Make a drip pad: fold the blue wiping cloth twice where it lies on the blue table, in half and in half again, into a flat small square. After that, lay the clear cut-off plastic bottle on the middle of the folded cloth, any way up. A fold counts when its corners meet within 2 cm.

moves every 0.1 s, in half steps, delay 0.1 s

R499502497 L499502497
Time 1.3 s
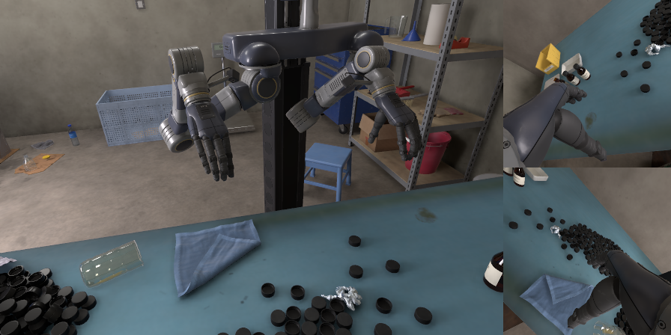C530 R474585405500600500544500410096t515488623i521606624m504606625r487607622l472604602e435594468 L583594433500600500456500590096t515512623i521394624m504394625r487393622l472396602e536594499

Rm500498500
Ri498500500m500481499r500489501l500498501
Ri496500500m500456485r500458494l502476507
Ri495500500m502445462r502437467l506446496
Rm502459456r503450447l507439468
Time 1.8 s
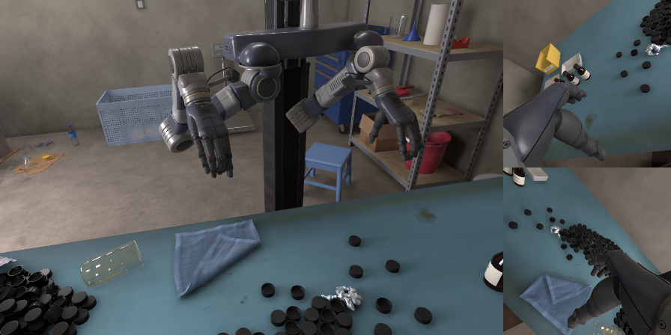C530 R474585405500600500544500410086t515488623i518605624m504572617r487577620l473589608e435593468 L583594433500600500456500590096t515512623i521394624m504394625r487393622l472396602e536594499

Ri498500500m502483469r502477457l505462455
Rl501489465
Rm500499494l500500486
Rt500501500i500499500m500500496r500501495l500501494
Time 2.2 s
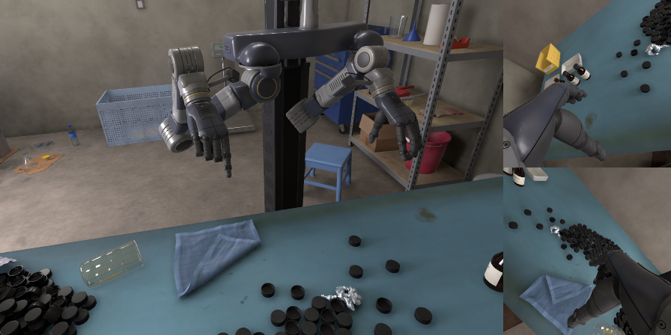C530 R474585405500600500544500410072t515488623i516605624m506544578r490539571l478538564e435593468 L583594433500600500456500590096t515512623i521394624m504394625r487393622l472396602e536594499

R497514496t500509501i500491501m500500497
R495532496t500513501i500489501
R494546495t500515501i500485501
R493550496t500513500i500486500
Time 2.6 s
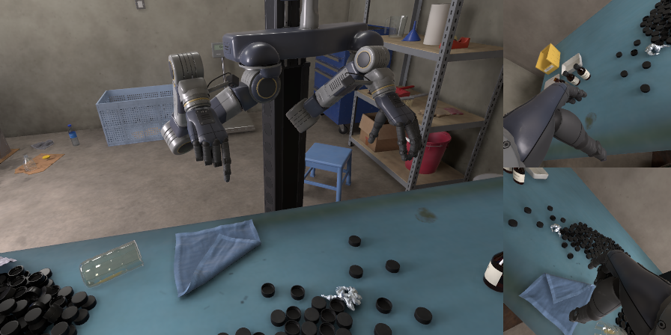C530 R474589405500600499544500410056t515498624i516595625m506544575r490540566l478539560e436596469 L583594433500600500456500590096t515512623i521394624m504394625r487393622l472396602e536594499

R493552496498500499500t500513500i500487500
R494552495t500514500i500488500
R494552495t500503500i500497500
R493552496t500511499i500489499m500500498r500500499l501500498e519532529
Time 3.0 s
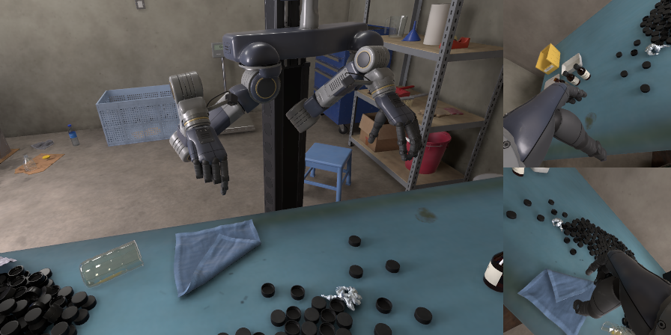C530 R472600404500600499544499410032t515515624i516578625m506544575r490540566l478539560e440605474 L583594433500600500456500590096t515512623i521394624m504394625r487393622l472396602e536594499

R493552496498500499500t500501500i500496500m500500499r500499500l501500499e525538526
R494550495t500503500i500496500r500499500e539548517
R495552496t500504500i500496500r501500500e547550509
R497552496t501518496i502482496m500500498r500501498l500500498e551548509
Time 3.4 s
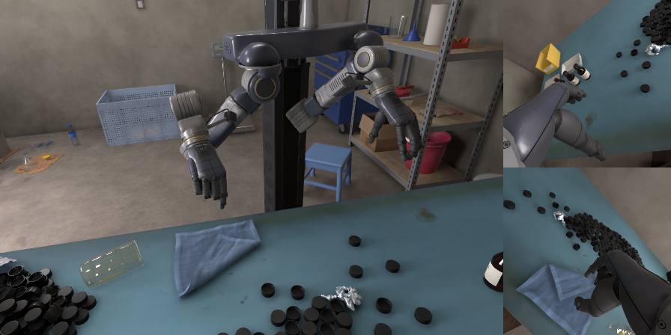C530 R471611404501600498544497410026t515518624i516573625m506544573r490540566l479539559e447614479 L583593433500600500456500590096t515512623i521394624m504394625r487393622l472396602e536594499

R496552498498500499500t500501500i500501500m500500501r500501500l500500501e553546510
R495550497i499506501l500500501e553544510
R495552496t499492502r500500501e554538508
R497552496e556534507
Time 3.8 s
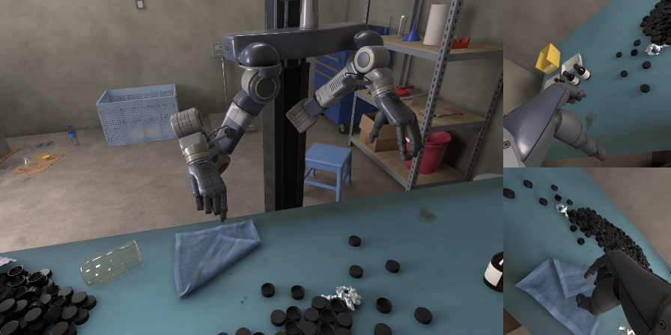C530 R470622404501600497544496410021t515522624i516572625m506544574r490541566l479539560e458624481 L583594433500600500456500590096t515512623i521394624m504394625r487393622l472396602e536594499

R499548497e555530507
R499542497500500500500e547524505
R496530498e531516504
hold
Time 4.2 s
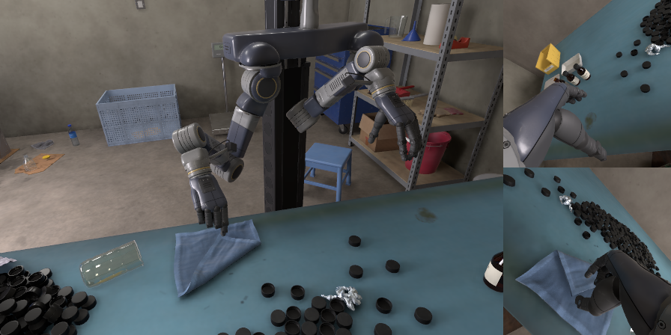C530 R470632403502600497544496410023t515520625i515573625m506544574r490540566l479539560e469631482 L583594433500600500456500590096t515512623i521394624m504394625r487393622l472396602e536594500

R499504497
hold
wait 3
R500504496
hold
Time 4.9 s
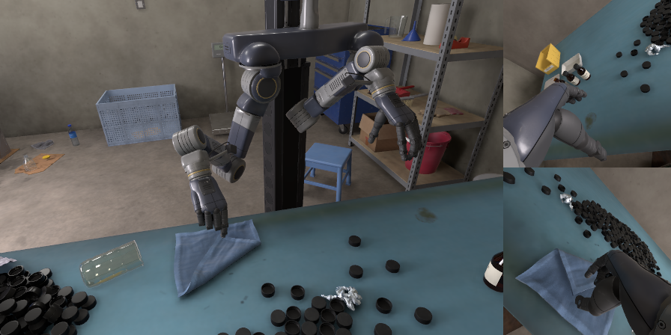C530 R470632403501600497544496410023t515520625i515573625m506544574r490540566l479539560e471632482 L583594433500600500456500590096t515512623i521394624m504394625r487393622l472396602e536594499

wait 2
R499504497
R499510497e513504500
R499514497e519508498
R497514496e517508497
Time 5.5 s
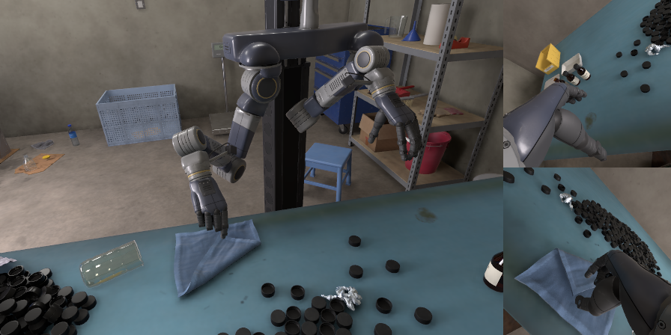C530 R470633403501600497544496410023t515520625i515573625m506544574r490540566l479539560e472632482 L583594433500600500456500590096t515512623i521394624m504394625r487393622l472396602e536594499

R498514495501500498500
R500512496
R499512497
R499514497
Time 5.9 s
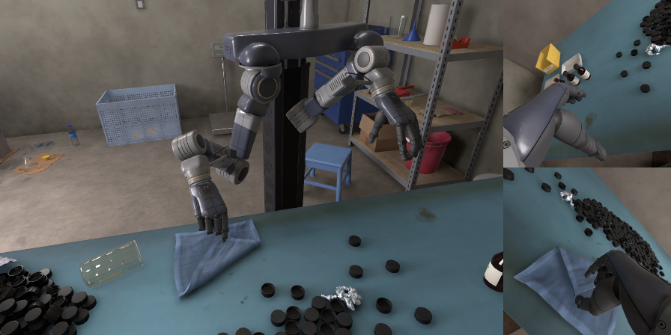C530 R470635403502600497544496410023t515520625i515573625m506544574r490540566l479539560e474633481 L583594433500600500456500590096t515512623i521394624m504394625r487393622l472396602e536594499

R499514497e520506501
R499512497e521506497
R500512496
R499514497500500500500
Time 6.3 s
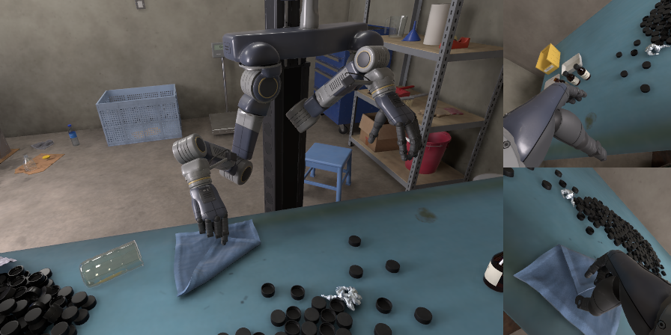C530 R470638403502600497544496410023t515520625i515573625m506544574r490540566l479539560e477634481 L583594433500600500456500590096t515512623i521394624m504394625r487393622l472396602e536594499

R499514497
R499514497
R499514497
R499514497
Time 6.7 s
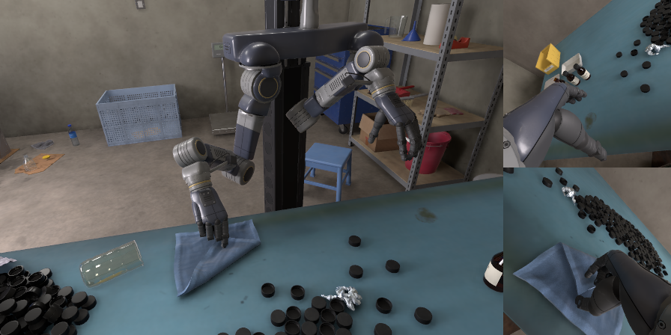C530 R470640402502600497544496410023t515520625i515573625m506544574r490540566l479539560e479634482 L583594433500600500456500590096t515512623i521394624m504394625r487393622l472396602e536594499

R499504497
hold
hold
Ri499500500
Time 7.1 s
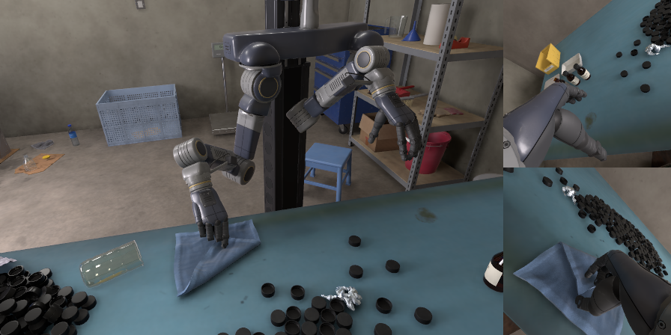C530 R470640402502600497544496410023t515521624i515573625m506544574r490540566l479539560e479634482 L583594433500600500456500590096t515512623i521394624m504394625r487393622l472396602e536594500

hold
R499504497
Rt501501500
R500504496t500503500i500498500
R501504494t501508499i501493499m500500498r500500498l500500498
R501504494t501510498i501491498m500500497r500500497l501500497
R502504492m500500497
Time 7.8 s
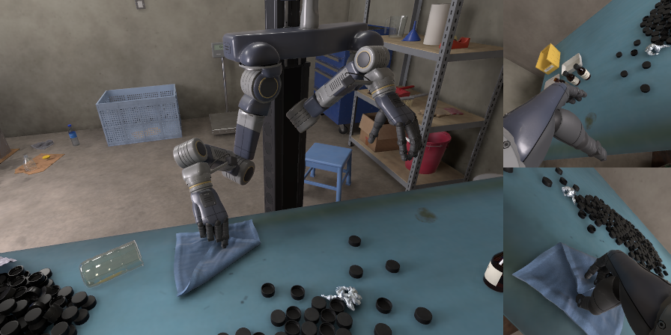C530 R470640402502600497544496410017t515525624i515570625m506544573r490540565l479539559e479634482 L583594433500600500456500590096t515512623i521394624m504394625r487393622l472396602e536594499

R502504492t500506499i500494499m500500497r500500497l501501497
R503504495m500500497r500500497
R503504495i500497500m500500497l500500498
R501504494t500503500i500497500m500500497r500500497l500500498
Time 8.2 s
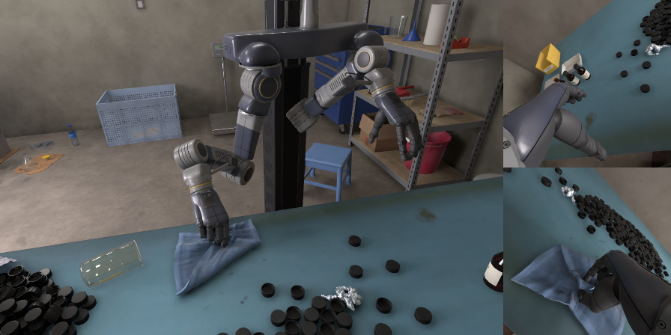C530 R471640401502600497544496410007t516532623i516563624m506544569r490540561l479540555e479634481 L583594433500600500456500590096t515512623i521394624m504394625r487393622l472396602e536594499

R502504492t500503500i500497500m500500497l500500498
R502504492t500503500i500497500m500500497r500501497l500501498
R501504494t500504500i500497500m500500497l500501498
R501504494t500504499i500497500m500501498
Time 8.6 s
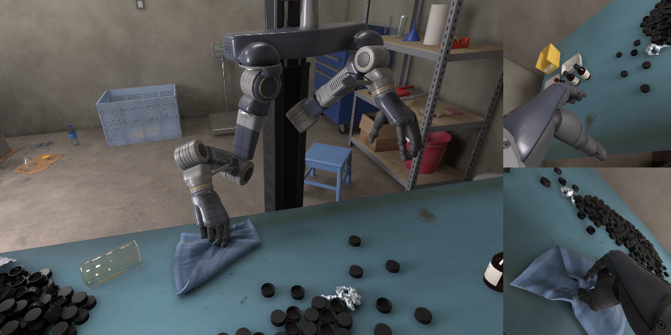C530 R471640400502600497544496410003t516534623i516560624m506544565r490541558l479540553e478634481 L583594433500600500456500590096t515512623i521394624m504394625r487393622l472396602e536594499

R502506492t500504499i500497500r499501498l500501499
R502506492t500504499i500496499m500501499l500501499
Rt500504499r499501499
R502504496r500502499
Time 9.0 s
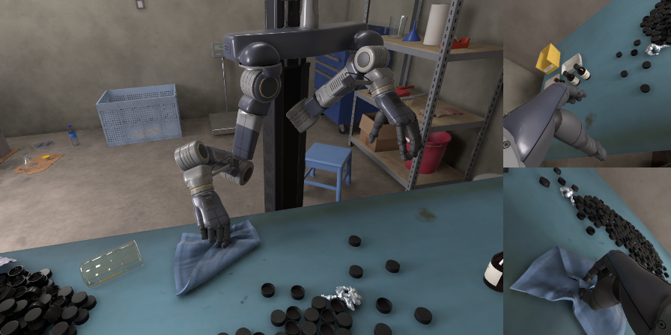C530 R471640399502600496544496410001t516535623i516558624m506545563r490542556l478542551e478634480 L583594433500600500456500590096t515512623i521394624m504394625r487393622l472396602e536594499

hold
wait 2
R498506499t501509498i501493498
R497506501t501510497i502492497
R496506503t500508498i501493498m500500501r500499501l500500501
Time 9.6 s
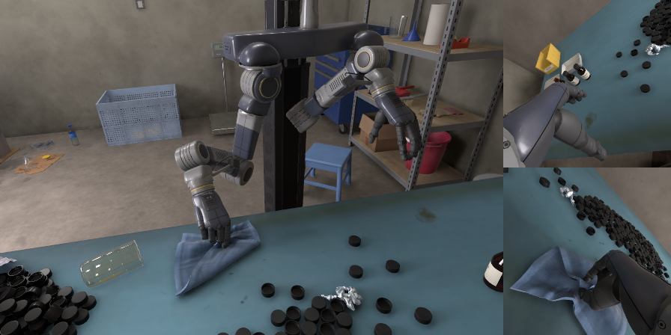C530 R472641399502600496544496410000t516536623i516558624m506545563r490543556l478542551e478634480 L583594433500600500456500590096t515512623i521394624m504394625r487393622l472396602e536594499

R496506503t500501500i500498500m500500502r500499502l501498503
R496506505t499493501i499506501m500499507r500496506l501497505
R496508505i499505501m500499510r500498506l500498504
R496508503t500488501i499510501l500499503
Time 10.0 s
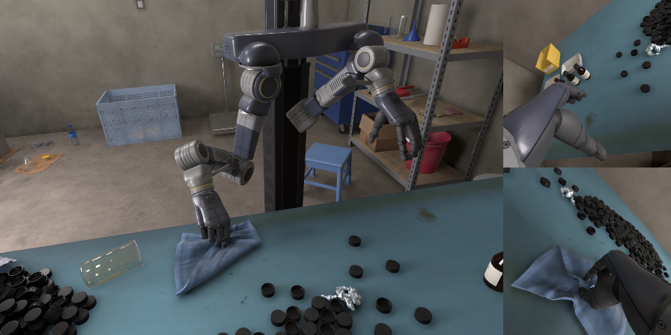C530 R471640400502600496544496410002t515535623i516560624m506544565r490541558l479540554e479634481 L583594433500600500456500590096t515512623i521394624m504394625r487393622l472396602e536594500

R495506502t500492501i499507501m500500505r500500502
R494506504t500487501i499512501r500500502l501500502
R496506505500500500500t500492501i499508501r500500502
R496506503t500488500i500512500r500500502l501500502
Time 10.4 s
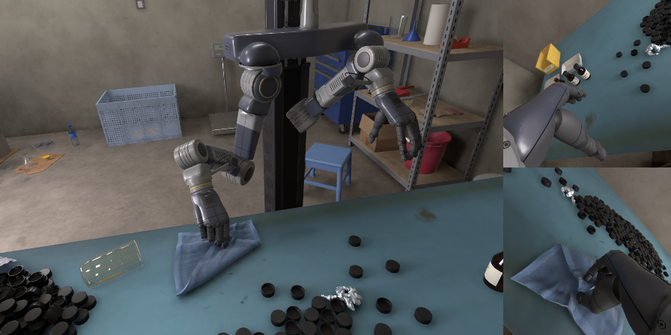C530 R471640401502600496544496410015t515526624i515568625m507543574r490540563l478539557e479634481 L583594433500600500456500590096t515512623i521394624m504394625r487393622l472396602e536594500

R496506503t500493500i500507500r500500502l500500502
R496506505t500488499i500510499
R496506505i500508500
hold
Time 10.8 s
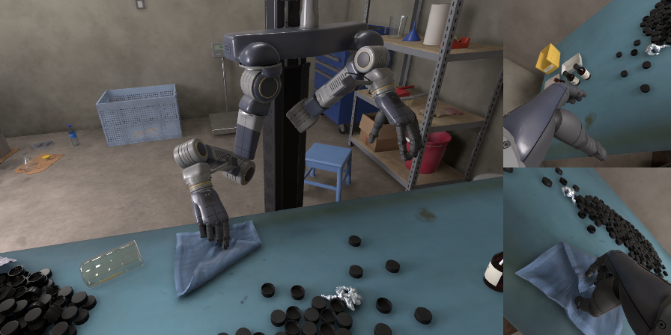C530 R470640402502600496544496410027t515519624i515577625m507543574r490540566l479539559e480635482 L583594433500600500456500590096t515512623i521394624m504394625r487393622l472396602e536594500

Rt500498500i500502500
Rt501509500i501492500m500500499r500500499l500500499
Rt501515499i501486499m500500497r500500497l501500497
Rt501516498i501485498
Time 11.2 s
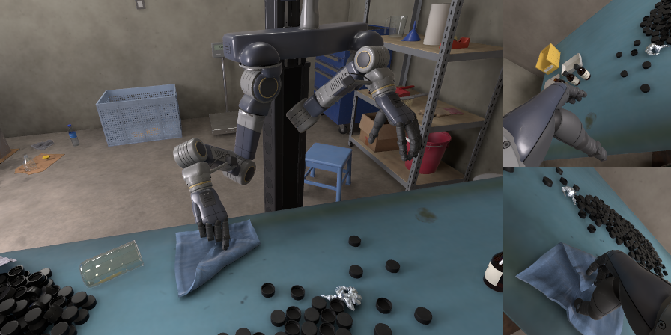C530 R470640402502600496544496410030t515516623i515579625m507543574r490540566l478539559e480635482 L583594433500600500456500590096t515512623i521394624m504394625r487393622l472396602e536594499

R499506497502500501500t501511499m500500497r500500497l501501497
R499504497505500503500t500504500i500496500m500500497r500500497l501501497
R500502496507500504500l500500498
R501504494t499497501i499502501m499500500r500500501l501500501
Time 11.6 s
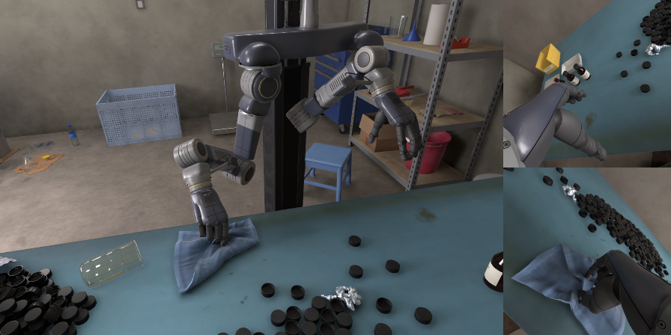C530 R470641402501600498544497410009t516531622i516566623m507543570r490540562l479540555e479634482 L583594433500600500456500590096t515512623i521394624m504394625r487393622l472396602e536594499

R501504494t499494501i499504501m500500502l500500502
R502504492t499493502i499506502l500500502
R502506492t500498501i500503501m500500505r500500504l500500504
R502506492t500505500i500497500m500500503r500500502l500500502
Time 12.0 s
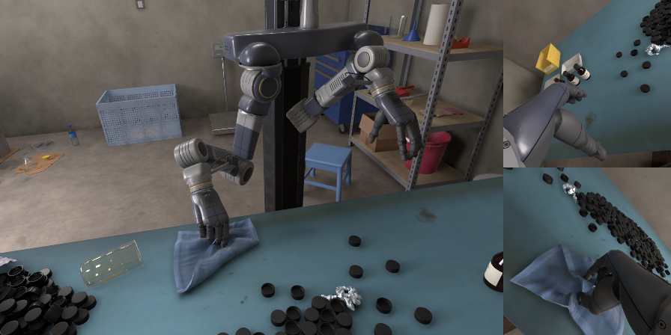C530 R470640402500600499544499410015t515526624i515567625m506543571r490540563l479540556e478634480 L583594433500600500456500590096t515512623i521394624m504394625r487393622l472396602e536594499

R502506492t501510498i501493499m500501498r500501498l500500498
R504506491t501509498m500500497r500500497l500500497
Rt500507499i500495499m500500497r500500497
R500504496i500497499m500500497r500500497l501501498
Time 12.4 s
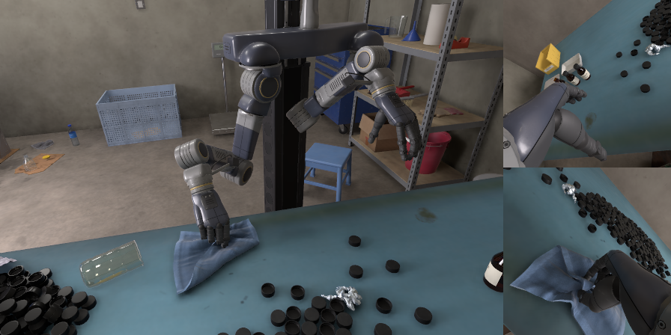C530 R471640400500600499544499410005t516533623i516562624m507544571r490541562l479539556e478634480 L583594433500600500456500590096t515512623i521394624m504394625r487393622l472396602e536594499

Rm500500497l501501498
Rt500500501i500499500m500500497r500500497l500501498
Rt500499500i500501501m500500497r499501498l500501498
Rt500499500m500501499r499501499
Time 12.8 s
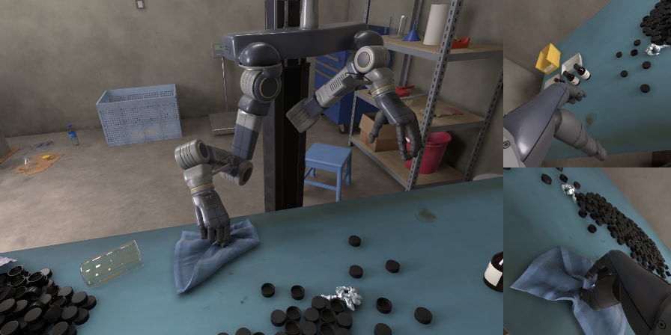C530 R471640400500600499544499410002t515535623i516561624m507543567r491541559l479540554e477634480 L583594433500600500456500590096t515512623i521394624m504394625r487393622l472396602e536594499

R498504499498500499500t500497500i500502501m500500502r500500502l500500501
R497504501t500493501i499506501m500500502r500498503l501499504
R497504501496502498500t500492501i499507501m500500507r500499506l500499503
R499506502t500492501i499509501
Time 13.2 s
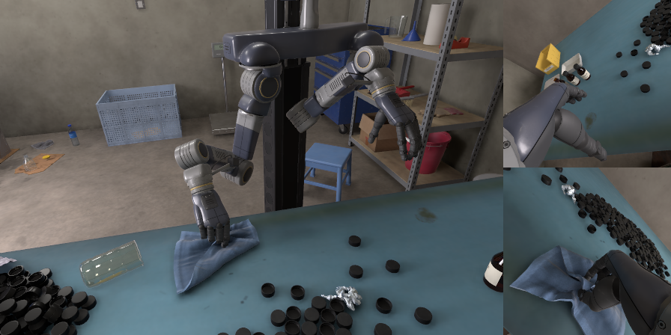C530 R471640400501600498544498410006t515532624i516562624m507544568r490540560l479541555e478634480 L583594433500600500456500590096t515512623i521394624m504394625r487393622l472396602e536594499

R499506502498500499500t500494501i499508501m499500505l500500502
Rt500493500i499509500r500500502
R497506501t499493500i499507500r500500502
Rt500492500i500508500l500500501
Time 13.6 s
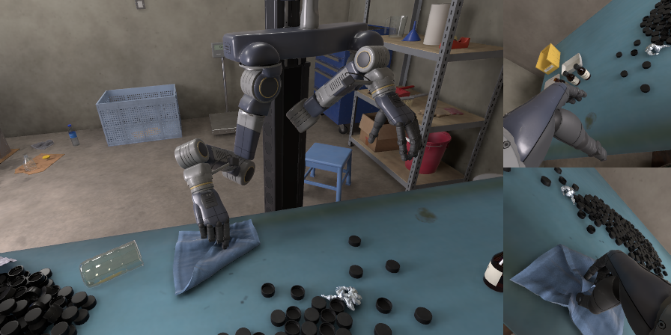C530 R471640401501600496543496410018t515524624i515571625m506544574r490540565l478540557e479634481 L583594433500600500456500590096t515512623i521394624m504394625r487393622l472396602e536594499

R497504501t500493500
Rt500493500i500506500l500499501
R497506501t500494500
R497506501t500497500l501499501
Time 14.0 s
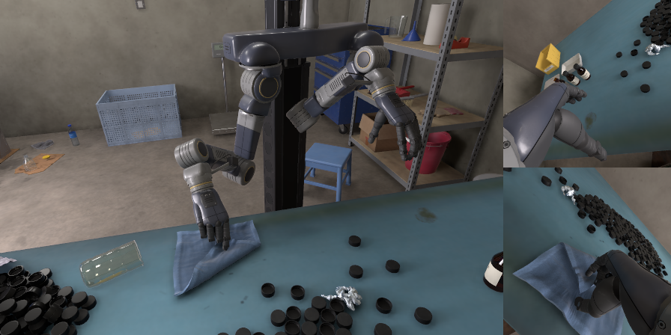C530 R470640401501600496544496410029t515517624i515578625m506544574r490540566l478540559e479635481 L583594433500600500456500590096t515512623i521394624m504394625r487393622l472396602e536594499

Rt500505500i500496500r500500499
Rt501511499i501489499m501500497r500500497l501500498
Rt501516498i501484498
Rm500500497r500500497l501500497
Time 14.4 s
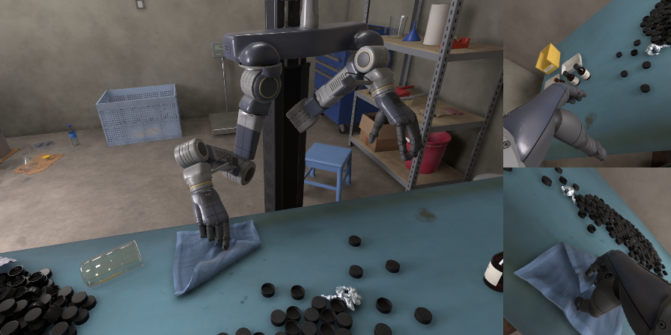C530 R470640402501600496544496410025t515520624i515576625m506544573r490540565l479539559e480635482 L583594433500600500456500590096t515512623i521394624m504394625r487393622l472396602e536594499

Rt500507499i500494499m500500498r500500498
Rt500499501i500501501l500500499
Rt500490502i500508502m500500502r500500501l500500501
Rt499485502i499513502m500499503r500501503l500500502
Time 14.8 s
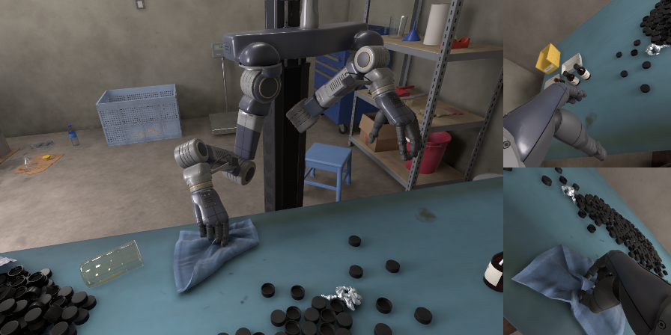C530 R470641402501600496544496410009t516530623i516566624m506543570r490540562l479539556e480635482 L583594433500600500456500590096t515512623i521394624m504394625r487393622l472396602e536594499

R499506497t499485501i499513501m500499503r500501503
Rt499488500i499510500m500500503r500500502l500500502
Rt500491500i500507500m500501502r500500501
Rt500493500i500505500
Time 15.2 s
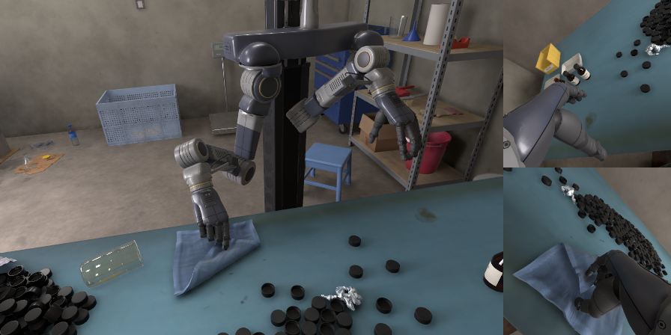C530 R470640402501600496543496410030t515516624i515578625m506543574r490540566l479539559e480635482 L583594433500600500456500590096t515512623i521394624m504394625r487393622l472396602e536594499

Rl500500501
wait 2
R499502497
R499496497t501498501i500501501
R499492497503500499500t500504500i500496500m500500499
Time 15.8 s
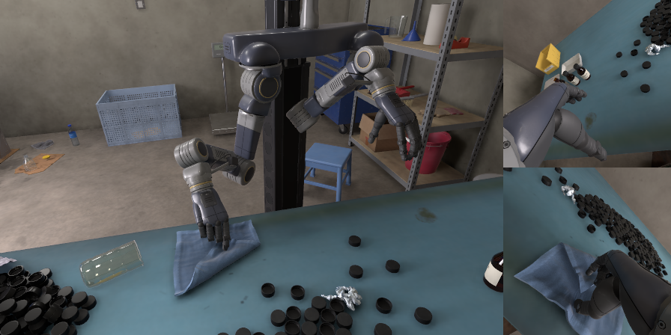C530 R470640402501600497544496410034t515513624i515580625m506544574r490540566l479539560e479635481 L583594433500600500456500590096t515512623i521394624m504394625r487393622l472396602e536594500

R499490497504498500500t501512499i501489499m500500497r500500497l500500498
R500494496504498502500t501517498i502485498l501500497
R502498492504500502500t501515498i501487498m500500497r500500497
R502500492504500502500t499497501i499502501m500500502r500500502l500500502
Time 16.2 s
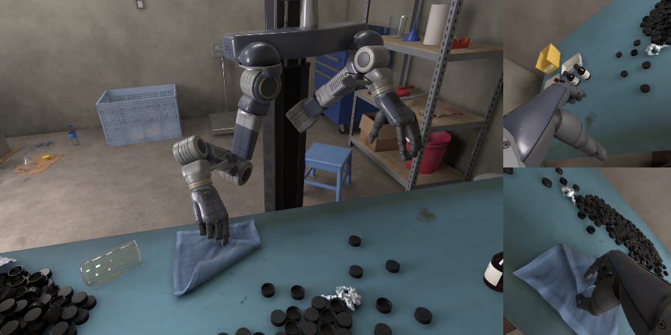C530 R470638402501600499544499410015t516526623i516568624m506544572r490540563l479539557e477634480 L583594433500600500456500590096t515512623i521394624m504394625r487393622l472396602e536594499

Rt499491502i498508502r500500502l500500502
R499504497
R499502497t500496500i500504500r500500501l500500501
R498504499t500500499i500500499
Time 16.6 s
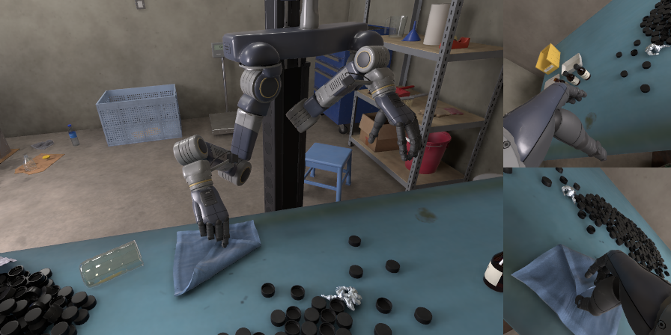C530 R470638401500600500544500410024t515520625i515573626m506544574r490540565l479539559e476633479 L583594433500600500456500590096t515512623i521394624m504394625r487393622l472396602e536594499

R498508499498500499500t500501500
R498510499496500498500
R498512499
Ri500500501
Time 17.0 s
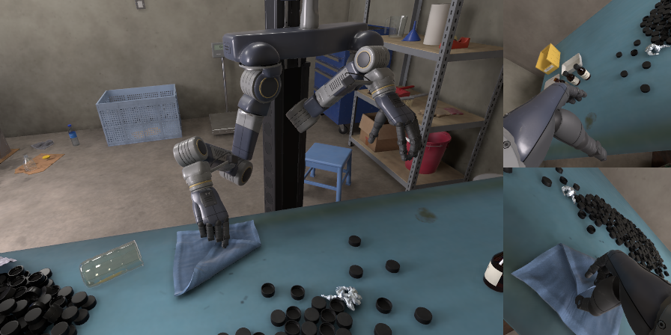C530 R470639401501600499544498410023t515520625i515573625m506544574r490540566l479539560e477634480 L583594433500600500456500590096t515512623i521394624m504394625r487393622l472396602e536594499

R500506496
Rt500502499
R501504494t500508499i500494499m500500499r500500499l500500499
R501502494t501511498i501491498m500500497r500500497l501500497
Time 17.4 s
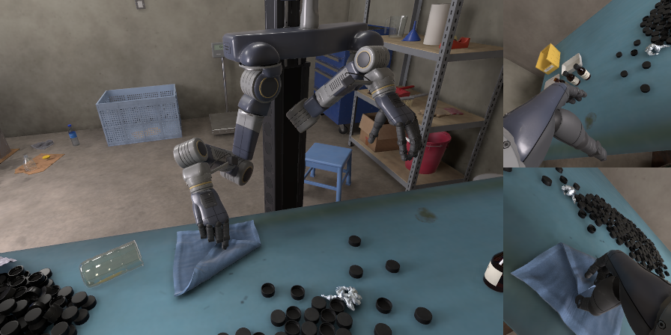C530 R470640401501600499544498410021t515522624i515573626m506544574r490540566l479539560e478634480 L583594433500600500456500590096t515512623i521394624m504394625r487393622l472396602e536594499

R501502494
Rt501506499i501494499m500500497r500500497l501501497
R500504496t500504500m500500497r500500497l501500497
R503504495i500497500m500500497l500500498
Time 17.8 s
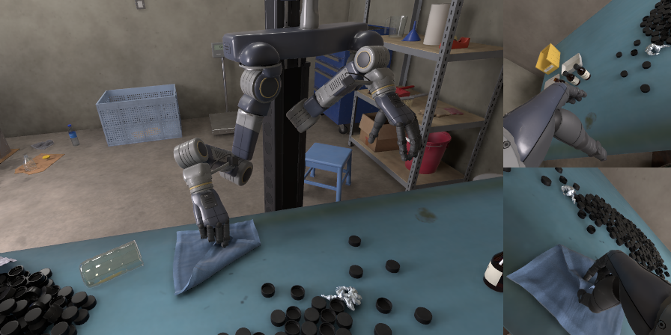C530 R471640400501600499544498410007t516532623i516564624m507544570r491540562l479539556e477634480 L583594433500600500456500590096t515512623i521394624m504394625r487393622l472396602e536594500

R503502495t500503500i500497500m500500497r500500497l500500498
R501502494t500503500i500497500m500500497r499500497l500500498
R501502494t500504499i500496499m500500497l500501498
R501504494m500500497r500501498l500501498
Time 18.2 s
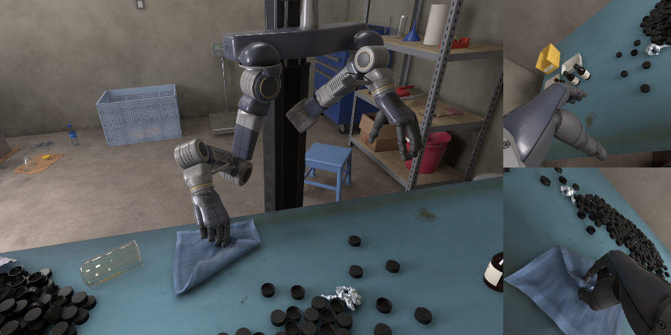C530 R471640399501600499544498410002t516535623i516560624m507544566r490540559l479539553e477634479 L583594433500600500456500590096t515512623i521394624m504394625r487393622l472396602e536594499

R501504494t500503499i500497499m500501498
Ri500498500m500501498l500501499
R502502496r499501499l500501499
R502502496m500501499
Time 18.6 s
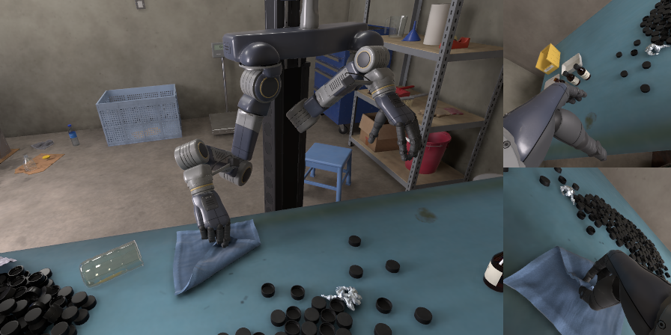C530 R471640399501600499544498410000t516538622i516558623m507544563r491541557l478541552e477633479 L583594433500600500456500590096t515512623i521394624m504394625r487393622l472396602e536594499

R500502496t500502500i500498500r499501499l500501499
Rr500502499
hold
Rt500503499i501497499
R499492497500502500500t500504499
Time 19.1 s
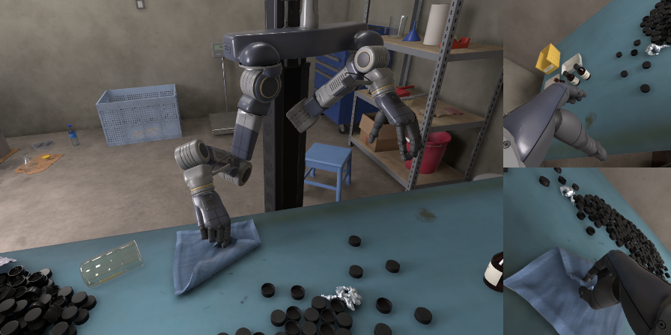C530 R472640398501600499544498410000t516538623i516558624m507545562r490543556l478542551e477633479 L583594433500600500456500590096t515512623i521394624m504394625r487393622l472396602e536594499

R498474495500504500500
R496460494500514500500
R495454493502526501500
R502462501502534501500i500497499
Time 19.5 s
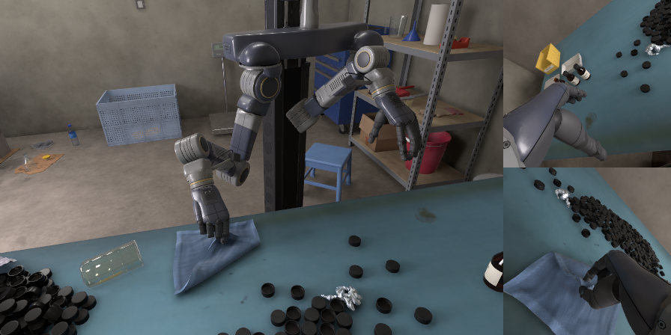C530 R471634398501600498540498408000t516539623i517558624m507545562r490543556l478542551e475632476 L583594433500600500456500590096t515512623i521394624m504394625r487393622l472396602e536594499

R509476513501536503500
R515490523501536503500
R516498526502538501500
R518502527502538501500
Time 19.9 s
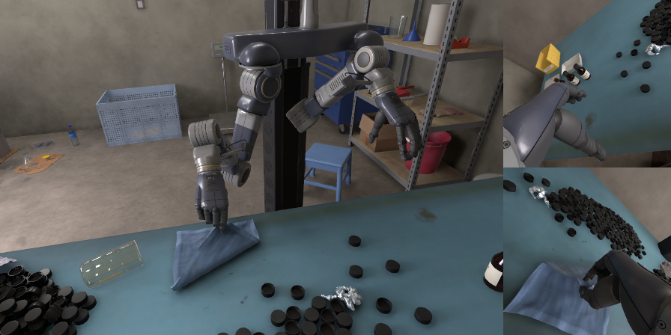C530 R473628401499600499514499401000t515539623i516558624m507545562r490543556l478542551e477633476 L583594433500600500456500590096t515512623i521394624m504394625r487393622l472396602e536594500

R519506525501536503500
R519508525501536503500
R519508525502536501500
R519510525502536501500
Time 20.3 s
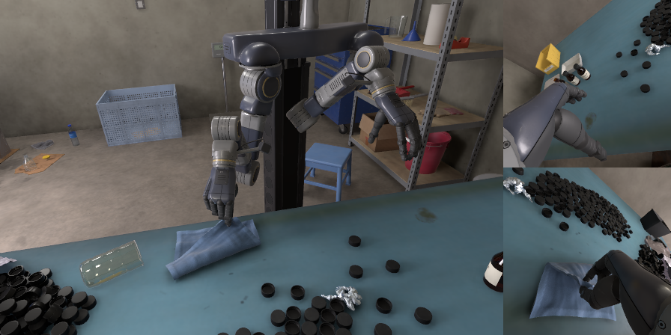C530 R477628407498600500485499401000t515539622i516557624m507545562r490543556l478542551e485636481 L583594433500600500456500590096t515512623i521394624m504394625r487393622l472396602e536594499

R521514526502536501500
R521520526502536501500
R521528526501536503500
R521532526501530503500
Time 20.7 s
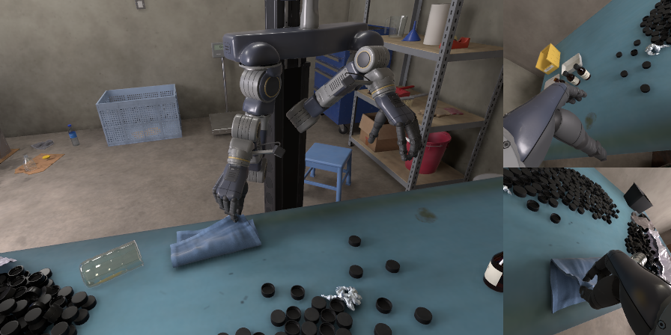C530 R482631413498600501458500409000t515539622i516557624m507545562r490543556l478542551e493638487 L583594433500600500456500590096t515512623i521394624m504394625r487393622l472396602e536594499

R518536522502516501500
R512530517
hold
hold
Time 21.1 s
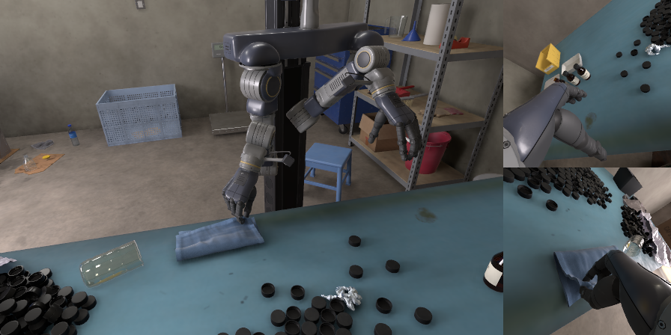C530 R486637418497600502446500416000t515539622i516557624m507545562r490543556l478542551e504637497 L583594433500600500456500590096t515512623i521394624m504394625r487393622l472396602e536594500

R499502497500500500500
hold
hold
R497490488
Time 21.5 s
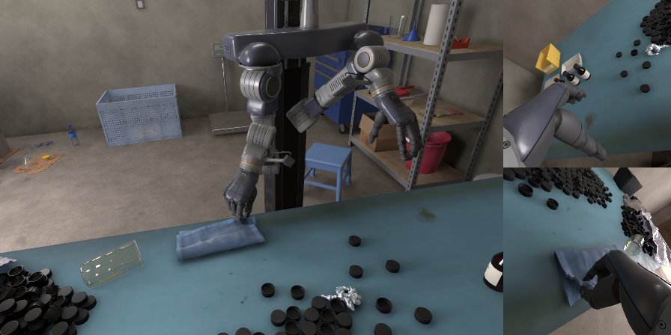C530 R486638419497600502446500416000t515539622i516557624m507545562r490543556l478542551e504637498 L583594433500600500456500590096t515512623i521394624m504394625r487393622l472396602e536594500

R496476476
R494466462
R493464454500498500500e416492417
R500476478501496498500e449492453
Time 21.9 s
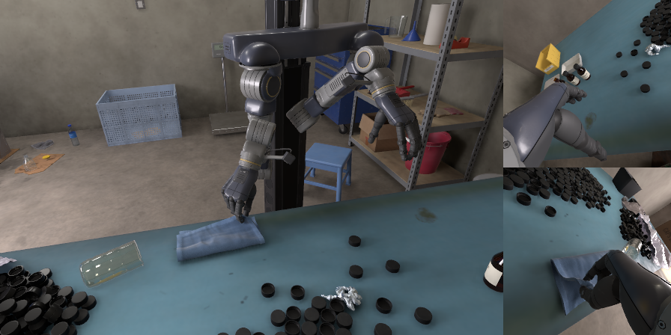C530 R485633414497600501446499416000t515539622i516557624m507545562r490543556l478542551e495638488 L583594433500600500456500590096t515512623i521394624m504394625r487393622l472396602e536594500

R506496510501496498500
R516520532500496500500
R520538541500496500500
R516540532
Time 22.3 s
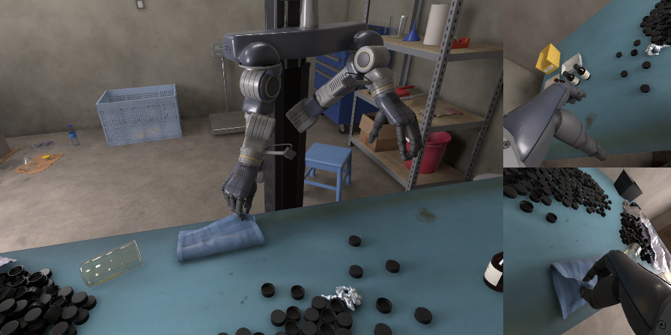C530 R487631415497600502448500414000t515539622i516557624m507545562r490543556l478542551e493638487 L583594433500600500456500590096t515512623i521394624m504394625r487393622l472396602e536594499

R511532519
R504520506
hold
hold
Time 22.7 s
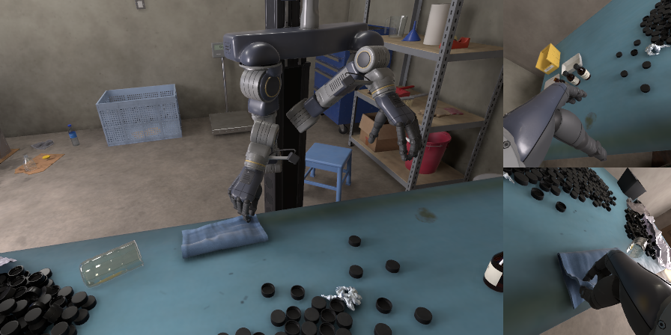C530 R489637420497600501449500414000t515539622i516557624m507545562r490543556l478542551e507637500 L583594433500600500456500590096t515512623i521394624m504394625r487393622l472396602e536594499

hold
R500488491
R501470485502500501500
R500458478502498501500
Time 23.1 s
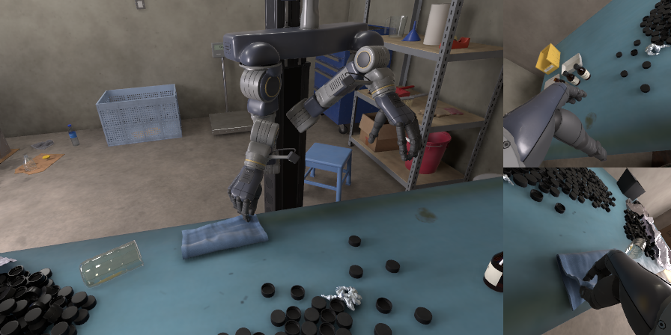C530 R489635419497600502449500414000t515539622i516557624m507545562r490543556l478542551e505637498 L583594433500600500456500590096t515512623i521394624m504394625r487393622l472396602e536594500

R498456477501496503500
R495474497503496504500
R493500519504496502500
R492526530502496501500
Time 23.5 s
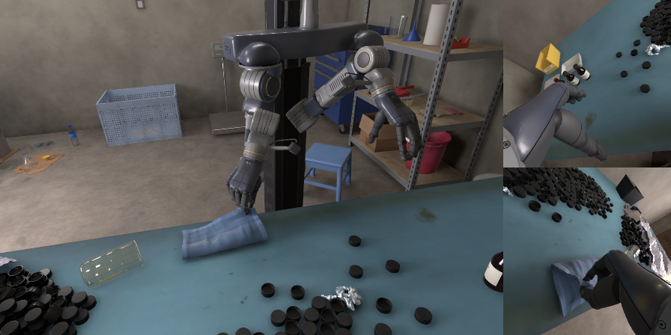C530 R489628417495600503451500413000t515539622i516557624m507545562r490543556l478542551e491637484 L583594433500600500456500590096t515512623i521394624m504394625r487393622l472396602e536594500

R494542530
R496544522501498503500
R496538513
R497524505
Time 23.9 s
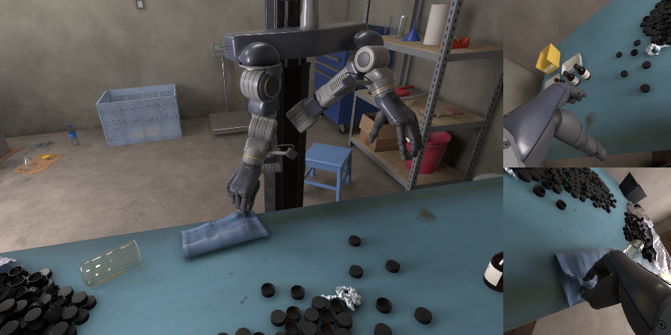C530 R488636424494600503453500411000t515539622i516557624m507545562r490543556l478542551e507637500 L583594433500600500456500590096t515512623i521394624m504394625r487393622l472396602e536594499

hold
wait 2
Rt501502500i500498500m500500501r500500501l500500501
Rt500498501i499501501m500498503r500498503l501498502
Rt500490501i499507501m500499506r500499505l501497507
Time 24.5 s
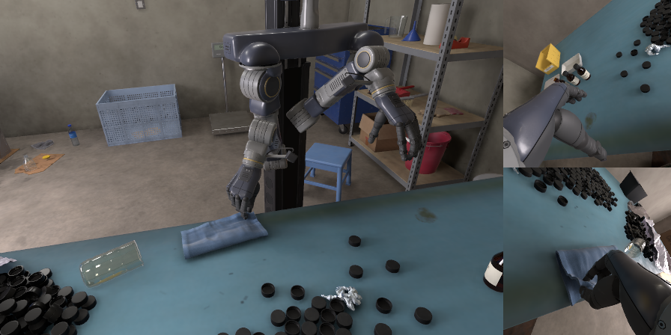C530 R487637424493600503453500412000t515539623i516558624m507545563r490543556l478542551e512636504 L583594433500600500456500590096t515512623i521394624m504394625r487393622l472396602e536594500

Rt500489501i499509501m500499507r500498505l501498507
Rt500491501r500499504
Rr500500502
Rm499500502r500500502l500500502
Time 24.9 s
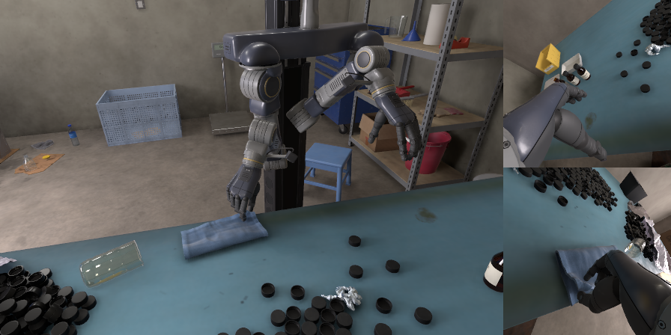C530 R487637424493600503453500412013t515527624i515567625m507544570r490541563l479539558e512636504 L583594433500600500456500590096t515512623i521394624m504394625r487393622l472396602e536594500

Rm499500502r500500502
Rt500497500i500502500m500500502r500500502
Rm500500502r500500502
Ri500502500m500500502
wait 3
R499500497e510496503 L499500497
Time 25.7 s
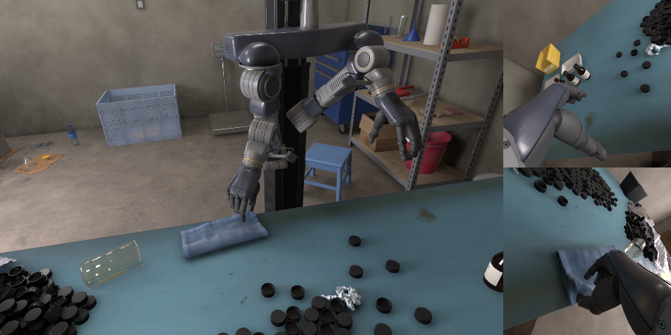C530 R487637424493600503453500412017t515524624i515569625m506543574r490541566l478539560e512636504 L583594433500600500456500590096t515512623i521394624m504394625r487393622l472396602e536594500

R499492497e510488503 L499492497e499490502
R499482497e505478503 L499480497e499478502
R499470497e505466504 L499470497e499468502
R498462499e501460503 L499462497e500460500
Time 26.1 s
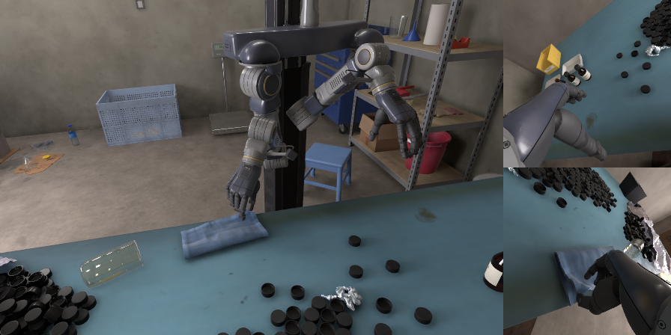C530 R487635424493600503453500412017t515524624i515569625m506543574r490541566l478539560e512633504 L583591433500600500456500590096t515512623i521394624m504394625r487393622l472396602e536591499

R498454499e491462496 L499454497e499456497
R499454497e490464493 L499454497e499456497
R500458496e495462496 L499458497e499458497
R499464497e504460502 L499464497e499462502
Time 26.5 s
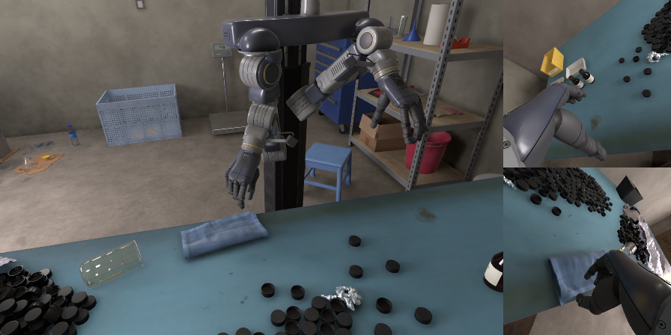C530 R487625424493600503453500412017t515524624i515569625m506543574r490541566l478539560e510625502 L583581433500600500456500590096t515512623i521394624m504394625r487393622l472396602e536582499

R501464498e505460504 L499464497e499462502
R499466497e506458505 L499464497e499462502
R499464497e505458504 L499462497e500462500
R499460497e502460501 L499462497e500460500
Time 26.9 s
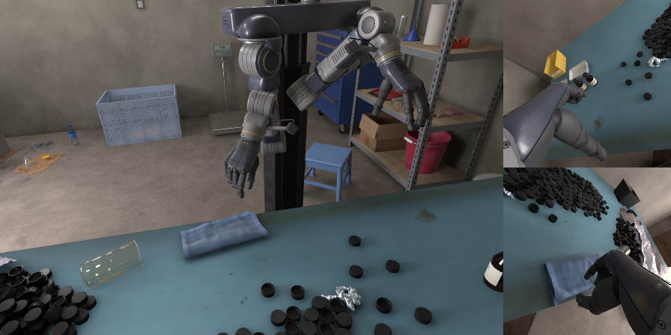C530 R487616424493600503453500412017t515524624i515569625m506543574r490541566l478539560e510617502 L583572433500600500456500590096t515512623i521394624m504394625r487393622l472396602e536573499

R499462497e503458504 L499464497e499462502
R499464497e505458504 L499464497e499460502
R499462497e503460504 L499462497e499460502
R499460497e502460501 L499460497e500460500
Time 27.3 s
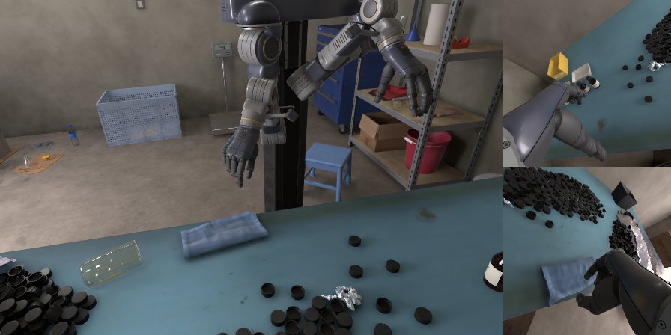C530 R487607424493600503453500412017t515524624i515569625m506543574r490541566l478539560e510608502 L583563433500600500456500590096t515512623i521394624m504394625r487393622l472396602e536564499

R499462497e505458504 L499462497e500460500
R499462497e505458504 L500462496e499460502
R499464497e505458504 L498462495e499460502
R499466497e508458506 L497464496e499462502
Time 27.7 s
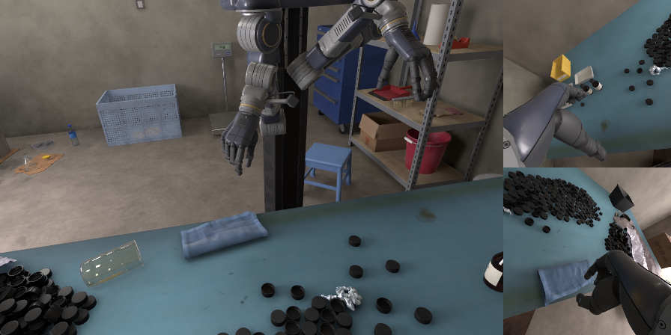C530 R487598424493600503453500412017t515524624i515569625m506543574r490541566l478539560e510599502 L583554433500600500456500590096t515512623i521394624m504394625r487393622l472396602e536555499

R499466497e508458506 L499466497e501464503
R499466497e508458506 L499468497e500464504
R499472497e515456514 L499472497e499468506
R499482497e517464515 L499482497e501478507
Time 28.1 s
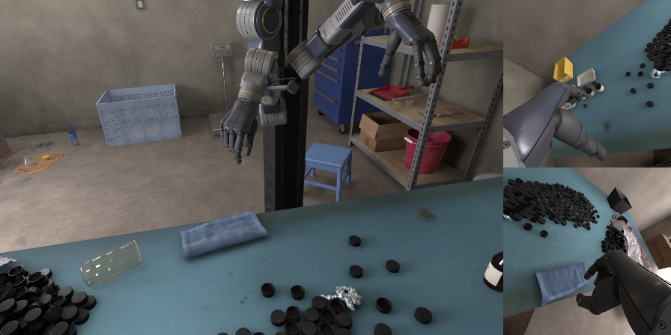C530 R487590424493600503453500412017t515524624i515569625m506543574r490541566l478539560e511590502 L583546433500600500456500590096t515512623i521394624m504394625r487393622l472396602e536547499

Re511482510
hold
hold
hold
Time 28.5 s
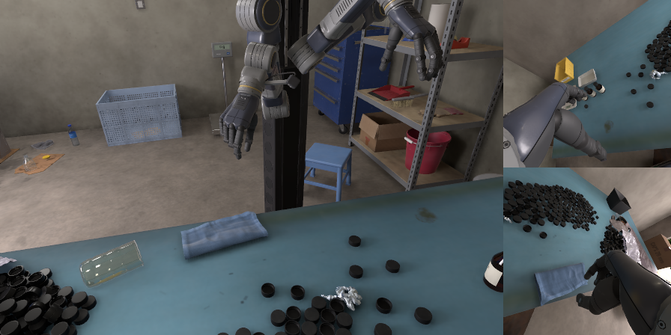C530 R487588424493600504453500412017t515524624i515569625m506543574r490541566l478539560e513585504 L583544433500600500456500590096t515512623i521394624m504394625r487393622l472396602e536544500

hold
R506518487t501497500i500503500
R512536479500502500500t501496500i500504500 L499500497
R514544476500514500500t500497500
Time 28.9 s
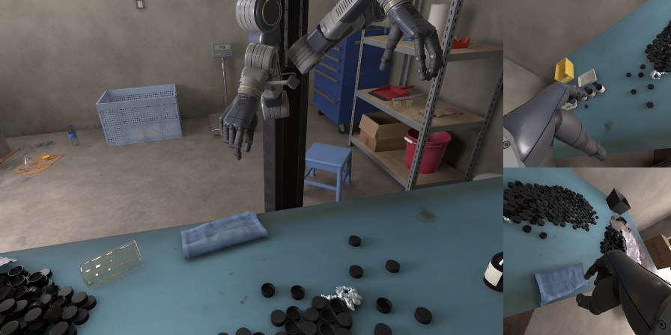C530 R488589423493600503453500412018t515524624i515570625m506543574r490541566l478539560e513585504 L583544433500600500456500590096t515512623i521394624m504394625r487393622l472396602e536544500

R515544474498528499500
R512542475498534499500
R511538478498536499500
R509536482498538499500
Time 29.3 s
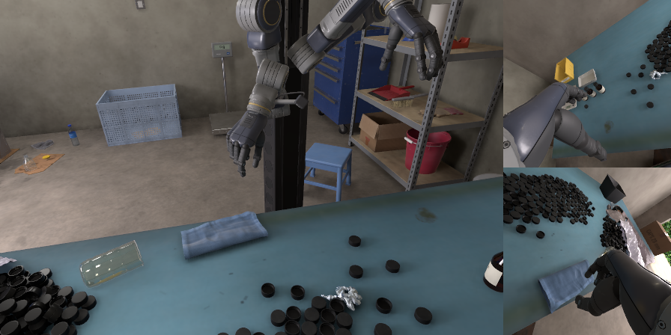C530 R491598419494600504439500421023t515521624i515573625m506543574r490541566l478539560e512585505 L583544433500600500456500590096t515512623i521394624m504394625r487393622l472396602e536544500

R509534482498538499500
R509532482498536499500
R508532484498536499500
R507530486498538499500
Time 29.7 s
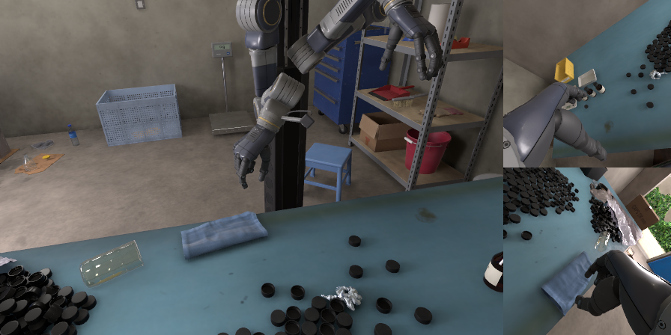C530 R493606415496600504419499441023t515521624i515573625m506543574r490541566l478539560e505587499 L583544433500600500456500590096t515512623i521394624m504394625r487393622l472396602e536544500

R506530487499538497500
R506530487498538499500
R506530487498538499500e448492441
R506530487498538499500
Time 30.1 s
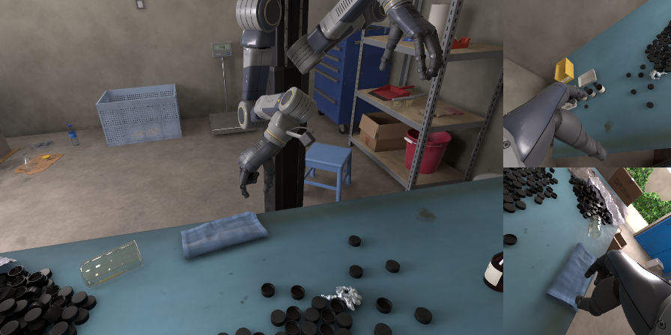C530 R495612413497600503406498467023t515521624i515573625m506543574r490541566l478539560e493588488 L583544433500600500456500590096t515512623i521394624m504394625r487393622l472396602e536544500

R504532487498536499500
R506532487499536497500e517500470
R506530487499536497500e544504483
R507534490498536499500e548504488
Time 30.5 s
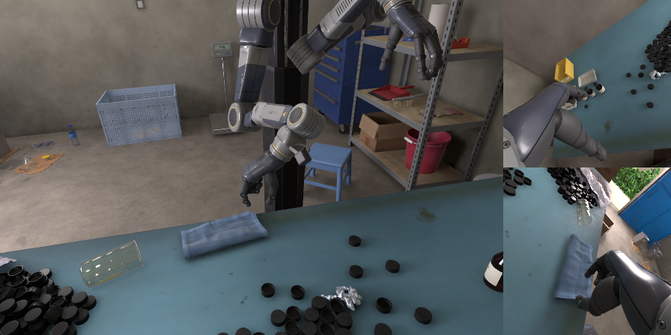C530 R496618410499600502400499495023t515521624i515573625m506543574r490541566l478539560e489586477 L583544433500600500456500590096t515512623i521394624m504394625r487393622l472396602e536544500

R505538489498536499500e540500486
R505540489498536499500e528498478
R505540489498536499500e517494475
R503538488498532499500
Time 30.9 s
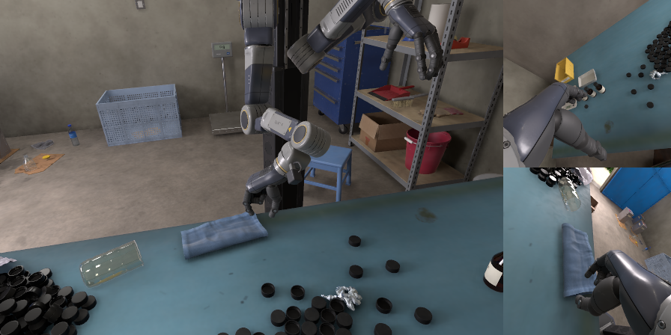C530 R498626409500600501403499522023t515521624i515573625m506543574r490541566l478539560e497586473 L583544433500600500456500590096t515512623i521394624m504394625r487393622l472396602e536544500

R505536489498526499500
R504524493500516500500
hold
hold
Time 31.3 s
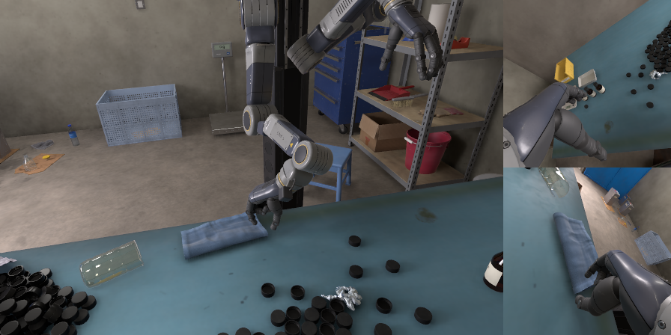C530 R499633407500600500409500541023t515521624i515573625m506543574r490541566l478539560e499585468 L583544433500600500456500590096t515512623i521394624m504394625r487393622l472396602e536544500

R499512497501498503500
R499524497502496505500
R500530496504496506500
R500530496504498506500
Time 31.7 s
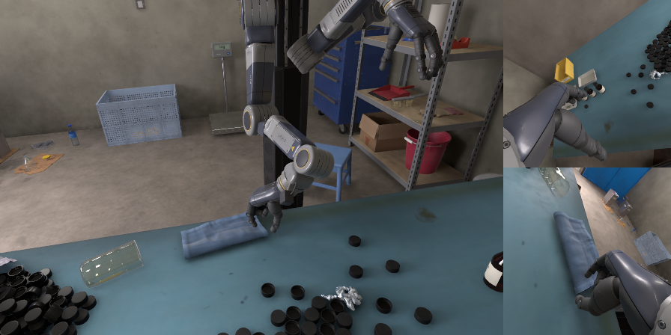C530 R499635407498600501408498540023t515521624i515573625m506543574r490541566l478539560e499585467 L583544433500600500456500590096t515512623i521394624m504394625r487393622l472396602e536544500

R502526496502498505500
R501520498502498505500
hold
R499506497
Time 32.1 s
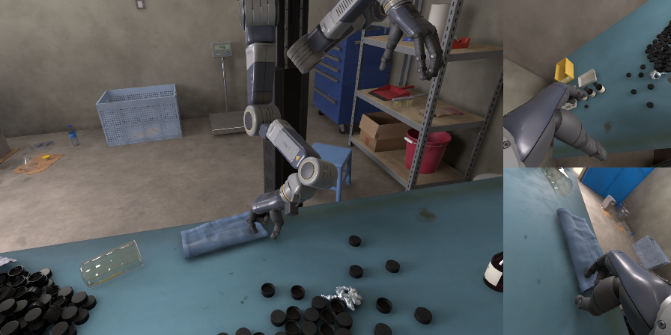C530 R499640407493600503408492539023t515521624i515573625m506543574r490541566l478539560e500584466 L583544433500600500456500590096t515512623i521394624m504394625r487393622l472396602e536544500

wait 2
Rt501503500i500498500
R498504499t501507499i500494499m500500498r500500499l501500498
R496504500t501509499i501492499m500500497r500500497l501500497
R496504500t501508499i501492499m500500497
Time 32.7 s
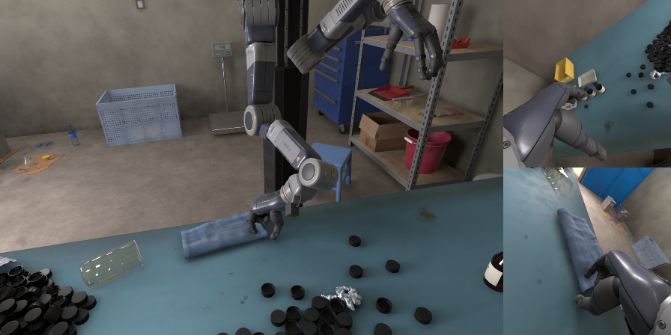C530 R499641407493600503408492538019t515523624i515572625m506543574r490541566l479539560e500584466 L583544433500600500456500590096t515512623i521394624m504394625r487393622l472396602e536544500

R496504500t500505499i500494499m500500497r500500497l501500497
Rt500505499i500494499m500500497r500500497
R496504498m500500497l500500498
R496506498t500503500m500500497r500500497l500500498
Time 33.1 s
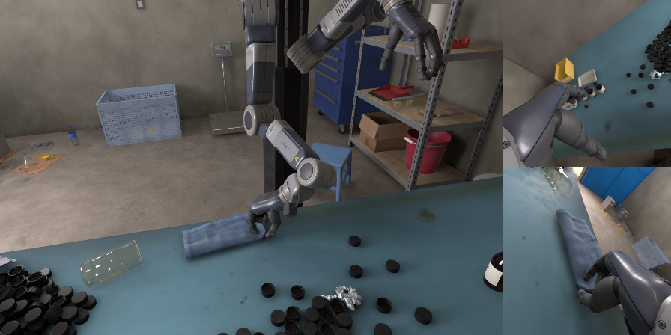C530 R498641407493600503408492538007t516531623i516564624m506543569r490541562l479539556e500584466 L583544433500600500456500590096t515512623i521394624m504394625r487393622l472396602e536544500

R496506500t500503500i500497500m500500497l500500498
R496506500i500497500m500500497r500501497l500501498
R496506500t500503500i500497500m500500497l500501498
R496506500t500503499i500497499m500501498l500501498
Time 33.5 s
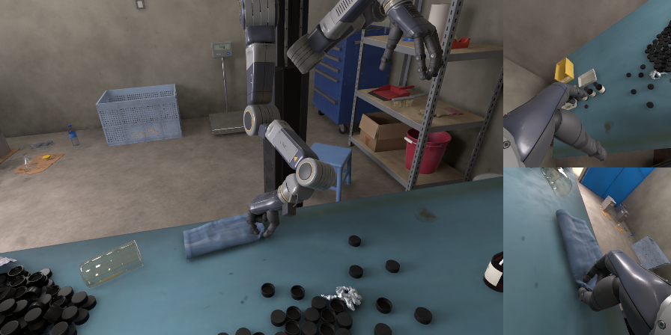C530 R497641407493600503408492538002t516535623i516561624m506543565r490541559l479540553e500584467 L583544433500600500456500590096t515512623i521394624m504394625r487393622l472396602e536544500

R496506498t500503499i500497499r499501498
R496504498t500503500i500497500m500501499l500501499
R496504498r500501499
Rr500501499
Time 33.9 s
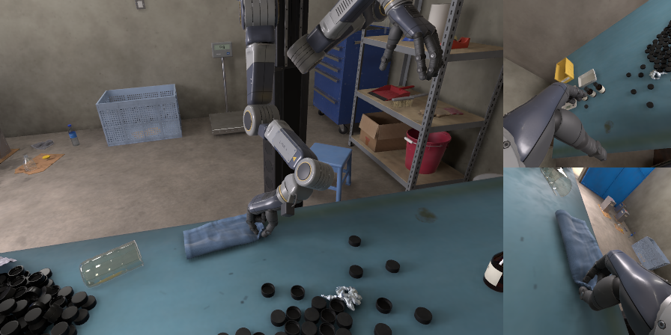C530 R497641408493600503408492538000t516537622i516558623m507544563r490542556l478541551e500585467 L583544433500600500456500590096t515512623i521394624m504394625r487393622l472396602e536544500

Rt500504499i500497499
Rt500505499i500496499
hold
R495498497499500497500
R485488499499500493500
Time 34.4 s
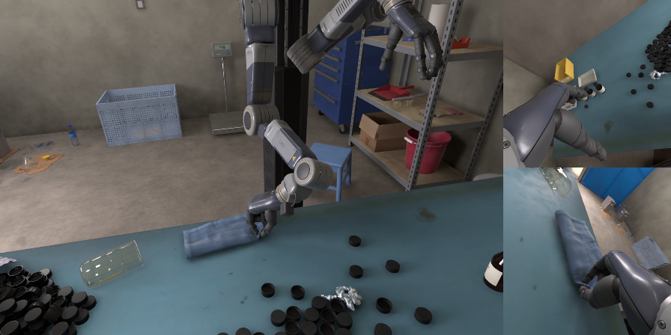C530 R497641408493600503408492538000t515538623i516557624m507545563r490543556l478541551e500585467 L583544433500600500456500590096t515512623i521394624m504394625r487393622l472396602e536544500

R475476501498500490500i501496499
R466466501496500489500
R456460503496500494500t501504499
R447460508499500497500i500496499
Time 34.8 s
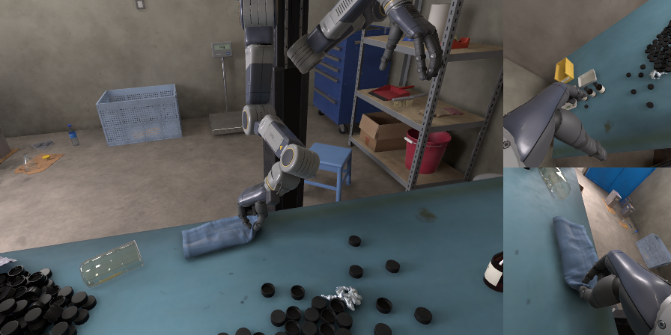C530 R491634408500600500408500539000t515538623i517557624m507545563r490543556l478541551e498586471 L583544433500600500456500590096t515512623i521394624m504394625r487393622l472396602e536544500

R442468510500492500500
R438478508500480500500t500505499
R442488505500470500500i501495499
R447494499499464502500
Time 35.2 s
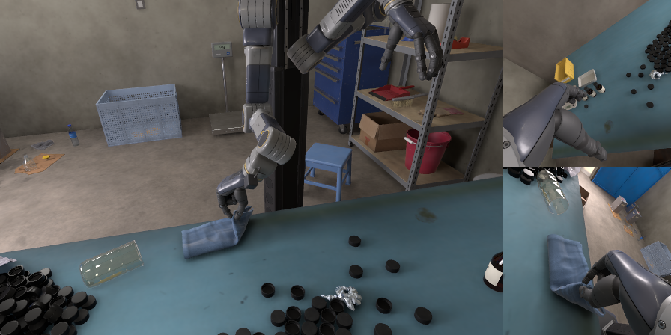C530 R478627410501600500404501529000t516538624i516557624m507545563r490543556l478541551e497587478 L583544433500600500456500590096t515512623i521394624m504394625r487393622l472396602e536544500

R452498490499462502500t500506498
R458500482500462500500i501494498
R463502475502462501500
R467502473500462500500
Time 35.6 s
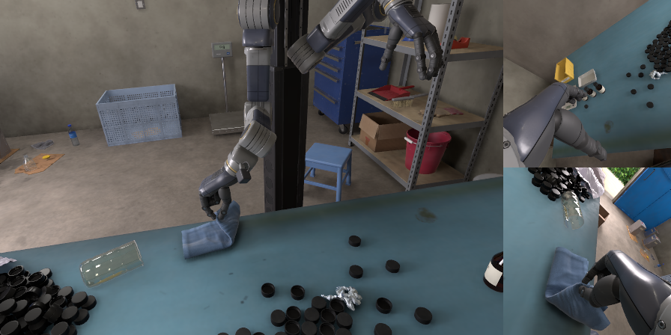C530 R468626408501600500400501500000t516539624i516556624m507545563r490543556l478541551e497588485 L583544433500600500456500590096t515512623i521394624m504394625r487393622l472396602e536544500

R468504471500462500500
R471506468499462502500
R474510467499462502500
R475514465498464499500
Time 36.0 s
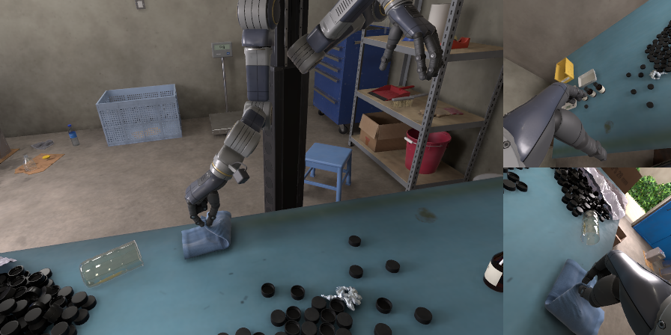C530 R461627402500600500404500471000t516539624i516556624m507545563r490543556l478541551e498588486 L583544433500600500456500590096t515512623i521394624m504394625r487393622l472396602e536544500

R475516464498464499500
R476518462500462500500
R477524460500462500500
R479528461500464500500
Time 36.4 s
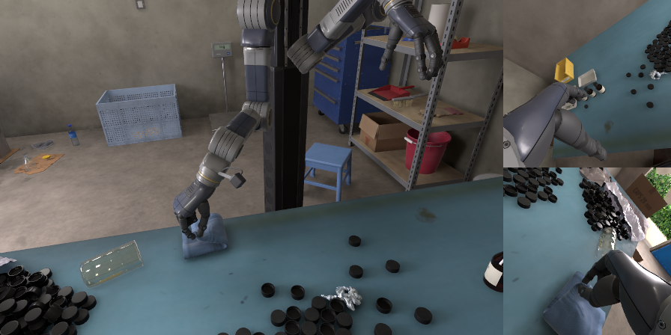C530 R456630394500600501416501446000t517539624i516556624m507545563r490543556l478541551e497588484 L583544433500600500456500590096t515512623i521394624m504394625r487393622l472396602e536544500

R482528464500472500500
R486524469498482499500
R492518480498492499500
R495510491
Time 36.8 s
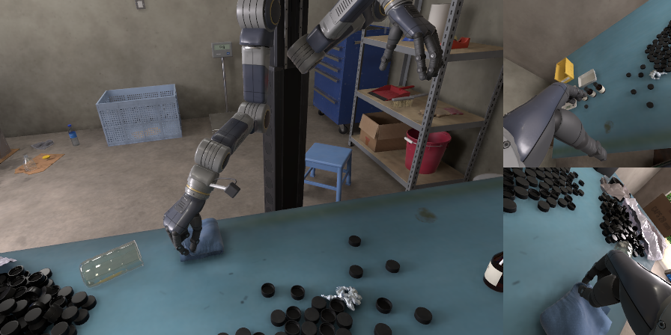C530 R452635387501600500428501431000t517539624i516556624m507545563r490543556l478541551e494587480 L583544433500600500456500590096t515512623i521394624m504394625r487393622l472396602e536544500

hold
hold
R504492506
R506482514
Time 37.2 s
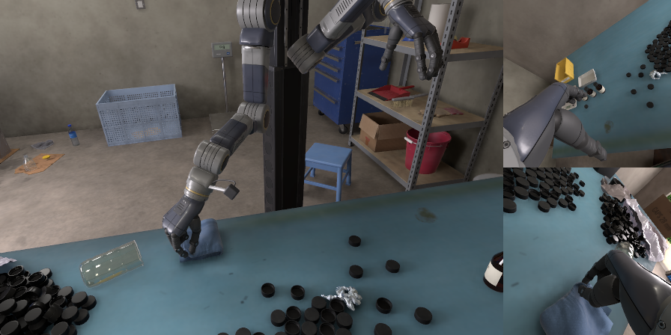C530 R452635387501600500428501431000t517539624i516556624m507545563r490543556l478541551e494587479 L583544433500600500456500590096t515512623i521394624m504394625r487393622l472396602e536544500

R510478525
R514478531
R513488533502498501500
R506498525
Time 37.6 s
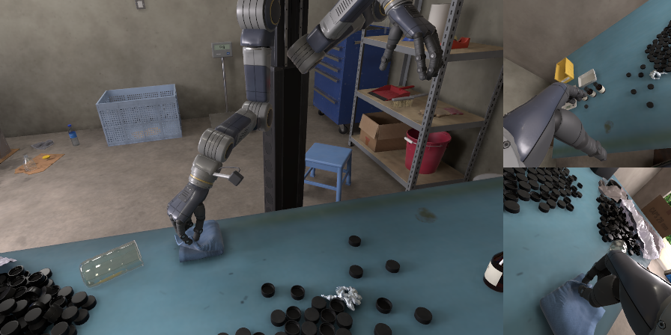C530 R455630393501600500428500431000t517539624i516556624m507545563r490543556l478541551e497588484 L583544433500600500456500590096t515512623i521394624m504394625r487393622l472396602e536544500

R494512499
R486522473500500500500
R485528466
R490524475
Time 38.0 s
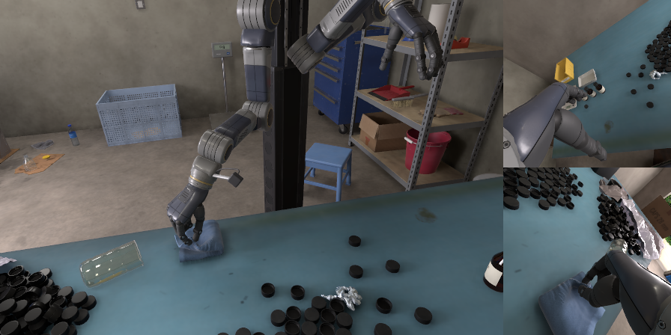C530 R454633392500600500428500431000t517539624i516556624m507545563r490543556l478541551e497588485 L583544433500600500456500590096t515512623i521394624m504394625r487393622l472396602e536544500

R494514486499500502500
R498506495
hold
hold
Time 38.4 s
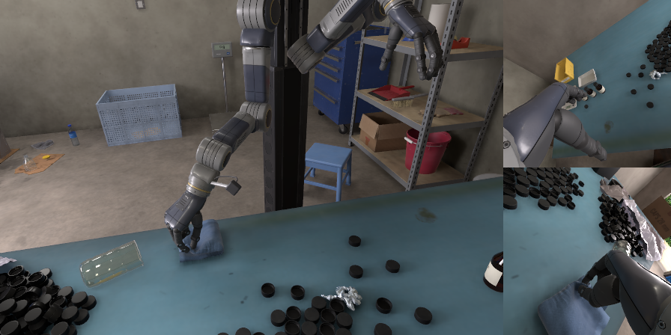C530 R453635390499600500428499431000t517539624i516556624m507545563r490543556l478541551e496587482 L583544433500600500456500590096t515512623i521394624m504394625r487393622l472396602e536544500

R506496505500504500500
R514486513500510500500
R523478522501520498500
R529476527501528498500
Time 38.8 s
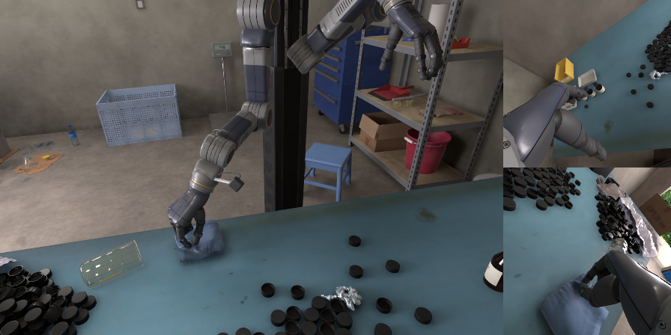C530 R455632392499600500424499435000t517539624i516556624m507545563r490543556l478541551e497588484 L583544433500600500456500590096t515512623i521394624m504394625r487393622l472396602e536544500

R531478528502532501500
R531482528502536501500
R532488527500538500500
R532492525500536500500
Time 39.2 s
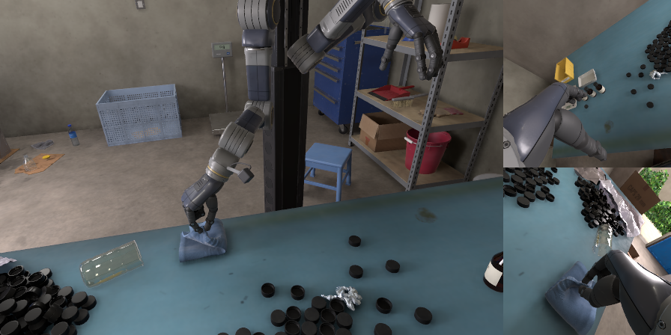C530 R462627399499600500410499456000t516539624i516556624m507545563r490543556l478541551e498588487 L583544433500600500456500590096t515512623i521394624m504394625r487393622l472396602e536544500

R534496521503536499500
R536498518503536499500
R539502512500536500500
R542504505500536500500
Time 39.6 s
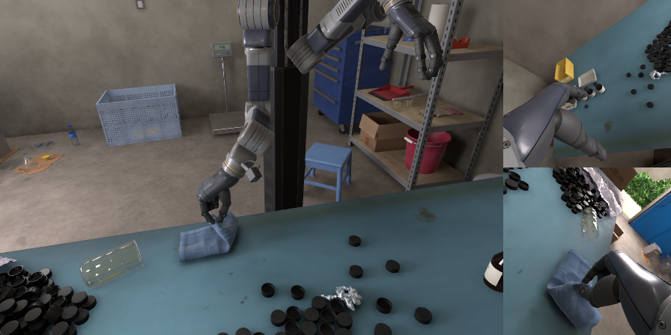C530 R470626404499600500402499483000t515539623i517556624m507545563r490543556l478541551e498588487 L583544433500600500456500590096t515512623i521394624m504394625r487393622l472396602e536544500

R543506499501538498500
R543510494501538498500e488494456
R546514489503536499500
R546518487503536499500
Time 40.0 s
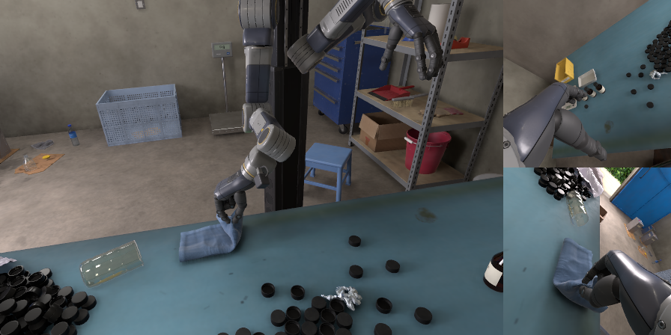C530 R480627404499600500401500511000t515539623i517556624m507545563r490543556l478541551e497587479 L583544433500600500456500590096t515512623i521394624m504394625r487393622l472396602e536544500

R553526483501532498500
R552534481500524500500
R546538483500514500500
R538538485
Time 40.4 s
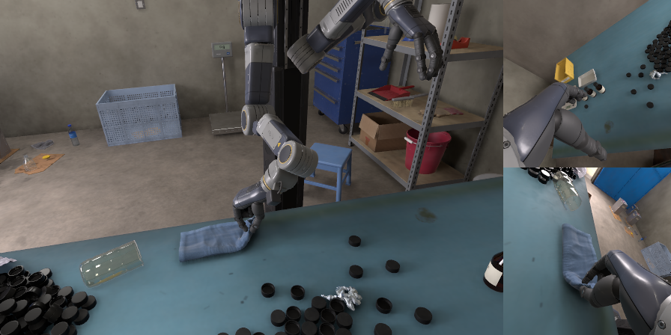C530 R491633401499600500405499532000t514539623i517556624m507545563r490543556l478541551e497585468 L583544433500600500456500590096t515512623i521394624m504394625r487393622l472396602e536544500

R528532487
R520524490
R510514494
hold
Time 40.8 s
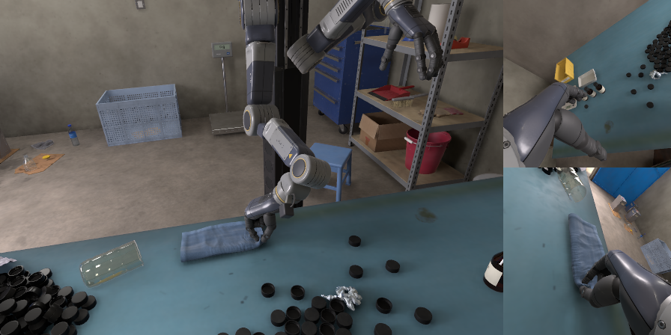C530 R497638399500600500405499533000t514539623i517556624m507545563r490543556l478541551e500583463 L583544433500600500456500590096t515512623i521394624m504394625r487393622l472396602e536544500

hold
R499502497
Rt501502499i500497499m500500502r500499502l500500501
Rt501496500i499503500m500499507r500498506l500499503
Rt501492501i499507501m500499510r500497507l500499505
Rt501492501i499507501r500499507l501499504
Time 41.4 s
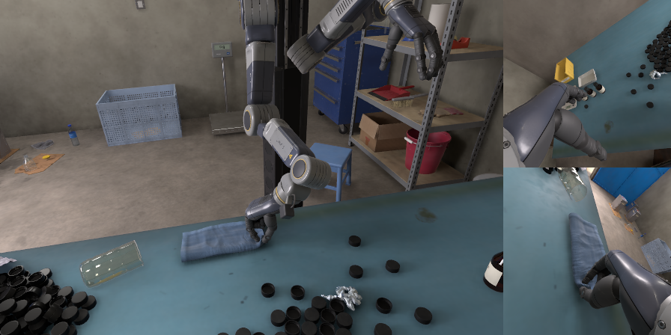C530 R497639399500600500405500533000t515537623i516558624m507544567r490541560l478541553e500583463 L583544433500600500456500590096t515512623i521394624m504394625r487393622l472396602e536544500

Rm500500505
Rt500495500i499504500r500501503l500500502
Rt500496500i500504500r500500502
Ri500503500l500500502
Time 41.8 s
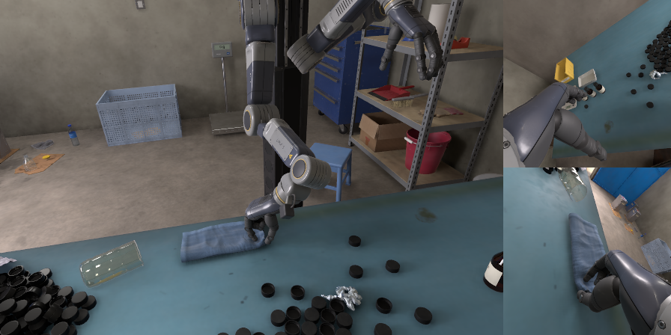C530 R497639399500600500405500533010t515529624i515565625m507543574r490540565l478540557e500583463 L583544433500600500456500590096t515512623i521394624m504394625r487393622l472396602e536544500

hold
Rt500497500i500503500
Rl500499501
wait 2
Rl501500500
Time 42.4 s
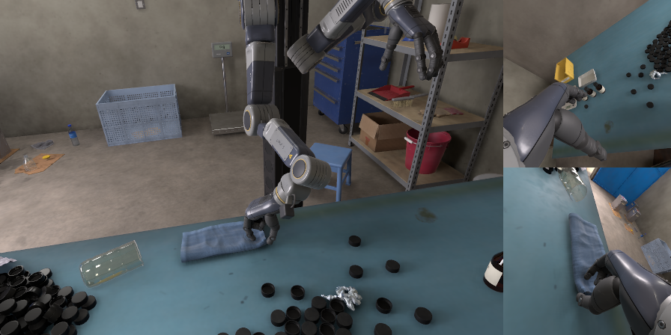C530 R497639399500600500405500533017t515525624i515569625m507543574r490540566l479539559e500583463 L583544433500600500456500590096t515512623i521394624m504394625r487393622l472396602e536544500

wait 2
R501486498500496500500t500496500i499504500
R500468500502488501500
R498468504504478502500i500503500
R497476505505470503500
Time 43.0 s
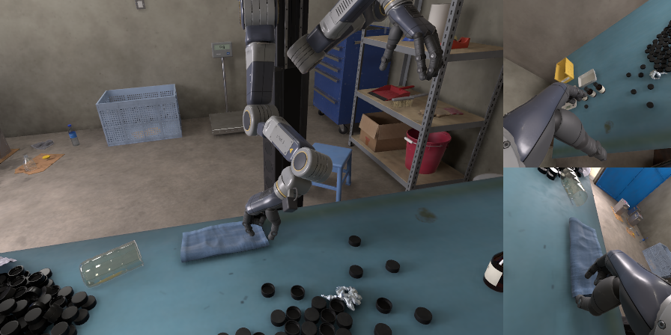C530 R497634399499600501404499526022t515521624i515573625m507543574r490540566l479539559e499583464 L583544433500600500456500590096t515512623i521394624m504394625r487393622l472396602e536544500

R498484508506466501500
R497488510506466501500
R496492513507466504500
R497494514507464504500
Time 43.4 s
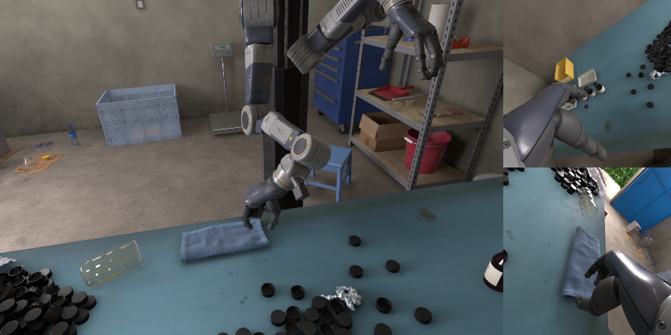C530 R497630402497600505400497501023t515521624i515573625m507543574r490540566l479539559e498585471 L583544433500600500456500590096t515512623i521394624m504394625r487393622l472396602e536544500

R497496514505464503500
R497498514505466503500
R497502516505466503500
R497504516505466503500
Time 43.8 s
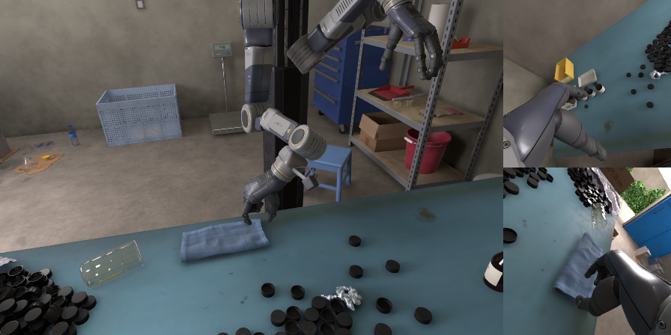C530 R496628406493599508403496474023t515521624i515573625m507543574r490540566l479539559e497587480 L583544433500600500456500590096t515512623i521394624m504394625r487393622l472396602e536544500

R497504514505466503500
R497504514505466503500
R497504516505466503500
R497504516505466503500
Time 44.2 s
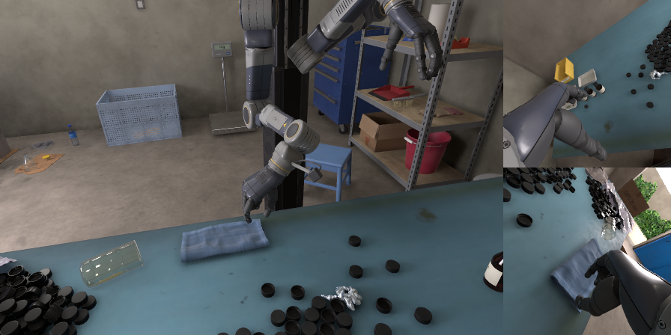C530 R495629410489599510414495450023t515521624i515573625m507543574r490540566l479539559e498588491 L583544433500600500456500590096t515512623i521394624m504394625r487393622l472396602e536544500

R497506516505466503500
R496506518505466503500
R495508520505466503500
R495512520505466503500
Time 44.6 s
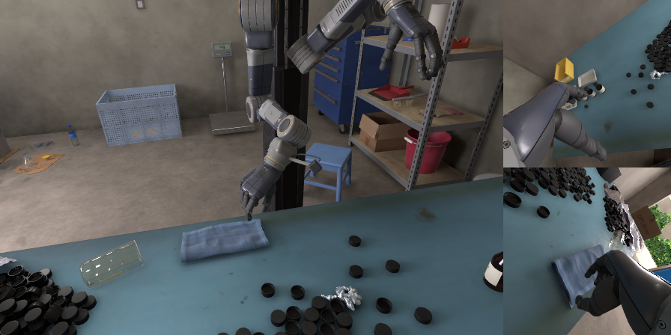C530 R494629414484598511430496429023t515521624i515573625m507543574r490540566l479539559e500587502 L583544433500600500456500590096t515512623i521394624m504394625r487393622l472396602e536544500

R497514521505470503500e518486551
R498514519504476502500
R497510510502486501500
hold
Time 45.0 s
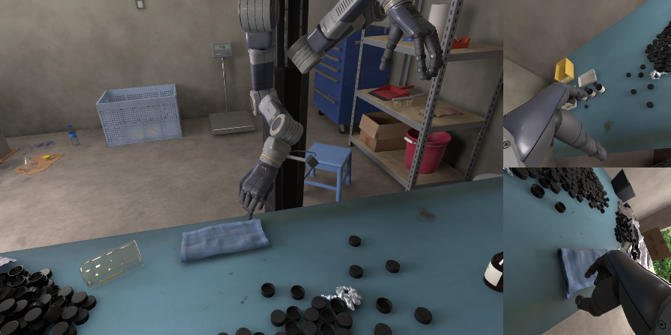C530 R493631419480597510446498416023t515521624i515573625m507543574r490540566l479539559e503584512 L583544433500600500456500590096t515512623i521394624m504394625r487393622l472396602e536544500

hold
R497518488506500496500t500501500
R494532479510502494500t500505499i500496499m500500499r500500499
R495534482507502495500t500501500i500498500m499500500r500501500
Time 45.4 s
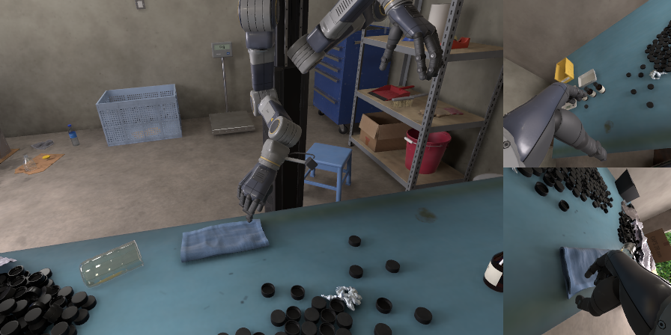C530 R493634418481597513447501415022t515521624i515573625m507543574r490540566l479539559e503584512 L583544433500600500456500590096t515512623i521394624m504394625r487393622l472396602e536544500

R497532492t500503500i500497500r500500499
R498524499t501507499i501494499m500500497r500500497l500500498
R500516500t500499500i499501500m500500501r500499500l500500501
Rr500500501
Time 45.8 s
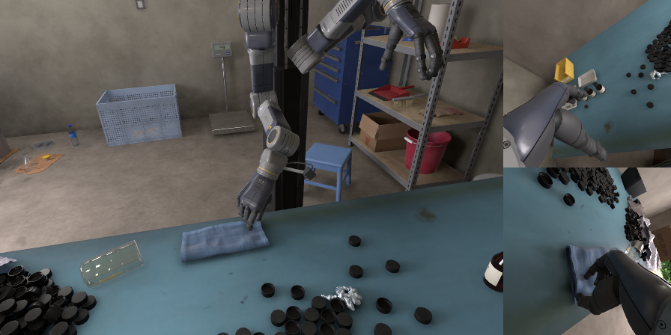C530 R493639417483597515447504416014t515527624i516568625m506543572r490540564l479539558e503585508 L583544433500600500456500590096t515512623i521394624m504394625r487393622l472396602e536544500

R499504497t499497501i499503501
R497504496t500504500i500497500m500501500r500501500l500500499
R496504494t501509499i501492499m500500497r500500497l500500497
Rt501509498i501492498l501500497
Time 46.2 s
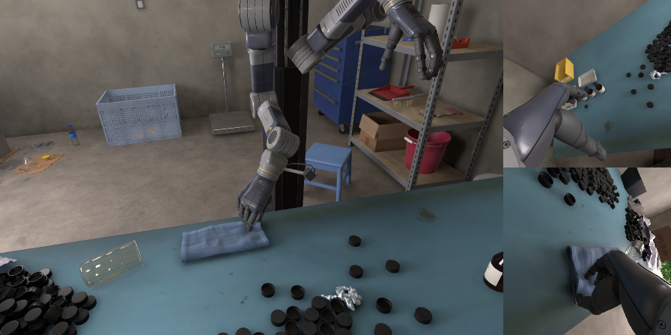C530 R493640416483597515447503415016t515526624i515569625m506543574r490540566l479539559e503585508 L583544433500600500456500590096t515512623i521394624m504394625r487393622l472396602e536544500

R497504496t501507499i501493499m500500497r500500497l501500497
R498502495m500500497r500500497
R496502494t500503500i500497500m500500497r500500497l500500498
Rt500503499i500496499m500500497r500500497l500500498
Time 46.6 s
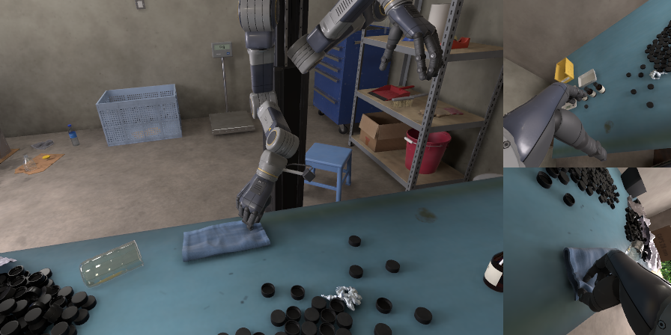C530 R492640415483597515447503416004t516534623i516562624m506543569r490540562l479539556e503585507 L583544433500600500456500590096t515512623i521394624m504394625r487393622l472396602e536544500

R496502494t500503499i500496499m500500497r500500497l500500498
R496502494t500503499m500500497l500501498
Rm500500497r500501498l500501498
R498502495t500502500l500501498
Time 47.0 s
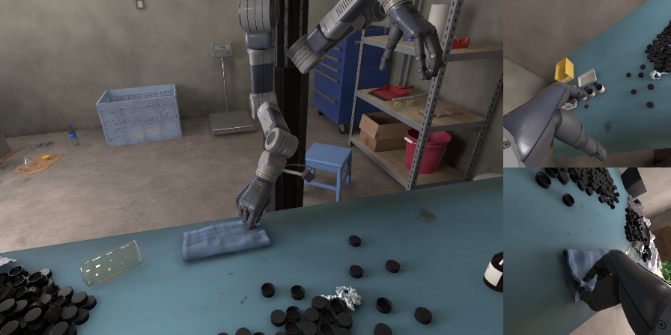C530 R492640415483597515447504416000t516536622i516558623m506543566r491540558l479540553e503586507 L583544433500600500456500590096t515512623i521394624m504394625r487393622l472396602e536544500

R496502494i500499500m500501498r499501498
R496504494i500498500r499501499l500501499
R498504495t500502500m500501499
Ri500498500m500501499r500502499
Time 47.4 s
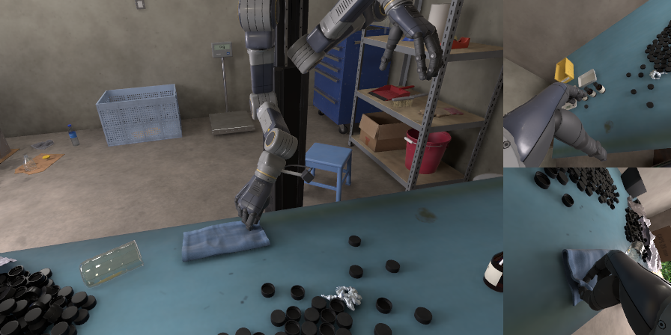C530 R491640414483597515447503416000t516537622i516557623m506544563r490541557l478541551e503586506 L583544433500600500456500590096t515512623i521394624m504394625r487393622l472396602e536544500

R499502497t500503500i500497500
hold
Rt500504499i501496499
R499502497t500505499i501496499
R495490497500498500500
R490476497500496500500
R479466501499490502500t500505499i500495499
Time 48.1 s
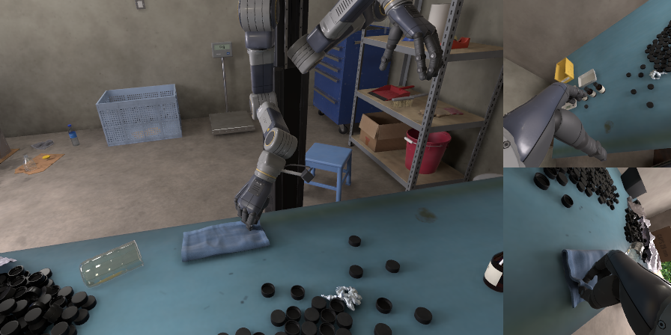C530 R491639414483597514447503415000t516538623i517557624m506545562r490543556l478542551e503586506 L583544433500600500456500590096t515512623i521394624m504394625r487393622l472396602e536544500

R471468508499486502500
R479490521497484501500i501494498
R490516531496482503500t500506498
R498530526496488503500i501494498
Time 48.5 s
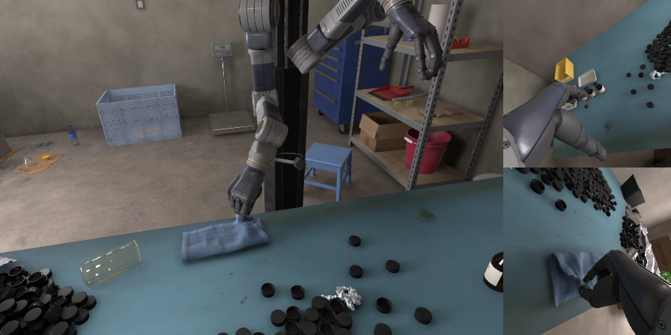C530 R486633416481597512455502411000t516538624i516557625m506545562r490543556l478542551e505584512 L583544433500600500456500590096t515512623i521394624m504394625r487393622l472396602e536544500

R504530515499494502500
R502520505
hold
hold
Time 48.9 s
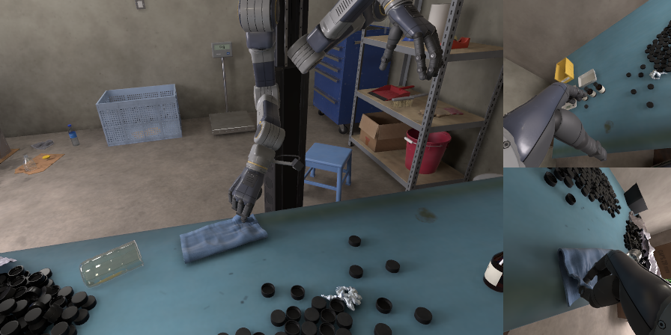C530 R486638421479597509461500408000t516539623i516557625m506545562r490543556l478542551e506582517 L583544433500600500456500590096t515512623i521394624m504394625r487393622l472396602e536544500

hold
R504490491
R509476482
R510464474501498498500
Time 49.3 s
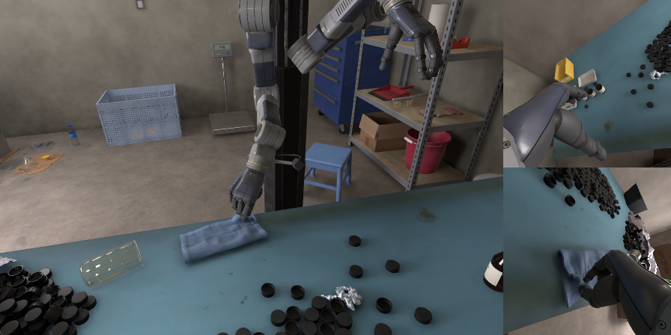C530 R487636419479597509461500408000t516539623i516557625m506545562r490543556l478542551e506582517 L583544433500600500456500590096t515512623i521394624m504394625r487393622l472396602e536544500

R509458473
R504456478500498500500
R501464489500496500500
R495494511
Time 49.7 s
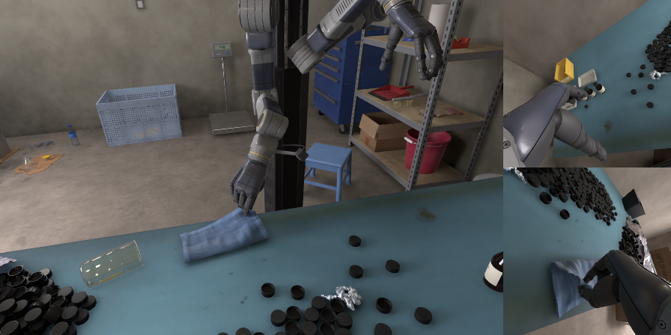C530 R488627415479597508463500407000t516539623i516557625m506545562r490543556l478542551e504584512 L583544433500600500456500590096t515512623i521394624m504394625r487393622l472396602e536544500

R490524531501498498500
R490542535
R490548529498498499500
R493546519
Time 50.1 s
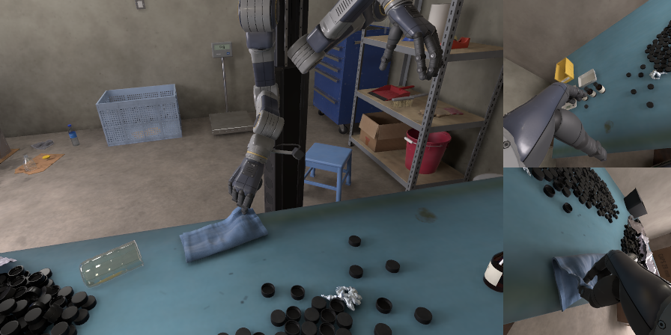C530 R487632421480598508464501407000t516539623i516557625m506545562r490543556l478542551e506582518 L583544433500600500456500590096t515512623i521394624m504394625r487393622l472396602e536544500

R495536511e512492517
R498520504
R500508500
hold
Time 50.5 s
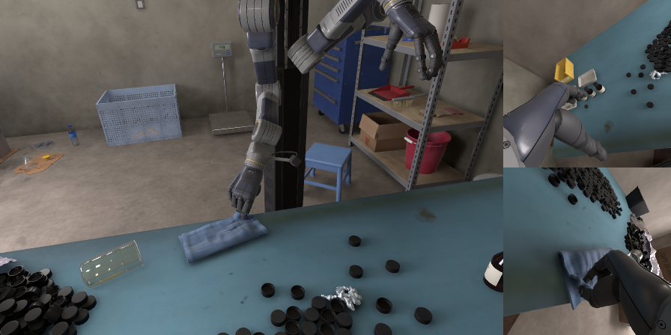C530 R486637424480598508465500406000t516539623i516557625m506545562r490543556l478542551e508580521 L583544433500600500456500590096t515512623i521394624m504394625r487393622l472396602e536544500

hold
R499512497
R499520497
R499516497
R499510497
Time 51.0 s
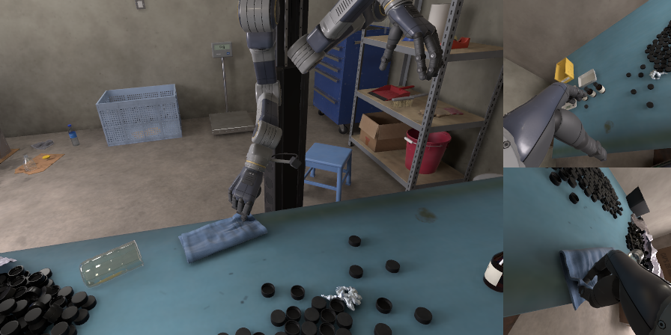C530 R486639423480598507465500406000t516539623i516557625m506545562r490543556l478542551e508580521 L583544433500600500456500590096t515512623i521394624m504394625r487393622l472396602e536544500

R502506492502502501500
R503504484502506501500
R506506478500510500500
R508504475500514500500
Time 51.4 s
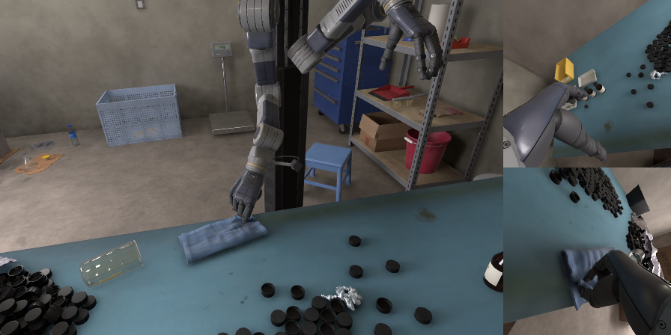C530 R487640422479597508463500407000t516539623i516556625m506545562r490543556l478542551e507581519 L583544433500600500456500590096t515512623i521394624m504394625r487393622l472396602e536544500

R510504474500516500500
R509504473502518501500
R509504473502518501500
R508504475500516500500
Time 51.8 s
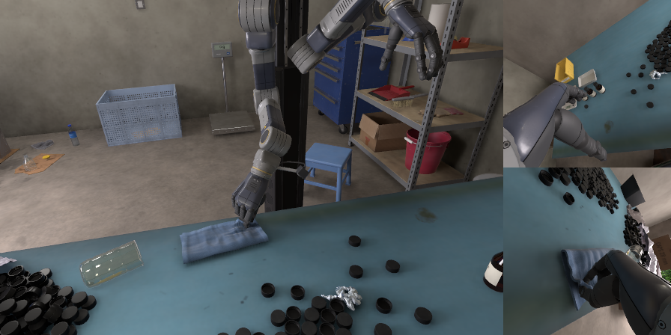C530 R489640417480597511452500412000t516539623i516556625m506545562r490543556l478542551e505584512 L583544433500600500456500590096t515512623i521394624m504394625r487393622l472396602e536544500

R507504477500512500500
R505504480500508500500
hold
hold
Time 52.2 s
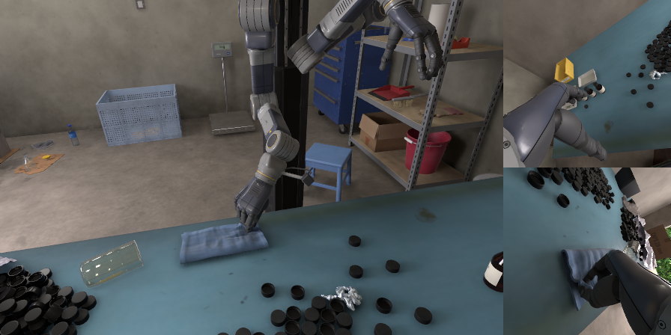C530 R490640412481597512444499417000t516539623i516556625m506545562r490543556l478542551e503586505 L583544433500600500456500590096t515512623i521394624m504394625r487393622l472396602e536544500

hold
R501490494
R499474488
R497460483501496498500
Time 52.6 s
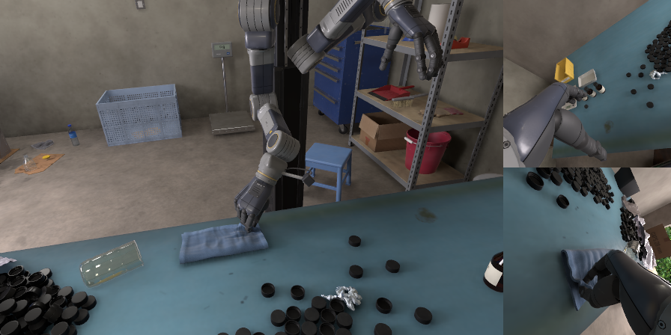C530 R490639412481597513443500418000t516539623i516556625m506545562r490543556l478542551e503586505 L583544433500600500456500590096t515512623i521394624m504394625r487393622l472396602e536544500

R496452480501494498500
R496448480500492500500
R496454485500492500500
R495486506503492499500
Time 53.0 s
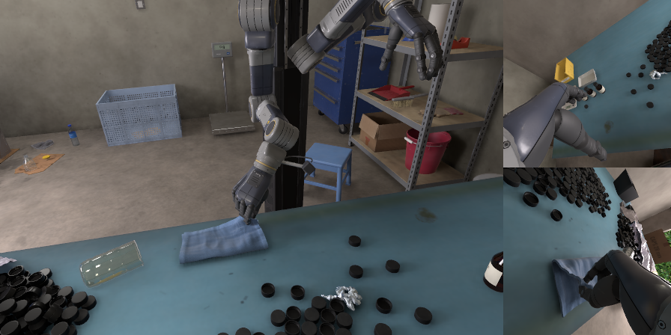C530 R490629409481597512447500415000t516539623i516556625m506545562r490543556l478542551e502587502 L583544433500600500456500590096t515512623i521394624m504394625r487393622l472396602e536544500

R494522530503492499500
R496542536500492500500
R498548528498492499500
R498544519
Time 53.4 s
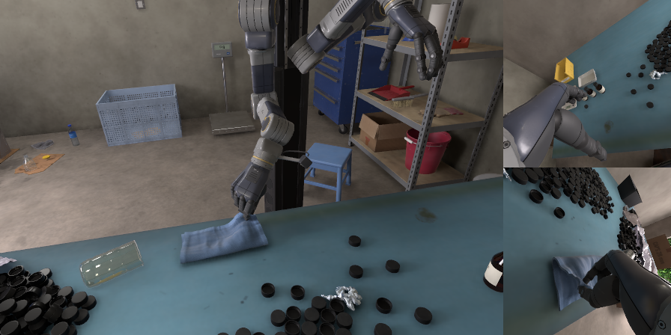C530 R489630413481597511452501412000t516539623i516556625m506545562r490543556l478542551e504585508 L583544433500600500456500590096t515512623i521394624m504394625r487393622l472396602e536544500

R497536510
R498522504
R500510500
hold
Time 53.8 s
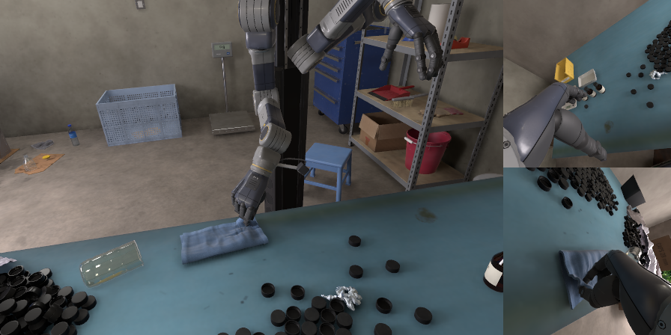C530 R489638416481598511454501411000t516539623i516556625m506545562r490543556l478542551e505584512 L583544433500600500456500590096t515512623i521394624m504394625r487393622l472396602e536544500

hold
Rt500505499i501495499m500500501
Rt500499500i500500499m500500502r500498503l501498502
Rt499494501i499505501m500497507r500498507l500499504
Rt499492501i499506501m500499510r500498505l500498505
Rt499493501i499506501r500499503
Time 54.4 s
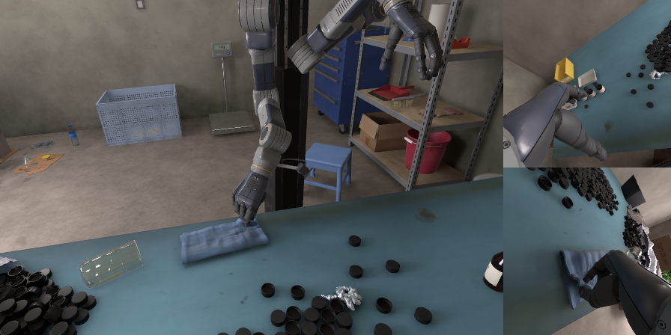C530 R489638416481598511454501411000t516537624i516558625m507544565r490541559l479540553e505584512 L583544433500600500456500590096t515512623i521394624m504394625r487393622l472396602e536544500

Ri500503500m500501505r500500502l500500502
Rt500499500i500501500r500500502l501500502
Rr500500502
Rt500497500i499503500r500500502l500500502
Rr500500502l500500502
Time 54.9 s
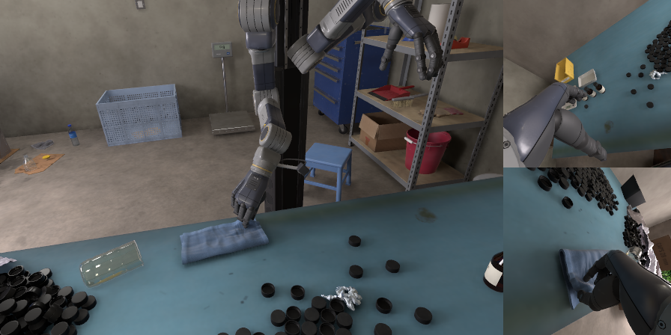C530 R489638416481598511454501411008t515530625i515564626m507543574r490540564l479539558e505584512 L583544433500600500456500590096t515512623i521394624m504394625r487393622l472396602e536544500

hold
Ri500501500r500500501
hold
hold
Rt500497500i500503500
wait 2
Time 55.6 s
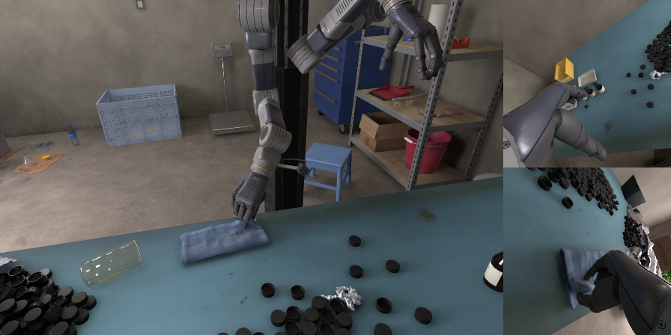C530 R489638416481598511454501411015t515526625i515568626m507544574r490540566l478539560e505584512 L583544433500600500456500590096t515512623i521394624m504394625r487393622l472396602e536544500

hold
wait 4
R497478496t501496500i500504500
R493456492
R476450475501500498500
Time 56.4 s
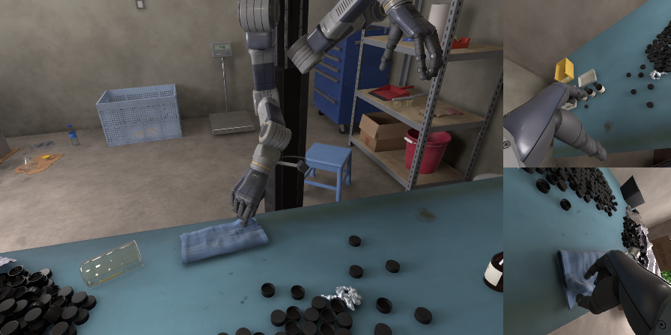C530 R489634416481598510454500411020t515523625i515571626m507544574r490540566l478539560e505584512 L583544433500600500456500590096t515512623i521394624m504394625r487393622l472396602e536544500

R458456455501498494500
R443474439498498490500
R434492430497498488500
R430500428498498486500
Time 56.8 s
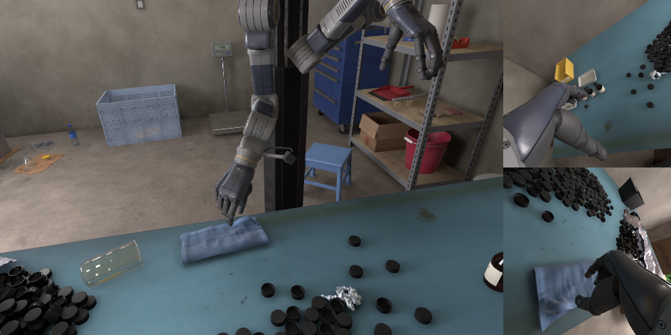C530 R479626406486599510455502411023t515521625i515573626m507544574r490540566l478539560e504586503 L583544433500600500456500590096t515512623i521394624m504394625r487393622l472396602e536544500

R430502430498498486500
R430504430495498487500
R430506428495500487500
R438512436496500489500e460490436
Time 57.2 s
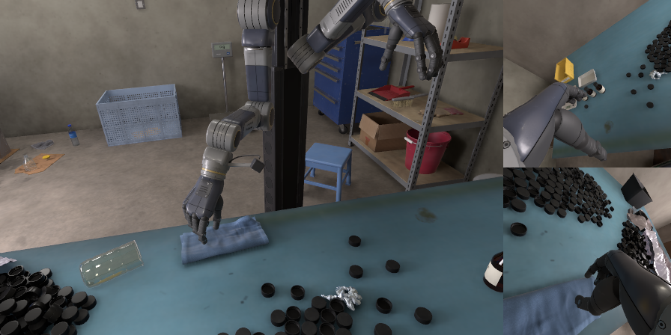C530 R464626390497600507457505410023t515521625i515573626m507544574r490540566l478539560e498588485 L583544433500600500456500590096t515512623i521394624m504394625r487393622l472396602e536544500

R448518446497498492500
R461520461
R474518472499500497500
R487512485
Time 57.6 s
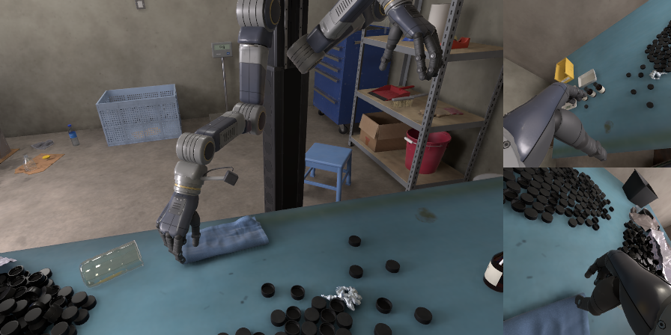C530 R454629380502600506458507410023t515521625i515573626m507544574r490540566l478539560e490585473 L583544433500600500456500590096t515512623i521394624m504394625r487393622l472396602e536544500

hold
hold
hold
hold
hold
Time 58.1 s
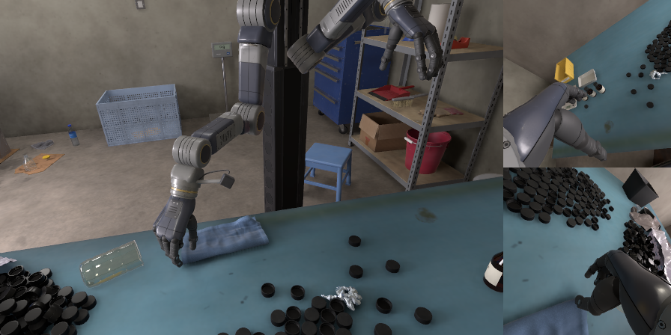C530 R453630379503600506458507410023t515521625i515573626m507544574r490540566l478539560e489585471 L583544433500600500456500590096t515512623i521394624m504394625r487393622l472396602e536544500

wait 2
R515502514501500503500t500504499i500497499
R532500531500500504500t500509499i500492499m500500499r500500499l500500499
R546498542501500507500t500503500i500498500m499500500r499500500l501500500
R553496550503500508500t500506499i501495499m500500499r500500499l500500499
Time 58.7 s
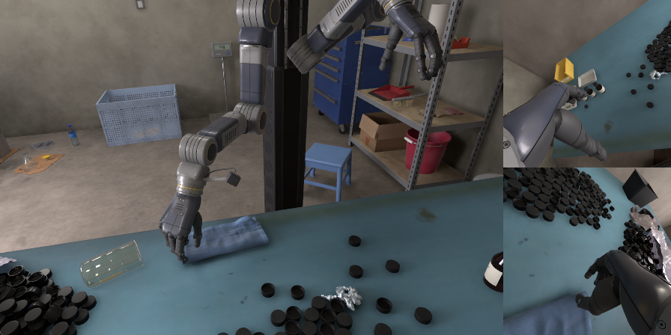C530 R457630383501600506457506410018t515524624i515570625m507544574r490540566l478539559e492586475 L583544433500600500456500590096t515512623i521394624m504394625r487393622l472396602e536544500

R561498557502500510500t500498500i500501500m500500501r500500501l500500501
R563500558503500512500t500503499i500496499m500500501r501500500l500500499
R565500558503500512500t500507499i500492499m500500497r500500497l501500498
R564502560503500512500t501510498i501490498r500500497
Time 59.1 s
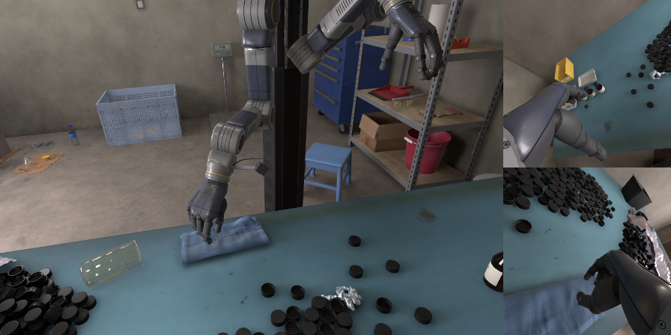C530 R469629395493599507457503410014t515527624i516567625m506543574r490540566l478539559e500588490 L583544433500600500456500590096t515512623i521394624m504394625r487393622l472396602e536544500

R564506560504498511500t499496501i499504501m500500501r500500501l500500501
R562508559504498511500t499492502m500500502r500500502
R557510552502500510500m500500502r500500502
R548510543503500508500m500500501
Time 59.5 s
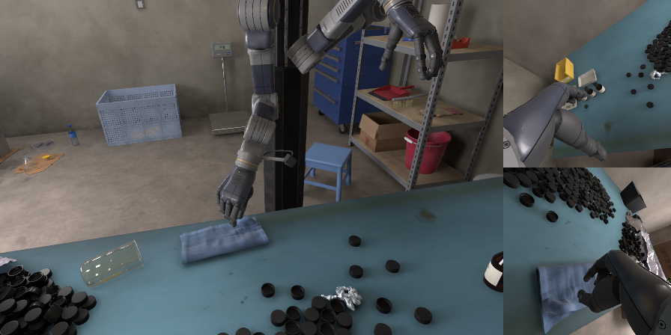C530 R483629409484598508458501409011t515529624i515566625m506543573r490540565l479539559e504586506 L583544433500600500456500590096t515512623i521394624m504394625r487393622l472396602e536544500

R535508533
R523506520502500501500
R513506511
hold
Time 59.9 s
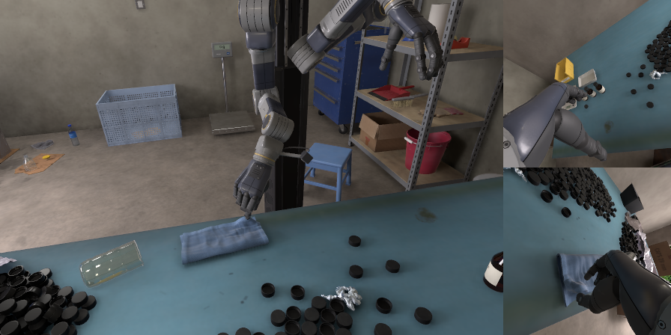C530 R492630417480597509457500410016t515525625i515568625m507543574r490540566l478539559e505583514 L583544433500600500456500590096t515512623i521394624m504394625r487393622l472396602e536544500

hold
hold
R490508484505502498500t500499500i500501500
R480518472511502496500
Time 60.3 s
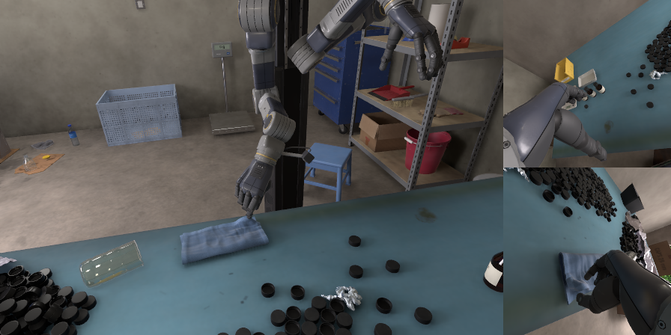C530 R492630417480597510457501410016t515525625i515568625m507543574r490540566l478539559e505583514 L583544433500600500456500590096t515512623i521394624m504394625r487393622l472396602e536544500

R478528472512502495500i500501500
R485534477509502495500
R491532487
R495528496
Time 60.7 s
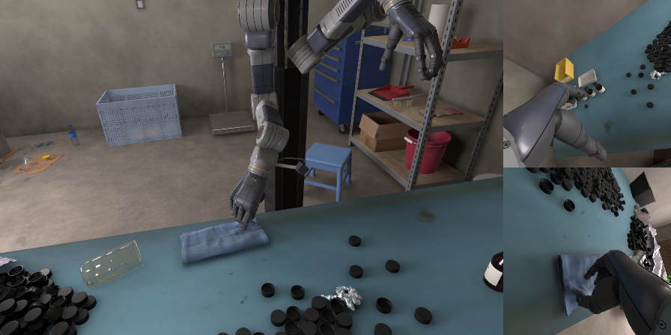C530 R488636412483597517456508411017t514524625i515569625m507543574r490540566l478539559e503586505 L583544433500600500456500590096t515512623i521394624m504394625r487393622l472396602e536544500

R498518499
hold
R499504497
hold
Rt501502500
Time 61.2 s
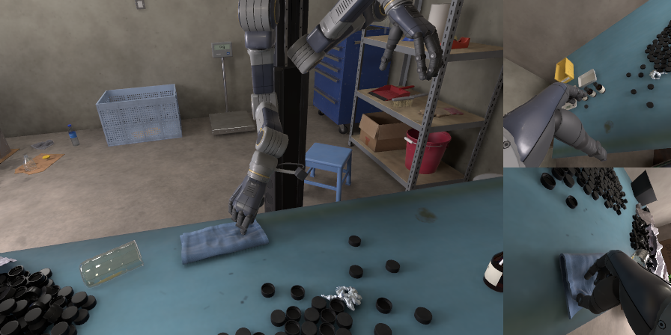C530 R488639412483597517456508411017t514524625i515569625m507543574r490540566l478539559e503586505 L583544433500600500456500590096t515512623i521394624m504394625r487393622l472396602e536544500

Rt501506499i501496500
R500504496t501511497i501491498m500500497r500500497l501500497
hold
R498504495t500507499i500494499m500500497r500500497
Rt500503500m500500497r500500497l501500498
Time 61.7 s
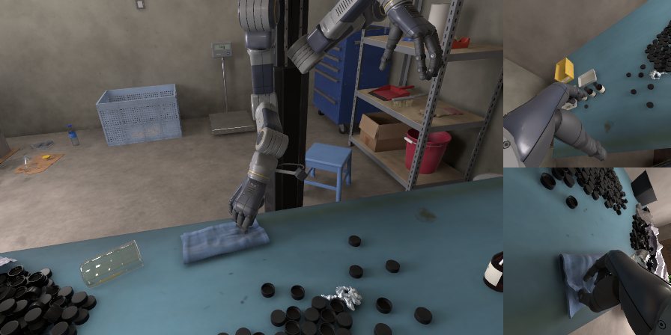C530 R488639412483597517456508411004t515533623i516562624m507543572r490540563l479539557e503586505 L583544433500600500456500590096t515512623i521394624m504394625r487393622l472396602e536544500

Rt500502500i500498500m500500497l500500498
R497504496t500503499i500497499m500500497r500500497l500500498
R498504495i500497499m500500497r500500497l500500498
R498504495t500503500m500500497l500501498
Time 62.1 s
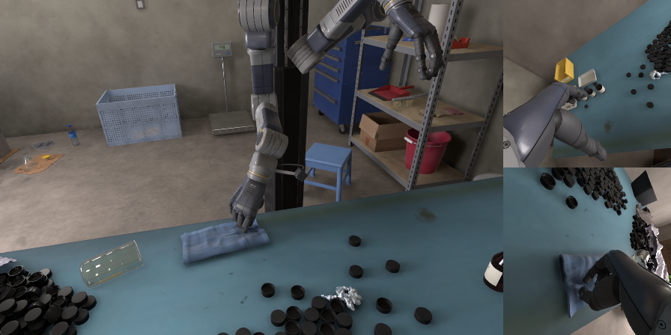C530 R488639412483597517456508411000t515537622i516559624m507543568r491540560l479539555e503586504 L583544433500600500456500590096t515512623i521394624m504394625r487393622l472396602e536544500

Rm500500497r500501498l500501498
R497504496i500499500
Rt500502500i500498500m500501498r499501499l500501499
R498502495r499501499l500501499
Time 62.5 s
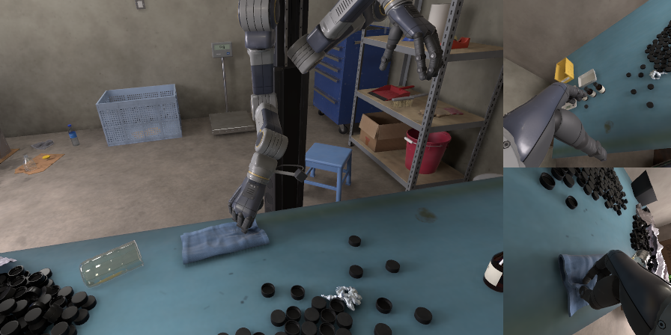C530 R488639411483597517456508411000t515538623i516557623m507543564r491541558l479540552e503586504 L583544433500600500456500590096t515512623i521394624m504394625r487393622l472396602e536544500

Rt500503500i500498500
Rt500503499i500497499m500501499r500501499l500501499
Rt500503499r500501499
Rt500503499
Rr500501499
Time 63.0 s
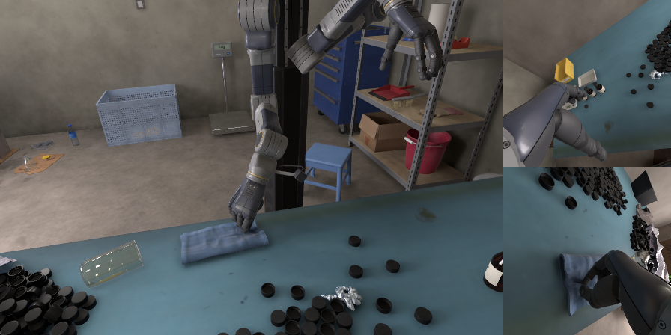C530 R487639411483597517456508411000t515540623i516556623m507545562r490542556l478542551e503586503 L583544433500600500456500590096t515512623i521394624m504394625r487393622l472396602e536544500

hold
R499496497
R500488500500498500500
R501484503497498501500
R503484504
R504488506497500501500
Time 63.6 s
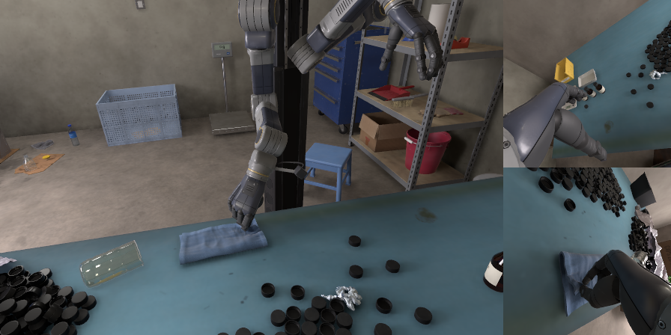C530 R488637411483597516457507410000t515540623i516556623m507545562r490543556l478542551e503586504 L583544433500600500456500590096t515512623i521394624m504394625r487393622l472396602e536544500

R505492509
hold
R501500498
hold
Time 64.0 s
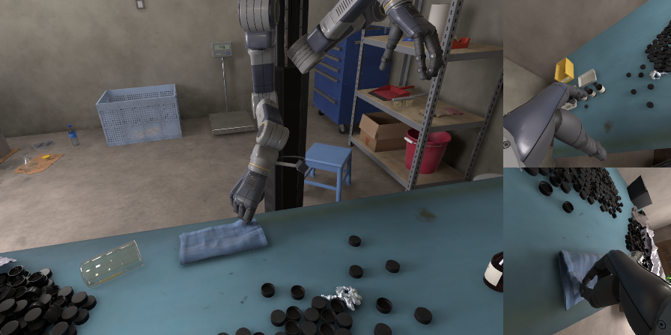C530 R488634413482597515457506410000t515540623i516556623m507545562r490543556l478542551e504586507 L583544433500600500456500590096t515512623i521394624m504394625r487393622l472396602e536544500

hold
R500502500t500502500i500498500m500500501r500500501l500500501
R499502502t500496501i500502501m500499505r500498503l501498502
R497504501t500489502i499508502m499499509r500498506l501497507
R497504501m499499509r500498508l501498507
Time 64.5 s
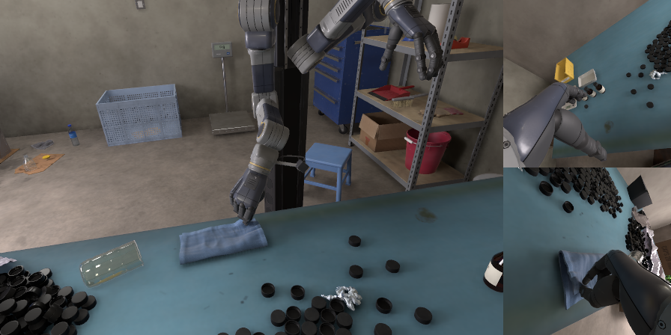C530 R489634414482597515457506410000t515538623i516558624m507544565r490541558l478541552e504585507 L583544433500600500456500590096t515512623i521394624m504394625r487393622l472396602e536544500

Rt500488501i499510501r500499507
R498502499m500499503r500500504l500500502
Rm500500502l500500501
Rl500500501
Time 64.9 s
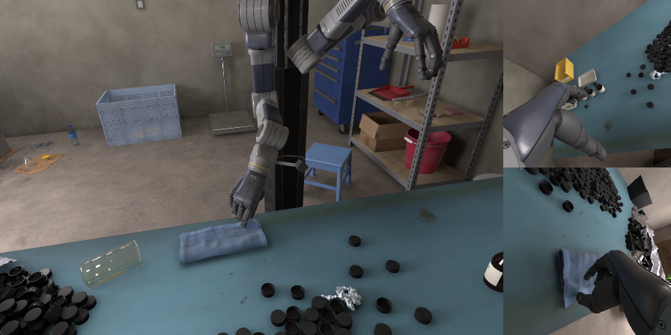C530 R488634414482597515457506410015t515525625i515568626m506543573r490540565l479539559e504585508 L583544433500600500456500590096t515512623i521394624m504394625r487393622l472396602e536544500

hold
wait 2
R491494487496510498500t500493500i500507500
R484484474494522499500t500485500i500515500
R480484468493532496500
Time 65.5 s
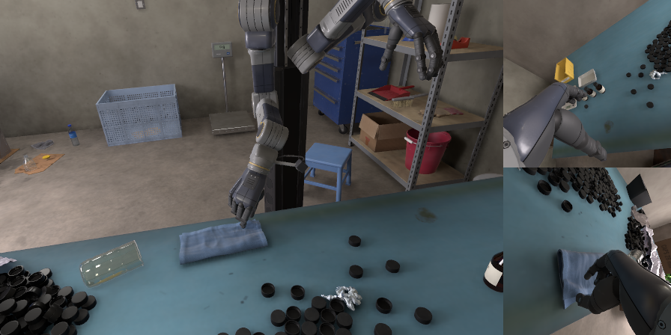C530 R488634413483598514454505411019t515523625i515570626m506544574r490540566l479539559e504586507 L583544433500600500456500590096t515512623i521394624m504394625r487393622l472396602e536544500

R479488470491536496500
R479492470491536496500
R479496470491534496500
R479500470491534496500
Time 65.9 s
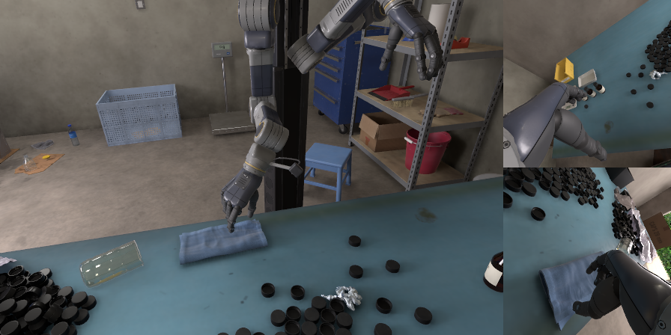C530 R484630407489599511433501426039t515510625i515584626m506544574r490540566l479539559e501587498 L583544433500600500456500590096t515512623i521394624m504394625r487393622l472396602e536544500

R480504472493536496500
R480504472492536498500
R481502471490534497500
R480504468491534496500
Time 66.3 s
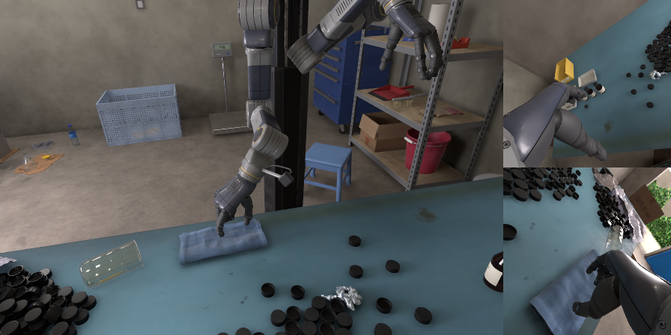C530 R479630401494600507416499446039t515509625i515584626m506544574r490540566l479539559e499588489 L583544433500600500456500590096t515512623i521394624m504394625r487393622l472396602e536544500

R478508467491534496500
R478520467493528496500
R479532470495520497500e484496468
R487536480498512499500
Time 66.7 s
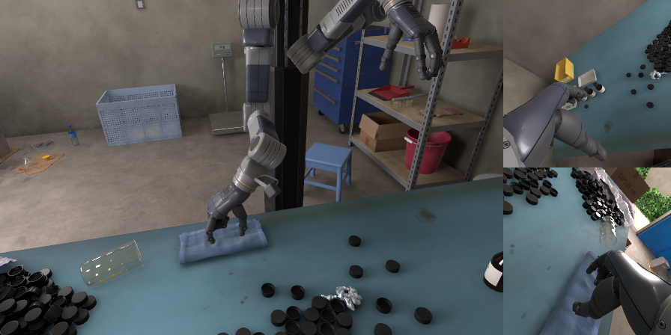C530 R475632394498600501405499469039t515509625i515584626m506544574r490540566l479539559e496587480 L583544433500600500456500590096t515512623i521394624m504394625r487393622l472396602e536544500

R495532493
R502520496
hold
hold
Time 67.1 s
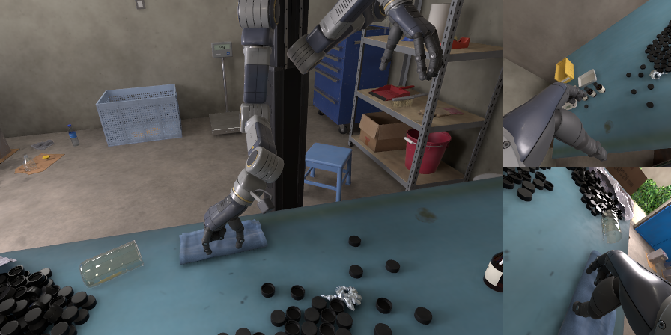C530 R473638391499600500403499474039t515509625i515584626m506544574r490540566l479539559e495587477 L583544433500600500456500590096t515512623i521394624m504394625r487393622l472396602e536544500

hold
R498506499
R497506501
R497506505
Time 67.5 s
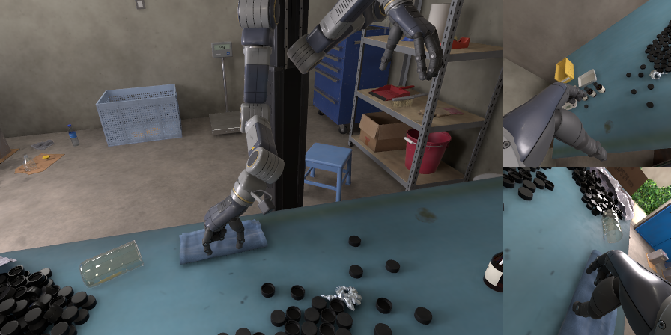C530 R473638392499600500404499474039t515509625i515584626m506544574r490540566l479539559e495587477 L583544433500600500456500590096t515512623i521394624m504394625r487393622l472396602e536544500

R497504510
R497502512
R497502512
R497504510
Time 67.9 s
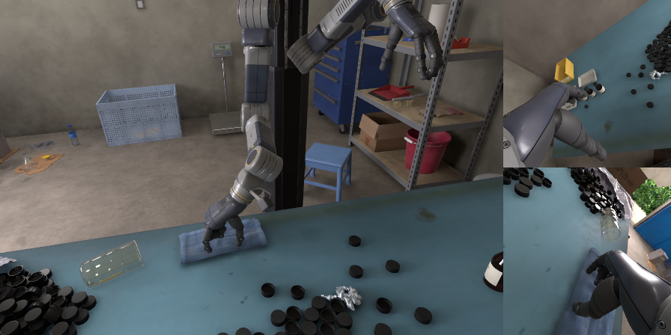C530 R473638394499600500404499474039t515509625i515584626m506544574r490540566l479539559e495587479 L583544433500600500456500590096t515512623i521394624m504394625r487393622l472396602e536544500

R496504507
hold
hold
hold
R501484498500496500500t500503500i500498500
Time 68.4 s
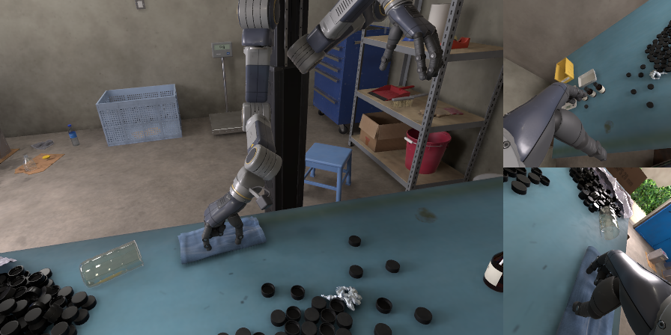C530 R473639396499600500404499474039t515509625i515584626m506544574r490540566l479539559e496587481 L583544433500600500456500590096t515512623i521394624m504394625r487393622l472396602e536544500

R500468500500492500500t500509499i500492499m500500498r500500498l500500499
R505468503501480503500t501515499i501486499m500500497r500500497l501500497
R510476507502470505500t500499500i500501500m500500501r500500501l501500500
R515486510504466506500m500500502l500500501
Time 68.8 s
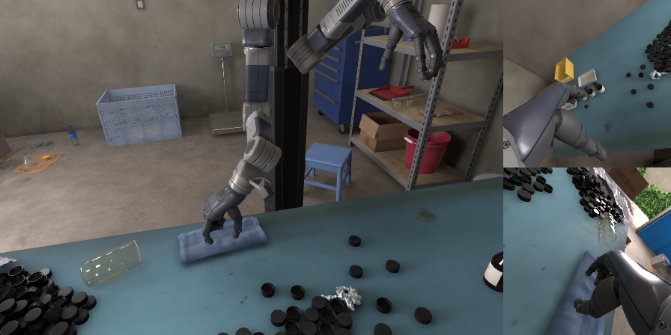C530 R473633396498600500406498466027t515518624i515576625m506544572r490540564l479539558e497588484 L583544433500600500456500590096t515512623i521394624m504394625r487393622l472396602e536544500

R511496505502478505500
R504502502
hold
R499504497500500500500
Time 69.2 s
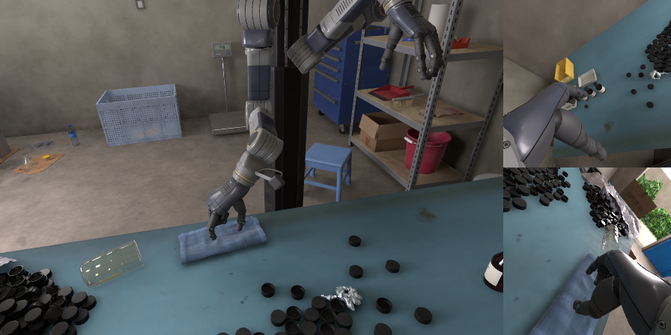C530 R475631398494600500413495451036t515512624i515582625m506544574r490540566l478539559e498588489 L583544433500600500456500590096t515512623i521394624m504394625r487393622l472396602e536544500

R505502503502490501500
R514502511503476504500
R519502516502468505500
R518502513502466505500
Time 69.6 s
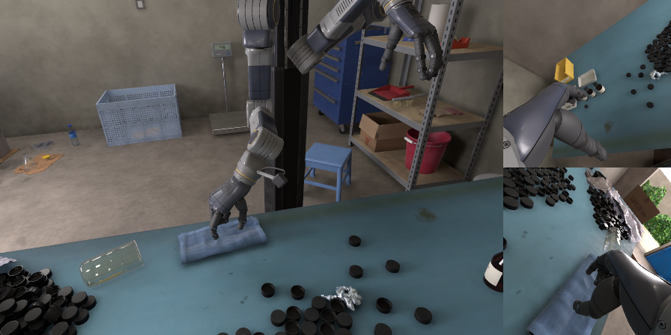C530 R477631399493600501418494444036t515512624i515582625m506544574r490540566l478539559e500588492 L583544433500600500456500590096t515512623i521394624m504394625r487393622l472396602e536544500

R517502511502466505500
R514504511502466505500
R514504511502466505500
R515502510502468505500
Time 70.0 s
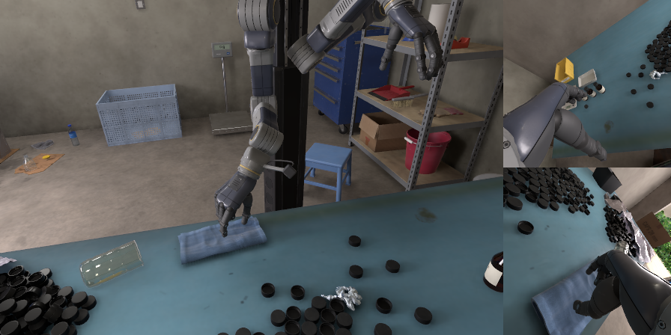C530 R480631403488599499435492424036t515512624i515582625m506544574r490540566l478539559e503587501 L583544433500600500456500590096t515512623i521394624m504394625r487393622l472396602e536544500

R514502509502468505500
R514504509502466505500
R514504511502466505500
R514502511502466505500
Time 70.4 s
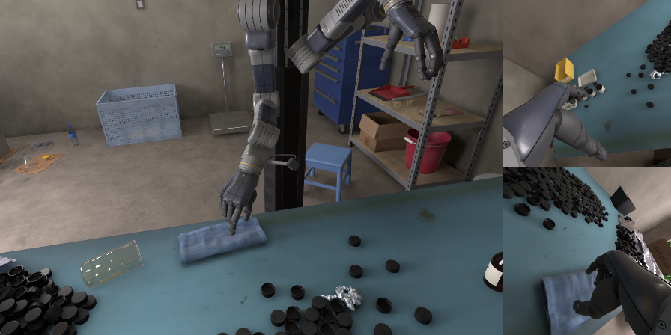C530 R484631405484599497457491410036t515512624i515582625m506544574r490540566l478539559e506585508 L583544433500600500456500590096t515512623i521394624m504394625r487393622l472396602e536544500

R514502511504466506500
R514504511504466506500
R514508511502466505500
R514510511502466505500
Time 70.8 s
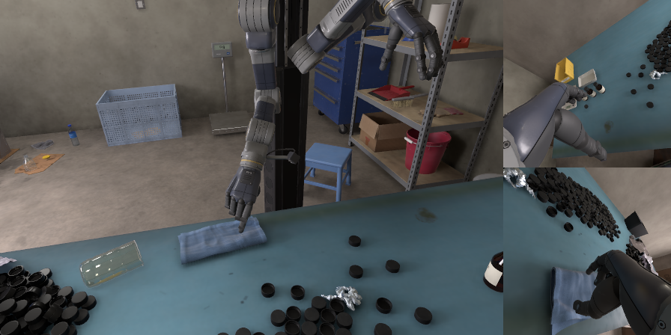C530 R487631408481598495482491402036t515512624i515582625m506544574r490540566l478539559e507584513 L583544433500600500456500590096t515512623i521394624m504394625r487393622l472396602e536544500

R514514511502468505500
R512518508503470504500
R508516506503480504500
hold
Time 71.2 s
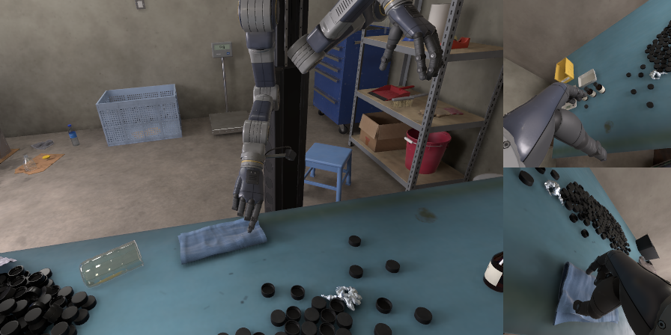C530 R490633411479597491507492401036t515512624i515582625m506544574r490540566l478539559e505582517 L583544433500600500456500590096t515512623i521394624m504394625r487393622l472396602e536544500

hold
R504508497501492498500t500499500i500501500
R508516497499482497500t500498500i500502500
R508522497498480499500
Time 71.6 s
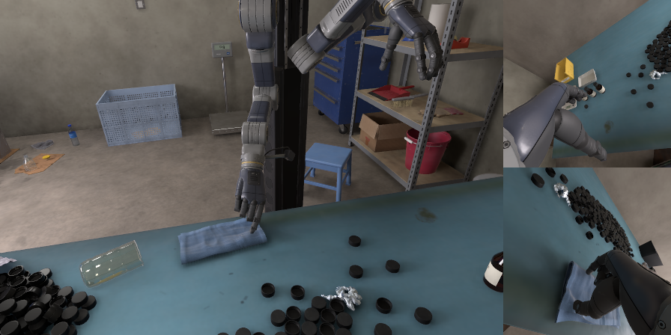C530 R491634411479597490513493401036t515512624i515582625m506544574r490540566l478539559e505582517 L583544433500600500456500590096t515512623i521394624m504394625r487393622l472396602e536544500

R507524499498482499500
R504522497t500499500
R501516498
R501510498
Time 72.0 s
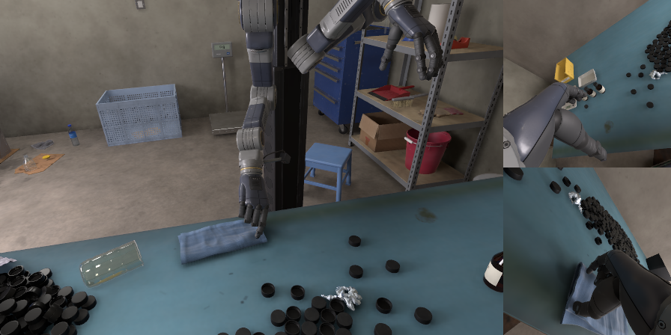C530 R493638411481597486524491403039t515510625i515584625m506544574r490540566l478539559e503582518 L583544433500600500456500590096t515512623i521394624m504394625r487393622l472396602e536544500

hold
R498506499t501506500i500494500m500500499r500500499
R497506501t502512499i501488499m500500497r500500497l501500498
R498506504t502516499i501485499
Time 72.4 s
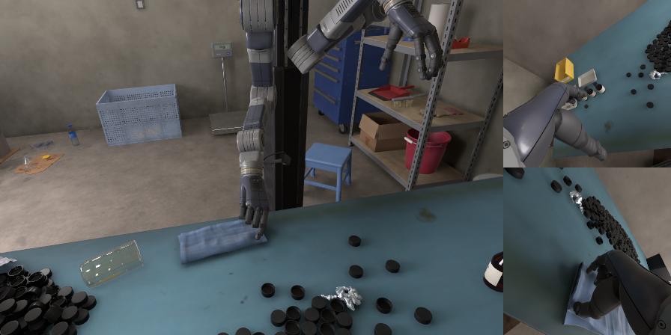C530 R493639411481597486524491403038t514510624i515583625m506544574r490540566l478539559e503582518 L583544433500600500456500590096t515512623i521394624m504394625r487393622l472396602e536544500

R498504504t502516498i501486498m500500497r500500497l501500497
R496504503m500500497r500500497
R496504503l500500498
R498504504t500500501i500501501m500500499r499500500l501500500
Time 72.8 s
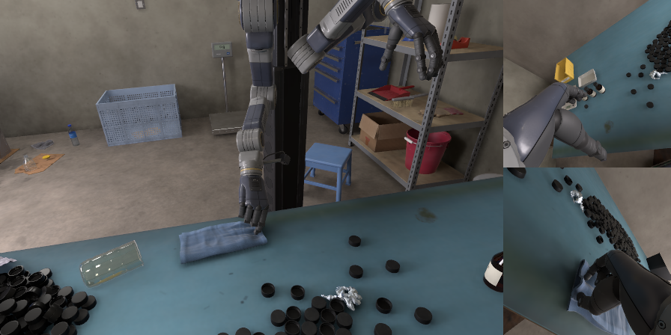C530 R492639412481597487524491403012t516527623i516566624m506544570r490540562l479539556e503582519 L583544433500600500456500590096t515512623i521394624m504394625r487393622l472396602e536544500

R499504502502500501500t500494502i499507502m500500502r500500502l500500502
Rt499490502i498510502m500500505l500500504
R498504499t500490501i499508501m500500505r500500502l500500503
R498504499t500491501m500500502r500500502
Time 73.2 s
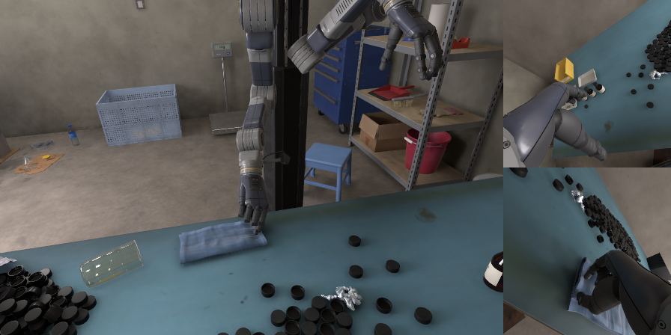C530 R492640413480597487524492403017t515525624i516571625m506544571r490540563l479539558e503582519 L583544433500600500456500590096t515512623i521394624m504394625r487393622l472396602e536544500

Rt500492501m500500501
Rr500500502
R498504499t501500500i500496500
R497498501501502498500t501507499i500494499r500501500
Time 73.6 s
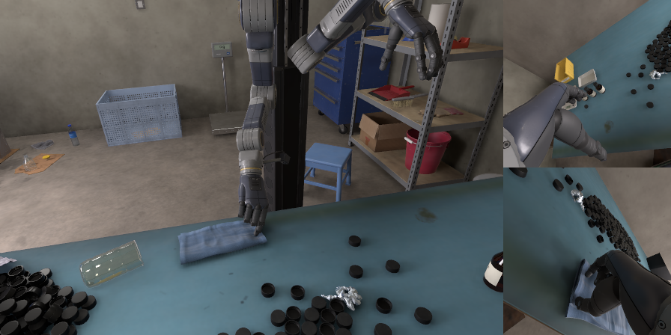C530 R492639413480597487524492403026t514518625i515575626m506543574r490540565l479539559e503582519 L583544433500600500456500590096t515512623i521394624m504394625r487393622l472396602e536544500

R496490503503508499500t501514498i501489498m500500497r500500497l500500498
R496490507504516500500t501517497i501487497e520494510
R494494513505524503500t501511498i501491498m500500497r500500497l501500497
R491502514505526503500t500492502i499507502m500500502r500500502l500500502
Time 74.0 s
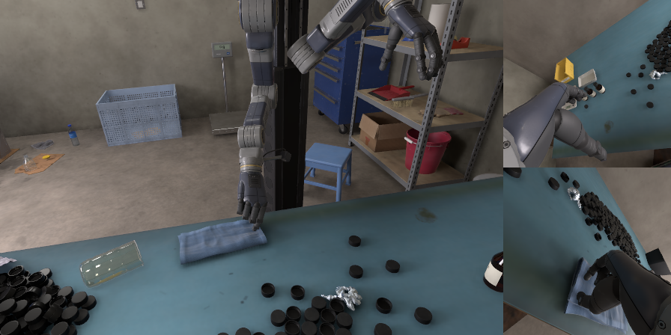C530 R492638414480597490518494402009t515530623i516564624m506543572r490540564l479539558e505581520 L583544433500600500456500590096t515512623i521394624m504394625r487393622l472396602e536544500

R493510510504522500500t499488502r500500502l500500502
R496512505503512499500
Rm500500501r500500501l500500501
Rm500500501
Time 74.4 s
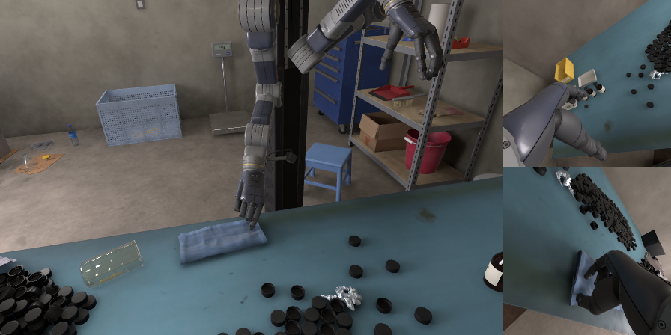C530 R490638417478598496503497400019t515523624i515571626m506543573r490540565l479539559e508580520 L583544433500600500456500590096t515512623i521394624m504394625r487393622l472396602e536544500

hold
hold
R499504497502502501500
R498508499
R498512499
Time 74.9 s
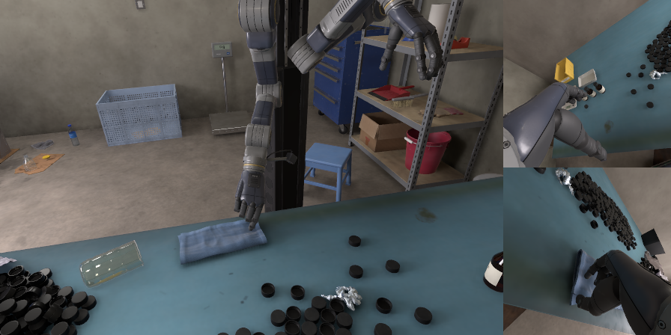C530 R490639417478597497502498400020t515522624i515571626m506543574r490540566l479539560e508580520 L583544433500600500456500590096t515512623i521394624m504394625r487393622l472396602e536544500

R499510497
R499506497
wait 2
R500504496i500498499
Rt501504500i501494499m500500499l500500499
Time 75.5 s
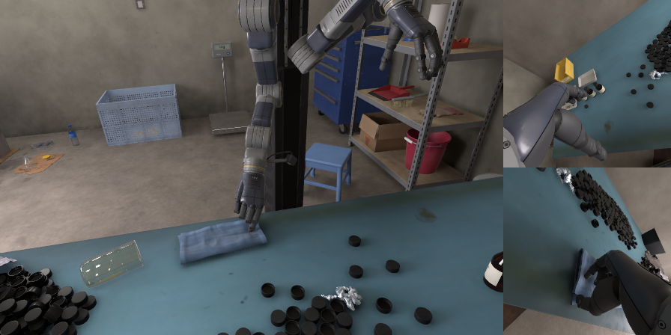C530 R490640417478597497502497400020t515522624i515571626m506543574r490540566l479539560e508581520 L583544433500600500456500590096t515512623i521394624m504394625r487393622l472396602e536544500

R499504493t501509499i501490498m500500497r500500497l500500497
R499504493l501500497
R499502493t500507499i500493499m500500497r500500497
R499502493t500504499i500496499m500500497r500500497l501501498
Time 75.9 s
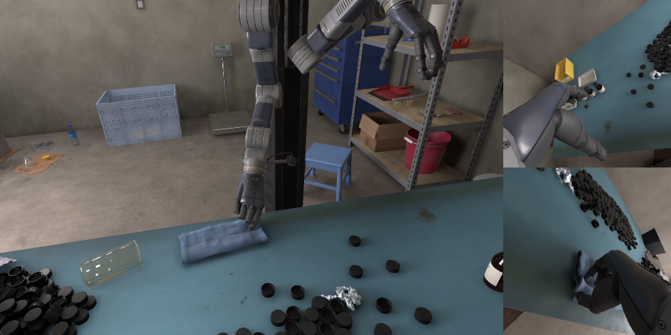C530 R490640417478597497502498400010t515529624i516563624m506543572r491540564l479539557e508581519 L583544433500600500456500590096t515512623i521394624m504394625r487393622l472396602e536544500

R501502494t500504499i500496499m500500497l500500498
R501502494t500504499i500496499m500500497r500500497l500500498
R499502493m500500497r500500497l500500498
R499504493m500500497l500501498
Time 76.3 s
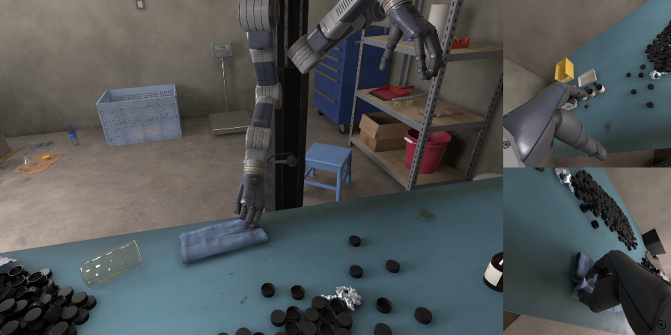C530 R490640416478597497502498400003t515533623i516559623m507543568r491540561l479540555e508581518 L583544433500600500456500590096t515512623i521394624m504394625r487393622l472396602e536544500

R499504493t500503500i500498500m500500497r499501498l500501498
R499502493i500498500m500500497l500501498
R499502493t501504500m500501498r500501498
Rt501504499i501497499r500501499l500501499
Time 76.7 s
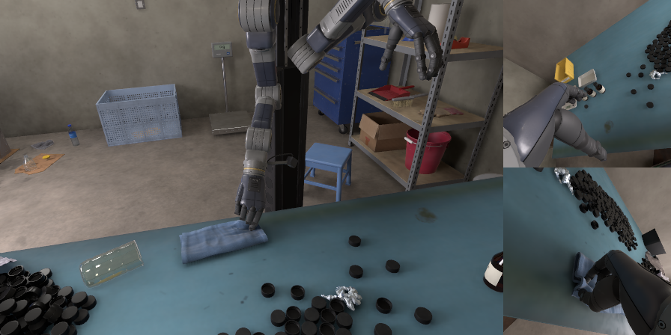C530 R490640415478597497502498400002t515534623i516557623m507544564r490540558l479541552e508582517 L583544433500600500456500590096t515512623i521394624m504394625r487393622l472396602e536544500

Rt501504499i501496500m500501499l500501499
Rt501504499r500502499
Ri500496499
Rt500505499i500495499
Rr499501500
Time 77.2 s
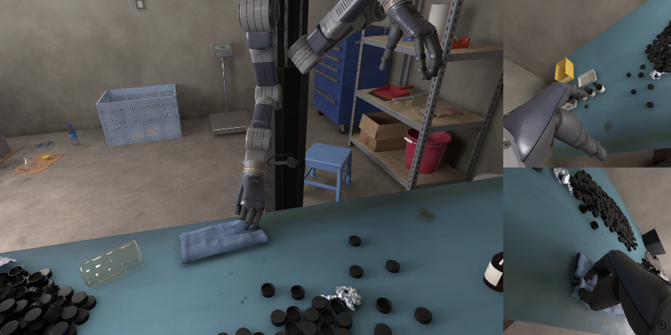C530 R490640414478597497502498400001t515535623i516556624m507545563r490543556l478542551e507582517 L583544433500600500456500590096t515512623i521394624m504394625r487393622l472396602e536544500

R498504499t500504499i500498499m500500502r499499502l500499501
R499504502t500498500i499504500m500499507r500499504l501499503
R500504504t500495501i499507501r500498508l501497506
R498504504t500493501i499508501m499499508l501498507
R498504504t500493501i499509501
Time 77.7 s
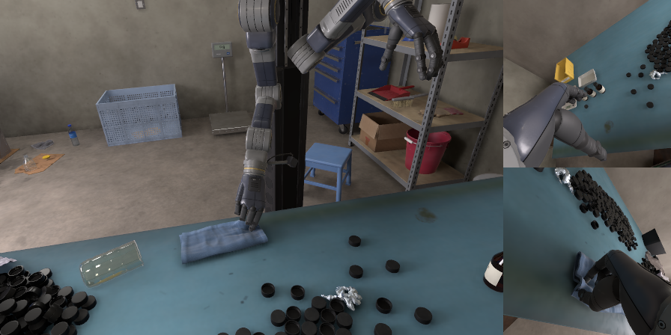C530 R490640415478597497502498400005t515532624i516561625m507544569r490541562l479539555e508582518 L583544433500600500456500590096t515512623i521394624m504394625r487393622l472396602e536544500

R498504504t500493501i499508501r500500502
R498504504i499509500m500500502r500500502l500500501
R500504504t501496500i500508500
Rt501495500i500509500
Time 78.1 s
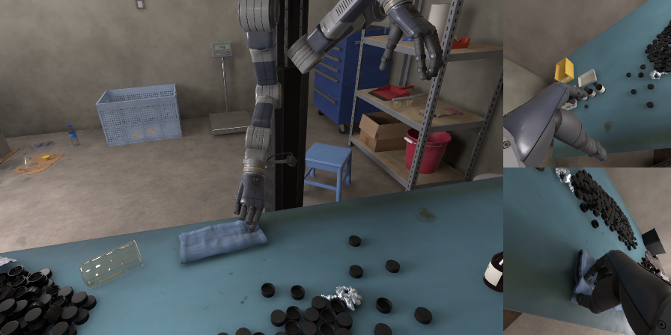C530 R490640416478597497502498400017t514525625i515569625m506543574r490541566l479539559e508581519 L583544433500600500456500590096t515512623i521394624m504394625r487393622l472396602e536544500

R499504502t501495499
hold
Rt500501500
Rt500508499i500495499m500500499r500500499l500500499
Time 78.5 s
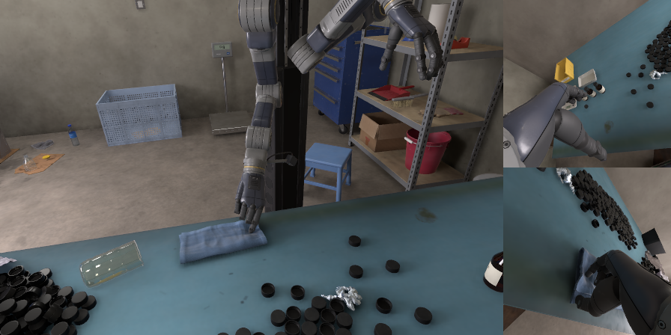C530 R490640417478597497502497400024t515521624i515575625m506543574r490541566l479539559e508581520 L583544433500600500456500590096t515512623i521394624m504394625r487393622l472396602e536544500

Rt500514498i501489498m500500497r500500497l501500497
Rt501516497i502485498
Rt501511498m500500497r500500497l501501497
R499500497506500501500t500504500i500495500m500500497r500500497l501500497
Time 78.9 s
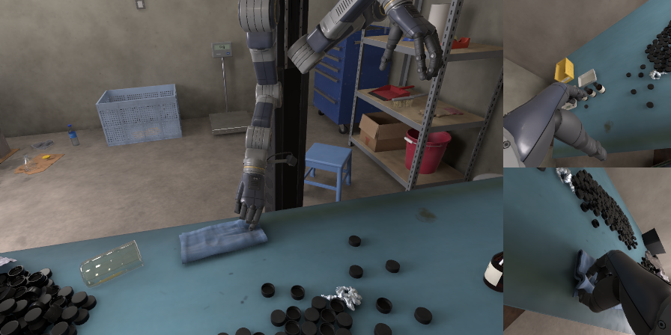C530 R490640417478597497502498400004t516535622i516564624m506543571r490541563l479539557e508581520 L583544433500600500456500590096t515512623i521394624m504394625r487393622l472396602e536544500

R498500495511500501500t500500501i500500501m500500497l500500498
R499500493509500500500t500499501i499501501m500500497r500500497l500500498
R499502493
R500502491t500497500i499502500m500500499r500500499l500501500
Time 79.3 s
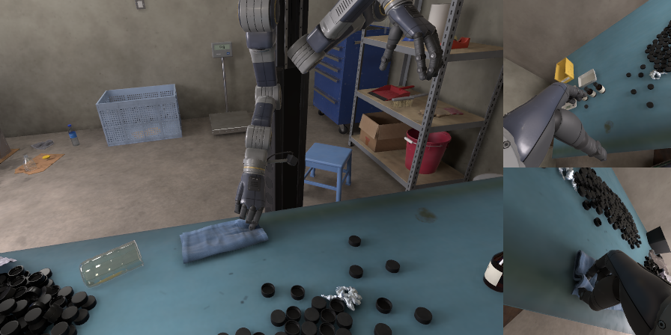C530 R490640417477597503502503400003t515535623i516563624m506543568r490540560l479539554e507582517 L583544433500600500456500590096t515512623i521394624m504394625r487393622l472396602e536544500

R500502491t500495501m500500502r500500503l500500502
R500502491502500501500t499493501i499503501r500499504l500500504
R498504490t500497501i500500501m500501507r500500506l500499505
R498504490t500503500i500499500
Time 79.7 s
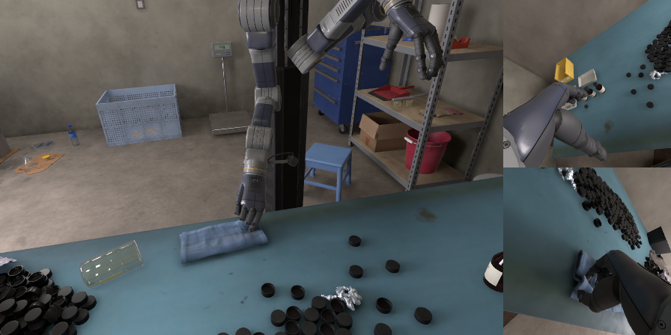C530 R490640415477597503502504400010t515530624i515566625m506543569r490540563l478539557e507583516 L583544433500600500456500590096t515512623i521394624m504394625r487393622l472396602e536544500

R499502493503500499500t501511498i501493498m500501501r500501500l501500500
Rt501515496i501489496m500500497r500500497l501501497
R500504496t501511497i501491498r500500497
R499504497t501505499i501496499m500500497r500500497l501500498
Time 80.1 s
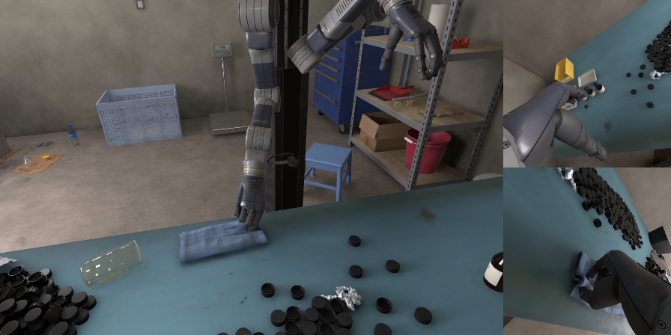C530 R490640414477597504502505400000t515539622i516559623m507544571r490540563l479540557e506583514 L583544433500600500456500590096t515512623i521394624m504394625r487393622l472396602e536544500

Rt500502500i500498500m500500497r500500497l500500498
Rt500501500i500499500m500500497l500500498
Rt500499500i500501500m500500497r500500497l500500498
R499502497t500501500i500499500r500501498l500501499
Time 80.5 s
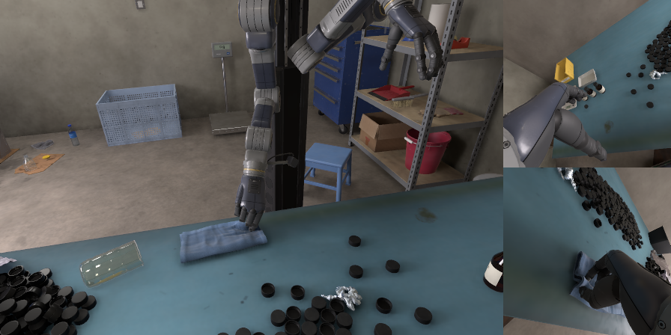C530 R490640414477597504502505400000t515539623i516559624m507544567r490540560l479540554e506583514 L583544433500600500456500590096t515512623i521394624m504394625r487393622l472396602e536544500

R499500497t500501500
R499496497r499502500
R499492497
R498490499
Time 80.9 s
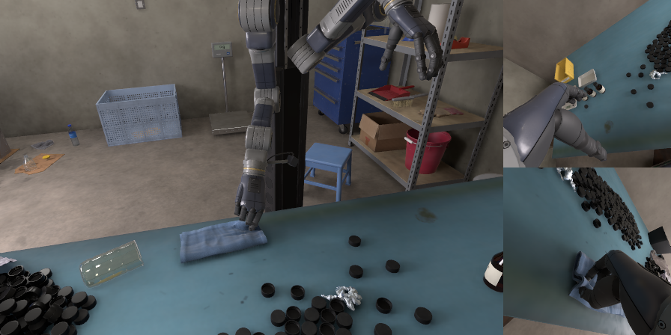C530 R490639414477597504502505400000t515538623i516559624m507544566r490542559l479541553e506583514 L583544433500600500456500590096t515512623i521394624m504394625r487393622l472396602e536544500

R500488500t500502500
R500488500
R500488500
R498492499i500498500
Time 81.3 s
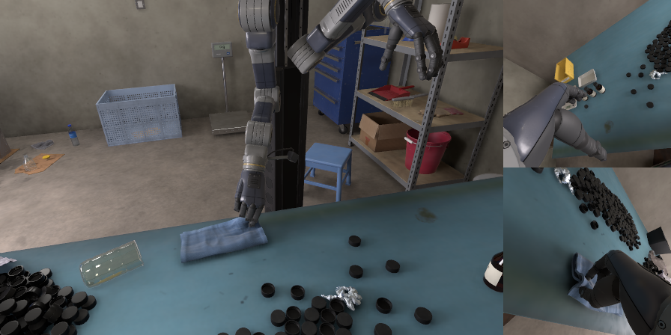C530 R490636414477597504502505400000t515539623i516559624m507544566r490542559l478541554e506583514 L583544433500600500456500590096t515512623i521394624m504394625r487393622l472396602e536544500

hold
R499500497t500502499
Rt500503499i500497499
hold
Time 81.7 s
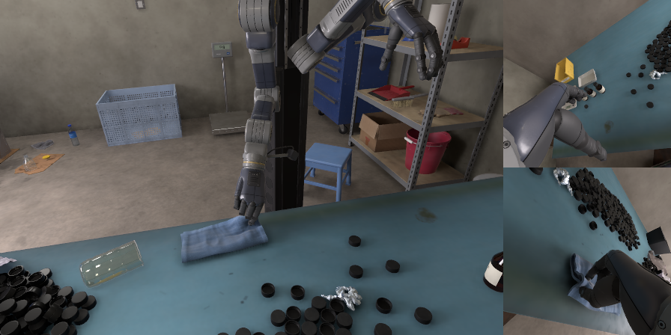C530 R490634415477597504502505400000t515539623i516559625m507544566r490542559l478541554e506583514 L583544433500600500456500590096t515512623i521394624m504394625r487393622l472396602e536544500

hold
R499510497497498501500t501504499i501496499m500500501
R500518496496498500500t501508497i501491497m500501500r500500499
R500522496494498499500t501510496i502489496m500501499r500500498l500500499
R498520495491498500500m500501498r500501498l500501498
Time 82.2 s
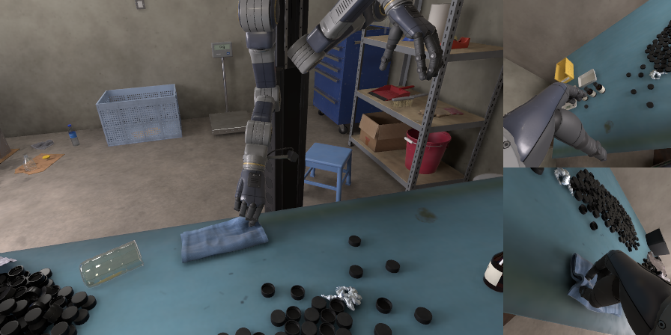C530 R490636414477597502503503400000t515540623i516558624m507544566r490542559l478541554e507583515 L583544433500600500456500590096t515512623i521394624m504394625r487393622l472396602e536544500

R500518496493498501500t501510497m500500498r500501498
R499518497496498500500
R500512500t501505498i501493498m500500501r500499501l501499501
R498506504t500495500i500501500m500499505r500498504l501497503
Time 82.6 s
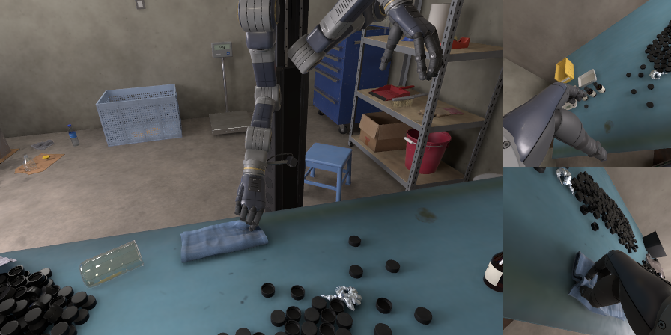C530 R490640414477597497504498400000t515541623i516558624m507545564r490543557l478542552e507582517 L583544433500600500456500590096t515512623i521394624m504394625r487393622l472396602e536544500

R497504505t500489501i499505501m499499509r500498508l501497505
R498504504t500489502i499507501l500499506
R500504504t500490501i499509501m500500505
R498504504i499508501r500500502
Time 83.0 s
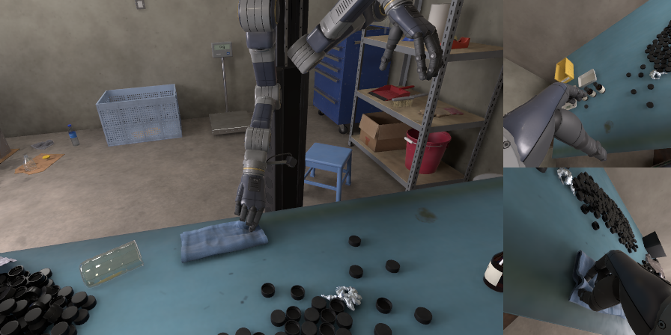C530 R490640415477597496505497400006t515532624i516562625m506543572r490540564l479539557e507582518 L583544433500600500456500590096t515512623i521394624m504394625r487393622l472396602e536544500

R498504504t500495500i499509500l501500501
R498504504i499508500m500500501r500500501
R498504504t500495500i500509500
R499502502i500507500
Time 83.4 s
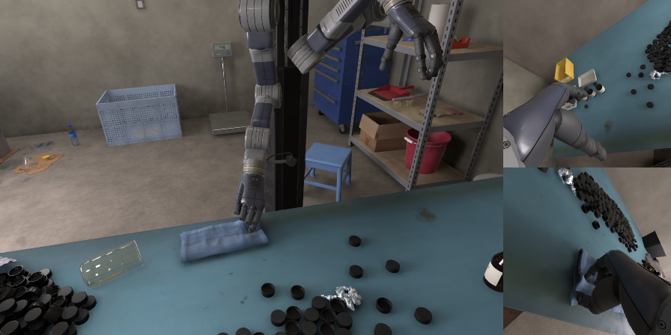C530 R490640416477597496504497400016t515526624i515571625m507543574r490540566l479539559e507581519 L583544433500600500456500590096t515512623i521394624m504394625r487393622l472396602e536544500

R500502500t500495500
Rt500498500
Rt500505500i500497500
Rt501511498i501490499m500500497r500500498l500500498
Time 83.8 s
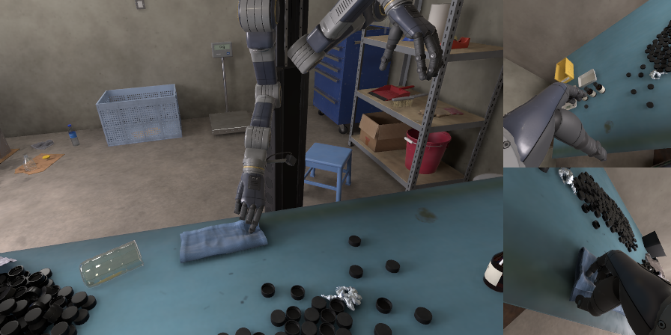C530 R490640417477597496504497400024t515521624i515577625m507543574r490540566l479539559e508581520 L583544433500600500456500590096t515512623i521394624m504394625r487393622l472396602e536544500

Rt501516497i502485498r500500497
Rr500500498
R499502497t500502500i500497500
R499498497t499488502i499508501m500500502r500500501l500500501
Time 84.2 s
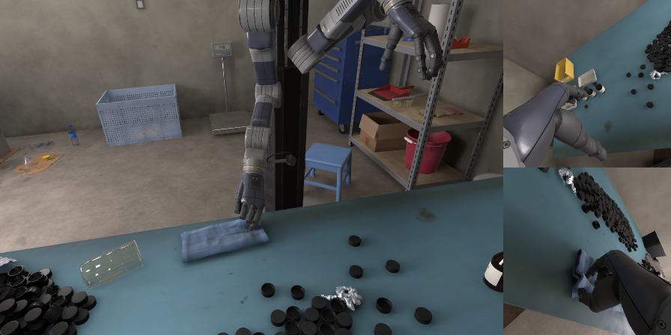C530 R490640417477597496505497400003t516535622i516564624m507543572r490540564l479539557e508581520 L583544433500600500456500590096t515512623i521394624m504394625r487393622l472396602e536544500

R499486497499504497500t499481503i499514502r500500502l500500502
R499474497499510497500t499495502i499501501m500500502r500500502
R500474496498522495500t500505500i500496500
R502480492497530492500t501514498i501488498m500500498r500500498l501500498
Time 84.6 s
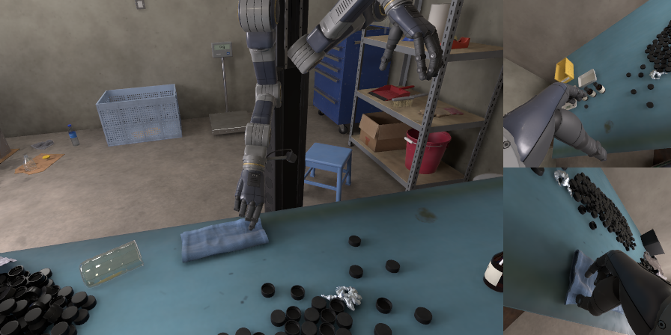C530 R490637417478598497501497400022t515522624i515573625m507543573r490540565l478539559e508581520 L583544433500600500456500590096t515512623i521394624m504394625r487393622l472396602e536544500

R504488487497534492500t500502500i500499500m500500501r500500501l500500501
R508494484496534494500t500501500i500499500r500500501l500500501
R508498484496534494500t500504499i500496499m500500499r500500499l500500499
R508500484497534492500t500499500i499500500m499500500r500500501l501500500
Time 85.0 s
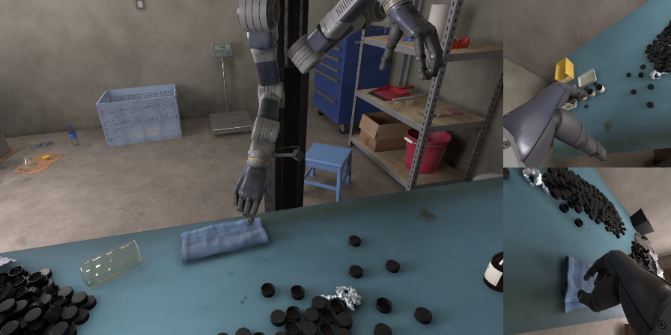C530 R492633415483599499477495403010t515530624i516567625m507543574r490540566l478539559e510581518 L583544433500600500456500590096t515512623i521394624m504394625r487393622l472396602e536544500

R506502483497534492500t500496501i499501501r500500501
R506502483497534492500r500500501l500500501e503506479
R508504484495536491500e500508478
R508502484495536491500
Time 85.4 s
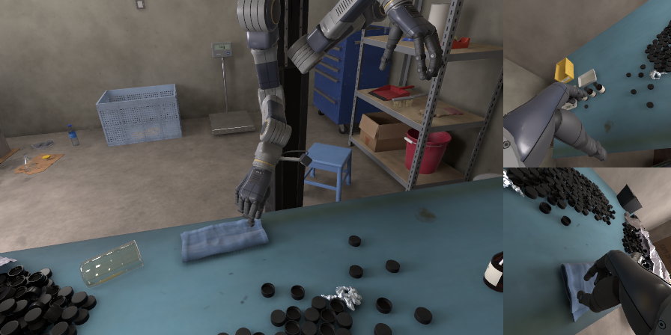C530 R493633412489599500452495412011t515529624i515566625m506543574r490540566l479539559e510583513 L583544433500600500456500590096t515512623i521394624m504394625r487393622l472396602e536544500

R508504484497534492500
R509504482497534492500
R508508484497532492500
R507512486496528494500
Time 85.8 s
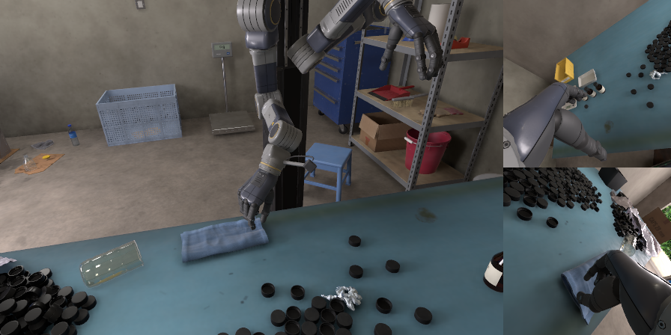C530 R496633408495600499430496429012t515528625i515567626m506543574r490540566l478539559e507586506 L583544433500600500456500590096t515512623i521394624m504394625r487393622l472396602e536544500

R504510491497518496500
hold
hold
R504514500503500499500
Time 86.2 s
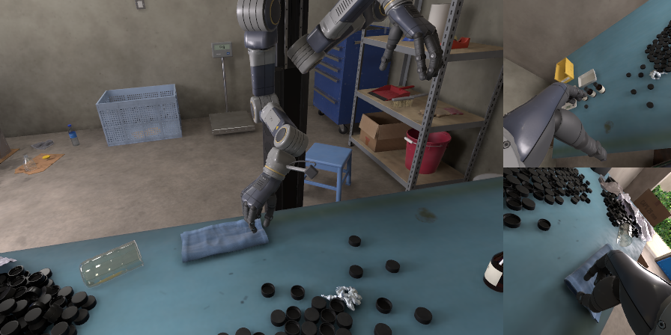C530 R497634407498600498421497439012t515528625i515567626m506543574r490540566l478539559e504587501 L583544433500600500456500590096t515512623i521394624m504394625r487393622l472396602e536544500

R508524502503502499500
R506526501
R503524499
R500516500
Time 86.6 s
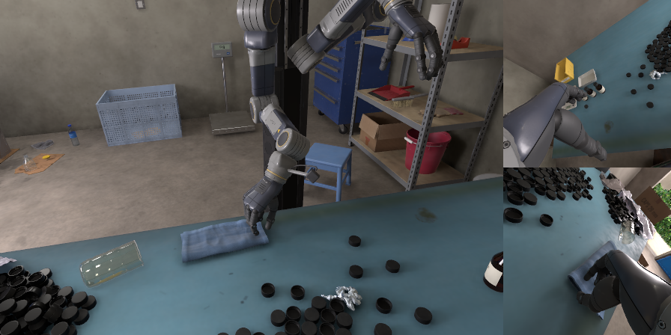C530 R498638407498600499420498440012t515528625i515567626m506543574r490540566l478539559e503587501 L583544433500600500456500590096t515512623i521394624m504394625r487393622l472396602e536544500

R498508499
R499504497
hold
Rt500502500i500498500
R497504496501500498500i500497500
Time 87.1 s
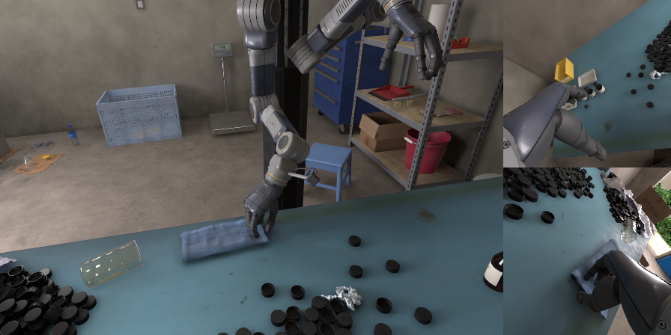C530 R498640408498600499420497440012t515528625i515566626m506543574r490540566l478539559e503587501 L583544433500600500456500590096t515512623i521394624m504394625r487393622l472396602e536544500

R495502496502500496500t500503500i500496500
R496502494t500506499i501495499r500500499
R496504494t500504500r499500500
R495504496504500497500t500504499i500496499
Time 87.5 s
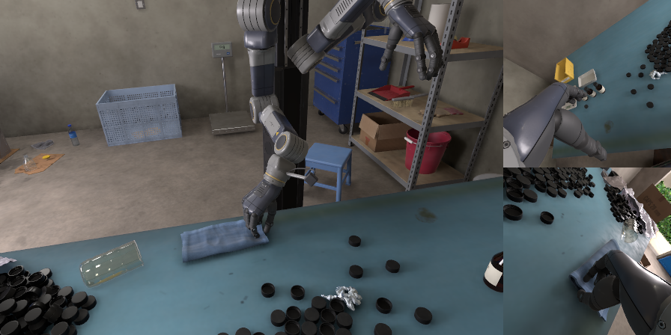C530 R497640407499600499420499440005t515532624i516562625m506543574r490540566l478539559e503587500 L583544433500600500456500590096t515512623i521394624m504394625r487393622l472396602e536544500

R495502496504500495500t501506498i501493498m500500498r500500498l501501498
R495502496504500495500t501507498i501492498m501500497r501500497
R494502495505500494500m501500497l501501497
R495502493506500492500t500503499m500500497r500500497
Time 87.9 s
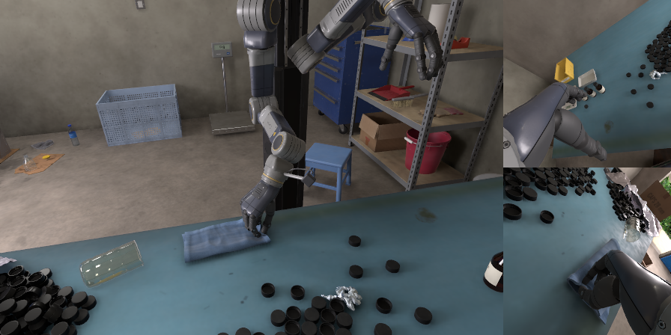C530 R497640407502600502420503440000t516538623i517556624m506543571r490540564l479540558e502587499 L583544433500600500456500590096t515512623i521394624m504394625r487393622l472396602e536544500

R495502493507500490500m500500497r500500497l500500498
R494502495507500490500i500497499m500500497r500500497l500500498
R495502496506500492500m500500497r500500497l500500498
Rt500503499m500500497l500501498
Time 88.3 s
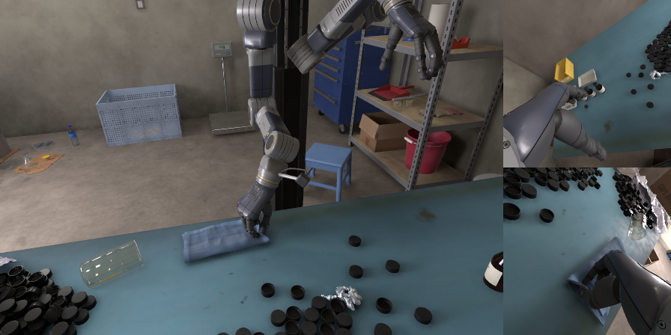C530 R496640406509599507421512440000t516538623i516555623m507543568r490540560l479540555e501587496 L583544433500600500456500590096t515512623i521394624m504394625r487393622l472396602e536544500

Rm500500497r500501497l500501498
Rm500500497l500501498
Rm500501498l500501498
R499500497r499501499
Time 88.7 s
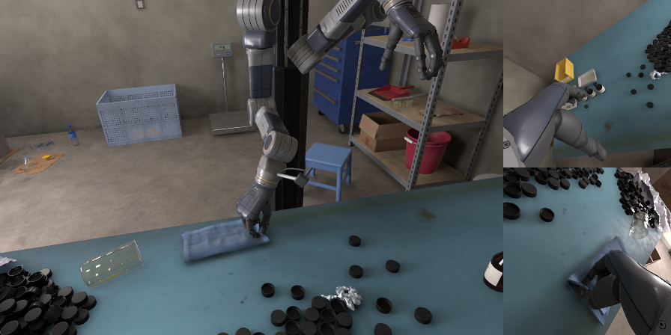C530 R496640406510599508421513440000t516538623i516555623m507543564r490541557l478541552e501588496 L583544433500600500456500590096t515512623i521394624m504394625r487393622l472396602e536544500

R500492496498498504500m500501499
R501480494495498506500m500501499r499501499
R500474496494496508500r500502499
R497472496493496510500
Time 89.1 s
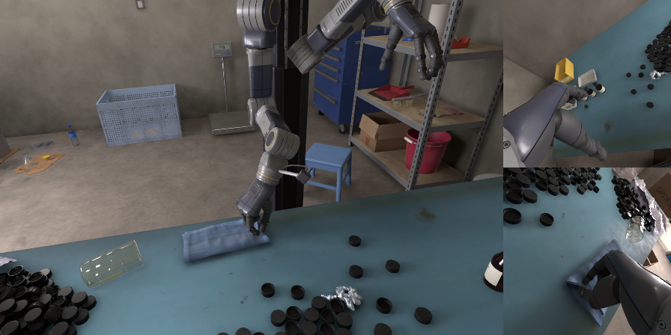C530 R496636405507600505421509439000t516538623i516555623m507545563r490542556l478542551e501587496 L583544433500600500456500590096t515512623i521394624m504394625r487393622l472396602e536544500

R495474496493498510500
R494478495494498508500
R495488496
hold
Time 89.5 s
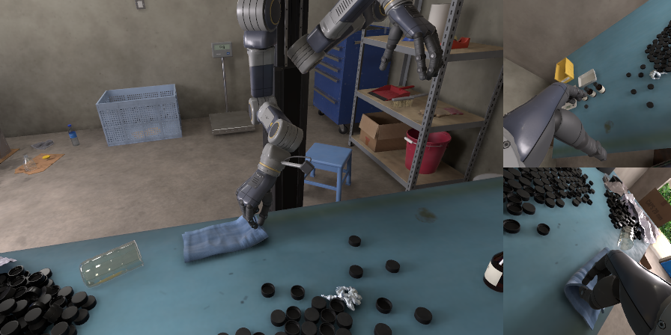C530 R495630405500600500422501437000t516538623i516555624m507545563r490543556l478542551e502587498 L583544433500600500456500590096t515512623i521394624m504394625r487393622l472396602e536544500

hold
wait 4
R494506513
R491512527
R494522526501498498500
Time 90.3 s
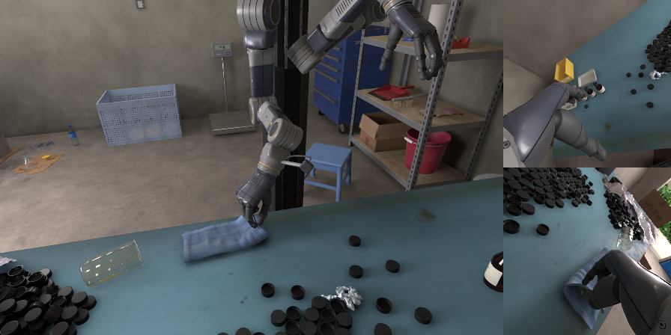C530 R494631406501600501422501437000t516538623i516555624m507545563r490543556l478542551e503587500 L583544433500600500456500590096t515512623i521394624m504394625r487393622l472396602e536544500

R498532519
R499536511504500497500
R503532504
R501518498
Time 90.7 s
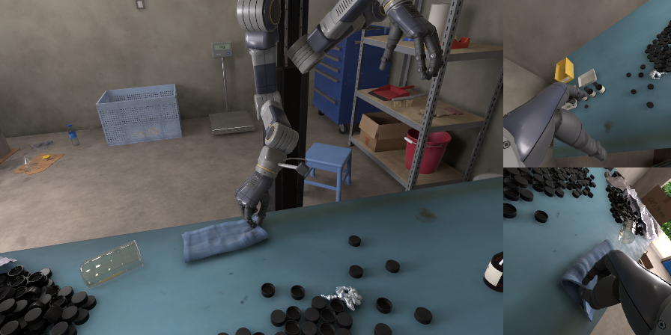C530 R494636411502600502423503436000t516538623i516555624m507545563r490543556l478542551e507586505 L583544433500600500456500590096t515512623i521394624m504394625r487393622l472396602e536544500

hold
hold
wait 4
R499500497
hold
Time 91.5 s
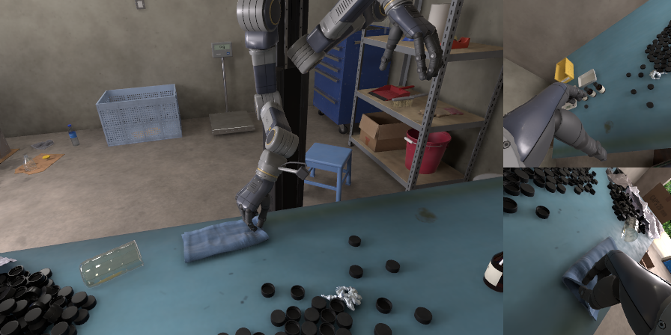C530 R494638411502600502423503437000t516538623i516555624m507545563r490543556l478542551e507586505 L583544433500600500456500590096t515512623i521394624m504394625r487393622l472396602e536544500

R499502497
hold
R499504497502500501500
R500508496514502503500
R501510494525502503500
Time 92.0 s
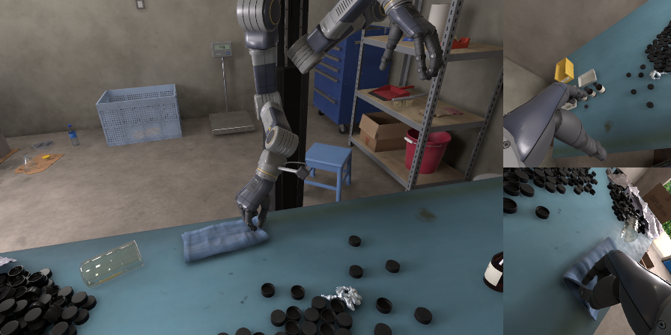C530 R494638411502600502423503437000t516538623i516555624m507545563r490543556l478542551e506586505 L583544433500600500456500590096t515512623i521394624m504394625r487393622l472396602e536544500

R501512494525502503500
R502512496521500503500
R501506498512500503500
hold
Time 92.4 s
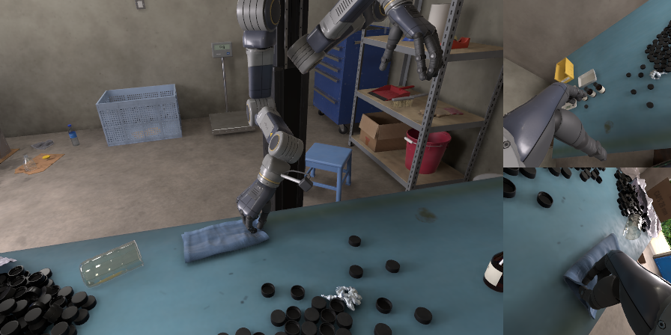C530 R494640411499598519422511439000t516538623i516555623m507545563r490543556l478542551e500588494 L583544433500600500456500590096t515512623i521394624m504394625r487393622l472396602e536544500

R499504497
hold
Rt500505499i501496499
Rt500508498i501493498
R501504498
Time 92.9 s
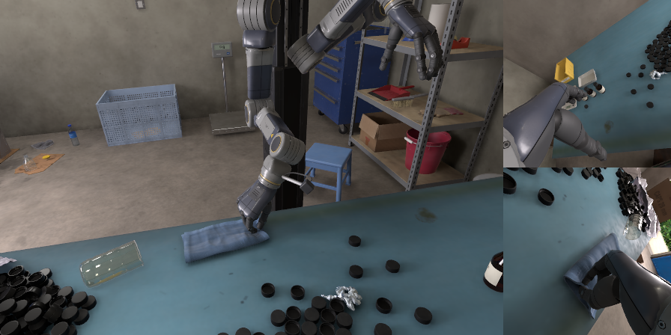C530 R494640411498598521422512439000t516538623i517555624m507545563r490543556l478542551e499588493 L583544433500600500456500590096t515512623i521394624m504394625r487393622l472396602e536544500

Rt500505498i501496498m500500502r500499502l500499501
R504504497t500499500i500502500m500499507r500499504l501499502
R507502495t499494501i499506501m500497508r500497507l501498507
R509502491t499490502i498509502m499499508r500498507
R510504489i498510502r500499505
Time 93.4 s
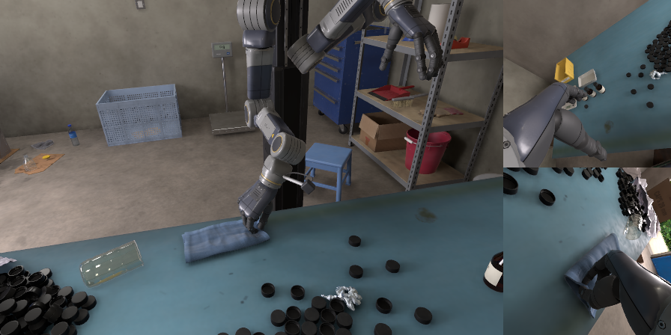C530 R495640411498598521422512439000t516537623i516557624m507543569r490541560l479540554e499588493 L583544433500600500456500590096t515512623i521394624m504394625r487393622l472396602e536544500

R510504489t500494500i499510501m500501503r500500502l500499502
R508504488t500496500i499510501r500500502
R508504488i499509501m500500501l500500501
R507504490
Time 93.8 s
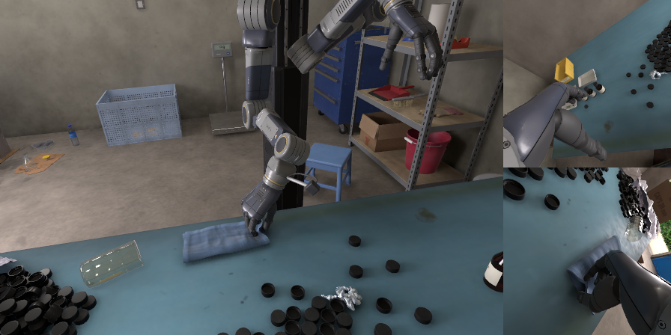C530 R497640409498598521422511439012t515528624i515566625m506544574r490540565l479539559e497588490 L583544433500600500456500590096t515512623i521394624m504394625r487393622l472396602e536544500

R504504493
R501506494
Ri500502500
Ri500501500
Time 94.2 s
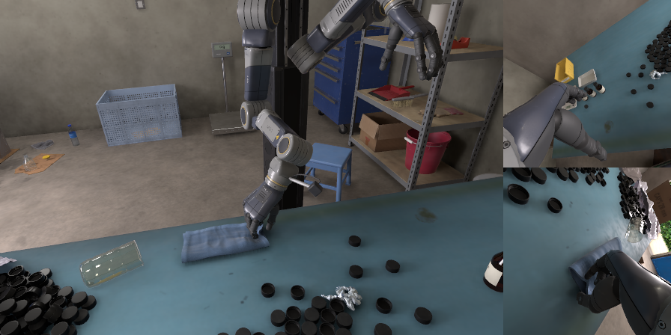C530 R498639407498598520422511439016t515527624i514570626m506543574r490540566l479539559e496588488 L583544433500600500456500590096t515512623i521394624m504394625r487393622l472396602e536544500

R498506499i501500500
R498504499t500495500i501505500
R498500499t500494500i501507500
R498496499
R498486499498500499500
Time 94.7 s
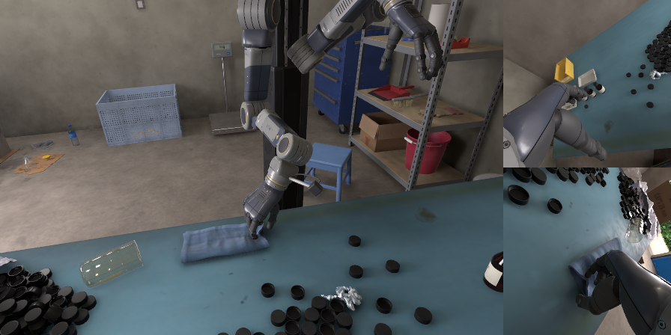C530 R498639407498598521422511439022t515522625i515575625m506543574r490540566l479539559e496588488 L583544433500600500456500590096t515512623i521394624m504394625r487393622l472396602e536544500

R498478499492502498500
R495476497483502498500i499498500
R491476496479502498500i499497500
R489480495479502498500i500497500
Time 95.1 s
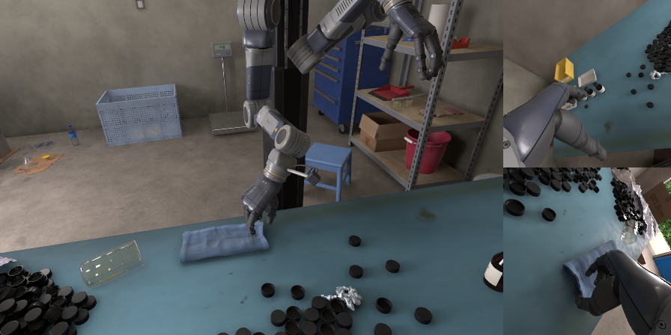C530 R498634407500599512421507439025t515520624i515576625m506543574r490540566l479539559e498588492 L583544433500600500456500590096t515512623i521394624m504394625r487393622l472396602e536544500

R487486496481502498500i500498500
R489494495489502499500
R495500496
hold
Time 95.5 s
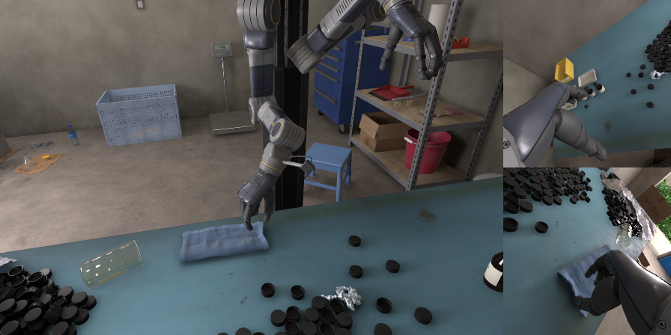C530 R495631406501600501420501440024t515520624i515574625m506543574r490540566l479539559e502587499 L583544433500600500456500590096t515512623i521394624m504394625r487393622l472396602e536544500

hold
hold
R479502497500504500500t500504500i500495500
R455502496500510500500t500505500
R436502493500516500500t500505500i500495500
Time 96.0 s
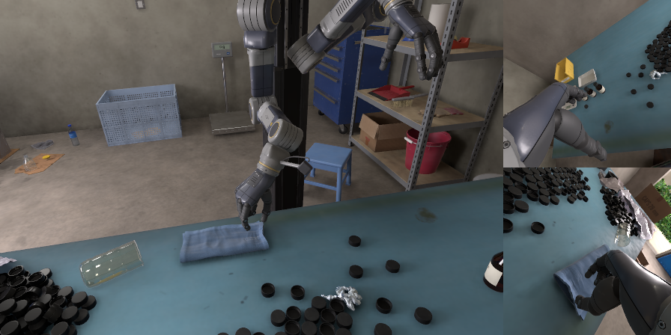C530 R492631406500600501419501442021t515522624i515572626m506543574r490540566l479539559e502587499 L583544433500600500456500590096t515512623i521394624m504394625r487393622l472396602e536544500

R421504493501522498500t500505500i500495500
R415504492501528498500t500502499i500497499
R410502492500530500500t501507498i501492498m500500499r500500498l500500499
R410502492500530500500t500502500i500497500m500500501r500500499l501500500
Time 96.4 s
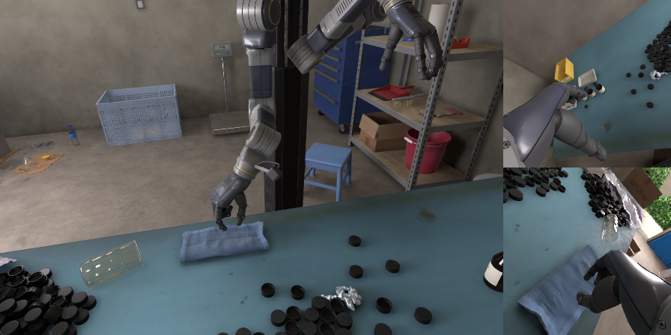C530 R475631405502600500410502457013t515527624i515566625m506543574r490540566l479539559e501588495 L583544433500600500456500590096t515512623i521394624m504394625r487393622l472396602e536544500

R410502492501530498500t500506499i500494499m500500499r500500499l500500499
R410506492502526501500t500509498i501491498m500500497r500500497l500500497e469498467
R415512492502520501500t500498501i500503501m500500501r500500501l500500501e468496473
R431528495500512500500m500500502
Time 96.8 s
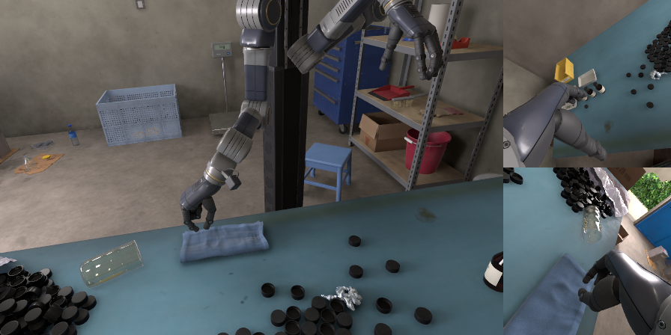C530 R455632404502600501403502477000t515535622i516558623m506543572r490540563l478539557e495588487 L583544433500600500456500590096t515512623i521394624m504394625r487393622l472396602e536544500

R453540495l500500502
R475540497i499502500
R490530497
R496518498
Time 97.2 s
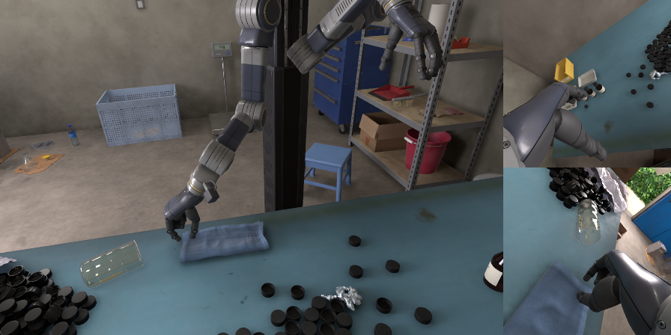C530 R447639403502600501402502480011t515529625i515565625m506543575r490540566l478539560e492587484 L583544433500600500456500590096t515512623i521394624m504394625r487393622l472396602e536544500

hold
hold
R503502499499500506500t500502500i500499500
R505502498498500513500t500507499i501495499m500500498r500500499l501500499
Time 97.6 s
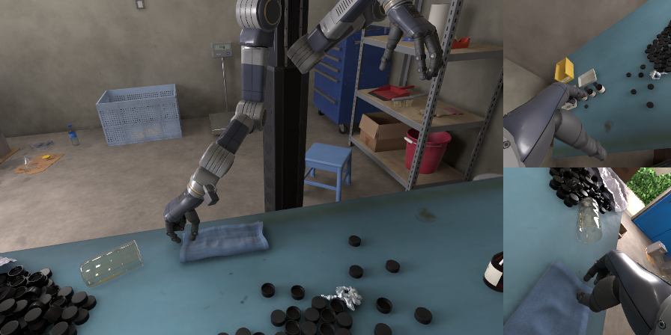C530 R446640403502600500402502480011t515528625i515565625m506543575r490540566l478539559e492587484 L583544433500600500456500590096t515512623i521394624m504394625r487393622l472396602e536544500

R508502497498500513500t499503500i500497500m500500499r500500501l501500500
R505504498499500511500t500504499r499500500
R504504500498500513500t500507498i500495499m500500498r500500498l500500498
R507502499497500516500t501508498i501492498m500500497r500500497
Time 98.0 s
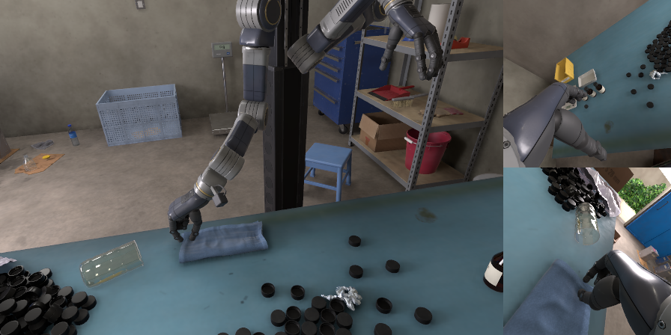C530 R447640403492600499402492480004t515533624i515562625m506543573r490540566l479539559e494587486 L583544433500600500456500590096t515512623i521394624m504394625r487393622l472396602e536544500

R507502499495500520500m500500497r500500497l501500497
R507502499497500521500t500504499m500500497r500500497l501501497
R507502499498500519500t500503499i500498499m500500497r500500497
R505504498497500514500i500497499m500500497r500500497l500500498
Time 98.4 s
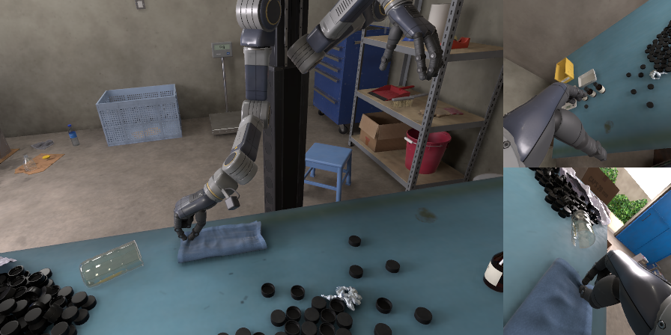C530 R449639404478597496405477481000t516540623i516555624m506543569r490540562l479540555e496587488 L583544433500600500456500590096t515512623i521394624m504394625r487393622l472396602e536544500

Rm500500497r500500497l500500498
R501504498500500500500m500500497l500500498
Rm500500497r500501497l500501498
Rm500500497l500501498
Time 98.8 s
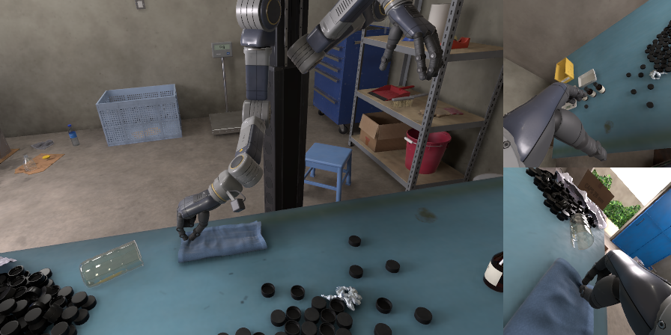C530 R449639404474596495406473481000t516540622i516555624m507544566r490540559l479540553e496588489 L583544433500600500456500590096t515512623i521394624m504394625r487393622l472396602e536544500

Rm500501498
Rr500501499l500501499
R499502497501500498500
R499498497501500494500t500498500i500502500m500500502r500500501l500500501
R496494498503500490500t499489502i499510502m500499507r500499506l501497503
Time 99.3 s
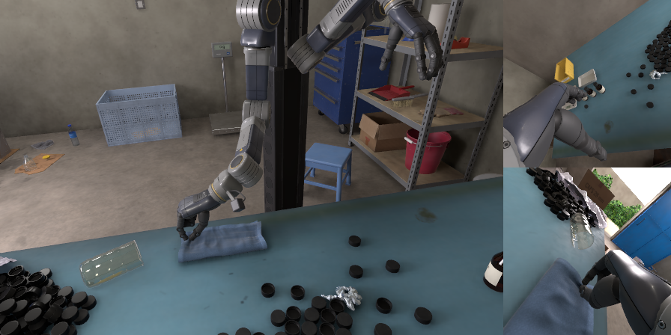C530 R449639404474597495405474481000t516540622i516555624m507545563r490541557l478542551e496588489 L583544433500600500456500590096t515512623i521394624m504394625r487393622l472396602e536544500

R496492498503500488500t500483502i499516502m500499506r500499505l501498507
R495492497503500486500t500485501i499514501m499499508
R495492497503500484500r500500502l500500504
R493494496503500484500t500496500r500500502
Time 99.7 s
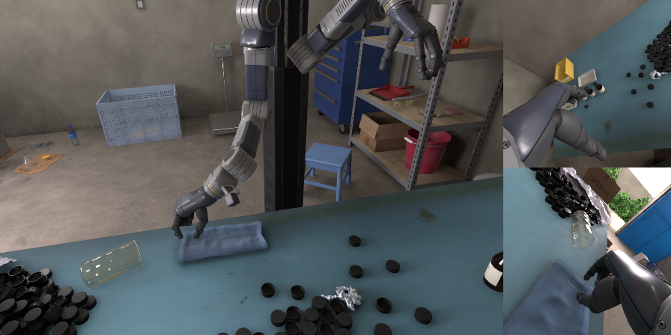C530 R449637404483598497403483480016t515525624i515569626m507543570r490540562l479539557e496587488 L583544433500600500456500590096t515512623i521394624m504394625r487393622l472396602e536544500

R490500497503500486500r500500502l500500502
R490504497503500486500r500500502
R493508496503500488500r500500502
R495512497503500490500r500500502
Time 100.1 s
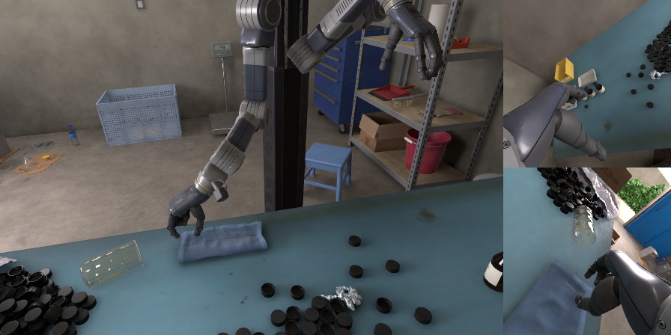C530 R448636404495600499402494480021t515521624i515572625m506543574r490540564l479539560e494587486 L583544433500600500456500590096t515512623i521394624m504394625r487393622l472396602e536544500

R498514499
R499514497
R499514497
R499510497
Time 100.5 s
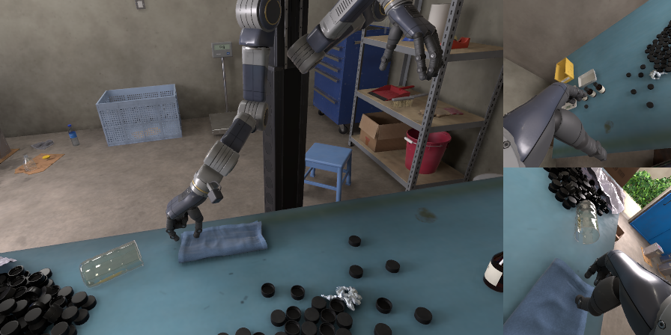C530 R447639404499600500402499480021t515521624i515572625m506543574r490540566l479539560e494587485 L583544433500600500456500590096t515512623i521394624m504394625r487393622l472396602e536544500

hold
R501506498
hold
hold
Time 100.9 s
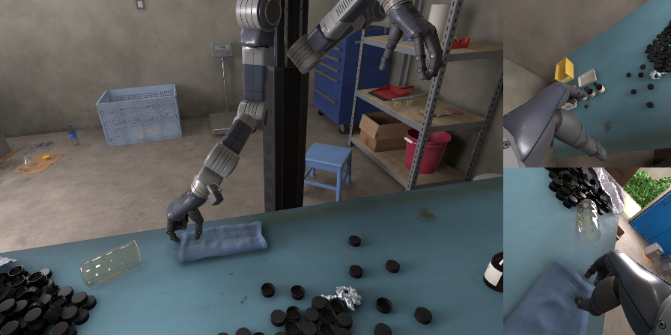C530 R447640404499600500402499480021t515521624i515572625m506543574r490540566l479539560e494587485 L583544433500600500456500590096t515512623i521394624m504394625r487393622l472396602e536544500

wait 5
R501504498501500503500t500502500i500499500
R504504500500500504500t500506499i500494499m500500498r500500498l500500498
R507504499500500504500t500504500i500496500m500501501r499500500l500499500
R505504498t500501500i500499500
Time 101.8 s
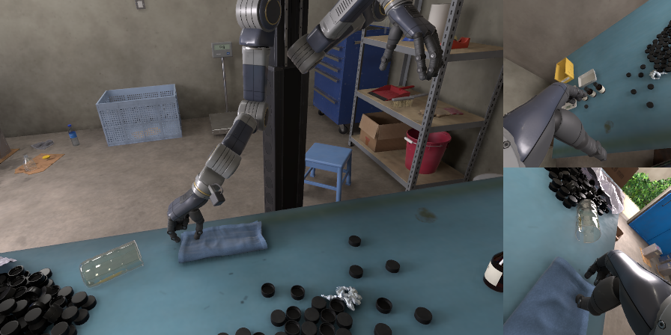C530 R448640404497600500402497480019t515523624i515571625m506543573r490540566l479539560e494587486 L583544433500600500456500590096t515512623i521394624m504394625r487393622l472396602e536544500

R503504499500500504500t500504500i500496500m500501500r500500499l500500499
R504504500499500506500t501507499i501493499m500500497r500500497l501500497
R505504498499500506500l501501497
R505502498499500506500t500506499i500494499m500500497r500500497l501501497
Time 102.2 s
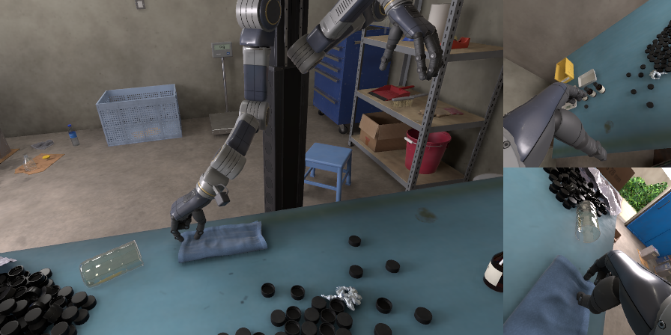C530 R449640404494600499402494480012t516528624i516566625m506544573r490540564l479539558e495587487 L583544433500600500456500590096t515512623i521394624m504394625r487393622l472396602e536544500

R505504498499500506500t500504499i500496499m500500497r500500497
R504504500497500505500t500504499i500496499m500500497l500500498
R504504500498500504500m500500497r500500497l500500498
R504504497i500498500m500500497l500500498
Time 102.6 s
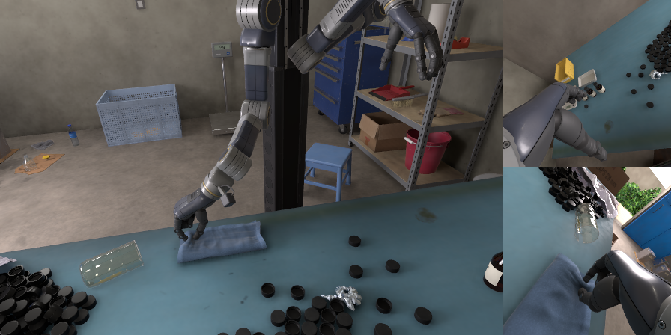C530 R450640404489599498403489480003t516534622i516560624m506544569r490540561l479540555e496587488 L583544433500600500456500590096t515512623i521394624m504394625r487393622l472396602e536544500

R505504498501500503500t500502500i500498500m500500497r500501497l500501498
Rt500502500i500497499m500500497l500501498
R503504499t500503500i500496499
R503504499m500501498r500501499l500501499
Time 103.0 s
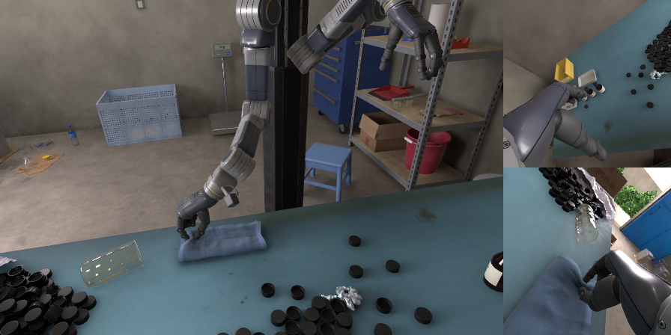C530 R451640405488599498403487480001t516536622i516559624m506544565r490541558l478541552e496588488 L583544433500600500456500590096t515512623i521394624m504394625r487393622l472396602e536544500

Rl500501499
Ri501496499r500501499
R499504497t500503499i501495499r500501499
Rr500502499
R499502497
R500488496500500496500
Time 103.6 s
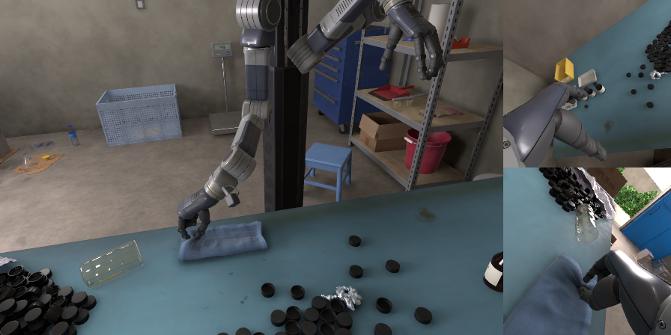C530 R452640405488599498403487480000t516537623i516559624m506545563r490542556l478542551e496588488 L583544433500600500456500590096t515512623i521394624m504394625r487393622l472396602e536544500

R501470494502500492500t500503500
R497458492503502488500
R494452490503502486500t500504499
R492456489502500487500t500505499i500494499
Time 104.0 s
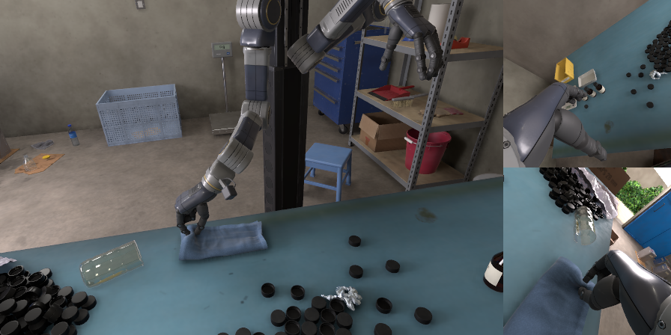C530 R452634404493600499402493481001t516536623i516559624m506545563r490543556l478542551e495587487 L583544433500600500456500590096t515512623i521394624m504394625r487393622l472396602e536544500

R494466490502500492500
R495482493i501494498
R498496495501500498500t500506499i501493498
hold
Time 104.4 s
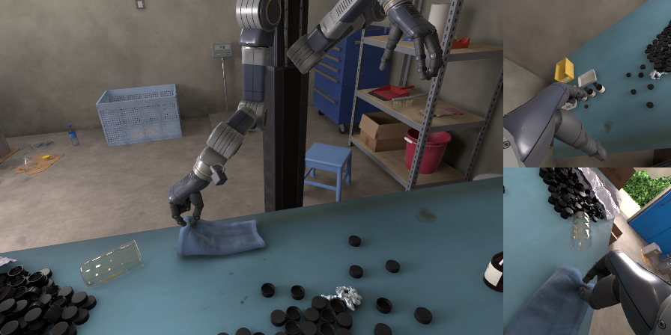C530 R451626403500600500402500481001t516536624i516559625m506545563r490543556l478542551e493587484 L583544433500600500456500590096t515512623i521394624m504394625r487393622l472396602e536544500

Rt500507498
R498504499i501493498
R496504505t500507498
R492504512t500507498
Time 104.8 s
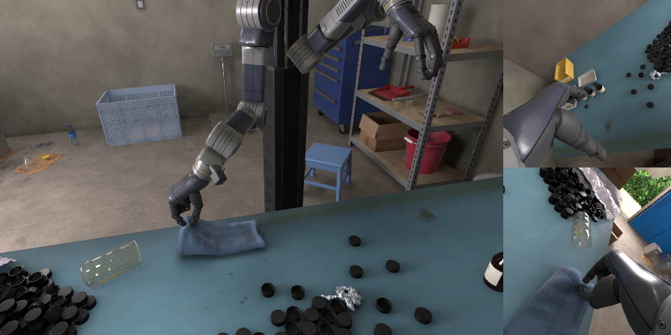C530 R451626403500600500402500481000t516536624i516559625m506545563r490543556l478542551e493587484 L583544433500600500456500590096t515512623i521394624m504394625r487393622l472396602e536544500

R490504515
R491504514
R495504506
hold
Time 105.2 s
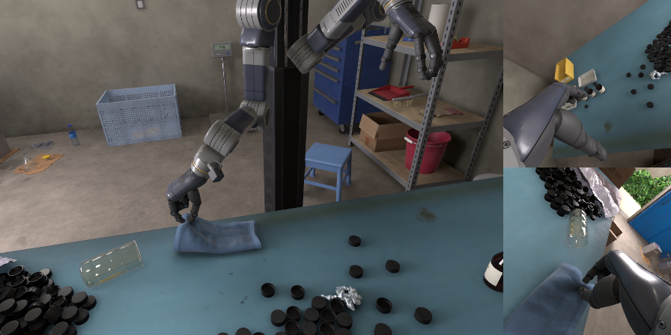C530 R449626406500600500402500481000t516537624i516559625m506545563r490543556l478542551e495587486 L583544433500600500456500590096t515512623i521394624m504394625r487393622l472396602e536544500

hold
R499498493
R500492487
R501490485
R500492487
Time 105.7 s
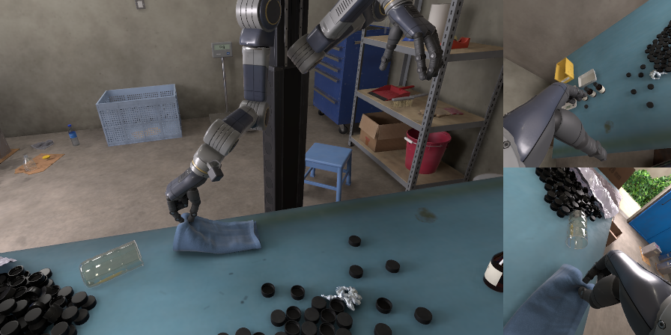C530 R449625405500600500402500481000t516537624i516559625m506545563r490543556l478542551e494587485 L583544433500600500456500590096t515512623i521394624m504394625r487393622l472396602e536544500

hold
hold
hold
R496516505499502506500
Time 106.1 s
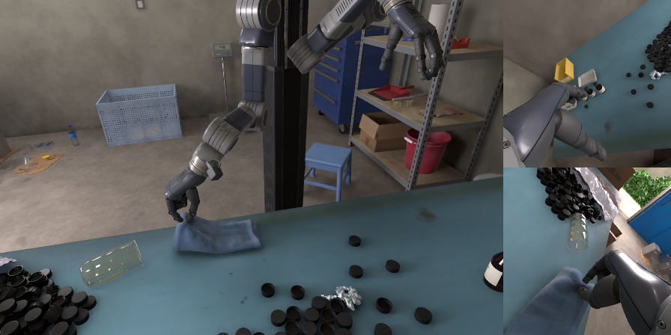C530 R449624404500600500402500481000t516537624i516559625m506545563r490543556l478542551e493587484 L583544433500600500456500590096t515512623i521394624m504394625r487393622l472396602e536544500

R493530510499506515500
R492538512498508523500
R493540510496508527500
R491538509496508522500
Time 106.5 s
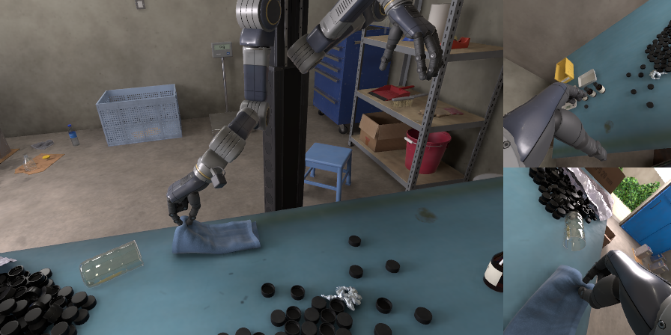C530 R448628406490599499402490485000t516537624i516559625m506545563r490543556l478542551e495587487 L583544433500600500456500590096t515512623i521394624m504394625r487393622l472396602e536544500

R493532505498506517500
R496520503499504511500
hold
hold
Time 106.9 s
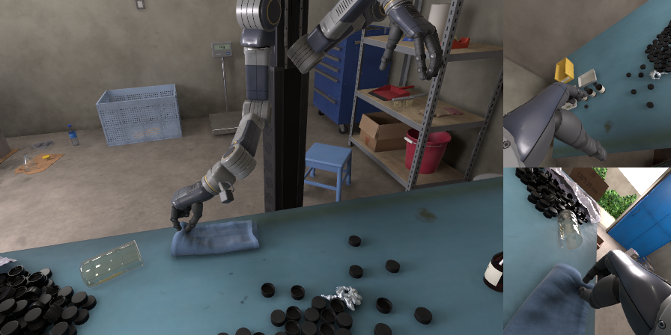C530 R446634407476597498403476490000t516537624i516559625m506545563r490543556l478542551e497588489 L583544433500600500456500590096t515512623i521394624m504394625r487393622l472396602e536544500

hold
R499504497t500506498i501493498m500500501r499500501
Rt500501499i501498499m500499505r499499502l500499501
Rt500496500i500503500m500499510r500498505l500499504
Rt499494500i499504500m500500507r500497508l501498505
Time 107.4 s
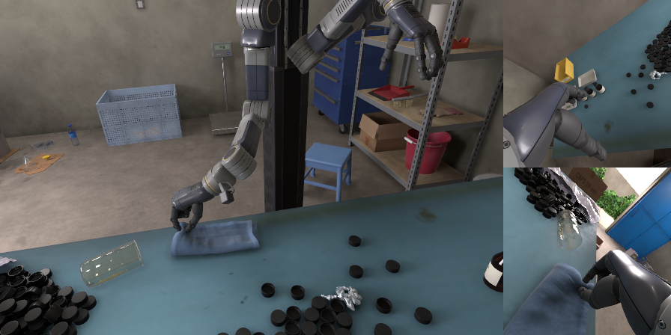C530 R446635407476597498403476490001t516536624i516559625m506544566r490543557l478541552e497588489 L583544433500600500456500590096t515512623i521394624m504394625r487393622l472396602e536544500

Rt499494501i499504501m500500503
Rt499497501m500500502r500499505
Rt500496500i500504500m500500502l500500502
Rt500497500m500500502
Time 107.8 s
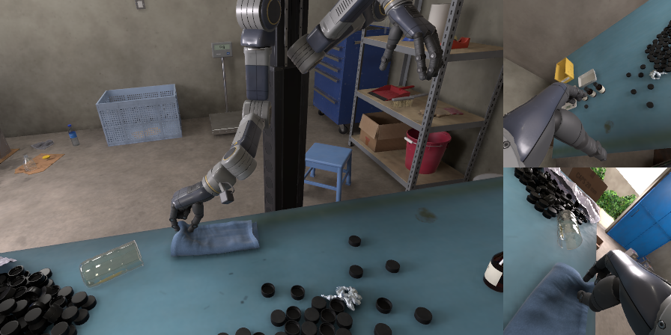C530 R446635407476597498403476490009t515530625i515564626m506543572r490540565l479540556e497588489 L583544433500600500456500590096t515512623i521394624m504394625r487393622l472396602e536544500

Rm500500502l500500502
hold
Rt500496500i499503500
R501502498l501500501
R501500498t501494500i500506500
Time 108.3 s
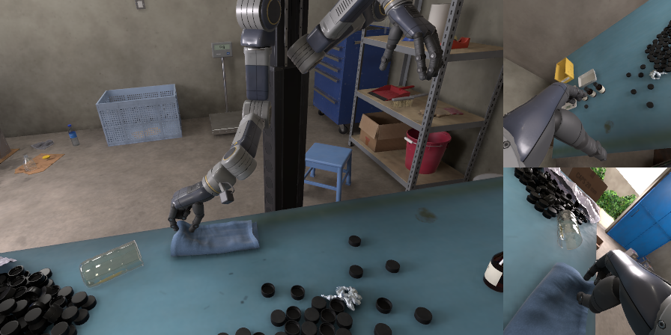C530 R446635407476597498403476490014t515526624i515567625m506543574r490540566l478540558e497588489 L583544433500600500456500590096t515512623i521394624m504394625r487393622l472396602e536544500

R499498497t500496500i500505500
Rt500497500
hold
hold
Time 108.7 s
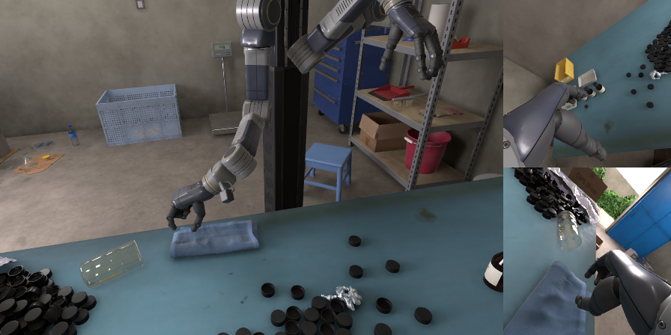C530 R446634407476597498403476490023t515521624i515573625m506543574r490540566l479540559e497588489 L583544433500600500456500590096t515512623i521394624m504394625r487393622l472396602e536544500

hold
R497498501502484496500
R496494503505470494500
R496494505505466494500
R494496504504464495500
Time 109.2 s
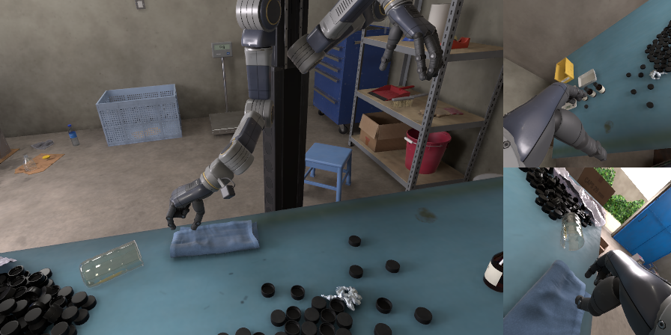C530 R446633408479598497405479478023t515520624i515573625m506543574r490540566l479540559e500588492 L583544433500600500456500590096t515512623i521394624m504394625r487393622l472396602e536544500

R494496504504464495500
R494498504505464494500
R492500503505466494500
R492498503504466495500
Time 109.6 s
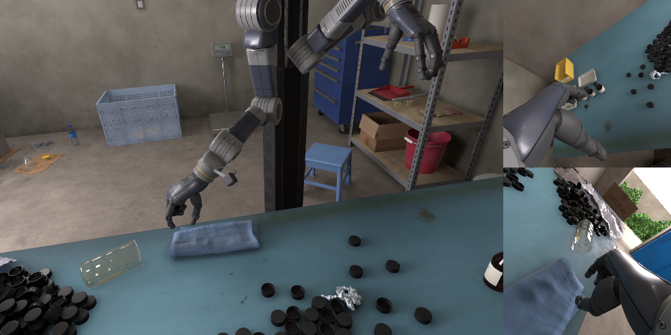C530 R445632409484599495413484453023t515520624i515573625m506543574r490540566l479540559e505587497 L583544433500600500456500590096t515512623i521394624m504394625r487393622l472396602e536544500

R494498504504464495500
R495500502505464494500
R493500501505464494500
R490502502505464494500
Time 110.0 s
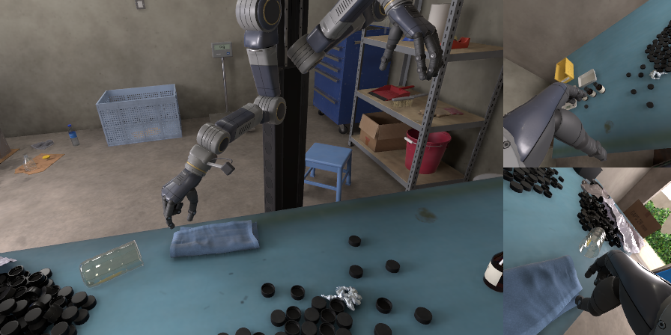C530 R444631410490599495428489431023t515520624i515573625m506543574r490540566l479540559e507587497 L583544433500600500456500590096t515512623i521394624m504394625r487393622l472396602e536544500

R492502503505464494500
R492502503505464494500
R490502502504464495500
R490502502504464495500
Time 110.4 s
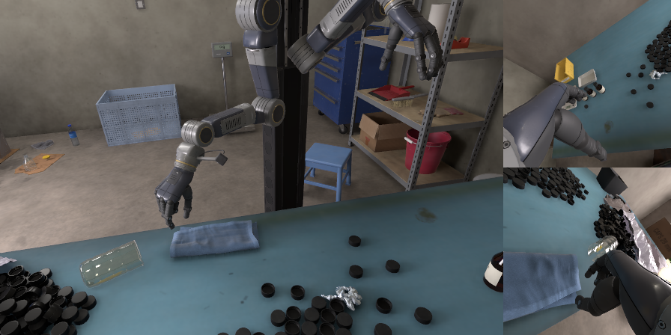C530 R442631411495600497449495414023t515520624i515573625m506543574r490540566l479540559e505587494 L583544433500600500456500590096t515512623i521394624m504394625r487393622l472396602e536544500

R490502502505464494500
R492502503505466494500
R493500501502480496500
R496502500501494498500
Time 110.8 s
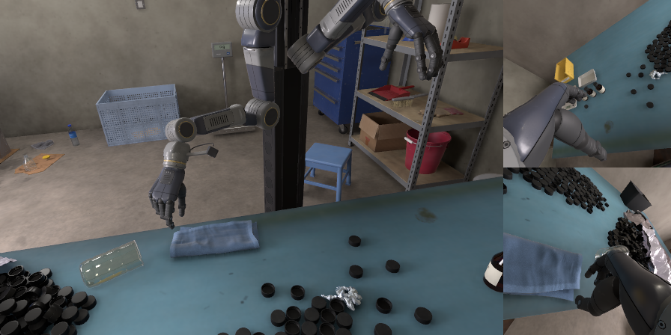C530 R440631412500600500473499404023t515520624i515573625m506543574r490540566l479540559e500588489 L583544433500600500456500590096t515512623i521394624m504394625r487393622l472396602e536544500

hold
hold
R497512492500502500500
R495522488502506501500
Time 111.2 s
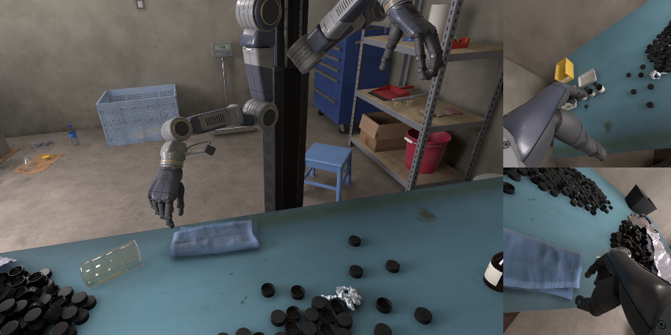C530 R440630413500600500476500403023t515520624i515573625m506543574r490540566l479540559e499588489 L583544433500600500456500590096t515512623i521394624m504394625r487393622l472396602e536544500

R495528488502508501500
R496530489499506502500
R496528494499504502500
R499522497
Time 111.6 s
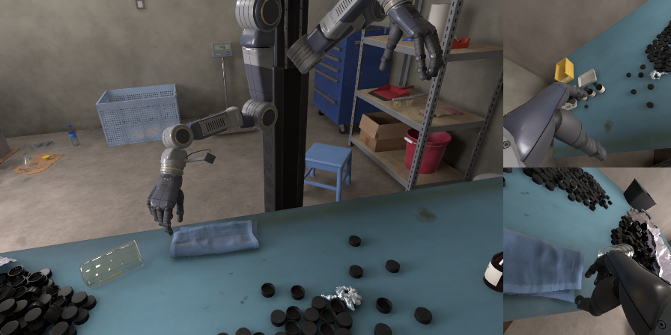C530 R439635411500600500472500404023t515520624i515573625m506543574r490540566l479540559e499588488 L583544433500600500456500590096t515512623i521394624m504394625r487393622l472396602e536544500

R499512497
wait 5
R499502497
hold
hold
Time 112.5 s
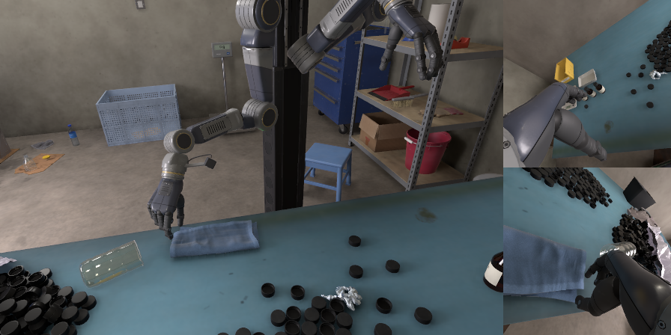C530 R438638411499600500471500404023t515520624i515573625m506543574r490540566l479540559e499588488 L583544433500600500456500590096t515512623i521394624m504394625r487393622l472396602e536544500

R499508497501498498500
R501514498501494498500
R501514498
R499512497
R499510497
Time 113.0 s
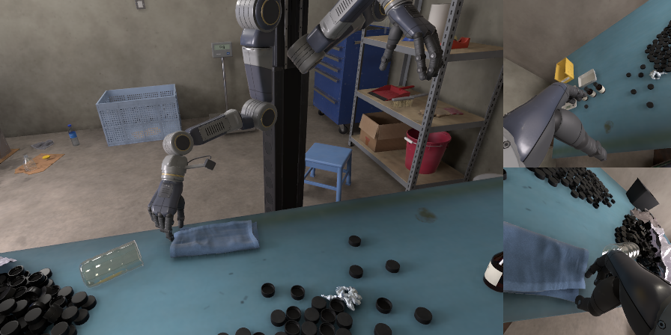C530 R439640411500600500473500404023t515520624i515573625m506543574r490540566l479540559e498588488 L583544433500600500456500590096t515512623i521394624m504394625r487393622l472396602e536544500

hold
hold
hold
R501508498
R501510498
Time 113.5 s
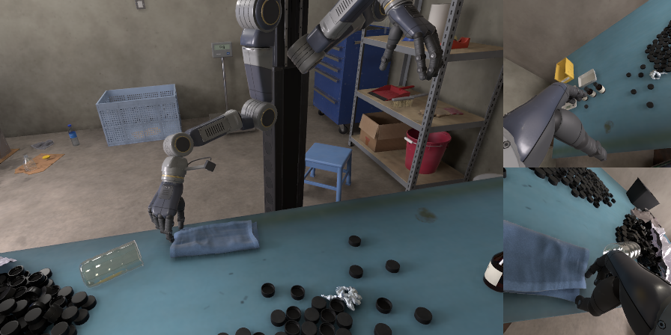C530 R439641410500600500473500404023t515520624i515573625m506543574r490540566l479540559e498588488 L583544433500600500456500590096t515512623i521394624m504394625r487393622l472396602e536544500

hold
Rt501501500i500499500
R501508498500502500500t501506499i501494499m500500499
R501508498500506500500t501512498i501489498m500500497r500500497l500500498
R500508496500508500500t501515497i501486497
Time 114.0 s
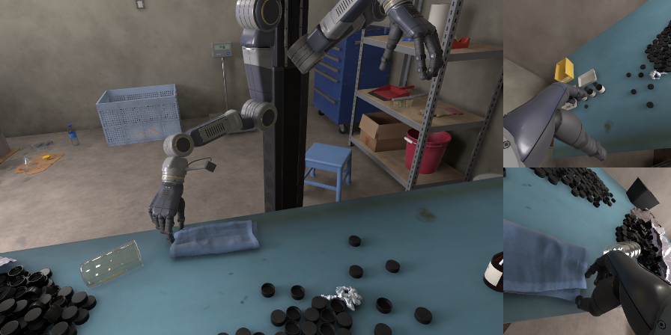C530 R439641411500600500473500404022t515521624i515572625m506543574r490540566l479540559e499588488 L583544433500600500456500590096t515512623i521394624m504394625r487393622l472396602e536544500

R500506496500510500500t501513498m500500497r500500497l501500497
R499506497500510500500t501509498i501493498m500500497r500500497
R499504497500510500500t501506499i501495499m500500497l501500498
Rt500502500i500498500m500500497r500500497l500500498
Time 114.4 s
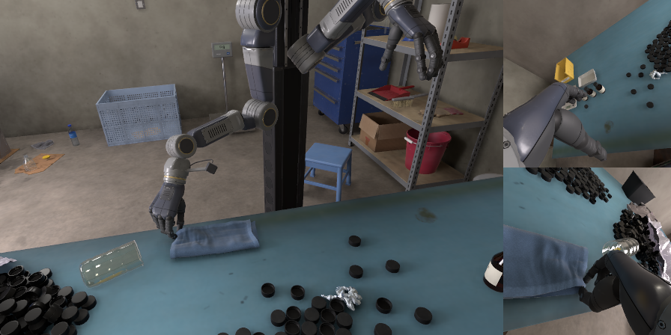C530 R439641410500600500466500406000t516536621i516558622m507543570r490540562l479540556e499588489 L583544433500600500456500590096t515512623i521394624m504394625r487393622l472396602e536544500

R500504496500502500500t499498501i499502501m500500497l500500498
Rt499497502i499503502m500500497r500501497l500500498
Rt499496502i499503502m500501498l500501498
Rt500496502i500503502m500501500r500502500l500501500
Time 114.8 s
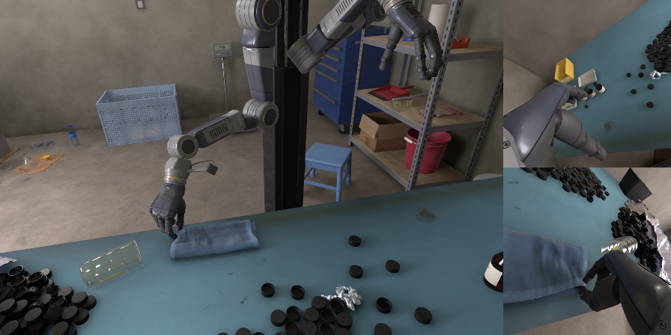C530 R439641410500600500464500407000t516537622i516559623m507543566r490540559l479540554e500588489 L583544433500600500456500590096t515512623i521394624m504394625r487393622l472396602e536544500

Rt500498501i500500501m500500502
Rt500498501r500500501l500500502
R500506500t499496501i499501500m500499506r500499506l500498506
Ri499501500m500500504r500499504l500499503
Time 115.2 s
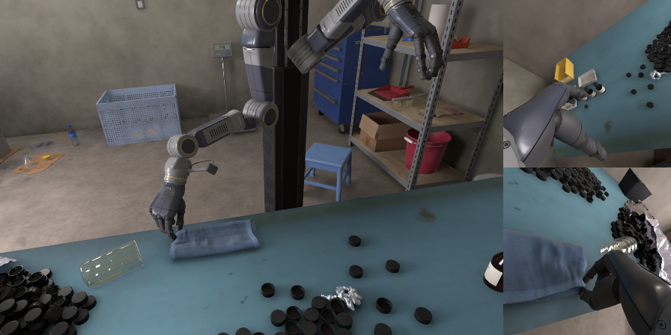C530 R439641410500600500464500407001t515536623i516560625m507544567r490541560l478540554e500588489 L583544433500600500456500590096t515512623i521394624m504394625r487393622l472396602e536544500

R500504500t500496502
Rt500500501i500497500m499500504r500500503l501500502
Rt500502500i500497499m499500503r500500502
Rt501507498i501492498m500500499r500500499l500500499
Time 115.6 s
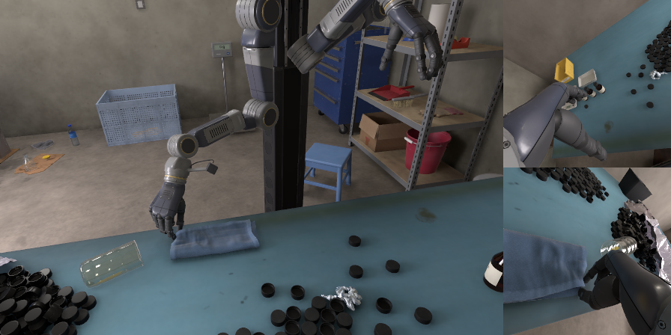C530 R439641410500600500464500407002t515534624i516560625m506543573r490540565l479539558e500588489 L583544433500600500456500590096t515512623i521394624m504394625r487393622l472396602e536544500

Rt501508498i501492498m500500497r500500497l500500497
R499504497m500500497
R499502497m500500497r500500497l501501498
Ri501496499m500500497l501501498
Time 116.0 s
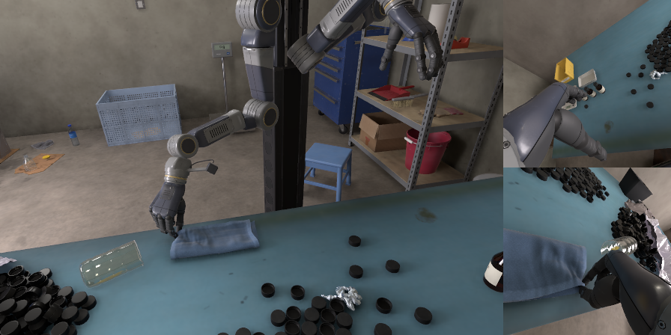C530 R439641410500600500464500407000t515538623i516555624m506543570r491540562l479539556e500588489 L583544433500600500456500590096t515512623i521394624m504394625r487393622l472396602e536544500

Rt501505499i501495499m500500497r500500497l501501498
Rm500500497r500500497l500500498
Rt500506498m500500497l500500498
Rt500507498i500494498m500500497r499501498l500500498
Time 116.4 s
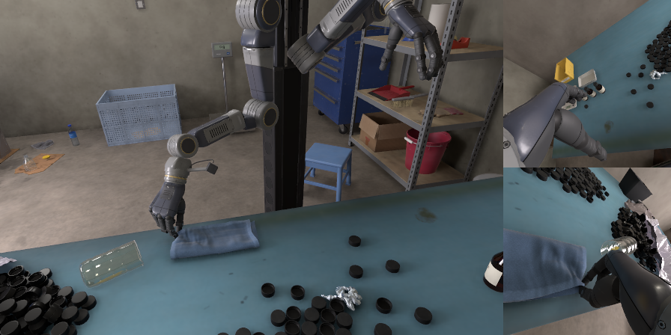C530 R439641410500600500464500407000t515538624i517555625m506544567r491540559l479540553e500588489 L583544433500600500456500590096t515512623i521394624m504394625r487393622l472396602e536544500

R498502499i501494498m500500497r499501498l500501498
R497496501m500501498
R498488504r500501499
R498484504m500501499l500501499
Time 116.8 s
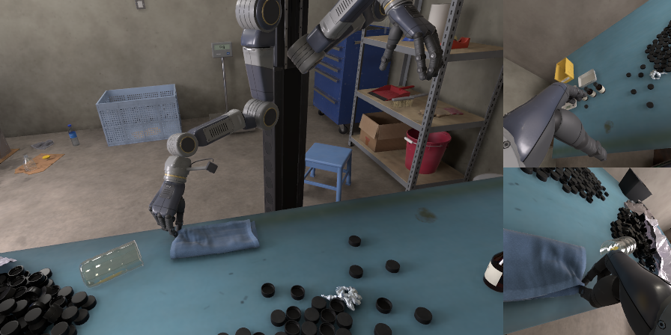C530 R439640411500600500464500407000t515539624i517555625m506544563r490541557l478541551e500588489 L583544433500600500456500590096t515512623i521394624m504394625r487393622l472396602e536544500

R498486504r500502499
R498486504
R498488504
R499496502
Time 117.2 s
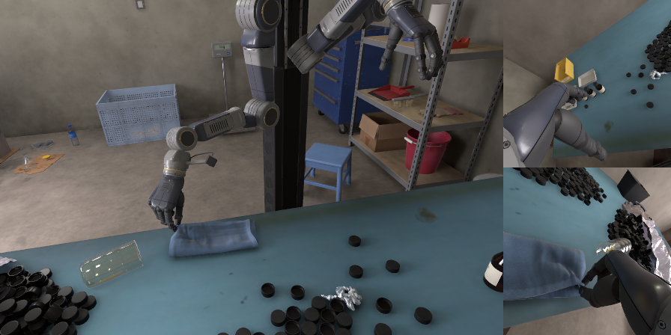C530 R439636412500600500464500407000t515539624i517555625m506545563r490543556l478542551e501588490 L583544433500600500456500590096t515512623i521394624m504394625r487393622l472396602e536544500

hold
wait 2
R496504498t500505498i500495498m500500501r500500501l500500501
R496506500t500500499i500500499m500499505r500500503
R496508500t500493500i499508500m500499509r500498508l501498504
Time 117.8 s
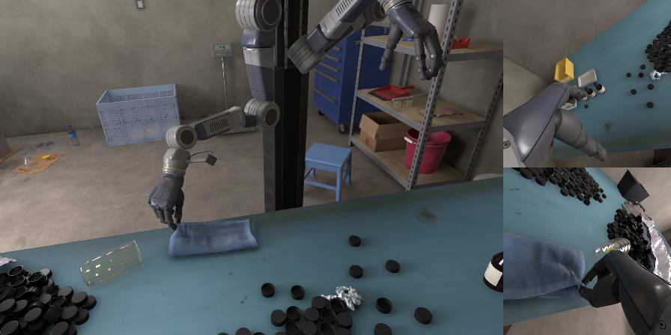C530 R438636412500600500464500407000t515538624i516555625m506545563r490543556l478542551e501588490 L583544433500600500456500590096t515512623i521394624m504394625r487393622l472396602e536544500

R496508498t500494501i499507501m500499509r500498508l501498505
R496506498t500488501i499512501
Rt500492501i499507501r500499503
Rm500500502l500500502
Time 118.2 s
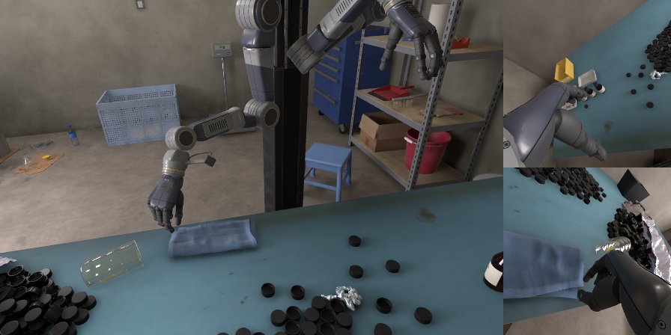C530 R438636413500600500464500407010t515529624i516565625m506544573r490541565l479540556e501588490 L583544433500600500456500590096t515512623i521394624m504394625r487393622l472396602e536544500

hold
Rl500500502
Rt500498500i500502500
R501500498t500497500i500503500l500500501
R500498500
R499496502t500496500i500504500l500499501
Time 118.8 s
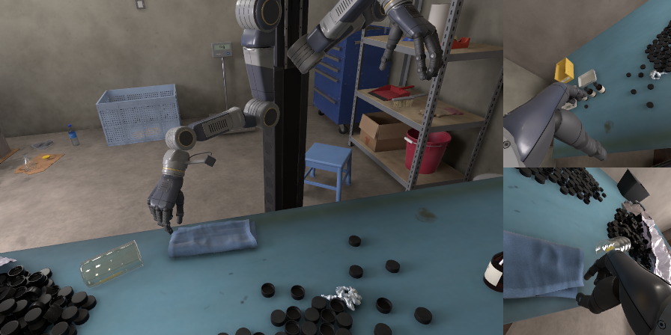C530 R438636413500600500464500407017t515525625i515569626m507544575r490540566l478540558e501588490 L583544433500600500456500590096t515512623i521394624m504394625r487393622l472396602e536544500

R498492504
R497488505
R499488506l501500500
R499494502
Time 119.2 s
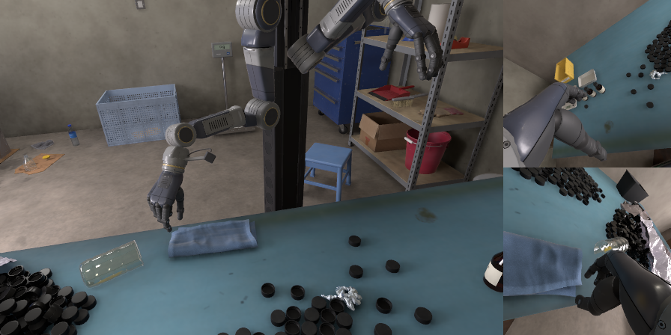C530 R438634414500600500464500407022t515521625i515573626m507544575r490540566l478539559e501588490 L583544433500600500456500590096t515512623i521394624m504394625r487393622l472396602e536544500

R498500499
hold
hold
R519498498500504500500t500501500
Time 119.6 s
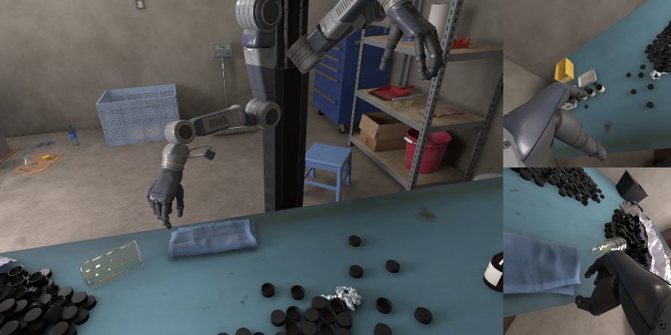C530 R438633415500600500464500407023t515521625i515573626m507544575r490540566l479539559e501588490 L583544433500600500456500590096t515512623i521394624m504394625r487393622l472396602e536544500

R540494500500508500500
R559492502500514500500
R572490504500520500500
R581494504501522498500
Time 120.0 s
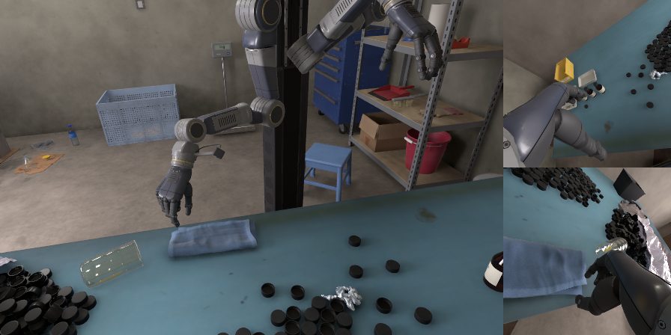C530 R445631415500600500458500409022t515522625i515573626m507544575r490540566l479539559e506587495 L583544433500600500456500590096t515512623i521394624m504394625r487393622l472396602e536544500

R585498504501524498500
R585504504500526500500e542484547
R583510503500524500500
R577514502500522500500
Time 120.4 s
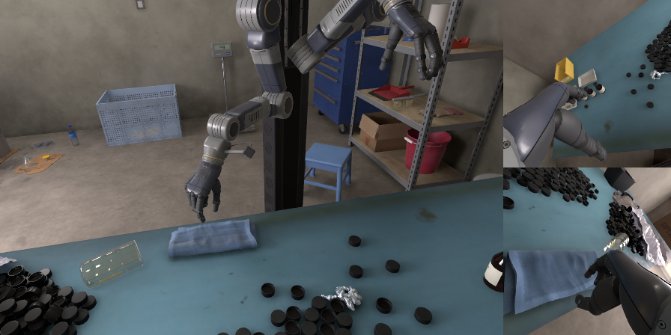C530 R464630417500600500442500418022t515522625i515573626m507544575r490540566l479539559e515584506 L583544433500600500456500590096t515512623i521394624m504394625r487393622l472396602e536544500

R571516501501518498500
R555514502501514498500
R538512501500508500500
R519508498
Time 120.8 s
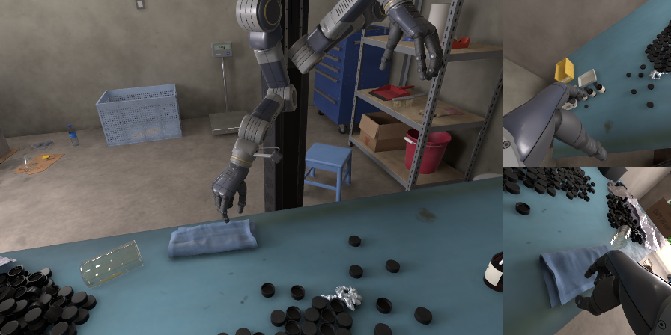C530 R479632418500600500431500427022t515522625i515573626m507544575r490540566l479539559e519582511 L583544433500600500456500590096t515512623i521394624m504394625r487393622l472396602e536544500

hold
hold
hold
R502504496502516501500t500505500i500494500
R506508496502532501500t500505499i500495499m500500499
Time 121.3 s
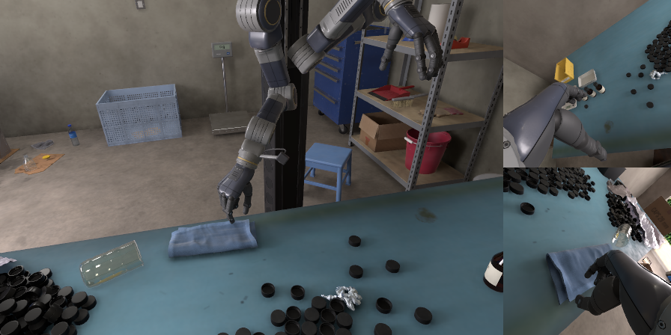C530 R482633418500600499431500428022t515522625i515573626m507544575r490540566l479539559e520581512 L583544433500600500456500590096t515512623i521394624m504394625r487393622l472396602e536544500

R507508495499538502500t500503500
R505508494499538502500t500504499i500495499
R504508495501536503500t501508498i501491498m500500498r500501498l500500498
R506508496501536503500t500501500i500499500m499500500r500501500l500500501e485508477
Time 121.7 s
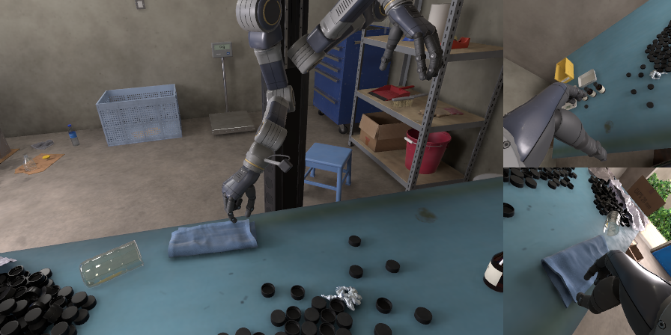C530 R483634417499600500414499449014t515526624i515567625m507544574r490540566l479539559e517583509 L583544433500600500456500590096t515512623i521394624m504394625r487393622l472396602e536544500

R506508496499538502500t499497501i499503501m500500501r500500501l500500501
R505508494499536502500
R505510494500534500500m500500501
R506514496500530500500i500501500
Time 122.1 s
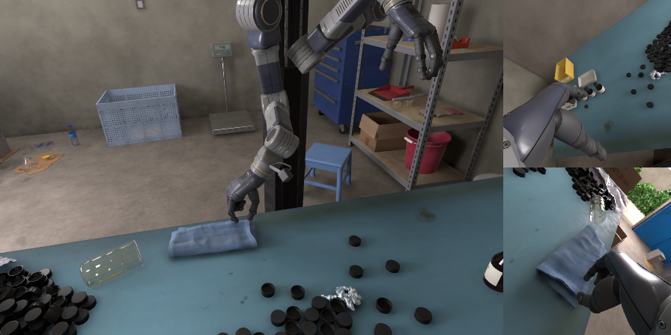C530 R485636417497600500403497474013t515527624i515566625m506543574r490540566l479539560e511586502 L583544433500600500456500590096t515512623i521394624m504394625r487393622l472396602e536544500

R504520497502518501500
R504524497
R502516496
R502506496
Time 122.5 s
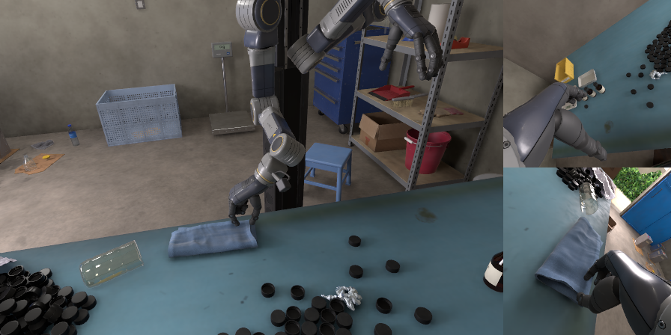C530 R486639417496600501401496488014t515526625i515567625m506544574r490540566l479539560e503587497 L583544433500600500456500590096t515512623i521394624m504394625r487393622l472396602e536544500

hold
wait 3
R499504497498502499500t500504499i500498499
R497504496t501508498i501493498m500500498r500500498l500500498
R495504496499500502500t501509498i501492498m500500497r500500497
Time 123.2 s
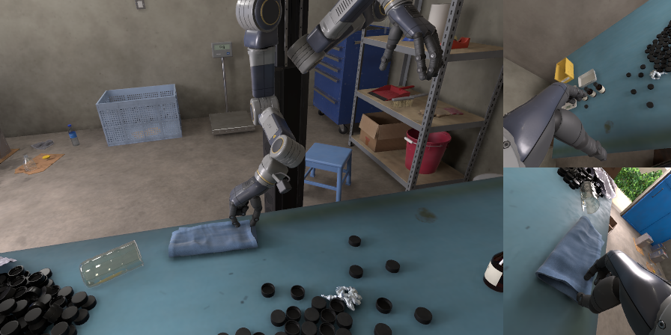C530 R486640416497600500401497489014t515527624i515567625m506544574r490540566l479539560e504587497 L583544433500600500456500590096t515512623i521394624m504394625r487393622l472396602e536544500

R495504497m500500497l501500497
R495504497499500502500m500500497r500500497
R495502496499500502500t500502500i500498500m500500497r500500497l501501497
R495502496t500502500i500498500m500500497r500500497
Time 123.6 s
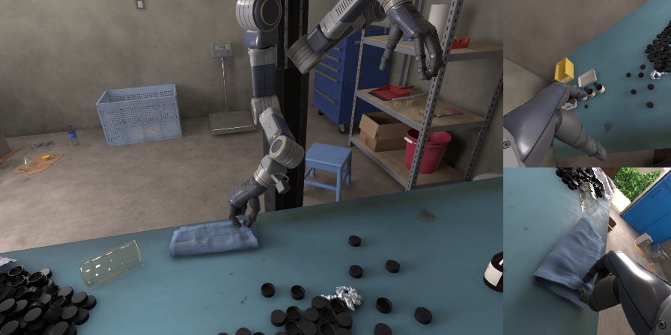C530 R485640416495600499401495489002t516535623i516560623m506544571r490540563l479539557e504587497 L583544433500600500456500590096t515512623i521394624m504394625r487393622l472396602e536544500

R495502497t500503500i500498500m500500497r500500497l500500498
R495502497i500498500m500500497r500500497l500500498
Rt500503500i500498500m500500497l500500498
R497502496t500503499i500497500m500500497r500501498l500501498
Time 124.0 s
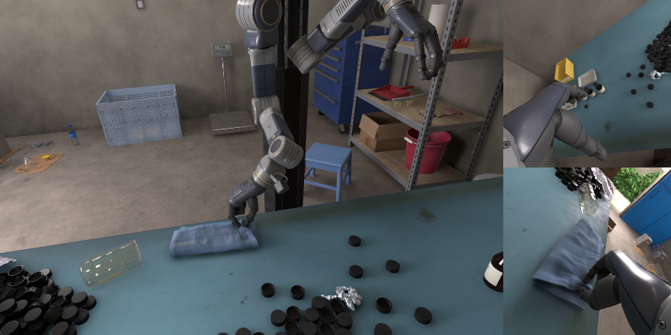C530 R484640416495600499401495489000t516537623i516557623m506544567r490540559l479540554e504587497 L583544433500600500456500590096t515512623i521394624m504394625r487393622l472396602e536544500

Rt500504499m500500497l500501498
Rt500504499i500497499m500501498r499501498
Rr499501499l500501499
Rt500504499i500497499m500501499
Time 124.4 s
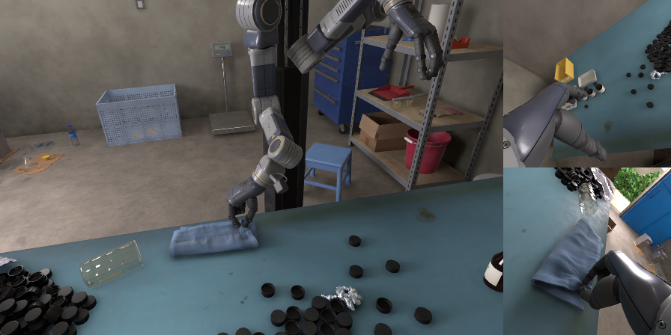C530 R484640416495600499401495489000t516538623i516556624m507544563r490541557l479541551e504587497 L583544433500600500456500590096t515512623i521394624m504394625r487393622l472396602e536544500

R499494497r500502499
R498486495
R500482496
R501480494
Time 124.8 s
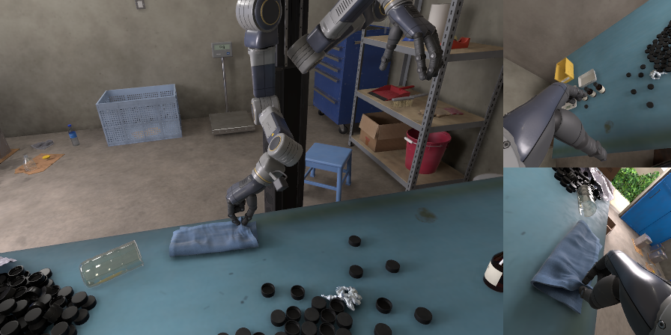C530 R483637416495600499401495489000t516538623i516556624m507545563r490543556l478542551e504587497 L583544433500600500456500590096t515512623i521394624m504394625r487393622l472396602e536544500

R504480493t500504499
R504478491
R504482493
R504484493
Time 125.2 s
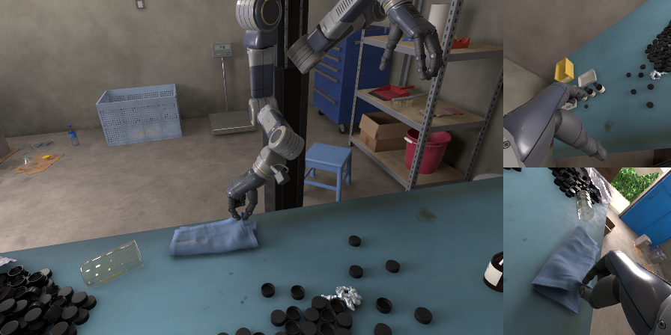C530 R484632415495600499401495489000t516538623i516556624m507545563r490543556l478542551e502587496 L583544433500600500456500590096t515512623i521394624m504394625r487393622l472396602e536544500

hold
R502500496
hold
hold
R502502496
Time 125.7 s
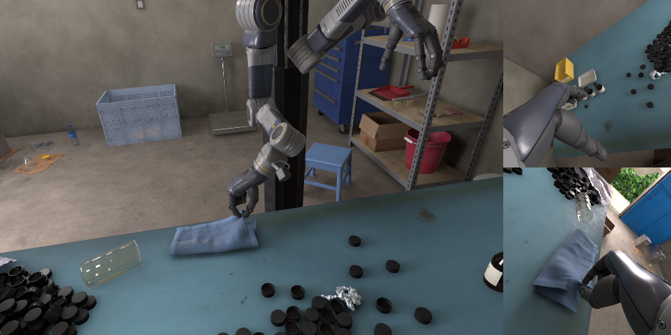C530 R485630415495600499401495489000t516538623i516556624m507545563r490543556l478542551e500587495 L583544433500600500456500590096t515512623i521394624m504394625r487393622l472396602e536544500

R504502497
R505506498
R504512500
R504516502
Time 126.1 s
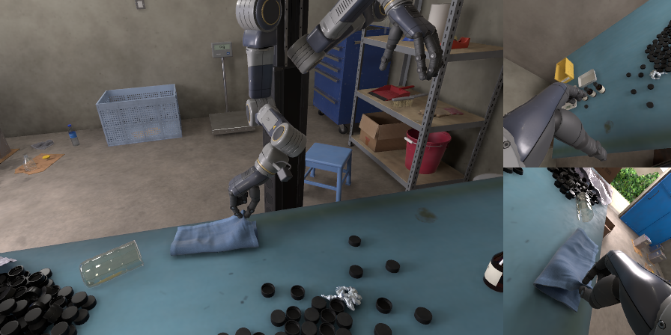C530 R486631415495600499401495489000t516538623i516556624m507545563r490543556l478542551e500587495 L583544433500600500456500590096t515512623i521394624m504394625r487393622l472396602e536544500

R504518502
R504516502
R502514501
hold
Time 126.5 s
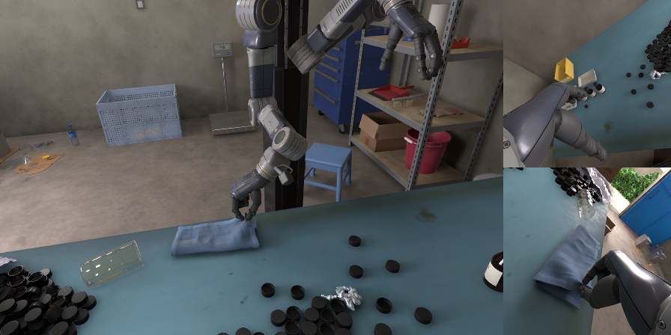C530 R487634416495600499401495489000t516538623i516556624m507545563r490543556l478542551e502587496 L583544433500600500456500590096t515512623i521394624m504394625r487393622l472396602e536544500

R499506497
hold
R499502497
hold
Rt500501500i500499500m500500502r500499502l500499501
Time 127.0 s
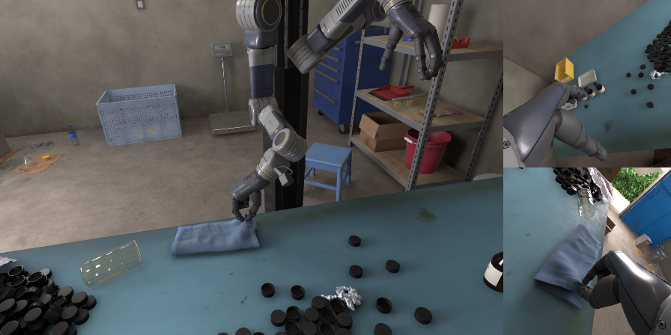C530 R487635416495600499401495489000t516538623i516556624m507545563r490543556l478542551e502587496 L583544433500600500456500590096t515512623i521394624m504394625r487393622l472396602e536544500

Rt500496501i500503501m500499505r500499504l500499503
Rt499492501i499506501m500497508r500497507l501497506
Ri499507501m500499508r500498507l501498507
Ri499504501r500499505
Rt500495500i499504500m499501504
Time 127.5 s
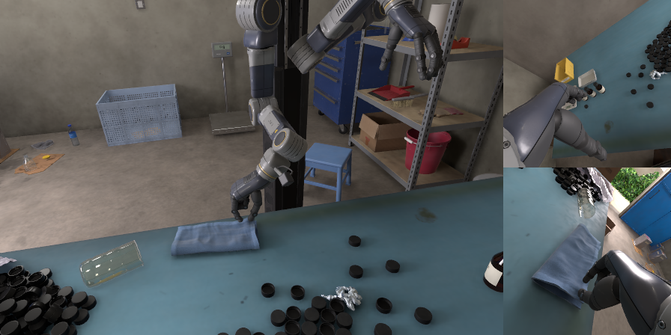C530 R487635416495600499401495489005t515532624i516562625m507543570r490540563l479539557e502587496 L583544433500600500456500590096t515512623i521394624m504394625r487393622l472396602e536544500

Ri500503500r500500502
Rr500500501
hold
Rt500496500i499504500
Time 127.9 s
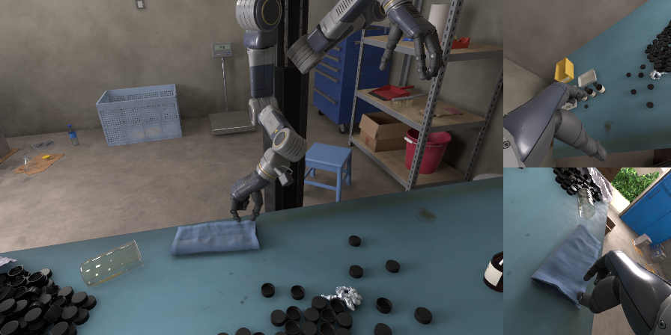C530 R487635416495600499401495489013t515527624i515566625m506544574r490540566l479539559e502587496 L583544433500600500456500590096t515512623i521394624m504394625r487393622l472396602e536544500

hold
R499500497
Ri500501500
Rt500496500i500504500
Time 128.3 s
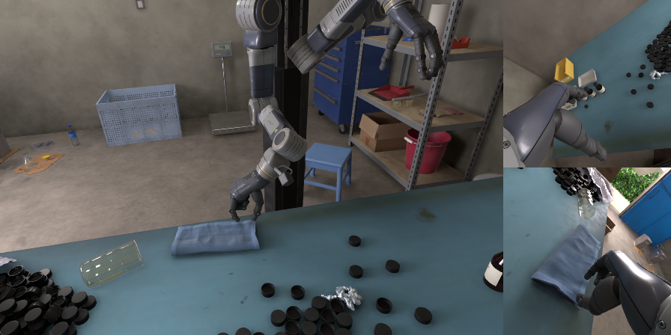C530 R487634416495600499401495489018t515524624i515569625m506544574r490540566l479539559e502587496 L583544433500600500456500590096t515512623i521394624m504394625r487393622l472396602e536544500

R502500496
R502498496
R499498497
hold
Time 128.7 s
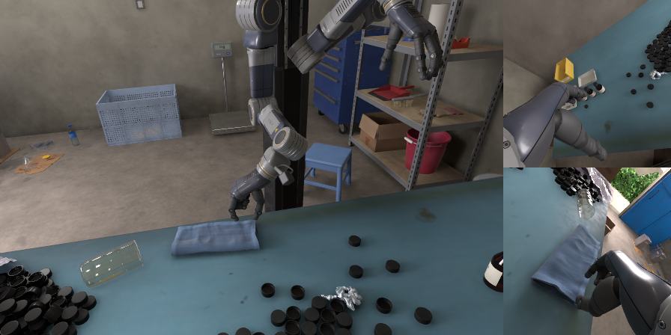C530 R487634416495600499401495489023t514521624i515573625m506544574r490540566l479539559e502587496 L583544433500600500456500590096t515512623i521394624m504394625r487393622l472396602e536544500

hold
hold
R507500477500506500500
R511500459501514503500
R512502448503522504500
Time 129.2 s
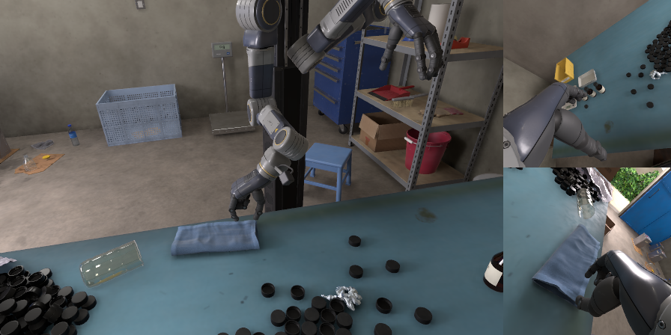C530 R487633414495600499401495491023t514520624i515573625m506544574r490540566l479539559e498587493 L583544434500600500456500590096t515512623i521394624m504394625r487393622l472396602e536544500

R515502443503526504500e438472376
R516502448501522503500e475474401
R515504460500516500500e496480436
R508504479
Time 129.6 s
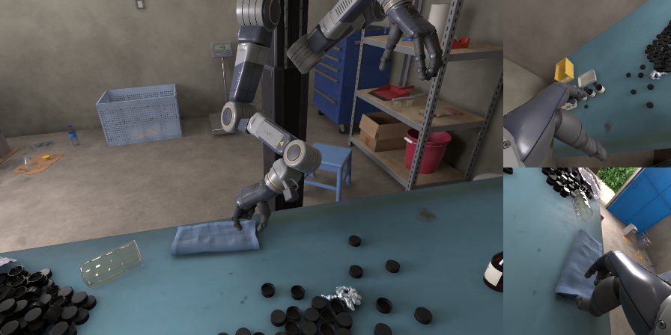C530 R490633403492600501401492507023t514520624i515573625m506544574r490540566l479539559e484583468 L583544433500600500456500590096t515512623i521394624m504394625r487393622l472396602e536544500

R500502491500502500500
hold
hold
R501514498
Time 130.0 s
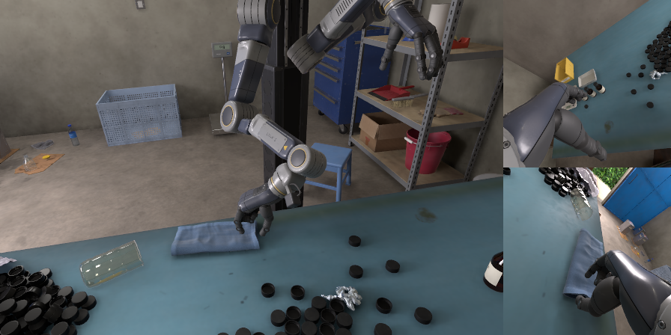C530 R491634401492600501401492511023t514520624i515573625m506544574r490540566l479539559e484581464 L583544433500600500456500590096t515512623i521394624m504394625r487393622l472396602e536544500

R500524500
R500528500
R498526499
R499524497501498498500
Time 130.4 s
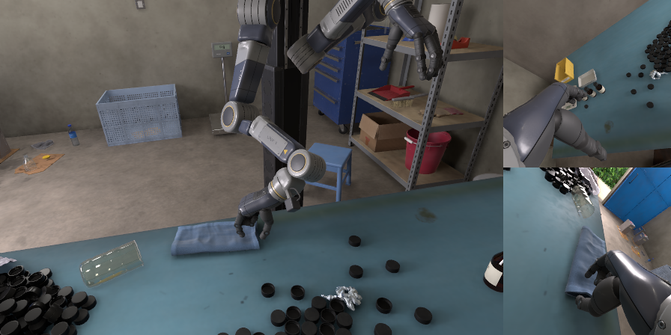C530 R491637401492600501401492511023t514520624i515573625m506544574r490540566l479539559e484581464 L583544433500600500456500590096t515512623i521394624m504394625r487393622l472396602e536544500

R499520497
hold
hold
hold
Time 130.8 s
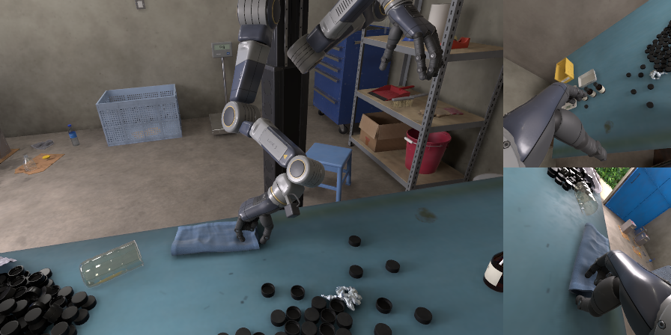C530 R491641401492600501401492510023t514520624i515573625m506544574r490540566l479539559e485582464 L583544433500600500456500590096t515512623i521394624m504394625r487393622l472396602e536544500

Rt501502500i500498500
R496506498t501507499i501493499m500500498r500500498l500501499
Rt501508499i501492499m500500497r500500497l500500497
R496506498t501508499i501492498m500500497r500500497l501500497
R496506498i500493499m500500497r500500497l501501497
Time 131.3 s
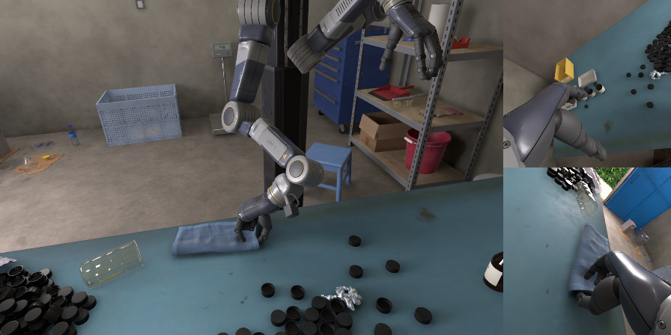C530 R491641401492600501401492510015t515527623i516568625m506544572r490540564l479539557e485582464 L583544433500600500456500590096t515512623i521394624m504394625r487393622l472396602e536544500

R496506498t500504499m500500497r500500497l501501498
R496504498t500503500i500496500m500500497r500500497l500500498
R496506498t500503500i501496500m501500497r500500497l500500498
R496506498t500503500i501496499m501500497l500500498
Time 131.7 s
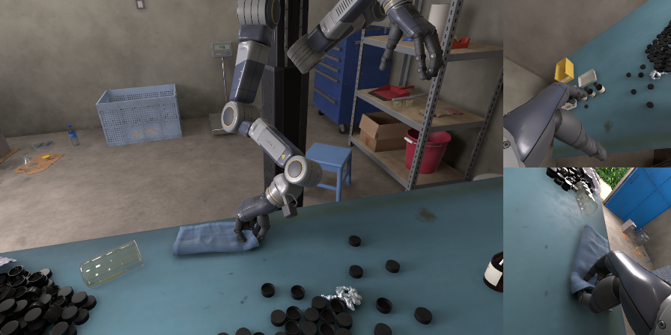C530 R490641401492600501401492510008t516531623i516564624m506543568r490540560l479540554e485582465 L583544433500600500456500590096t515512623i521394624m504394625r487393622l472396602e536544500

R496506498t500503499i500496499m500500497r500501497l500501498
Rt500503499i500496499m500500497l500501498
R496506498i500497500m500501498
Rt500502500m500501498r499501499l500501499
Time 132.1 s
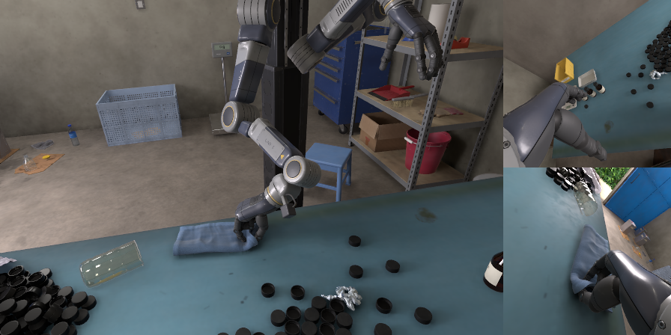C530 R489641401492600501401492510003t516534622i516560623m507544564r490541557l479541552e484582465 L583544433500600500456500590096t515512623i521394624m504394625r487393622l472396602e536544500

R496506498i500498500m500501499
Rt500502500i500498500r500502499
Rt500503500i500498500
Ri500498500
Ri500497500
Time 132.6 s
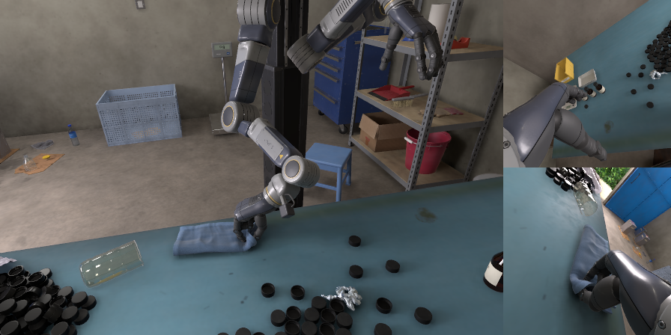C530 R489641401492600501401492510001t516535623i516558624m507545563r490543556l478542551e484582466 L583544433500600500456500590096t515512623i521394624m504394625r487393622l472396602e536544500

Rt500504499
R496498498i500497499
R494486499t500505499i500496499
R488474503
R480464510
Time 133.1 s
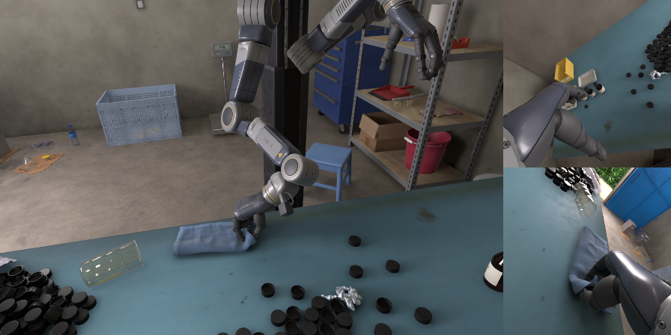C530 R488639401492600501401492510000t516536623i516558624m507545563r490543556l478542551e484582466 L583544433500600500456500590096t515512623i521394624m504394625r487393622l472396602e536544500

R468462516
R456466523i501495499
R448474528503492499500t500505499
R444480528507482499500e511514568
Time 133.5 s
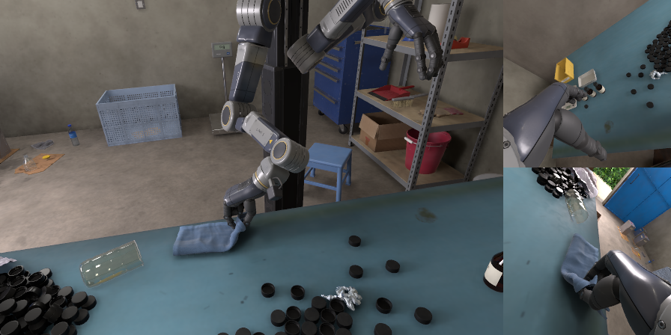C530 R481631405493600501401492510000t516536623i516557624m507545563r490543556l478542551e483584474 L583544433500600500456500590096t515512623i521394624m504394625r487393622l472396602e536544500

R440484522509474500500e521512566
R437488511509468500500t500506498i500495498e533510556
R436496498512466499500e537506538
R439502484512464499500e528504516
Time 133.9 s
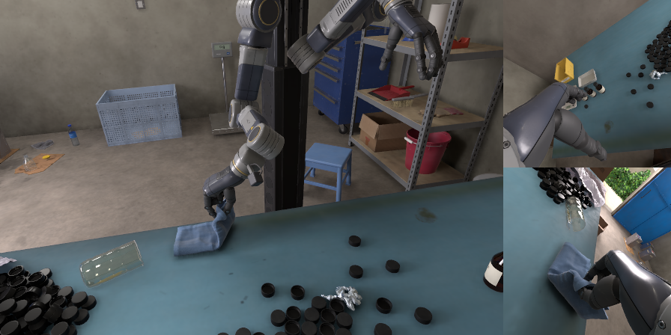C530 R468626411493600505401494491000t516536623i516557624m507545563r490543556l478542551e487586487 L583544433500600500456500590096t515512623i521394624m504394625r487393622l472396602e536544500

R442508472510464498500e505500503
R445516467510466498500e482498491
R449522464510468498500e471494486
R457526466508472497500
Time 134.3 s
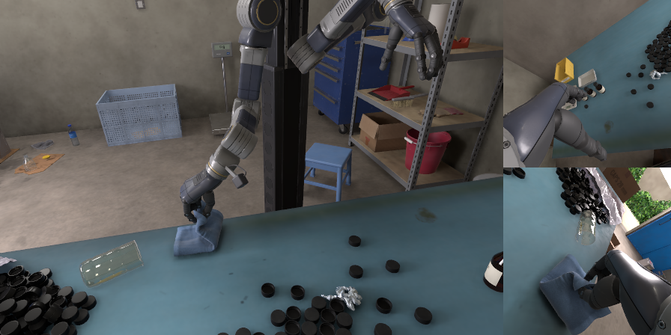C530 R455627406492599512406497465000t516537623i516557624m507545563r490543556l478542551e487586487 L583544433500600500456500590096t515512623i521394624m504394625r487393622l472396602e536544500

R468526469505480498500t499505499
R478524476503488499500
R486516484
R493508492
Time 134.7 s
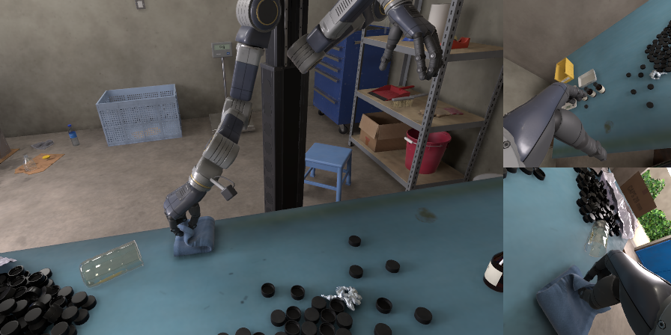C530 R448632400492598515413500450000t517537623i516558624m507545563r490543556l478542551e480585484 L583544433500600500456500590096t515512623i521394624m504394625r487393622l472396602e536544500

R499504497500500500500
hold
hold
hold
R507498499
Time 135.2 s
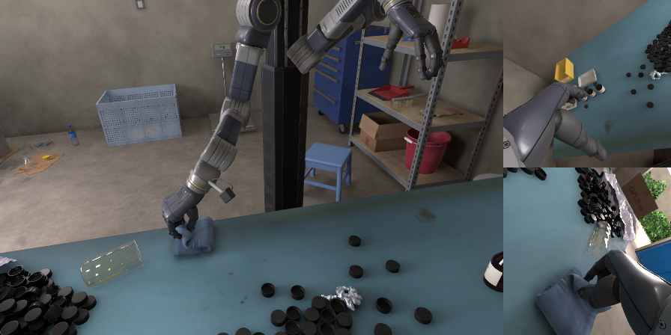C530 R447633400492598515413500450000t517537624i516558624m507545563r490543556l478542551e480584483 L583544433500600500456500590096t515512623i521394624m504394625r487393622l472396602e536544500

R518494500
R526490502
R529490501
R530494501
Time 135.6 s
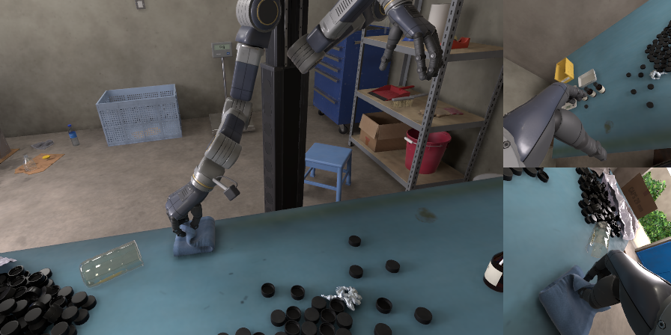C530 R450631400492599515413500450000t517537624i516558624m507545563r490543556l478542551e481585484 L583544433500600500456500590096t515512623i521394624m504394625r487393622l472396602e536544500

R530498501
R525502503
R520502501
hold
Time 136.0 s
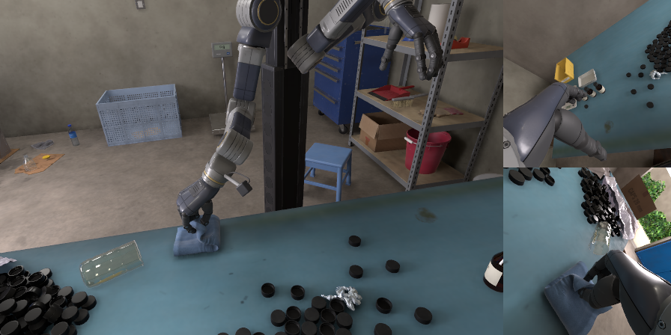C530 R457630401491599515413500450000t517537624i516558624m507545563r490543556l478542551e484586485 L583544433500600500456500590096t515512623i521394624m504394625r487393622l472396602e536544500

R503502499
hold
R499504497
hold
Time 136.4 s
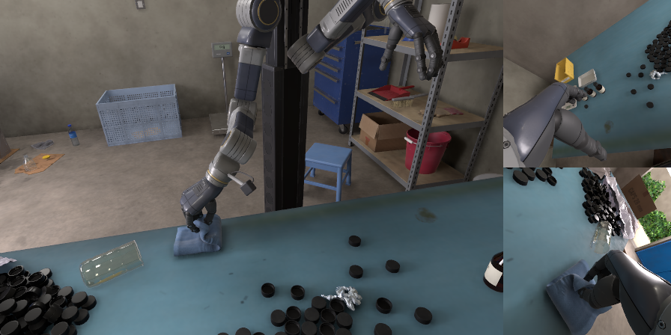C530 R458630402492599515413500450000t517537624i516558624m507545563r490543556l478542551e485586485 L583544433500600500456500590096t515512623i521394624m504394625r487393622l472396602e536544500

hold
R491506496498502499500
R483510494495504497500
R479516492491506496500
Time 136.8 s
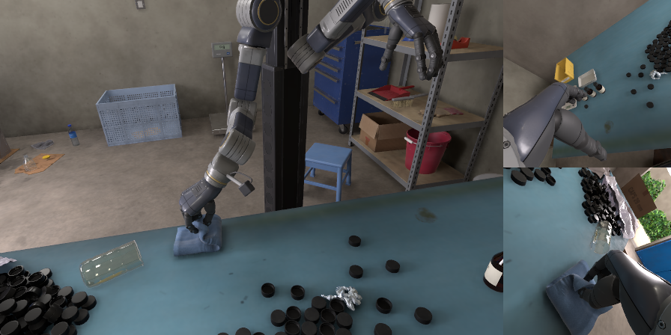C530 R457631401492599514413500451000t517537624i516558624m507545563r490543556l478542551e485586485 L583544433500600500456500590096t515512623i521394624m504394625r487393622l472396602e536544500

R479520492489508495500
R482518491491508496500
R487514494495504497500
R494510495496502498500
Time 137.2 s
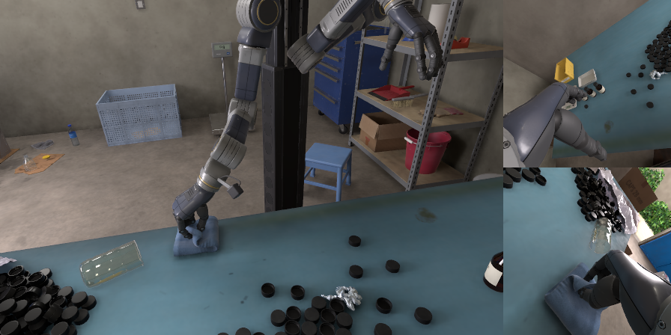C530 R453634400496600508410500456000t516537624i516558624m507545563r490543556l478542551e485586486 L583544433500600500456500590096t515512623i521394624m504394625r487393622l472396602e536544500

hold
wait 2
Rr499500500
Rt499500500i500498500m500499503r499499502l500499501
Rt499495501i500503501m500499507r500498506l501498506
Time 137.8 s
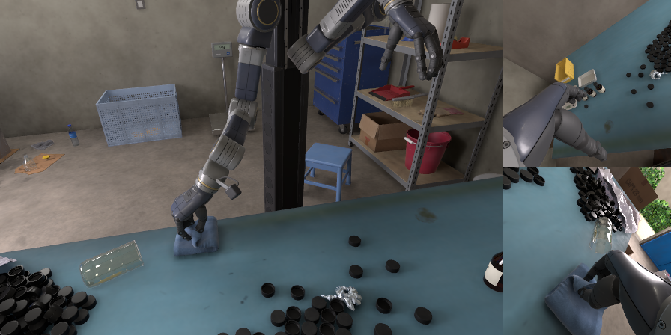C530 R453634400497600506410500456000t516537624i516558624m507545563r490543556l478542551e485586486 L583544433500600500456500590096t515512623i521394624m504394625r487393622l472396602e536544500

Rt499493501i499506501m499499510r500498509l501498505
Rt499494500l500499503
Rm500500505r500500504l500500502
Rr500500502
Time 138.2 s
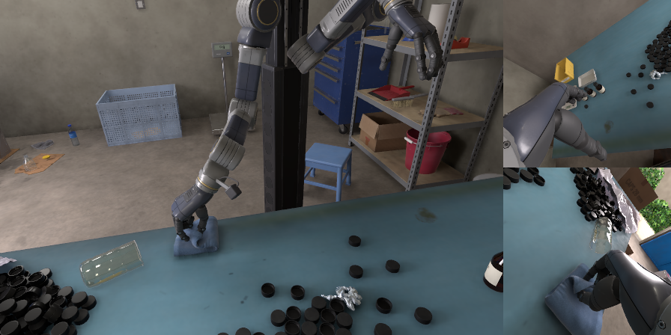C530 R453634400497600506410500456008t515530624i515564626m506543573r490540565l478539556e485586486 L583544433500600500456500590096t515512623i521394624m504394625r487393622l472396602e536544500

hold
Rt500497501i500503500l500500502
hold
Rt500497500
Rl501500501
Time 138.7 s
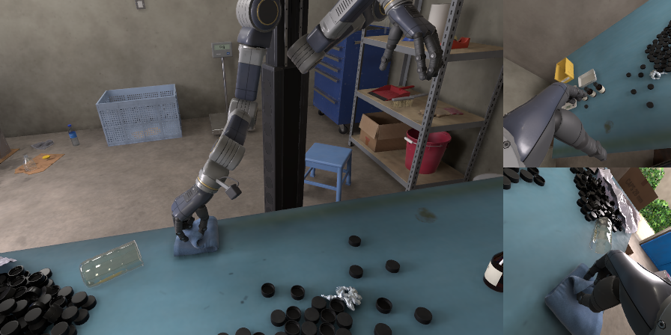C530 R453634400497600506410500456014t515527625i515567626m507543574r490540566l478539559e485586486 L583544433500600500456500590096t515512623i521394624m504394625r487393622l472396602e536544500

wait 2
Rt500497500i500503500
R499502497
R499500497t500495500i500506500
R499496497e495500502
R496492498t501495500i500505500
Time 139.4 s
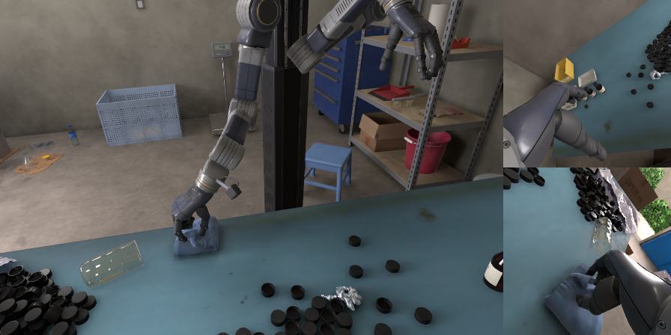C530 R453634400497600506410500456019t515523624i515571626m507543574r490540566l479539560e485586486 L583544433500600500456500590096t515512623i521394624m504394625r487393622l472396602e536544500

R495486497
R495480497501494498500t500495500i500505500
R495474497503484499500e518504509
R493470496500474500500t500495500i500504500e530506512
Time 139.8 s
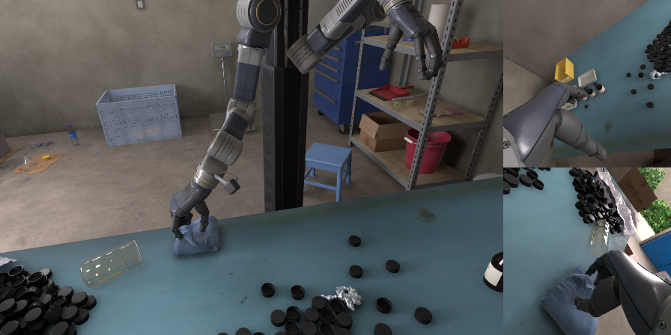C530 R452630400497600506411500455027t515518624i515576626m507543574r490540566l479539560e484586486 L583544433500600500456500590096t515512623i521394624m504394625r487393622l472396602e536544500

R488470497500468500500e529506514
R487474498500470500500e524504510
Rt500499500
R497500496500496500500
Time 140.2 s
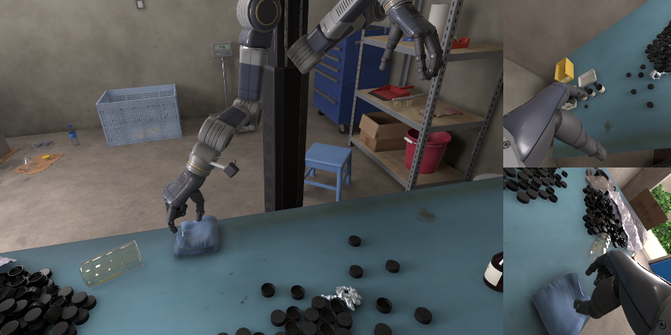C530 R450624400496600506423500437033t515514624i515580626m507543574r490540566l479539560e489587488 L583544433500600500456500590096t515512623i521394624m504394625r487393622l472396602e536544500

hold
hold
R486496491501488503500t500498500i500503500
R474488485501476507500t500496500i500504500e500500496
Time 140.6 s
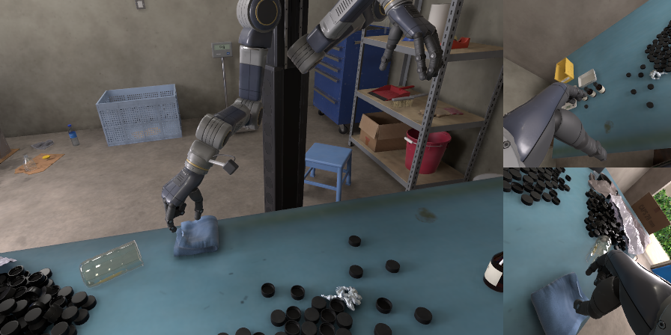C530 R450623399495600506424500435033t515513624i515580626m507543574r490540566l479539560e489587488 L583544433500600500456500590096t515512623i521394624m504394625r487393622l472396602e536544500

R467486482502472510500i500504500e504500493
R469488481502468510500t500497500i500503500e501500494
R469490481502466510500t500497500i500503500e495498496
R470492483501466512500t500496500i500504500e495498497
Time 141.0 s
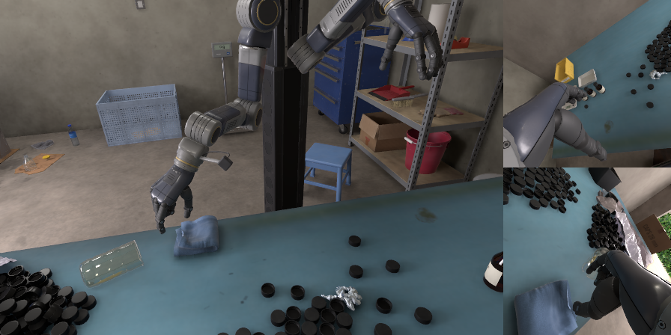C530 R444620396488599505439497421039t515510624i515584626m507543574r490540566l479539560e488586487 L583544433500600500456500590096t515512623i521394624m504394625r487393622l472396602e536544500

R472492484501466512500e494500499
R473494487502468510500t500497500i500503500e493500496
R474496485500468509500t500498500e494498495
R474498485502466510500t500497500i500503500e495498493
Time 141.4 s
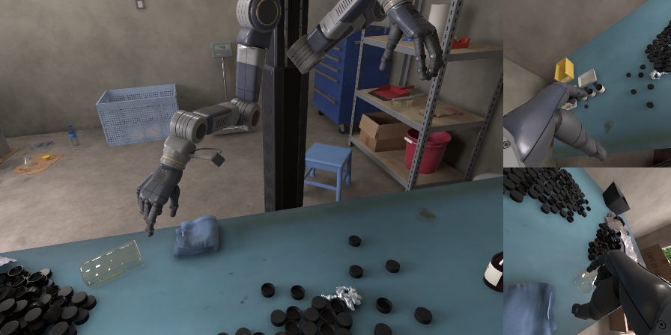C530 R437618393479598502461494408045t515506624i515588626m507543574r490540566l479539560e485586485 L583544433500600500456500590096t515512623i521394624m504394625r487393622l472396602e536544500

R474498485501466512500
R474500485501466512500t500497500i500503500
R473502487502466510500
R473504487502466510500t500497500i500503500e483494489
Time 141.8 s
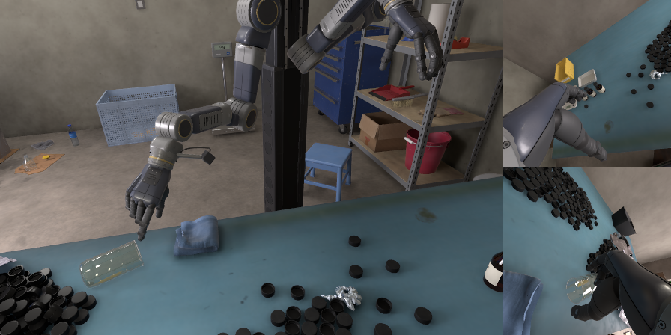C530 R431617390471596496487492401050t515503624i515591626m507543574r490540566l479539560e482585483 L583544433500600500456500590096t515512623i521394624m504394625r487393622l472396602e536544500

R473506487502466510500
R476508486502466510500t500496500i500503500
R471508486501468512500
R471510486501468512500t500496500i500503500e478490485
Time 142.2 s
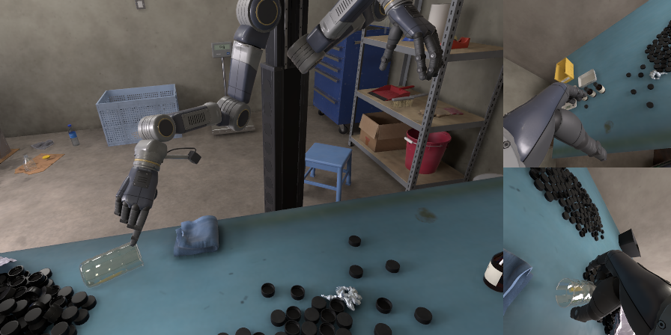C530 R425617387466593490513494401054t515500624i515595626m507543574r490540566l479539560e477583481 L583544433500600500456500590096t515512623i521394624m504394625r487393622l472396602e536544500

R470512483502466510500e476488481
R470514483502466510500t500496500i500504500
R466516483502466510500
R464516482502468510500t500497500i500503499
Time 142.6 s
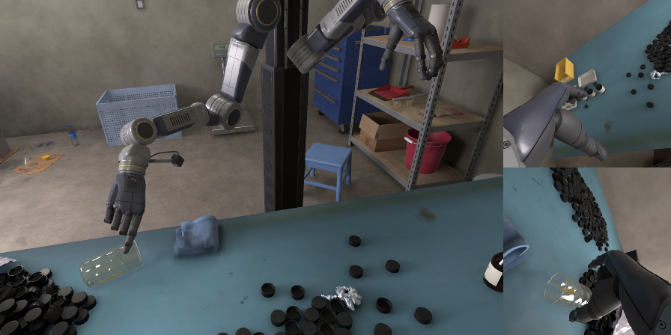C530 R419619384462591481538497407061t515495624i515599626m507543574r490540566l479539560e470580477 L583544433500600500456500590096t515512623i521394624m504394625r487393622l472396602e536544500

R466514483501474507500
R474514485500484504500
R485510490i500501500
R494504495499498502500
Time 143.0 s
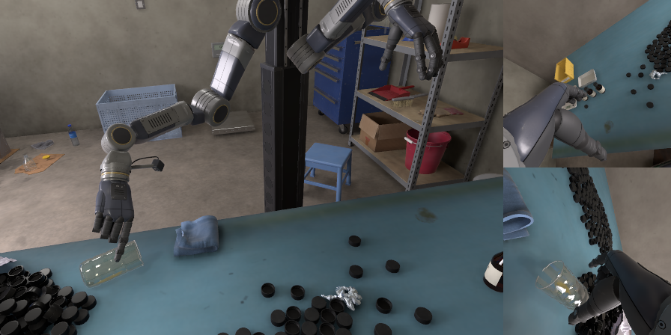C530 R412622381461589475555500416065t515492624i515601625m507543574r490540566l479539560e462575472 L583544433500600500456500590096t515512623i521394624m504394625r487393622l472396602e536544500

hold
hold
R498504499
hold
R498506499
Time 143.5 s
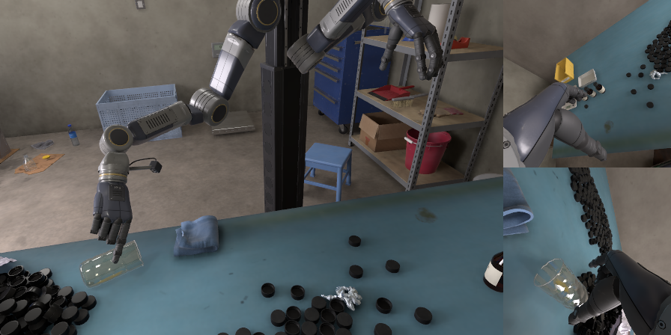C530 R411622380461588474555500417066t515492624i515602625m507543574r490540566l479539560e461574472 L583544433500600500456500590096t515512623i521394624m504394625r487393622l472396602e536544500

hold
hold
hold
R513502500502502496500
R527500500503504495500
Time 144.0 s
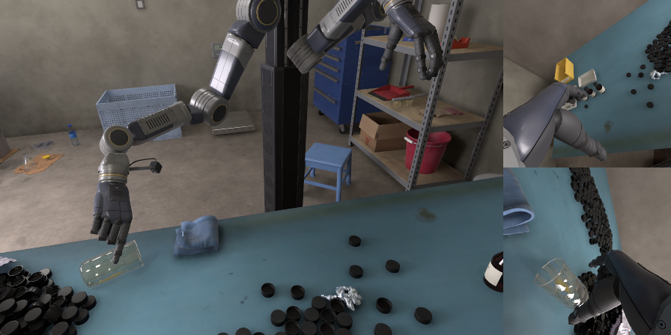C530 R411622380461588474555500417066t515492624i515602625m507543574r490540566l479539560e461574472 L583544433500600500456500590096t515512623i521394624m504394625r487393622l472396602e536544500

R535498501504504493500
R539496501502506492500
R546498502503508488500
R551498500504510487500
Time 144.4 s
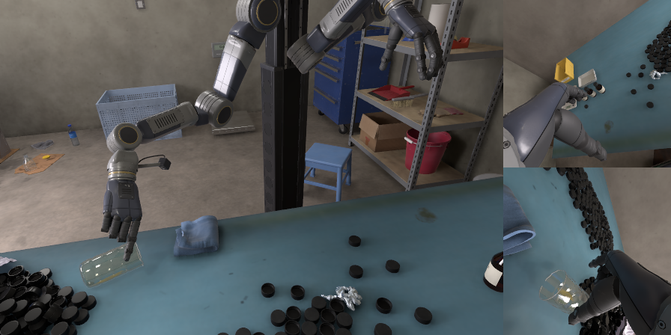C530 R418621381464591477552499415066t515492624i515602625m507543574r490540566l479539560e465577474 L583544433500600500456500590096t515512623i521394624m504394625r487393622l472396602e536544500

R555496500506512483500
R563498499505514480500
R568500498505514480500
R571504497505514480500
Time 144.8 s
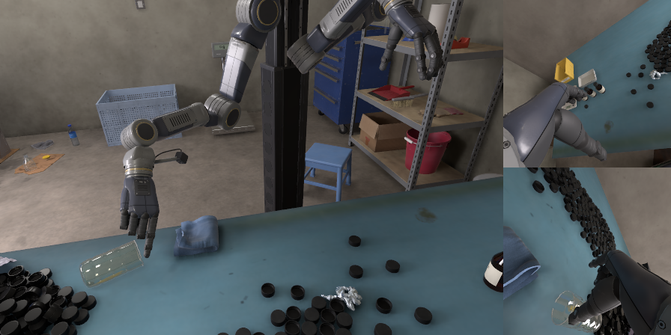C530 R431620382474595483544496410066t515492624i515602625m507543574r490540566l479539560e471580476 L583544433500600500456500590096t515512623i521394624m504394625r487393622l472396602e536544500

R569510496505512480500
R565518494506512483500
R556528494503508488500e522508513
R545536495501504494500e519508516
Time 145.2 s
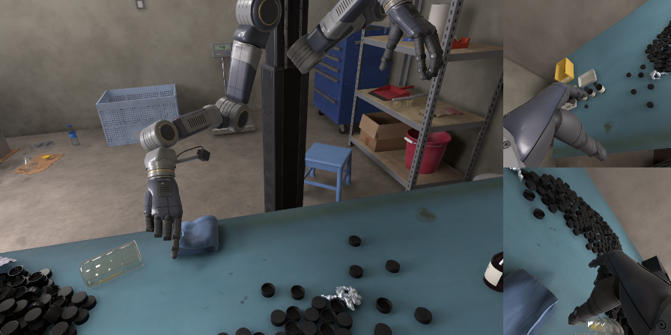C530 R447621382486598489534494406066t515492624i515602625m507543574r490540566l479539560e477583477 L583544433500600500456500590096t515512623i521394624m504394625r487393622l472396602e536544500

R527542495
R510544494
R488534492
R475524492
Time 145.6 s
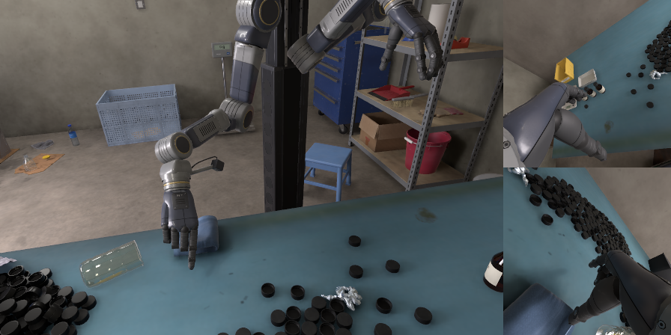C530 R454630381489599489532493405066t515492624i515602625m507543574r490540566l479539560e480584479 L583544433500600500456500590096t515512623i521394624m504394625r487393622l472396602e536544500

R475522492
R484524492
R492520494
R495516496
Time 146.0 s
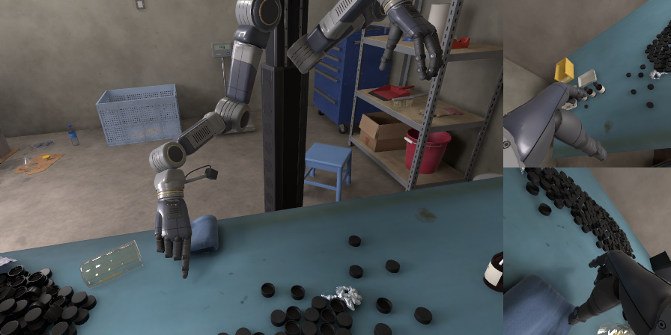C530 R450634380489599489532493406066t515492624i515602625m507543574r490540566l479539560e478583477 L583544433500600500456500590096t515512623i521394624m504394625r487393622l472396602e536544500

R497510496
hold
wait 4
R502502496
hold
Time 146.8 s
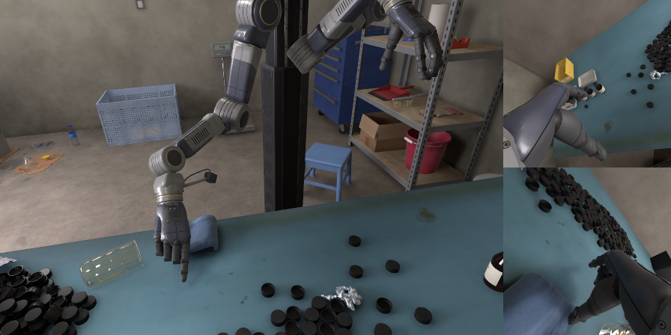C530 R449636380489599489532493406066t515492624i515602625m507543574r490540566l479539560e477583476 L583544433500600500456500590096t515512623i521394624m504394625r487393622l472396602e536544500

hold
hold
R499506497
R497510496
R497512496
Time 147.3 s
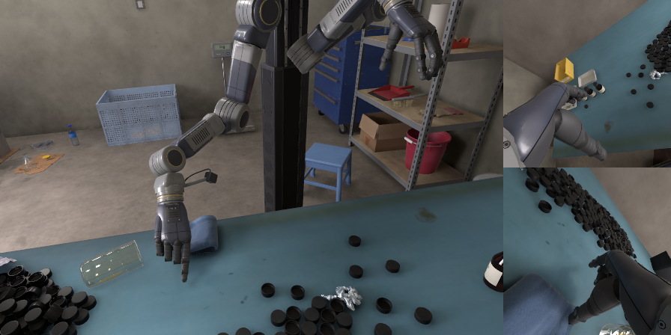C530 R449636380489599489532493406066t515492624i515602625m507543574r490540566l479539560e477583476 L583544433500600500456500590096t515512623i521394624m504394625r487393622l472396602e536544500

R497512496
R499512497
R499512497
R499514497
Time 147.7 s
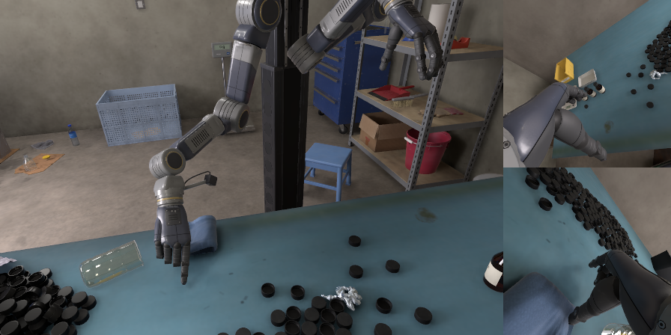C530 R449638379489599489532493406066t515492624i515602625m507543574r490540566l479539560e477583476 L583544433500600500456500590096t515512623i521394624m504394625r487393622l472396602e536544500

hold
R499510497
R498510499501500498500
Rt501501500
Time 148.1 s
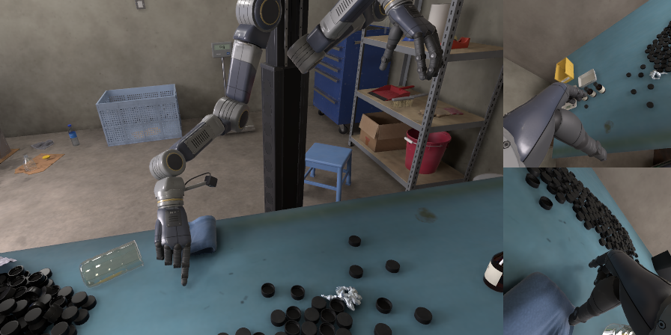C530 R449638379489599489532494405066t514491624i515602625m507543574r490540566l479539560e477582476 L583544433500600500456500590096t515512623i521394624m504394625r487393622l472396602e536544500

hold
hold
R499510497
R499512497
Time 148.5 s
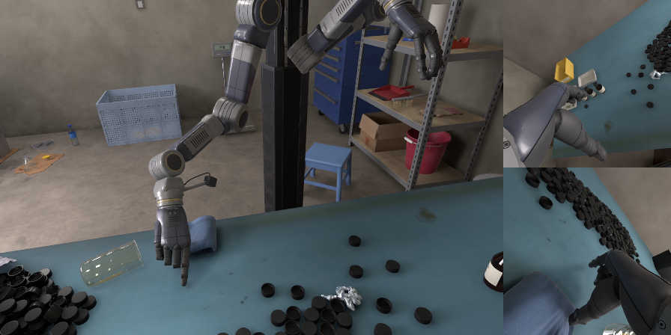C530 R449639379489599490532494405067t515491624i515602625m507543574r490540566l479539560e477582475 L583544433500600500456500590096t515512623i521394624m504394625r487393622l472396602e536544500

R499514497t501502501
R498514499
R500514500t501503501
Rt501503501
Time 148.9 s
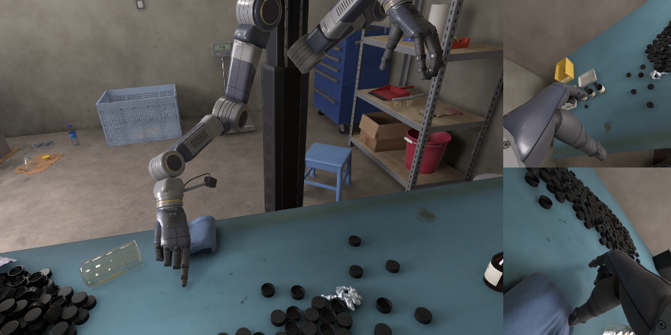C530 R449639379489599490532494405067t515491624i515602625m507543574r490540566l479539560e476582475 L583544434500600500456500590096t515512623i521394624m504394625r487393622l472396602e536544500

R500516500t501503501
hold
Rt501504501
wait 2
R498496499t502504501
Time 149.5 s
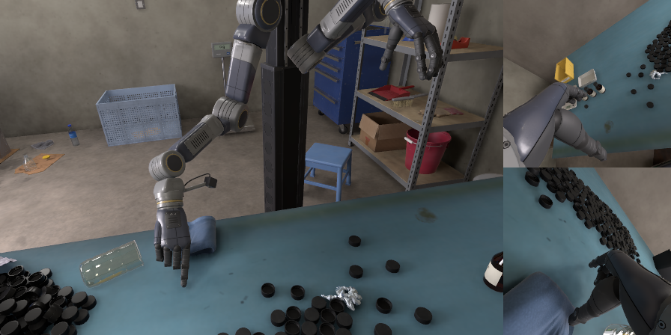C530 R449639379489599491532495405067t515491624i515602625m507543574r490540566l479539560e476582475 L583544434500600500456500590096t515512623i521394624m504394625r487393622l472396602e536544500

R498486499t502505501
R500472500
R497454501
R489446504t499498500
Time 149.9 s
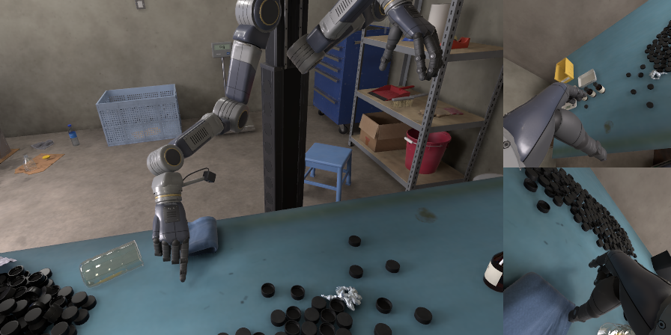C530 R449634379489599490532494405062t516495625i515602625m507543574r490540566l479539560e477582476 L583544433500600500456500590096t515512623i521394624m504394625r487393622l472396602e536544500

R479448506t499497499
R465462512t499497499
R454476517
R448484519
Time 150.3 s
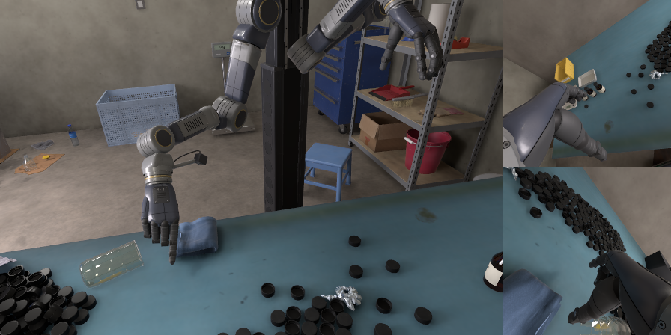C530 R443623382489599490532493405065t516493624i515602625m507543574r490540566l479539560e475582476 L583544433500600500456500590096t515512623i521394624m504394625r487393622l472396602e536544500

R450490520
R461494516
R471496510
R482500505
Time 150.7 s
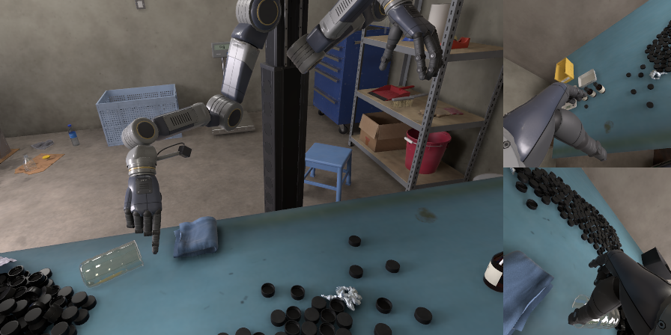C530 R434620386489599489532493406066t515492624i515602625m507543574r490540566l479539560e472581476 L583544433500600500456500590096t515512623i521394624m504394625r487393622l472396602e536544500

hold
hold
hold
R505504504501514498500t500504501i500498501
R509504513502530496500t500509502i500493502m500500498r500500498l500500499
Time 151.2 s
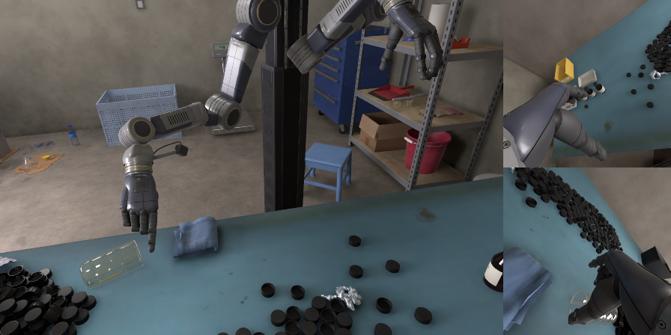C530 R432620387489599490531493405066t515492624i515602625m507543574r490540566l479539560e471580476 L583544433500600500456500590096t515512623i521394624m504394625r487393622l472396602e537544500

R510504516502536496500t500506500i500496500m499500500r500500499l500499500
R508504515502536496500r500500501
R507506512500536496500t499501499i500501499m500500501r500500501l500500501
R506504510500534496500t499504500i500499499
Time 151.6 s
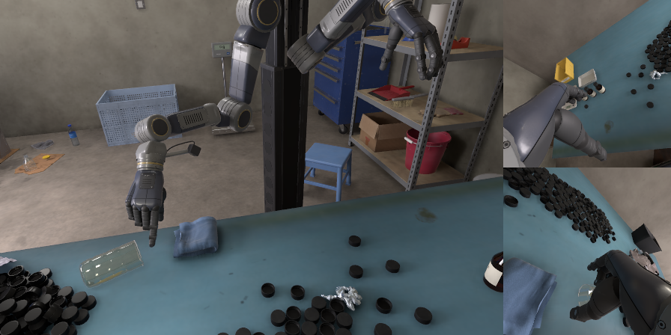C530 R435620391490599493504494400055t516499624i515594627m506543574r490540566l479538560e479584480 L583544433500600500456500590096t515512623i521394624m504394625r487393622l472396602e537544500

R506504510502534496500t500503501i500504499
R505504512502536496500t500507501i500502500m500500498r500500498l500500498
R507504512502536496500t500503500i500503498m500501500r500500499l501500500
R506504510502534496500i500497498r500500501
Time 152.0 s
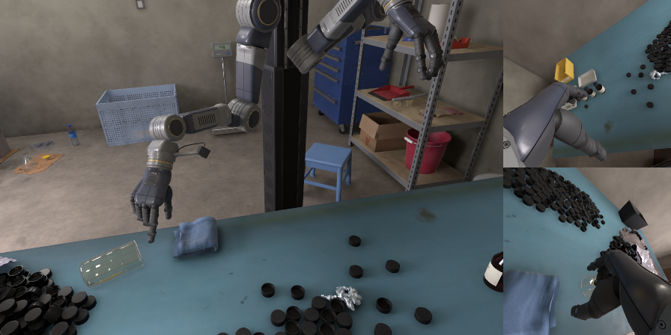C530 R436621394492600496477494403049t515504625i515594627m506543573r490540565l478539559e486586483 L583544433500600500456500590096t515512623i521394624m504394625r487393622l472396602e536544500

R505504509502534496500t500501499i500495498m500500501r500500501l500500501
R505504509503536495500t500501500i500502500
R506506510503536495500t500509500i500496501m500500499r500500498l500500499
R506506510502536496500t500504500i500496500m499500500r500500499l501500500
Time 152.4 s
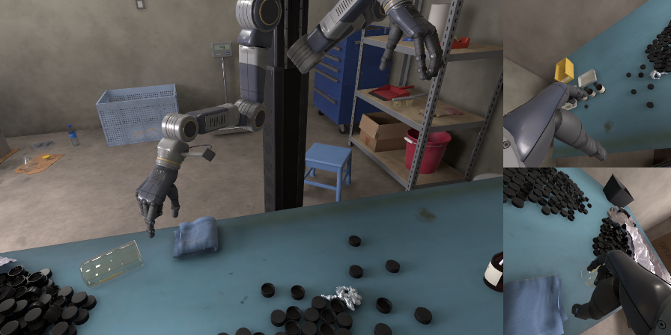C530 R438621397495600499452497412047t515506625i515592626m506544574r490540566l478539560e490587485 L583544433500600500456500590096t515512623i521394624m504394625r487393622l472396602e536544500

R505506509502536496500t500503500i500492499m500500501r500500501
R505506509502534496500t500502500i500501500m500500501r500500501
R505506509500534496500t500509499i500496500m500500498r500500498l500500498
R505508509500536496500t500503500i500496500m500500499r500501500l499500500
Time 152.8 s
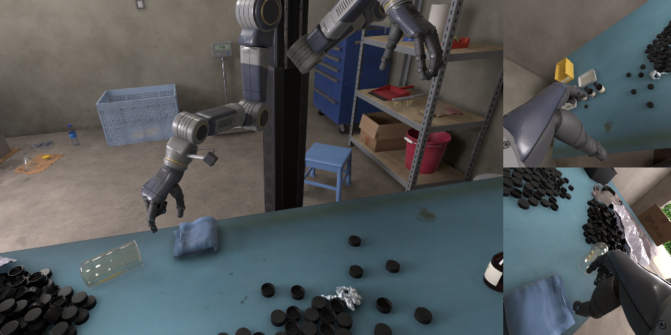C530 R439622400497600500430499428039t515512625i515587626m506544575r490540566l479539560e493587485 L583544433500600500456500590096t515512623i521394624m504394625r487393622l472396602e536544500

R506510510503536495500t500498500i500497500r500500501
R506512510503536495500t500504500i500497500r500500501l500501500
R503514508502534496500t500502500m500500501l501500500
R504514506502534496500t500504500i500496500
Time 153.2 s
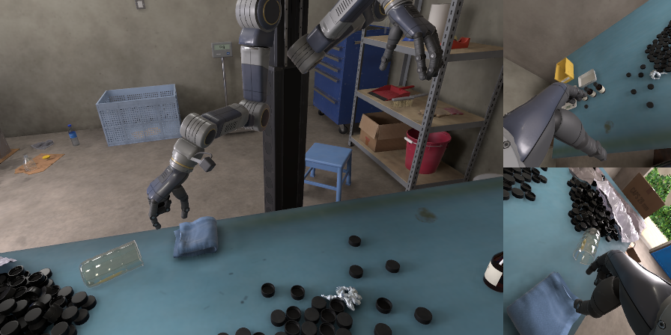C530 R441623402501600501413502450032t515516624i515581626m506544574r490540566l478539559e493587485 L583544433500600500456500590096t515512623i521394624m504394625r487393622l472396602e536544500

R504516506502536496500i500495500e488498497
R504520506503536495500i500498500
R503524508503532495500t500507499i500493499m500500499r500500499l500500499
R504528506500528496500t500501500i500498500m501500500r499500500l500500501
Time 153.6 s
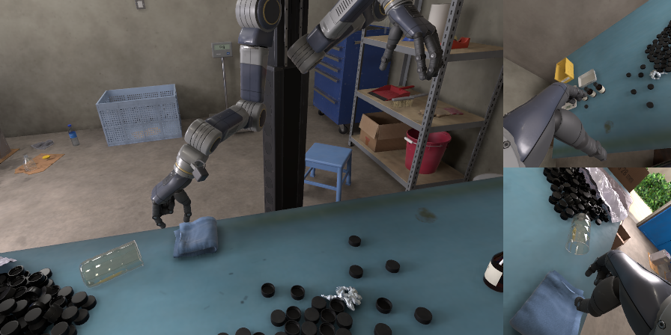C530 R442627404505600502403505475028t515518624i515577626m506544574r490540566l479539559e491587483 L583544433500600500456500590096t515512623i521394624m504394625r487393622l472396602e536544500

R503530504501516498500t500499500m500500501r500500501
R503530504m500500501r500500501l500500501
R502520501500500500500
hold
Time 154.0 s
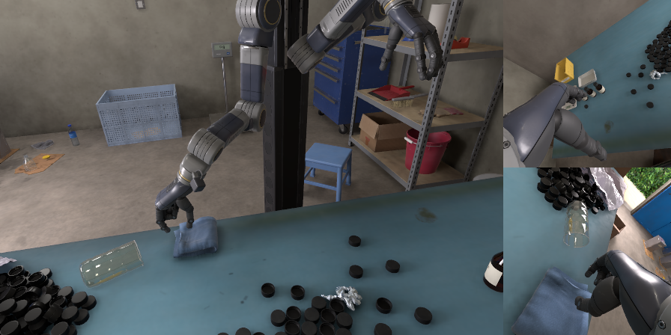C530 R443632406506600501401506484026t515519624i515575626m506543575r490540567l479539560e491587483 L583544433500600500456500590096t515512623i521394624m504394625r487393622l472396602e536544500

hold
R500512500501500503500
R500522500
R501524498501500503500
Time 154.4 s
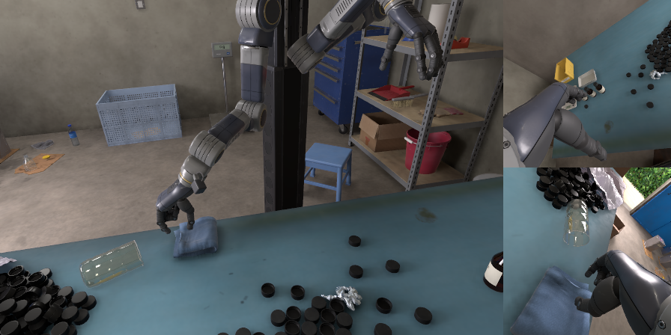C530 R443634406505600501401505485026t515518624i515575626m506543575r490540567l479539560e492587483 L583544433500600500456500590096t515512623i521394624m504394625r487393622l472396602e536544500

R499522497
R499518497
R499512497
R501508498
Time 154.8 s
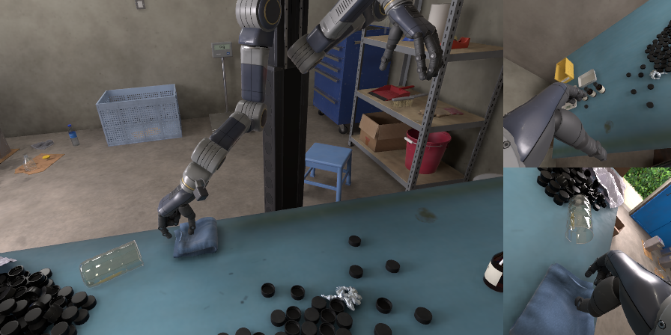C530 R442638406504600501401504485026t515518624i515575626m506543575r490540567l479539560e492587484 L583544433500600500456500590096t515512623i521394624m504394625r487393622l472396602e536544500

hold
hold
hold
R501504498498502499500t500504500i500495499m500500499r500500499l500500499
R504504500t501508499i501491498m500500497r500500497l501500498
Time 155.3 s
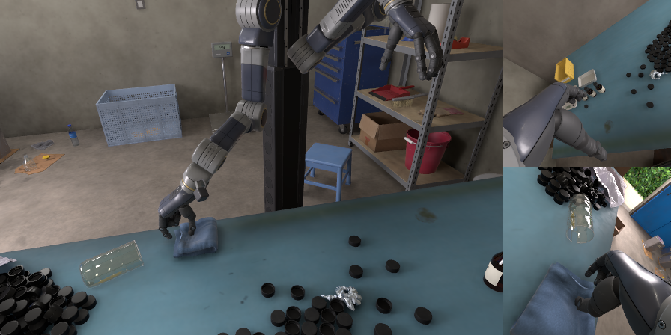C530 R443638406504600501401504485026t515518624i515575626m506543575r490540567l479539560e492587484 L583544433500600500456500590096t515512623i521394624m504394625r487393622l472396602e536544500

R507502499499502502500t501501500i500498500m500500499r500500499l501500500
R505502498500500504500t500504500i500497500l500500499
R505502498499500506500t500507499i500494499m500500497r500501498l500500498
R505502498499500506500i500492499r500500497
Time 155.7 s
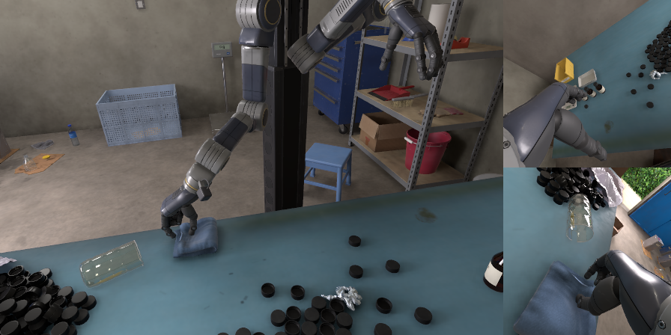C530 R444638406502600500401502486018t515523624i516570625m506543573r490540565l479539559e493587485 L583544433500600500456500590096t515512623i521394624m504394625r487393622l472396602e536544500

R507502499500500504500t500507499i500493499r500500497l501501497
R507504499500500504500t500505499i500495499m500500497r500500497
R505504498t500505499m500500497r500500497l501501498
R505504498501500503500i500497499m500500497r500500497l500500498
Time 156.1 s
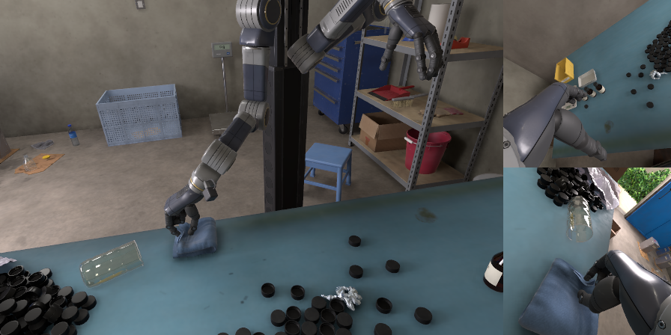C530 R446638407499600499401499486006t515531623i516561624m506543568r490540561l479540555e494587486 L583544433500600500456500590096t515512623i521394624m504394625r487393622l472396602e536544500

R505502498t500503500m500500497r500500497l500500498
R505502498499500502500i500498500m500500497l500500498
R505504498t500502500i500498500r500501498l500501498
Rt500502500i500497500m500501498
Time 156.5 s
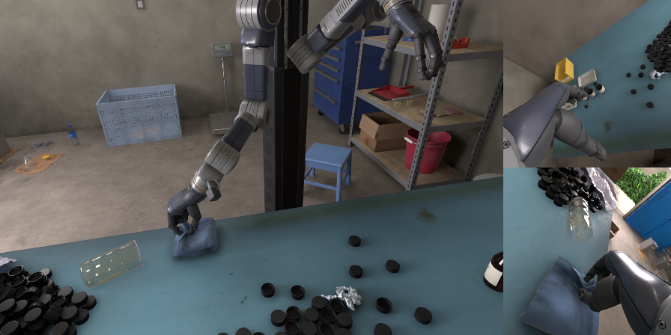C530 R447638407497600499401497486002t515535623i516559623m507543564r490540558l479540553e495587486 L583544433500600500456500590096t515512623i521394624m504394625r487393622l472396602e536544500

Rt500502500l500501499
Rt500502500i500497500m500501499r499501499l500501499
Rt500503500
Ri500497499r500501499
R501502498t501504499i501496499r500502499
R501494498
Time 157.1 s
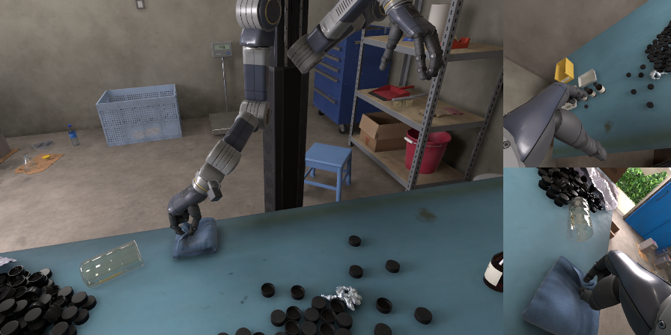C530 R447638407497600499401497486000t515536623i516557624m507545563r490542556l478542551e495587487 L583544433500600500456500590096t515512623i521394624m504394625r487393622l472396602e536544500

R503486499
R507480499
R512480499
R513482500
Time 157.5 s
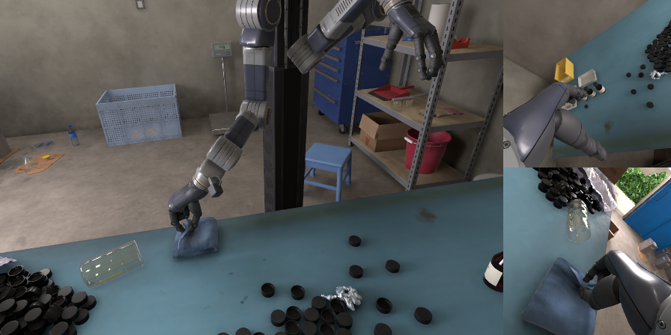C530 R448635407497600499401497486000t516537623i517556624m507545563r490543556l478542551e495587487 L583544433500600500456500590096t515512623i521394624m504394625r487393622l472396602e536544500

R513484500i500496499
R509492500
Rt500504499
hold
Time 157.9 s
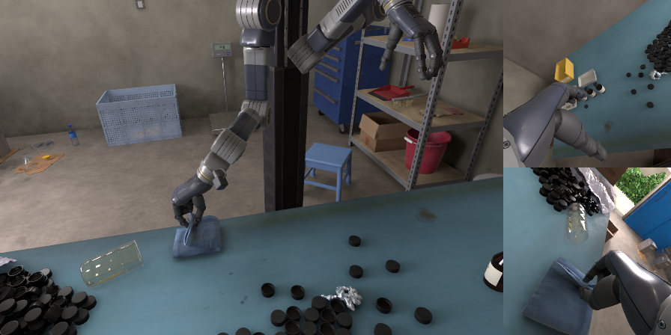C530 R451631407497600499401497486000t516537623i516556624m507545563r490543556l478542551e496587488 L583544433500600500456500590096t515512623i521394624m504394625r487393622l472396602e536544500

hold
R511494496
R523484498
R538480499502498501500
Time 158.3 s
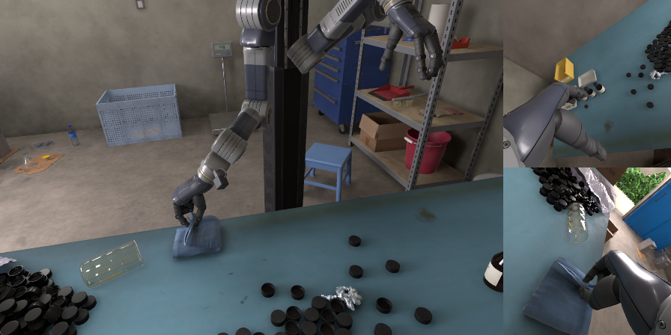C530 R452630407497600499401497486000t516537623i516556624m507545563r490543556l478542551e496587488 L583544433500600500456500590096t515512623i521394624m504394625r487393622l472396602e536544500

R549482500501496498500
R557490501501496498500
R561500503501496498500
R562512501501496498500
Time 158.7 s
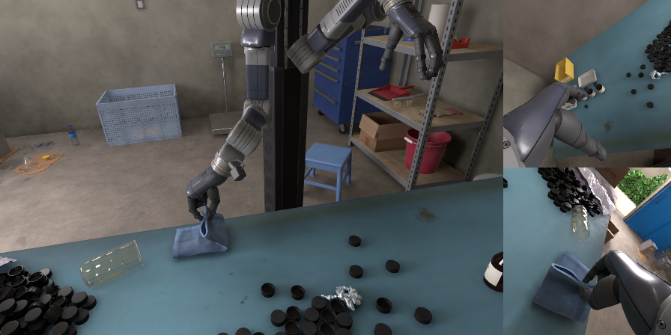C530 R462626408498600499401497484000t516537623i516556624m507545563r490543556l478542551e498587490 L583544433500600500456500590096t515512623i521394624m504394625r487393622l472396602e536544500

R562520501
R560526500501496498500
R558530499502496496500
R554532499
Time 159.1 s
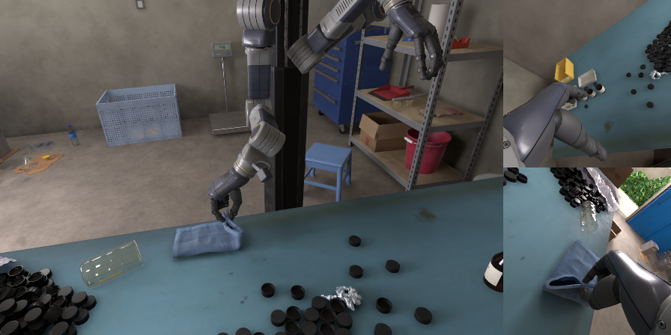C530 R476629409498600499402498481000t516537623i516556624m507545563r490543556l478542551e499587492 L583544433500600500456500590096t515512623i521394624m504394625r487393622l472396602e536544500

R547528499501498498500
R537522498
R526518497
R513510495500498500500
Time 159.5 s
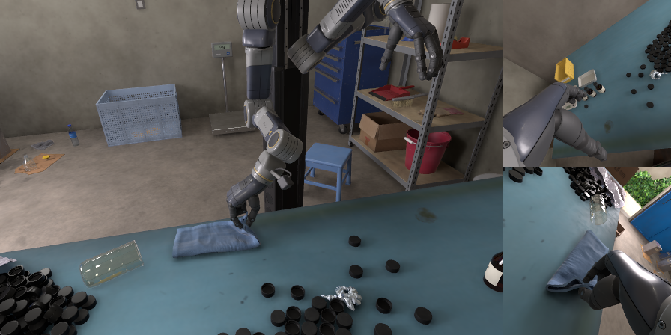C530 R487635409500600500402500480000t516537623i516556624m507545563r490543556l478542551e498587491 L583544433500600500456500590096t515512623i521394624m504394625r487393622l472396602e536544500

R504504497
hold
Ri501496499
hold
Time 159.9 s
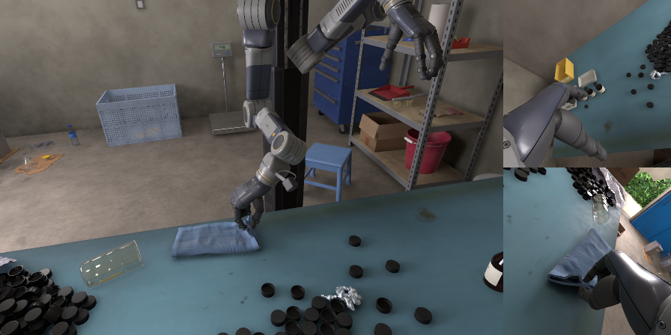C530 R488636409499600500402499479000t516537623i516556624m507545563r490543556l478542551e498587491 L583544433500600500456500590096t515512623i521394624m504394625r487393622l472396602e536544500

R504504497t500502500i500499500m500500502r500499502l500499501
R508506497t499496501i499505501m500499507r500499504l500499503
R510506498t499491501i498510501r500496507l501497506
R512504499t500493501i499508501m499499509r500498507l501498507
R514504498t500491500i499509500r500499505
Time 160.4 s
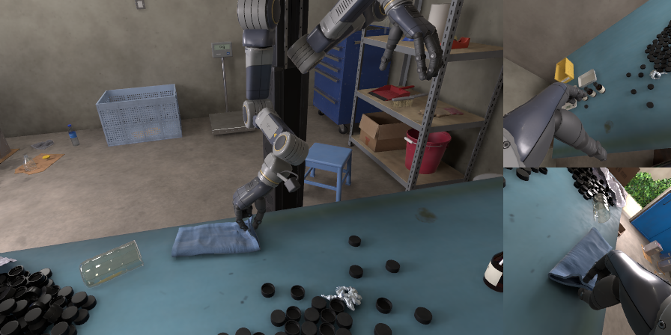C530 R490636409499600500402499479004t515533624i516561625m507543568r490541560l478540554e498587490 L583544433500600500456500590096t515512623i521394624m504394625r487393622l472396602e536544500

R514506498t500496500i500503500m500500503r500501503
R514506498t500493500i500507500m500501501r500500502l500500501
R516504499t500497500i500503500
R512490499501496498500t500495500i500505500
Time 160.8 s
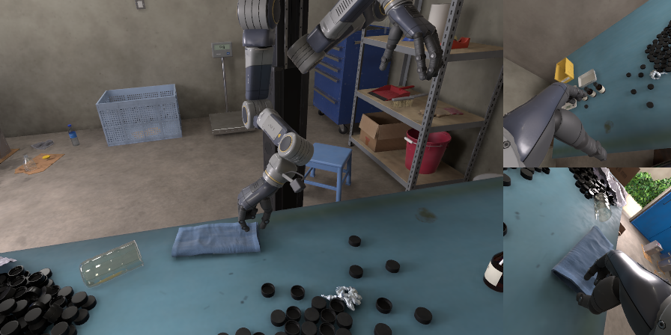C530 R493637409499600500402499479016t515525624i515568625m506543574r490540566l479539559e497587489 L583544433500600500456500590096t515512623i521394624m504394625r487393622l472396602e536544500

R507476499501490498500
R503474499500480500500
R500476500500470500500
R498478499501466498500
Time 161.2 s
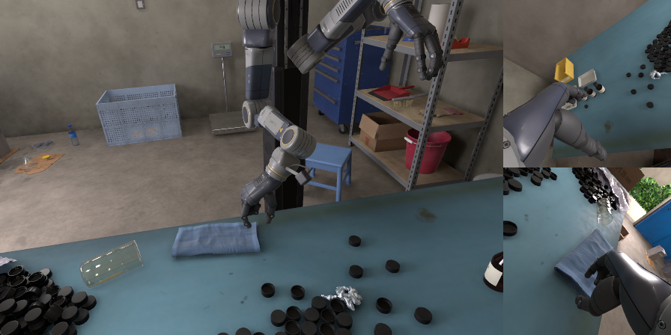C530 R495633409500600500404500471023t515520624i515573625m506544574r490540566l478539559e498587492 L583544433500600500456500590096t515512623i521394624m504394625r487393622l472396602e536544500

R496480498500466500500
R494482499500466500500
R494482499500466500500e529494541
R492482498500466500500
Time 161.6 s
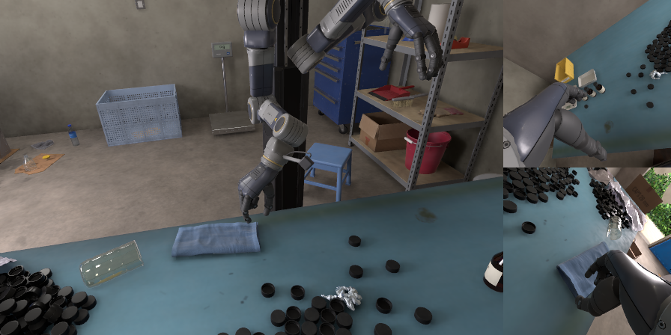C530 R495627410500600500415500447023t515520624i515573625m506544574r490540566l478539559e502587500 L583544433500600500456500590096t515512623i521394624m504394625r487393622l472396602e536544500

R491482500500466500500
R488480501500468500500
R487480500500472500500
R492490498500484500500
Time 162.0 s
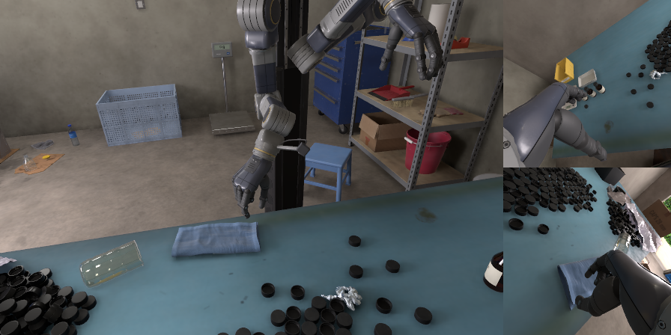C530 R493623410500600500431500427023t515520624i515573625m506544574r490540566l478539559e507585506 L583544433500600500456500590096t515512623i521394624m504394625r487393622l472396602e536544500

hold
R499502497
R499502497500500500500
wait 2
Lt517491502i501493497m500497500
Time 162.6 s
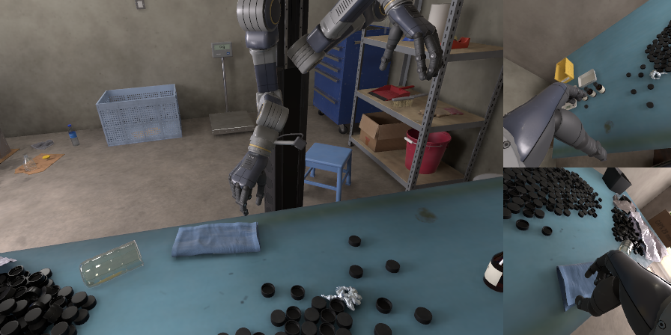C530 R492621410500600500437500422023t515520624i515573625m506544574r490540566l478539559e508585507 L583544433500600500456500590096t515512623i521394624m504394625r487393622l472396602e536544500

Lt548461497i502480490m500484497r499492498l499498499
Lt559431479i504471482m500471491r498479491l496494496
Lt537412459i505469476m500463482r496474486l492488490
Lt498421456i504481482m500471481r496474481l491486488
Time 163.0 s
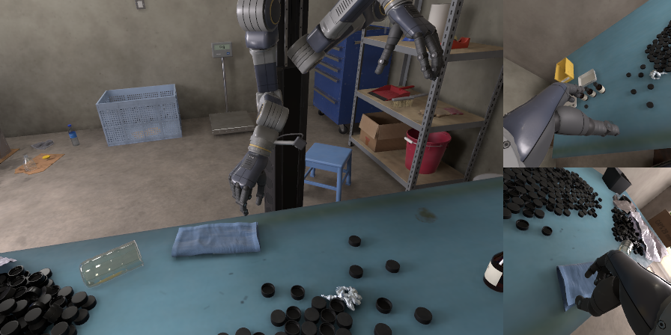C530 R492621410500600500437500423023t515520624i515573625m506544574r490540566l478539559e508585507 L583544433500600500456500590086t562478620i523377615m504377622r487384619l471394601e536544500

Lt481451471i502491490m500485489r497483486l492487487
Lt481479488m500493493r499490491
Lt488493498i500497496r499496495
R498504499501498498500t500501500 L497506496t494496499m501497497l499498497
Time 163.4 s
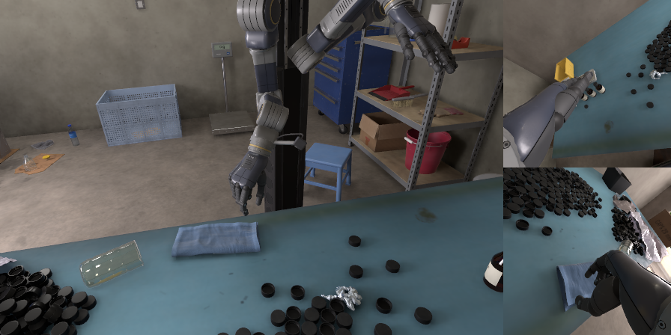C530 R492621410500600500437500423023t515520624i515573625m506544574r490540566l478539559e508585507 L583544433500600500456500590031t562400576i527360601m504348604r483357600l461379588e536544500

R486510502500486496500t500506499i500495499m500500499r500500499 L490522493501506498500t497498498m501497496
R472516507498474495500t500501500i499500500m500499500r499500500 L478540489501512498500
R468516511498468495500t500504500i500497500r500500499 L467560486501520498500t500500499
R468516511497466492500t500498501i500501501m500500501r500500501 L459574484502528496500
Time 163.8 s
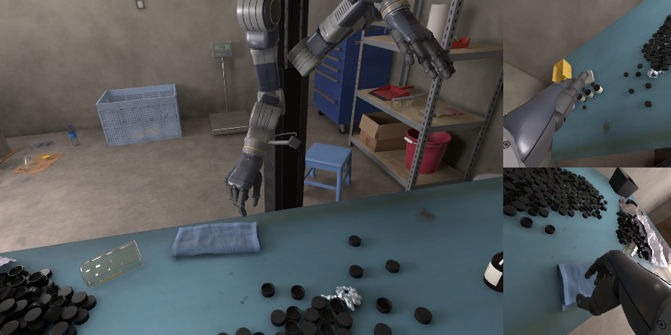C530 R489623411502600500445501416019t515523624i515571625m506544573r490540566l478539559e510584509 L581548432501600500460500592029t557397574i526360601m505346602r482356597l461380589e537547502

R469516509497464492500 L457582483500532496500t498499500m500501501e514550545
R471514506496464494500 L455584483500534496500e517546544
R471516506496464494500t500499500 L457580483502536496500e520544536
R472518507499464493500 L459576484502536496500t501500500e523540531
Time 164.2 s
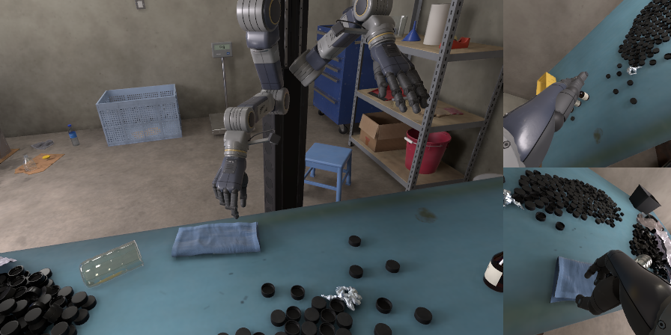C530 R482625414508600499469502405021t515522625i515572626m506543574r490540566l478539559e512584510 L572565430504600500483500598028t555396574i526360601m505347602r482356597l461380589e540558511

R475524506499464493500 L459572484500536496500e524538529
R478530505496466494500 L458570486501536494500t501500500e525534526
R485534504498474495500 L459568489503536495500t499500500e525530521
R491532500499486497500 L461566490502536496500e524528519
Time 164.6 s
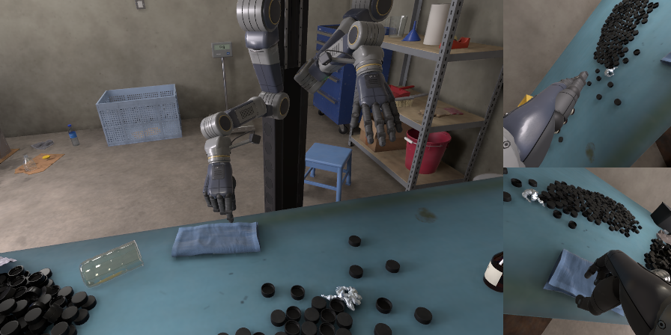C530 R477630416513599500495501400021t515522625i515572626m506543574r490540567l478539559e511585505 L563581427508600500511499599028t557396574i526360601m505347602r482355597l461380589e545566516

R496522498500494500500 L460566491500536496500e523526516
R498510499500498500500 L457566492500536496500e522522513
L457566492502536496500e522518511
L456566494502536496500e522516506
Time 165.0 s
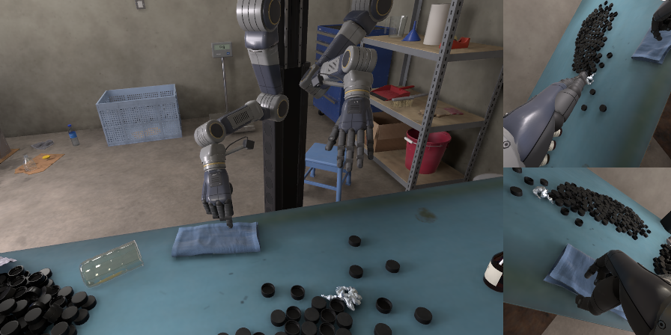C530 R476634416514599500502500400021t515522625i515572626m506543574r490540567l478539559e510586503 L554595425512599498538497592028t555396574i526360601m505347602r482355597l461380589e550571519

L453566495502538496500e518514504
L451568496502536496500
L448570497500536496500
L446572496500536496500
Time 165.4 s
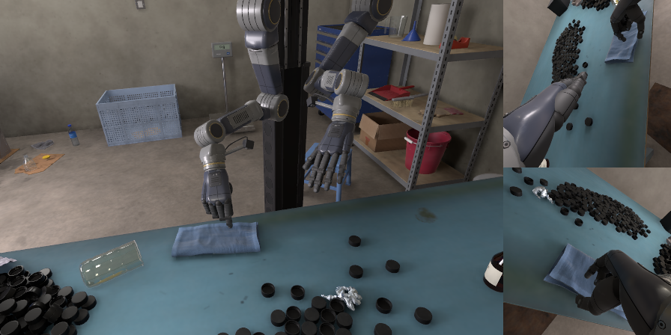C530 R476634416514599500502500400021t515522625i515572626m506543574r490540567l478539559e510586503 L544610425514599496562494578028t555396574i526360601m505347602r482355597l461380588e554573519

L441576498502536496500
L438578499502534496500e500496487
L443572499500530496500e498494486
L451562500499524497500e500494487
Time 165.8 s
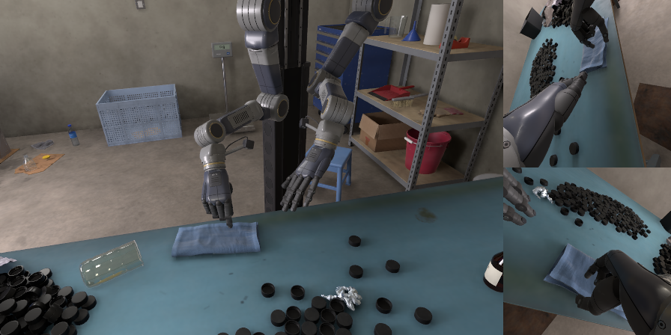C530 R476634416514599500502500400021t515522625i515572626m506543574r490540567l478539559e510586503 L532626425516598493581491558028t555396574i526359601m505347602r482355597l461379588e555573516

L462548499500514500500
R501502498 L471534499
L486520497
L495508497
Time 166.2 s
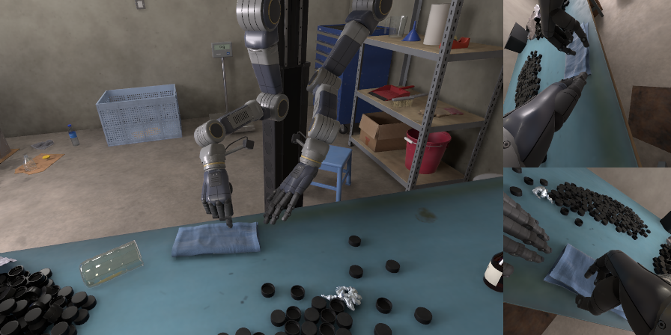C530 R476634416514599500502500400021t515522625i515572626m506543574r490540567l478539559e510586503 L523637425517598491587489548028t555396574i526359601m505347602r482355597l461379588e555571512

hold
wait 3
L499504497
L500506496
hold
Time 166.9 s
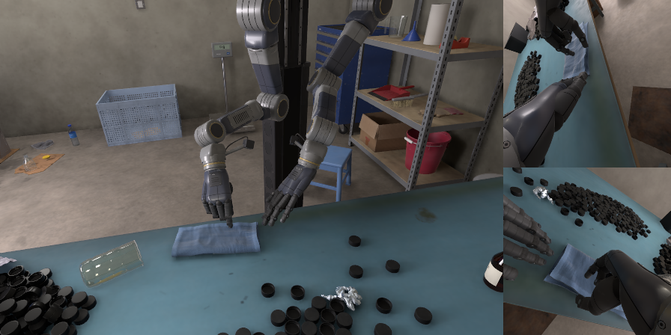C530 R476634416514599500502500400021t515522625i515572626m506543574r490540567l478539559e510586503 L522638425517598491587490549028t555396574i526359601m505347602r482355597l460379588e555571512

L497502496
Ll500498497
R501504498t500501500i500499500
R508508497498498499500
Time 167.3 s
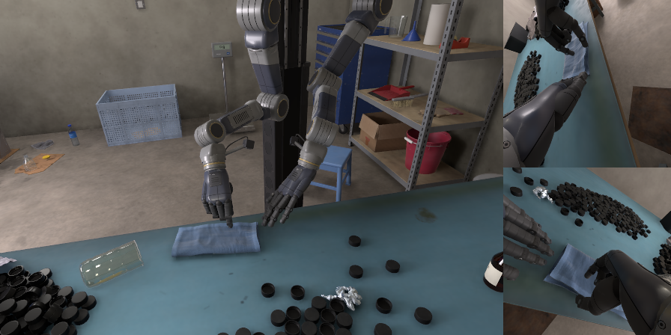C530 R476634416514599500502500400021t515522625i515572626m506543574r490540567l478539559e510586503 L522638425517598491587490549028t555396574i526359601m505347602r482355597l461379588e555571511

R516512499497496501500
R519516498496494500500
R517518497496494500500
R510522498497496501500
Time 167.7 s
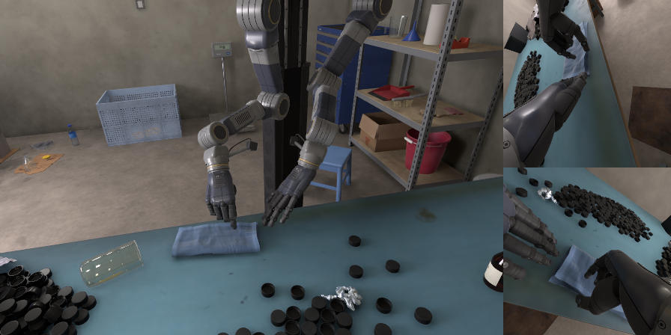C530 R479636416514599499505498400020t515522625i515572626m506543574r490540567l478539559e511585505 L522638425517598491587490549028t555396574i526359601m505347602r482355597l461379588e555571511

R505522498
R501514498
hold
hold
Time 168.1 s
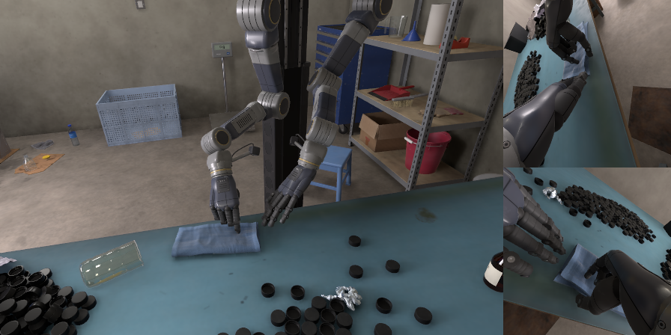C530 R481640416514599497507497400020t515522625i515572626m506543574r490540567l478539559e511585505 L522638425517598491587490549028t555396574i526359600m505347602r482355597l461379588e555571511

R501504494t500501500i500498500
R500504491503500499500t500506499i500494499m500500499r500500499
R500502491t500504500i500496500m500501500
R500502491t500503499i500496499m500500499
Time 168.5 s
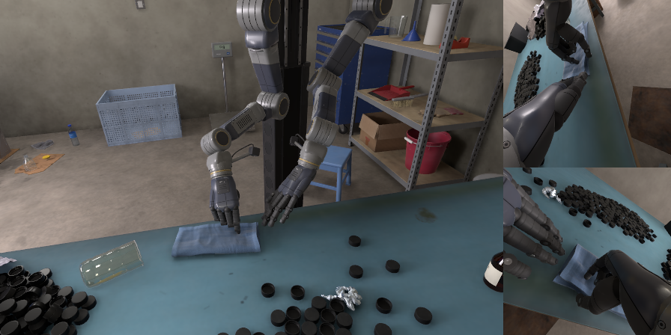C530 R481640415514599498507497400016t515525624i515568625m506543574r490540566l478539559e511585505 L522638425517598491587490549028t555396574i526359600m505347602r482355597l461379588e555571511

R500504491t501506499i501493499m500500498r500500498l500501498
R500504491497500501500t501508498i501492498m500500497r500500497l501501497
R500502491m500500497r500500497
R500502491t500505499i500495499m500500497r500500497l501501498
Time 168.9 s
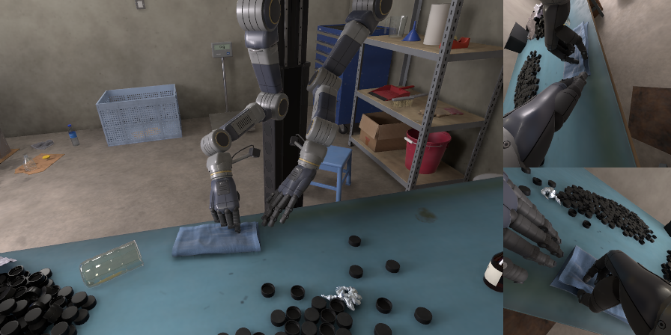C530 R481640414514599497507496400005t516532623i516561624m506544571r490540564l479540557e510585504 L522638425517598491587490549028t555396574i526359600m505347602r482355597l461379588e555571511

Rm500500497r500500497l500500498
Rm500500497l500500498
Rt500502500i500498500m500500497r500500497l500500498
Rt500503500i500497500m500500497l500501498
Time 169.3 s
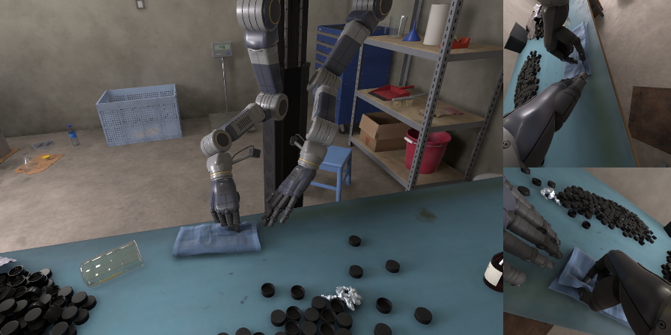C530 R481640413514599497507496400001t516535622i516558624m506544568r490540561l479540555e510585504 L522638425517598491587490549028t555396574i526359600m505347602r482355597l461379588e555571511

Rm500500497r500501497l500501498
Rt500504499i500497499m500500497l500501498
Ri500496499m500501498r500501498l500501498
R498500499t500504499r500501499
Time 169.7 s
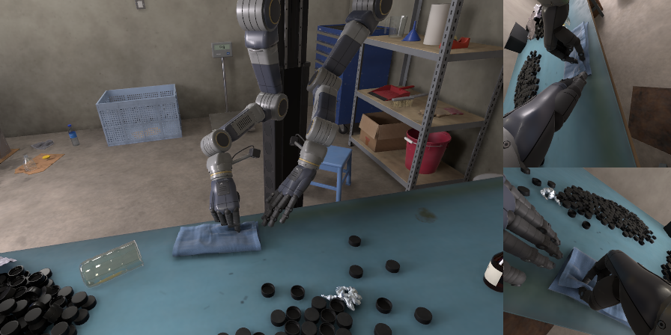C530 R481640413514599497507496400000t516537623i516556624m507544564r490541557l478541552e510585504 L522638425517598491587490549028t555396574i526359600m505347602r482355597l461379588e555571511

R498494499m500501499
R499490497r500501499
R501488498t500504499r499501499
R501486498r499501499
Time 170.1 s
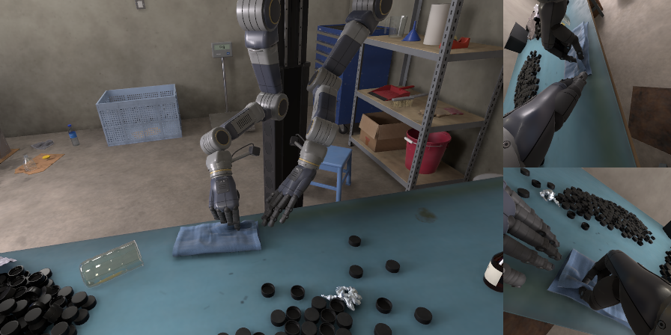C530 R481638413514599497507496400000t515537623i516556624m507545563r490542556l478542551e510585504 L522638425517598491587490549028t555396574i526359600m505347602r482355597l461379587e555571511

R499486497
R499486497i501496499r500501500
R499488497
hold
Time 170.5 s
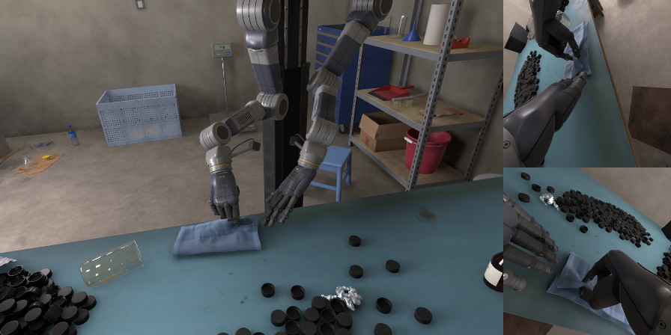C530 R481634413514599497507496400000t515537623i516556624m507545563r490543556l478542551e510585504 L522638425517598491587490549028t555396574i526359600m505347602r482355597l461379587e555571511

Rt500505499
Ri500495498
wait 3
L496508500
L489516504502502501500
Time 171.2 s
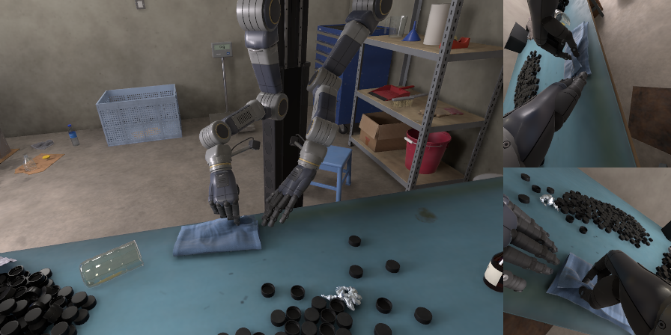C530 R481634413514599497507496400000t515538623i516556624m507545563r490543556l478542551e510585504 L522638425517598491587490549028t555396574i526359600m505347602r482355597l461378587e555571511

L485520504l500500499
L481518502502502501500l499499498
L480516499502502501500
L479514497502502501500
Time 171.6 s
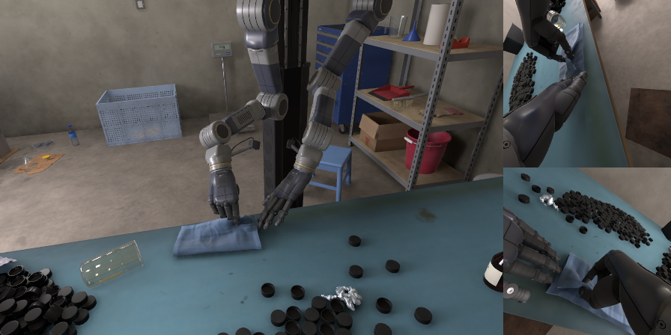C530 R481634413514599497507496400000t515538623i516556624m507545563r490543556l478542551e510585504 L519641426516598492588490547028t555396574i526359600m505347602r482355597l461380588e555571511

L484514497
L490514497502500501500
L496508498502500501500
hold
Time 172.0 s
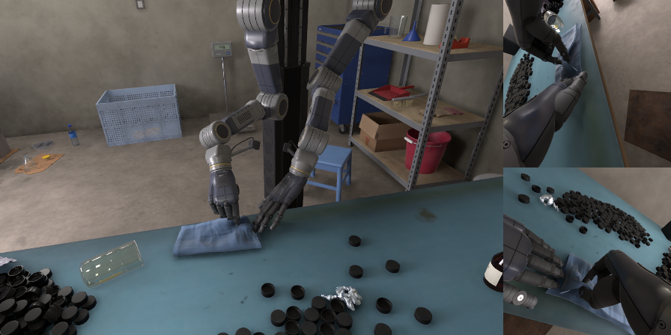C530 R481634413514599497507496400000t515538623i516556624m507545563r490543556l478542551e510585504 L516644426515599493588490547028t555396574i526359600m505347602r482355597l460379588e554569508

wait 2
L501504498
L504506497
L504508497l500498497
L502510496i500499499
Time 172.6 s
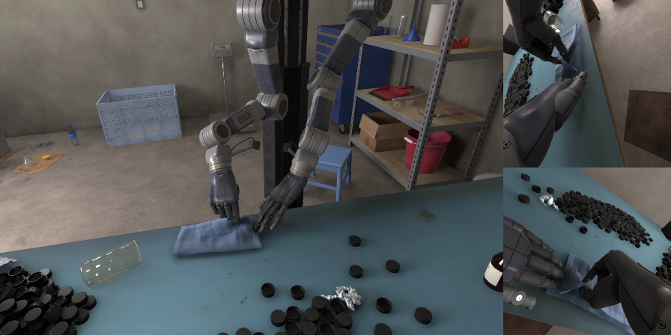C530 R481634413514599497507496400000t515538623i516556624m507545563r490543556l478542551e510585504 L517644426515599493588490546028t555396574i526358600m505347602r482355597l460379588e554570508

L501508498
Li500499498
Li500498497m499501501
Li501499497
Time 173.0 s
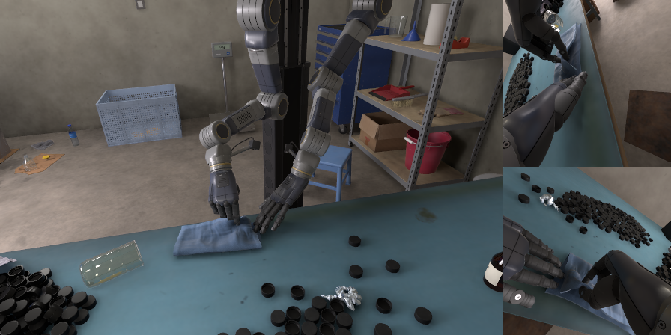C530 R481634413514599497507496400000t515538623i516556624m507545563r490543556l478542551e510585504 L517645426515599493588490546029t555396574i526358599m505346601r482355597l461380588e555570508

Li501499497
R499502502 Li501499497
R497500505 Li501498496m500501502
R497500510 Li501498495
R497500512 Li501497494m500502502
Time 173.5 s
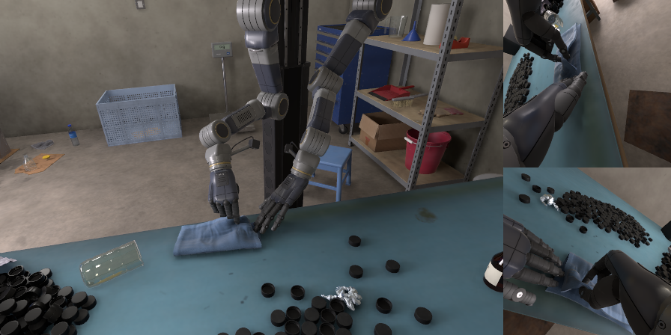C530 R480633414514599497507496400000t515538623i516556624m507545563r490543556l478542551e510585504 L517645426515599493588490546029t555396574i526358599m504346601r482355597l461380588e555570508

R497500514 Li501497493
R497500516 Li500499500
R496500513 Li500500502m500502503
R497500510 Lm500503503
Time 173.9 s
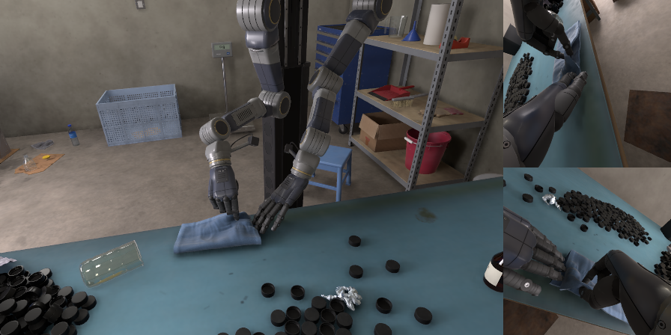C530 R480633418514599497507496400000t515538623i516556624m507545563r490543556l478542551e512584506 L517645426515599493588490546031t555396574i527354593m504346601r482355597l461379588e555570508

Li500502503
Lm500503503
hold
hold
R499504502
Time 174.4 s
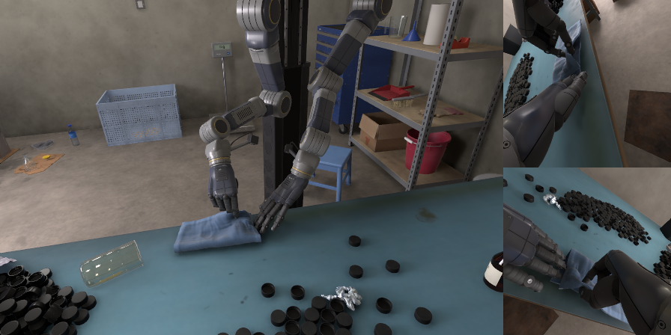C530 R480633419514599497507496400000t515538623i516556624m507545563r490543556l478542551e512584507 L517645426515599493588490546030t555396574i527356597m504347602r482355597l461379588e555570508

R498504504
R499504506
R498506508
R498508504
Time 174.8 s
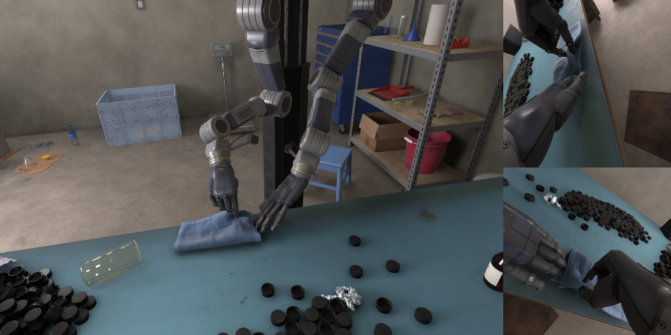C530 R480633420514599497507496400000t515538623i516556624m507545563r490543556l478542551e513584508 L517645426515599493588490546030t555396574i527356597m504347602r482355597l461379588e555570508

R499510497
R500512491
R500512487 Lm500503503
R500510487
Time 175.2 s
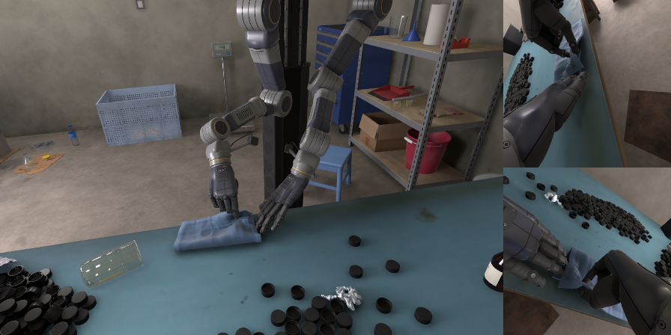C530 R480634420514599497507496400000t515538623i516556624m507545563r490543556l478542551e513584508 L517645426515599493588490546030t555396574i527356597m504346602r482355597l461379588e555570508

R500508487
hold
R500502496
Lm501502504
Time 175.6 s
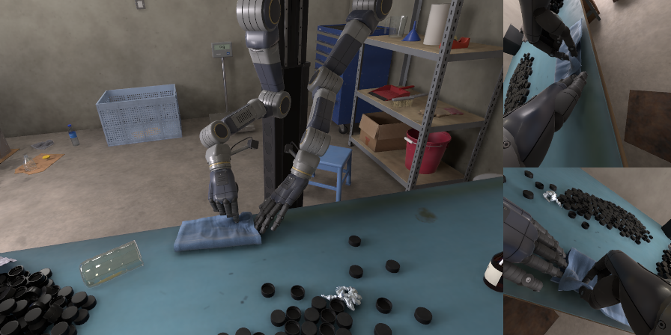C530 R480636418514599497507496400000t515538623i516556624m507545563r490543556l478542551e512584507 L517645426515599493588490546029t555396574i527356597m504347602r482355597l461379588e555570508

hold
Rt500506498i501493498
R498502495511498501500t501510497i502490497
R497500492524496501500
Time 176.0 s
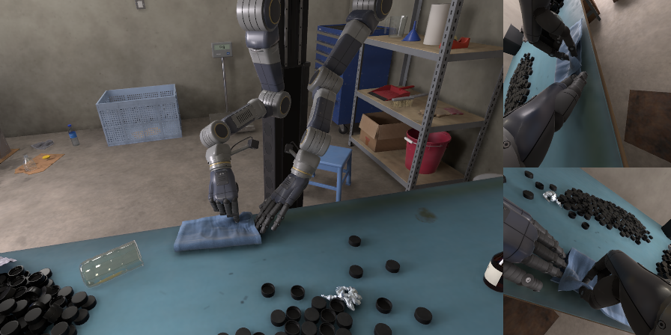C530 R480635418514599497507496400000t515538623i516556624m507545563r490543556l478542551e512584507 L517645426514599493588491546030t555396574i527356597m504346602r482355597l461379588e555570508

R495500491530496501500t501511497i502489496
R495500491532496502500 Lm500503502
R497498492532496502500
R496498494529496501500 Lm500502502
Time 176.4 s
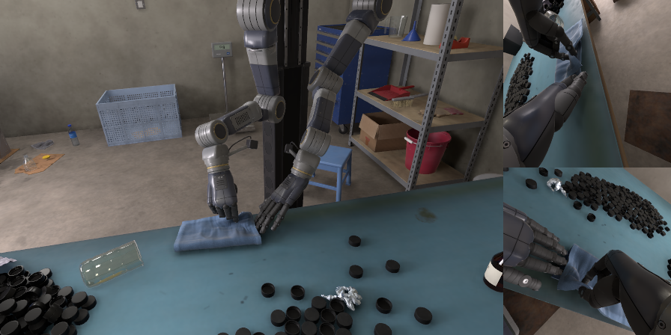C530 R479635418512598518510517402000t516538624i517555624m507545563r490543556l478542551e506587499 L517645426514599493588491546029t555396574i527356597m505347602r482355597l461379587e555570508

R495500496517498502500t500507497i501493497m500500502r500499502l500499501
R498500499t500500499i500501500m500499507r500498506l501499503
R498500504t499490501i498511501m500497508l501497506
R498500504t499493501i498508501m500499508r500499507l501498507
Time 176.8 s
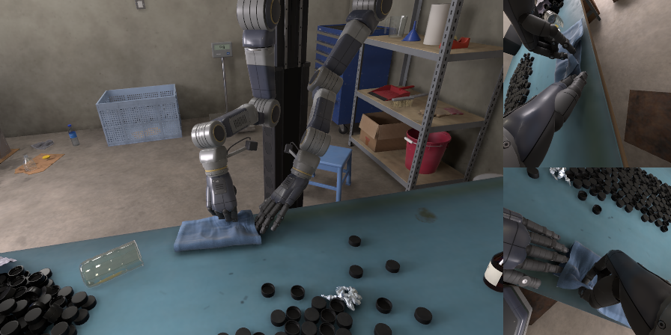C530 R479634418511594531511530405000t516537624i517556624m507544565r490542558l478541552e502587493 L517645426514599493588490546030t555396574i527356597m504346602r482355597l461379587e555570508

R498500504t499487501i498513501
R498498504t500496500i500504500m500501503r500499503 Lm501503503
R498496504t500492500i500508500l500500501
R499492502t500498500i500502500r500500501
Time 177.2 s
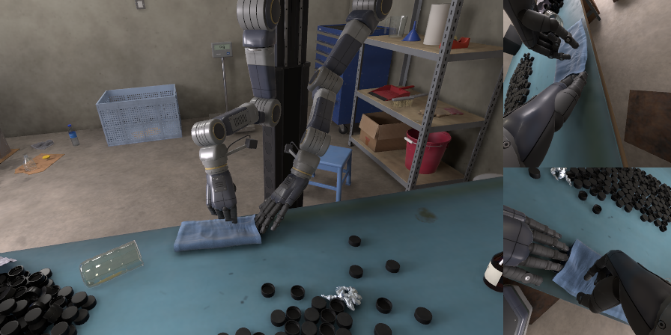C530 R479633419511594531511530405015t515526625i515568625m507543573r490540565l479539559e503587494 L517645426515599493588490546030t555396574i527356597m504346602r482355597l460378587e555570508

R500486500t500494500i500505500 Ll500499499
R498480499 Ll500500499
R499474497
R499470497 Ll500499498
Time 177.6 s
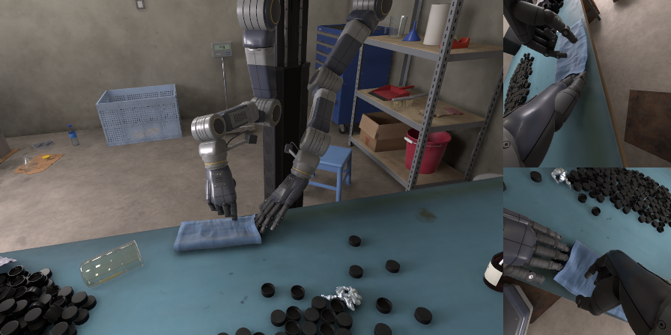C530 R479630420511595531511530405023t515521624i515573625m507544574r490540566l479539559e503587494 L517645426515599493588490546029t555396574i527356597m504347602r482355597l460378587e555570508

R499470497 Lm501503503
R499478497
R499488497
hold
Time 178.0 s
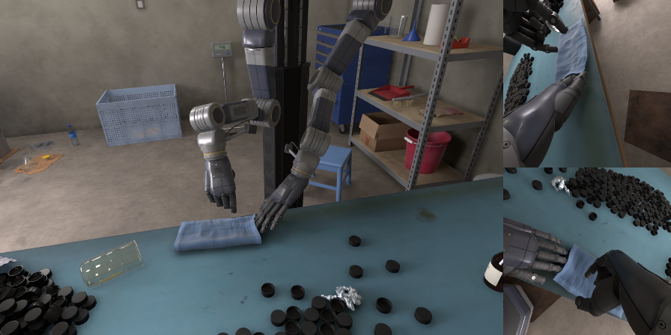C530 R479623420511595531511530405024t515520624i515573625m507544574r490540566l479539559e502587492 L517645426515599493588490546029t555396574i527356597m504347602r482355597l460377585e555570508

hold
hold
L499500497
L501496498
L504496497m501502503
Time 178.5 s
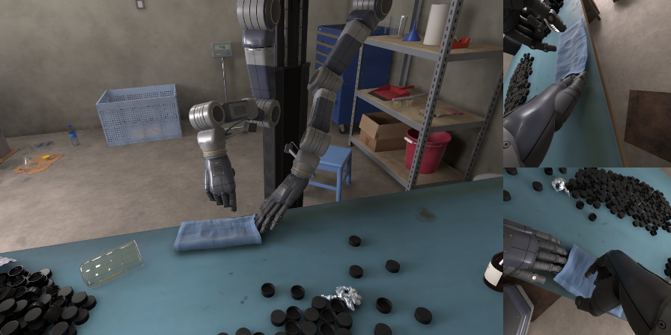C530 R479623420511594531511530405024t515520624i515573625m507544574r490540566l479539559e502587492 L517645426515599493588490546029t555396574i527356597m504347602r482355597l460377585e555570508

L509498495
L517498497
L525496499m500499500
L534490499m499498498
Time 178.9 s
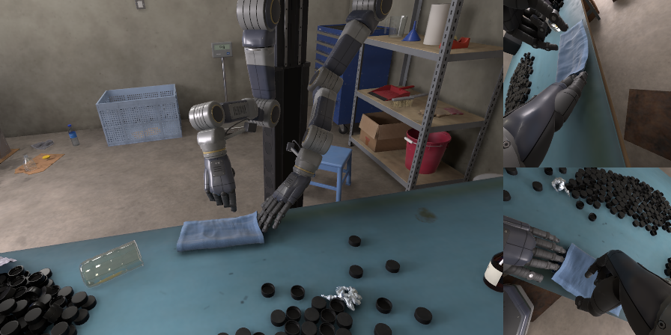C530 R479623420511594531511530405024t515520624i515573625m507544574r490540566l479539559e502587492 L519643426515599493588490546028t555396574i527356597m505349604r482355597l460377585e555571509

Rt501501500 L543484499
R503502495499508502500 L556476503500494500500e509518527
R505502489496518503500t500501500 L571468506501488503500m500500499e512520535
R507502490496520505500 L581462513501480503500
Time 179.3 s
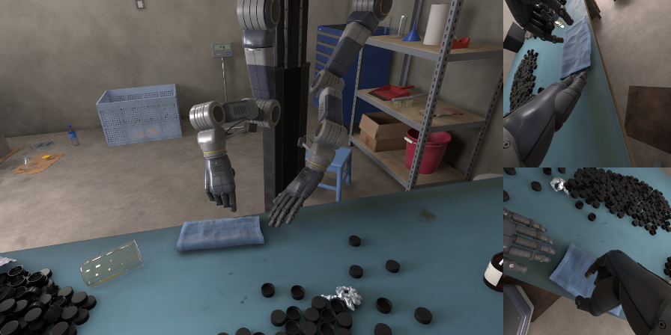C530 R479623420511595530508530405024t515520624i515573625m507544574r490540566l479539559e502587493 L529639427515599493587490548029t555396574i527356597m505347603r482355597l460377585e557574513

R506504492495520506500 L582458518501472503500
R506502492493522505500 L581458522502468505500
R506502492494522504500 L576460522502466505500e527522544
R504502491494520504500 L574460523502466505500e528518543
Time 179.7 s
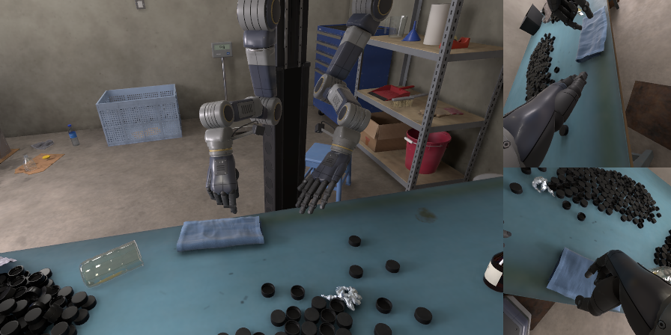C530 R480623418512596524492525404023t515521624i515573625m507544574r490540566l479539559e504587497 L547630431512599496577493564029t555396574i527356597m505347602r482355597l460377585e563579523

R504504493495520506500 L571460523500466504500e542520541
R505504494495520506500 L569462523500466504500e566526539
R505502494496520505500 L566462523502466505500e579526534
R506502492496520505500 L567462526502466505500e587520531
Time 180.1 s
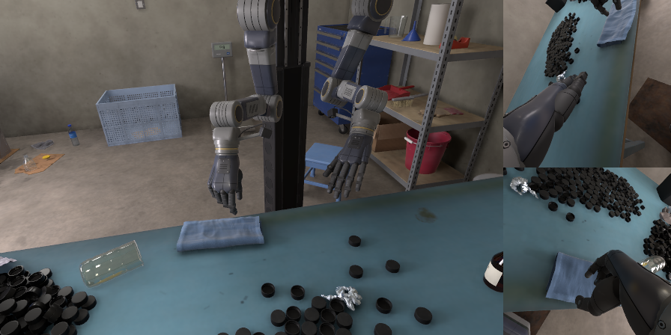C530 R482623416512598518476520405023t515521624i515573625m507544574r490540566l479539559e506586502 L563620437509600498558496582029t555396574i527356597m505347602r482355597l460377585e573584531

R505504494493522505500 L567460526502466505500e587514531
R504502493493522505500 L570458530501468507500e575508532
R504502491496520505500 L572458531501468507500
R506504492496520505500 L566460528500472504500
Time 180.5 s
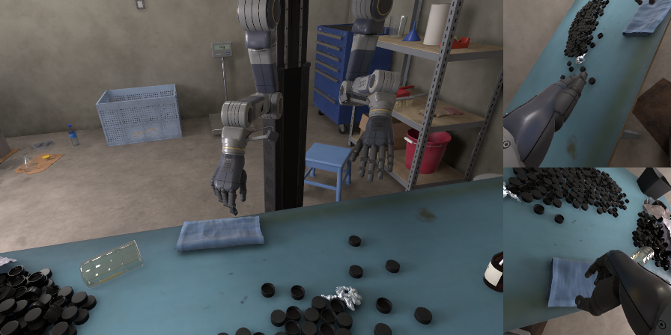C530 R483623415510599511460515410023t515521624i515573625m507544574r490540566l479539559e507585505 L578611444504600500535499594029t555396574i527356597m505347602r482355597l460377585e590587538

R506504492495520506500 L561466525501478503500
R507502490495520506500 L548472519502484501500
R507502490494518504500 L534480512502490501500
R504504493497510501500 L516490503502494501500
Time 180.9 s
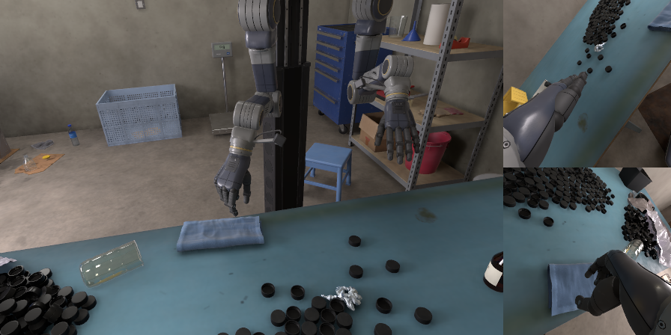C530 R484623413508600506446509416023t515521624i515573625m507544574r490540566l479539559e506585507 L592603450501600500518500598029t555396574i527356597m505347602r482355597l460377585e598587542

R500504496500504500500 L505498498
hold
hold
hold
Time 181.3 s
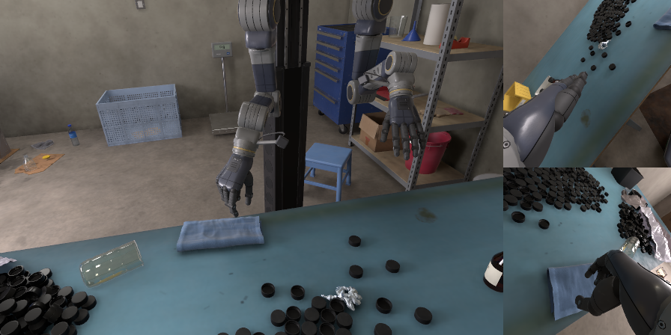C530 R485623413507600504442508419023t515521624i515573625m507544574r490540566l479539559e506585507 L594601451501600501515499599029t555396574i527356597m505347602r482355597l460377585e597587542

hold
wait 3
R509506491501514503500
R520510483500530504500 L500500496
R521510479499536506500
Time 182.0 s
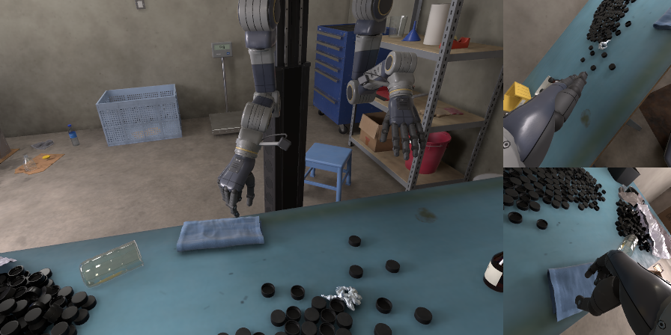C530 R486623412506600504436507424023t515521624i515573625m507544574r490540566l479539559e506585507 L594601451501600501516499599029t555396574i527356597m505347602r482355597l460377585e597587542

R518510482498538508500
R516510486498538508500
R516512486499538506500
R515514487499538506500
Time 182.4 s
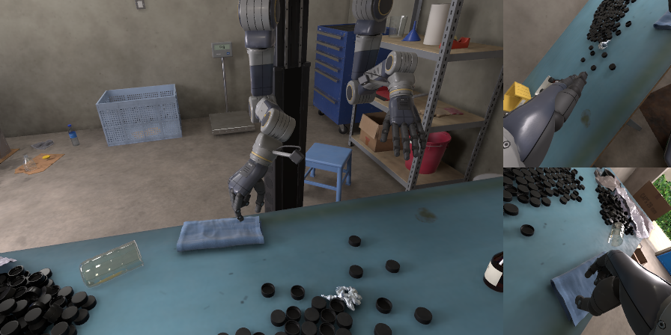C530 R490625408502600501416502445023t515521624i515573625m507544574r490540566l479539559e502587500 L594601451501600501515499599029t555396574i527356597m505347602r482355597l460377585e597587542

R513516486499536506500
R511518487497536505500
R510520489497538505500
R509522491499538506500
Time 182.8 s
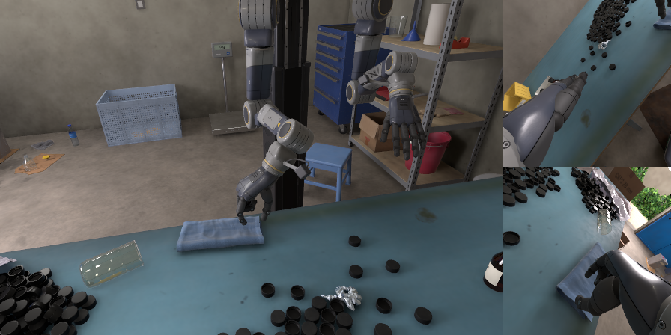C530 R493628406497600500404497471023t515521624i515573625m507544574r490540566l479539559e498587490 L594601451501600501516499599029t555396574i527356597m505347602r482355597l460377585e597587542

R506524492500536504500e487496449
R504528495500534504500
R501528498500532504500
R501518498499518502500
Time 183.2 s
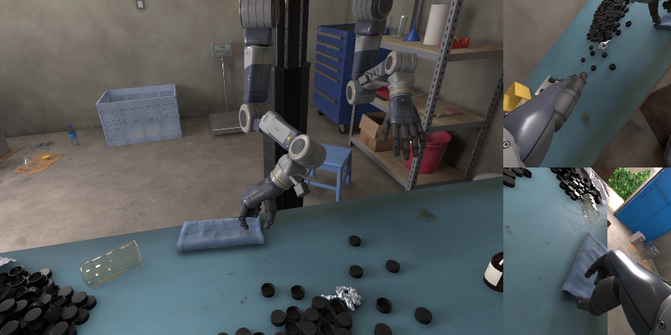C530 R494634405492600500400492498023t515521624i515573625m507544574r490540566l479539559e496587479 L594601451501600501515499599029t555396574i527356597m505347602r482355597l460377585e597587542

R499506497500506500500
hold
hold
R499518497
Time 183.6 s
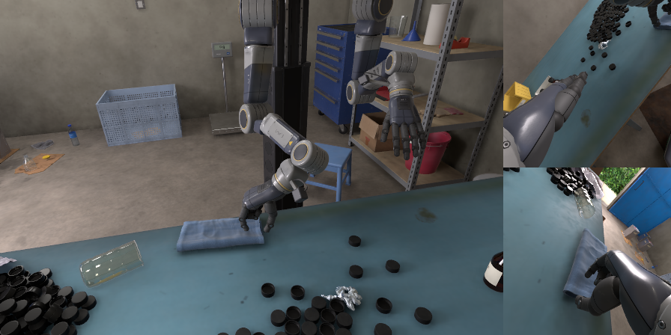C530 R494635405492600501400492503023t515521624i515573625m507544574r490540566l479539559e496586476 L594601451501600501516499599029t555396574i527356597m505347602r482355597l460377585e597587542

R500530496
R500532496
R499526497
hold
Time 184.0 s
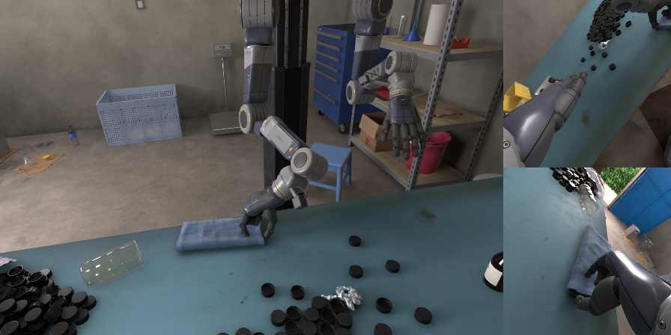C530 R494640405492600501400492503023t515521624i515573625m507544574r490540566l479539559e496586475 L594601451501600501515499599029t555396574i527356597m505347602r482355597l460377585e597587542

hold
R498506499t500502500i500497500
Rt500504499i500496499r500500499
R496508498500500500500t501507499i501494499m500500497r500500497l501501498
R495506497t501509499i501492499
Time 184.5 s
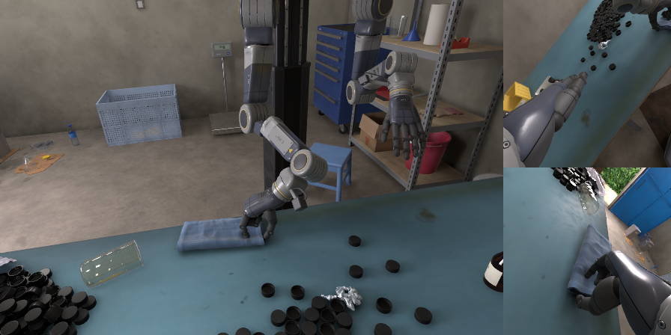C530 R494641405492600500400492503020t515523624i515571625m507544574r490540566l479539559e496586475 L594601451501600501515499599029t555396574i527356597m505347602r482355597l460377585e597587542

Rm500500497r500500497l501500497
R496506498t500505499i500494499m500500497r500500497l500500498
R496506498t500505499i500494499m500500497l500500498
R496506500m500500497r500500497l500500498
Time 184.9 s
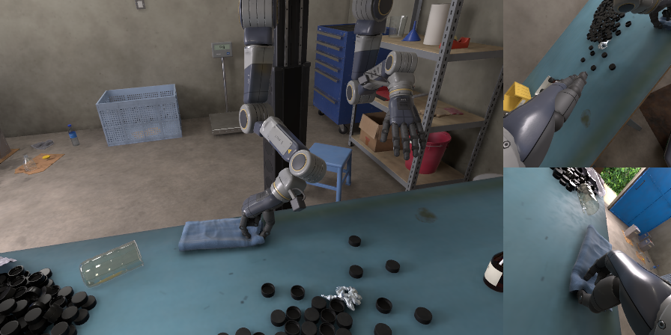C530 R493641405492600500400492503009t516531623i516565624m507544569r490540562l479539556e496586476 L594601451501600501516499599029t555396574i527356597m505347602r482355597l460377585e597587542

R496506500m500500497l501501498
R496506498t500503500i500496500m500500497r500501497l501501498
R496506498m500500497r500501497l500501498
R495506497t500503500i500497500l500500498
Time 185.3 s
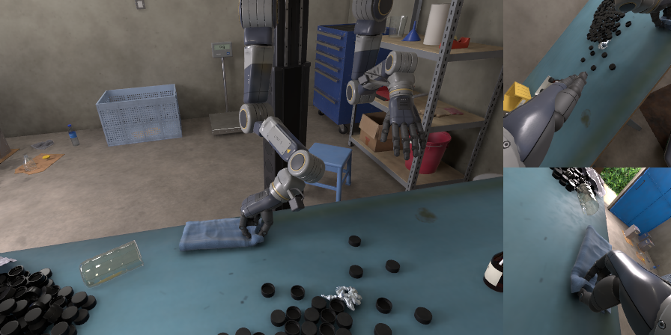C530 R492641405492600500400492503004t516534623i516561624m507544565r490541559l479540553e496586476 L594601451501600501515499599029t555396574i527356597m505347602r482355597l460377585e597587542

Rt500504499i501496499m500501498r500501498l500501498
R496506498
R495506497t500504499l500501499
Rr499501499
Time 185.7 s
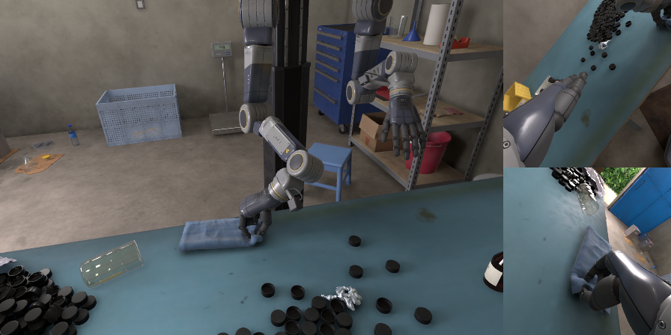C530 R492641405492600500400492503001t516535623i516558623m507545563r490542557l479541551e496586476 L594601451501600501515499599029t555396574i527356597m505347602r482355597l460377585e597587542

Ri500498500
hold
Rr500501500
R499502497i500497500
R501492498t500504499
R499482502
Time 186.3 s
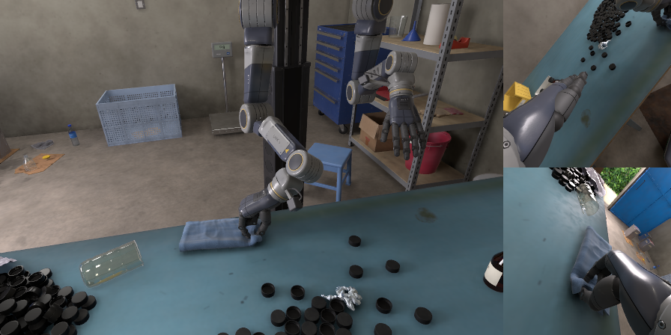C530 R491641405492600500400492503001t515535623i516558624m507545563r490543556l478542551e496586476 L594601451501600501515499599029t555396574i527356597m505347602r482355597l460377585e597587542

R493472505t500505499i500496499
R483464507i501496499
R469466514501496498500
R457470519503494495500
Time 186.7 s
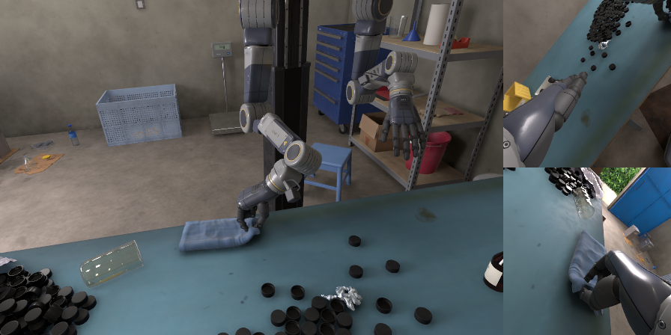C530 R490634406492600500400492503000t515536623i516558624m507545563r490543556l478542551e496587479 L594601451501600501516499599029t555396574i527356597m505347602r482355597l460377585e597587542

R451476523505488489500t500505499i500495499
R447482521505482485500
R444486519507478481500
R441490511508476479500t500506498i501494498
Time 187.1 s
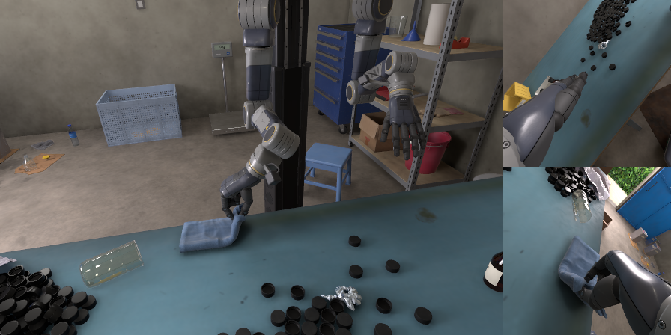C530 R480628412500600503400500494000t515536623i516558625m507545563r490543556l478542551e498588489 L594601451501600501516499599029t555396574i527356597m505347602r482355597l460377585e597587542

R442500496508476479500
R443508481510476480500
R448516470510476480500
R452522466507478481500
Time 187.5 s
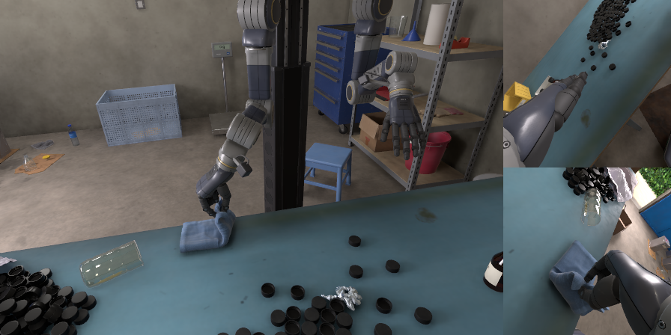C530 R468627412514598510404517477000t516537623i516557625m507545563r490543556l478542551e498588488 L594601451501600501515499599029t555396574i527356597m505347602r482355597l460377585e597587542

R462526468505482485500
R470528474503486488500t500506499
R478524481504492493500
R485518486502496496500
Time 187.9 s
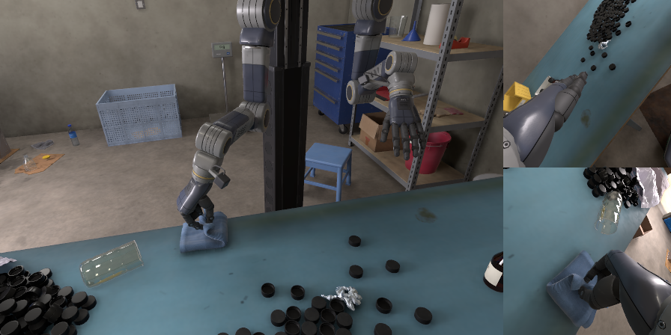C530 R460632406525595518411529465000t516537623i516557625m507545563r490543556l478542551e493587480 L594601451501600501516499599029t555396574i527356597m505347602r482355597l460377585e597587542

R493512492
Rt500506498
hold
hold
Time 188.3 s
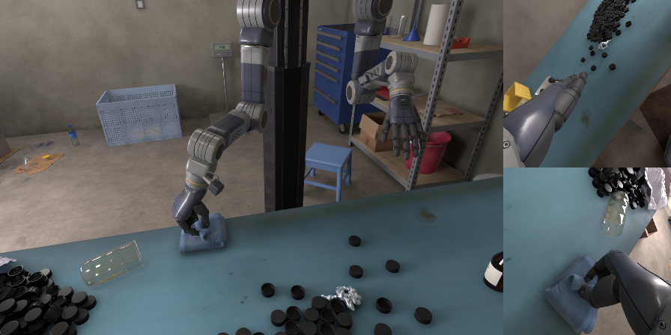C530 R458634404526595519412531463000t516537624i516558625m507545563r490543556l478542551e492586478 L594601451501600501516499599029t555396574i527356597m505347602r482355597l460377585e597587542

R494502495504502491500
R487504494508506484500
R486504493508508479500
R487504494508508479500
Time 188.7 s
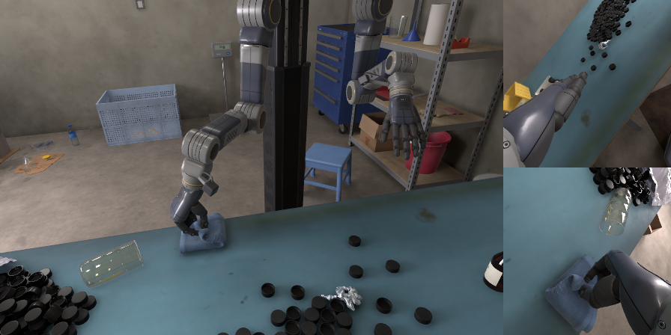C530 R457634404532593521414537466000t516537624i516558625m507545563r490543556l478542551e490586475 L594601451501600501515499599029t555396574i527356597m505347602r482355597l460377585e597587542

R487504494508508479500
R489504495509506482500i501494498
R494504495505504489500
hold
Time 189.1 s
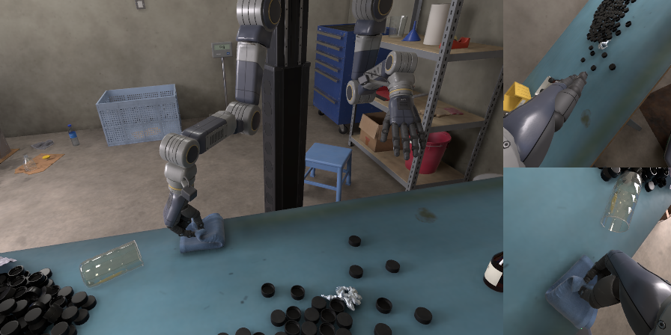C530 R455634403547585524419552473000t516537624i516557624m507545563r490543556l478542551e485583468 L594601451501600501516499599029t555396574i527356597m505347602r482355597l460377585e597587542

hold
hold
R495502496t500508498i501492498
R492504494t501511496i502489496
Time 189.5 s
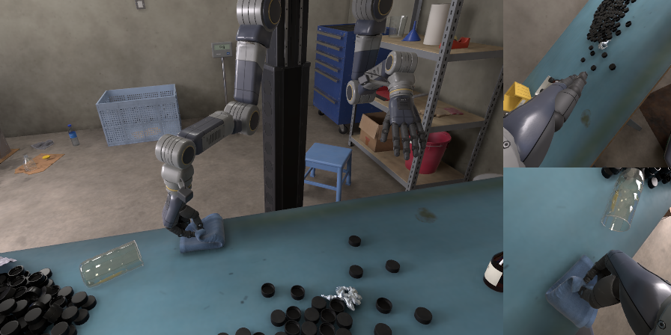C530 R455634403548584524419553474000t516537624i516557624m507545563r490543556l478542551e485583468 L594601451501600501515499599029t555396574i527356597m505347602r482355597l460377585e597587542

R492504494t501512496
R493504496i502489496
Rt500508498i501493498m500500502r500499502l500499501
Rt499499500i500501500m499499507r500498506l501498505
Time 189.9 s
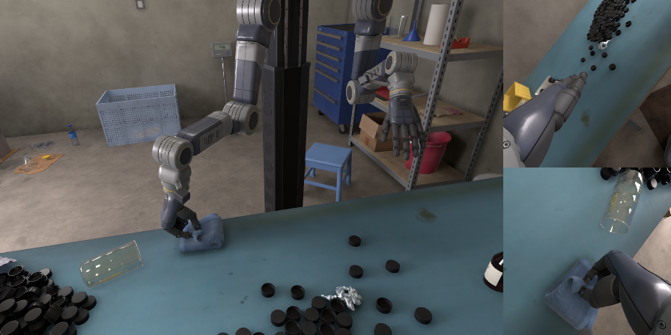C530 R453634403548584524419553474000t516537624i516557624m507545563r490543556l478542551e484582467 L594601451501600501516499599029t555396574i527356597m505347602r482355597l460377585e597587542

R499502497t499494501i499506501r500498505
Rt499493501i499506501m499499508r500499507l501499507
Rt499493500i499505500m500500505r500499505
Rt500497500m500500503r500499503
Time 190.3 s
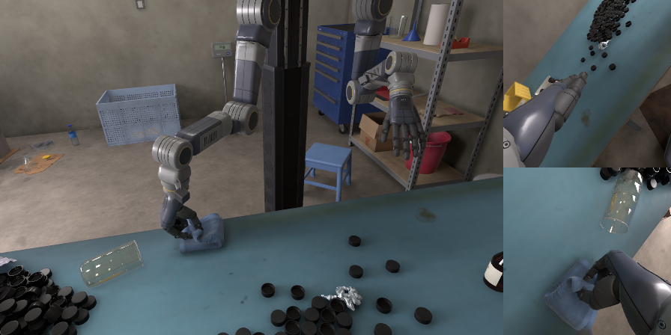C530 R453634403548584524419553474006t515531625i516563626m506543572r490541564l479539558e484582467 L594601451501600501515499599029t555396574i527356597m505347602r482355597l460377585e597587542

Ri499500500m500501502r500500501l500500501
Rt500497500i499503500m500500501
R499502497i500503500
R497500496t500497500i500503500
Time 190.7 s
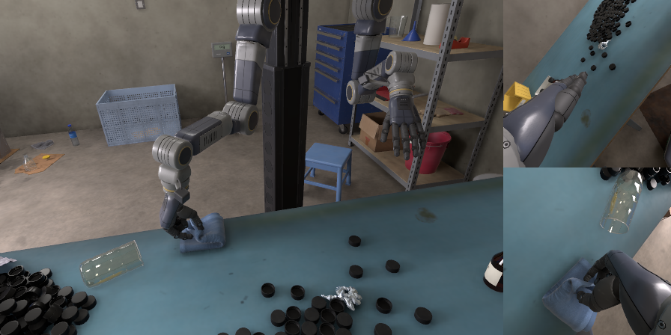C530 R453634403548584524419553474011t515528625i515565625m506543574r490540566l479539560e484582467 L594601451501600501515499599029t555396574i527356597m505347602r482355597l460377585e597587542

R493498496t500496500i500505500
R492498498
R490496497t500494500i500506500
R488494497
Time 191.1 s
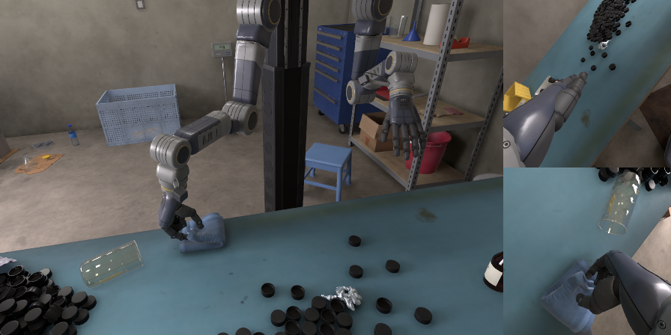C530 R452633403548584524419553474018t515524625i515570625m506543574r490540566l479539560e484582466 L594601451501600501515499599029t555396574i527356597m505347602r482355597l460377585e597587542

hold
hold
hold
R485496495500498500500t501497500i500503500e488498501
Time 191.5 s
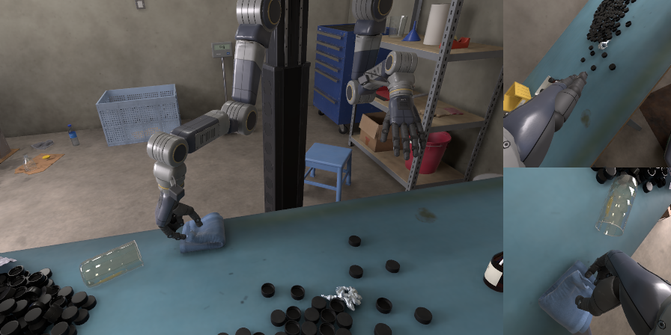C530 R451632402548584524419553474023t515520625i515574625m506543574r490540566l479539560e483582466 L594601451501600501515499599029t555396574i527356597m505347602r482355597l460377585e597587542

R471492490499494502500e481494498
R471490490494484504500t500498500
R480492490488472505500
R486492491487468509500
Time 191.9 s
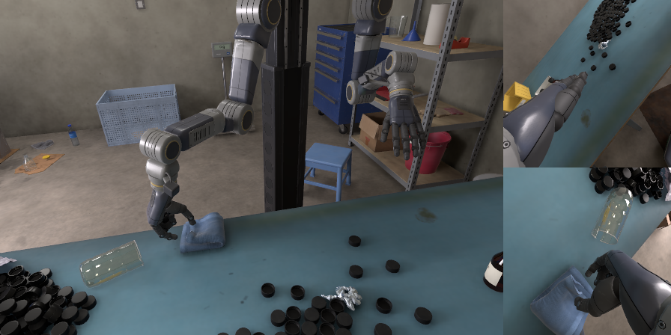C530 R446630401544586525421551465027t515518625i515576625m506543574r490540566l479539560e480581465 L594601451501600501515499599029t555396574i527356597m505347602r482355597l460377585e597587542

R488490492487468509500
R492490494488466507500
R493490492488466507500
R493490492488468507500
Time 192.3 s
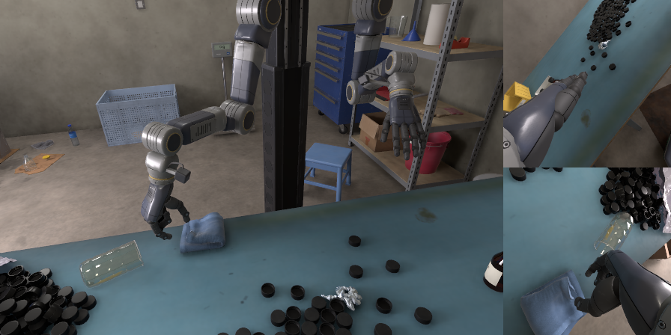C530 R443628400532591526430541441027t515518625i515576625m506543574r490540566l479539560e481582469 L594601451501600501515499599029t555396574i527356597m505347602r482355597l460377585e597587542

R495492493488468507500
R497492492487466509500
R496492494487466509500
R495492493488468507500
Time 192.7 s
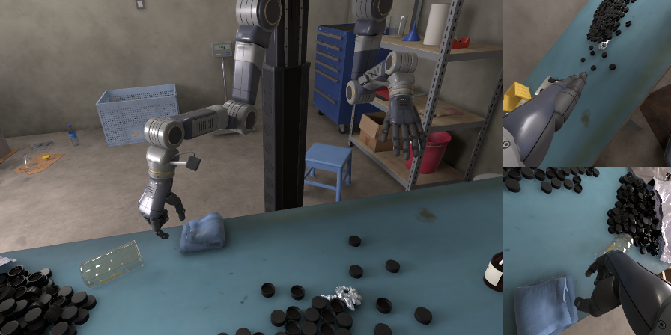C530 R442625399519595523446530422027t515518625i515576625m506543574r490540566l479539560e483583472 L594601451501600501515499599029t555396574i527356597m505347602r482355597l460377585e597587542

R495492491488468507500
R495492491488468507500
R495492491488466507500
R495494491488466507500
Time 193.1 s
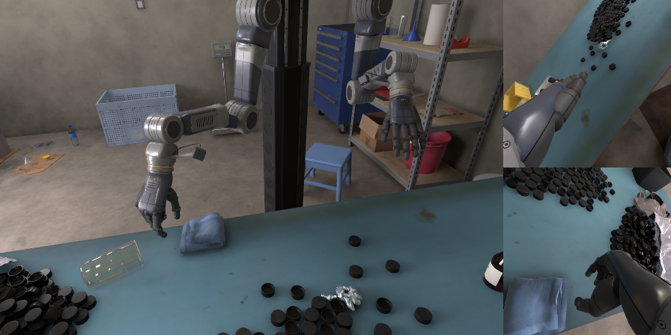C530 R441623397508598517466519408027t515518625i515576625m506543574r490540566l479539560e484584475 L594601451501600501515499599029t555396574i527356597m505347602r482355597l460377585e597587542

R496494489488468507500
R496496489488468507500
R495496488488466507500
R495496488488466507500
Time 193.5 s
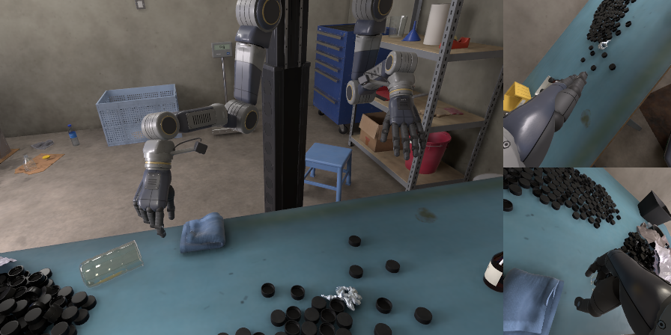C530 R439621395499600509489508401027t515518625i515576625m506543574r490540566l479539560e484585476 L594601451501600501515499599029t555396574i527356597m505347602r482355597l460377585e597587542

R493496488488468507500
R493498488488468507500
R492498485488466507500
R491498482487466509500
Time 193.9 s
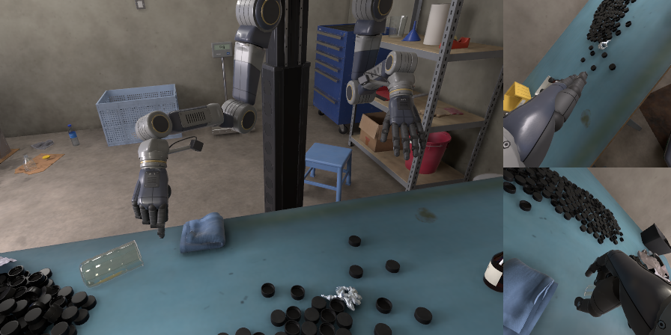C530 R438620392492600498515499401027t515518625i515576625m506543574r490540566l479539560e482584476 L594601451501600501516499599029t555396574i527356597m505347602r482355597l460377585e597587542

R491500482488470507500
R495500488494482504500
hold
R501502498500500500500
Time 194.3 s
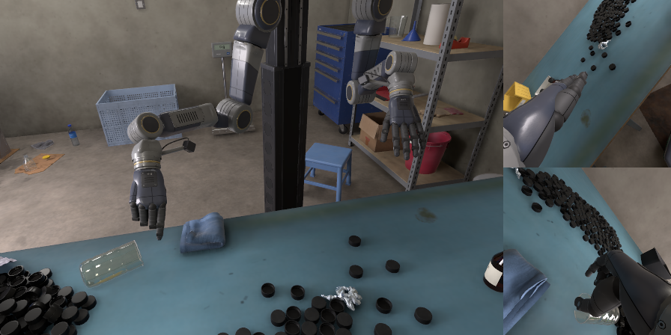C530 R436619390489599489532494406027t515518625i515576625m506543574r490540566l479539560e479583475 L594601451501600501516499599029t555396574i527356597m505347602r482355597l460377585e597587542

hold
R501504498i500499500
R513506506501502498500
R526508515503504499500
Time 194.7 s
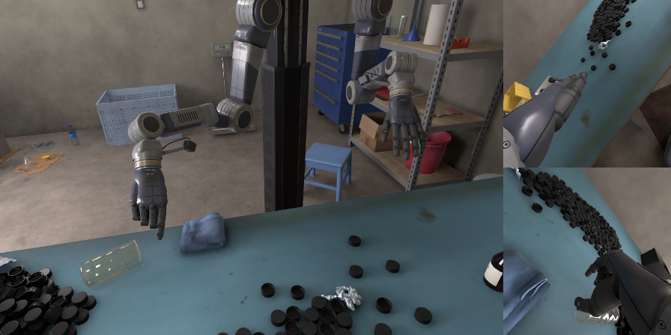C530 R437619390489599489532493405027t515518625i515576625m506543574r490540566l479539560e479583475 L594601451501600501515499599029t555396574i527356597m505347602r482355597l460377585e597587542

R540510524504506500500
R549510528505508498500
R550510529506508496500
R550512529508510497500
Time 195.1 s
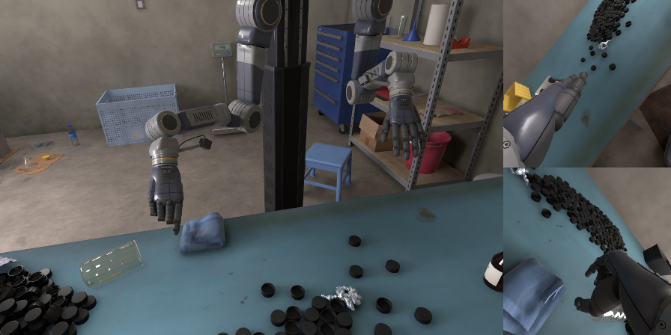C530 R446620396489599493527496404027t515518625i515576625m506543574r490540566l479539560e487586480 L594601451501600501515499599029t555396574i527356597m505347602r482355597l460377585e597587542

R550512531508510497500
R550512531508510497500
R550512529508510497500
R549516528507510499500
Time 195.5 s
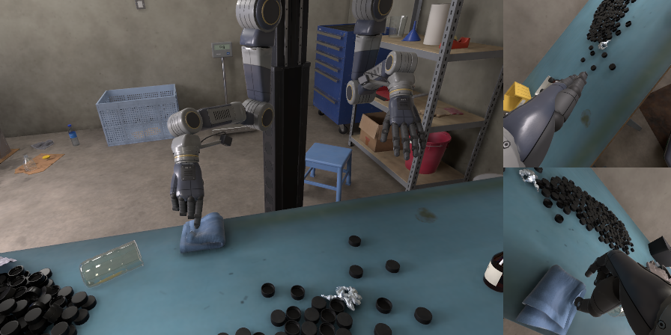C530 R458622403491600499519501402027t515518625i515576625m506543574r490540566l479539560e496587487 L594601451501600501515499599029t555396574i527356597m505347602r482355597l460377585e597587542

R540528524505510498500
R528540516505508498500
R514540507505504498500
R504534500503502499500
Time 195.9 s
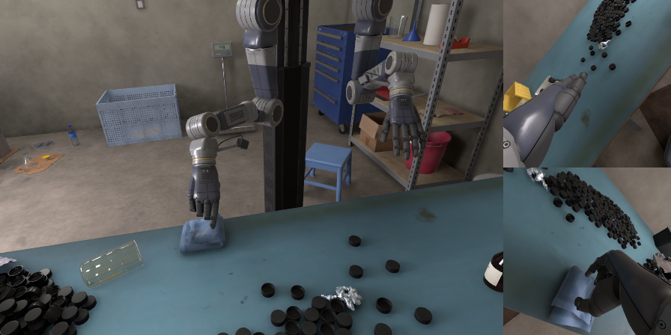C530 R466628409492600504513505401027t515518625i515576625m506543574r490540566l479539560e504587494 L594601451501600501515499599029t555396574i527356597m505347602r482355597l460377585e597587542

R499528497
R498524499
R495518497
R493516496501502498500
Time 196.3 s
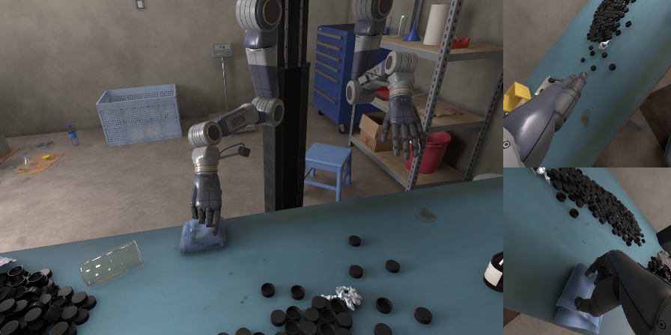C530 R466634409492600504512505401027t515518625i515576625m506543574r490540566l479539560e505587495 L594601451501600501516499599029t555396574i527356597m505347602r482355597l460377585e597587542

R489512495
R487508494500500500500
R487506494
R487504494
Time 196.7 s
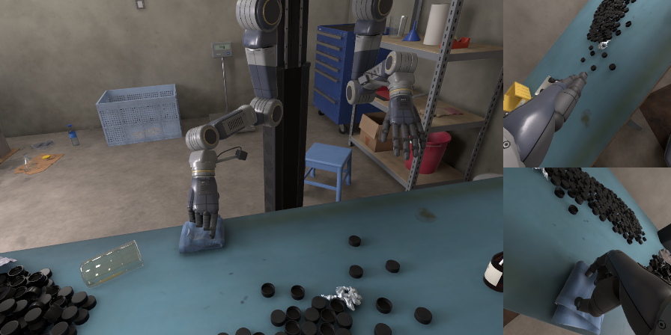C530 R464635408493600504512505401027t515518625i515576625m506543574r490540566l479539560e504587494 L594601451501600501515499599029t555396574i527356597m505347602r482355597l460377585e597587542

R487504496
R487504496
hold
hold
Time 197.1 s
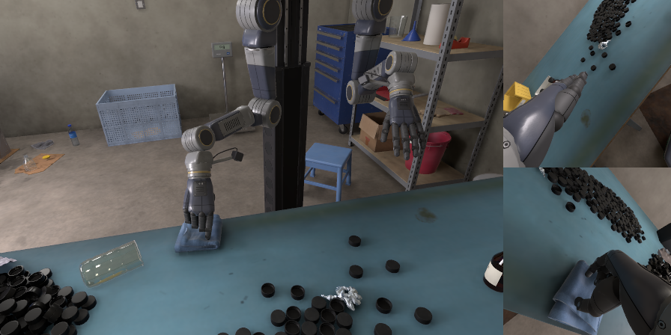C530 R461636408493600504512505401027t515518625i515576625m506543574r490540566l479539560e502587492 L594601451501600501515499599029t555396574i527356597m505347602r482355597l460377585e597587542

hold
R499492497
R499480497
R499470497
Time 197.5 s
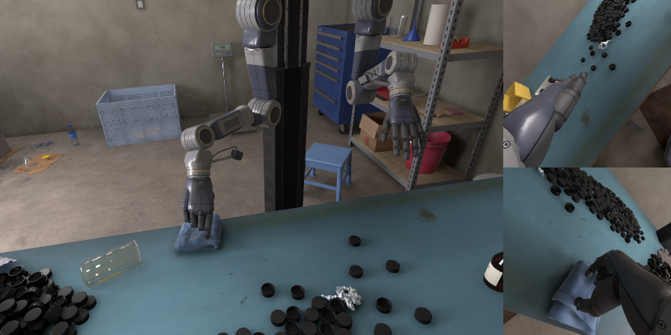C530 R461634408493600504512505401027t515518625i515576625m506543574r490540566l479539560e502587492 L594601451501600501515499599029t555396574i527356597m505347602r482355597l460377585e597587542

R497462496
R489452490500498500500
R479448483499496502500
R463458475497494501500
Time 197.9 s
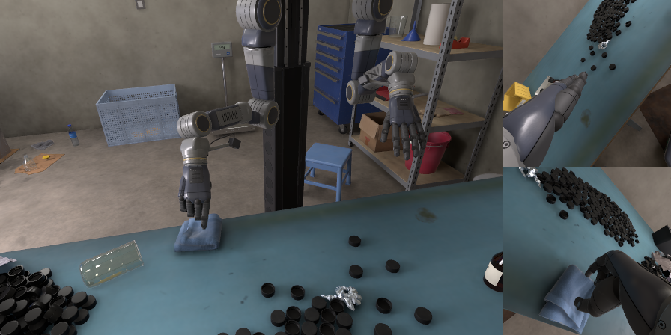C530 R460624406492600504513505401027t515518625i515576625m506543574r490540566l479539560e501588491 L594601451501600501515499599029t555396574i527356597m505347602r482355597l460377585e597587542

R450474467493490501500e454496471
R441488460490486502500
R439498461492486503500
R441502460492486503500
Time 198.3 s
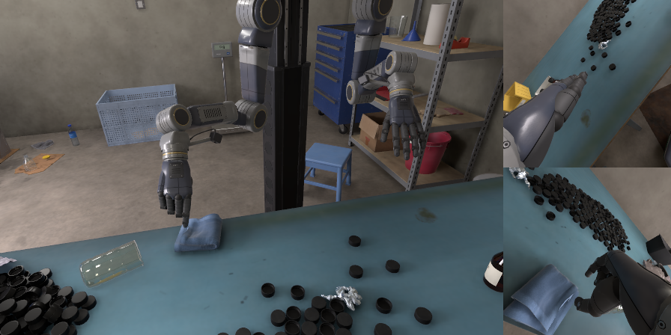C530 R449619399491600498521500402027t515518625i515576625m506543574r490540566l479539560e491587484 L594601451501600501516499599029t555396574i527356597m505347602r482355597l460377585e597587542

R443502461492486503500
R450502467492490503500
R458502473492492503500
R468502478
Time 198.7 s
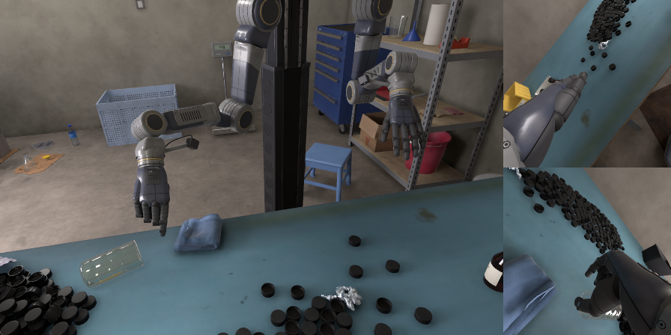C530 R437619392489599491530495405027t515518625i515576625m506543574r490540566l479539560e480584477 L594601451501600501516499599029t555396574i527356597m505347602r482355597l460377585e597587542

R477502484497496501500
R487502489
hold
hold
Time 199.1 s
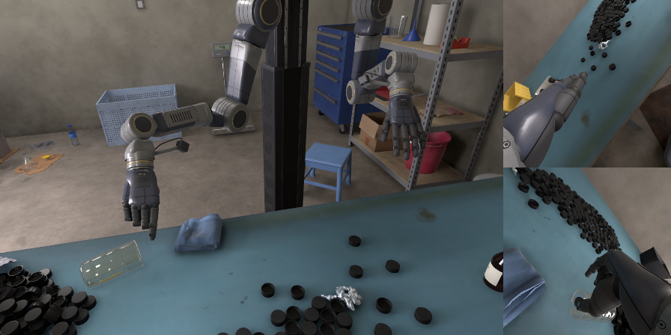C530 R433618389489599489532493406027t515518625i515576625m506543574r490540566l479539560e476582474 L594601451501600501515499599029t555396574i527356597m505347602r482355597l460377585e597587542

hold
R487502494500498504500t500494500i500506500
R475498488498494508500t500496500i500504500
R466496483497490514500t500489500i500512500
R460498483496486518500t500497500i500503500
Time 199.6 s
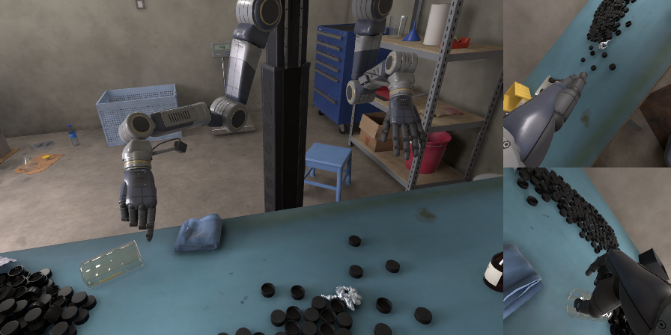C530 R430618388486598488534494406033t515514625i515580625m506543574r490540566l479539560e475581473 L594601451501600501515499599029t555396574i527356597m505347602r482355597l460377585e597587542

R460500483494484522500t500491500i500509500
R460500483494484522500t500496500i500503500
R458502482494486522500t500488500i500511500
R456504481494486522500t500485499i500514499
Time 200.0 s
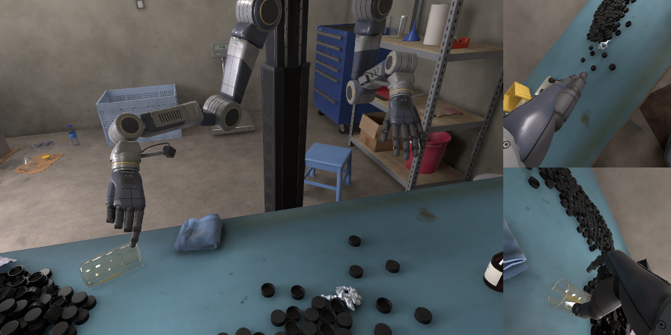C530 R421617384473595482546496411045t515506625i515588626m506543574r490540566l479539560e470578470 L594601451501600501516499599029t555396574i527356597m505347602r482355597l460377585e597587542

R461514483495486520500i500513499
R467524486497490516500
R479526492498494508500e489496504
R491524496
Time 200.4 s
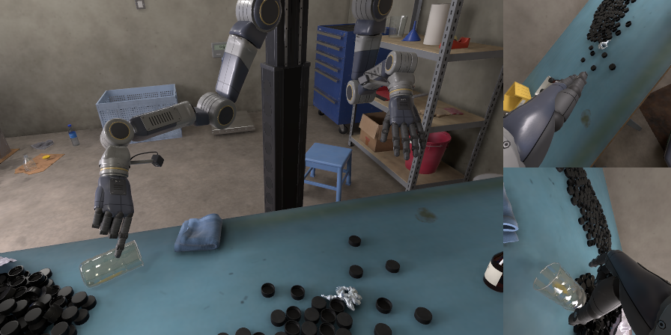C530 R412619381462589475554500416067t515491624i515603624m506543574r490540566l479539560e466576468 L594601451501600501515499599029t555396574i527356597m505347602r482355597l460377585e597587542

R497516496
hold
hold
hold
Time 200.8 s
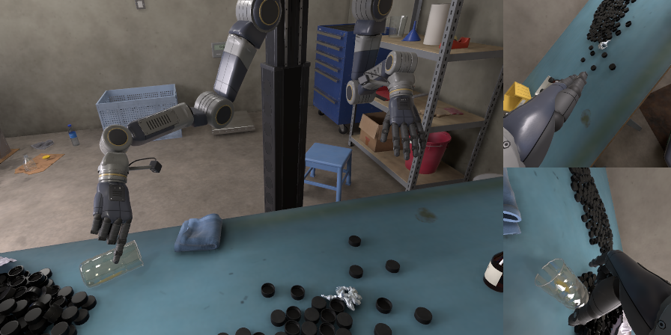C530 R411622380461589475555500417068t515491624i515603625m506543574r490540566l479539560e465575468 L594601451501600501515499599029t555396574i527356597m505347602r482355597l460377585e597587542

Rm500500501
Rt500499500i503501500m499501512
Rt500498500i506502500m499514535
Rt501498500i507502500m499537546
Rt501498499i506502499m501557536
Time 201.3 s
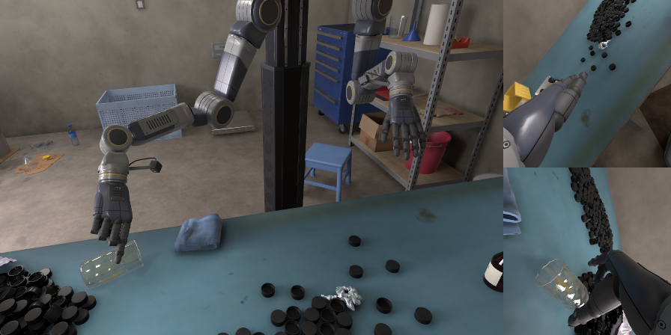C530 R411622380461589475555500417072t515489623i519605625m505549600r490540566l479539560e465575468 L594601451501600501515499599029t555396574i527356597m505347602r482355597l460377585e597587542

Ri503501500m501548516
Rm501528502
Rm501511499
hold
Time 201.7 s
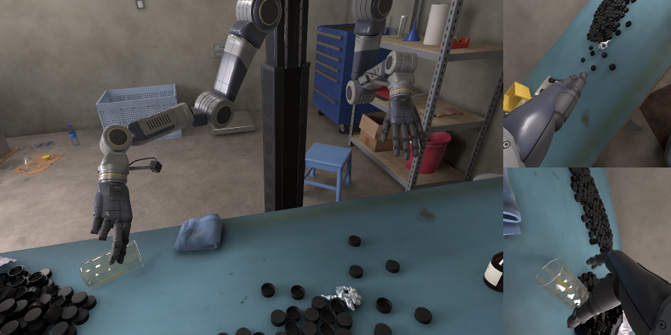C530 R411622380461589475555500417096t516488623i524605625m506604625r490540566l479539560e465575468 L594601451501600501515499599029t555396574i527356597m505347602r482355597l460377585e597587542

R497512496t499508501i500495501m500495500
R494524495i500495501m500495500
R493534492499500502500t499508501i500496500m500495500
R491538491m500495500
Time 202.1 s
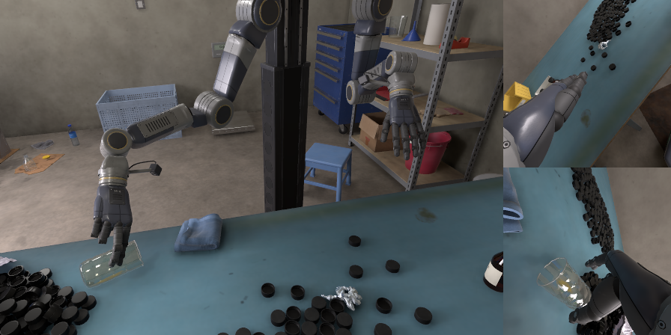C530 R410625380461589475555500417089t515495624i523597627m506601625r490540566l479539560e465575467 L594601451501600501515499599029t555396574i527356597m505347602r482355597l460377585e597587542

R490540493t500504500i501497498m500495500
R490540493m500495500
R492536494t500503500i500497498m500495500
R494530495t500507501i500506500
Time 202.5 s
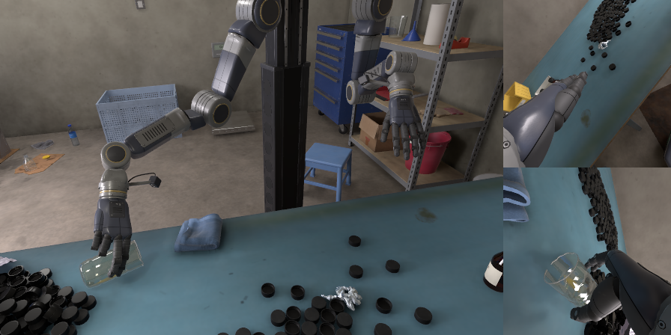C530 R409633379461588474555500417080t515500624i524593626m506596625r490540566l479539560e464573465 L594601451501600501515499599029t555396574i527356597m505347602r482355597l460377585e597587542

R495522496t500501500i500499500
hold
Rt500498500i500497499
Ri500500499
hold
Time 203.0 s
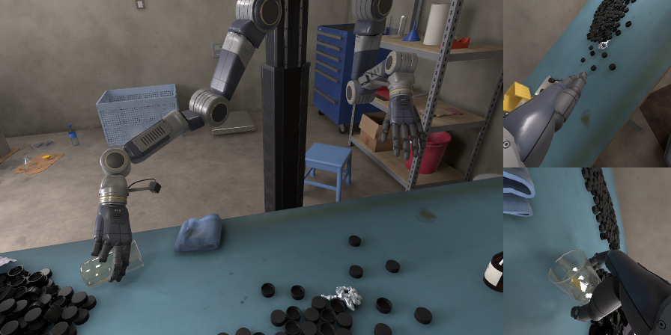C530 R408636378461588474555500417077t515501624i524592625m506593625r490540566l479539560e463572463 L594601451501600501515499599029t555396574i527356597m505347602r482355597l460377585e597587542

Rt500505500i500494500m500495500
Rt500504500i500493501
Rt500504500i500493501m500495500
Rt500504500i500495500m500495500
Rt500504500i500496500m500495500
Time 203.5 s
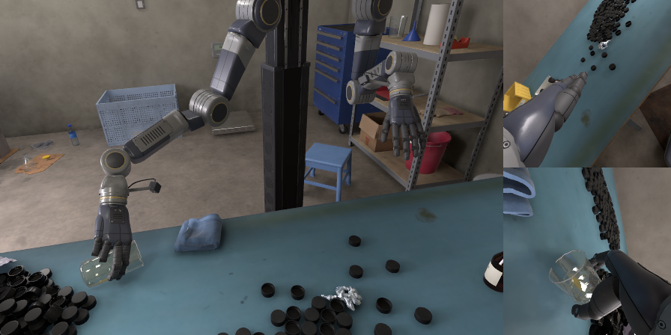C530 R408636378460588474555500417067t515505625i524586626m506588625r490540566l479539560e463572463 L594601451501600501515499599029t555396574i527356597m505347602r482355597l460377585e597587542

Rt500504500i500496500m500495500
Rt500499500i500501500m500495500
Rt500502500i500499500m500499500
Rt500507500i500498500m500499500r500500499l500500499
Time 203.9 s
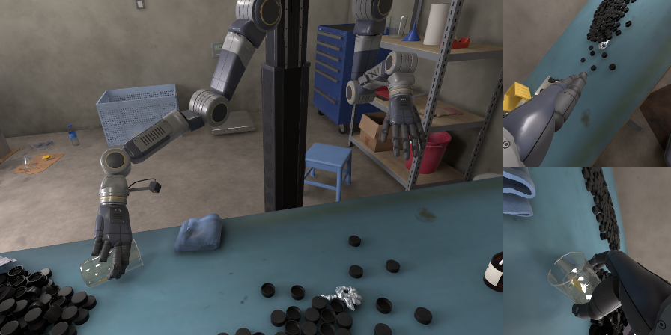C530 R408636378461588474555500417062t515506624i524583626m506583625r490540566l479539560e463572463 L594601451501600501515499599029t555396574i527356597m505347602r482355597l460377585e597587542

R497504496t501513499i499495499m500497499r500500497l500500497
Ri499494500m500495499
Rt501512500i499493500m500493499r500500497
Ri500492500r500500497l501501498
Rm500493499l501501498
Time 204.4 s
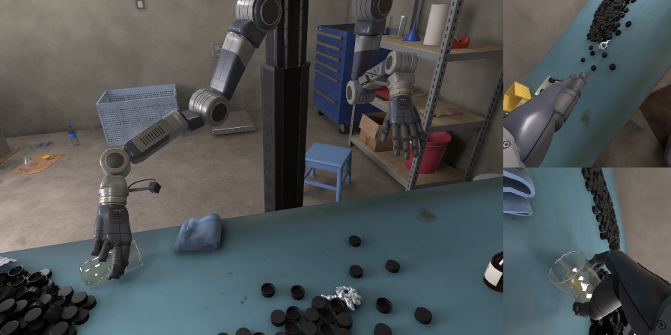C530 R408636378461588474555500417058t515509624i523583626m506583625r490540563l479539557e463572463 L594601451501600501515499599029t555396574i527356597m505347602r482355597l460377585e597587542

Rt500512499r500500497l501501498
R501496498l500500498
R504480500r500501497l500500498
R507464504
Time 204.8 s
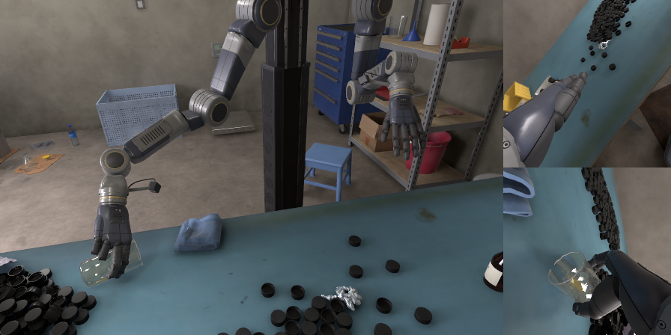C530 R408635378460588474555500417057t515509625i524581626m506582625r490540559l479540554e463572463 L594601451501600501515499599029t555396574i527356597m505347602r482355597l460377585e597587542

R510452507498504499500r500501498l500501498
R524450514500512496500
R542454523503520495500
R556466532503526495500r499501499l500501499
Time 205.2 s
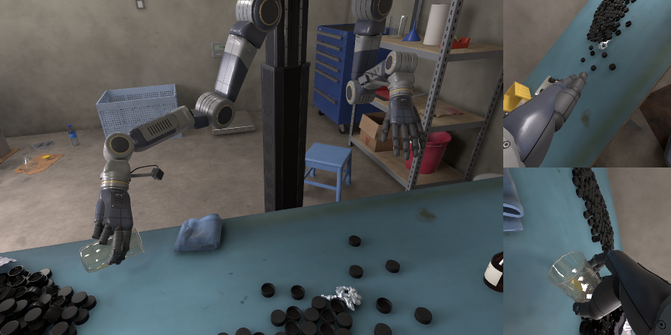C530 R411625381461588475552499414057t515509624i524581626m506582625r490541557l478541552e467577468 L594601451501600501516499599029t555396574i527356597m505347602r482355597l460377585e597587542

R566484539503530495500
R571496541502534492500
R570500543502534492500
R568502542504534493500
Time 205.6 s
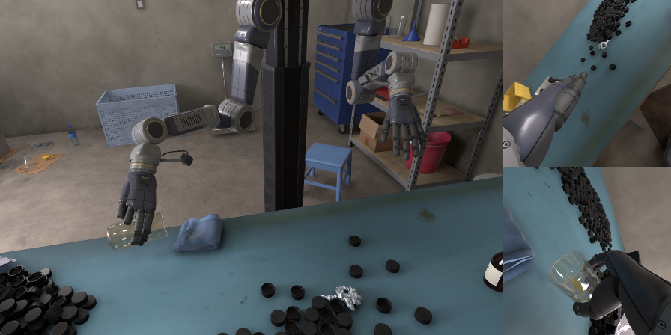C530 R426620390460591486531499405057t515510624i524581626m506582625r490542556l478542551e483585478 L594601451501600501515499599029t555396574i527356597m505347602r482355597l460377585e597587542

R569504540504534493500
R569504540502534492500
R568506542501530494500
R563514540503524495500
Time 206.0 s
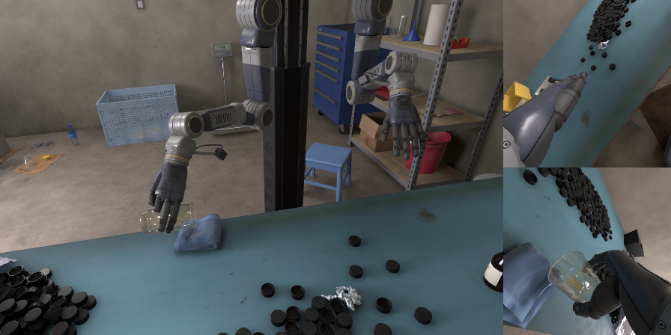C530 R441620400463593497506499400057t515510624i524581626m506582625r490542556l478542551e498588489 L594601451501600501515499599029t555396574i527356597m505347602r482355597l460377585e597587542

R553526533502518496500
R537536520501510498500
R520542510
R505540503
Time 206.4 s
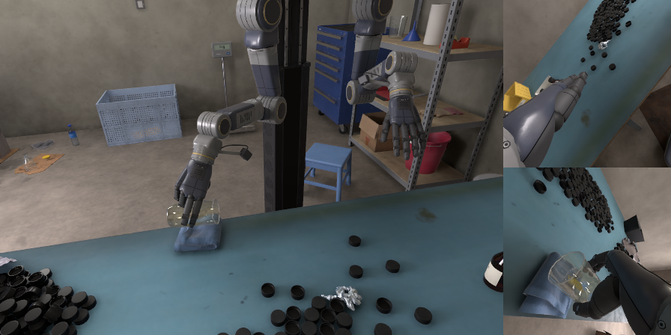C530 R453624408465594502492499400057t515510624i524581626m506582625r490542556l478542551e508587498 L594601451501600501516499599029t555396574i527356597m505347602r482355597l460377585e597587542

R501530498
R499518497501500498500
R499510497
hold
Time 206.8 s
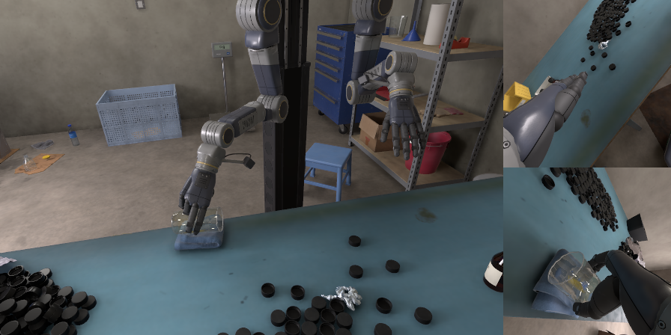C530 R454631409466594502492500400057t515510624i524581626m506582625r490542556l478542551e509586499 L594601451501600501516499599029t555396574i527356597m505347602r482355597l460377585e597587542

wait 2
Rt501506500i500497500m500497500
Rt500501500i500500501m500499500
Rt500499500i500502500m500502500
Rt500497500i500503500m500503500
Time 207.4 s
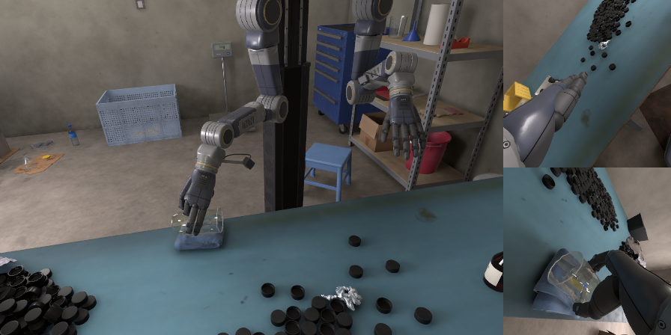C530 R454631409466594503492500400058t515509624i524582626m506582625r490542556l478542551e509586499 L594601451501600501515499599029t555396574i527356597m505347602r482355597l460377585e597587542

hold
hold
Rt500498500i500504500m500504500r500499502l500499501
Rr500498506l501498505
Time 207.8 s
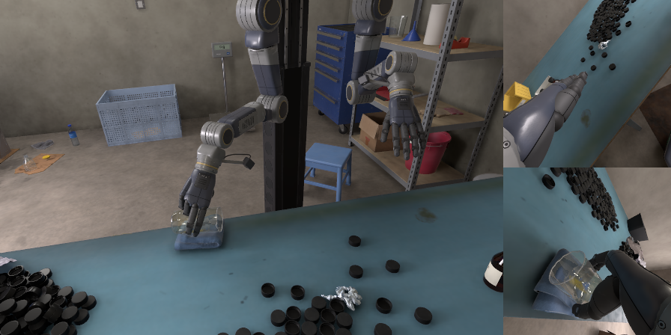C530 R454631409466594503492500400064t515506624i524585626m507585625r490542556l478542551e509586499 L594601451501600501515499599029t555396574i527356597m505347602r482355597l460377585e597587542

Ri500503499l500499503
Rl501498505
Rt500497500i500504500m500504500r500500502l501499504
Rr500500502
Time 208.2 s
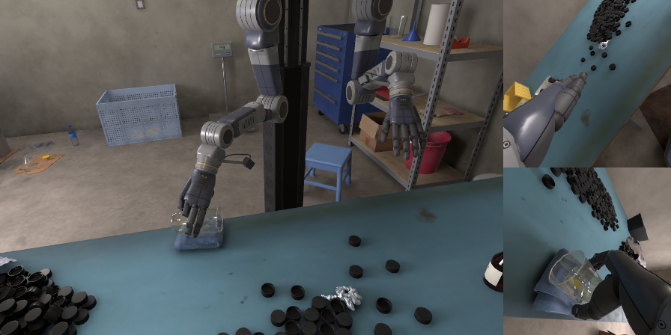C530 R454631409466594503492500400069t515505624i524588625m507588625r490540562l478540555e509586499 L594601451501600501515499599029t555396574i527356597m505347602r482355597l460377585e597587542

Rr500500502l500500502
Rr500500502
Rt500496500i500503500m500503500r500500502l500500501
hold
hold
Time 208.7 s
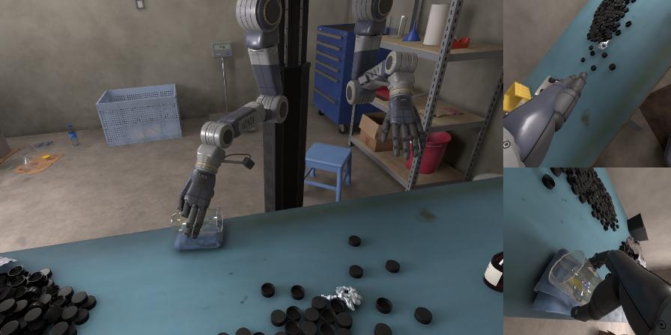C530 R454631409466594503492500400079t515500624i524594626m507594625r490540565l478539559e509586499 L594601451501600501515499599029t555396574i527356597m505347602r482355597l460377585e597587542

hold
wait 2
R499488497t500497500i499503500m500504500
R499470497
R499452497
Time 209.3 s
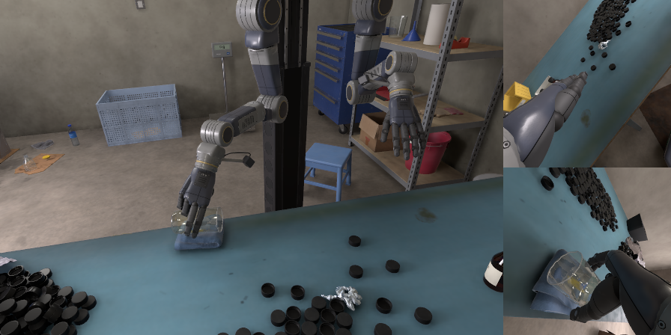C530 R454629409466594502492500400085t515497624i524597626m507597625r490540566l478539559e509586499 L594601451501600501515499599029t555396574i527356597m505347602r482355597l460377585e597587542

R498440499
R493434501
R484436501
R463452507500494496500
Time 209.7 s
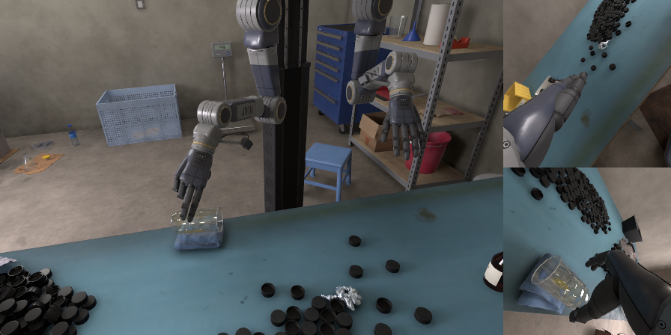C530 R453615409466594502492499400088t514495624i523598626m507598625r490540566l478539559e507587498 L594601451501600501516499599029t555396574i527356597m505347602r482355597l460377585e597587542

R442470514502488492500
R427484518501486489500
R424494519502484487500
R429496519502484487500e448498470
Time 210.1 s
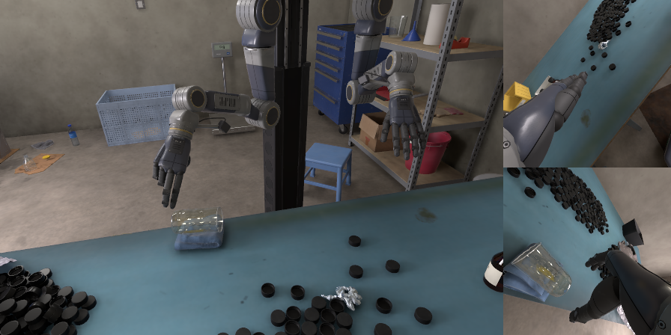C530 R440608413472596500501500400088t515495624i523598626m507598625r490540566l478539559e501588490 L594601451501600501516499599029t555396574i527356597m505347602r482355597l460377585e597587542

R435496515501486489500
R447498512499492493500
R465498508500494496500
R483500503 L500502496
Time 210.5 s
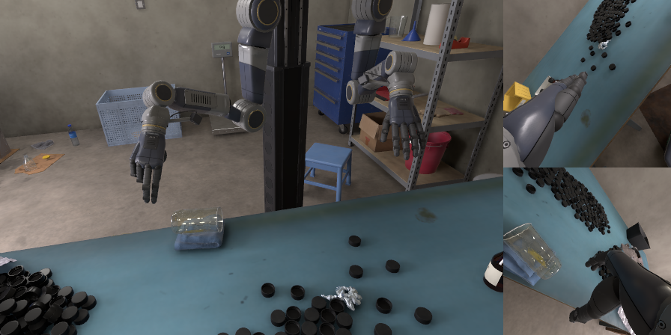C530 R428607416479598498510500400088t514495624i523598626m507598625r490540566l478539559e490587484 L594601451501600501516499599029t555396574i527356597m505347602r482355597l460377585e597587542

R494502499
hold
hold
R512504493500504500500i500501500
R528506487501506498500
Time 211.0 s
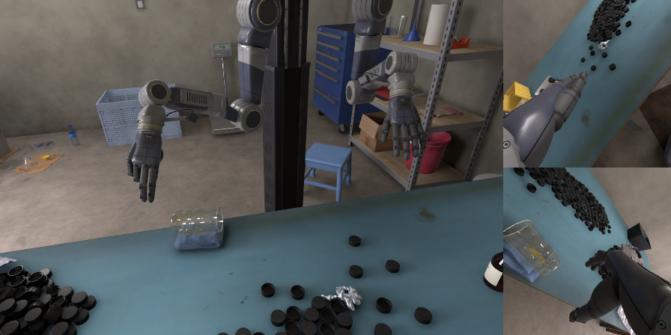C530 R427607417479598498511500401088t514495624i523598626m507599625r490540566l478539559e488586483 L594601451501600501515499599029t555396574i527356597m505347602r482355597l460377585e597587542

R543506485500508496500
R551508482500512496500
R556508481500514496500
R562508479500516496500
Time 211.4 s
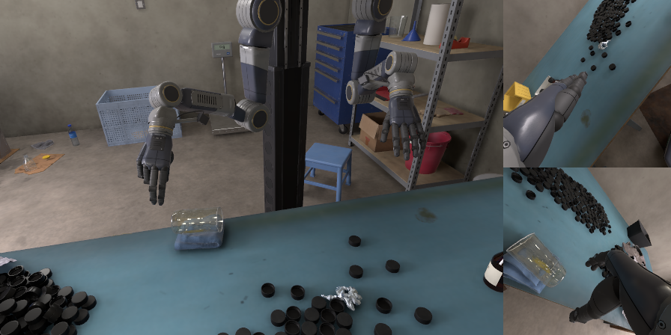C530 R436608414481598499504500400089t514495624i523599626m507598625r490540566l478539559e493587486 L594601451501600501515499599029t555396574i527356597m505347602r482355597l460377585e597587542

R563512480501516494500
R561520481501516494500
R548536483502512496500
R533552487501506498500
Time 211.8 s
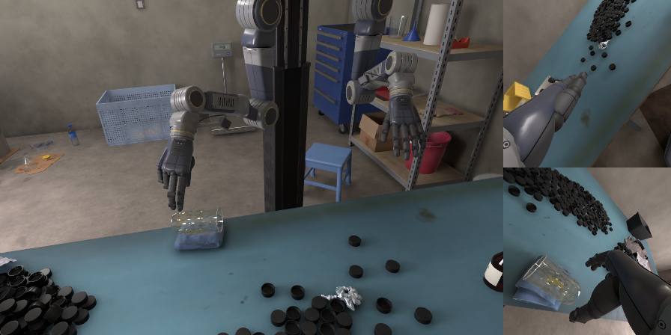C530 R449610411485599501492500400089t514495624i523599626m507599625r490540566l478539559e500588490 L594601451501600501515499599029t555396574i527356597m505347602r482355597l460377585e597587542

R517562493
R504564497
R498558499
R498548499
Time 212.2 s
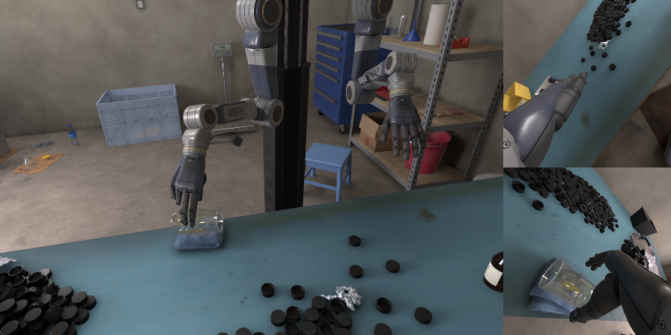C530 R454622409486599502489501401089t514495624i523599626m507599625r490540566l478539559e505587494 L594601451501600501516499599029t555396574i527356597m505347602r482355597l460377585e597587542

R499536497
R499526497
R499514497
hold
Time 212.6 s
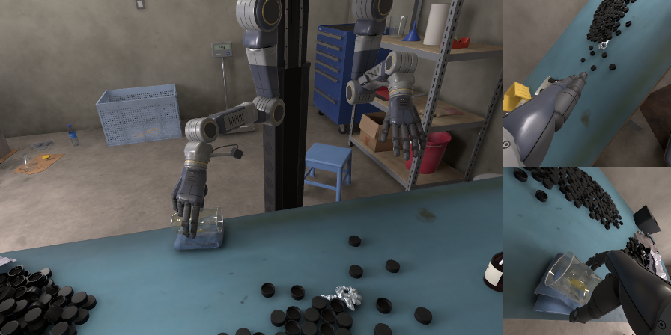C530 R454630409486599502489501401089t514495624i523599626m507599625r490540566l478539559e506587495 L594601451501600501516499599029t555396574i527356597m505347602r482355597l460377585e597587542

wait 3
Rt501505500i500496500m500495500
hold
Rt500504500
Rt500501500i500501500m500499500
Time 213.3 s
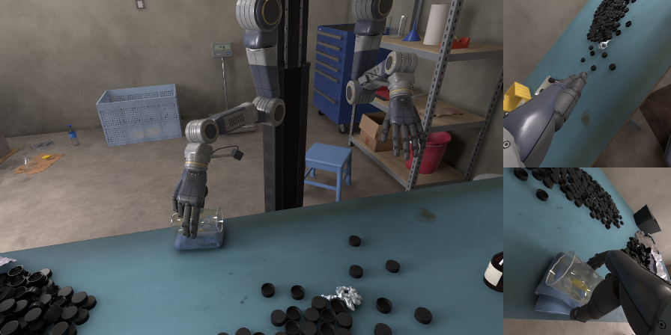C530 R454631409486599502489500401081t515499625i523595626m507595625r490540566l478539559e506587495 L594601451501600501515499599029t555396574i527356597m505347602r482355597l460377585e597587542

Rt500505501i500499500m500497500r500500499l501500499
Rt500500499m500499500r500500501l501500500
Rt500502500i500497500m500497500
Ri500497500
hold
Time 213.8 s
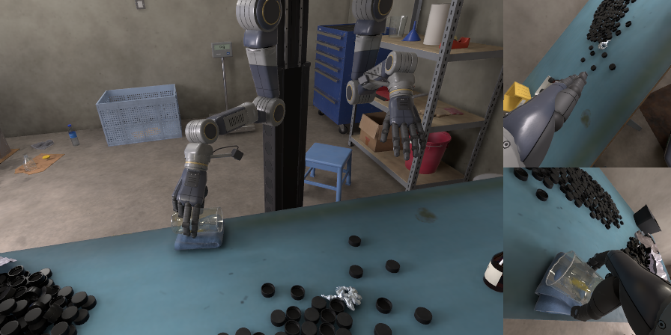C530 R454631409486599502489500401075t515502624i523593626m507591625r490540566l479539559e506587495 L594601451501600501515499599029t555396574i527356597m505347602r482355597l460377585e597587542

Rt500502500i500501500
Rt500507500i500499500m500497500r500501498l500500499
Rt499500500i500501500m500499500r500501500l500499500
Rt500505500i500497500m500497500r500500499l500500499
Rt500497500i501498500m500501500r500500501l500500501
hold
Rm500502500
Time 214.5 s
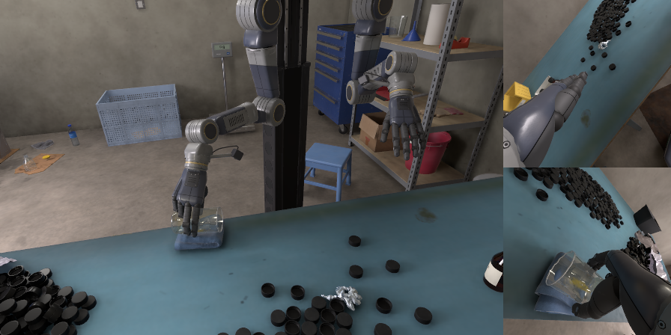C530 R454631409486599502489500401068t515506625i524590626m507589625r490540566l479539559e506587495 L594601451501600501515499599029t555396574i527356597m505347602r482355597l460377585e597587542

hold
Rt500503500i500497500m500495500
hold
Ri500497500m500495500
Rt500503500i500497500m500495500
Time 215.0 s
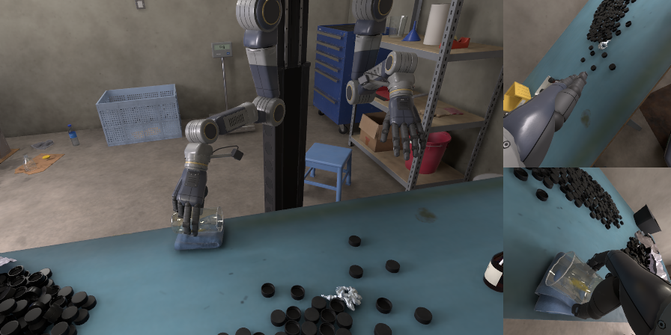C530 R454631409486599502489500401065t515506625i524588626m507586625r490541566l479539560e506587495 L594601451501600501515499599029t555396574i527356597m505347602r482355597l460377585e597587542

Rt500503500i500497500m500495500
Rt500499500i500497500m500500499
Ri500497500m500501500
Ri500496500
hold
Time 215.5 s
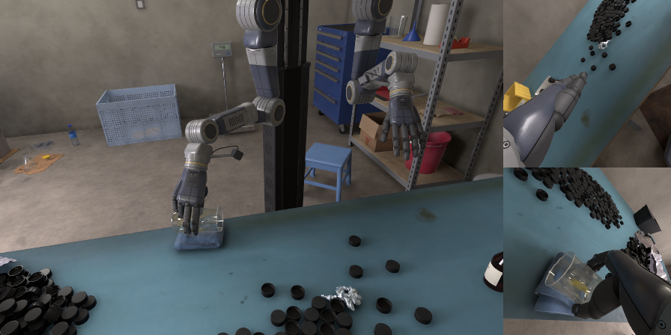C530 R454631409486599502489500401063t515506625i524584626m506584625r490541566l479539560e506587495 L594601451501600501515499599029t555396574i527356597m505347602r482355597l460377585e597587542

Rt500499500i500496500
Rt500504500i499499500m500498500r500500499l500500499
Rt500509500i499498499m500496499r500500497l500500498
Rt501513500i499497499m500494499l501500497
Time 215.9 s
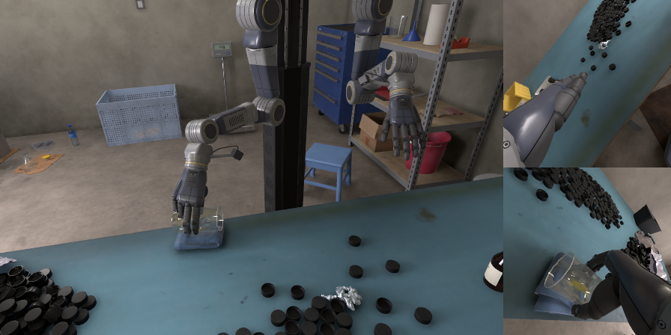C530 R454631409486599502489500401062t515506625i524582626m506584626r490541566l478539559e506587495 L594601451501600501515499599029t555396574i527356597m505347602r482355597l460377585e597587542

Ri500495499r500500497
Rt501511499i500493499m500494499r500500497l501501497
Rt500511499i500493500
Rr500500497l500500498
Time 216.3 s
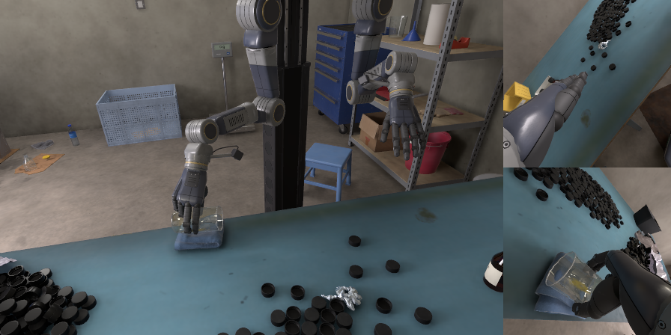C530 R454631409486599502489500401058t515508625i524581625m507582625r490540562l479540556e506587495 L594601451501600501515499599029t555396574i527356597m505347602r482355597l460377585e597587542

Rr500500497l500500498
hold
R499502497501500503500r500501497l500501498
R501496498502500505500
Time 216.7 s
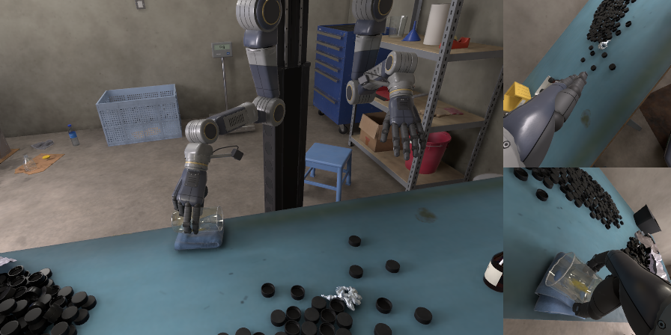C530 R454631409486599502489500401058t515509624i524581625m507582625r490540559l479540553e506587495 L594601451501600501515499599029t555396574i527356597m505347602r482355597l460377585e597587542

R504492497500500509500
R504488497501500512500r500501499l500501499
R506486496503500512500
R512488495502500510500
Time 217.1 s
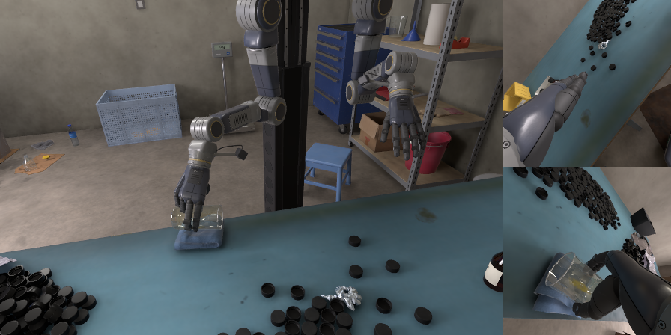C530 R454628409479598503489500401058t515509624i524581625m507582625r490542557l478541552e507587496 L594601451501600501515499599029t555396574i527356597m505347602r482355597l460377585e597587542

R514492494501500507500r500501499l500501499
R516498494
R513504495
R508510497
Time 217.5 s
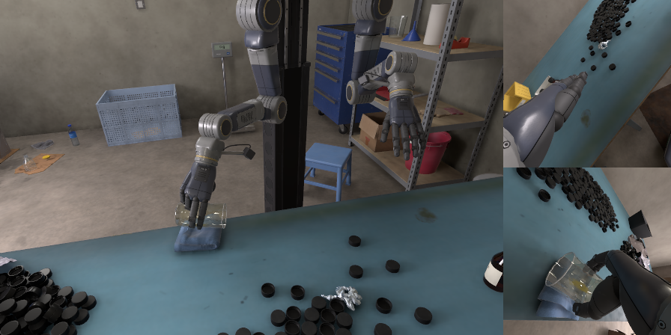C530 R458626409474597503489500401058t515509624i524581625m507582625r490543556l478542551e508587498 L594601451501600501515499599029t555396574i527356597m505347602r482355597l460377585e597587542

R501514498
R496514498
R492512498
R489510499
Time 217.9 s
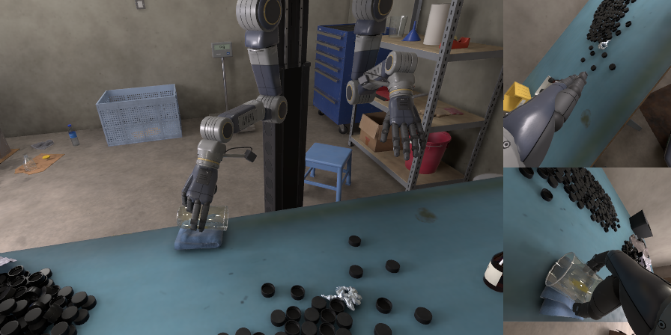C530 R458628409475597503489501401058t515509624i524581625m507582625r490543556l478542551e508586499 L594601451501600501516499599029t555396574i527356597m505347602r482355597l460377585e597587542

R487510498
R487508498
R492506498
hold
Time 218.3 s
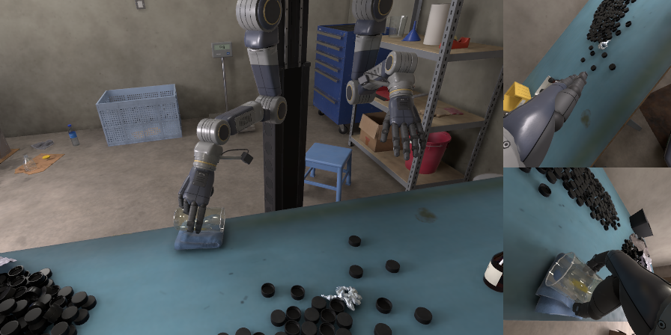C530 R455630409475597503489500401058t515509624i524581625m507582625r490543556l478542551e508587498 L594601451501600501515499599029t555396574i527356597m505347602r482355597l460377585e597587542

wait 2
R496504498
R494506499
R492506498
R492506498499500497500
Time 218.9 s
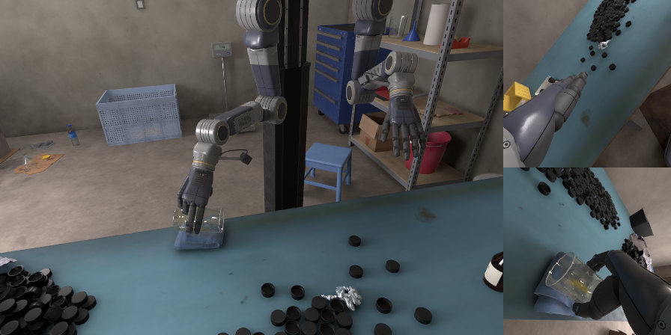C530 R455630409475597503489501401058t515509624i524581625m507582625r490543556l478542551e508587498 L594601451501600501515499599029t555396574i527356597m505347602r482355597l460377585e597587542

R490504497500500496500
R490502497500500496500
hold
R498504499
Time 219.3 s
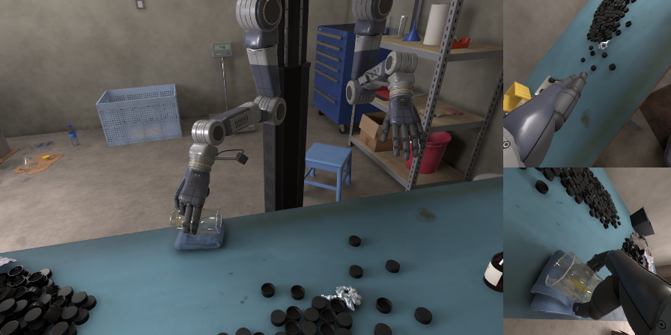C530 R453630409477597503489500401058t515509624i524581625m507582625r490543556l478542551e507587496 L594601451501600501515499599029t555396574i527356597m505347602r482355597l460377585e597587542

Rt502511500m499495500
hold
R499502497501500498500
R499498497500500496500
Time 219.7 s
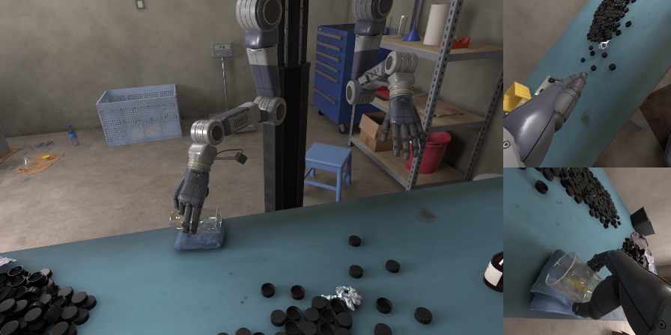C530 R453630409477597503489500401058t516509625i524581625m506581625r490543556l478542551e507587496 L594601451501600501515499599029t555396574i527356597m505347602r482355597l460377585e597587542

R500494496498500495500
R504496493499500493500
R505500494500500491500t499511499m500495499
R503504495500500491500
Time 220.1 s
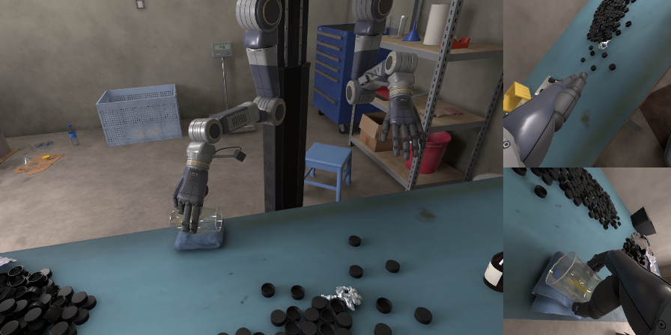C530 R453629409481598502489500401057t516509625i524581625m506581626r490543556l478542551e506587496 L594601451501600501516499599029t555396574i527356597m505347602r482355597l460377585e597587542

R500508496500500491500
R499510497
R498510499t500509500i500495500m500496499
Rt500503500i500498500m500499500
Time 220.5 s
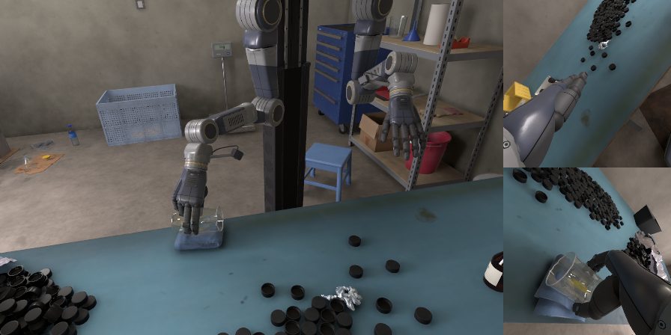C530 R454630408487599502489501401057t515509624i524581625m506581625r490543556l478542551e505587494 L594601451501600501515499599029t555396574i527356597m505347602r482355597l460377585e597587542

Rt500499500i500501500m500501500
Rt500498500i500502500m500502500
Rt500498500i500503500m500503500
hold
Rt500496500i500505500m500505500
Rt500498500i500505500r500497503l500500503
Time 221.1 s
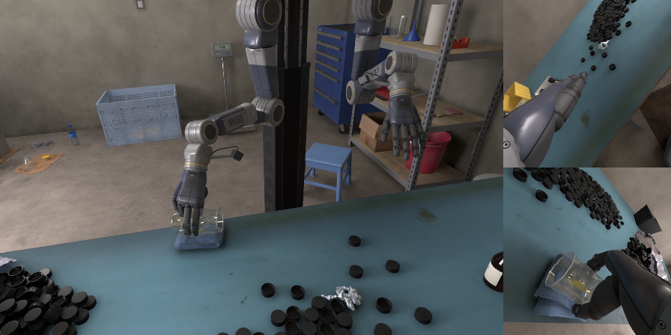C530 R454631408487599502489500401063t515506624i524584626m506585626r490543556l478542551e505587495 L594601451501600501515499599029t555396574i527356597m505347602r482355597l460377585e597587542

Rt500499500r500498506l500499504
Rr500499505l501497506
Rt500498500i500504500m500504500r500500503l500499503
Rr500500502
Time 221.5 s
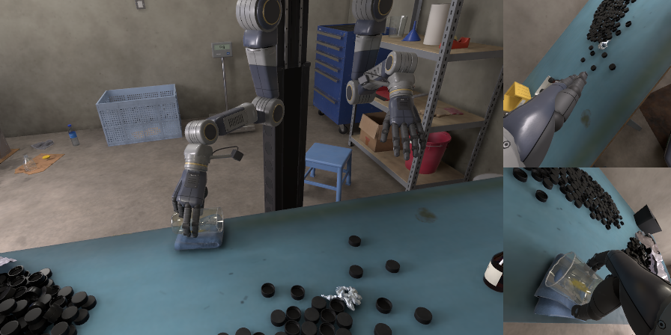C530 R454631408487599502489500401070t515504624i524588626m506589625r490540561l478541555e505587495 L594601451501600501515499599029t555396574i527356597m505347602r482355597l460377585e597587542

Rr500500502l500500502
Rr500500502
Rt500496500i500503500m500503500r500500502
Rr500500502
Rr500500502l501499501
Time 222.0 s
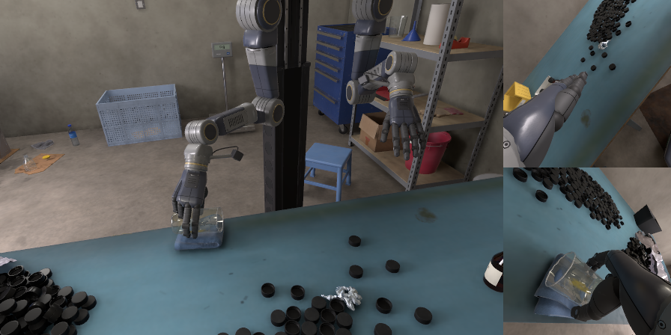C530 R454631408487599502489500401077t515501624i524593626m506593625r490540564l478540558e505587495 L594601451501600501515499599029t555396574i527356597m505347602r482355597l460377585e597587542

hold
hold
hold
R506500496494498499500t500492499i500509499m500509500
R512496497487494500500t500490499i500511499m500512500
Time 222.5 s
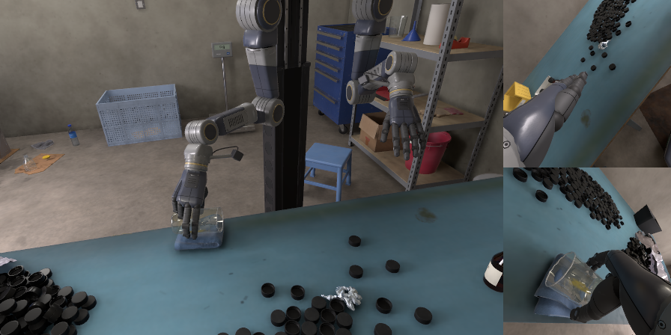C530 R454631408487599501489500401082t515498624i524595626m506595626r490540566l479539559e505587495 L594601451501600501515499599029t555396574i527356597m505347602r482355597l460377585e597587542

R519490498479492501500
R523488498472488502500
R527488500468486502500
R527490500466486501500e549486526
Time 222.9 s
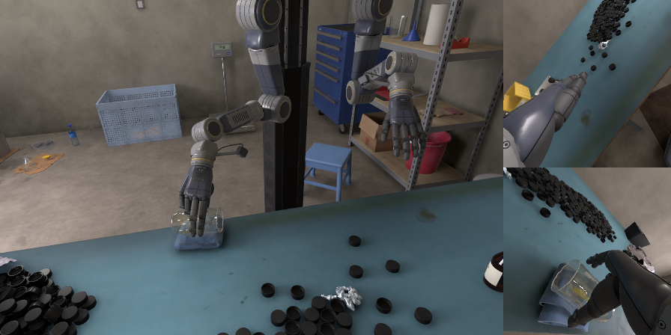C530 R459628408486598483497482402096t515488623i524606624m507606626r490540566l479539559e511586499 L594601451501600501515499599029t555396574i527356597m505347602r482355597l460377585e597587542

R527494500466488501500
R526498502469488500500
R525502503470488501500
R520504501475490501500
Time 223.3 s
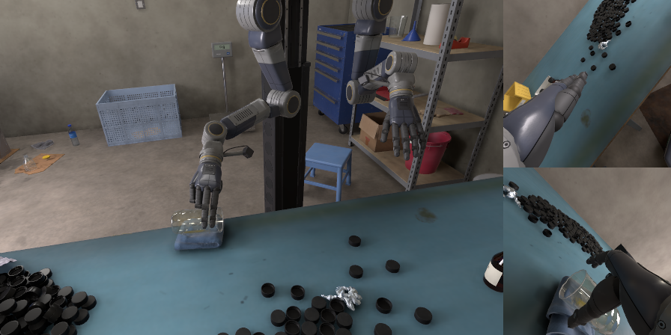C530 R465626407488590458506459409096t515488623i524606624m507607625r490540566l479539559e520583504 L594601451501600501516499599029t555396574i527356597m505347602r482355597l460377585e597587542

R511510492487494500500
R506514483
R502516483
R497514488500500500500
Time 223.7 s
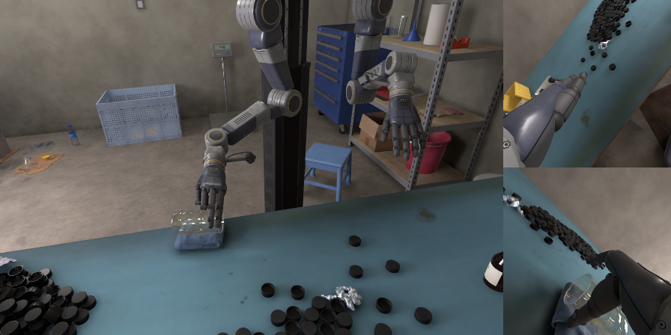C530 R468628406490586450510451414096t515488623i524606624m507607625r490540566l479539559e521583505 L594601451501600501516499599029t555396574i527356597m505347602r482355597l460377585e597587542

R495512493
R491508496
R487506498
R485504499
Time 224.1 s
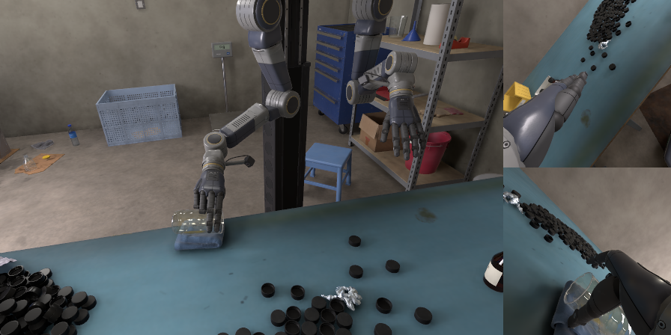C530 R466629405490586450510450414096t515488623i524606624m507607625r490540566l479539559e519584504 L594601451501600501516499599029t555396574i527356597m505347602r482355597l460377585e597587542

R485504499
R485504499
hold
hold
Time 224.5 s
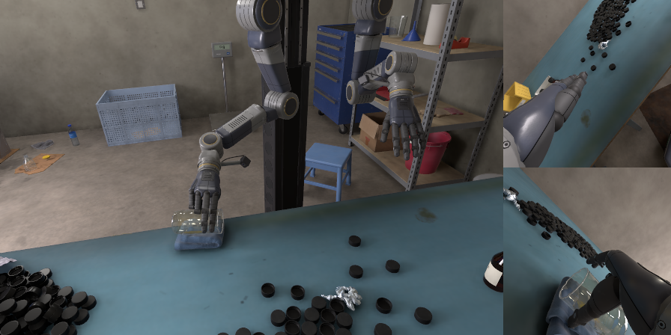C530 R463630405490586450510450414096t515488623i524606624m507607625r490540566l479539559e518584503 L594601451501600501515499599029t555396574i527356597m505347602r482355597l460377585e597587542

R499502497
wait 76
R495504497
R489504499
R487502500
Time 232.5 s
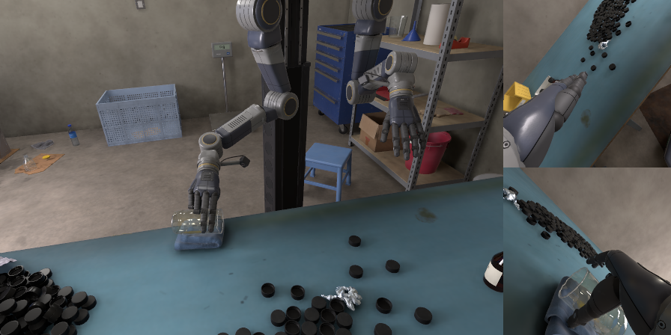C530 R463630405490586450510451414096t515488623i524606624m507607625r490540566l479539559e517584502 L594601451501600501516499599029t555396574i527356597m505347602r482355597l460377585e597587542

R487500498
R489500499
R490498502
R491494505
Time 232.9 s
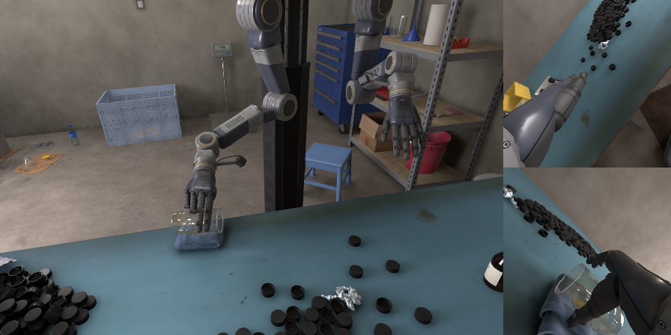C530 R460629405490586450510451414096t515488623i524606624m507607625r490540566l479539559e516585501 L594601451501600501516499599029t555396574i527356597m505347602r482355597l460377585e597587542

R491492505
R494490508
R496486509
R497480510
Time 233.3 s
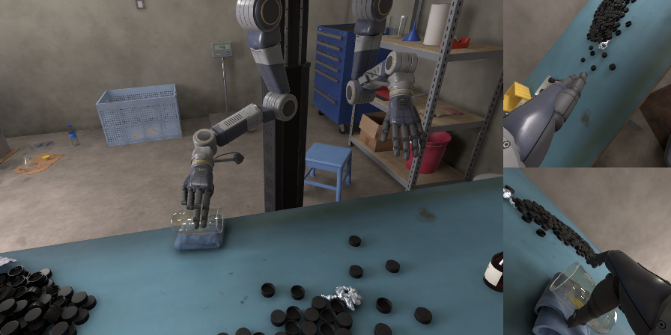C530 R459627407490586450510450414096t515488623i524606624m507607625r490540566l479539559e517585501 L594601451501600501515499599029t555396574i527356597m505347602r482355597l460377585e597587542

R495472511
R496460509
R496450505
R490440502500498500500
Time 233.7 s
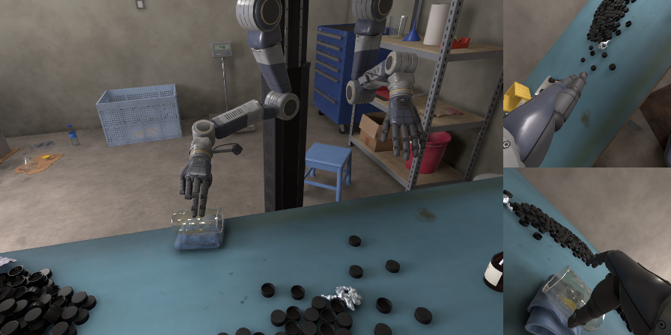C530 R458620410489586450510450414096t515488623i524606624m507607625r490540566l479539559e518584502 L594601451501600501515499599029t555396574i527356597m505347602r482355597l460377585e597587542

R479434503
R457448506508500502500
R440470509519502502500
R437488507527502504500
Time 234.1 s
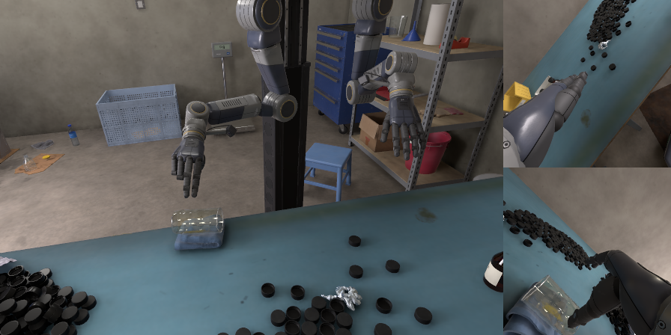C530 R453607411489587452511453413096t515488623i524606624m507607625r490540566l479539559e515585499 L594601451501600501515499599029t555396574i527356597m505347602r482355597l460377585e597587542

R442502505532502507500
R447508503534500508500
R447506503534500508500
R446506505532502507500
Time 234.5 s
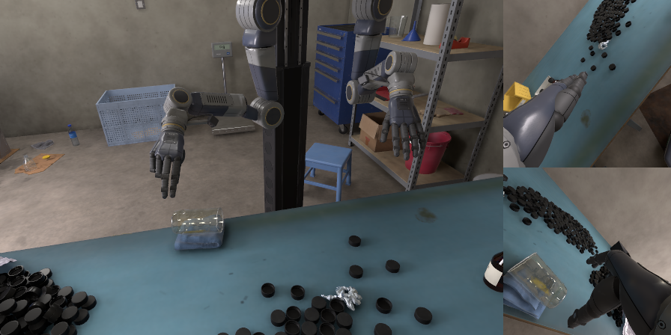C530 R440606414485595472511474404096t515488623i524606624m507607625r490540566l479539559e503587490 L594601451501600501516499599029t555396574i527356597m505347602r482355597l460377585e597587542

R447508503530502506500
R454508502524502505500
R466506501516500503500
R481504502508500502500e483498498
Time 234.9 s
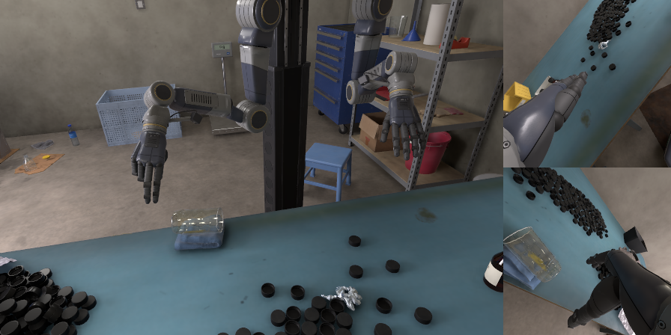C530 R429607416480598494511496401096t515488623i524605624m507607625r490540566l479539559e492587482 L594601451501600501515499599029t555396574i527356597m505347602r482355597l460377585e597587542

hold
hold
hold
hold
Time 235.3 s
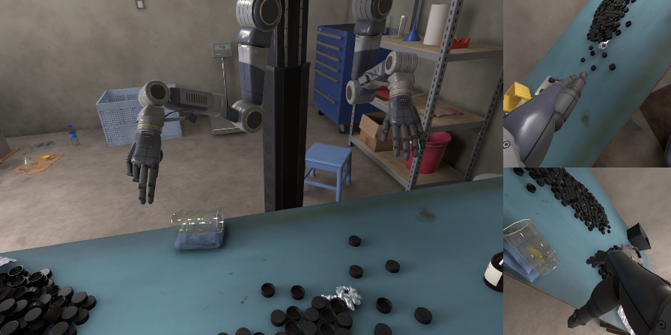C530 R426607417479598497511500401096t515488623i524606624m507607625r490540566l479539559e489586481 L594601451501600501515499599029t555396574i527356597m505347602r482355597l460377585e597587542

hold
hold
R499502497
hold
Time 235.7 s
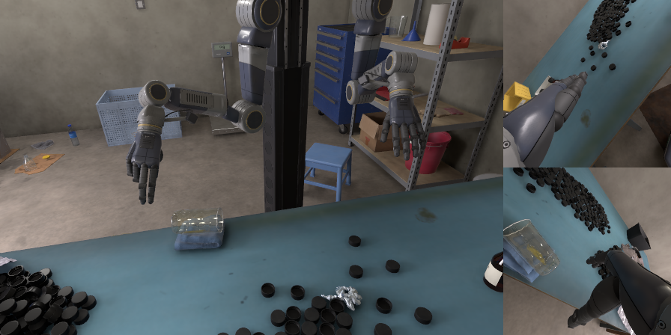C530 R427607417479598497511499401096t515488623i524606624m507607625r490540566l479539559e489586481 L594601451501600501515499599029t555396574i527356597m505347602r482355597l460377585e597587542

hold
hold
hold
hold
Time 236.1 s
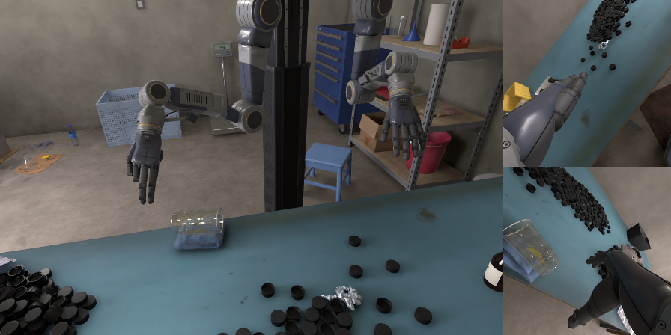C530 R427607417479598497511499401096t515488623i524606624m507607625r490540566l479539559e489586481 L594601451501600501515499599029t555396574i527356597m505347602r482355597l460377585e597587542

done
